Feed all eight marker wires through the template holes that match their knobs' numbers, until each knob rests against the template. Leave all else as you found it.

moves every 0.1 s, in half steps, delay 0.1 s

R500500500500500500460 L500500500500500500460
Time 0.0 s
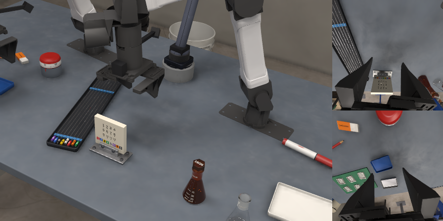C536 R397646494502600500581499442075 L492646464500600501580501441075

R513498500501498498460 L504500493500498506460
R534494503502496494460 L508498481500496513460
R562496501506492490461 L517500459498490524467
R596498498510486485500 L527504431496486536500
R629510497517480480500 L534504405491482550500
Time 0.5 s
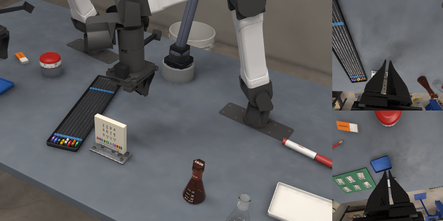C536 R400647494503600502583498444006 L494647461497600501583503444009

R649520496524478476500 L533508388486480559500
R659524497527476475500 L524514381482480564500
R661522496527478475500 L506518379480484567500
R661518491525478477500 L481518378475486569500
R659516484524480478500 L455516380471488570500
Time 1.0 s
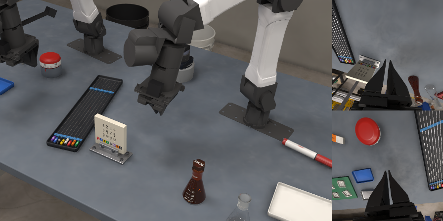C536 R424649491512598513591495458006 L503650443472596492587522457009

R653518484524482481500 L437520383470490566500
R645518488524484481500 L426530386468492562500
R633520490522486484500 L426528396470494553500
R618520488520488486500 L432520410472496547500
R604524486518490489500 L444514430
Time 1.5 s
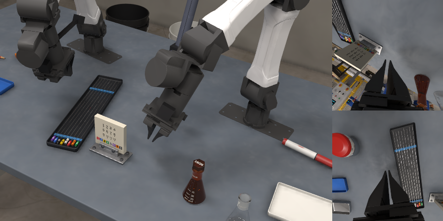C536 R447653488517595526595491470006 L497656427449583477582539459009

R593528487518492489500 L458508454483502525500
R580528490515494492500
R566524491514496493500
R549516495510498495500
R532510493507500495500
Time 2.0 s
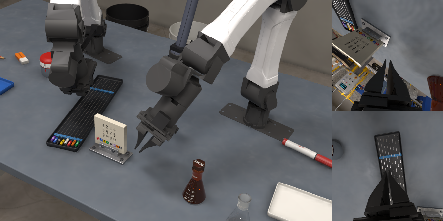C536 R459657487519592534596489475006 L491655421440575471578545456009

R520504496
hold
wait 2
R506510490502502501500 L502518494498500499500
R503518484499502504500 L500524484493500499500
R504528480499502507500 L494532474486500501500
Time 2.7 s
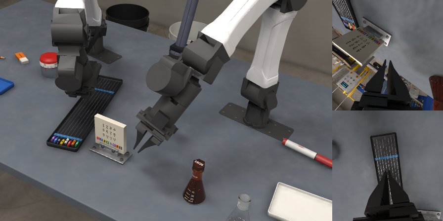C536 R461658487520592534596489475006 L491655420440574470577545456009

R505538478501504508500 L487540463479502503500
R507546477501504511500 L481546455474504506500
R507550474502506513500 L478544449469506508500
R508546475 L476536451468506509500
R507538477499506510500 L478526455471504509500
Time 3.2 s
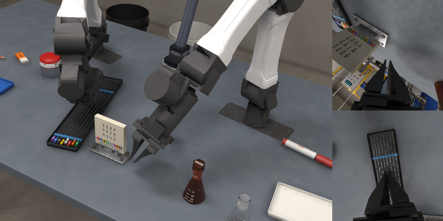C536 R462663485517591537596493473006 L488662416438570465576543450009

R504528480
R503520484498502506500 L488506471
R502514486 L489494480489502506500
L488488487492502506500
L491490492
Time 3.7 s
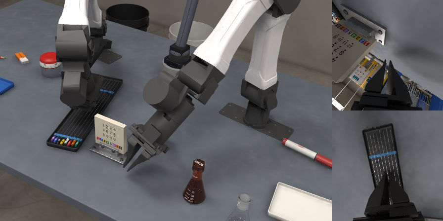C536 R462665484516592537596495471006 L486662413434564460573541445009

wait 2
R501518498504500501500
R499526507510500501500 L494494495
R499534510513500500500
R498538511516500500500
hold
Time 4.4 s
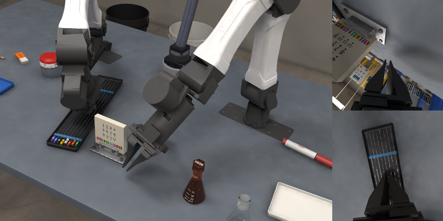C536 R462667485516590540596496471006 L485662413434564460573542445009

R499524507
hold
hold
R499520504
R498520506507500501500
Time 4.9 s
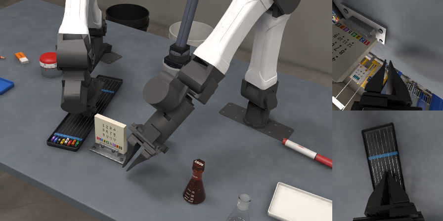C536 R462668486516590541596496471006 L485662413434564460573542445009

hold
R498522506508500499500
hold
hold
hold
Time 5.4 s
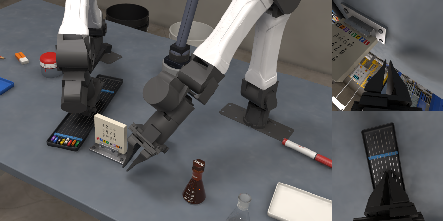C536 R462668486516589542595497470006 L485662413434564460573542445009

hold
hold
R497522503506500500494
hold
hold
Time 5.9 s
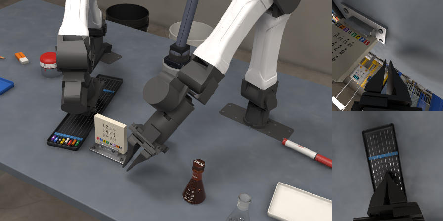C536 R462668486516589543595497470000 L485661413434564460573542445009

hold
hold
hold
R498492496497500500500
R498464493491500498500
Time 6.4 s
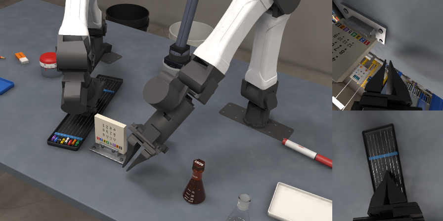C536 R462668486516589543595497470000 L485661413434564460573542445009

R497442500487500497500
R495420509481498494500
R493400518473490495500
R489392528469478497500
R486402541473466501500
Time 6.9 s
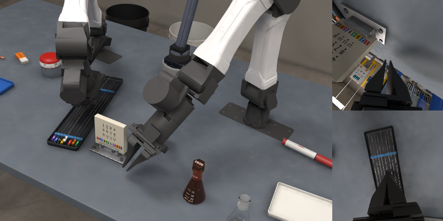C536 R461659486517593533596492472000 L485661413434564460573542445009

R481424547478458505500
R479450540481456507500
R484470531484460507500
R486482520488468505500
R488490511
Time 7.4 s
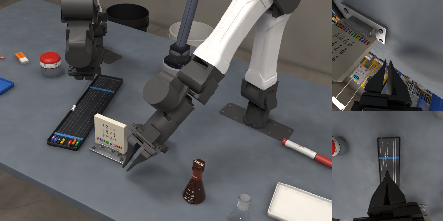C536 R460650491511596525599491490000 L485661413434564460573542445009

hold
hold
hold
hold
hold
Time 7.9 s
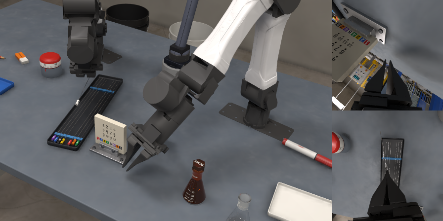C536 R459649491509597525600492496000 L485661413434564460573542445009

R496496505496492502500
R497496510496488502500
R492494522495476503500
R487492534495464503500
R482490542495452506500
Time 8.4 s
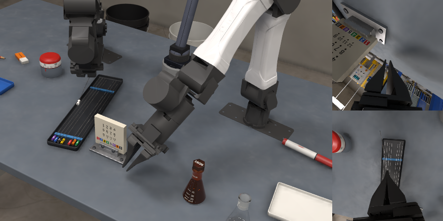C536 R458649493507596525600492501000 L485661413434564460573542445009

R478488547495442506500
R475490547495436506500
R476492543493434508500
R481494531493432508500
R490494515491432511500
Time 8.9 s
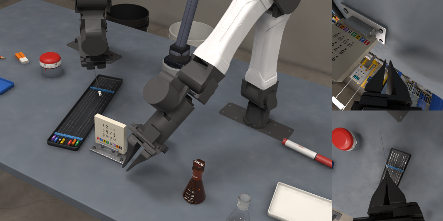C536 R456648502498597526595494529000 L485661413434564460573542445009

R501490490487432512500
R509488471482434511500
R510494469484434513500
R511498472488436514500
R512498471487436515500
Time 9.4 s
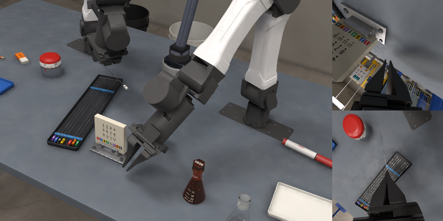C536 R458648501485597519580500560000 L485661413434564460573542445009

R517498467487436515500
R528500455484436515500
R538504443484436515500
R545504438481438516500
R549506434480438514500
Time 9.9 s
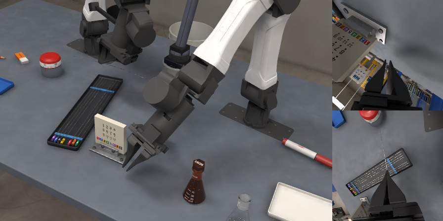C536 R463648497474596507556509582000 L485661413434564460573542445009

R549510437481438516500
R545510444480440514500
R544500446475440513500
R547490443471440509500
R547488443468440509500
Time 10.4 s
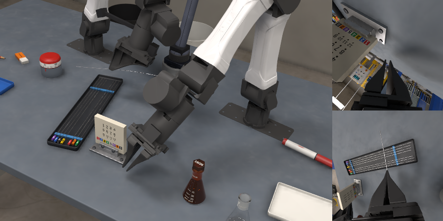C536 R471648490469595489528520594000 L485661413434563460573542445009

R547490443467440508500
R550490442465440507500
R552490439462440504500
R555492439463440503500
R558494439462442501500
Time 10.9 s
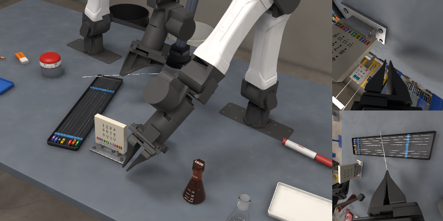C536 R479649483473591468498533594000 L485661413434563460573542445009

R562492437462442499500
R563490436461442496500
R568488437461440493500
R569486438461440490500
R566484435461440487500
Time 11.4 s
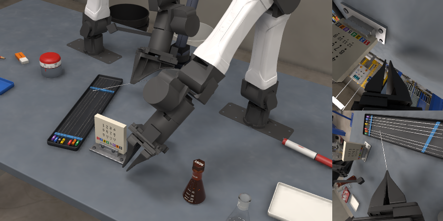C536 R486651476486585449473546584000 L485661413434563460573542445009

R562482434459442486500
R561478432458442485500
R565476434459442483500
R566474435460440482500
R563476436462442480500
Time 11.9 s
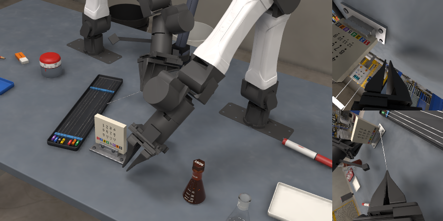C536 R493652469505576435454560566000 L485661413434563460573542445009

R556490438469442481500
R548506438476444485500
R535510441484448488500
R527510441487452491500
R524500444488460492500
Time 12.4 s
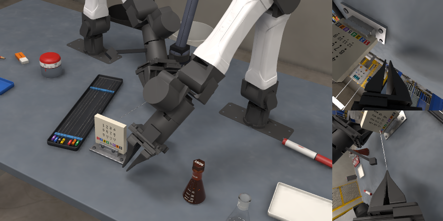C536 R497652460524567430445569548000 L485661413434563460573542445009

R525492453490466494500
R523488467
R522486477
hold
hold
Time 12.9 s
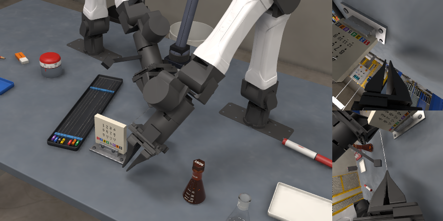C536 R499652455536564432441572537000 L485661413434563460573542445009

hold
hold
hold
R507490485495498496500
R503490490
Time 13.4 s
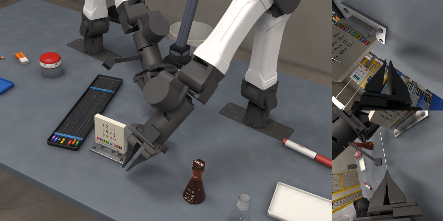C536 R499652455537565433440572536000 L485661413434563460573542445009

R494492500
R485498511
R476506522494498498500
R468514531494498498500
R470512529
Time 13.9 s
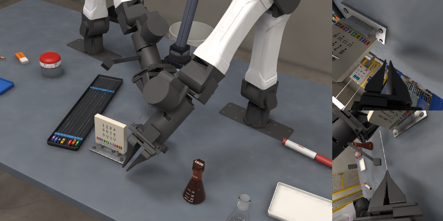C536 R497654457537565433440571536000 L485661413434563460573542445009

R479502521
hold
R497482500490496494500
hold
hold
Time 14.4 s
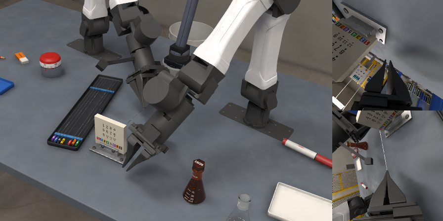C536 R495656460537564433440572535000 L485661413434563460573542445009

hold
hold
hold
hold
hold
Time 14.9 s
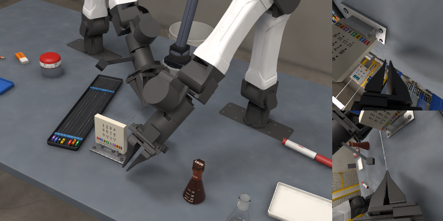C536 R495656460538563432440572534000 L485661413434563460573542445009

hold
hold
hold
hold
hold
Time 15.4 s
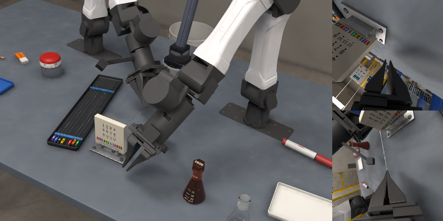C536 R495656460538563432440572534000 L485661413434563460573542445009

hold
hold
hold
hold
hold
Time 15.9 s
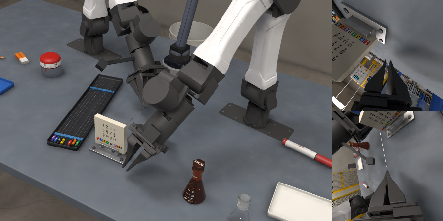C536 R495656460538563432440572534000 L485661413434563460573542445009

hold
hold
hold
hold
hold
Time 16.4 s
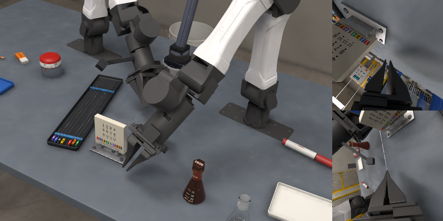C536 R495656460538563432440572534000 L485661413434563460573542445009

hold
hold
hold
hold
hold
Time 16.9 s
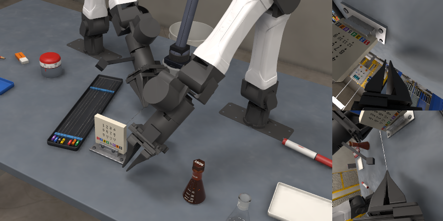C536 R495656460538563432440572534000 L485661413434563460573542445009

hold
hold
hold
hold
hold
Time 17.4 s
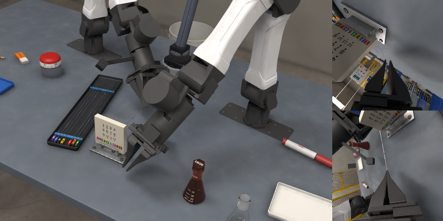C536 R495656460538563432440572534000 L485661413434563460573542445009

hold
hold
hold
hold
hold
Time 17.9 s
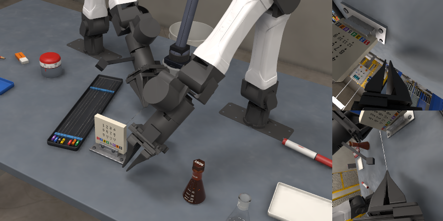C536 R495656460538563432440572534000 L485661413434563460573542445009

hold
hold
hold
hold
R485494493497506497500
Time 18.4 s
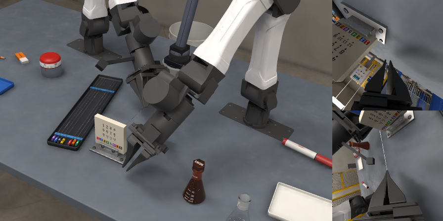C536 R495656460538563432440572534000 L485661413434563460573542445009

R474498488498510499500
R463498484500514500500
R459498483500516500500
R465498486
hold
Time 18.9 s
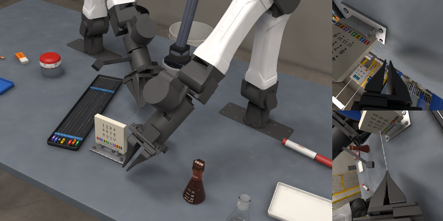C536 R491656458535563431441572537000 L485661413434563460573542445009

hold
hold
hold
hold
R482498493498506499500
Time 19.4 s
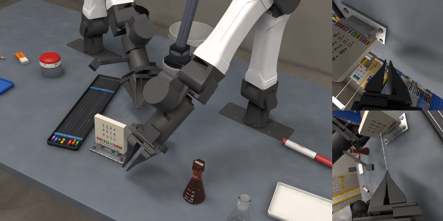C536 R490656457534563431442572537000 L485661413434563460573542445009

R474496488498508499500
R462496483498510499500
R458496482498512499500
R465496486
R477496490
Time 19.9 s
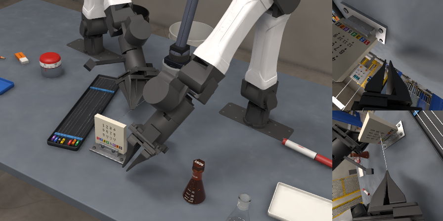C536 R485656456531563429444572540000 L485661413434563460573542445009

hold
hold
hold
hold
hold
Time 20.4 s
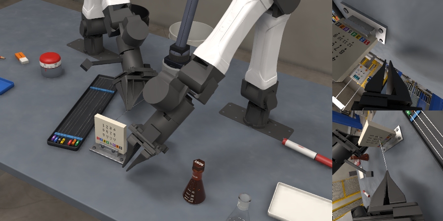C536 R484656455530563429444572541000 L485661413434563460573542445009

hold
hold
R495498490
R497500485500498500500
R497500479
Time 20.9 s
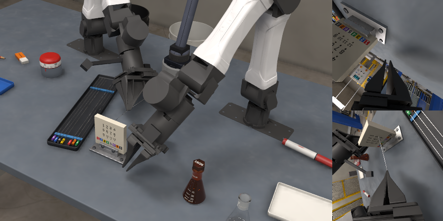C536 R484656455530563429444572541000 L485661413434563460573542445009

R495498475
R497498473
R500494476
hold
R500496484498500499500
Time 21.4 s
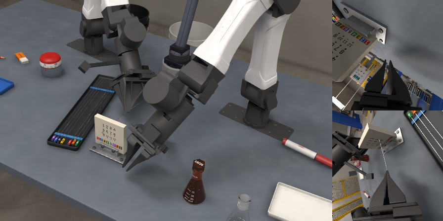C536 R484656453531563429444572540000 L485661413434563460573542445009

hold
hold
hold
hold
hold
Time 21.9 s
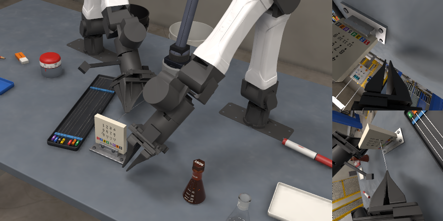C536 R484656453531564429444572540000 L485661413434563460573542445009

hold
hold
hold
hold
hold
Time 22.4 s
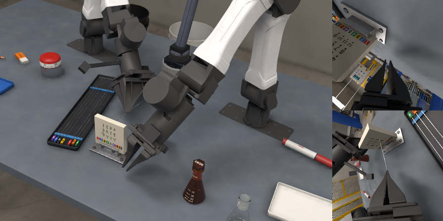C536 R484656453531564429444572540000 L485661413434563460573542445009

hold
R499500489500500500500 L510490516497502500511
R499502486503500500500 L526486538
R495502478505502497500 L549478569494502500500
R492498469508504494500 L574470598492504501500
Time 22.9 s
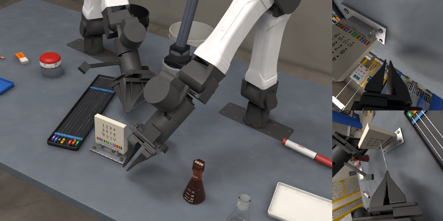C536 R484657452531564429444572541000 L487660415433563460572542445009

R486494461513506490500 L589464624492506501500
R481492457518506489500 L597464636490508499500
R480496462520506489500 L602472646491508498500
R482500469520504489500 L602480651490508497500
R486506480 L601488658490508494500
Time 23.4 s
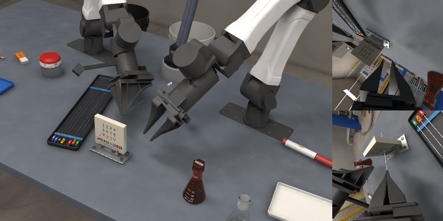C536 R481654446532565431449573545000 L499649437426554460565541436020

R491510489 L598492659489508491500
L594486655488504492500
L590480644488500492500
L586492630486494488500
L578498609482488487500
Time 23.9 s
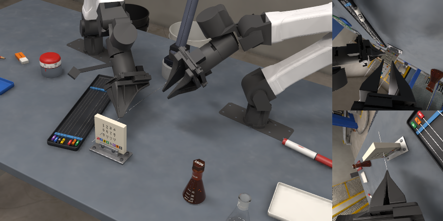C536 R480654445533567434450572548000 L509643470418551473550540423020

L551488578478478495500
L521480555
L503480537
L493480520490476515500
L489478506
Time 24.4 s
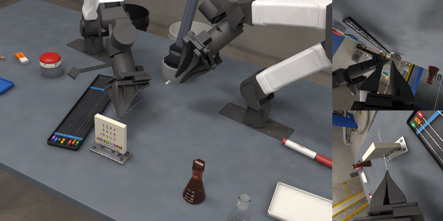C536 R480654445533567434450572548000 L516645486423554466555529421020

L490478499498486514500
hold
L494482498
hold
hold
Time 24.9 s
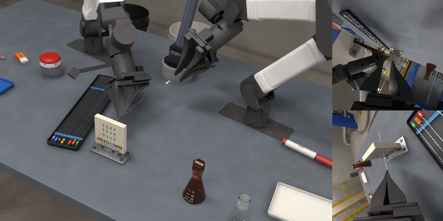C536 R480654445533567434450572548000 L515644486423551462558530424020

hold
hold
hold
hold
hold
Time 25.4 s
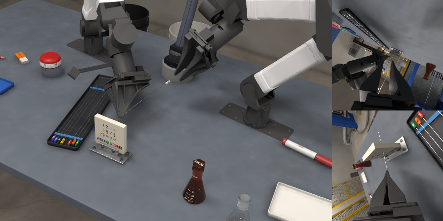C536 R480654445533567434450572548000 L515644486423551461558531424020

hold
hold
hold
hold
hold
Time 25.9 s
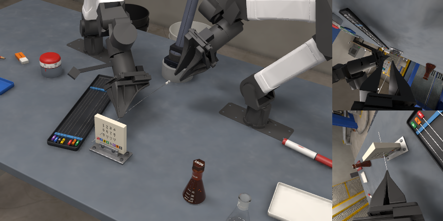C536 R480654445533567434450572548000 L515644486423551461558531424020

hold
hold
hold
hold
hold
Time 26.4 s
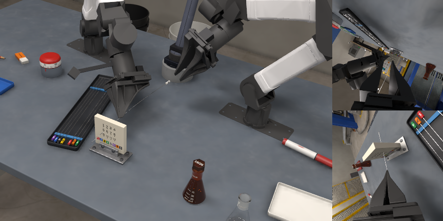C536 R480654445533567434450572548000 L515644486423551461558531424020

hold
hold
hold
hold
hold
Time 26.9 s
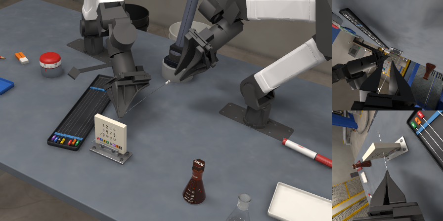C536 R480654445533567434450572548000 L515644486423551461558531424020

hold
hold
hold
hold
hold
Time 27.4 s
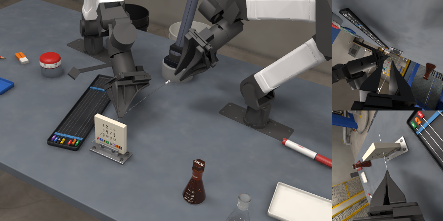C536 R480654445533567434450572548000 L515644486423551461558531424020

hold
hold
hold
hold
hold
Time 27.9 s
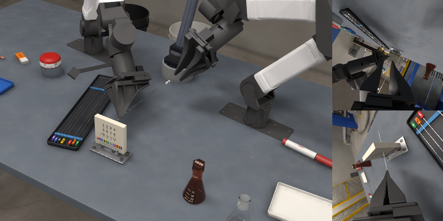C536 R480654445533567434450572548000 L515644486423551461558531424020

hold
hold
hold
hold
hold
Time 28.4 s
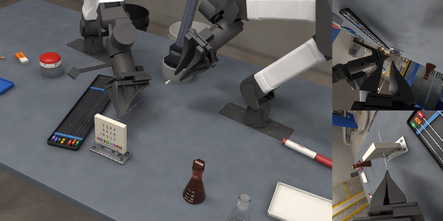C536 R480654445533567434450572548000 L515644486423551461558531424020

L495498503
L492510506499500502500
L484518510497498503500
L477526514497496503500
L470532516
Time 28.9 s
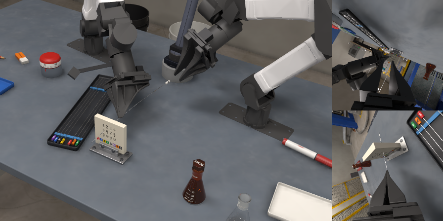C536 R480654445533567434450572548000 L514645487423551461558530424020

L470536516496496505500
L471536515
L475532513
L481530513502500504500
L488526511503500503500
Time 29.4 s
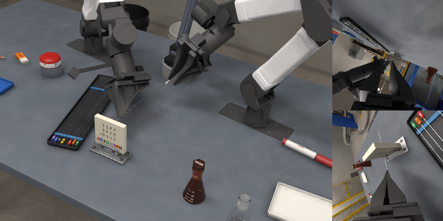C536 R480654445533567434450572548000 L511650489424551460559528424020

L492520506
hold
L496512502501500498500
hold
hold
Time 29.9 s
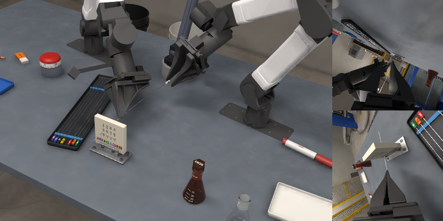C536 R480654445533567434450572548000 L510652491423550461558531425020

L501510498500500497480
hold
hold
hold
hold
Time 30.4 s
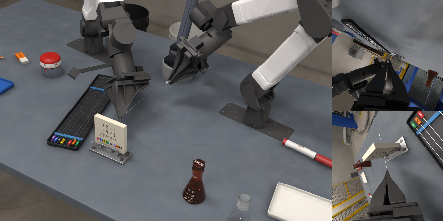C536 R480654445533567434450572548000 L510652491423550461558531425005

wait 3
R498506496504502498510
R498506496504502498508
R498504496
R500490494500502497500
R497474495497500495500
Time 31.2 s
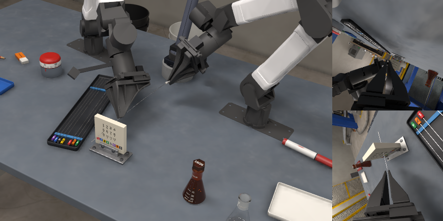C536 R480654445533567434450572548006 L510652491423550461558531425005

R489474506497500497500
R479476521500500500500
R457468537503506503500 L497504492501500498500
R435464555509516505500 L492498482504500501500
R413470573515528507500 L482498466506500502500
R399480584523538510500 L473502448
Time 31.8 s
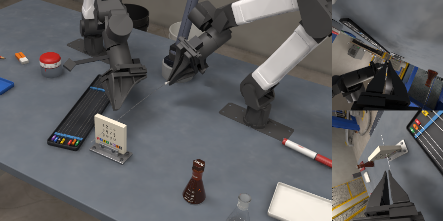C536 R475648448532566432452573549006 L509651489423550460559531426005

R395484589529548509500 L463510436503500497500
R397488586532554506500 L452520430501498490500
R407510584539558504500 L431512427502494486500
R419530578546558502500 L411498426506488487500
R430534575547560501500 L402492421509484487500
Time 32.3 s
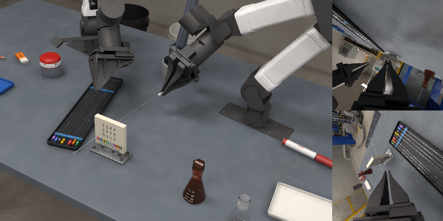C536 R463645459515575436464564567006 L503654474430553453568529432005

R437528573545562499500 L390478419513480490500
R442522574544564498500 L386470415515478495500
R445520579544566498500 L391476406515480495500
R445516585543566500500 L402488402511484494500
R447508589538566501500 L412494406508492494500
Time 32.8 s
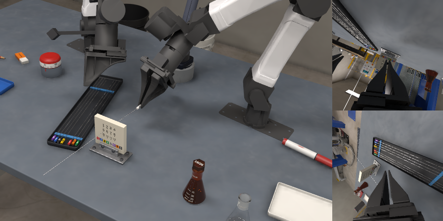C536 R455648469501587451487549586006 L487652457443561445580526446005

R449498590537566503500 L426496420505498497500
R450492592534566506500 L439492439
R453486591533566507500 L451488458
R456482588531564510500
R461482580528556511500
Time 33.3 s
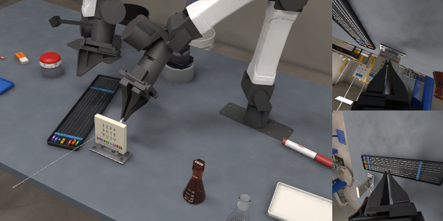C536 R449648481488594467515534593006 L480654447447565446582524448005

R467484566523548510500
R474486549
R481490534512524508500
R486492520
hold
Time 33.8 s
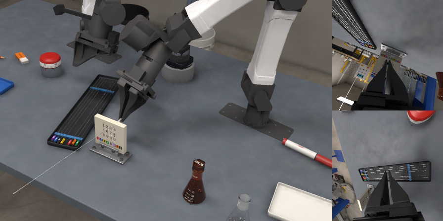C536 R446646489480596480531526591006 L479653447446565447581525447005

hold
hold
L479488490
L478486489500500506500
L470488482501500508500
L464488477
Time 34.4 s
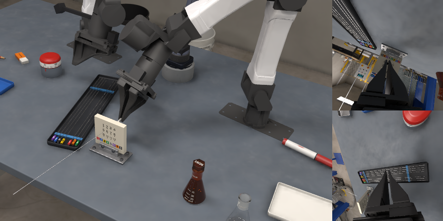C536 R446646490479596481533525591006 L479653446446565447581525447005

L459488470
L456488468501502508500
L456488465501502508500
L459486465
L463488466
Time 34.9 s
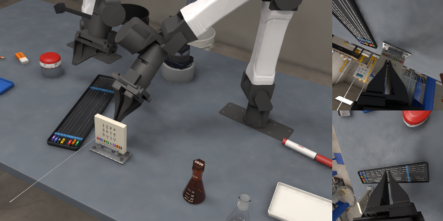C536 R446646490479596481533525591006 L476653442445564447581527448005

L466488468
L470490474
L473490479
hold
L477484478
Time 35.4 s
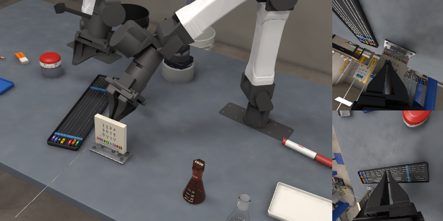C536 R446646490479596481533525591006 L474654440444565449581527447005

hold
hold
hold
L477484478496496507510
L477484478496496507504
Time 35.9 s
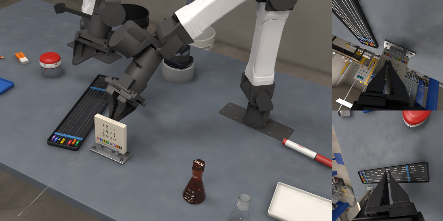C536 R446646490479596481533525591006 L474654440444566449580527447005

L479482479
R494496495500506503500 L488474492496500507500
R493498496502508501500 L500466503498502506500
R497502497504514498500 L507456504
R503506500507522495500 L514452502
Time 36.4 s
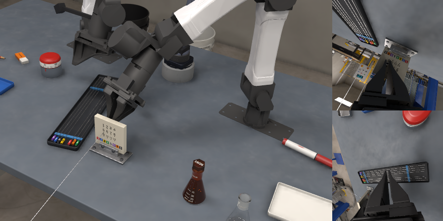C536 R445647490479596482533525591006 L473653439444565449580528447007

R506510500509534492500 L537456497500502503500
R509512502512544489500 L562472493501504498500
R510516503513554488500 L581486480503506500500
R509516505513560488500 L598502463504506501500
R510518506513564488500 L607518452507510501500
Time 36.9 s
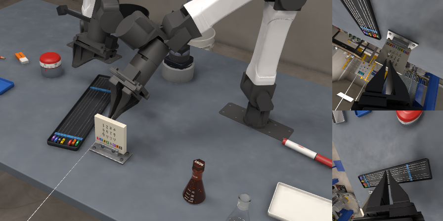C536 R446648490479597489548520586006 L478645437441562448579531447007

R512516508513566488500 L598526444509512505500
R515518507515566489500 L569538441510516506500
R516518506516568490500 L535552438512518508500
R518518507515568492500 L491548431508520509500
R519518506516568493500 L453536426504520514500
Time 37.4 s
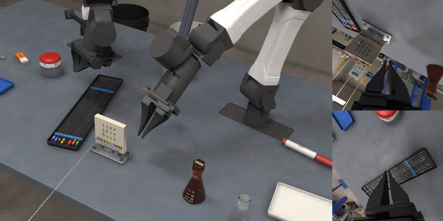C536 R447651490483598502573512567006 L494651425442565451580534450007

R519518506515568495500 L437536422501518514500
R519516506517568496500 L430524422498516517500
R519516503517568499500 L430502424
R519516503517568499500 L438490434
R520516501518568500500 L454488452
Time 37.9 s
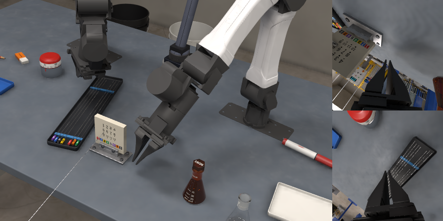C536 R449655490487598514591506541006 L488661414438566458576538447007

R520516501518568500500
R520514499520568501500 L480488483496504507500
R520516496519566503500 L488488492
R520516496520566504500 L492488493
R521516494522566505500
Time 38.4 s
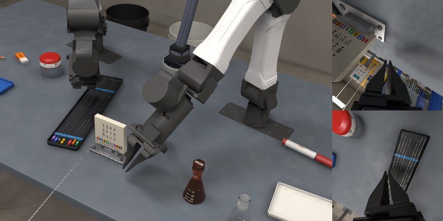C536 R451658489493596526599505510006 L485661411435563458574540445007

R518520494523564504500
R518522494523560504500
R515528497523554504500
R514530499521546503500
R511534496517536502500
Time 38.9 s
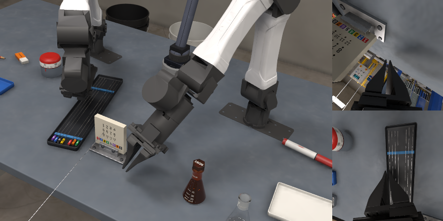C536 R453662487499593536598508481006 L485661411435563458574540445007

R511534491510528501500
R508526488
hold
hold
hold
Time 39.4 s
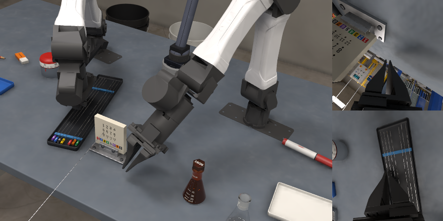C536 R454665488503591542595511471006 L485661411435563458574540445007

hold
hold
R501508496504502498500
R499508502511500499500
R497508503
hold
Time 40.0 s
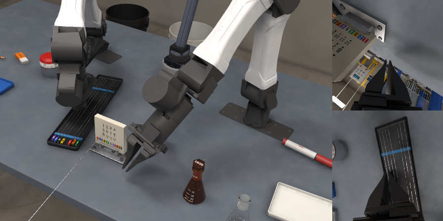C536 R454666487503590542595511470006 L485661411435563458574540445007

R499504507
L492490493
hold
hold
hold
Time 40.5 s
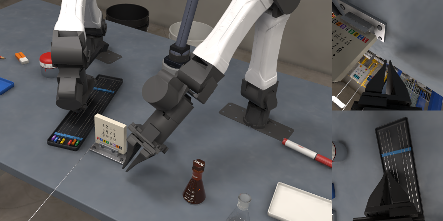C536 R454666488503589545595512470006 L485661411435563458574540445007

R499498504500500500500
R498496506497500500500
R499494507
hold
R498494506496500499500
hold
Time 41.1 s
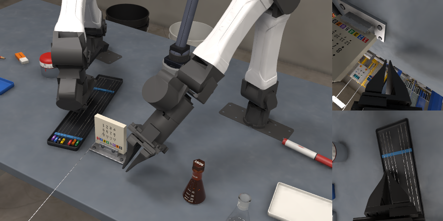C536 R454667489503589546595512471006 L485661411435563458574540445007

hold
hold
R499506502500500500500
R499518504508500499500
R498524509513500500500
R499528510514500499500
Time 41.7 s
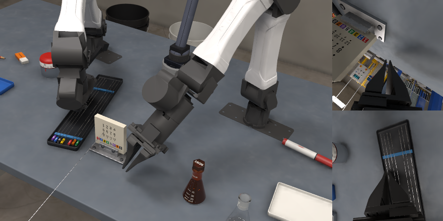C536 R454666489503589546595512471006 L485661411435563458574540445007

R499528510
hold
R499518502506500500500
hold
hold
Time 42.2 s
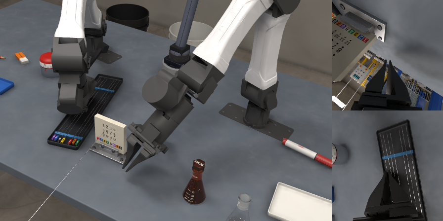C536 R454668491503587550595514471006 L485661411435563458574540445007

R499516502506500500500
R499516504508500499500
R499518507
R499520507510500501500
R499520507
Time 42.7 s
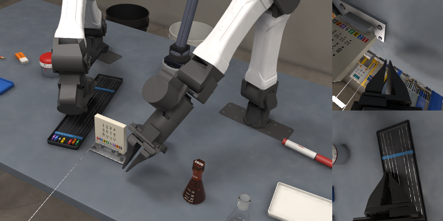C536 R454668491503586551595514471006 L485661411435563458574540445007

hold
R500520503506500500500
hold
hold
R499502492493500499500
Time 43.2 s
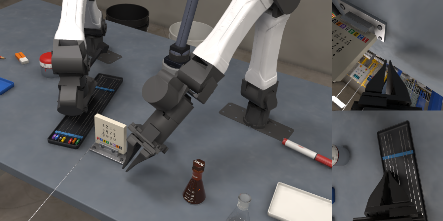C536 R454668491503585552595514472006 L485661411435563458574540445007

R499488483484500500500
R499484480483500498500
hold
hold
hold
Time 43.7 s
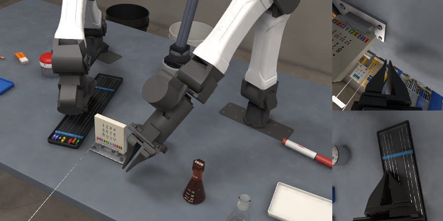C536 R454667491503586550595514471006 L485661411435563458574540445007

hold
R499494489490500499500
hold
R500498494494500500500
R498508506503500500500
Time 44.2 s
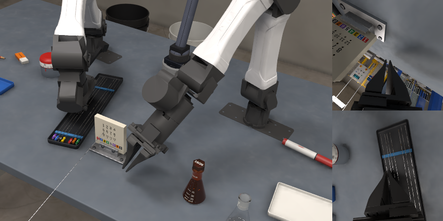C536 R454667490503587549595513471006 L485661411435563458574540445007

R498518511510500501500
R497524513513500500500
R497526516
hold
R497520513511500499500
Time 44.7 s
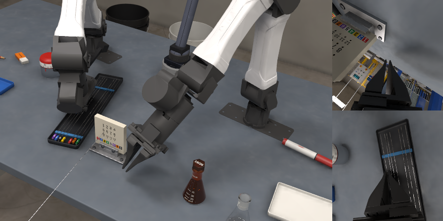C536 R454668491503586551595514471006 L485661411435563458574540445007

hold
hold
R499500502500504500500
R501486496493506502500
R500482494492506503500
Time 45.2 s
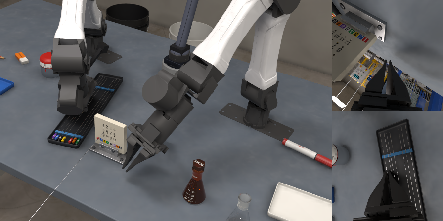C536 R454668491503586551595514471006 L485661411435563458574540445007

hold
hold
hold
hold
hold
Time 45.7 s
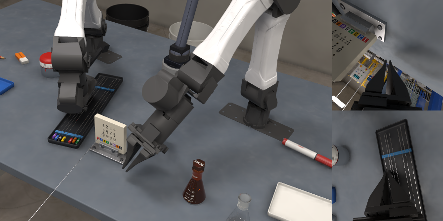C536 R454667491503587550594514470006 L485661411435563458574540445007

R500490497494502500500
R500498500497502500500
R500512506506500500500
R501520508508500499500
R499526510511500499500
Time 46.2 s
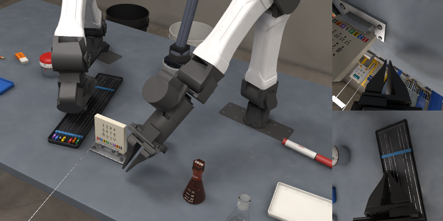C536 R454667491503587550594515470006 L485661411435563458574540445007

R499528510
R499526510511500499500
R499522507
R499522504
hold
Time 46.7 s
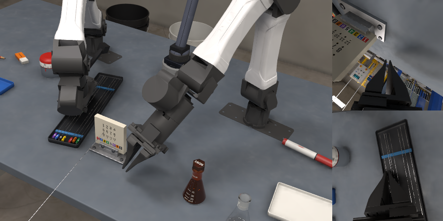C536 R454668492503585552594515470006 L485661411435563458574540445007

hold
R501504498499502502500
R502488494493504502500
R502484494
hold
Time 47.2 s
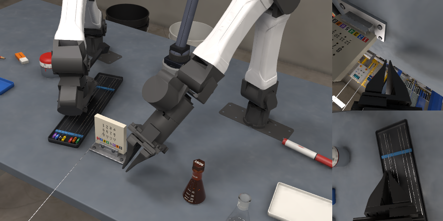C536 R454668492503585552594515470006 L485661411435563458574540445007

R501486493492504501500
hold
hold
R501488496
hold
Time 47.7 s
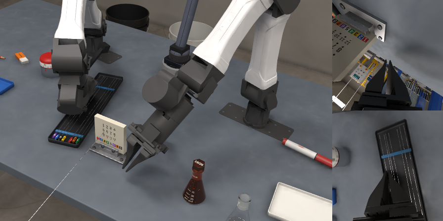C536 R454667491503586551594515469006 L485661411435563458574540445007

R501496498497502500500
R499512504504502501500
R496522507508500499500
R497526510510500501500
R497526510511500499500
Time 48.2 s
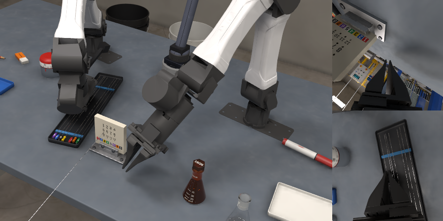C536 R454667491503586551594516469006 L485661411435563458574540445007

hold
hold
hold
hold
hold
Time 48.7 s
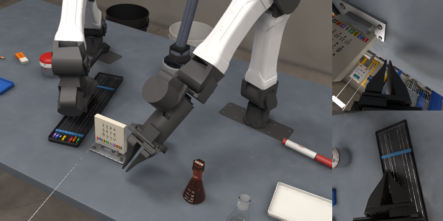C536 R454668492503584554594516470006 L485661411435563458574540445007

hold
hold
hold
hold
hold
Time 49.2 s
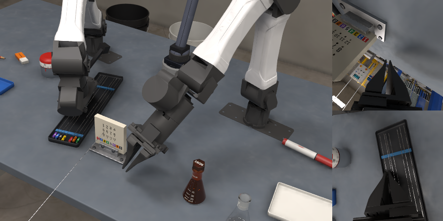C536 R454668492503584554594516470006 L485661411435563458574540445007

hold
hold
hold
hold
hold
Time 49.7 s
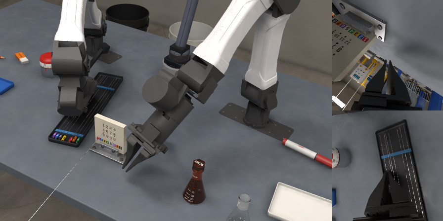C536 R454668492503584554594516470006 L485661411435563458574540445007

hold
hold
hold
hold
hold
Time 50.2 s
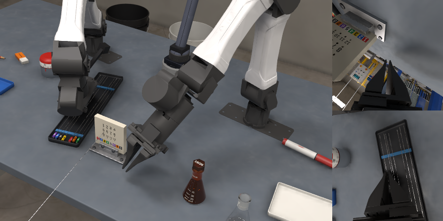C536 R454668492503584554594516470006 L485661411435563458574540445007

hold
hold
hold
hold
hold
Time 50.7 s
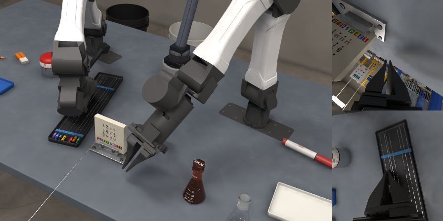C536 R454668492503584554594516470006 L485661411435563458574540445007

hold
hold
hold
hold
hold
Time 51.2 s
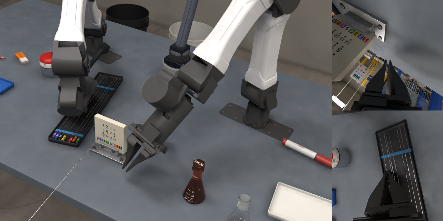C536 R454668492503584554594516470006 L485661411435563458574540445007

hold
hold
hold
hold
hold
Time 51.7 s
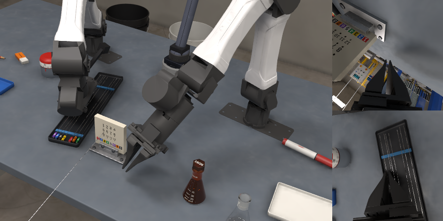C536 R454668492503584554594516470006 L485661411435563458574540445007

hold
hold
hold
hold
hold
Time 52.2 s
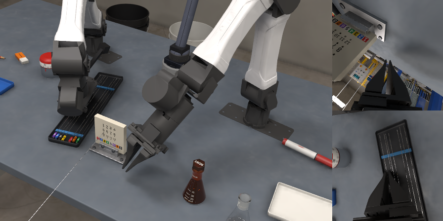C536 R454668492503584554594516470006 L485661411435563458574540445007

hold
hold
hold
hold
hold
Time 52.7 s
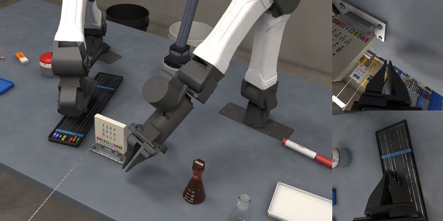C536 R454668492503584554594516470006 L485661411435563458574540445007

hold
hold
hold
hold
hold
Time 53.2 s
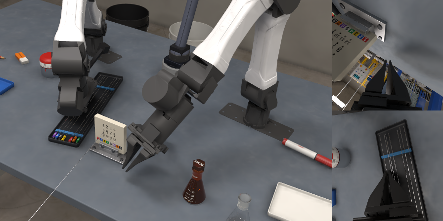C536 R454668492503584554594516470006 L485661411435563458574540445007

hold
hold
hold
R498502506500500500500
R499484507494500500500
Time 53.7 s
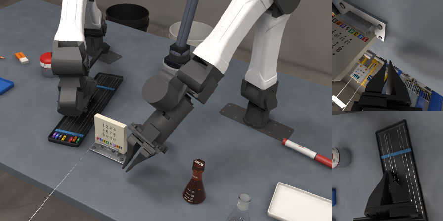C536 R454668492503584554594516470006 L485661411435563458574540445007

R499482507
R499482507
hold
R498486499
hold
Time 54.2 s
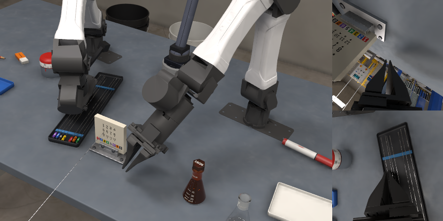C536 R454667493503585553594516470006 L485661411435563458574540445007

hold
hold
hold
hold
hold
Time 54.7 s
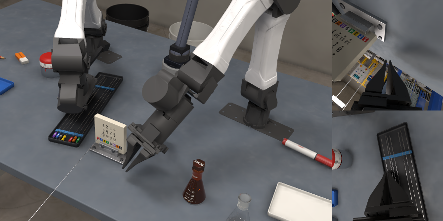C536 R454667493503585553594516470006 L485661411435563458574540445007

hold
hold
hold
hold
hold
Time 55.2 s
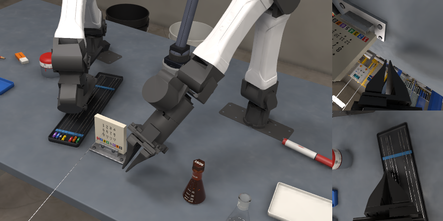C536 R454667493503585553594516470006 L485661411435563458574540445007

hold
hold
hold
hold
hold
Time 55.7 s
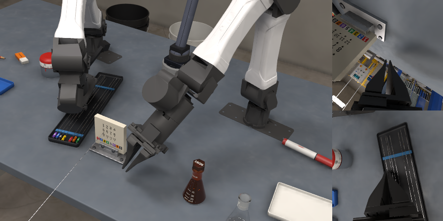C536 R454667493503585553594516470006 L485661411435563458574540445007

hold
hold
hold
hold
hold
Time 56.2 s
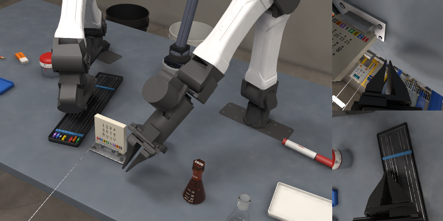C536 R454667493503585553594516470006 L485661411435563458574540445007

hold
hold
hold
hold
hold
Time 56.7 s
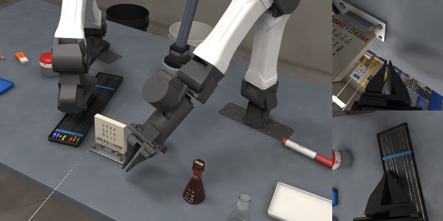C536 R454667493503585553594516470006 L485661411435563458574540445007

hold
hold
hold
hold
hold
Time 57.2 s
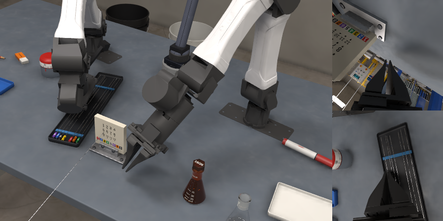C536 R454667493503585553594516470006 L485661411435563458574540445007

hold
hold
hold
hold
hold
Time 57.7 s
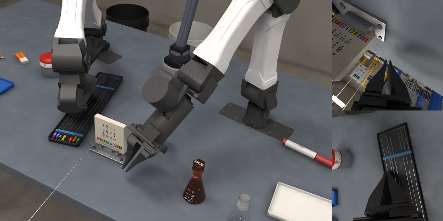C536 R454667493503585553594516470006 L485661411435563458574540445007

hold
R498494493483496498500
R496496489473494495500
R496496489470492495500
R496496486
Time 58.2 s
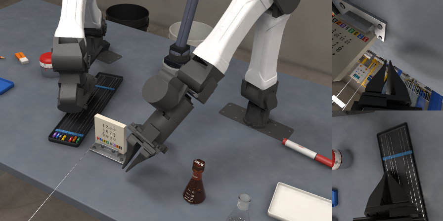C536 R454666493503586551594515470006 L485661411435563458574540445007

hold
hold
hold
hold
R498496490490500499500
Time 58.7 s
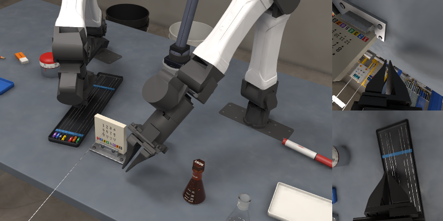C536 R454666492503590544595511471006 L485661411435563458574540445007

R499492486489500501500
R499492483
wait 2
R500504494497500500500
R500514503506500500500
R500520506508500499500
R500522506510500501500
hold
R499518504
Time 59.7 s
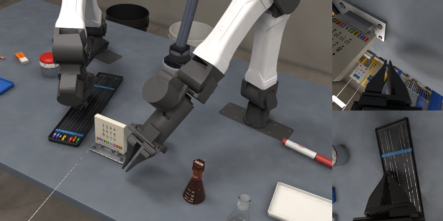C536 R454668492503589545595512471006 L485661411435563458574540445007

hold
hold
R500510500503500500494
hold
hold
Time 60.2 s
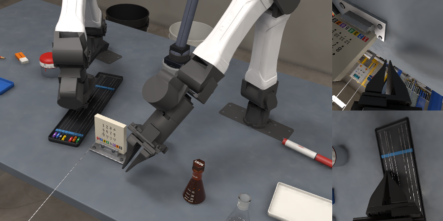C536 R454668492503589546595512471000 L485661411435563458574540445007

hold
hold
hold
R501486496497500500500
R502462491492500501500
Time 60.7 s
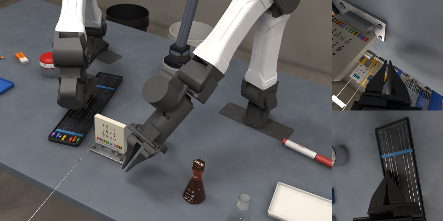C536 R454668492503589546595512471000 L485661411435563458574540445007

R502438491486500498500
R505414494480498496500
R502398504473490498500
R500396518472480499500
R500410521470466504500
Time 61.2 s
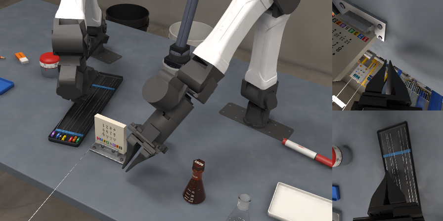C536 R454659491503593537595509471000 L485661411435563458574540445007

R500430524474456506500
R499454526481456507500
R495470522486460507500
R491480513492470506500
hold
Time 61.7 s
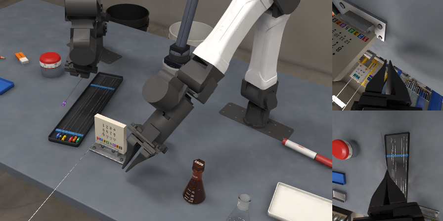C536 R455650494496597526599507489000 L485661411435563458574540445007

hold
hold
hold
hold
hold
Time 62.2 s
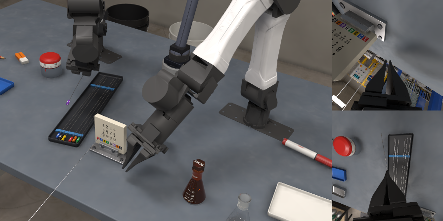C536 R454650494494597525599508493000 L485661411435563458574540445007

hold
hold
hold
hold
hold
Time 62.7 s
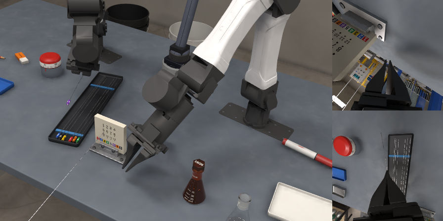C536 R454650494494597525599508493000 L485661411435563458574540445007

hold
hold
hold
hold
hold
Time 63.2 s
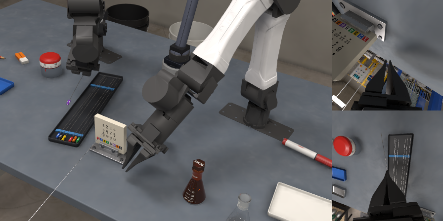C536 R454650494494597525599508493000 L485661411435563458574540445007

hold
hold
hold
hold
hold
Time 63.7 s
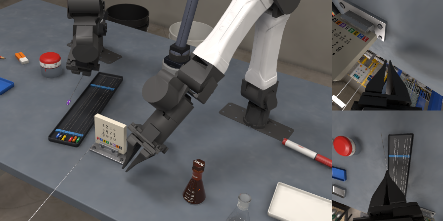C536 R454650494494597525599508493000 L485661411435563458574540445007

hold
hold
hold
hold
hold
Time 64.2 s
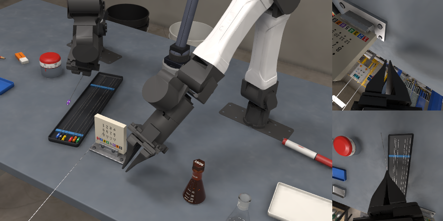C536 R454650494494597525599508493000 L485661411435563458574540445007

hold
hold
hold
R498496506496492502500
R498496509496486502500
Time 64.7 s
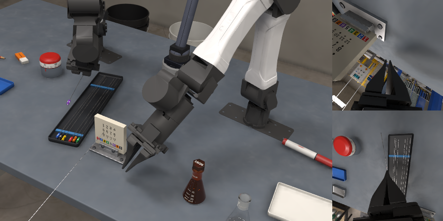C536 R454650494494597525599508493000 L485661411435563458574540445007

R496496517495474503500
R495492525495462503500
R492490530493450505500
R490486533493442505500
R487488534495436506500
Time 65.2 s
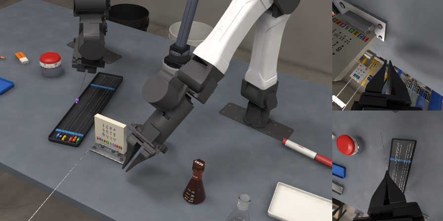C536 R454649499489597523599509508000 L485661411435563458574540445007

R488488529495432506500
R492492519495430509500
R496494507494430510500
R502496494492430512500
R507496485491432511500
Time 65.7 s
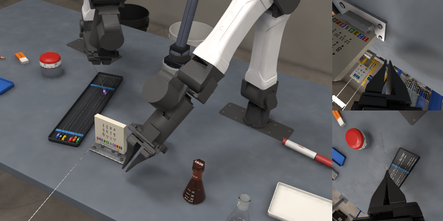C536 R455648503479596517590512541000 L485661411435563458574540445007

R511496478490432512500
R513496472488432511500
R519496469487432512500
R524496463487434512500
R535498453485434514500
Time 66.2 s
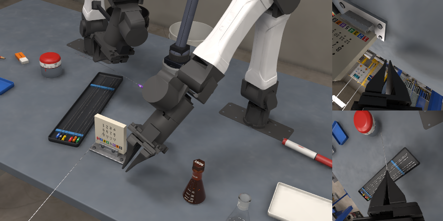C536 R458648500471595505570518569000 L485661411435563458574540445007

R544500443483434514500
R545506444484434515500
R544510448486436517500
R547504448484436515500
R548496447478436513500
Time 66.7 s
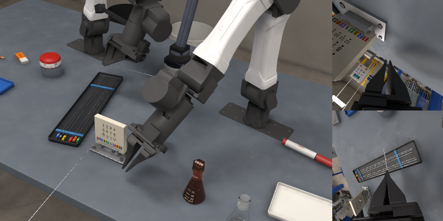C536 R465648495467594489546526585000 L485661411435563458574540445007

R551494446477436512500
R553496445475436510500
R557496443474436509500
R559496440471436506500
R562498440469436505500
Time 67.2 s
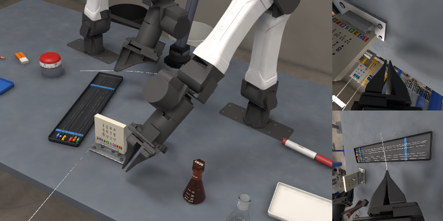C536 R475649488469590469512536593000 L485661411435563458574540445007

R563498438468436504500
R566498438466436503500
R568496437466436500500
R572498438464436496500
R573496439465436491500
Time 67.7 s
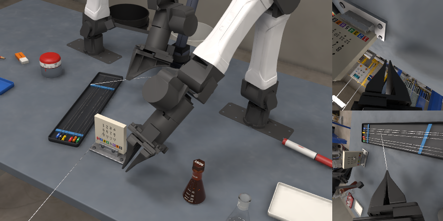C536 R483651481481585451482547587000 L485661411435563458574540445007

R566496438464436490500
R560492436464438487500
R559490437462436486500
R562490437463436484500
R562488437463436482500
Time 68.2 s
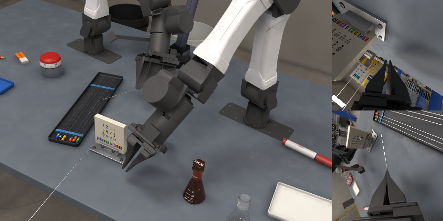C536 R490654474500577436460558571000 L485661411435563458574540445007

R562486437464436480500
R558496439470438482500
R548506441476440485500
R540506442482444487500
R530508444485448490500
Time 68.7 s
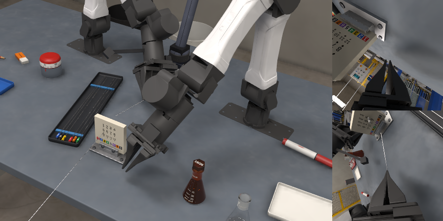C536 R495656466523569431447569550000 L485661411435563458574540445007

R526500446488456492500
R525488453488462492500
R526484464
R524482476
hold
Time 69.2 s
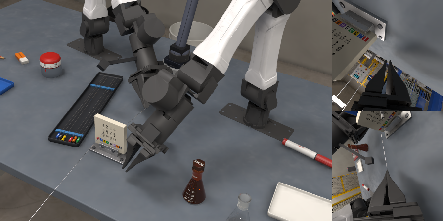C536 R496656459537565433442572538000 L485661411435563458574540445007

hold
hold
hold
hold
R506488484
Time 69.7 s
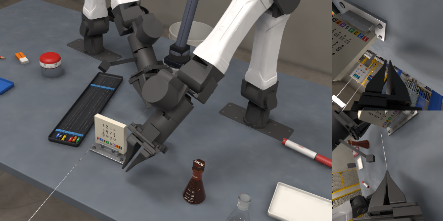C536 R497656459539565434441572536000 L485661411435563458574540445007

R492492485496500499500
R475494483496502502500
R461496477496504505500
R456496475495506506500
R463496479
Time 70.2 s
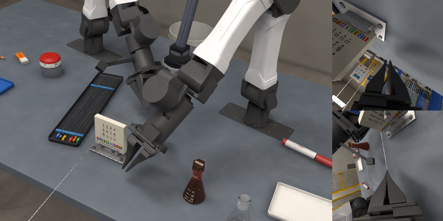C536 R493656457537565433441572537000 L485661411435563458574540445007

hold
hold
hold
hold
hold
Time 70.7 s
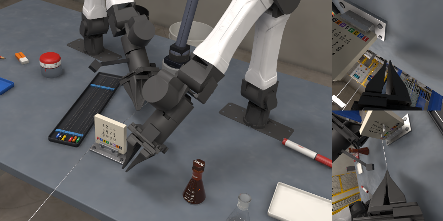C536 R490656456535565432440571537000 L485661411435563458574540445007

hold
R501498498499498502500
hold
R500498497
R487498494499502502500
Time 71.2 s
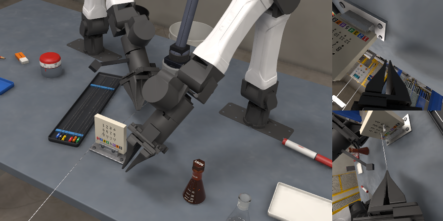C536 R491656456535565432439571536000 L485661411435563458574540445007

R474498488498508499500
R463498484498510499500
R456498483498512499500
R464498487498510499500
R475498492
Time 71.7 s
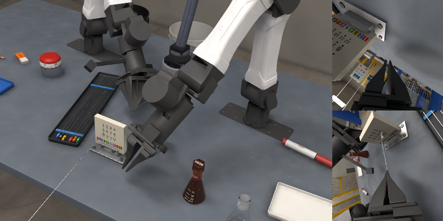C536 R486656454532565431441571539000 L485661411435563458574540445007

hold
hold
hold
hold
hold
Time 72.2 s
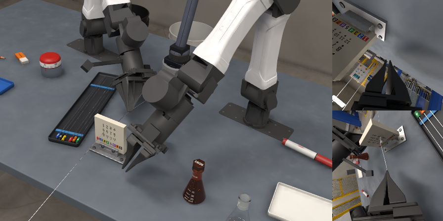C536 R485656453531565430441571539000 L485661411435563458574540445007

hold
hold
hold
R498498490498500499500
R502498486498498499500
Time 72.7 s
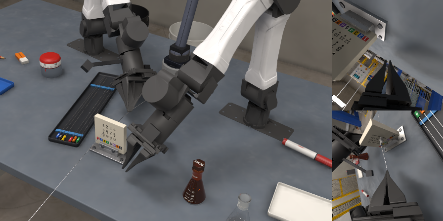C536 R485656453531565430441571539000 L485661411435563458574540445007

R500502482500498500500
R497504479502498501500
R495504478
R497498476
hold
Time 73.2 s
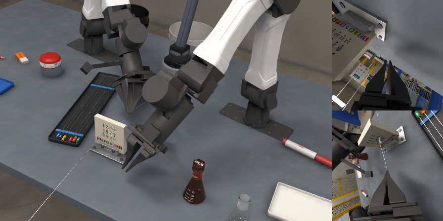C536 R485657452532565431441570539000 L485661411435563458574540445007

hold
hold
hold
R497502492
hold
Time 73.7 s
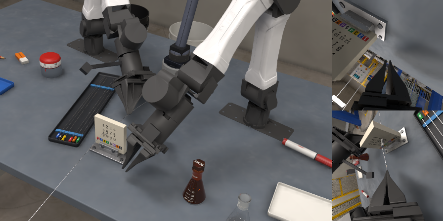C536 R485656451532565431441570539000 L485661411435563458574540445007

hold
hold
R499502492503502500500 L509488511497500500513
R500504487504502495500 L525484529496500499500
R499502480505504494500 L545476558494500500500
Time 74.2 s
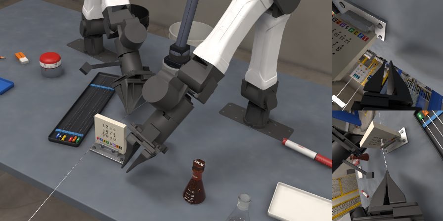C536 R485656451532565431441571539000 L485660411434563458573540445020

R496500470509508492500 L569470588492502501500
R490496462513510488500 L582466613492504501500
R486494459517512486500 L590468628490506499500
R483494462519512484500 L598474637491506498500
R484500470519510484500 L599480643493504496500
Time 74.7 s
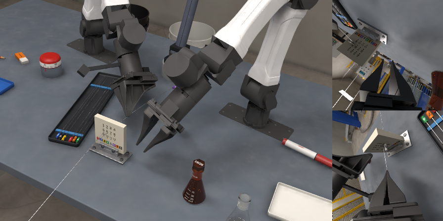C536 R484654446532565431446572543000 L495651428430556456569539439020

L596490649492504493500
L589496651494502492500
R497508495510504495500 L584494651494500492500
R498506496 L582490647494498492500
L584498638492494488500
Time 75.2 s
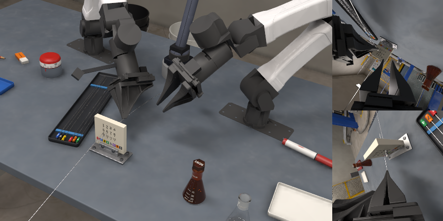C536 R483654444534567434450572548000 L504642457421549463558540429020

L585508626487488484500
L576504605482482487500
L556486585477476499500
L528478569
L507476556
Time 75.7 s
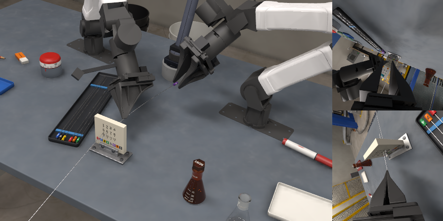C536 R483654444534567434450572548000 L516646484425557466557529423020

L489474541493476520500
L480474533
L479474524504486520500
hold
hold
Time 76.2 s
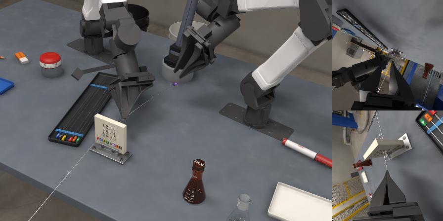C536 R483654444534567434450572548000 L515645491425552458561530427020

hold
hold
hold
hold
hold
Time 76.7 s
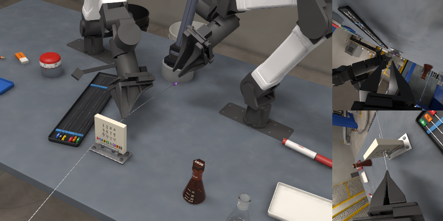C536 R483654444534567434450572548000 L514644491425551458562532428020

hold
L495486503
L497492500500500506500
L501500496502500507500
L503512490500502506500
L506524484496502505500
L505540478492502501500
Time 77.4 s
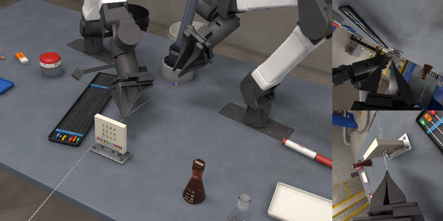C536 R483654444534567434450572548000 L515645491425551458562533429020

L500548479487500497500
L495542485489500498500
L491532492
hold
hold
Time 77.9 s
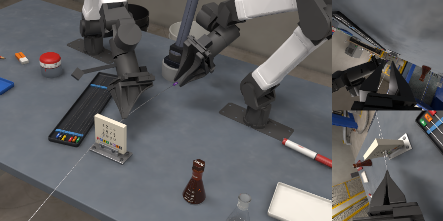C536 R483654444534567434450572548000 L516651488426551456562528427020

L493506496
hold
hold
L497504492496498502480
hold
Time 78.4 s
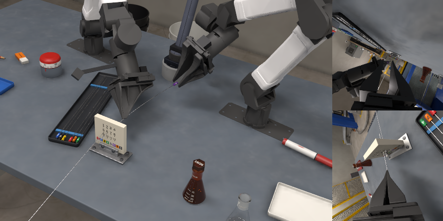C536 R483654444534567434450572548000 L515652489425551457562530427016

L498504490
hold
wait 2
R498506496504502498510
R498506496504502498508
hold
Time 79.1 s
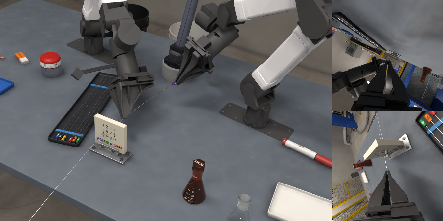C536 R483654444534567434451572549010 L515652489425551457562530427005

hold
R500496494501500498500
R500482494498500496500
R494476500
R484482515500500500500
R466478534503506503500 L496504489497500500500
R443466551507516504500 L495500488502498501500
R417464571513528506500 L487500481507498501500
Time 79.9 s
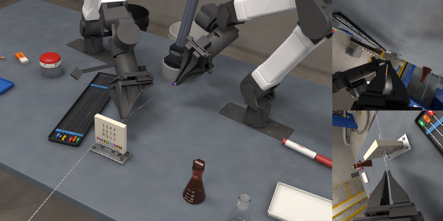C536 R481652445533567434451573548006 L515651489425550457562530427005

R396468587521540510500 L478500470
R386472589526550509500 L466502457508496499500
R387476588530556508500 L453508447507496495500
R399494584537558506500 L437506441507494492500
R411522579544558504500 L419500441508494488500
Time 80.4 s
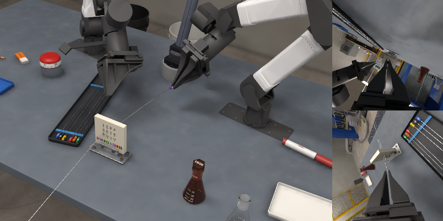C536 R469643454521570432459569560006 L511651481428551453567532433005

R422532573546558502500 L406496438510492488500
R430528572544560498500 L398496431510492488500
R435524573541562498500 L391486430513492490500
R438522578541562498500 L385478428517490496500
R440516583540564500500 L386480423515492497500
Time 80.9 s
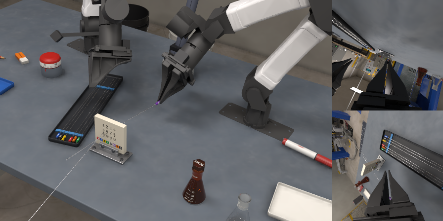C536 R459647465505583445479555581006 L499653466440559446577527443005

R443508585538564501500 L393484419511494499500
R443500588537566503500 L400490414508498499500
R444494589534566506500 L407490412
R444488589533566507500 L417490418
R445486592532564509500 L427486432
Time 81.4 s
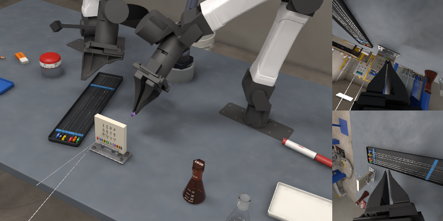C536 R452648476492592461505539592006 L485653450447564445583526451005

R450484586529558509500 L442484450
R457484574523550510500
R466486558519540508500
hold
hold
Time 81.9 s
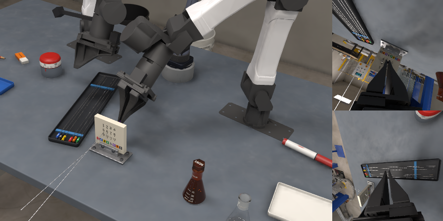C536 R447646488482595477528528592006 L479652443445564446582527449005

L481490497
hold
hold
hold
L481486492
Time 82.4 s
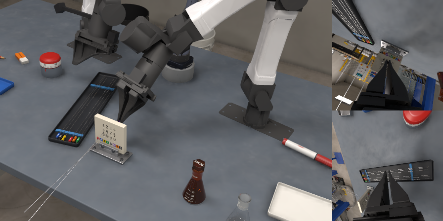C536 R446646490480596481532525591006 L479652443445564447581527448005

L479484487
L476486479
L472488474
L472490471499504504500
L471490470
L469488468
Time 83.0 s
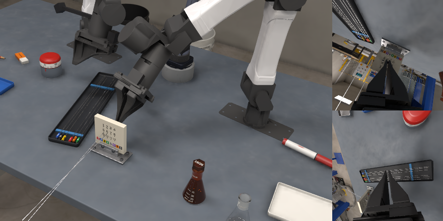C536 R446646490480596481533525591006 L478652440445565447581527449005

L468486470
L468486473
L473486477
L476484479
hold
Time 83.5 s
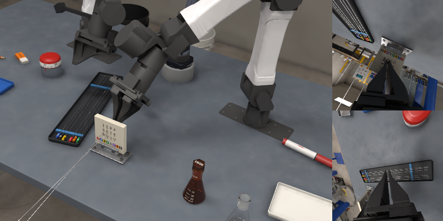C536 R446646490480596481533525591006 L476653438444565449580527447005

hold
hold
L476482479496496507510
L476482479496496507505
R495494496 L482478484
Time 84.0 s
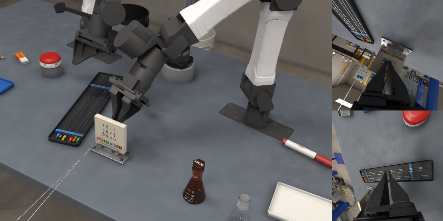C536 R446646490480596481533525591006 L476653437444566449580527447014

R498498496501504498500 L491470495498500509500
R501502498504508495500 L503462500
R506506500507516495500 L508454499
R511510499511526491500 L520452499499502504500
R518512500512538486500 L541464498502502501500
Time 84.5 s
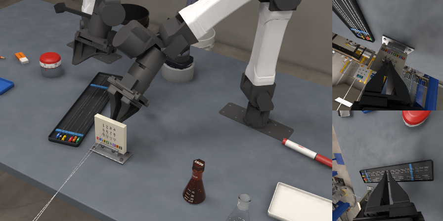C536 R446646490479596482534524591006 L475650437443564449580528447009

R523516501514548483500 L562480490
R526518504516556482500 L581492477504506501500
R528520508517560480500 L594508462507508504500
R529520509518562482500 L596524450509512505500
R531520510520564483500 L573532439509516508500
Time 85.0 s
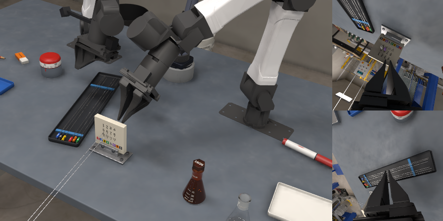C536 R448649490483598493555515582006 L485646433442563449579531448009

R532518509519564484500 L530530431506518511500
R533518507520566486500 L490530426505520512500
R536516507520566486500 L460532424504520514500
R534516506520566489500 L445540423502520513500
R536516504522566490500 L439538424
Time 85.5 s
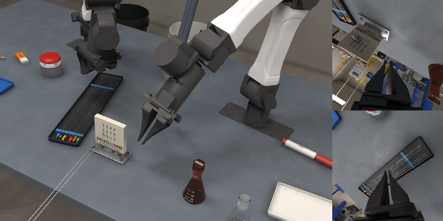C536 R453653490490599506578504562006 L492654420440565454578535448009

R537516503523566491500 L436520424497516516500
R537516503525566492500 L440504432
R538514501525566492500 L449496446494510516500
R537514500525566495500 L462490462
R537512500527566497500 L474486478
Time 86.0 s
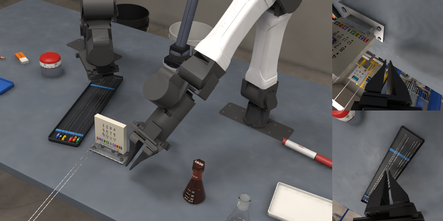C536 R457655489497598517592496538006 L487661411436565459575539446009

R537512497527566499500 L485488487496504507500
R536512494527566499500 L492488493496502505500
R536514494528566501500
R536514492528566501500
R533516492527562499500
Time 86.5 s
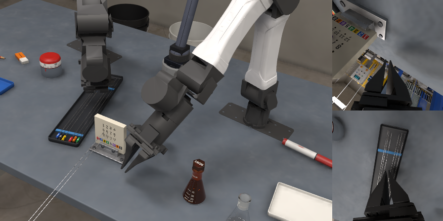C536 R462658488506595530600493504006 L485660410434563459573540444009

R531524495525558498500
R524536500523550498500
R517542504517542499500
R513542503513532498500
R510538503508524499500
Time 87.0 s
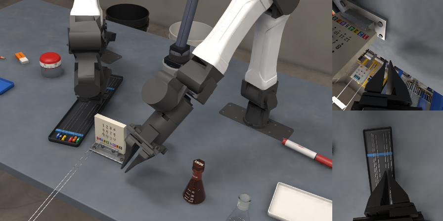C536 R465662487514592537597494478006 L485660410434563459573540444009

hold
R506526500504512498500
hold
hold
hold
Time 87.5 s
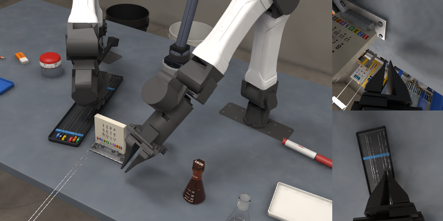C536 R466665487517591537596494471006 L485660410434563459573540444009

hold
R499518504506502500500
R496522507510500501500
R497528510513500500500
R497532513514500502500
hold
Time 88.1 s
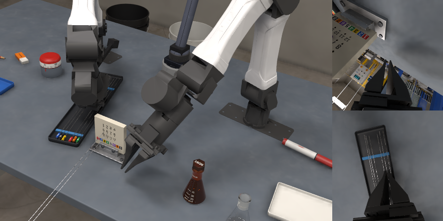C536 R466667488516590540596495471006 L485660410434563459573540444009

hold
hold
hold
hold
R498510506506500500494
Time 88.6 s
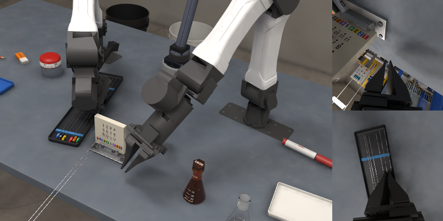C536 R466668488516590541596496471006 L485660410434563459573540444009

hold
hold
hold
hold
hold
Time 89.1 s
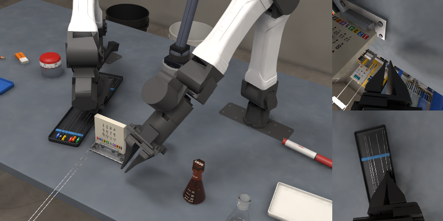C536 R466668488516590541596496471000 L485660410434563459573540444009

R498488499500500500500
R500464494493500499500
R501438493489500498500
R500414494484498494500
R493398508480490496500
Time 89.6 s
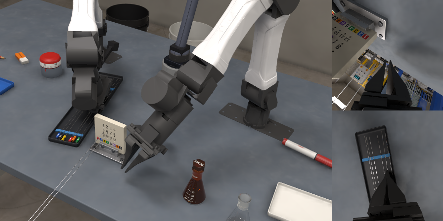C536 R466666488516590541596496471000 L485660410434563459573540444009

R483394525476478498500
R473408540473466501500
R463428550473458503500
R459452554479456506500
R463468550486458507500
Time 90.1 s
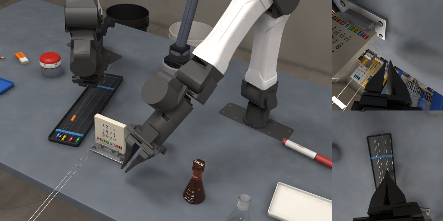C536 R463652492514595528598491483000 L485660410434563459573540444009

R471482533
hold
R487494512
hold
hold
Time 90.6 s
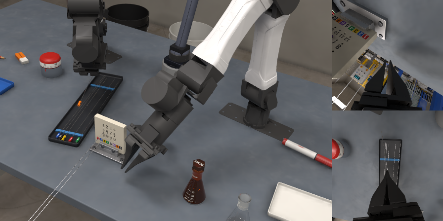C536 R460650495509596526600492495000 L485660410434563459573540444009

hold
hold
hold
hold
hold
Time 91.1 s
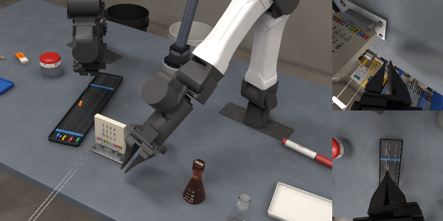C536 R460650495509596526600492496000 L485660410434563459573540444009

hold
hold
hold
hold
hold
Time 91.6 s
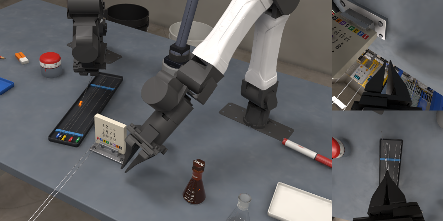C536 R460650495509596526600492496000 L485660410434563459573540444009

hold
hold
hold
hold
hold
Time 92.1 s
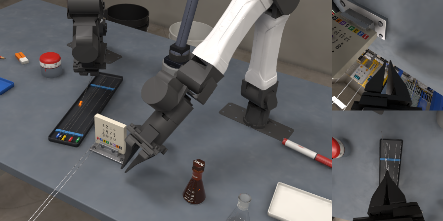C536 R460650495509596526600492496000 L485660410434563459573540444009

hold
hold
hold
hold
hold
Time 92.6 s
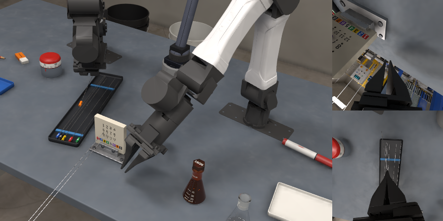C536 R460650495509596526600492496000 L485660410434563459573540444009

hold
hold
hold
hold
hold
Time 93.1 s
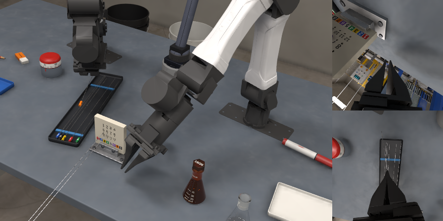C536 R460650495509596526600492496000 L485660410434563459573540444009

hold
hold
hold
R495492515500492503500
R492490522500488503500
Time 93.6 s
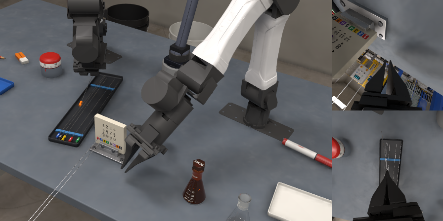C536 R460650495508596526600492496000 L485660410434563459573540444009

R485488532502476504500
R476486543500464506500
R468484549500452506500
R461482551500442506500
R459486544496436507500
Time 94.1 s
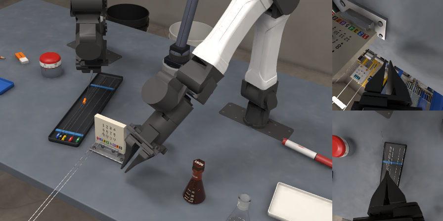C536 R458649500503596527599494510000 L485660410434563459573540444009

R463490534493434508500
R470492522492432509500
R481494513491432511500
R491496498491432511500
R499498489490432512500
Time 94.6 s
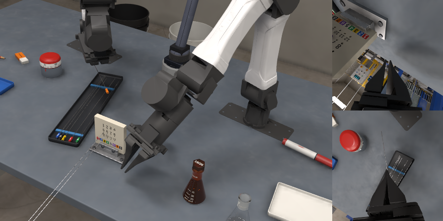C536 R454648505491597525591497542000 L485660410434563459573540444009

R504498483487432512500
R508498478487434512500
R512496476485434514500
R518496470484436513500
R528498458483436514500
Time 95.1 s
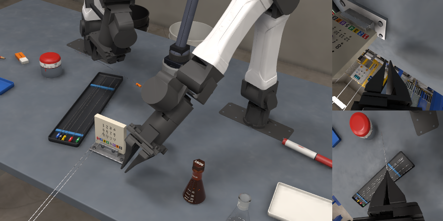C536 R457648503479597515572504570000 L485660410434563459573540444009

R536500449481438516500
R539506449481438516500
R538510453483438517500
R537504450480438514500
R539498449477440512500
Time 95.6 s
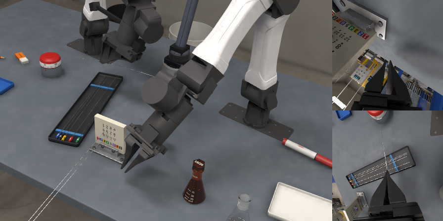C536 R464648497471596499545515588000 L485660410434563459573540444009

R540498450474440512500
R543498450472440511500
R546500450471440509500
R548500447468440507500
R550500442466440505500
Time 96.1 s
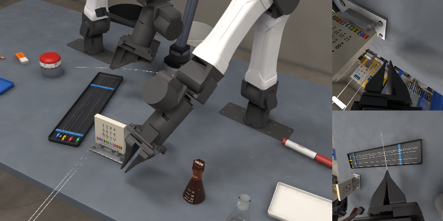C536 R471649492470594482519524595000 L485660410434563459573540444009

R552500442465440504500
R554500441463440503500
R559498440462440501500
R561496439462440499500
R565496437461442496500
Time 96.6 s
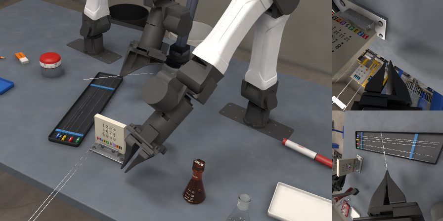C536 R479651485477589460487538591000 L485660410434563459573540444009

R570496437461440493500
R576498436462440489500
R577496435461440487500
R576494430461442485500
R576502430462442486500
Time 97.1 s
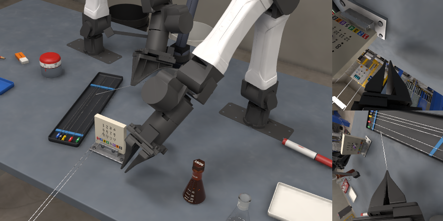C536 R487654478493582443464552578000 L485660410434563459573540444009

R577512432466440484500
R579512433467440483500
R577508432467440483500
R567504431470442482500
R557502433475444483500
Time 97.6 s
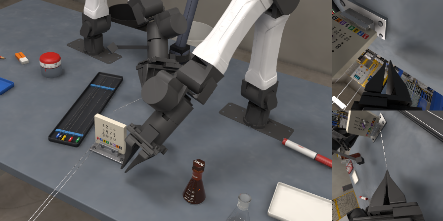C536 R495657470513573433450563559000 L485660410434563459573540444009

R541504437480448486500
R528502443486454488500
R526492446487460491500
R526484451487466491500
R526484464
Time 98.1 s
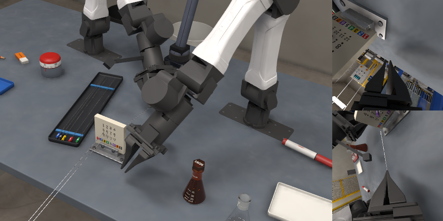C536 R498657459533566432443571541000 L485660410434563459573540444009

hold
hold
hold
hold
hold
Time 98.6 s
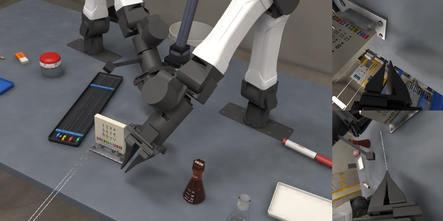C536 R500656458539564433441573535000 L485660410434563459573540444009

hold
R505492485
R489496485497500500500
R473498485499504502500
R460498479497508503500
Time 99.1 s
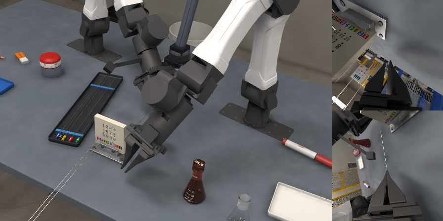C536 R499656457538564433441572535000 L485660410434563459573540444009

R454498477497508503500
R462498480
hold
hold
hold
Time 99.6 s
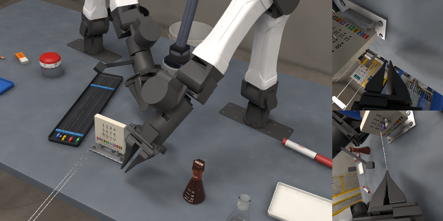C536 R493656454534564431441572537000 L485660410434563459573540444009

hold
hold
R497498497497502500500
R494498498497504500500
hold
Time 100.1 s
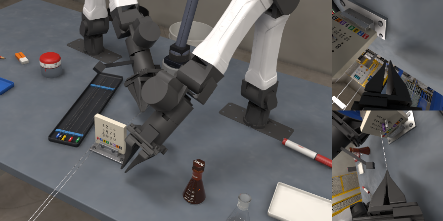C536 R493656454534564431441572537000 L485660410434563459573540444009

R493498496
R485498493498506499500
R475498489498508499500
R465498486498510499500
R459498483498512499500
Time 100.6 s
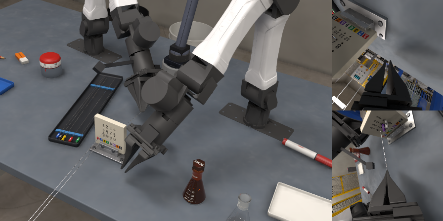C536 R492656454533564431441572538000 L485660410434563459573540444009

hold
hold
hold
hold
hold
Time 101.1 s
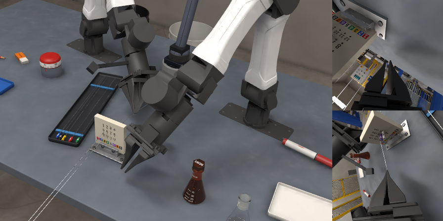C536 R489656452531564430443572540000 L485660410434563459573540444009

hold
hold
hold
R495500493501504498500 L510486513496500502511
R496504489 L525480532497498500500
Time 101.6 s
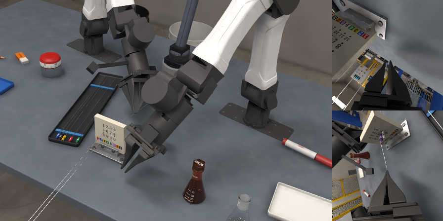C536 R489656452531564430443572540000 L485660410434563459573540444009

R499504483505504497500 L546474560494498500500
R501502474507504495500 L569468588492500501500
R497500463509504492500 L582464613490502499500
R491496455512504489500 L595470629491502498500
R484496454516506487500 L601474637491502495500
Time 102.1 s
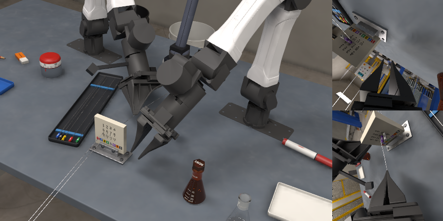C536 R489655449532564430444572541000 L493653423431558457570539440020

R477498456519506487500 L603482641492500493500
R479502463520504489500 L602490646494498492500
R484504473519502490500 L600498644494498489500
L596498643495496490500
L594494642494492489500
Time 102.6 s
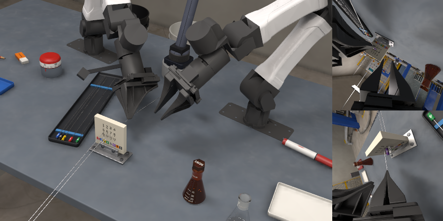C536 R485654443534567434450572547000 L504643449424551459563539432020

L595502635490490487500
L596512625486486483500
L587506604480478486500
L564484582477472499500
L533472566
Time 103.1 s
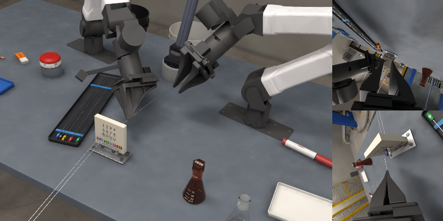C536 R485654443534568435450572548000 L516646477426559467559531425020

L508472552484472518500
L490474536492476522500
L479476527497480521500
L477476520503486521500
hold
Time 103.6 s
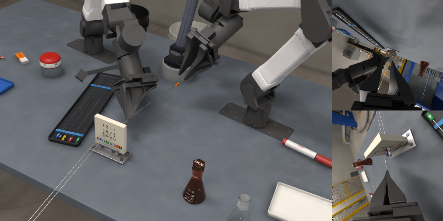C536 R485654443534568435450572548000 L518645488429554455565527429020

hold
hold
L490484505502498507500
hold
hold
L494498498497500503500
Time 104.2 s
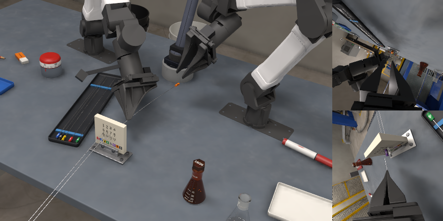C536 R485654443534568435450572548000 L517644489428552454566530431020

L497512492494498500500
L501528490494498498500
L502544491497500495500
L501554490495500493500
L498554490
L494544498
L492534503
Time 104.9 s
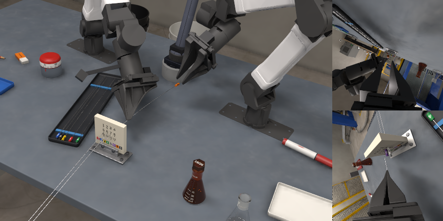C536 R485654443534568435450572548000 L517650487429552452567527431020

hold
hold
L500516503
hold
hold
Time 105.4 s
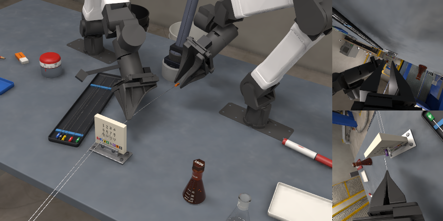C536 R485654443534568435450572548000 L516651488429552453566529431020

L504514498498500496480
hold
hold
hold
hold
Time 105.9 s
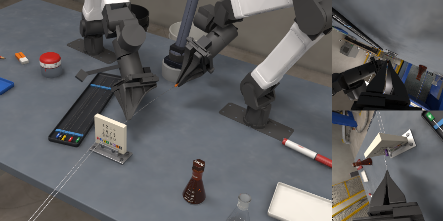C536 R485654443534568435450572548000 L516652488429552453566528431005

hold
R497506495504502498510
R497506495504502498508
hold
hold
R500496494503502497500
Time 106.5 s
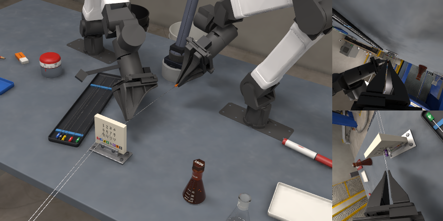C536 R485654443534568435450572549006 L516652488429552453566528431005

R500480494498500496500
R496474502
R486478517500498500500
R466474534503504503500 L500508497501500498500
R439464550506516505500 L495502493506498500500
R414464569512528508500 L486498485508496499500
R394474586521540510500 L474498475510492498500
R386478592526550509500 L463500466511490496500
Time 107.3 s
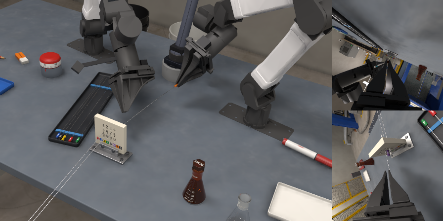C536 R480648447532567433452572550006 L515651486429552452567529432005

R389480589530556508500 L451506458511490494500
R397494586534558506500 L439508448511490491500
R408520582541560504500 L425508440510492488500
R417534579546560502500 L414504431513494488500
R423530574545562499500 L408504426513496488500
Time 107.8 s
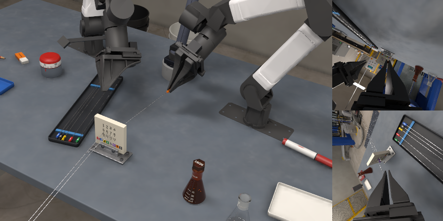C536 R467645459514577437465563569006 L507651476437556446576530443005

R428520575541562498500 L402498424513500490500
R431516578540564500500 L396486424513502498500
R432512582538564501500 L393478419
R436508587538564501500 L394478414506508505500
R436502590536566504500 L399480408
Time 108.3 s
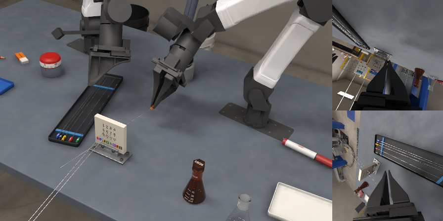C536 R457648469500587451489548587006 L495653459447564444583527451005

R436496593534566506500 L402480408
R439490593533566507500 L411480416
R442484592532564509500 L421480432
R448482585528558511500 L438482452
R456482573523550510500 L453484472
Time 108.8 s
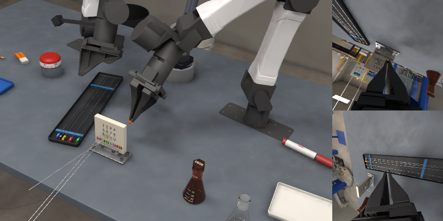C536 R450647481487594468516534593006 L484653444447565446583527451005

R466484558518540507500
hold
hold
L483488496499504504500
R492492503502508504500
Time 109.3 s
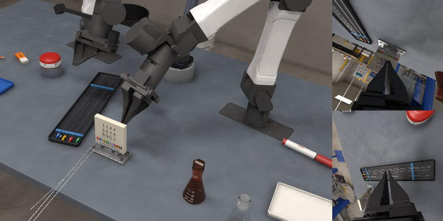C536 R446646489480596479531526591006 L481652442444564447581528448005

hold
R493492496 L483488496
L482486493
L481484489
L477484483
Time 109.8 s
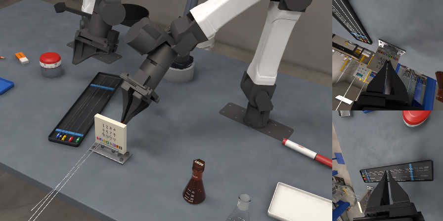C536 R446646491480596480533526591006 L481652442444564447581528448005

L474486475
L471488470
L469492468
L468490467500502503500
L468488467
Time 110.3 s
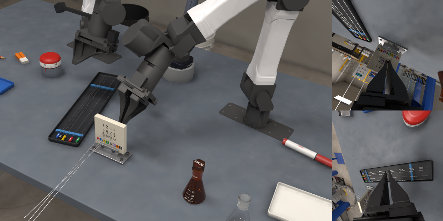C536 R446646490480596480533526591006 L479652438445564447581527449005

L469486471
L473486477
L477488483
hold
L480486486
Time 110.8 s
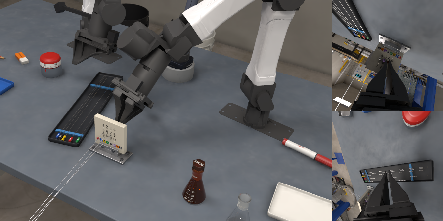C536 R446646490480596480533526591006 L478652436444565448581527448005

hold
hold
hold
L482486484496498507510
L482486484496498507505
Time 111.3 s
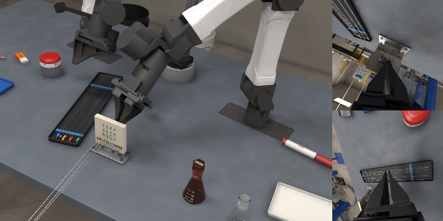C536 R446646490480596480533526591006 L477652436444565449581527447006

R495496496502504501500 L486478488
R500498497501504498500 L493466496498502509500
R503502500504510495500 L501456498
R506506500505518494500 L508446499
R507510501509528492500 L528448495500504506500
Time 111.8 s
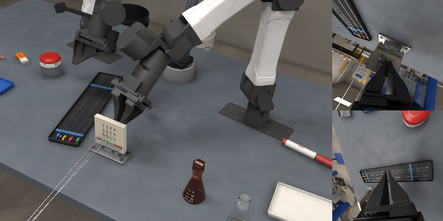C536 R446646491479596481534525591006 L477651436444565448580528448009

R510514503513540488500 L556464490503506503500
R512518505516550485500 L578486477506508502500
R513520509516556482500 L592506463506514505500
R515520510517560483500 L591536452509518502500
R518520513517562483500 L567558444511522502500
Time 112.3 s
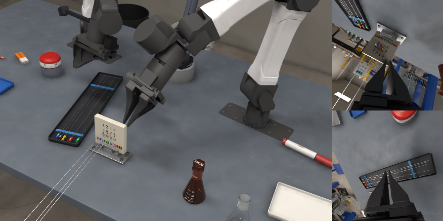C536 R446649490482598492553517583006 L488647430441563449579532448009

R521520513519564484500 L520556433510526506500
R522520511519566484500 L476538421505526512500
R522520511520566486500 L447532415503526515500
R523518510520566486500 L437530411500524516500
R523516510520566489500 L431512414497520519500
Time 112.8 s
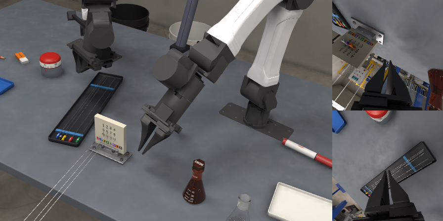C536 R449653491488599506577506563006 L492659418439568459576535446009

R525516508522566490500 L435498423
R526514507521566491500 L447492442493514518500
R527514505522566493500 L462492462
R529514504524566494500 L476492479495508509500
R527512502524566494500 L487490491
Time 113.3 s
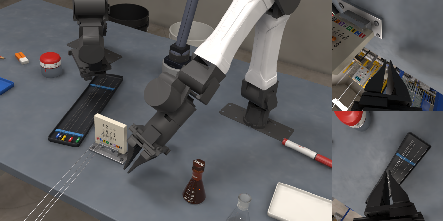C536 R451656492496598518593497536006 L486661410433564462571539442009

R527512499525566495500 L491490495496502505500
R525512498527566497500
R524510497525564498500
R525510495527564499500
R525512495527562499500
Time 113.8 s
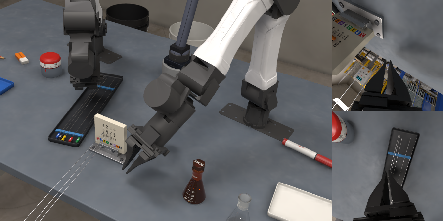C536 R454658491505596529600494505006 L486660410433563462570540441009

R524514494525560498500
R521524497524556497500
R519538503520548499500
R516542506515540497500
R513542506510530498500
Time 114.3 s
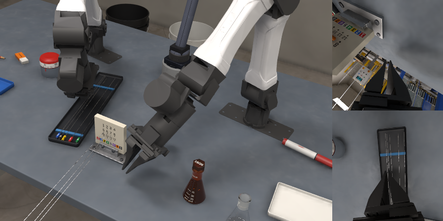C536 R457662490513592537597494478006 L485660410433563462570540441009

R510538506507522498500
hold
hold
hold
hold
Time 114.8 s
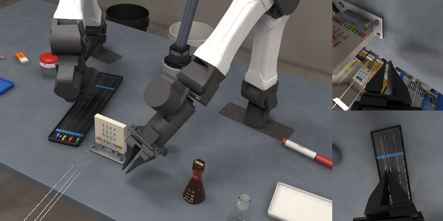C536 R458665491516591537596495471006 L485660410433563462570540441009

hold
hold
hold
hold
hold
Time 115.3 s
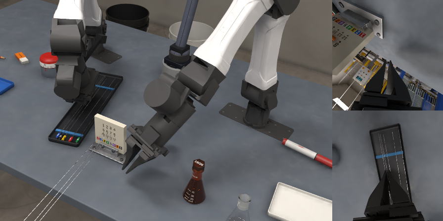C536 R458665491516592537595495471006 L485660410433563462570540441009

hold
hold
hold
hold
hold
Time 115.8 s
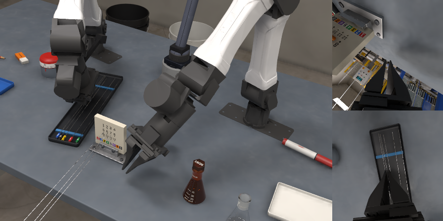C536 R458665491516592537595495471006 L485660410433563462570540441009

hold
hold
hold
hold
hold
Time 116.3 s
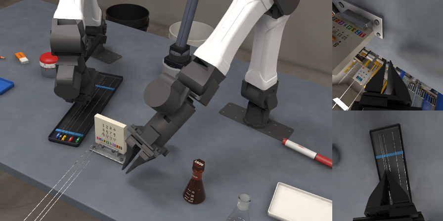C536 R458665491516592537595495471006 L485660410433563462570540441009

hold
hold
hold
hold
hold
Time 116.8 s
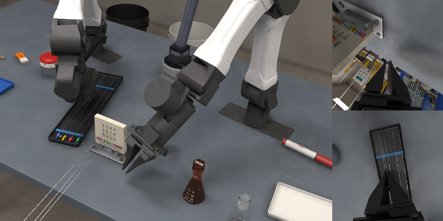C536 R458665491516592537595495471006 L485660410433563462570540441009

hold
hold
hold
hold
hold
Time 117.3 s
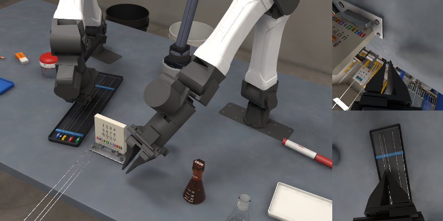C536 R458665491516592537595495471006 L485660410433563462570540441009

hold
hold
hold
hold
hold
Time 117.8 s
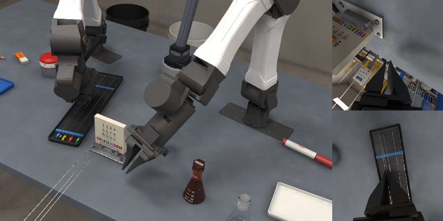C536 R458665491516592537595495471006 L485660410432563462570540441009

hold
hold
hold
hold
hold
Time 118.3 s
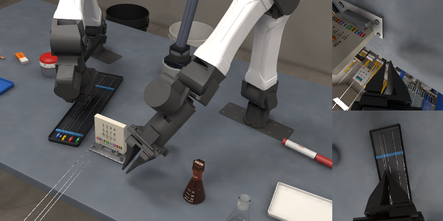C536 R458665491516592537595495471006 L485660410432563462570540441009

hold
hold
R500518506507502498500
R499524507510500501500
R499530510513500500500
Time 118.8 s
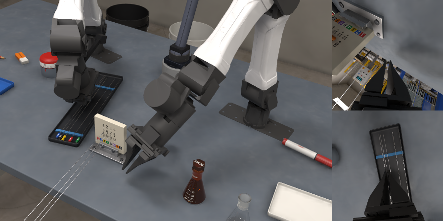C536 R458665491516591537595495471006 L485660410432563462570540441009

R501534511516500500500
R499528510
hold
R499514504
hold
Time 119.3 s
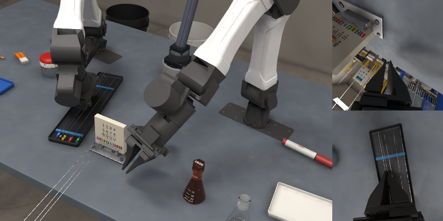C536 R458668492516589542596496471006 L485660410432563462570540441009

hold
R500512503506500500494
hold
hold
hold
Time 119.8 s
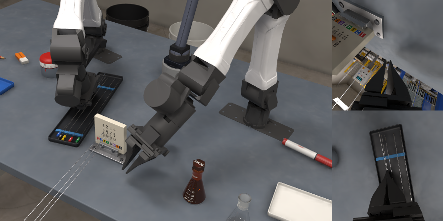C536 R458668492516589542596497471000 L485660410432563462570540441009

hold
hold
R501488496497500500500
R502462491493500499500
R502436491487500497500
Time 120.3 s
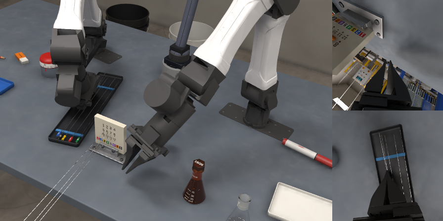C536 R458668492516589542596497471000 L485660410432563462570540441009

R500414494483498496500
R499400504479490497500
R498396517476478500500
R499406528477466502500
R498422533478458505500
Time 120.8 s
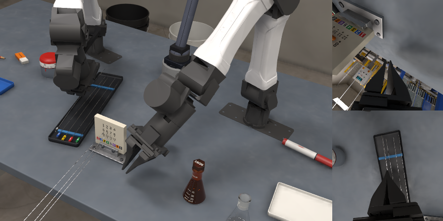C536 R458656492515593534597493475000 L485660410432563462570540441009

R500442531480456504500
R498460530486460504500
R493476526
R492486519497480503500
R493492515500486503500
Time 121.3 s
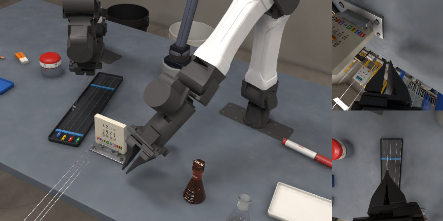C536 R458649495509596527600493494000 L485660410432563462570540441009

hold
hold
hold
hold
hold
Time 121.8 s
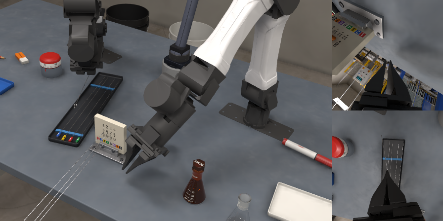C536 R458649495508596527600493496000 L485660410432563462570540441009

hold
hold
hold
R498492511
hold
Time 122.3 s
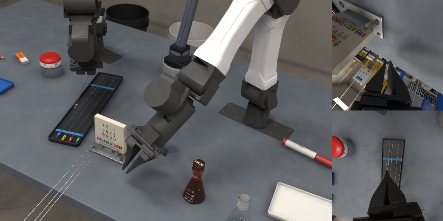C536 R458649495508596527600493496000 L485660410432563462570540441009

hold
hold
hold
hold
hold
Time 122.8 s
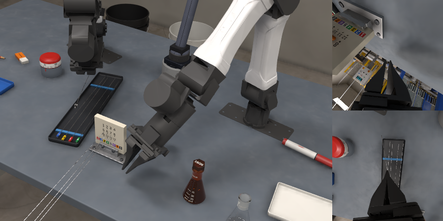C536 R458649495508596527600493496000 L485660410432563462570540441009

hold
hold
hold
hold
hold
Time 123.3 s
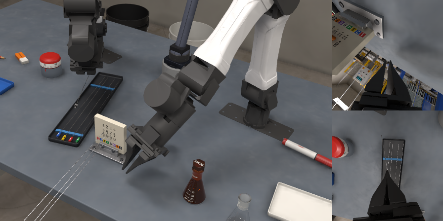C536 R458649495508596527600493496000 L485660410432563462570540441009

hold
hold
hold
hold
hold
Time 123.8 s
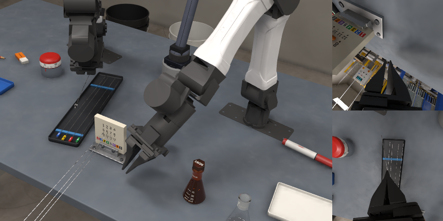C536 R458649495508596527600493496000 L485660410432563462570540441009

hold
hold
hold
hold
hold
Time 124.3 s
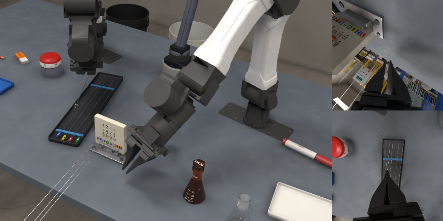C536 R458649495508596527600493496000 L485660410432563462570540441009

hold
hold
hold
hold
hold
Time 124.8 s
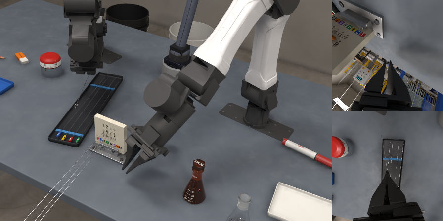C536 R458649495508596527600493496000 L485660409432563462570540441009

hold
hold
hold
R497492516500492503500
R495490522500488503500
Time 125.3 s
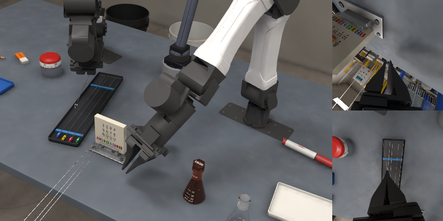C536 R458649495508596527600493496000 L485660410432563462570540441009

R491492526497476503500
R487494531493464505500
R482494537493452505500
R478494541492444506500
R476494540492438506500
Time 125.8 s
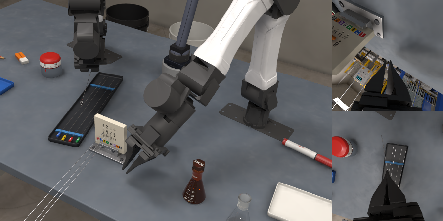C536 R457648500503596528599494510000 L485660409432563462570540441009

R476496537492434506500
R482496527492432509500
R488496514491432511500
R499500492490432512500
R508502472490434512500
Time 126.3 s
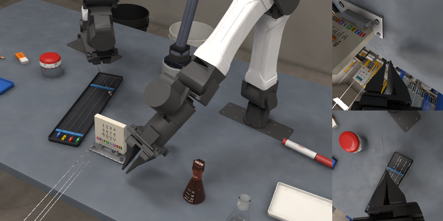C536 R456648506491596525591498542000 L485660409432563462570540441009

R510500469487434512500
R511498472487436512500
R517498465485436514500
R525500453485436514500
R533500446483436514500
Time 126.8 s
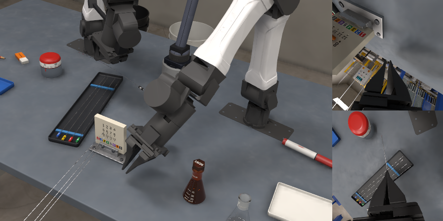C536 R459648503479596515572505570000 L485660409432563462570540441009

R541498440483436514500
R549498434480438514500
R554498431478438513500
R557498430477438512500
R556498432475440510500
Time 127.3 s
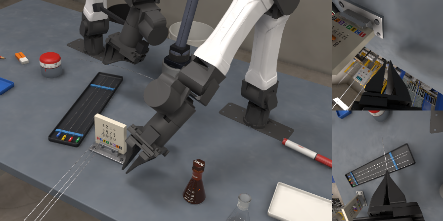C536 R466648496470595500545514588000 L485660409432563462570540441009

R552498437472440511500
R550496442471440509500
R551498441469440508500
R551500444469440508500
R551502444468440507500
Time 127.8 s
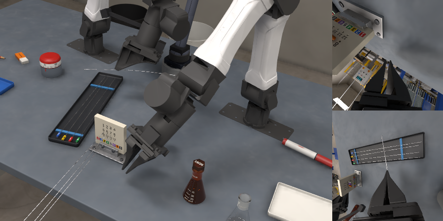C536 R475649489470593479516526595000 L485660409432563462570540441009

R553498438466440505500
R559496435463440503500
R561494432462440501500
R564494431462440499500
R566494433461440496500
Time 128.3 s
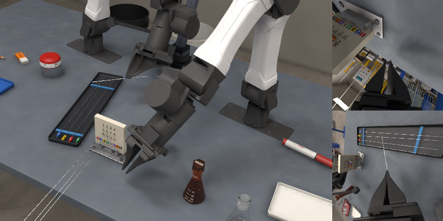C536 R483651482477588459487539591000 L485660409432563462570540441009

R567494434461440493500
R572494435461440487500
R569494432462440486500
R566492430461442485500
R568488430459442483500
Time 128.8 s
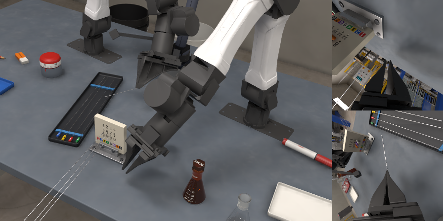C536 R490653474493581442464552578000 L485660409432563462570540441009

R570488431459440480500
R569496432463440482500
R566504433467440483500
R559504435470442482500
R550502435475444483500
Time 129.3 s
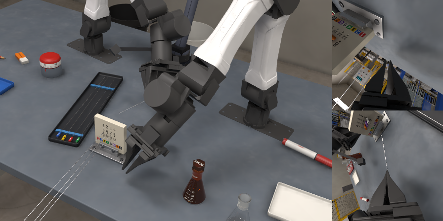C536 R497656466515572432449564557000 L485660409432563462570540441009

R538506438480448486500
R525508443486452488500
R524500447489460491500
R526488451488466492500
R527486465
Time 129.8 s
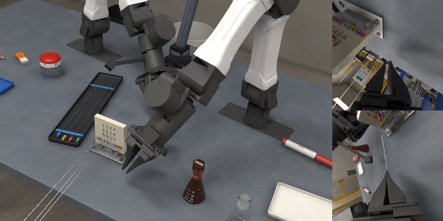C536 R499656456533565432443571541000 L485660409432563462570540441009

hold
hold
hold
hold
hold
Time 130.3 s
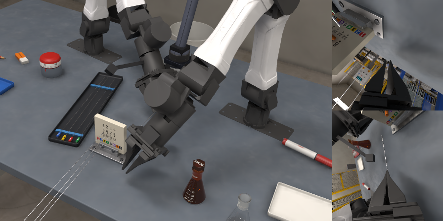C536 R501656455538564434440572536000 L485660409432563462570540441009

hold
R506488484
R484492481494504500500
R463494479495508506500
R448494471494512510500
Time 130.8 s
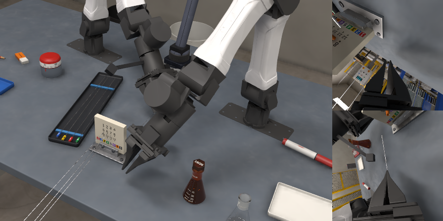C536 R500656455537564433440572536000 L485660409432563462570540441009

R442492469492512512500
R451492474
hold
R479494487495504506500
hold
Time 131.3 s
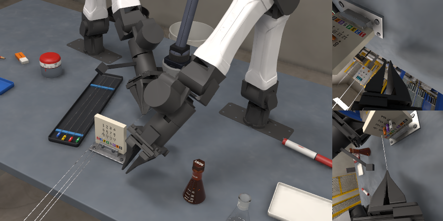C536 R494656451532564430439570537000 L485660409432563462570540441009

hold
hold
R497496495497500500500
R501498496498496499500
hold
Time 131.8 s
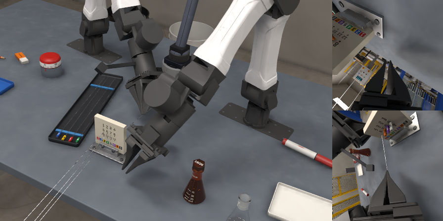C536 R494656451532564430439570537000 L485660409432563462570540441009

hold
R490498494498500499500
R478496489498506499500
R468496485498508499500
R463496484498510499500
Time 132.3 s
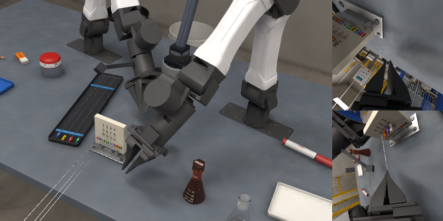C536 R492656451531564430439570537000 L485660409432563462570540441009

R469496487
R478496492
hold
R493496496498502499500
hold
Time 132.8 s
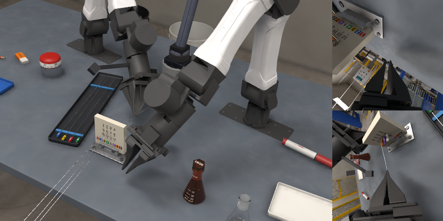C536 R489656449529564429440570539000 L485660409432563462570540441009

hold
hold
hold
hold
hold
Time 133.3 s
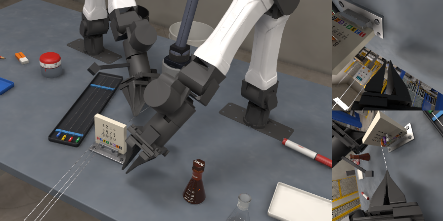C536 R489656449529564429440570539000 L485660409432563462570540441009

hold
hold
hold
hold
R495500493501502498500 L509488511496500502511
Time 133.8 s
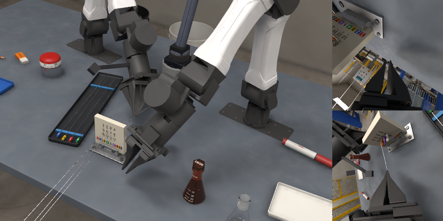C536 R489656449529564429440570539000 L485660409432563462570540441009

R499502489503504497500 L525482527494498500500
R502504483504504495500 L544474556
R504502477505504494500 L566466586492500501500
R500500466508506491500 L578460612489502501500
R494498461512508489500 L588462628489502501500
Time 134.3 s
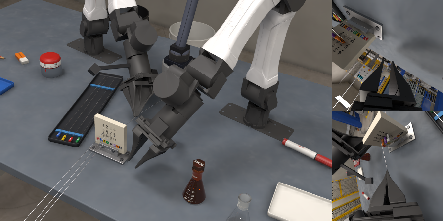C536 R490656448529564429441571540000 L491655417431560460569539439020

R485496456515510486500 L597470639490502499500
R482498456519510484500 L602480643491500498500
R482500463519508484500 L605492645494500495500
R485506471516506487500 L603500644492498493500
R492508482513504490500 L602498643494496495500
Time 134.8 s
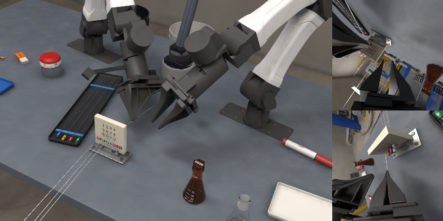C536 R487654441531566431448572546000 L503644441424551459562538431020

L603494641494494495500
L608502635494492489500
L611514622490486484500
L603520604486480483500
L584502580478472492500
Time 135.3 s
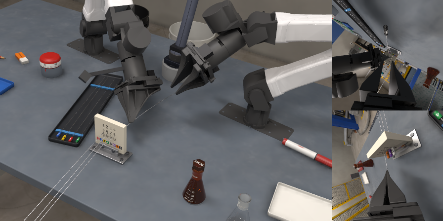C536 R487654440532567433450572548000 L514643471420552471552538423020

R498504493504502498500 L548480552475466508500
L512466542
L490464531494472529500
L479468524502478528500
L477472517
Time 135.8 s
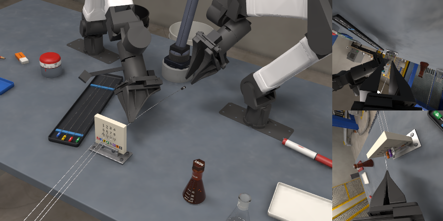C536 R487654440532567433450572548000 L522645486426553459561526425020

hold
hold
hold
hold
L492484506
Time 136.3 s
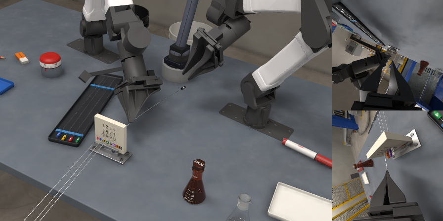C536 R487654441532567433450572549000 L521644486425550457562531428020

hold
hold
hold
hold
hold
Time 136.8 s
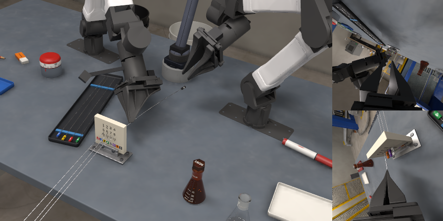C536 R487654441532567433450572549000 L521644487425550457562531428020

hold
hold
hold
hold
hold
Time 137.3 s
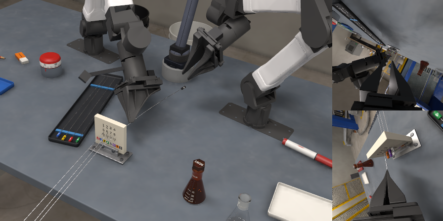C536 R487654440532567433450572549000 L521644487425550457562531428020

hold
hold
hold
hold
hold
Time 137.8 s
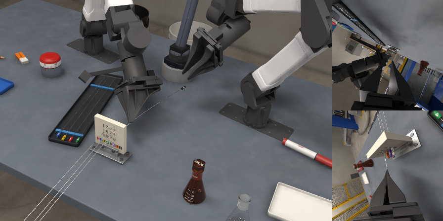C536 R487654440532567433450572549000 L521644487425550457562531428020

hold
hold
hold
hold
hold
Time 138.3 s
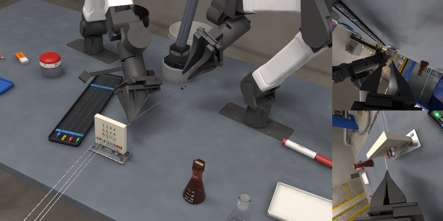C536 R487654440532567433450572549000 L521644487425550457562531428020

hold
hold
hold
hold
hold
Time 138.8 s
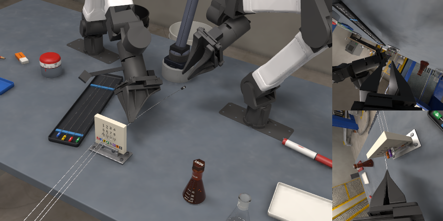C536 R487654440532567433450572549000 L521644487425550457562531428020

hold
hold
hold
hold
hold
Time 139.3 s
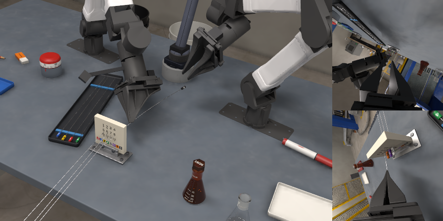C536 R487654440532567433450572549000 L521644487425550457562531428020

hold
hold
L496500499497502503500
L497516495494502500500
L499534492494504498500
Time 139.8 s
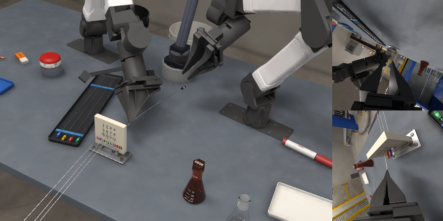C536 R487654440532567433450572549000 L521644487425550457562531428020

L501554490497502495500
L502564489
L500560494500502494500
L495548503
L493536508
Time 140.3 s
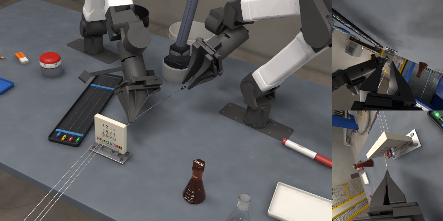C536 R487654440532567433450572549000 L521652484425550455562527426020

L495526509
L496520507
hold
hold
hold
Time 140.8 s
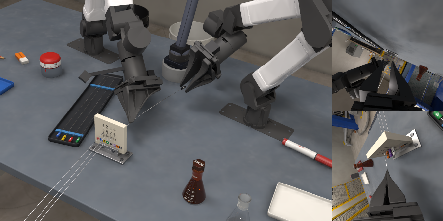C536 R487654440532567433450572549000 L520653486425550457561529427020

L504514498498500496480
hold
hold
hold
L503510497500500497500
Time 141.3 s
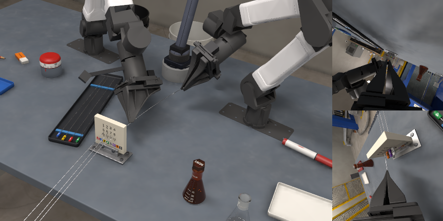C536 R487654440532567433450572549000 L520654486425550457561529426005

hold
hold
hold
hold
R498506493504502498510
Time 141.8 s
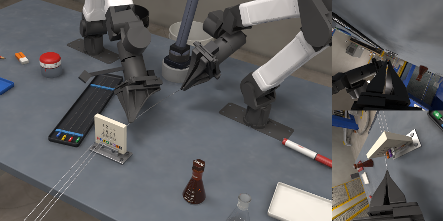C536 R487654440532567433450572549000 L520654486425550457561529426005

R498506493504502498508
R498500493
R500484494498500496500
R498470496497500495500
R489474509498498496500
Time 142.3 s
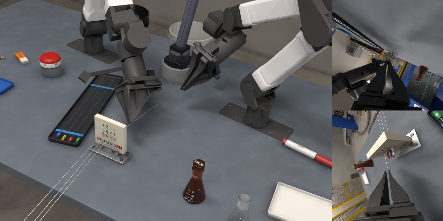C536 R487654440532567433450572549006 L520654486425550457561529426005

R475476526500500500500 L500506497
R451468542505510504500 L489498501503496497500
R425464560509522505500 L478490505508492497500
R402468577516534509500 L465490504514486493500
R386472587523546510500 L451488502516480490500
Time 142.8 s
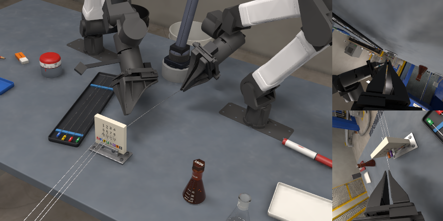C536 R482648444530567432452572550006 L519654484427551455564528428005

R383474587528554508500 L436486495520476489500
R389480586532558506500 L426488481522476487500
R399496587536560502500 L419492459520478489500
R410508586540560500500 L413494441519484487500
R418508583539560497500 L409494427516490490500
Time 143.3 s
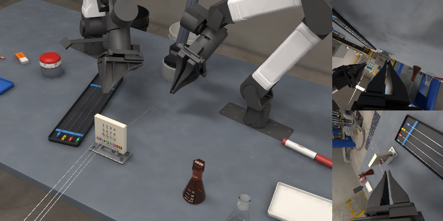C536 R467645456512576436466563569006 L509653477440559446578529444005

R425504581536560494500 L403492419514496493500
R428500583534562495500 L401490415
R429496589534562495500 L398488413508508499500
R432492592532562496500 L398486410
R435488594531564498500 L396484406503516505500
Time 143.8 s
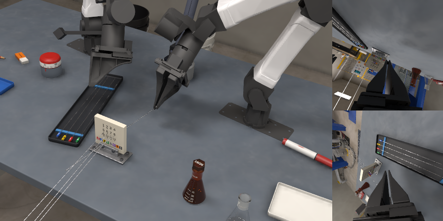C536 R458647468498587451490549587006 L498654459449565444585526453005

R438484597528564501500 L396480406
R439480598527564502500 L399478408
R442474598526564504500 L411478423
R445470595525560505500 L423476442
R451468582519554506500 L442478463498512509500
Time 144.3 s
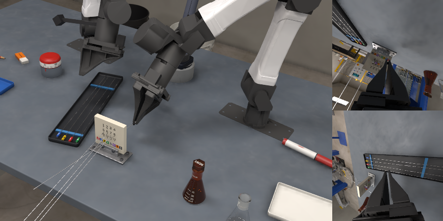C536 R451647480487593466514536592006 L487654444448566446584526452005

R460470568515544505500
hold
hold
hold
R489480506
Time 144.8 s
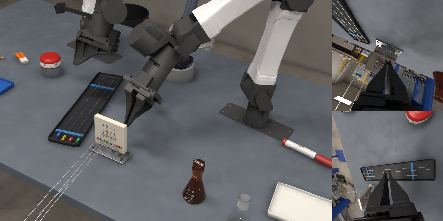C536 R446646490480596479531527591006 L483653442445565447581527448005

hold
hold
L480488493
L478488489
L474488481
L472486471500504506500
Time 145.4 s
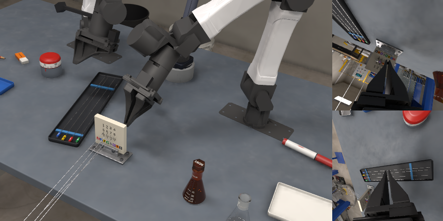C536 R446645490480596479532526591006 L483653441445565447581527448005

L468486464
L467486461
L466486463
L466486468
L470486474
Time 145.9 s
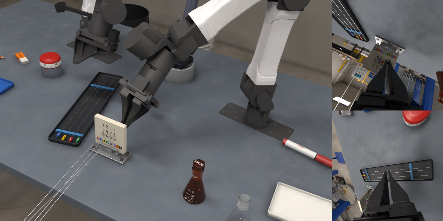C536 R446645490480596479532526591006 L481653436445565448581528449005

L473486479
L476486485
L478486486
hold
hold
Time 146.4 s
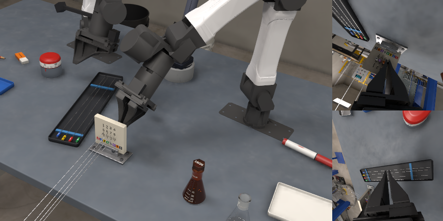C536 R446645490480596479532526591006 L479653435444566449580528447005

L482484484495498506500
L484486481493496505500
L483484480
L480484477493494505500
hold
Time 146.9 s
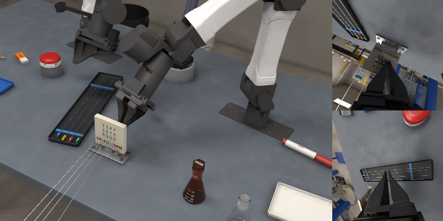C536 R446645490480596479532526591006 L479653435444566450580527447005

hold
hold
hold
L480482477492494506510
L480482477492494506504
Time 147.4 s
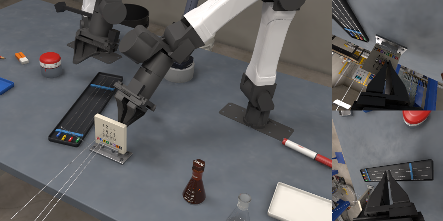C536 R446645490480596479532526591006 L479654435445567450581527447005

R495486496497504500500 L483476483493496508500
R500500500500500500500 L497496503500502503506
hold
hold
hold
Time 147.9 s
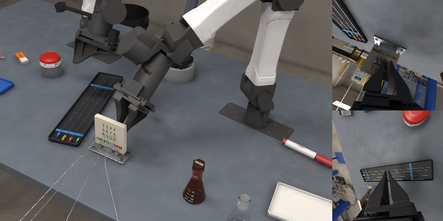C536 R446645491480596479532526591006 L480655435446568450581526447013

hold
hold
hold
hold
hold
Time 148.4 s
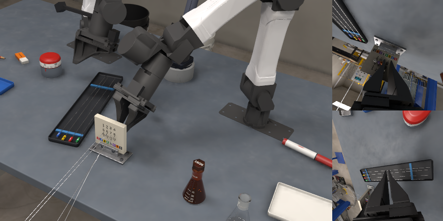C536 R446645491480596479532526591006 L480655435446568450581526447013

hold
hold
hold
hold
hold
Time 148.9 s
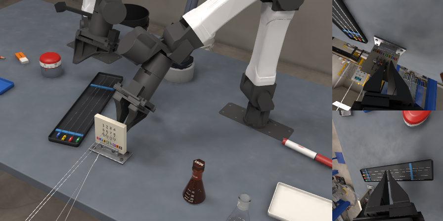C536 R446645491480596479532526591006 L480655435446568450581526447013

hold
hold
hold
hold
hold
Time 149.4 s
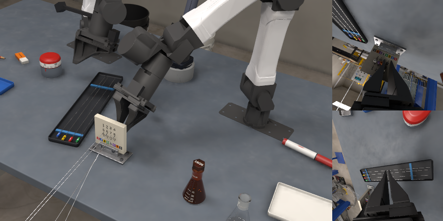C536 R446645491480596479532526591006 L480655435446568450581526447013

hold
hold
hold
hold
hold
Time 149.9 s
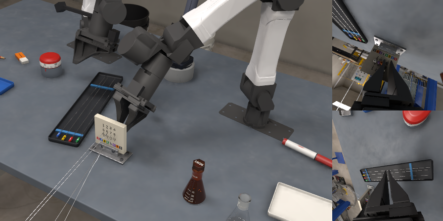C536 R446645491480596479532526591006 L480655435446568450581526447013

hold
hold
hold
hold
hold
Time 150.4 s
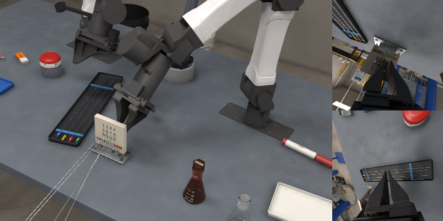C536 R446645491480596479532526591006 L480655435446568450581526447013

hold
hold
hold
L498490499
L496474499499500507500
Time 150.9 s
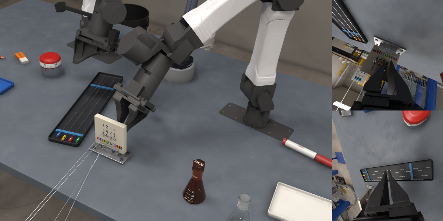C536 R446645491480596479532526591006 L480655435446568450581526447013

L494454498499502510500
R501500498501502498500 L498442496
R505500497504506495500 L505434497
R507504498505514494500 L525442495502502507500
R508508499509524492500 L546458495506504502500
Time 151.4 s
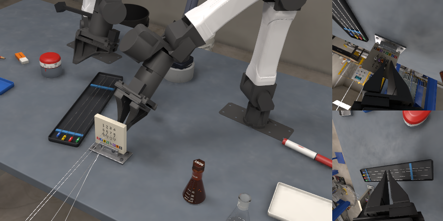C536 R446646491480596480532526591006 L480651435444566450580527447013

R514512499513536488500 L566476485510506503500
R516516500516548485500 L576496473516508506496
R520520504516554482500 L574532460522510505500
R523522507517560480500 L559564453527514502500
R526522509518562482500 L520566443525516505500
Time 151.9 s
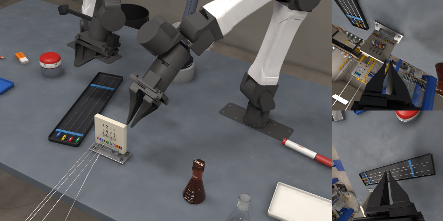C536 R448648490482598489549519585006 L489646429442566452580534450009

R529520509520564483500 L478552436519518511500
R532520509520566483500 L451544431515518516500
R532518509522566484500 L440536432511518518500
R532518509520566486500 L438516437
R532516509522566487500 L442500445499512520500
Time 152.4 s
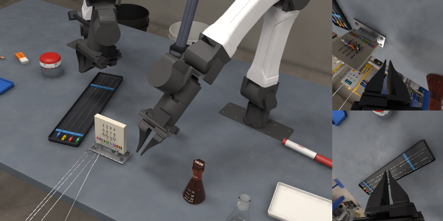C536 R451652490488599503573507568006 L491660419441572464578540452009

R533516507522566490500 L456492459
R534516503523566491500
R536514502525566492500 L480490486498504509500
R534514500525566492500 L489488491498502506500
R534514500526568494500 L491490492
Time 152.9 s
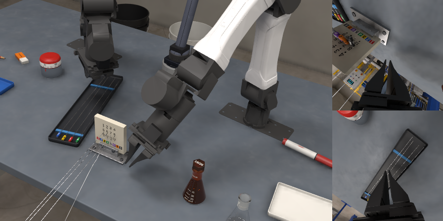C536 R455655490496599516591497542006 L487661415436569466574545450009

R534512500526568494500 L494490492
R534512497527566497500
R534512495528566498500
R535512493528566501500
R536514492531566500500
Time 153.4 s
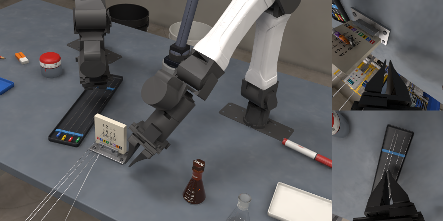C536 R460657489504596527599492511006 L486660415436569466574545450009

R533516492530564499500
R529520494527560499500
R524530500523552498500
R519540503520544499500
R516542503514536499500
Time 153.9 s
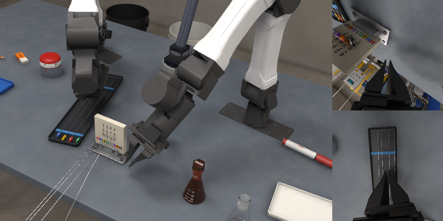C536 R463661487513592537598493481006 L486660415436569466574545450009

R510542503
R507538504507520498500
hold
hold
R504516498
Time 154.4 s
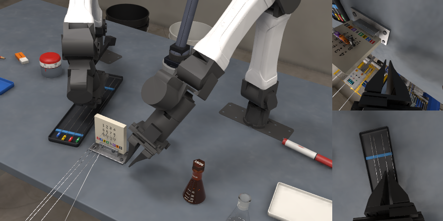C536 R465665488517591539595494470006 L486660415436569466574545450009

hold
hold
R500516503506502500500
R499522504510500501500
R499528507513500500500
R498532509514500502500
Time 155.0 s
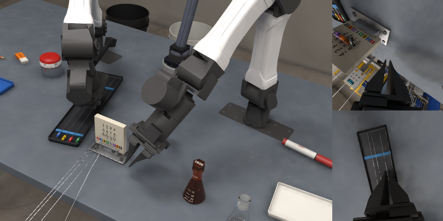C536 R465665488518591538595494469006 L486660415436569466574545450009

hold
hold
R499510502
hold
hold
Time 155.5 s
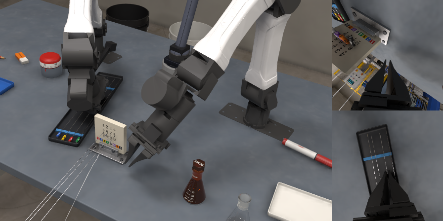C536 R465668489518589542595496469006 L486660415436569466574545450009

R499510502503502500494
hold
hold
hold
hold
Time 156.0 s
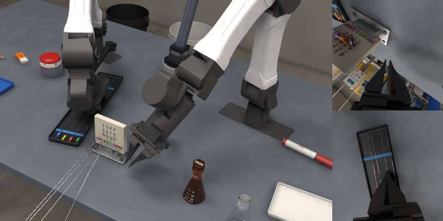C536 R465668489518589542595496469000 L486660415436569466574545450009

hold
R498486496498500499500
R498464490493500499500
R501438490487500497500
R501414493484496494500
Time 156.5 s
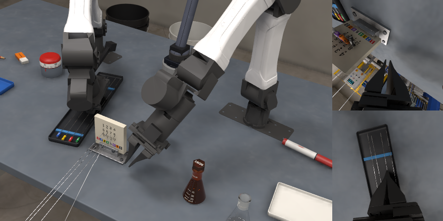C536 R465668489518589542595496469000 L486660415436569466574545450009

R496400505478490495500
R489396522476480498500
R484406537477468499500
R480424548479458503500
R478446553486456504500
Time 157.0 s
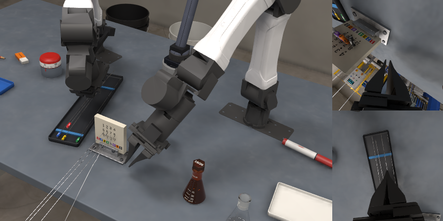C536 R464655488517593531596491475000 L486660415436569466574545450009

R481464550492458506500
hold
R486486522497478503500
hold
hold
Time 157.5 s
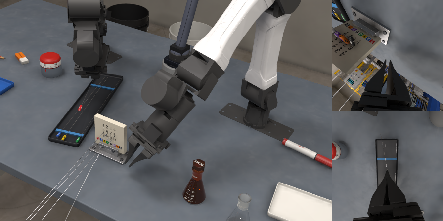C536 R462650494511595529599491492000 L486660415436569466574545450009

hold
hold
hold
hold
hold
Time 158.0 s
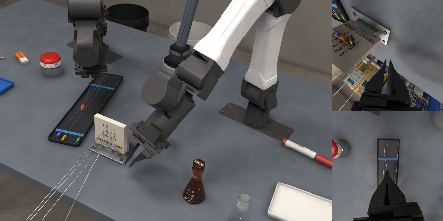C536 R462650494510595529599491494000 L486660415436569466574545450009

hold
hold
hold
hold
hold
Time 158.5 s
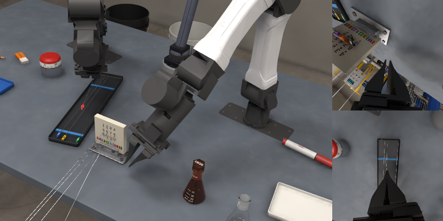C536 R462650494510595529599491494000 L486660415436569466574545450009

hold
hold
hold
hold
hold
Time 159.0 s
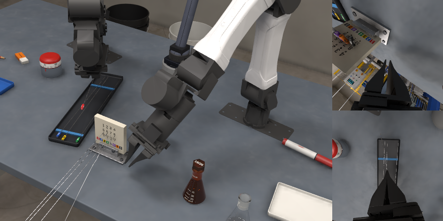C536 R462650494510595529599491494000 L486660415436569466574545450009

hold
hold
hold
hold
hold
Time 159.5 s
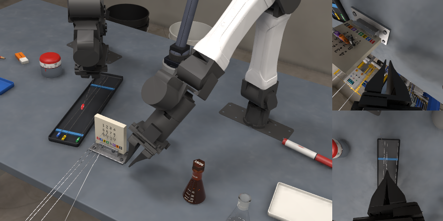C536 R462650494510595529599491494000 L486660415436569466574545450009

hold
R494492516500494503500
R489492522502488504500
R482494530498476506500
R474494536495464506500
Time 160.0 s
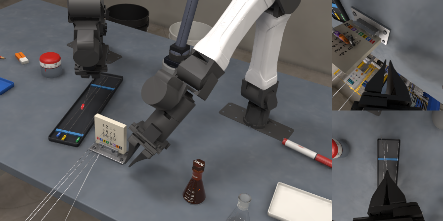C536 R461650495510595530600492495000 L486660415436569466574545450009

R468492546492452506500
R461490551489442506500
R458490551489436506500
R460490547489434506500
R467494535491432508500
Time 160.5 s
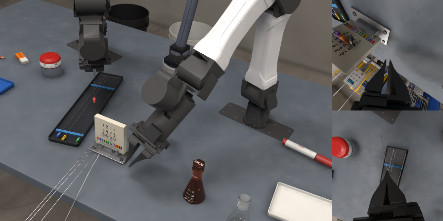C536 R457649503501596530598494517000 L486660415436569466574545450009

R477496517491432511500
R492498493491432511500
R502500476490432512500
R505500473488432514500
R504498477488434514500
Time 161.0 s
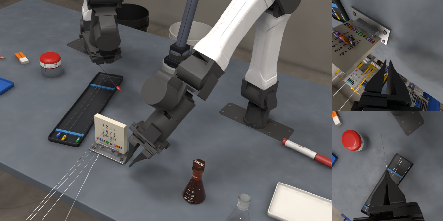C536 R456648506487596525587499549000 L486660415436569466574545450009

R505498475487434515500
R509496471485436514500
R518496460484436515500
R527496450481438516500
R529494448478438513500
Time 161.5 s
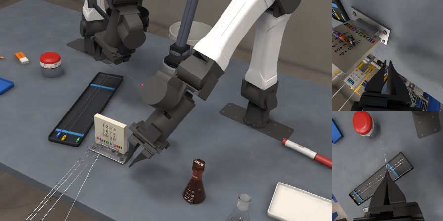C536 R459648503475596514566506575000 L486660415436569466574545450009

R530494450477438514500
R532494448475438513500
R533494446474438512500
R534496445472440511500
R534496445472440511500
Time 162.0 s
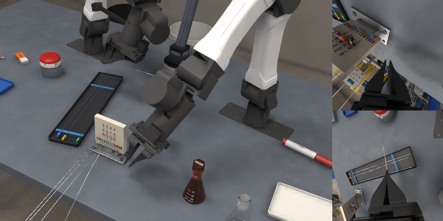C536 R465648497467594496538517591000 L486660414436569466574545450009

R535498443471440509500
R540498442468440507500
R544500443466440505500
R547500443465440504500
R548498441463440503500
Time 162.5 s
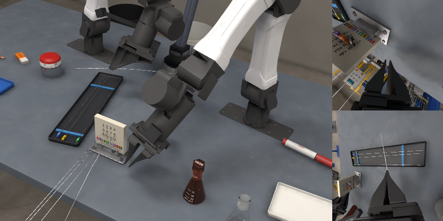C536 R471649491468591475509529595000 L486660414436569466574545450009

R549498440463440503500
R551496438462440501500
R555496436462440499500
R562494437461440493500
R569494435462440489500
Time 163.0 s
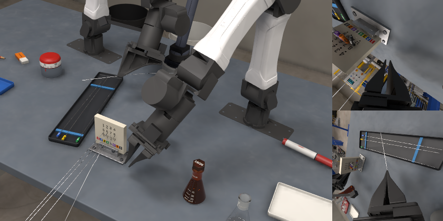C536 R477651484478586454481542589000 L486660414436569466574545450009

R571488432461440487500
R570484428459442486500
R571480427461442485500
R573480428460440482500
R574490429465440483500
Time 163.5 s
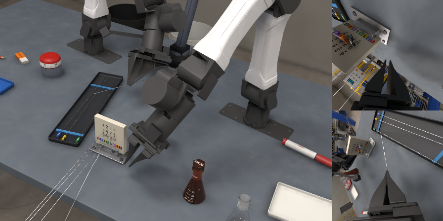C536 R484653476496578438460556573000 L486660414436569466574545450009

R571498429467440483500
R563500433471442485500
R555498433473444485500
R541502437479448487500
R528504440485452490500
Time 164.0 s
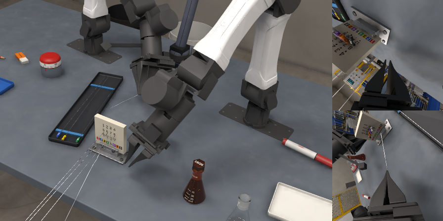C536 R492653466518568429448568552000 L486660414436569466574545450009

R524494444488460492500
R525482450488466492500
R525480461
R525480474491480495500
R523482480
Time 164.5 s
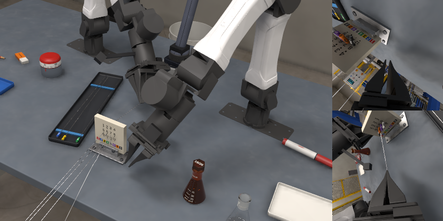C536 R493653459532564430442572540000 L486660414436569466574545450009

hold
hold
hold
hold
R506486484
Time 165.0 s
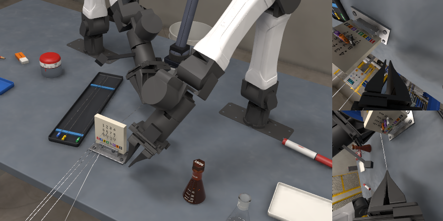C536 R494653459535563431441572537000 L486660414436569466574545450009

R495492485497500497500
R480498483499502502500
R469500481
R463498479497504503500
R470498482
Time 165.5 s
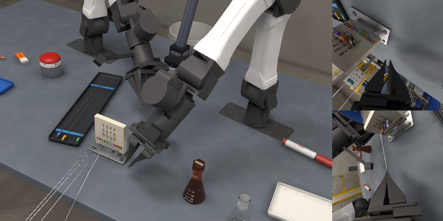C536 R492653457534564431441572537000 L486660414436569466574545450009

R482498487
hold
hold
hold
R501500496
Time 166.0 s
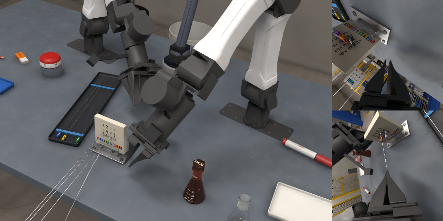C536 R489653456532564430441571538000 L486660414436569466574545450009

R500500494
hold
R498500493
R488500490498502499500
R476498488498506499500
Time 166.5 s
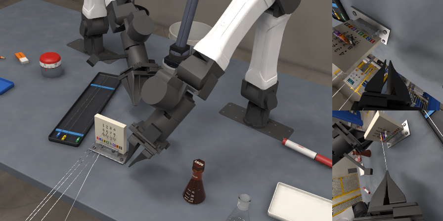C536 R489653456532564430441571538000 L486660414436569466574545450009

R466498484498510499500
R463498484498510499500
R469498487498508499500
R479498490498506499500
hold
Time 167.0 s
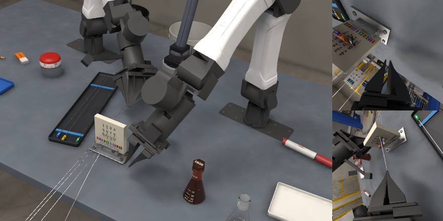C536 R484653454529564429443571540000 L486660414436569466574545450009

hold
hold
hold
hold
hold
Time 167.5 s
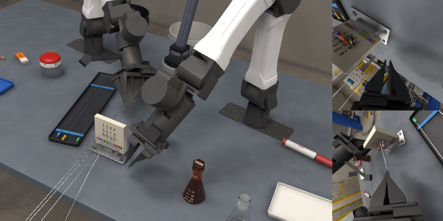C536 R483653454529564428443571541000 L486660414436569466574545450009

hold
R499498489498500499500
R502498483498498499500
R501496477
R499496473
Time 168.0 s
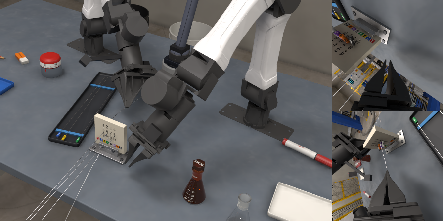C536 R483653454529564429443571541000 L486660414436569466574545450009

R499492470
R498488472
hold
hold
hold
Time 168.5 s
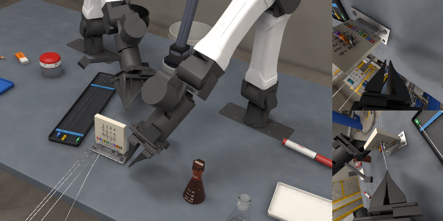C536 R483653452529564429443571540000 L486660414436569466574545450009

hold
hold
hold
hold
hold
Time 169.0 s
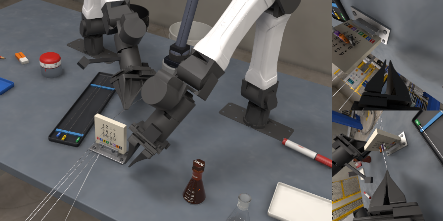C536 R483653451529564429443571540000 L486660414436569466574545450009

R502498486500502497500 L511486515496500502511
R502498483504502495500 L528478538
R498498475507504492500 L552470571490500502500
R493494468511506491500 L576464602487502502500
R487492460516508487500 L586462624485504503500
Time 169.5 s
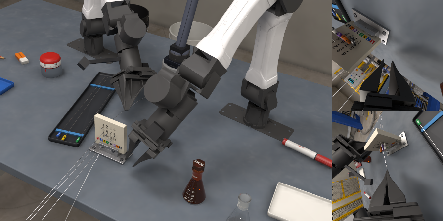C536 R483653451530564429443572540000 L488659417435568466574545450020

R483494459522510484500 L594466636483506501500
R484498463523508483500 L597472642483504498500
R485502471523508486500 L600480647483504496500
R490504481 L597484654483504496500
L594488655481502494500
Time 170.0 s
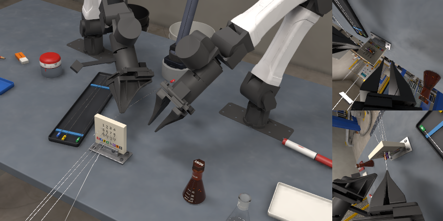C536 R481651444531567432450572548000 L501647442427558463566543438020

L588490652478498492500
R498504496 L585488644477494490500
L579492626474488491500
L567484600469478497500
L538466575471472509500
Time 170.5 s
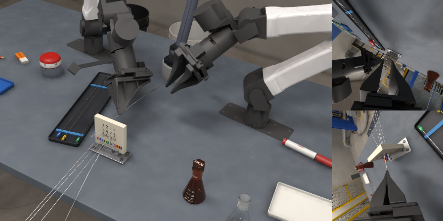C536 R480651444532568434452571551000 L512645476423558472555536425020

L510460562476472519500
L490464542486474525500
L482470527493478523500
L480474514
L484476510
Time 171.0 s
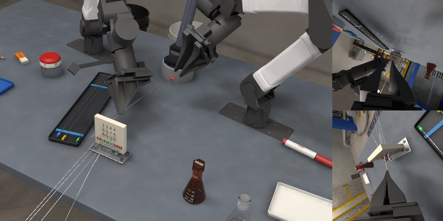C536 R480651444532568434452571551000 L515642489425552460560529425020

L486480507502492513500
hold
hold
hold
hold
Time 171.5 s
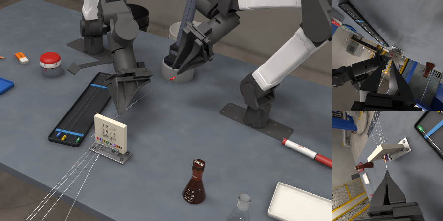C536 R480651444532568434452571551000 L513642490424549458561532428020

hold
hold
hold
hold
hold
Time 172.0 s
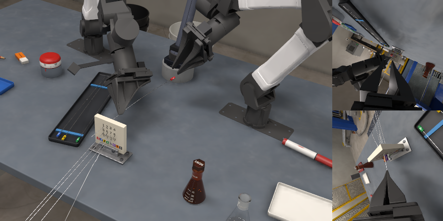C536 R480651444532568434452571551000 L513641490424549458561532428020

hold
hold
hold
hold
hold
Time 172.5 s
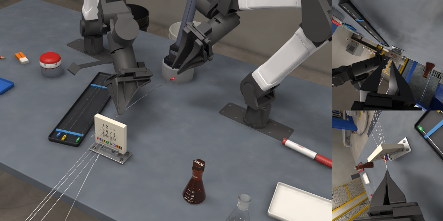C536 R480651444532568434452571551000 L513641490424549458561532428020

hold
hold
hold
hold
hold
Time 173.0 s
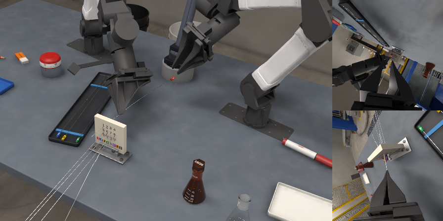C536 R480651444532568434452571551000 L513641490424549458561532428020

hold
hold
hold
hold
hold
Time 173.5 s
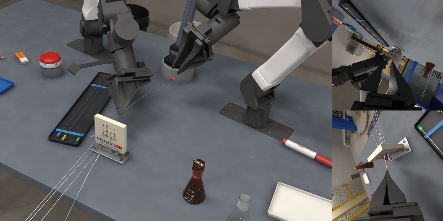C536 R480651444532568434452571551000 L513641490424549458561532428020

hold
hold
hold
hold
hold
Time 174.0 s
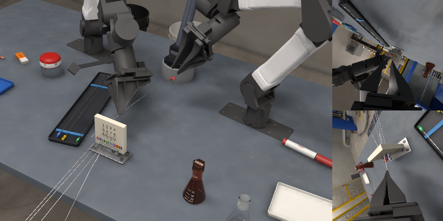C536 R480651444532568434452571551000 L513641490424549458561532428020

hold
L496488502
L497490500
L501496498503502503500
L504506495503504500500
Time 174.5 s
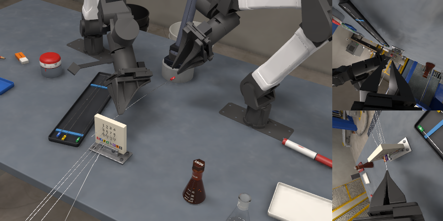C536 R480651444532568434452571551000 L513641490424549458561532428020

L505514491503506500500
L503528490500508497500
L503544490497508492500
L500552494494506489500
L496544502
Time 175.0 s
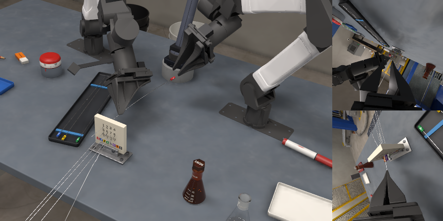C536 R480651444532568434452571551000 L514643488423549459560532426020

L495534506
L495526506
hold
L499514502500502497500
hold
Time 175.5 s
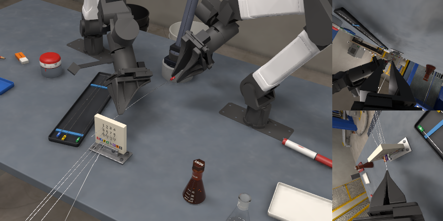C536 R480651444532568434452571551000 L513647488423550459559530425020

hold
L503514500498502496480
hold
hold
hold
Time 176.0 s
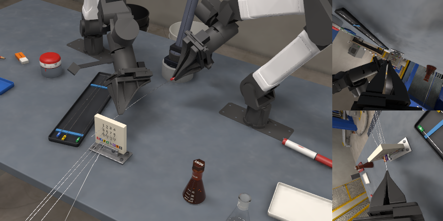C536 R480651444532568434452571551000 L513647488423550459559530425005

hold
hold
hold
hold
R498502496503500497510
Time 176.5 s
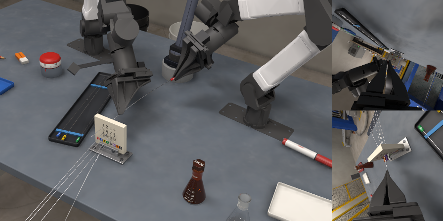C536 R480651444532568434452571551000 L513647488423550459559530425005

R498502496503500497508
hold
hold
R500498494
R502484491498502496500
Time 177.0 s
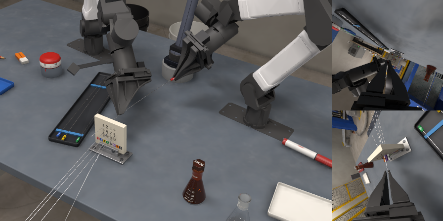C536 R480651444532568435452571551006 L513647488423550459559530425005

R501478496
R492482509500500497500
R475480523503502503500 L501512498500500497500
R449472541506512505500 L498510496501498496500
R424464558510524506500 L489506491503496497500
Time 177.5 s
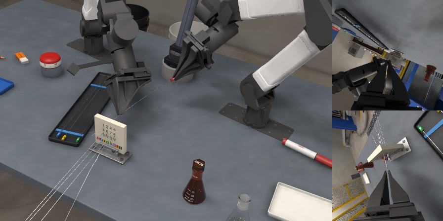C536 R480650444532569435452571551006 L513647488423550459559530425005

R401462578516536509500 L472496489508492497500
R391470591523546510500 L453490484511488496500
R391476593528552508500 L439492476514484493500
R398490591534556506500 L425490467515482492500
R412518588541558504500 L414488455518482492500
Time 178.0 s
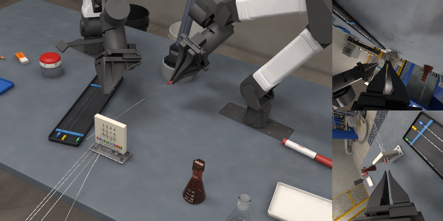C536 R468641453521571433460569560006 L509648483428552454566529431005

R423536584546558502500 L406490443518482492500
R432534579545560499500 L400492432519484490500
R436526577541560498500 L395494426518486492500
R441522578539562497500 L395492420516490493500
R442520580538562499500 L396490416513496498500
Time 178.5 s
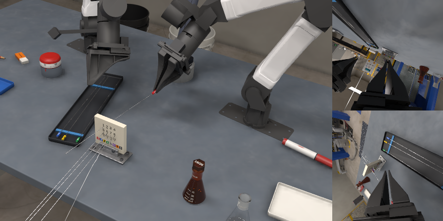C536 R458645464505584445479554581006 L497648469441561446579528445005

R445518585537564500500 L401490412510502501500
R446512588534564503500 L405490411506506502500
R447504589534564506500 L408488410
R450496589533564507500 L413486417
R451488587529564509500 L421482432
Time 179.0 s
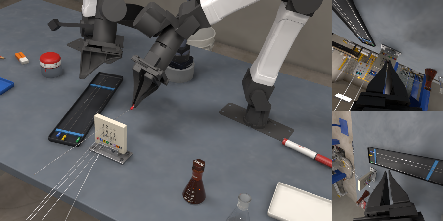C536 R451647476492592461505539592006 L484649453447565446583527451005

R456484581526560509500 L435482450
R461484572523552510500
R469486558519542508500 L465486486
R476490540
hold
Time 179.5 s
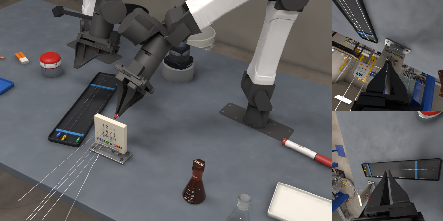C536 R447646487482595476528528592006 L477648445444565448581528449005

hold
hold
hold
hold
L481486494500502506500
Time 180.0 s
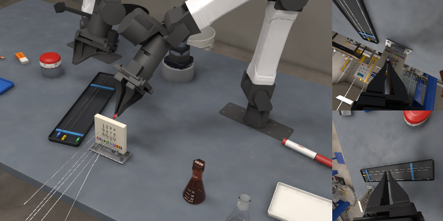C536 R446646490480596480533526591006 L477648445444565448580528448005

L479484490
L475484483
L470484477500500506500
L468486470
L466488466
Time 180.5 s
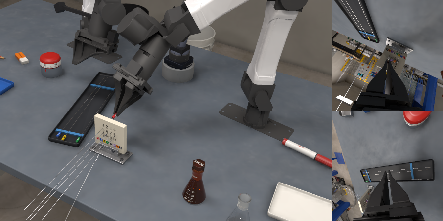C536 R446646490480596480533526591006 L476648444444564448580529448005

L466488466
L468486467499502504500
L470484474
L471484478
hold
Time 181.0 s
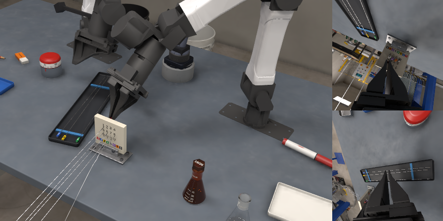C536 R446646490480596480533526591006 L474648440445565448581528449005

R493494496
hold
hold
hold
hold
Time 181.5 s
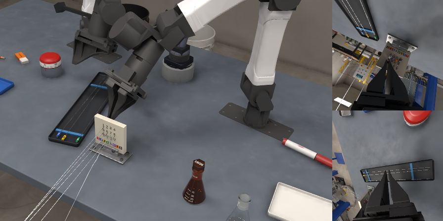C536 R446646490480596480533526591006 L474648439444566449581528448005

hold
hold
L488482492
L497484497499498507510
L498484499500498506505
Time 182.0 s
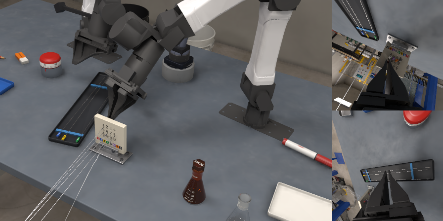C536 R446646490480596480533526591006 L474648439444566449581528448005

hold
hold
hold
hold
L498468499499500507500
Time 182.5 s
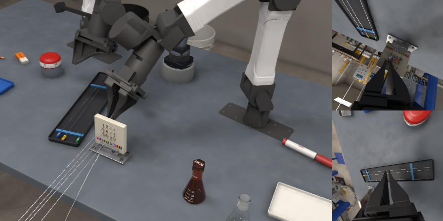C536 R446646490480596480533526591006 L474648439444566449581528448009

L498452499499502510500
L503444503499500510500
L508442507498498509500
L514462517
L518488526499496504500
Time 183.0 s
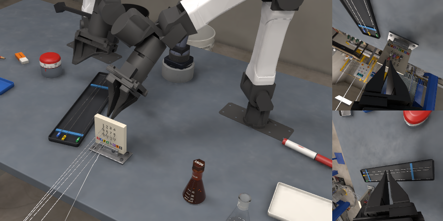C536 R446646490480596480533526591006 L474644440443564449580530448009

L518522528498496499500
L518554528498496493500
L519574521
L511572512498494493500
L500560503
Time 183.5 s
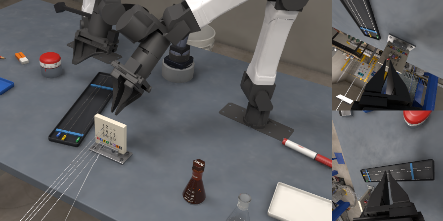C536 R446646490480596480533526591006 L477648444444565449580528447009

L494546500
L493530499
L493518499
hold
hold
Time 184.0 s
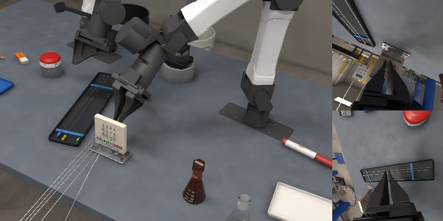C536 R446645490480596480533526591006 L477653445445565448581527448009

hold
L500514500497498500491
hold
hold
L502516501498498499500
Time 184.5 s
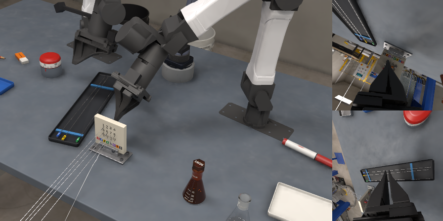C536 R446645490480596480533526591006 L476653444444564447581528448000

L502514501
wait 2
L493500499500500503500
L483490496500502506500
L478490495
L474492491502502504500
L471494488
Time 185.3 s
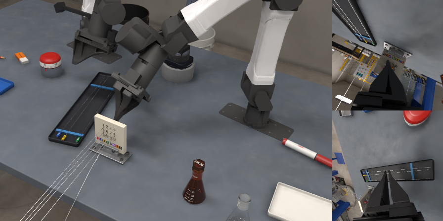C536 R446645490480596480533526591006 L476653444444564447581528449000

L469494487
L472492484
L475492483
hold
L479490490
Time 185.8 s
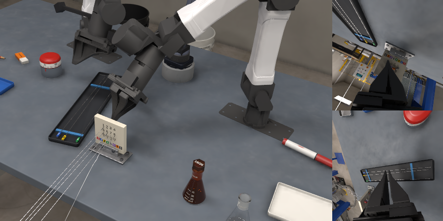C536 R446645490480596480533526591006 L474654442444565448581528449000

hold
hold
L500490500499500504500
L516490506499498504510
L522490508501498514500
L529488509503498524500
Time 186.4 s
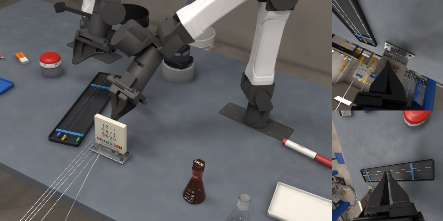C536 R446645490480596480533526591006 L474654442444565448581528449010

L536488502504496538500
L531488492504496548500
L522484487503496552500
L512480484502496549500
hold
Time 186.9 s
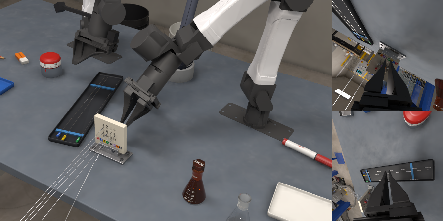C536 R446645490480596480533526591006 L483656442438558447578539451010

L487468494500500534500
hold
hold
hold
hold
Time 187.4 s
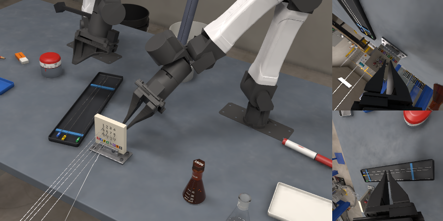C536 R446645490480596480533526591006 L482653441431549447572548451010

L498492499502500507500
hold
hold
hold
L497494497503500503500
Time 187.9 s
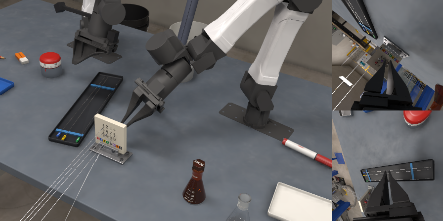C536 R446645490480596480533526591006 L481653441430548447572549450010

L494492495503502500500
L494492489
L495494485503500497500
L495492485
L493494486501500496500
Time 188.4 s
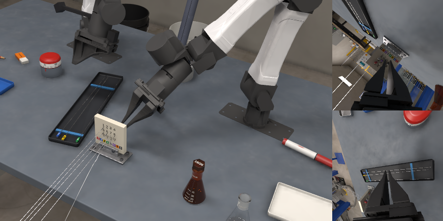C536 R446645490480596480533526591006 L481653440430549447572550451010

L495496490
hold
hold
L498502496501502496500
L495500496
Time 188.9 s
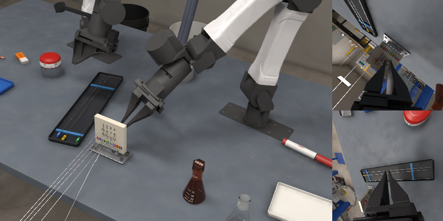C536 R446645490480596480533526591006 L481652439431549447572549451010

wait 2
L495498496501502496500
L497500495
L497502492501502493500
L498504490
L498506490499502492500
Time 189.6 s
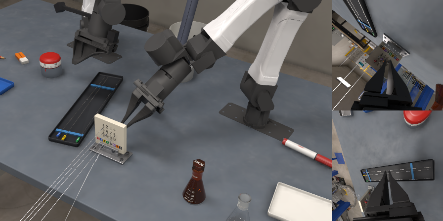C536 R446645490480596480533526591006 L481652438431550448573549452010

hold
hold
L495500496500502494500
hold
hold
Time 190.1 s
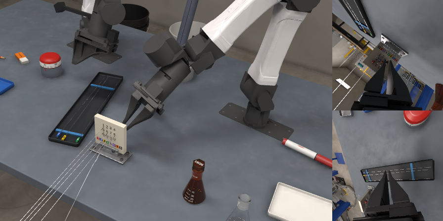C536 R446645490480596480533526591006 L482653438432552448574547451010

L494498495
L495498493
L494500489501502496500
L492498485
L490498484
L489498485
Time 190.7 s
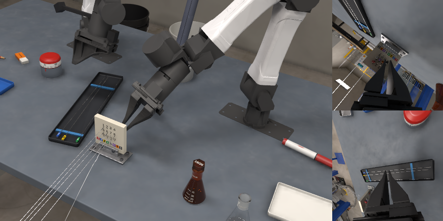C536 R446645490480596480533526591006 L481653437433552447574547452010

hold
hold
hold
hold
hold
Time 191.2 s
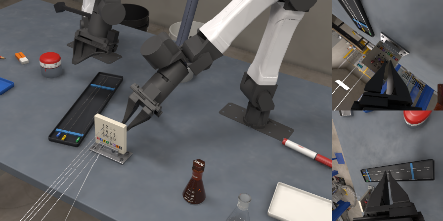C536 R446645490480596480533526591006 L481653436433553448574546451010

L494496495501502498490
hold
hold
L495498493500500497500
hold
hold
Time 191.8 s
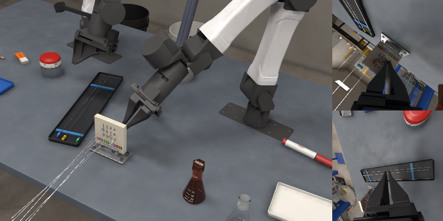C536 R446645490480596480533526591006 L480653436432553449574547451005

hold
hold
hold
hold
hold
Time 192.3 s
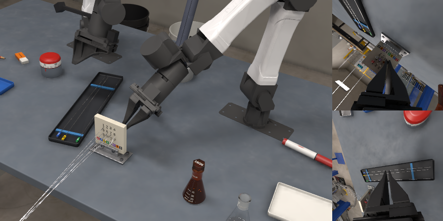C536 R446645490480596480533526591006 L480653436432553449574547451005

hold
R500500500500500500500 L499500502500500500500
hold
L482458472493494518500
L482466506494506513500
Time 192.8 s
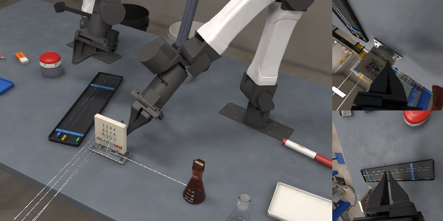C536 R446645490480596480533526591006 L483657435437558449577544454000

hold
hold
L489474506499504510500
L489478509506504508500
L491480508512502505500
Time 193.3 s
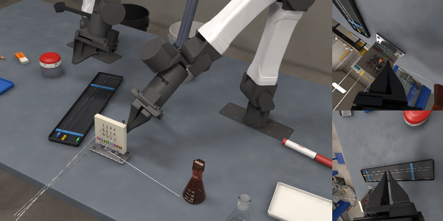C536 R446645490480596480533526591006 L481655436435556449576545453000

L492480509516502500500
L493478505521502497500
L495474503524502494500
L497478500522502493500
L502486501521502491500
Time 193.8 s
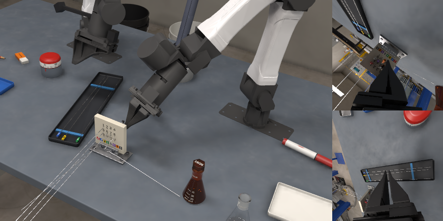C536 R446645490480596480533526591006 L480653436434559453575548455000

L505496507518502492500
hold
hold
hold
hold
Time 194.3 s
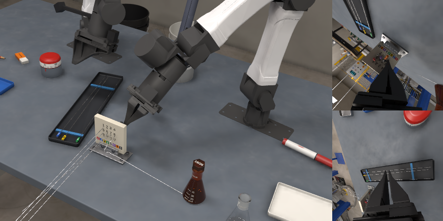C536 R446645490480596480533526591006 L481652437436564458577548457000

hold
hold
hold
hold
hold
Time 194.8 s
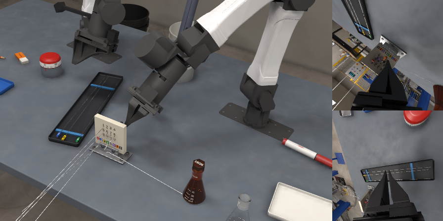C536 R446645490480596480533526591006 L482653437436565458577548457000

hold
hold
hold
hold
hold
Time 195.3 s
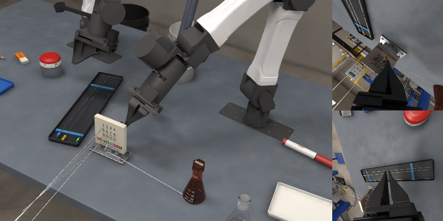C536 R446645490480596480533526591006 L481653437436565458577548457000

hold
hold
hold
hold
L497496500506498502500
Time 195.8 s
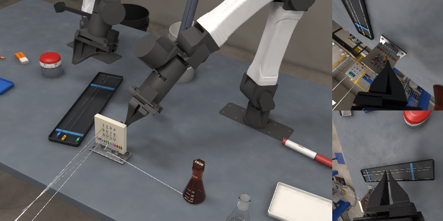C536 R446645490480596480533526591006 L481653437436565458577548457000

L499500502507500501500
L499500502508502499500
L498500499508504497500
L498500499508504494500
L495498496509504492500
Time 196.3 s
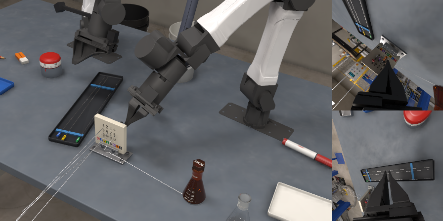C536 R446645490480596480533526591006 L482653437436566460577549458000

L493496496511504491500
L494496498513506490500
L497496497516506487500
L500498500519506487500
L502498501517506486500
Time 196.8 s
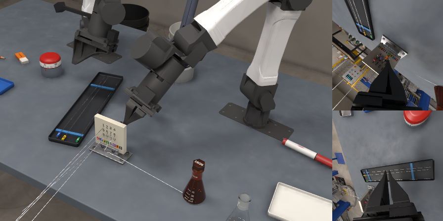C536 R446645490480596480533526591006 L481652436438569464577549460000

L502500504516506487500
hold
hold
hold
hold
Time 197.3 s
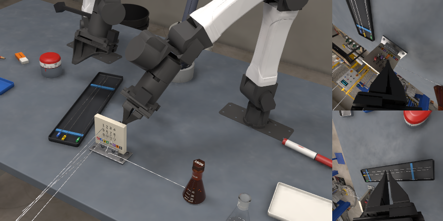C536 R446645490480596480533526591006 L481652436440574469579547461000

L500500500
hold
hold
hold
hold
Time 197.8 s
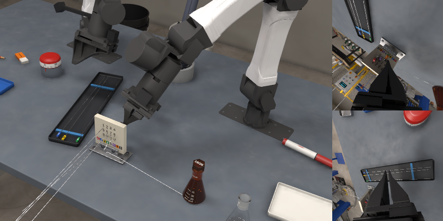C536 R446645490480596480533526591006 L481652437441575470579547461000

hold
hold
hold
hold
hold
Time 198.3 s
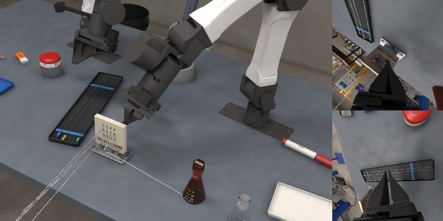C536 R446645490480596480533526591006 L481652437441575470579547461000

hold
hold
hold
hold
hold
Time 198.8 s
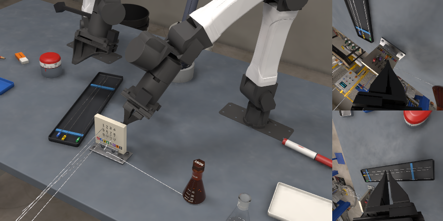C536 R446645490480596480533526591006 L481652437441575470579547461000

hold
hold
hold
hold
hold
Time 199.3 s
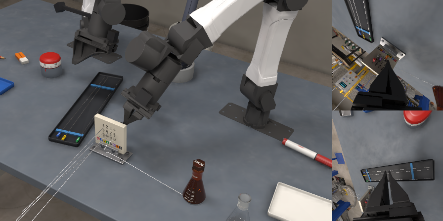C536 R446645490480596480533526591006 L481652437441575470579547461000

hold
hold
hold
hold
hold
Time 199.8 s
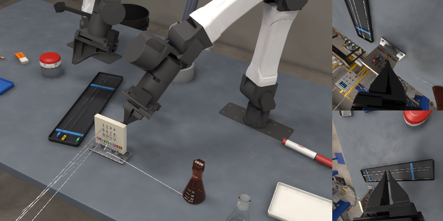C536 R446645490480596480533526591006 L481652437441575470579547461000

hold
hold
hold
hold
hold
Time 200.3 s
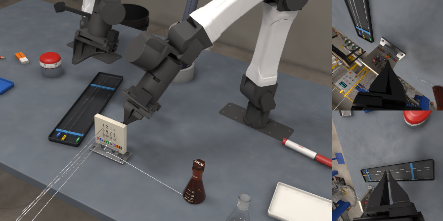C536 R446645490480596480533526591006 L481652437441575470579547461000

hold
hold
hold
hold
hold
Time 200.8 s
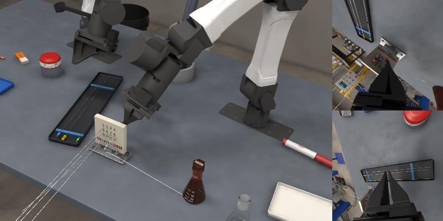C536 R446645490480596480533526591006 L481652437441575470579547461000

hold
hold
hold
hold
hold
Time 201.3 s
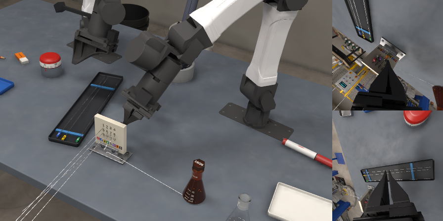C536 R446645490480596480533526591006 L481652437441575470579547461000

hold
hold
hold
hold
hold
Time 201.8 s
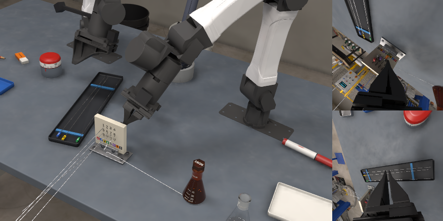C536 R446645490480596480533526591006 L481652437441575470579547461000

hold
hold
hold
hold
hold
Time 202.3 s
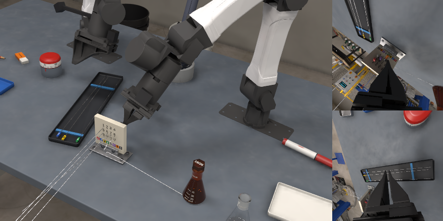C536 R446645490480596480533526591006 L481652437441575470579547461000

hold
hold
hold
hold
hold
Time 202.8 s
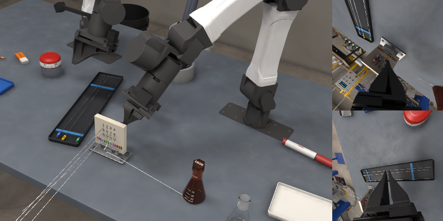C536 R446645490480596480533526591006 L481652437441575470579547461000

hold
hold
hold
hold
hold
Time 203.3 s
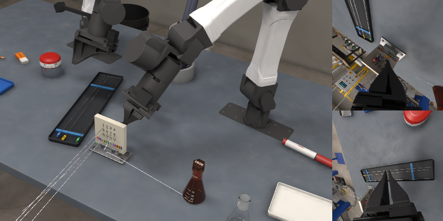C536 R446645490480596480533526591006 L481652437441575470579547461000

hold
hold
hold
hold
hold
hold
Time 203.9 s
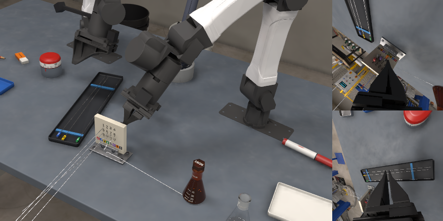C536 R446645490480596480533526591006 L481652437441575470579547461000

hold
hold
hold
hold
hold
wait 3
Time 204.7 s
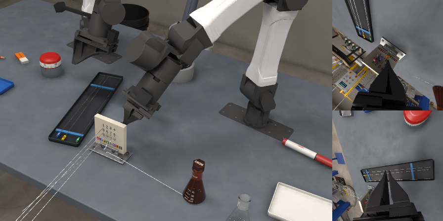C536 R446645490480596480533526591006 L481652437441575470579547461000

hold
hold
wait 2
L503488500500502503500
L507478501500502506500
L511472499
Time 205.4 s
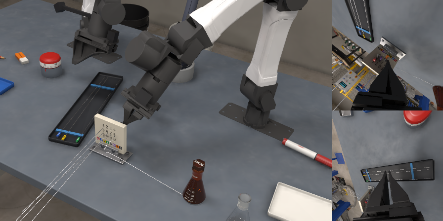C536 R446645490480596480533526591006 L481652437441575470579547461000

L515470497
L521468497500502506500
L525472498500502503500
L530474502498502499500
L533478507495502496500
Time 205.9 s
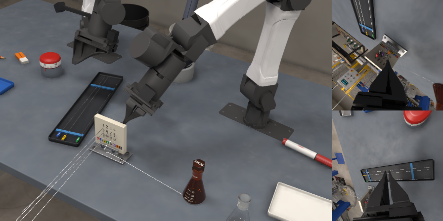C536 R446645490480596480533526591006 L482648436438573470578550462000

L533490517488502495500
L530504523481502492500
L525520529471502491500
L521534534462504486500
L512534532455502488500
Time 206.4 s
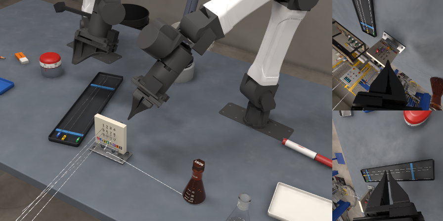C536 R446645490480596480533526591006 L486646439439572467578546458000

L505526525451500492500
L500520513453498494500
L497518503460496495500
L498514493
hold
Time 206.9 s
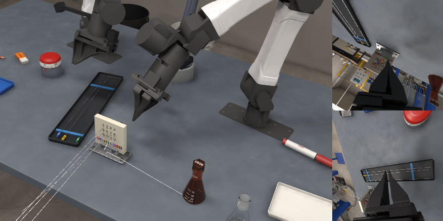C536 R446645490480596480533526591006 L487652446443569455579531447000

L500510487486494498500
hold
hold
L503512497
L503510500
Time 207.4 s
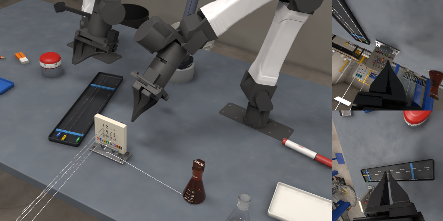C536 R446645490480596480533526591006 L486652445444565449580529448000

L502506504501500496500
L499502510504498493500
L497506513506498484500
L494510516505498475500
L488510516505498467500
L490512512500498463500
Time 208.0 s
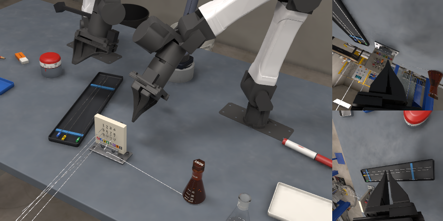C536 R446645490480596480533526591006 L486653446447569451581525448000

L493516508499500462500
L499518502496502462500
L495512493498502475500
L485504487498502487500
L482498484498502496500
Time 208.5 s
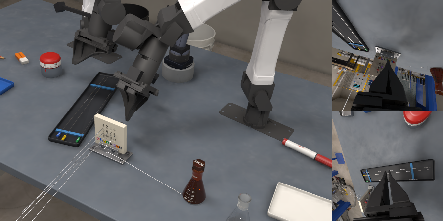C536 R446645490480596480533526591006 L483655447458577452584513447000

L482496484
hold
hold
hold
hold
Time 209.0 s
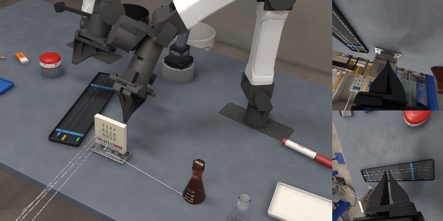C536 R446645490480596480533526591006 L482655446459577451584511447000

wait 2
L485496493502500501500
L485498490
L483500486501500498500
L485504484
L486506483
L486504485503502497500
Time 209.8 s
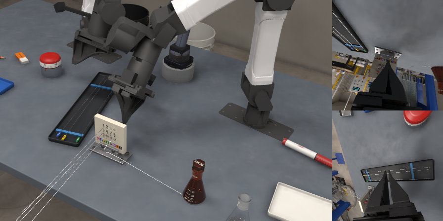C536 R446645490480596480533526591006 L481655444460577451584510447000

L488504487
L485500490
hold
hold
L490496497500502500500
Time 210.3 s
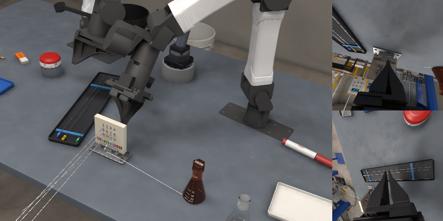C536 R446645490480596480533526591006 L481657443461578451584510447000

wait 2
L488496495
hold
L488498492500502500500
L488500490
L488500487500504500500
L487500484
hold
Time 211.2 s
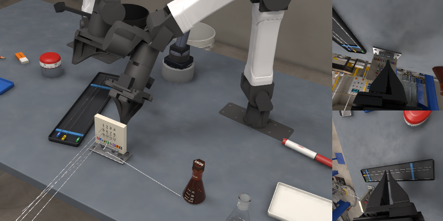C536 R446645490480596480533526591006 L481657442462579451584509447000

L485496487
hold
hold
hold
hold
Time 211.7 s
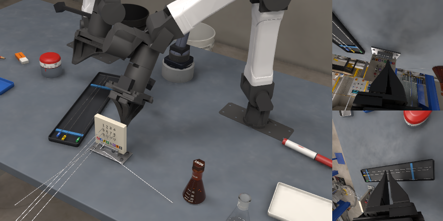C536 R446645490480596480533526591006 L481657441462579452584508446000

hold
hold
L478492492
L475490489499502507500
L474490488
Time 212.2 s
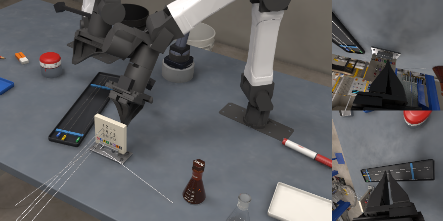C536 R446645490480596480533526591006 L481657441462579452584508446000

L472490487
L473492485
L475492486499504507500
L476492488
hold
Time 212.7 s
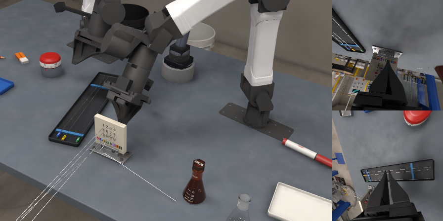C536 R446645490480596480533526591006 L480657440461578452584509446000

hold
hold
hold
hold
hold
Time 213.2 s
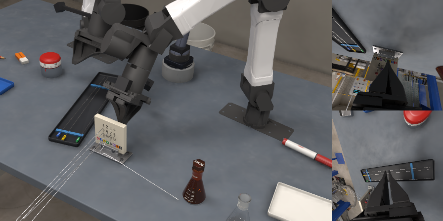C536 R446645490480596480533526591006 L480657440460578452583509445000

hold
hold
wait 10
L479492487
L478492486
L477492483500500506500
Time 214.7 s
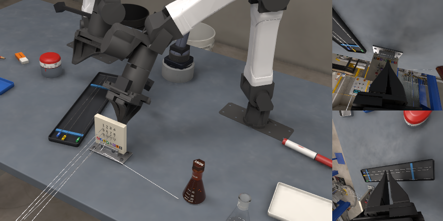C536 R446645490480596480533526591006 L480657440460578453583509445000

L476492482
hold
hold
hold
hold
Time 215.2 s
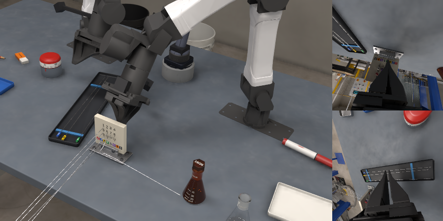C536 R446645490480596480533526591006 L479657440460579454583510445000

hold
hold
hold
hold
hold
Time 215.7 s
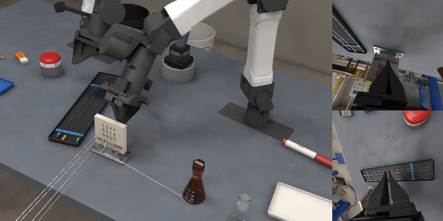C536 R446645490480596480533526591006 L479657440460579454583510445000

hold
hold
hold
hold
hold
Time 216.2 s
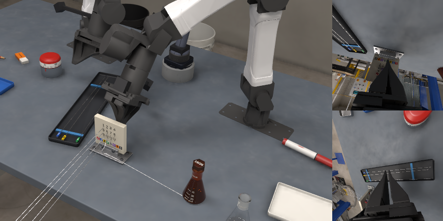C536 R446645490480596480533526591006 L479657440460579454583510445000

hold
hold
hold
hold
hold
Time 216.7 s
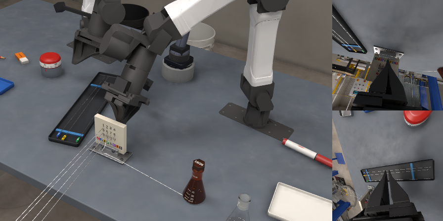C536 R446645490480596480533526591006 L479657440460579454583510445000

hold
hold
hold
hold
hold
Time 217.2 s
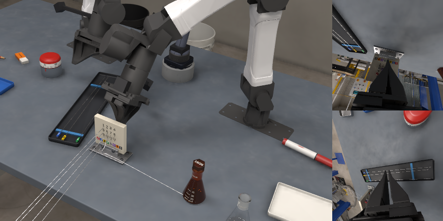C536 R446645490480596480533526591006 L479657440460579454583510445000

hold
hold
hold
hold
hold
hold
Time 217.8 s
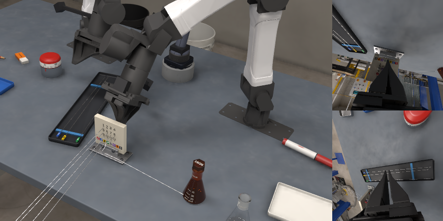C536 R446645490480596480533526591006 L479657440460579454583510445000

hold
hold
hold
hold
hold
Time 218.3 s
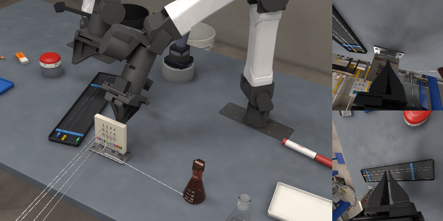C536 R446645490480596480533526591006 L479657440460579454583510445000

hold
hold
hold
hold
hold
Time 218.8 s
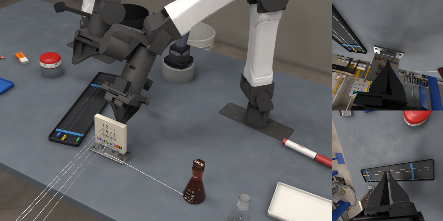C536 R446645490480596480533526591006 L479657440459579454583510445000

hold
hold
hold
hold
hold
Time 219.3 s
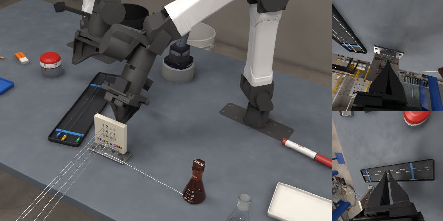C536 R446645490480596480533526591006 L479657440459579454583510445000

hold
hold
hold
hold
hold
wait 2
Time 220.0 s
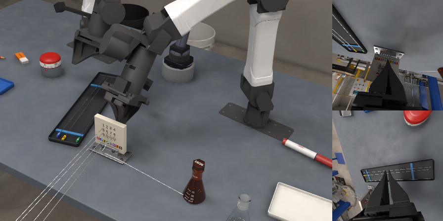C536 R446645490480596480533526591006 L479657440459579454583510445000

hold
hold
hold
hold
hold
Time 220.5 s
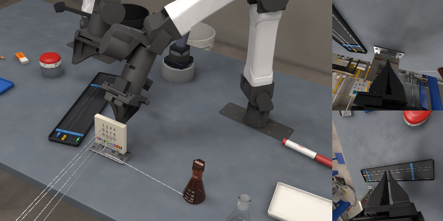C536 R446645490480596480533526591006 L479657440459579454583510445000

hold
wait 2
L500496494497496500500
L516500506498496499500
L524500512500496497500
L529500515
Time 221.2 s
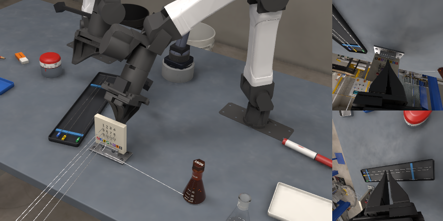C536 R446645490480596480533526591006 L479657440459579455583511445000

L541498511500498497500
L549492508500500497500
L554486499
L555482492
L551484486501502496500
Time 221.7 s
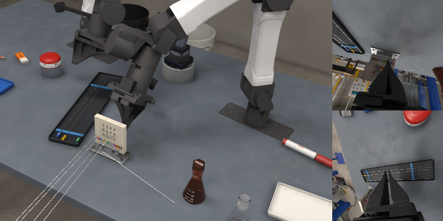C536 R446645490480596480533526591006 L483656441460579454583511445000

L544488485
hold
L528500498
hold
hold
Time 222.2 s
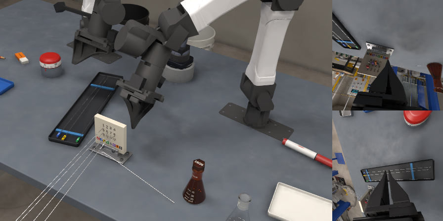C536 R446645490480596480533526591006 L487654439460579454583510446000

hold
hold
hold
hold
hold
hold
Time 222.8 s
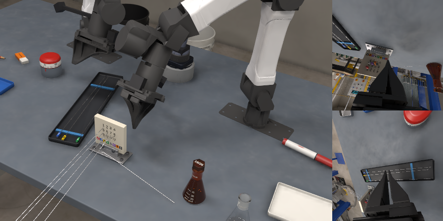C536 R446645490480596480533526591006 L488654439460580454583510445000

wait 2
L499500502500498500500
L485498503500496500500
L472498508497494500500
L461500514
L452502516
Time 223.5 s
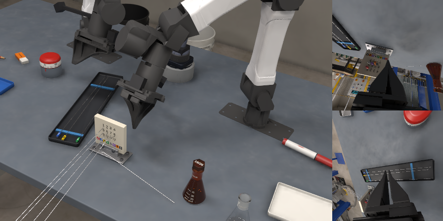C536 R446645490480596480533526591006 L487654440461580454583510445000

L449502517496492502500
L451498505495492506500
L454494489494490510500
L461492485495494509500
L464490480498498509500
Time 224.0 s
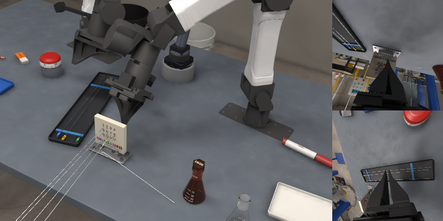C536 R446645490480596480533526591006 L481655442461579453584510447000

L467490483498502509500
L472490484
hold
hold
hold
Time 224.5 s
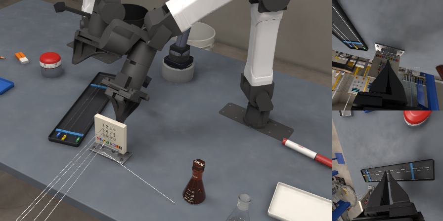C536 R446645490480596480533526591006 L478655440459578452584511447000

hold
hold
hold
hold
hold
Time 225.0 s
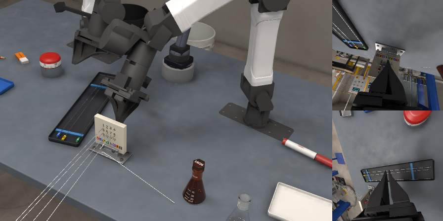C536 R446645490480596480533526591006 L478655440459577452584511447000

hold
L495510493500500500500
L504522493503500497500
L507526492
L507528492
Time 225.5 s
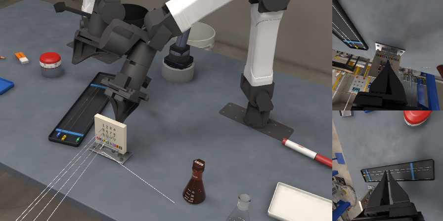C536 R446645490480596480533526591006 L478655440459577452584511447000

hold
hold
L503520497
hold
hold
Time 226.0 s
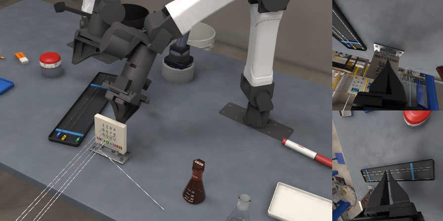C536 R446645490480596480533526591006 L479656439460578452584511447000

hold
hold
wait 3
L502506494502502501500
L502496494500502506500
L504494493
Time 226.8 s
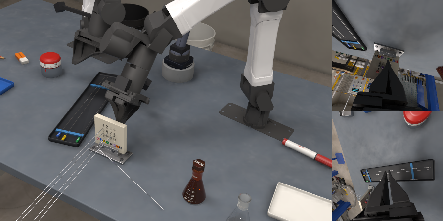C536 R446645490480596480533526591006 L479656439459578452584511447000

L505492491
L506488490
L506486490
hold
hold
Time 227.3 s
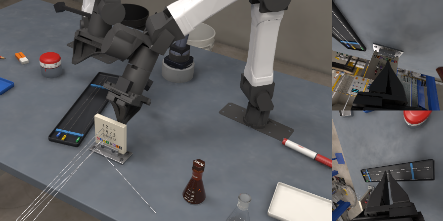C536 R446645490480596480533526591006 L480656439459578453584512447000

hold
hold
hold
hold
hold
hold
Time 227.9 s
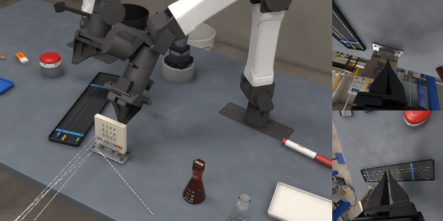C536 R446645490480596480533526591006 L480656439458578453584512447000

hold
hold
hold
L511498499499498502500
L519500506498496499500
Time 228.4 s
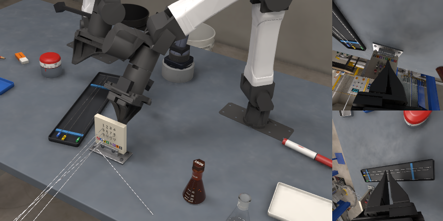C536 R446645490480596480533526591006 L480656439458578453584512447000

L529500509500496497500
L538496511
L549492505501498498500
L559488498503500497500
L559486493
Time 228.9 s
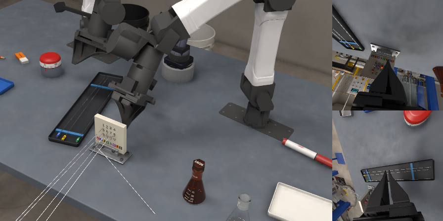C536 R446645490480596480533526591006 L483655440459578453584513447000

L552488492
L541494493
L531500498
hold
hold
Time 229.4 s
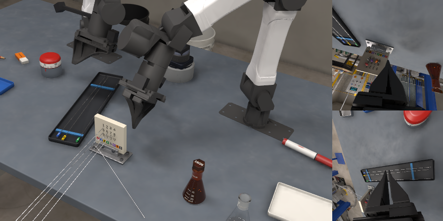C536 R446645490480596480533526591006 L488653438459578453584513448000

hold
hold
hold
hold
hold
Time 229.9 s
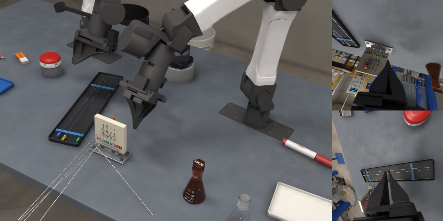C536 R446645490480596480533526591006 L488653438459578453584513447000

hold
hold
hold
hold
hold
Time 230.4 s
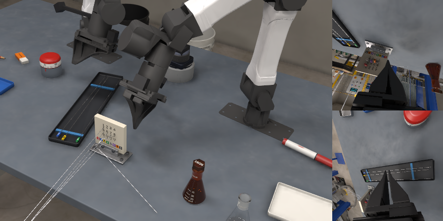C536 R446645490480596480533526591006 L488653438459578453584513447000

hold
hold
hold
hold
hold
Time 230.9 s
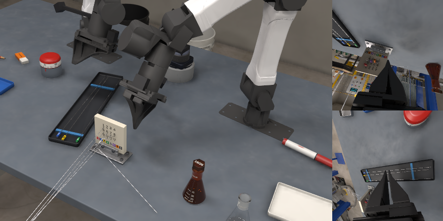C536 R446645490480596480533526591006 L488653438459578453584513447000

hold
hold
hold
hold
hold
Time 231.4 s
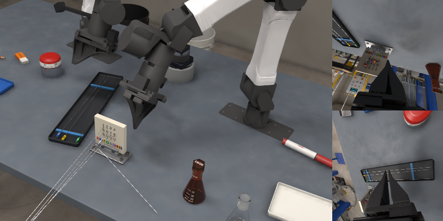C536 R446645490480596480533526591006 L488653438459578453584513447000

hold
hold
hold
hold
hold
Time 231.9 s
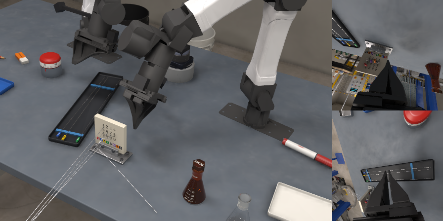C536 R446645490480596480533526591006 L488653438459578453584513447000

hold
hold
hold
hold
hold
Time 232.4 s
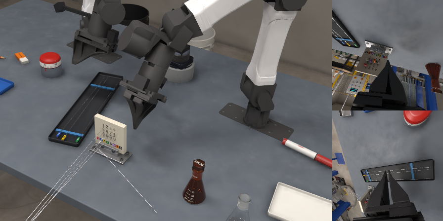C536 R446645490480596480533526591006 L488653438459578453584513447000

hold
hold
L514498496500502506500
R500500500 L515494486498504514500
R503502500501502496500 L522490466493506526500
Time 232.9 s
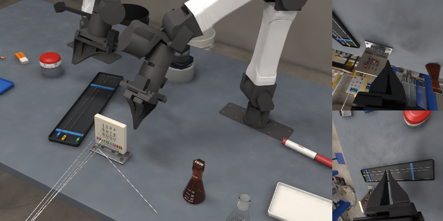C536 R446645490480596480533526591006 L489653438459578454584513447000

R508504499504504493500 L523484443487508534510
R510508501505512491500 L511486425483512538500
R511512502508522488500 L495490414482514537500
R513516503512534486500 L466484405479516537500
R512518505514546483500 L443476398477518536500
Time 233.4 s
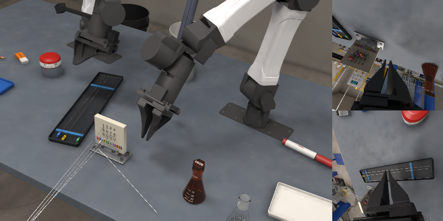C536 R446647490481597483537523590006 L495654427449570450582521446010

R512520508516554482500 L430474397478518534500
R514522512516560482500 L429484402481516528500
R517522514518562482500 L437488417483514523500
R518522516520564483500 L442478432
R521520513519564484500 L451470450
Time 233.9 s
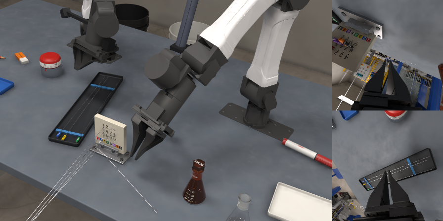C536 R448650491486599495561513578006 L488655413440561448577526441010

R522520511520566486500 L463470466
R522518511520566486500 L479478482492506509500
R522518508520566489500 L492492491496504505500
R522516508520568489500 L497496495
R523514507522568490500 L498498496
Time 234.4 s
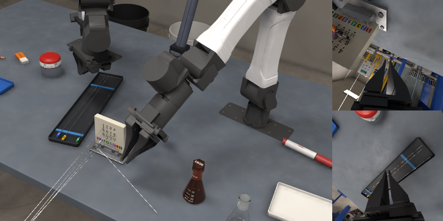C536 R450654492492599508583502555006 L485653410436556448574528439010

R525512505522568493500
R525512505522566493500
R526512504524566494500
R524512502524566494500
R524512500525566495500
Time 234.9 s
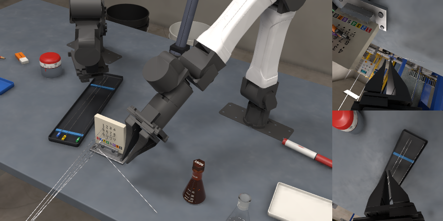C536 R453656492500598520596495526006 L485653410436556448574528439010

R525512498527566497500
R525512495528566498500
R525512495528566498500
R524514494528564498500
R522518495525560498500
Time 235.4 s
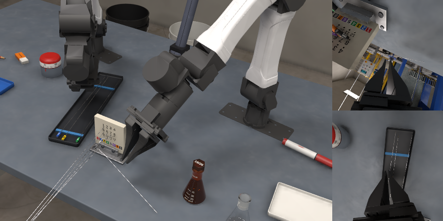C536 R455659491509595530600493494006 L485653410436556448574528439010

R518530500521554497500
R516540503518546497500
R513542503513536498500
R510540503
R507536504507518498500
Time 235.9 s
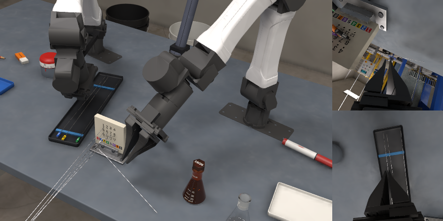C536 R457663491517592536596494471006 L485653410436556448574528439010

R507528501
hold
hold
hold
hold
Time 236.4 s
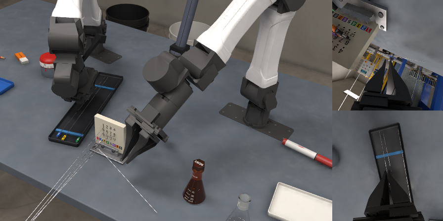C536 R457665491518592535595494468006 L485653410436556448574528439010

hold
hold
hold
hold
hold
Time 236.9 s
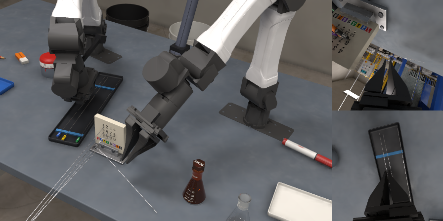C536 R457665491518592535595494468006 L485653410436556448574528439010

hold
hold
L498484496497500503500
L497468497499500504500
L495452496500502506500
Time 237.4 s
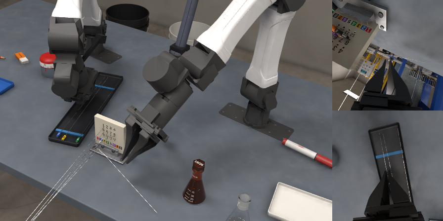C536 R457665491518592535595494468006 L485653410436556448574528439010

L495438493503502505500
L486434488509502502500
L480438480517502499500
L473456477528504492500
L471482475540506484500
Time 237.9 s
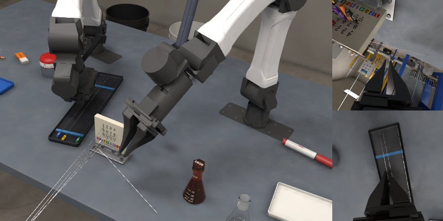C536 R457665491518592535595494468006 L483644408434556449573530438010

L473512477549508476500
L479536482553510469500
L488542495550510469500
L496536505543508474500
L502528513
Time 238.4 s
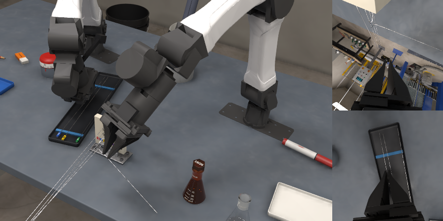C536 R457665491518592535595494468006 L476643401439570463574534442010

hold
hold
hold
hold
hold
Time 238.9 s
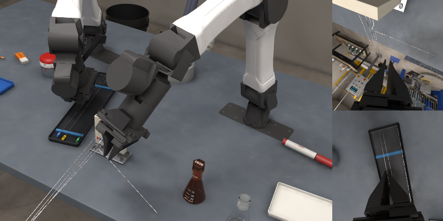C536 R457665491518592535595494468006 L477646403442576471575535443010

L506500502497498503500
L513498506488496505500
L524496512477494512500
L534496522466492515500
L537486521455490519500
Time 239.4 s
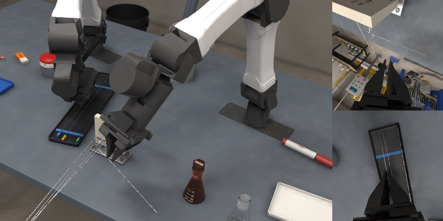C536 R457665491518592535595494468006 L481649406443576468575533443010

L527474518446490522500
L515476510448492524500
L509488502453492521500
L505510497
L501528493477494512500
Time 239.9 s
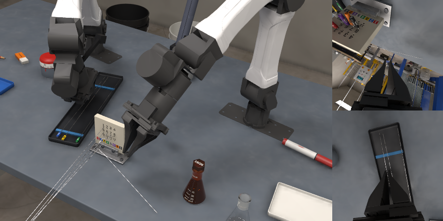C536 R457665491518592535595494468006 L486650411439563452575527440010

L498530493
L495522493488496508500
L491512492
L491506495
L491500495495500503500
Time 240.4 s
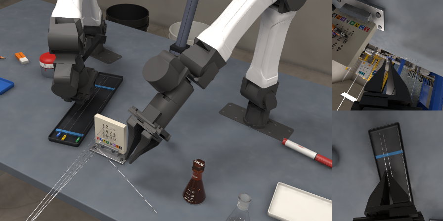C536 R457665491518592535595494468006 L486653410438558448575527440010

L493496496496502502500
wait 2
R503516515510502498500 L497500500
R505518525514500499500
R503520527516500500500
R505520525
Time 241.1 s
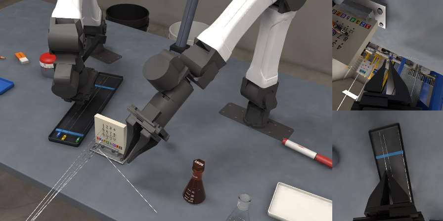C536 R458666492518591537595494468006 L486652410437557447575527440010

R504524517514500499500
R502528513
R502526510
R503522508508500499500
hold
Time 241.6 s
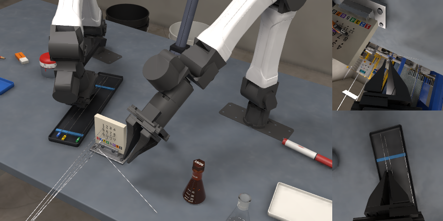C536 R458668493518590541595496468006 L486652410437557447575527440010

hold
hold
R502514504504500498494
hold
hold
hold
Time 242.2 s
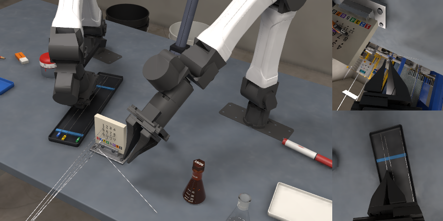C536 R458668493518589541595496468000 L486652410437557447575527440010

hold
hold
R503492497497500500500
R502474491492500501500
R503454490490500499500
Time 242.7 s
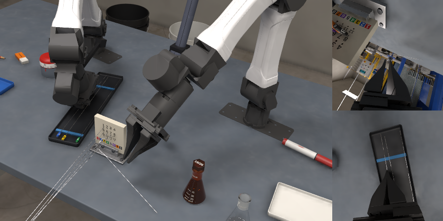C536 R458668493518589541595496468000 L486652410437557447575527440010

R502434491489498501500
R502414494484494500500
R502402501480488501500
R501406514479480500500
R501418530480470501500
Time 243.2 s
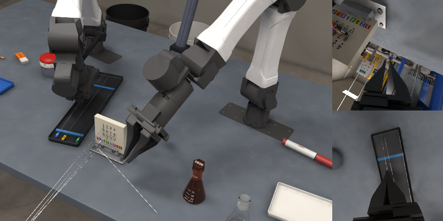C536 R458661492517592536595494469000 L486652410437557447575527440010

R500432534483462501500
R500448534485458503500
R497462534489460504500
R497472531492466503500
hold
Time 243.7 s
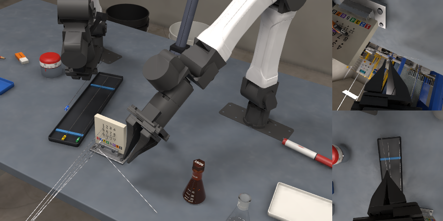C536 R459651495512595528599492487000 L486652410437557447575527440010

hold
R494490513
hold
hold
hold
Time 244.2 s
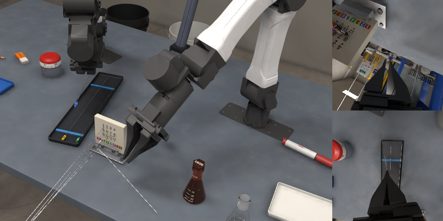C536 R459649496510596527599492493000 L486652410437557447575527440010

hold
hold
R500494516499490502500
R500494521497484503500
R498492530497472503500
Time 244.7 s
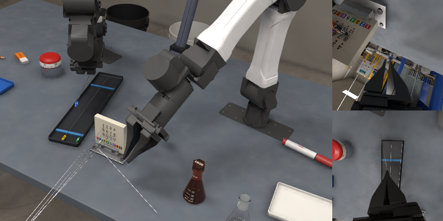C536 R459650497510596527599492494000 L486652410437557447575527440010

R496488536496460505500
R493486539496450505500
R489486541496442505500
R488490535495436506500
R488494526492434506500
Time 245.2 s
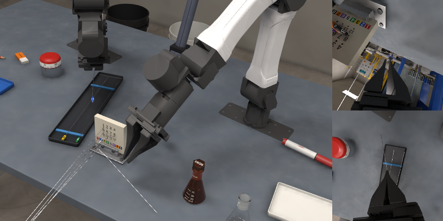C536 R459649501504596527599493510000 L486652410437557447575527440010

R493496515491434508500
R496498502489432509500
R502500483488434511500
R507504467487434512500
R510502461487434512500
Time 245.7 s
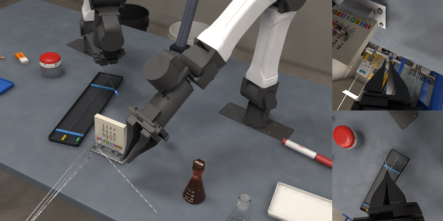C536 R460648504491597523589497545000 L486652410437557447575527440010

R514502456485434514500
R516500451485434514500
R521500444484434515500
R528500437483436514500
R534500429480436514500
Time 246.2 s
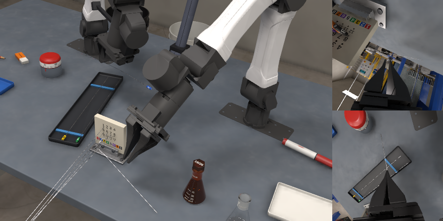C536 R463648500479597514569505572000 L486652410437557447575527440010

R540500426477436514500
R543500426477436514500
R542504430478436516500
R539508436480436514500
R539502433475438513500
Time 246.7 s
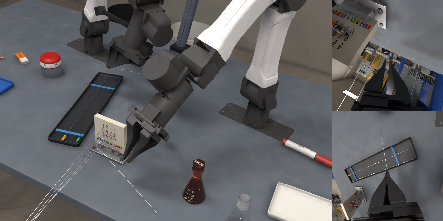C536 R469649493471596497542515590000 L486652410437557447575527440010

R542494430471438509500
R544494430468438509500
R546498431467438508500
R547496430465440507500
R548492428464440506500
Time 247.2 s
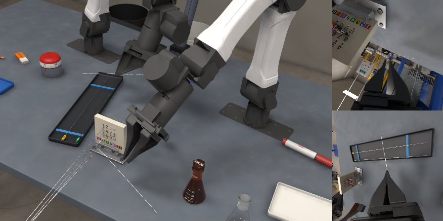C536 R476650484471593477512527596000 L486652410437557447575527440010

R551488425462440501500
R553488427460440500500
R557490430461438496500
R562492434464436493500
R558490436462438491500
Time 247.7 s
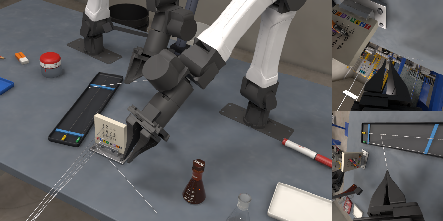C536 R482651476480588457484541590000 L486652410437557447575527440010

R553486435459440489500
R553482438459440486500
R555478439458440485500
R559474440458440482500
R561472439459438480500
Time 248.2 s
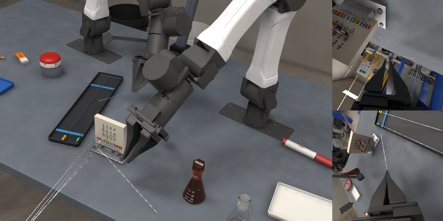C536 R488652469498580440461554575000 L486652410437557447575527440010

R556472440460438479500
R552476442464438480500
R547490445470440482500
R539504449478442486500
R532508456484448488500
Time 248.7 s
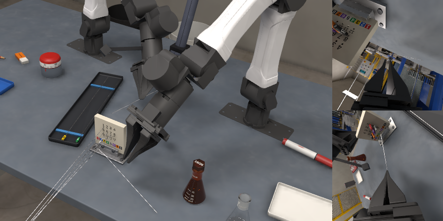C536 R492653462518571432449566556000 L486652410437557447575527440010

R526510467488456492500
R522512477
hold
hold
hold
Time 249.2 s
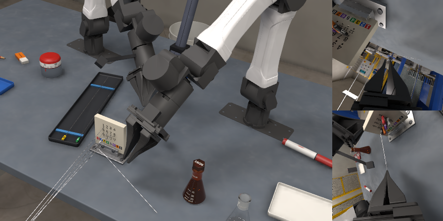C536 R495653456535566433442571540000 L486652410437557447575527440010

hold
hold
hold
R487508494502504501500
R474500488502510501500
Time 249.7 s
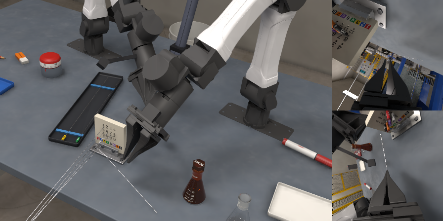C536 R496653456538565434441572537000 L486652410437557447575527440010

R465498483500514503500
R458498482500516503500
R463498484
hold
hold
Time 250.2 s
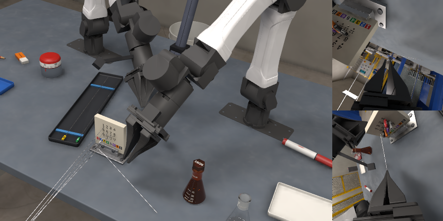C536 R492652454534565432443572539000 L486652410437557447575527440010

hold
hold
hold
R498498499
R503498500500504500500
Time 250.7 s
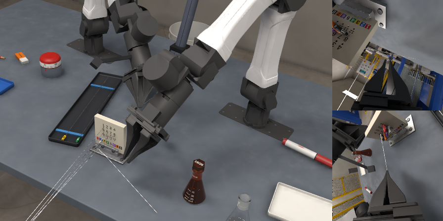C536 R491652454533565431443572540000 L486652410437557447575527440010

R504498501
R503498500
R491498495 L497500500
R481498489500504500500
R469498484500508500500
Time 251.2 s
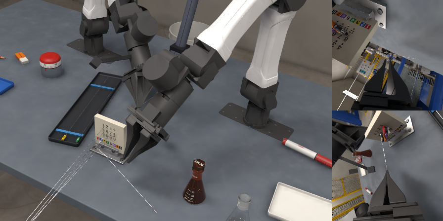C536 R491652454533565431443572540000 L486652410437557447575527440010

R462498483500510500500
R466498484
hold
hold
hold
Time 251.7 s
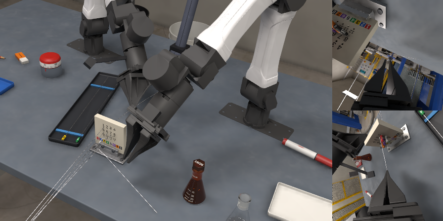C536 R487653452530565430445572543000 L486652410437557447575527440010

hold
hold
hold
hold
hold
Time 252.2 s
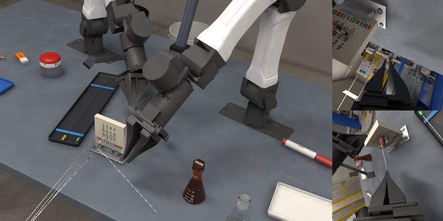C536 R487653452530565430445572543000 L486652410437557447575527439010

hold
R501500493503498500500 L514500517501500498510
R505502488504496498500 L532500536503500500500
R503502481505498497500 L555492565
R499500473510500495500 L575482596503502500500
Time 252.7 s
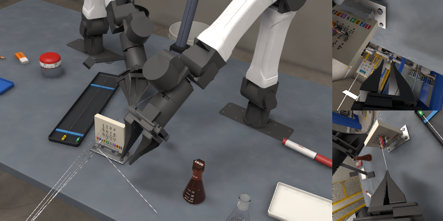C536 R487653452530565430445572543000 L486652411437557447575527440020

R493498465511502494500 L587470620502504501500
R487498460513504490500 L592466632502506501500
R480498459516504490500 L597472639501504498500
R479500460518504489500 L600484644503504497500
R480504465518502489500 L600502647504504493500
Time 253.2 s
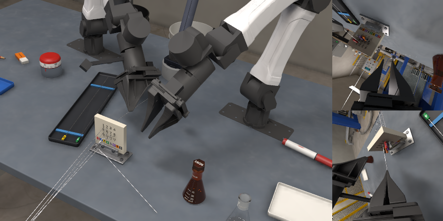C536 R485651446532566432448572546000 L497642430431551449570530435020

R487504473516500490500 L598514650503502490500
R492506482 L593512646502502491500
L589506642501498493500
L587508635498496493500
L586514624495490493500
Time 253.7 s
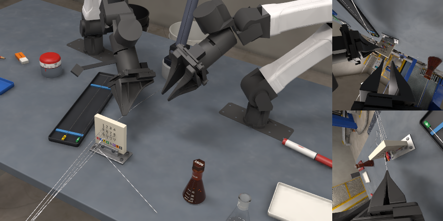C536 R483651443534568435451571550000 L508637460422549461558534426020

L573508608491484495500
L552490590488478505500
L523480575490476515500
L500476561
L486478546499478523500
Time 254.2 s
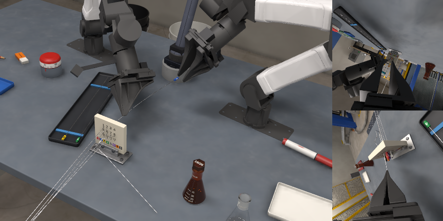C536 R483651443534569436451571550000 L518642485425555463557526422020

L477478536503482524500
L477480527506486521500
hold
L485482511507494514500
hold
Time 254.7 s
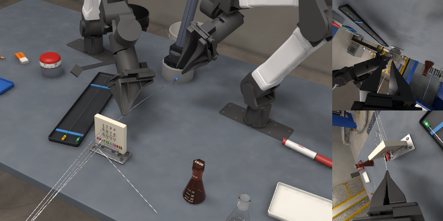C536 R483651443534569436451571550000 L516642490424550458561530427020

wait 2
L498498506503502503500
L503512505503502500500
L504522501503504500500
L503532497501506498500
L501540493
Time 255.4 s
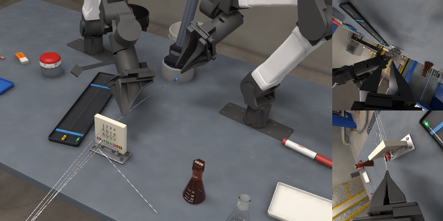C536 R483651443534569436451571550000 L516642491424549458561532428020

L498542493498506496500
L493538499500504494500
L492534503
L493528505501502496500
hold
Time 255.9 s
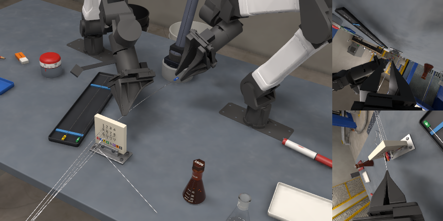C536 R483651443534569436451571550000 L516647489424549458560531426020

hold
hold
hold
L503512500498500496480
hold
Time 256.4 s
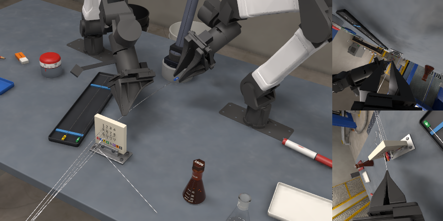C536 R483651443534569436451571550000 L515648490423549459560531426020

hold
hold
hold
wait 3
R501504496504502498510
R501504496504502498508
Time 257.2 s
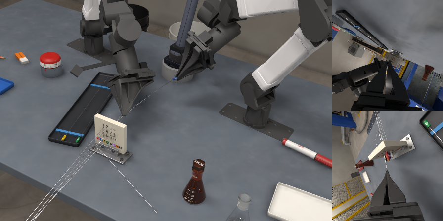C536 R483651443534569436451571550000 L515648490423549459560530426005

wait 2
R502496494503500497500
R505484491498498496500
R500480500498496496500
R493484515501494498500
R473480532504500501500 L501508498503500497500
R445470548509512505500 L497506500504498498500
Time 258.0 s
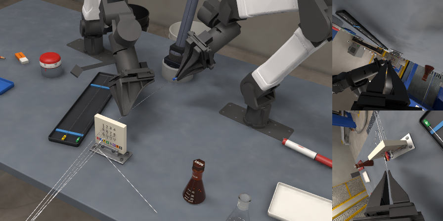C536 R483651443535569436452571551006 L515648490423549459560530426005

R419462567512524508500 L484500500508496499500
R397464586519536511500 L466492497514490499500
R388472594525548511500 L446490486517486496500
R388480594529554509500 L434494472518484492500
R396500590534558506500 L422496459519484487500
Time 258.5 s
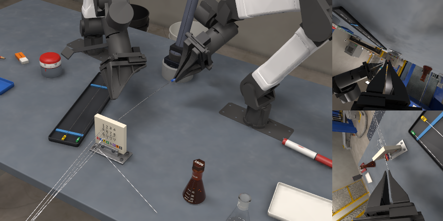C536 R473641451527570434456570557006 L512648487427551455564532430005

R406528588543558505500 L410498449520486486500
R417542584546560502500 L406498438520488486500
R428540581547560501500 L401496431520490486500
R436528577541562498500 L399492427519492490500
R440516575538562499500 L399488424516496493500
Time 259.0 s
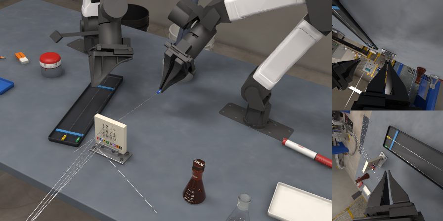C536 R461645463509583445474555579006 L501650473440561448578530445005

R442514580537564500500 L402486418514500496500
R443512585536564502500 L406486414
R443508588536566504500 L409486409
R444502589533566507500 L412486409
R447494589532566509500 L419486417
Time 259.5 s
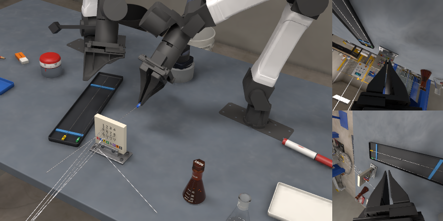C536 R454647474497591459499541591006 L488650456447567448583529452005

R447488589529564509500 L427486432500514506500
R452486583525558511500 L438484452
R459486573522550511500 L453484472
R466488555518540510500
hold
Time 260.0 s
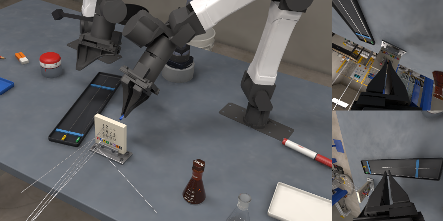C536 R448646486485595474524529593006 L480650446445567450581529450005

hold
hold
hold
hold
hold
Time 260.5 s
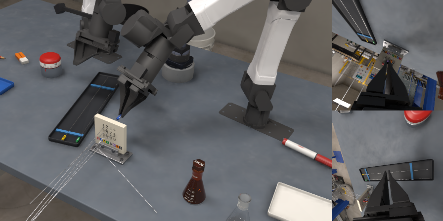C536 R446646490481596480532525591006 L479649446444567451580529448005

L490492497500502503500
L494494495503500500500
R494492495 L492494488501500498500
L487494478
L476488469500500500500
L468486464497500503500
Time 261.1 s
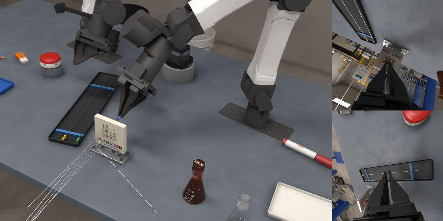C536 R446646490481596480532525591006 L479649444444567451581530449005

L466488463
L466488466
L467488471
L470486477
L475486483
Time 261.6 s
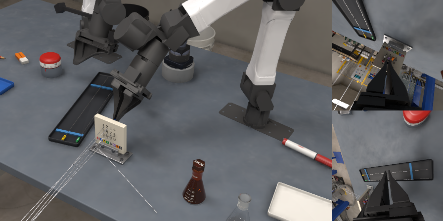C536 R446646490481596480532525591006 L476649439446567450582528450005

hold
L479486490499502507500
hold
hold
L490490497500500506500
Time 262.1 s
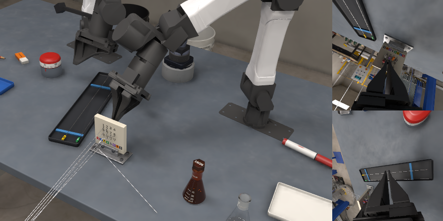C536 R446646490481596480532525591006 L476649439445568451581528449005

L499496502500500503510
L502496501500500503505
L502498501
hold
hold
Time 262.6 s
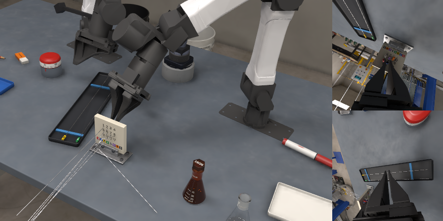C536 R446646490481596480532525591006 L476649439445568451581529449009

hold
hold
L503486500502500504500
L504474501502502504500
R500496497501504498500 L513464500
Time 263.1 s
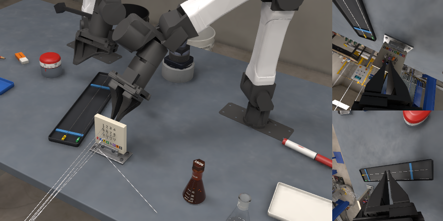C536 R446646490481596480532525591006 L476649439445568451581529449009

R507500498502506494500 L525456498500502506500
R508504499505512491500 L545464491498504506500
R510508501508522488500 L565482479495506506500
R513514503512534486500 L587512464492510503500
R515518505514544483500 L600544449487514500500
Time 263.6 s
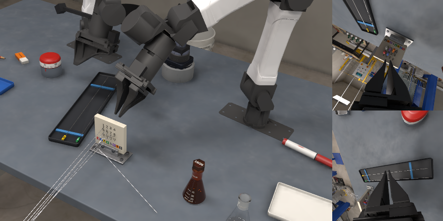C536 R447647490482597483537523590006 L482643437442564450580532448009

R516520506517552483500 L581556433487516500500
R519522508517558483500 L548548423485518503500
R521520510517560483500 L496516410482520511500
R522520511519562484500 L453486399480522517500
R522520511519564484500 L432480394480520517500
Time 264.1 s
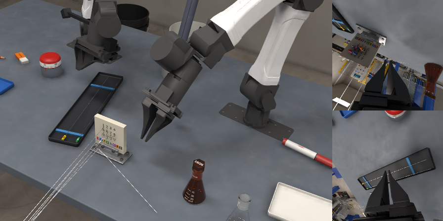C536 R449650490486599495560512579006 L494652424442563448579527445009

R523518510520566486500 L430482397481518516500
R523518510520566486500 L432474410481516516500
R525518508522566487500 L442472426
R526516507522566490500 L456476449
R527516505523566491500 L469482468
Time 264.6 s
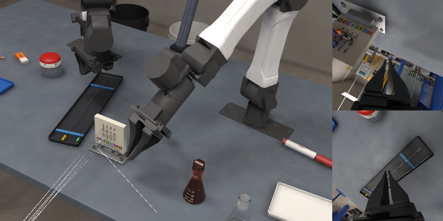C536 R451654491493599508582501557006 L486653411437558448575527439009

R529514504522566493500 L483490483495506503500
R528514501524566494500 L494496492497504500500
R530512502524566494500 L497496495
R528512501525566495500
R530512499527566497500
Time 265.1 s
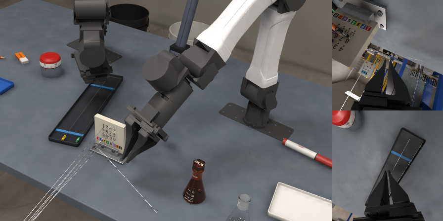C536 R455657491500598520596494529006 L485653410436557449573526437009

R528512498527566499500
R530512496527566499500
R529512494528564501500
R528514495527562499500
R525518495525558498500
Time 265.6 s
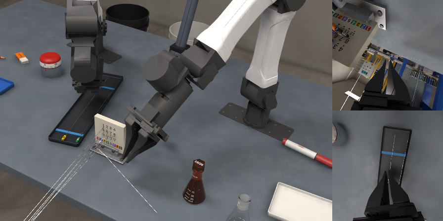C536 R458659490508595531600493497006 L485653410436557449573526437009

R520530499521552497500
R516540503518544497500
R513540503513536498500
R510540503
R507534504507520498500
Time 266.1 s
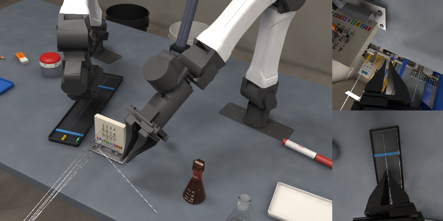C536 R460663490515592536597494475006 L485653410436557449573526437009

hold
R504520498
hold
hold
hold
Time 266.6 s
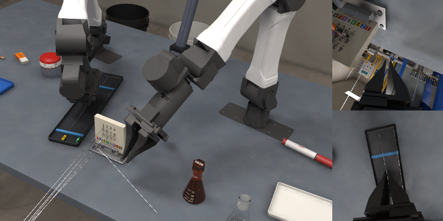C536 R460665489517592536596494471006 L485653410436557449573526437009

hold
hold
hold
hold
hold
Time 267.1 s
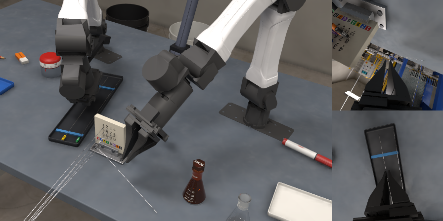C536 R461665489517592535595493471006 L485652410436557449573526437009

hold
hold
hold
hold
R498516509509500502500
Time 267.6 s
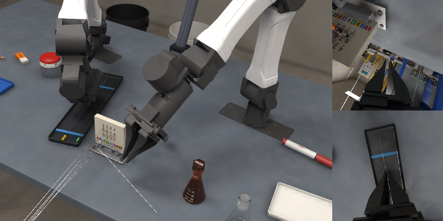C536 R461665489517592535595494471006 L485652410436557449573526437009

R495518515513498506500
R494518516513496506500
R494516516513496506500
R495520515513498503500
R500524516514500502500
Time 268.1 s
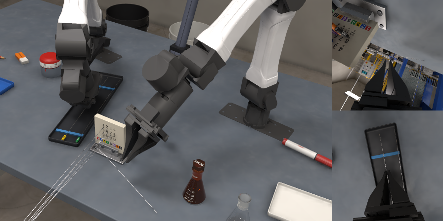C536 R460667490515591538596495472006 L485652410436557449573526437009

R500524516
hold
hold
hold
hold
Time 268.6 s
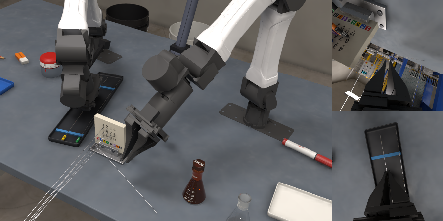C536 R460668491516590541596496472006 L485652410436557449573526437009

hold
hold
hold
hold
hold
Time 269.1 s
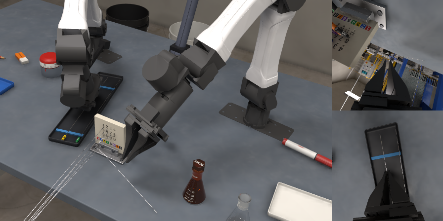C536 R460668491516590541596496472006 L485652410436557449573526437009

hold
hold
hold
hold
hold
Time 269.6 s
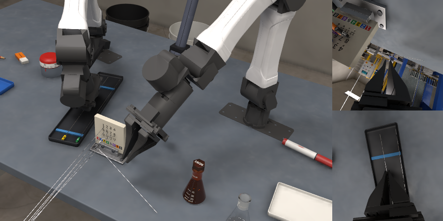C536 R460668491516590541596496472006 L485652410436557449573526437009

hold
hold
hold
hold
hold
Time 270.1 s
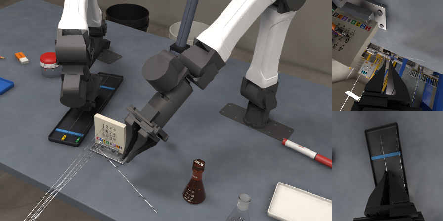C536 R460668491516590541596496472006 L485652410436557449573526437009

hold
hold
hold
hold
R501512508507500501494
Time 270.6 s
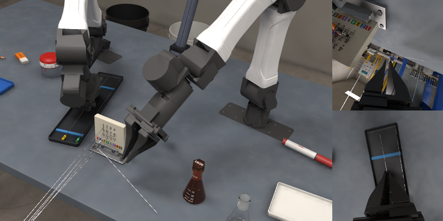C536 R460668491516590541596496472006 L485652410436557449573526437009

hold
R501512508
hold
hold
hold
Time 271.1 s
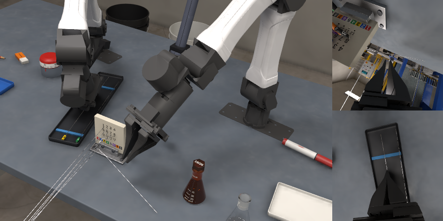C536 R460668491515590541596496472000 L485652410436557449573526437009

R502492501499500502500
R501470496492500501500
R498444493487498500500
R495420496483496498500
R492402509480488499500
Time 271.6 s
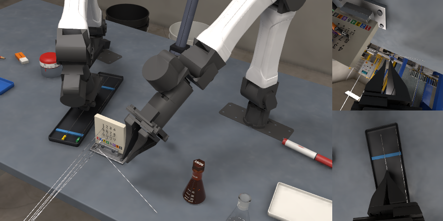C536 R460666491516591539596496472000 L485652410436557449573526437009

R489394522479478500500
R486404535479466503500
R481418544480456504500
R481438547485454505500
R479458546490458505500
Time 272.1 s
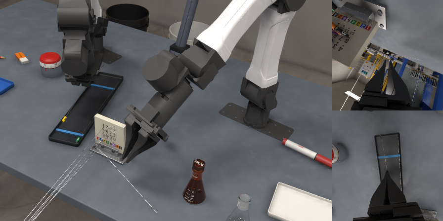C536 R459652493511595528599493485000 L485652410436557449573526437009

R482474537
hold
R488492516500486503500
hold
hold
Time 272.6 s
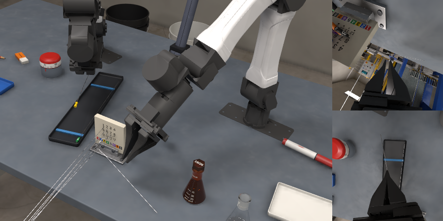C536 R457650496507596527600494496000 L485652410436557449573526437009

hold
hold
hold
hold
R498492514500492503500
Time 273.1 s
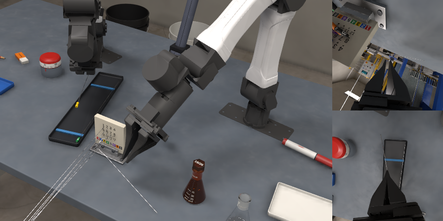C536 R457650496507596527600494497000 L485652410436557449573526437009

R497492519497486503500
R493490526496474505500
R490488533496462505500
R487490531493450505500
R483492525490440505500
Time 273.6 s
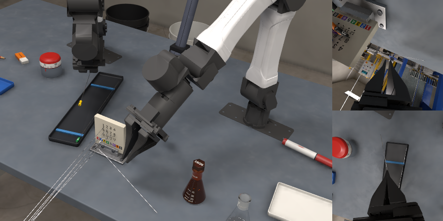C536 R457649500503596528600495507000 L485652410436557449573526437009

R480494523489434506500
R482496518489432506500
R487496510488430508500
R493496499489430509500
R501496490488430511500
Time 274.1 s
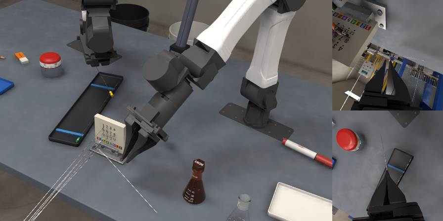C536 R456648504493597524592497539000 L485652410436557449573526437009

R506498481488432514500
R510498477487432512500
R512498474485434514500
R516498469484434513500
R521496463483434514500
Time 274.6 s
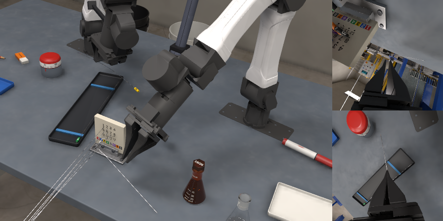C536 R459648501480597515573504568000 L485652410436557449573526437009

R533498452480436514500
R541498443480436514500
R544504443480436514500
R544506443481436516500
R547502440477438514500
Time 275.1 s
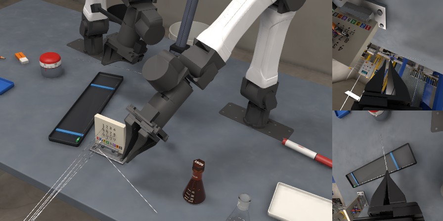C536 R465648496472596499546514587000 L485652410436557449573526437009

R549494437472438511500
R552494437471438509500
R553496438469438508500
R553500438467438508500
R552502439467438508500
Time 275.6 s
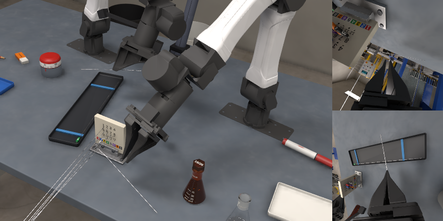C536 R474649488472594479516526595000 L485652410436557449573526437009

R555500436465438504500
R557496433463440503500
R561494432460440500500
R564494431460440497500
R569494435461438493500
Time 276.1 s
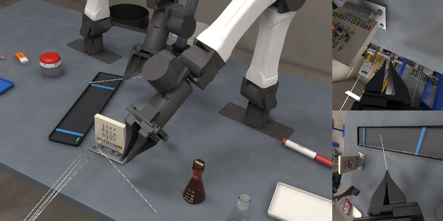C536 R482651481479589459487539591000 L485652410436557449573526437009

R572492435462436489500
R569488432461438487500
R567484428459438486500
R568480430459440483500
R569480432460438482500
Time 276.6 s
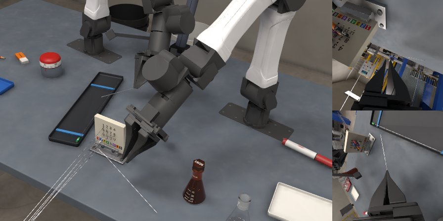C536 R489653473496581442464553577000 L485652410436557449573526437009

R570478434460438479500
R567478434460438479500
R560486433466440481500
R550496435472442484500
R538498438480446486500
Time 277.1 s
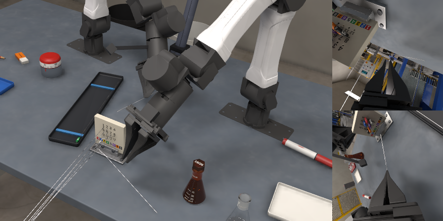C536 R496654465519572433449566556000 L485652410436557449573526437009

R527500438484452488500
R523496443488458492500
R523492451490464494500
R522492466
R522490477
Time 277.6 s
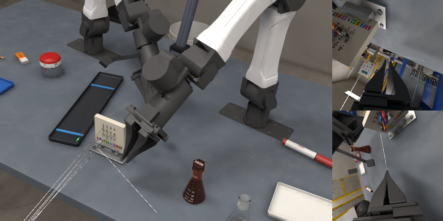C536 R497653456535566434443571541000 L485652410436557449573526437009

hold
hold
hold
hold
hold
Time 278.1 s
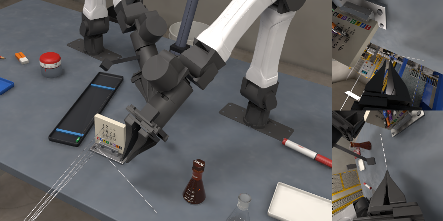C536 R498653456538566435441571538000 L485652410436557449573526437009

R506488484
R493492484496502502500
R477496483496504507500
R464498480494508510500
R457496476495508512500
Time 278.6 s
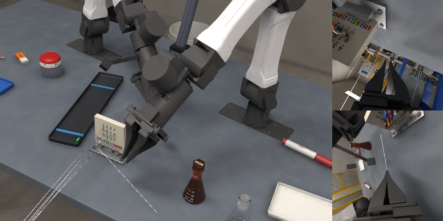C536 R497653455537566435441571538000 L485652410436557449573526437009

R460496479495508512500
hold
hold
hold
hold
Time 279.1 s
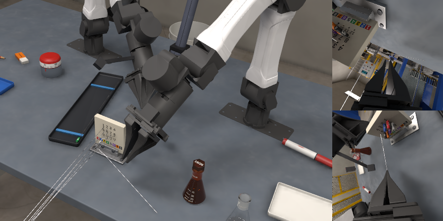C536 R493653453533566433439570538000 L485652410436557449573526437009

hold
R487500491500504500500
R479502487501506498500
R469502484501508498500
R463500482501510498500
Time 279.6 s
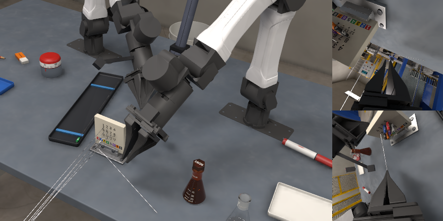C536 R492653452532566432440570539000 L485652410436557449573526437009

R471500485
hold
hold
R495500496
hold
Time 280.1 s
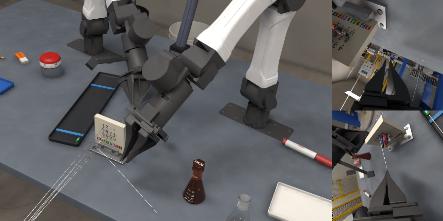C536 R488653451530566431441570541000 L485652410436557449573526437009

hold
hold
hold
hold
hold
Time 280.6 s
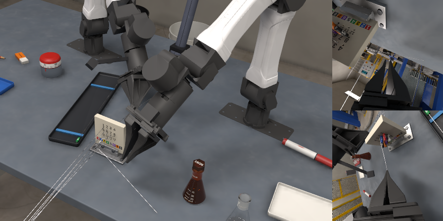C536 R488653451530566431441570541000 L485652410436557449573526437009

hold
R501502493504500498500 L514500515501500498511
R505504488505500497500 L534500534504498498500
R506504481507500495500 L554494563503500500500
R504502471508502494500 L576486592503502500500
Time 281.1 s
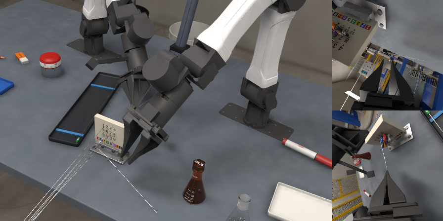C536 R489653451531566432441570541000 L487652412436557449573526437020

R496500462511504491500 L589476614503502500500
R487498457513506488500 L591470631502504501500
R478496455516506485500 L594472639503504500500
R477498456517506483500 L599482643503504497500
R480500465517504483500 L599500649504502493500
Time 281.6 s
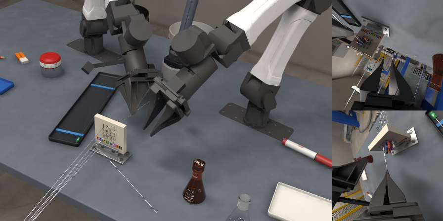C536 R487651445532567433445571544000 L497643429430551450569529433020

R487504473517502486500 L598510650505502491500
L593510649504500493500
L594506642504498493500
L594510633501494493500
R501506496 L593518625498490490500
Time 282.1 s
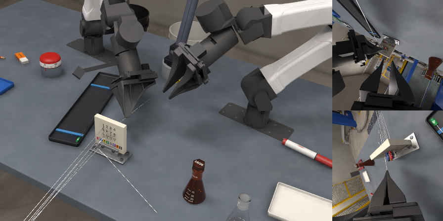C536 R484651441535569436450571549000 L508637462421549462557534425020

L583516606492484493500
L566500583489476501500
L535482564487472512500
L507472553492474522500
L489472541498476524500
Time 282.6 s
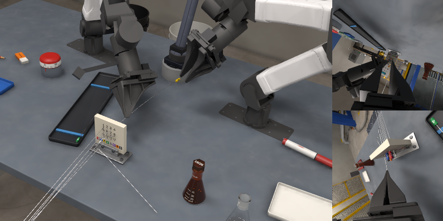C536 R484651441535569437450571550000 L519643484425555463558526422020

L478472534505480525500
L476472524
hold
L485480511
hold
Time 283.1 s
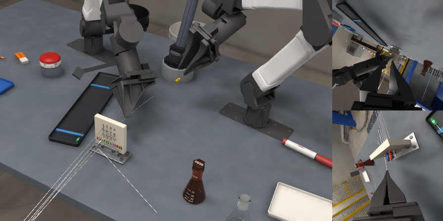C536 R484651441535569437450571550000 L517641488425550458561531427020

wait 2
L497500503500502503500
L502514501501502498500
L500526497500504497500
L498536493
L497548492497506495500
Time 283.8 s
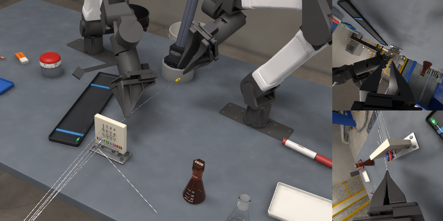C536 R484651441535569437450571550000 L517641489424549458561533428020

L492550493495506493500
L492544501
L491534508
L492526509
L495518509503502497500
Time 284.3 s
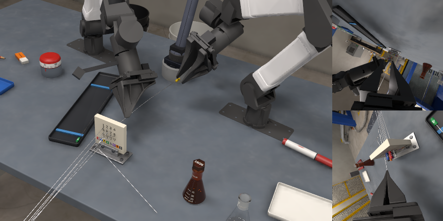C536 R484651441535569437450571550000 L516647487424550458560529426020

hold
hold
hold
L501512498501500496480
hold
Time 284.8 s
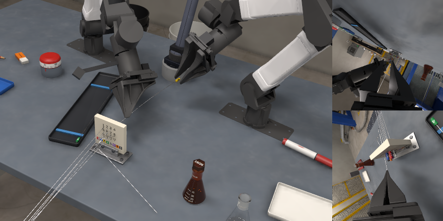C536 R484651441535569437450571550000 L516648488424550459560530426020

hold
hold
hold
hold
R501506496504502498510
R501506496504502498508
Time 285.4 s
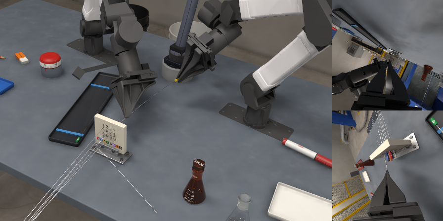C536 R484651441535569437450571550005 L516648488424550459560530426005

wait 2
R502496494503500497500
R502482494498498496500
R499476502500496497500
R490480512501496498500
R469476526504502501500 L500510500
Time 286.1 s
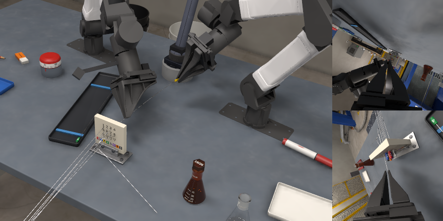C536 R484651441536569437451571550006 L516648488424550459560530426005

R442464543506514505500 L497506500504498498500
R417456560509526508500 L486500498508496499500
R394460580516538512500 L470490492514490499500
R384470592524548512500 L453488481517486496500
R385480594529556509500 L441490468518484492500
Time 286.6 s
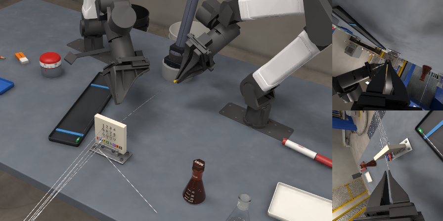C536 R475642447529570435455570555006 L514648485426551456564531430005

R396494593534558506500 L430492456518484489500
R409512593538560501500 L419490447519484487500
R420524590540560500500 L413494438519486487500
R426524586541562498500 L408494429519488487500
R431520583538562499500 L404492425519492490500
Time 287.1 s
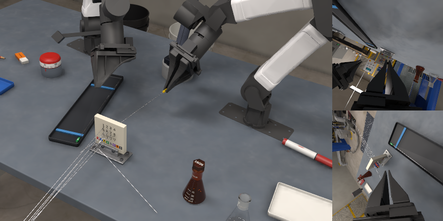C536 R463644460511581443471558576006 L504649472439560448577530444005

R434516580538562499500 L398488420518496492500
R437514580537564500500 L397486414514500496500
R435514584536564502500 L397484411
R439510590536566504500 L401484410
R440506594533566507500 L408484410
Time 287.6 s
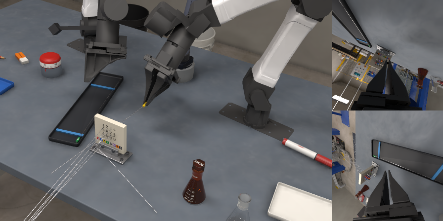C536 R456646470500589455494545589006 L492649457448567447583528453005

R442500595532566509500 L417484418
R445492595531566510500 L427482435499514507500
R450486586525560511500 L443482453
R457484574521552510500 L457482473
R467486556516540509500
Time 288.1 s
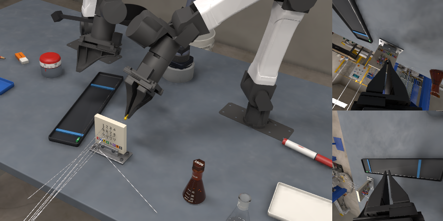C536 R448647485485595473523530593006 L482649444446567449582529451005

hold
R482490524
L480488496
hold
hold
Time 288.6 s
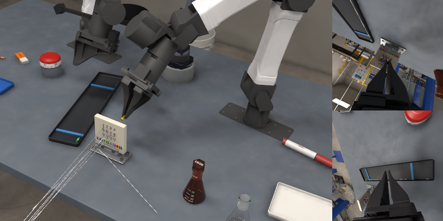C536 R446646490481596480531525591006 L482649444445567451581529449005

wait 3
L482486493
L482484490499502507500
L479486482
L474486475
L469488468
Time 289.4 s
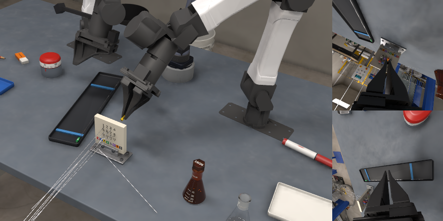C536 R446646490481596480532525591006 L481649442445567450581529449005

L465488464499502504500
L465488464
L466486466
L469488471
L474488478
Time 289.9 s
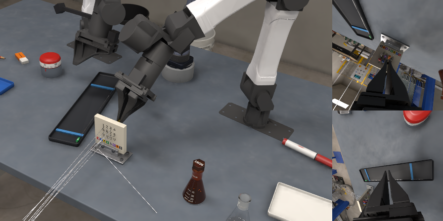C536 R446646490481596480532525591006 L479649438445567450581529449005

L477488483
hold
hold
hold
L493492496499500504500
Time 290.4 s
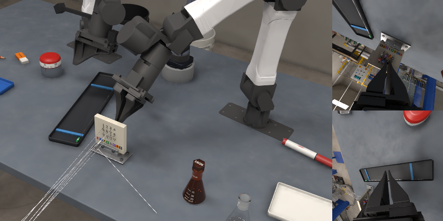C536 R446646490481596480532525591006 L478649437445567451581529449005

L502496501500500503510
L504496501500500503505
hold
hold
hold
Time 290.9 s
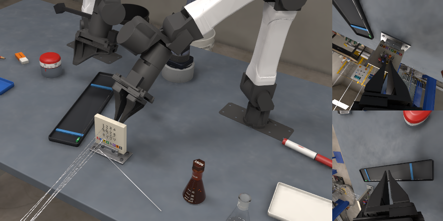C536 R446646490481596480532525591006 L478649437445567451581529449009

hold
hold
L504486501
R494492495 L506474500502502504500
R500496497501504498500 L513464500
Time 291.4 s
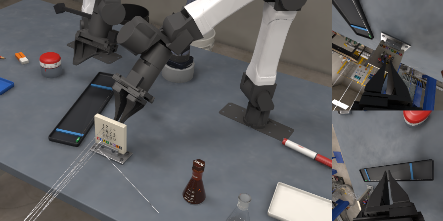C536 R446646490481596480532525591006 L478649437445567451581529449009

R505500497502506494500 L524458500
R510506498505512491500 L542468491499504504500
R515510497509522487500 L561484481493508505500
R521516500513532482500 L577508466489512504500
R527520502515544479500 L587538454486518501500
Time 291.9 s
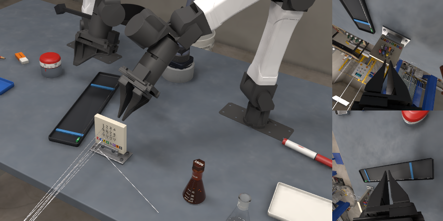C536 R447647490483597483537522590006 L484644435442564450579532448009

R530522505518550476500 L571552439484520500500
R532524509521556476500 L538546425485524503500
R532524509521560476500 L492518411481524510500
R533522510522562477500 L455490398478524516500
R535522509524562478500 L435484394478524516500
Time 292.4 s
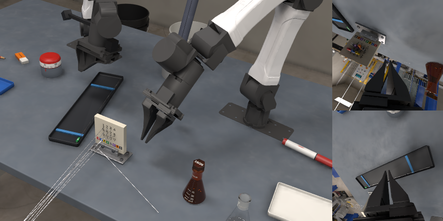C536 R451651490490599495560510579006 L494652422441563450577527443009

R538520509524564481500 L431486399
R539518507524564481500 L432472410481518516500
R540516505526564482500 L442468426
R540516505526564482500 L458474451487512512500
R541514501526564485500
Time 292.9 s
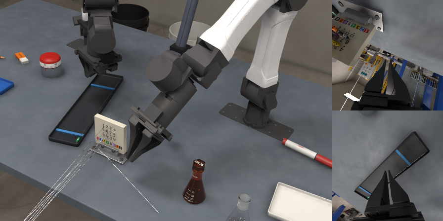C536 R455655490499600509581495558006 L487653410435558450572526436009

R541514501527564487500 L486490485495506503500
R541512501529564488500 L494496495497504500500
R540512500529564488500 L497496497
R540510500530564489500
R539508497532564491500
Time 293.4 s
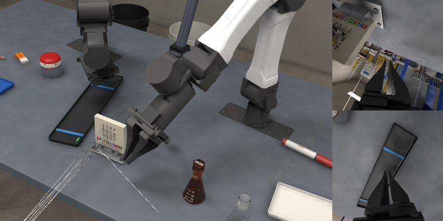C536 R461657490510598520594485530006 L486653409434557451571526435009

R539508494533564492500
R539508491533564492500
R538508490535564493500
R537514484531562492500
R535520480525558492500
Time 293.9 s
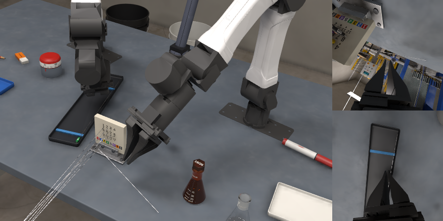C536 R465660488520593530598479498006 L486653409434557451571526435009

R529530488522552493500
R524538500521544494500
R517538502515534495500
R511538502511526496500
R509534505
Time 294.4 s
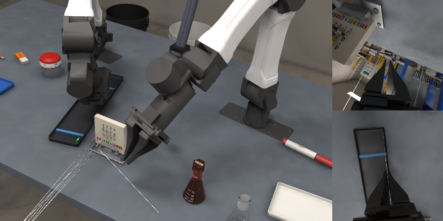C536 R468663487529590533595478477006 L486652409434557451571526435009

hold
hold
hold
hold
R502512501504506498500
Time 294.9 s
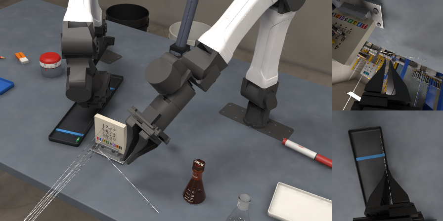C536 R469665487530590533594479472006 L486652409434557451571526435009

hold
hold
hold
hold
hold
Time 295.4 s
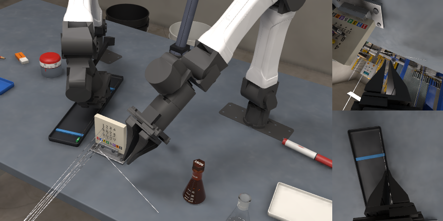C536 R469665487530590533593479472006 L486652409434557451571526435009

hold
hold
hold
hold
hold
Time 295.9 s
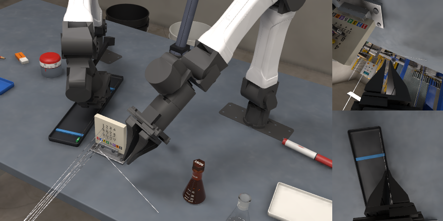C536 R469665487530590533593479472006 L486652409434557451571526435009

hold
hold
R496512507509502505500
R492510512512500510500
R492510512514500512500
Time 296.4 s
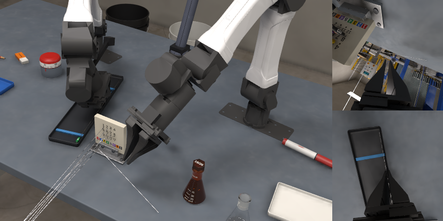C536 R469665487530590533593479471006 L486652409434557451571526435009

hold
R492506509
hold
hold
hold
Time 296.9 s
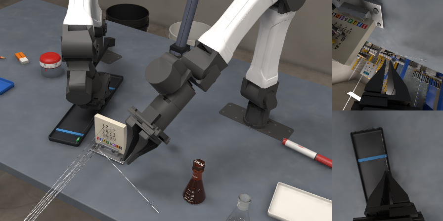C536 R468666488527589536594483471006 L486652409434557451571526435009

hold
R497504497499498504500
R497504497495498503500
hold
hold
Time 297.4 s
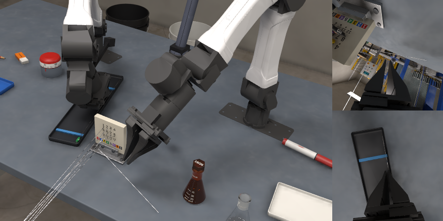C536 R468666488527589536594484471006 L486652409434557451571526435009

hold
hold
hold
hold
R503500497496502502500
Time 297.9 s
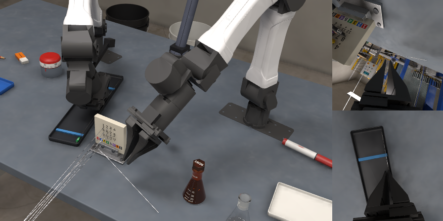C536 R468666488526590535594484471006 L486652409434557451571526435009

R505500497496504502500
hold
hold
hold
hold
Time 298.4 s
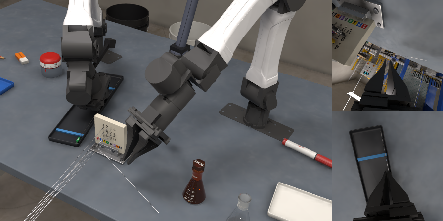C536 R468666488527590535594484470006 L486652409434557451571526435009

R503514500497500500500
R502526501
R502532501
R501532498
hold
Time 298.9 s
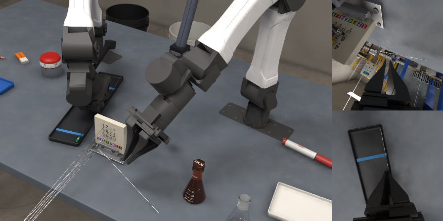C536 R468668488527590535594484470006 L486652409434557451571526435009

hold
hold
R501526498500498500494
hold
hold
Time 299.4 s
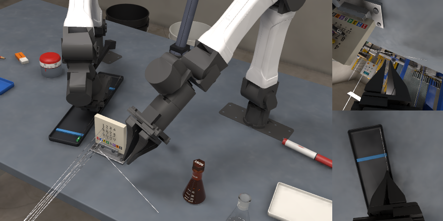C536 R468668488527590535594484470000 L486652409434557451571526435009

hold
hold
hold
R497514495493500505500
R492504493491500508500
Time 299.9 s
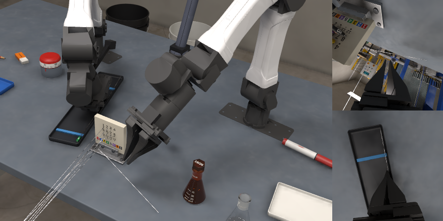C536 R468668488527590535594484470000 L486652409434557451571526435009

R491502492489500509500
R490502494488500511500
hold
hold
hold
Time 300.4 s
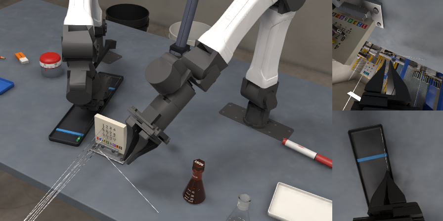C536 R468668488525591533594485469000 L486652409434557451571526435009

hold
hold
R497492492
R498482490492500503500
R501482493497500497500
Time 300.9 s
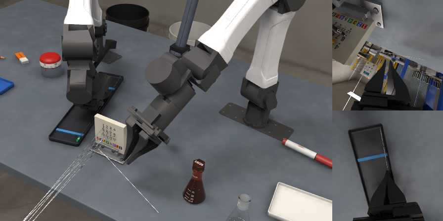C536 R468667488525591533594485469000 L486652409434557451571526435009

R504482493501502490500
R504484495505502485500
R504486495507502482500
hold
R503496500506502487510
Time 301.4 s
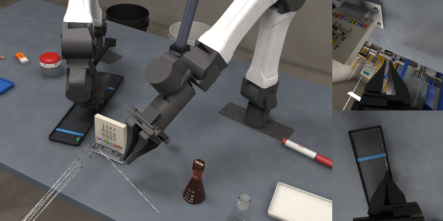C536 R468666488528590533593482469000 L486652409434557451571526435009

R503500500506500490508
R504500501
hold
R503500500504500495500
hold
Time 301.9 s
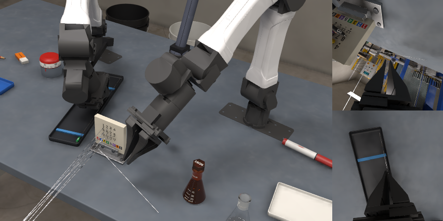C536 R468665488531589534593480469006 L486652409434557451571526435009

R501500498
hold
hold
hold
hold
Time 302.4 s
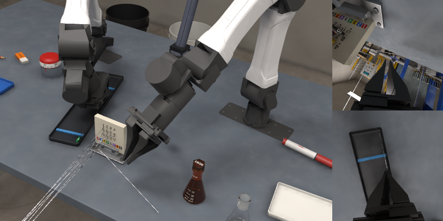C536 R468665488531589534593480469006 L486652409434557451571526435009

hold
hold
hold
hold
hold
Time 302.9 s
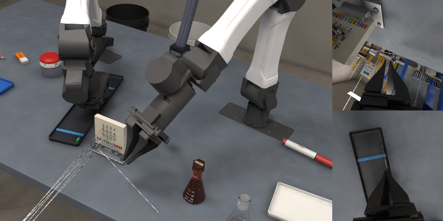C536 R468665488531589534593480469006 L486652409434557451571526435009

hold
hold
hold
hold
hold
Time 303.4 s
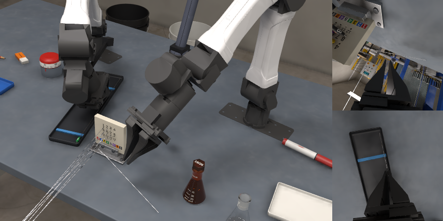C536 R468665488531589534593480469006 L486652409434557451571526435009

hold
hold
hold
hold
hold
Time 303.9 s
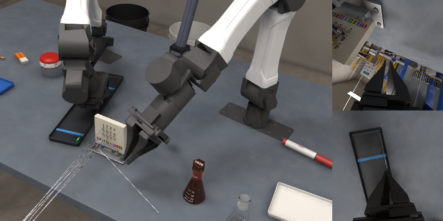C536 R468665488531589534593480469006 L486652409434557451571526435009

hold
hold
hold
hold
hold
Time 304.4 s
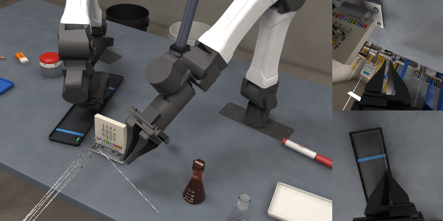C536 R468665488531589534593480469006 L486652409434557451571526435009

hold
R502502501505496497500
R500502503508492497500
hold
hold
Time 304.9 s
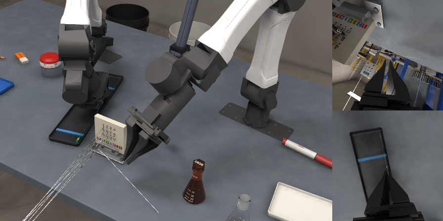C536 R468666488531588536593479470006 L486652409434557451571526435009

hold
hold
R502500501
hold
hold
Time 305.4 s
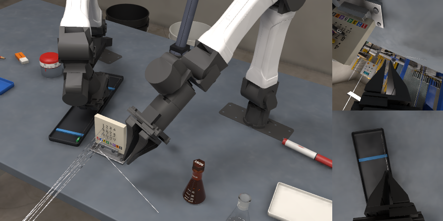C536 R468665488531587537593479471006 L486652409434557451571526435009

R503518500503500500500
R503534503500500500500
R504542501
R504544501
R503540503
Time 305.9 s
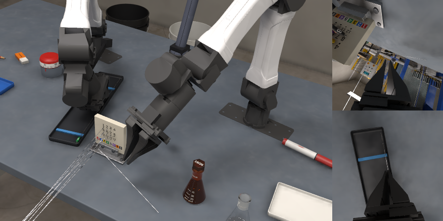C536 R468667488531588537593479471006 L486652409434557451571526435009

hold
hold
R502532501
hold
hold
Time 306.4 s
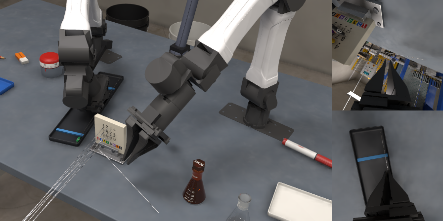C536 R468668488531588537593479471006 L486652409434557451571526435009

R502532501503500500494
hold
hold
hold
hold
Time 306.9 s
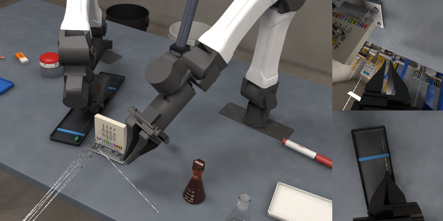C536 R468668489531587537593479471000 L486652409434557451571526435009

hold
R502500494496500502500
R502472491492500501500
R499450492490500502500
R498432493489498504500
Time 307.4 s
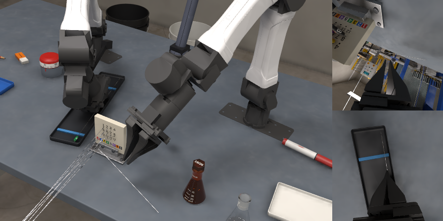C536 R468668489531588537593479471000 L486652409434557451571526435009

R494412498486494504500
R489400504483490504500
R476406524483482501500
R465418549486474501500
R454432566486464501500
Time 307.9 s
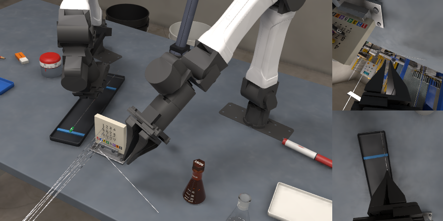C536 R467656489530591530594477476000 L486652409434557451571526435009

R448446576486460501500
R449460575490460502500
R453470560490466502500
R463480540
hold
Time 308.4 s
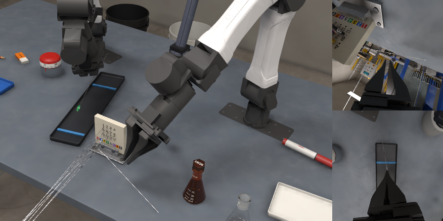C536 R461649498525593528597476494000 L486652409434557451571526435009

hold
R487496512
hold
hold
hold
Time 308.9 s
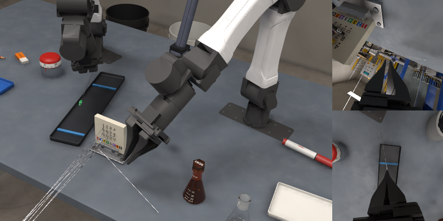C536 R460649499524593528597476498000 L486652409434557451571526435009

R495494512497494503500
R498492514496486505500
R497492519493476505500
R493490520491462508500
R493494518486452507500
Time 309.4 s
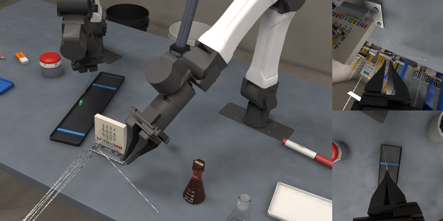C536 R460648500521594528597477503000 L486652409434557451571526435009

R490498512482444508500
R485500511481438507500
R485500508482436508500
R489498501487434510500
R494496495492434512500
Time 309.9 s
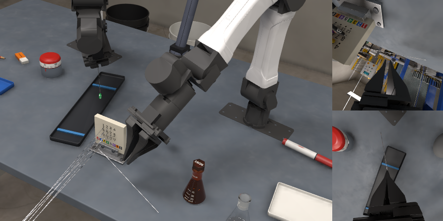C536 R459648502510596527593481532000 L486652409434557451571526435009

R502496489495434515500
R506496481497434516500
R512498471493434518500
R515502461488436516500
R518504458487436518500
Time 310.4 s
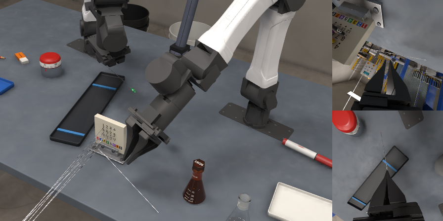C536 R462648500495597524578488562000 L486652409434557451571526435009

R522504456484436518500
R529504448482438518500
R535504441478438516500
R541502437476438516500
R545502436476438516500
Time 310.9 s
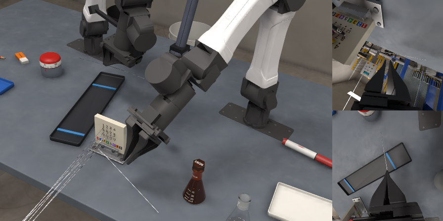C536 R467648496481597514555498584000 L486652409434557451571526435009

R544504440476438516500
R543506444478440516500
R543500444473440513500
R545494441468442509500
R547494440464442508500
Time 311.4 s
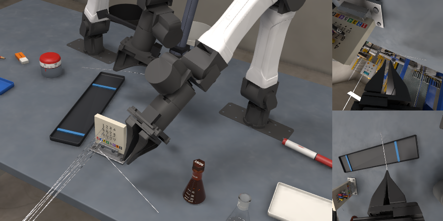C536 R474648489474596496526511596000 L486652409434557451571526435009

R548496438462442507500
R548498441462442507500
R549494440461442503500
R553492438459442502500
R556492438459444499500
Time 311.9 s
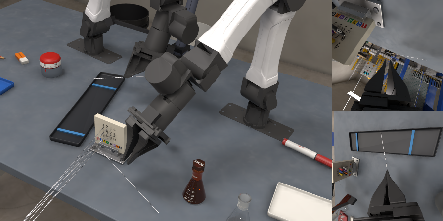C536 R481650483475593474497526596000 L486652409434557451571526435009

R558490436457444498500
R559490437457444495500
R559488435456444493500
R557484433455444491500
R559484432456444486500
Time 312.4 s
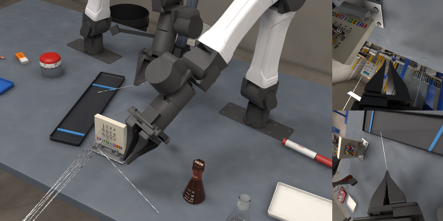C536 R488652476486588454472542587000 L486652409434557451571526435009

R559482432455444482500
R560480433456444481500
R563478433456442478500
R566476435457442476500
R565474434458442475500
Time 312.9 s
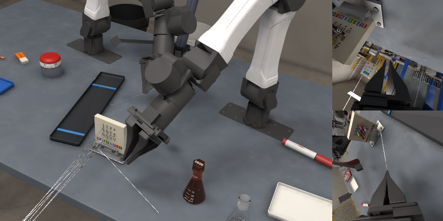C536 R494653469503579439456556570000 L486652409434557451571526435009

R558482436464444477500
R549492437472446481500
R535496438479450485500
R524496441484454488500
R520492443487460491500
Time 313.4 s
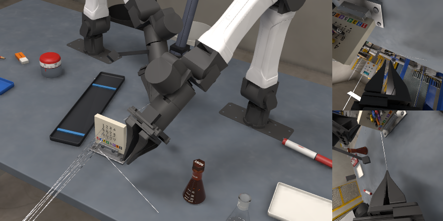C536 R499653460526569432446568550000 L486652409434557451571526435009

R520490452488466492500
R520494467
R521494479
hold
hold
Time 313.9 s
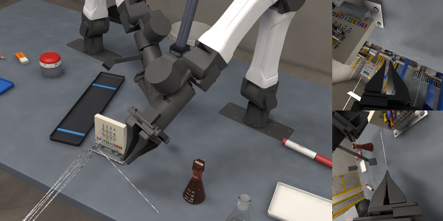C536 R500652454537565434442572538000 L486652409434557451571526435009

hold
hold
hold
hold
R492496488498504499500
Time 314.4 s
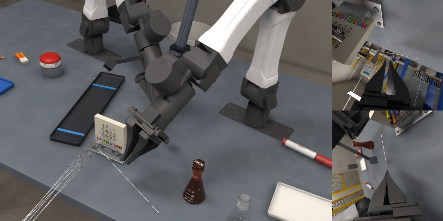C536 R501652454538565434442572537000 L486652409434557451571526435009

R479498487500512500500
R469498484500516500500
R465498483500518500500
R469498484
hold
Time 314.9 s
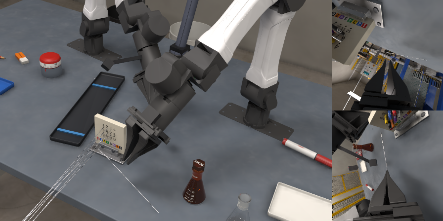C536 R498652453535565433443572540000 L486652409434557451571526435009

R484498488499510502500
hold
R491498492
hold
hold
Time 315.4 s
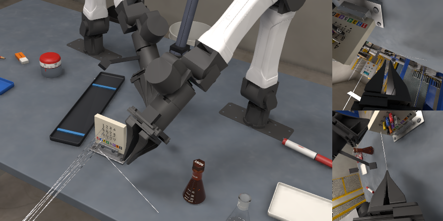C536 R497652452533565432444572541000 L486652409434557451571526435009

R488500490500504500500
R482502487501504498500
R472502484501506498500
R466502481501508498500
R472500484
hold
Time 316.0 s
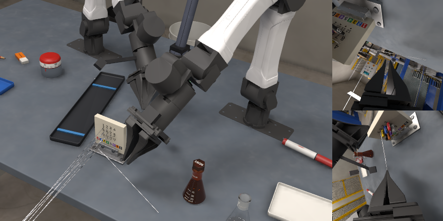C536 R493652451531565431446572543000 L486652409434557451571526435009

R492500493
hold
hold
hold
hold
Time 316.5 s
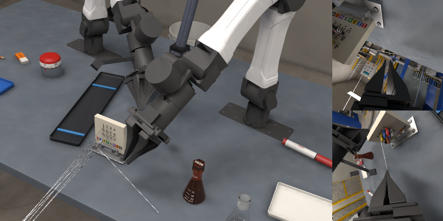C536 R492652450531565431446572543000 L486652409434557451571526435009

hold
hold
hold
hold
R501502490503498500500 L515502513501500498511
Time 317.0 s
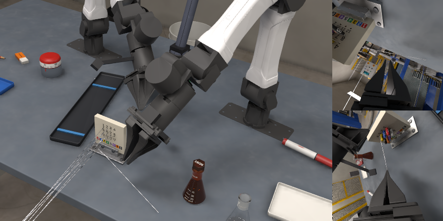C536 R492652450531565431446572543000 L486652409434557451571526435009

R503504484504496501500 L534502532504498498500
R500504476506496500500 L554496560504500498500
R496502468506496500500 L576486589
R489502461508496497500 L589478614503502500500
R481500457511496496500 L592472632502502501500
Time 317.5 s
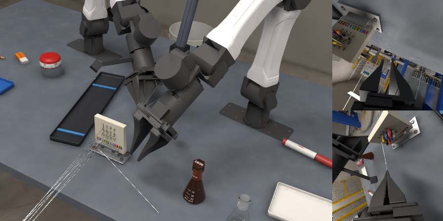C536 R492652447532565431446572544000 L493650416433556451570526434020

R475500455514496493500 L594478642503504500500
R475498455515496492500 L597488644505502497500
R479500463 L599500646505500494500
R485504471512494495500 L598508647507500492500
R492506482511494496500 L595504650505498494500
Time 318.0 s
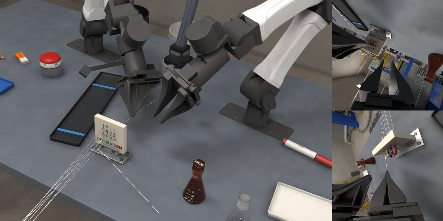C536 R487650441535567435449572547000 L503640441425549455563530428020

L593502646505496494500
L593506640502492491500
L592516626500488487500
L586514606495480490500
L568496580490474499500
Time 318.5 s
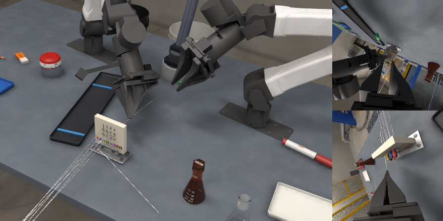C536 R486651440536569437449571548000 L515641473422555469553531421020

R502504494 L538482557488470511500
L511476546490470521500
L490474533498472524500
L480472530503478524500
L477472520507484522500
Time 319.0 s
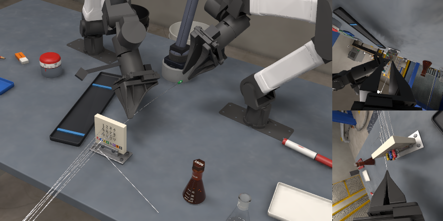C536 R486651440536569437449571548000 L520642485426554460560527425020

hold
hold
L490482505
hold
hold
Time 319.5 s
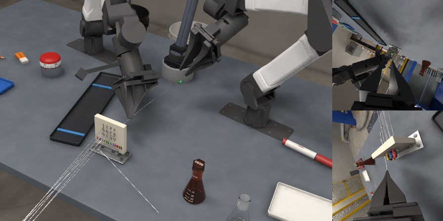C536 R486651440536569437449571548000 L519641486425551458562532428020

L499500504500500503500
L503516503501502498500
L504528498500504497500
L502540494
L501548490498504496500
L495548493
L493540499501504496500
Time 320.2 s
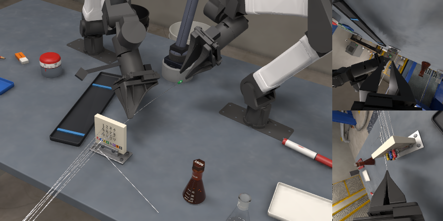C536 R486651440536569437449571548000 L519644485425551458561531427020

L492534503501504496500
L493526508501504496500
hold
hold
hold
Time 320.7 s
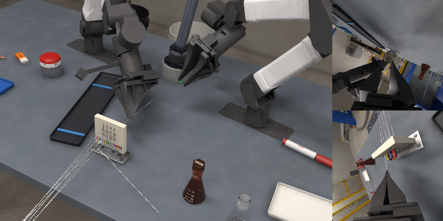C536 R486651440536569437449571548000 L518648485424551459561530427020

hold
L503514500498500496480
hold
hold
hold
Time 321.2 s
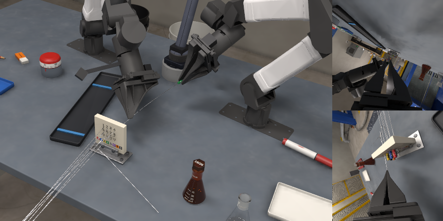C536 R486651440536569437449571548000 L518648486424551459560530426005

hold
hold
R502504494503498500510
R502504494503498500508
hold
hold
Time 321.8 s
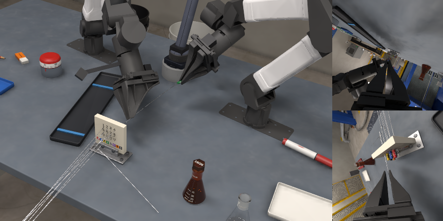C536 R486651440536569437449571548006 L518648486425551459561530426005

R502496494500498500500
R502482491498496499500
R497478497
R487482512503496500500
R464478530506500502500 L497504503503500497500
R435464547509508508500 L491496511507496498500
R409452569512516510500 L480492511513490498500
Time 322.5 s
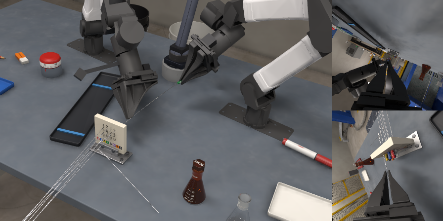C536 R484649441536569438449571549006 L517648486425551459561530426005

R391458593518522513500 L467492508516484493500
R381478614529528515534 L450490499522476490500
R382504628538534517500 L437490488525472490500
R386526639548538518500 L428494470526472488500
R389540647555542519500 L421498451523478488500
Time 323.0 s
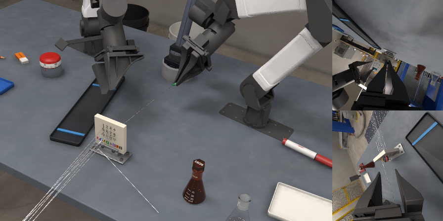C536 R469640453526574438453565559040 L512648482434558451572530438005

R390544653557544520500 L416498435520484489500
R391542657557548520500 L411494426518490492500
R393538661556548521500 L407490420515498495500
R397532662556548521500 L403486417511504499500
R406526652551544520500 L403484411
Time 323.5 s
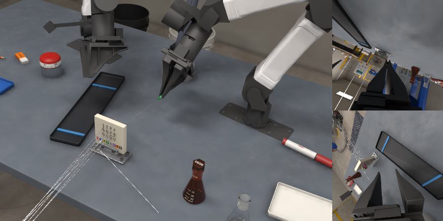C536 R455643473508589455463545581040 L501650466447566447583528453005

R421518635542538518500 L402486408
R440514609534530516500 L404484407
R456510581 L404482407499516507500
R470510556 L411480416
L422478431
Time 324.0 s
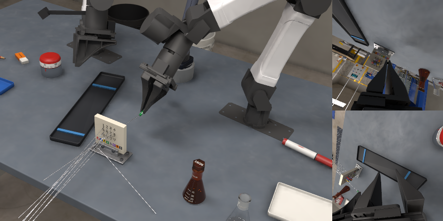C536 R447645488497595469473529592040 L490651449448568448584528453005

L438478449
hold
hold
hold
hold
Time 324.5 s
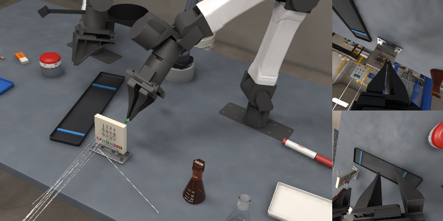C536 R446645490496596471474527593040 L484649443445567450581529450005

hold
hold
hold
hold
hold
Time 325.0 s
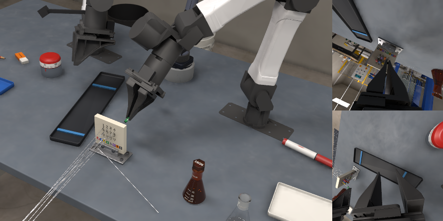C536 R446645490496596471474527593040 L484649443445567450581529449005

hold
hold
hold
hold
hold
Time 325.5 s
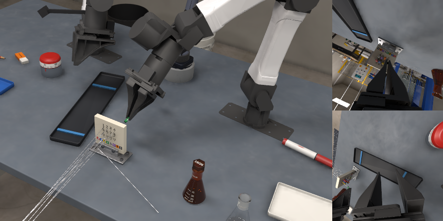C536 R446645490496596471474527593040 L484649443445567450581529449005

hold
hold
hold
hold
hold
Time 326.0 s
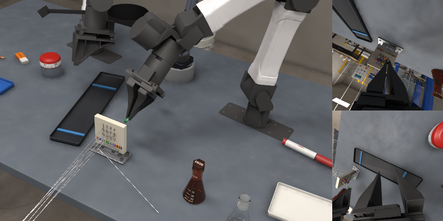C536 R446645490496596471474527593040 L484649443445567450581529449005

L484488494500502506500
L481488492
L477488483
L474488472
L469486465499502504500
L466486460
L464484462
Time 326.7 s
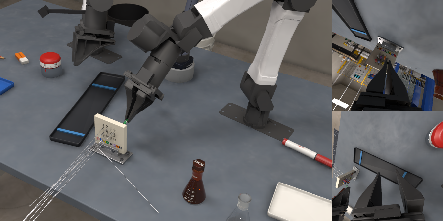C536 R446645490496596471474527593040 L483650440445567450581529450005

L468484464
L472486471
L474488478
L477488483
hold
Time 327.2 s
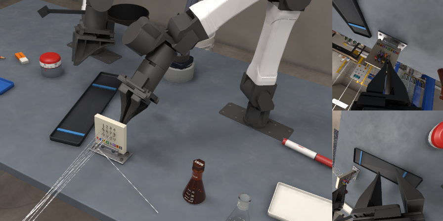C536 R446645490496596471474527593040 L481649436445567451581529449005

hold
hold
hold
L492490493499500504500
L503496497500498503510
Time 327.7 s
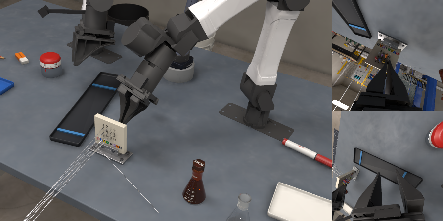C536 R446645490496596471474527593040 L480649436444567451581529448005

L506498500500498503505
hold
hold
L505498497
hold
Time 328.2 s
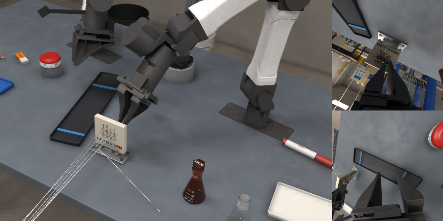C536 R446645490496596471474527593040 L481649436444567451581529449009

hold
L505488497500500503500
L508478497502502504500
L511470496499500504500
L517466502499498504500
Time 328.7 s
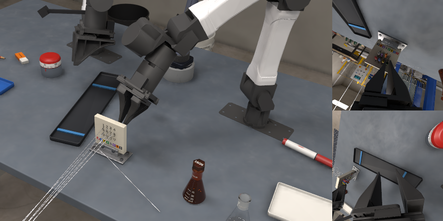C536 R446645490496596471474527593040 L481648436444567451580530449009

L528482513500498497500
L537502527502498491500
L531512532502498486500
L522520532501498480500
L514530533501498474500
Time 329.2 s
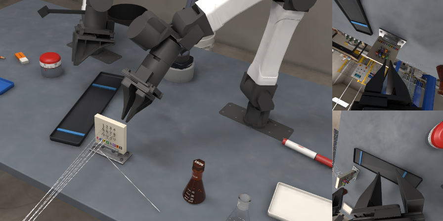C536 R446645490496596471474526593040 L483646438444567452580529448009

L508536528499496467500
L500540518499496465500
L494538510497496463500
L496532502496496468500
L498526493497496473500
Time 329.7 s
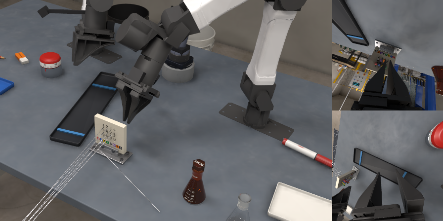C536 R446645490496596471474526593040 L482652443455576452584516448009

L492514491497498485500
L484504491500500494500
L481496494500502500500
L483494496500502503500
hold
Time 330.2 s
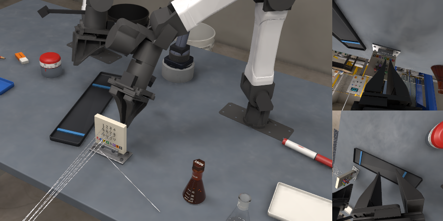C536 R446645490496596472474526593040 L481654442460578452585511448009

hold
L487496500500502503491
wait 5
L491508495502502501500
L497520492501502498500
L498524487
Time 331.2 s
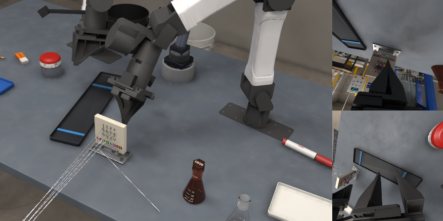C536 R446645490496596472474526593040 L481654441460578452585511448000

L499526486
L500526487
hold
hold
hold
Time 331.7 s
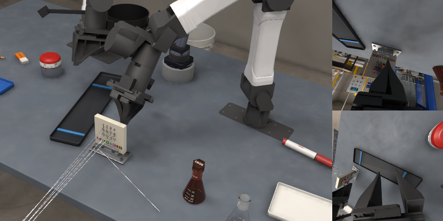C536 R446645490496596472474526593040 L481656440460577451585512448000

hold
L503518500
L501516498
L491506492502502501500
L480494486500502506500
L477492483
L476490482
hold
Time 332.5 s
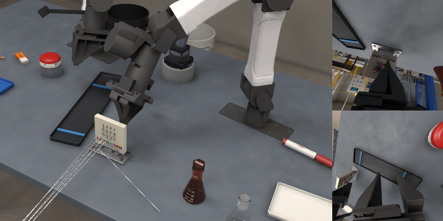C536 R446645490496596472474526593040 L481656439459577452585512448000

L476490488
hold
L480490486498500506500
hold
L480488486
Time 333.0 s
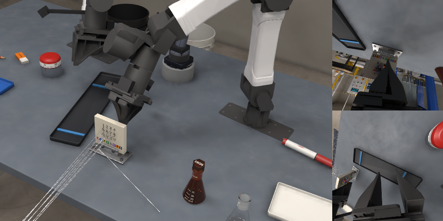C536 R446645490495596472474526593040 L480656439459578453584513447000

hold
hold
hold
hold
hold
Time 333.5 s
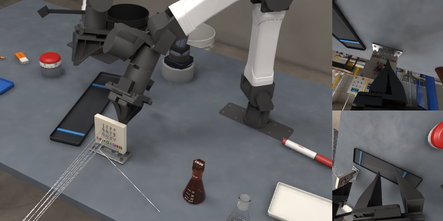C536 R446645490495596472474526593040 L480656439459578453584513447000

hold
hold
hold
hold
hold
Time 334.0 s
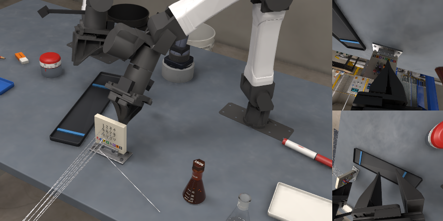C536 R446645490495596472474526593040 L480656439459578453584513447000

hold
hold
L495492496499498504500
L508494507497496503500
L512494513499496502500
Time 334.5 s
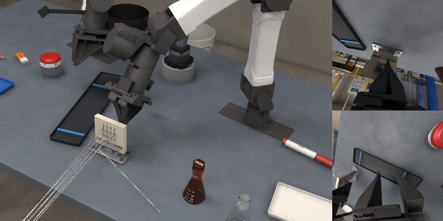C536 R446645490495596472474526593040 L480656439459578453584513447000

L514494515497496503500
L510492513493496505500
L502490513491496508500
L498492509487496510500
L495492506485496511500
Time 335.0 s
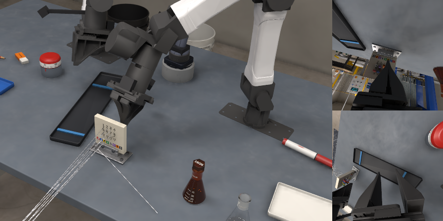C536 R446645490495596472474526593040 L481656441459577452584512447000

L493492502482496511500
L494490500482494511500
L493488502482494511500
L492488501484496513500
L485488495487498510500
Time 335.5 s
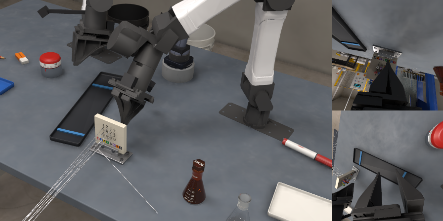C536 R446645490495596472474526593040 L481656443457573447584510447000

L478490489491500508500
L476492485
L479494485
hold
hold
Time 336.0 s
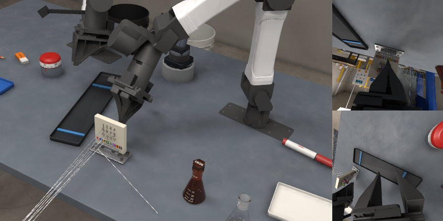C536 R446645490495596472474526593040 L479656442456570444584511447000

hold
hold
hold
hold
L494494492499502504500
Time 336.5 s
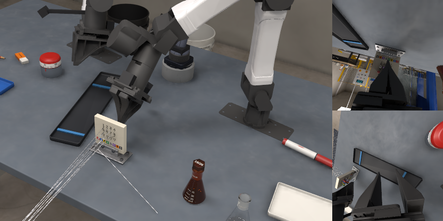C536 R446645490495596472474526593040 L479656442455570444584511446000

L498494493
L501494490
L503494490
L504494493502502504500
L504496495
hold
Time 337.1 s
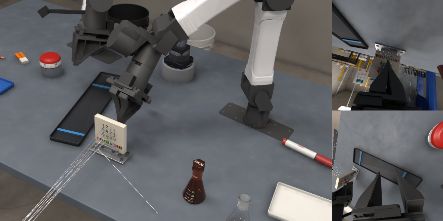C536 R446645490495596472474526593040 L479656441455569444584511446000

hold
hold
L490492494
L479490487500502506500
L476488485
L476488482
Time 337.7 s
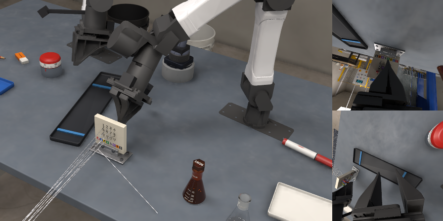C536 R446645490495596472474526593040 L479656440455570444584511446000

hold
hold
hold
hold
L481490492498500506500
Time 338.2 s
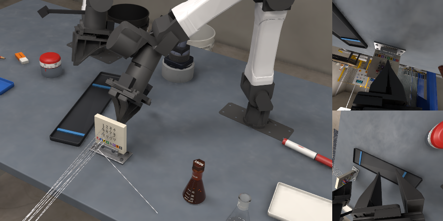C536 R446645490495596472474526593040 L479656439455570445583512446000

hold
hold
hold
hold
hold
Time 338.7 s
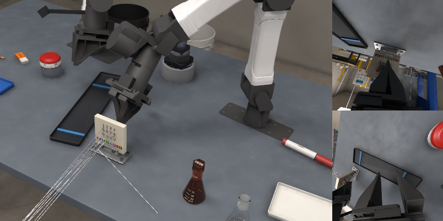C536 R446645490495596472474526593040 L479656439455570445583512446000

hold
hold
hold
hold
hold
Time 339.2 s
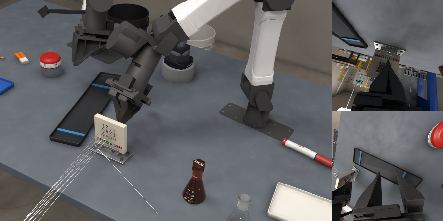C536 R446645490495596472474526593040 L478656439455570445583512446000

L481490492
hold
L488492495
L500494503499498504500
L509496508497496503500
L512498510
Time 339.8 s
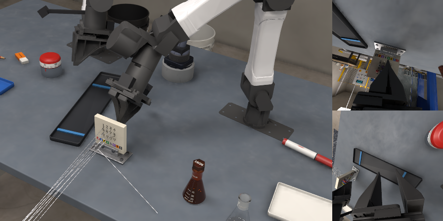C536 R446645490495596472474526593040 L478656440454570445583512446000

L515498507497496503500
L513494503499500504500
L510490498500502506500
L511488494
L511490494
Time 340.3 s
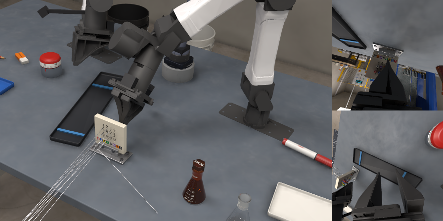C536 R446645490495596472474526593040 L480656440455570445584512446000

hold
hold
L504496498
hold
hold
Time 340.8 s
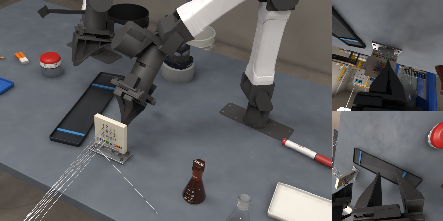C536 R446645490495596472474526593040 L481656440454570445583512446000

L514498502500500500500
L529500504501498498500
L540492503503500497500
L552480500507502498500
L566462488511504499500
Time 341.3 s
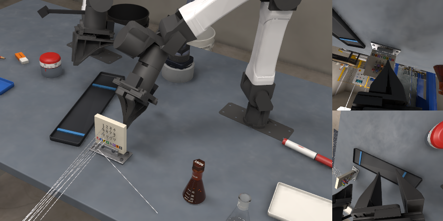C536 R446645490495596472475526593040 L483655440454570445583512446000

L579444476517504502500
L585422462520506507500
L589408458524508512540
L589410461528512513500
L586414468529514515500
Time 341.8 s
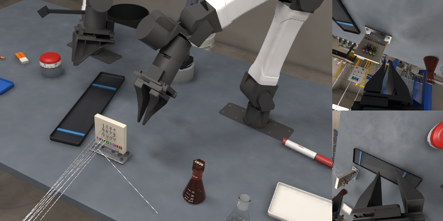C536 R446645490495596472475526593040 L495642431451570449584522450032

L569424481526516512500
L552438495522518511500
L535460509
L521478515513516503500
L510492516
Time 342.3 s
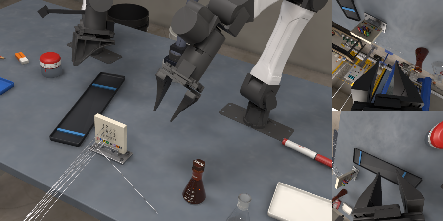C536 R446645490495596472475526593040 L505633426445572458581532451040

L504498511506508500500
L503498505
hold
hold
hold
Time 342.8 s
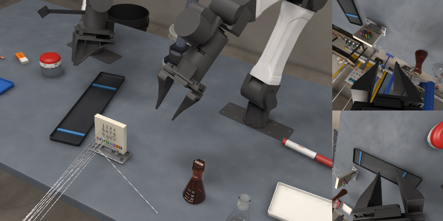C536 R446645490495596472475526593040 L505634427444573461580533449040

L502496501
hold
hold
hold
hold
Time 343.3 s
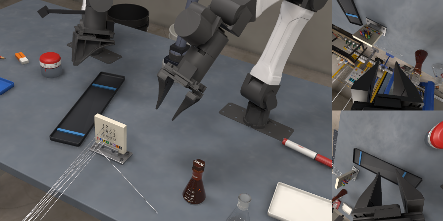C536 R446645490495596472475526593040 L505634427444573461580533449040

done
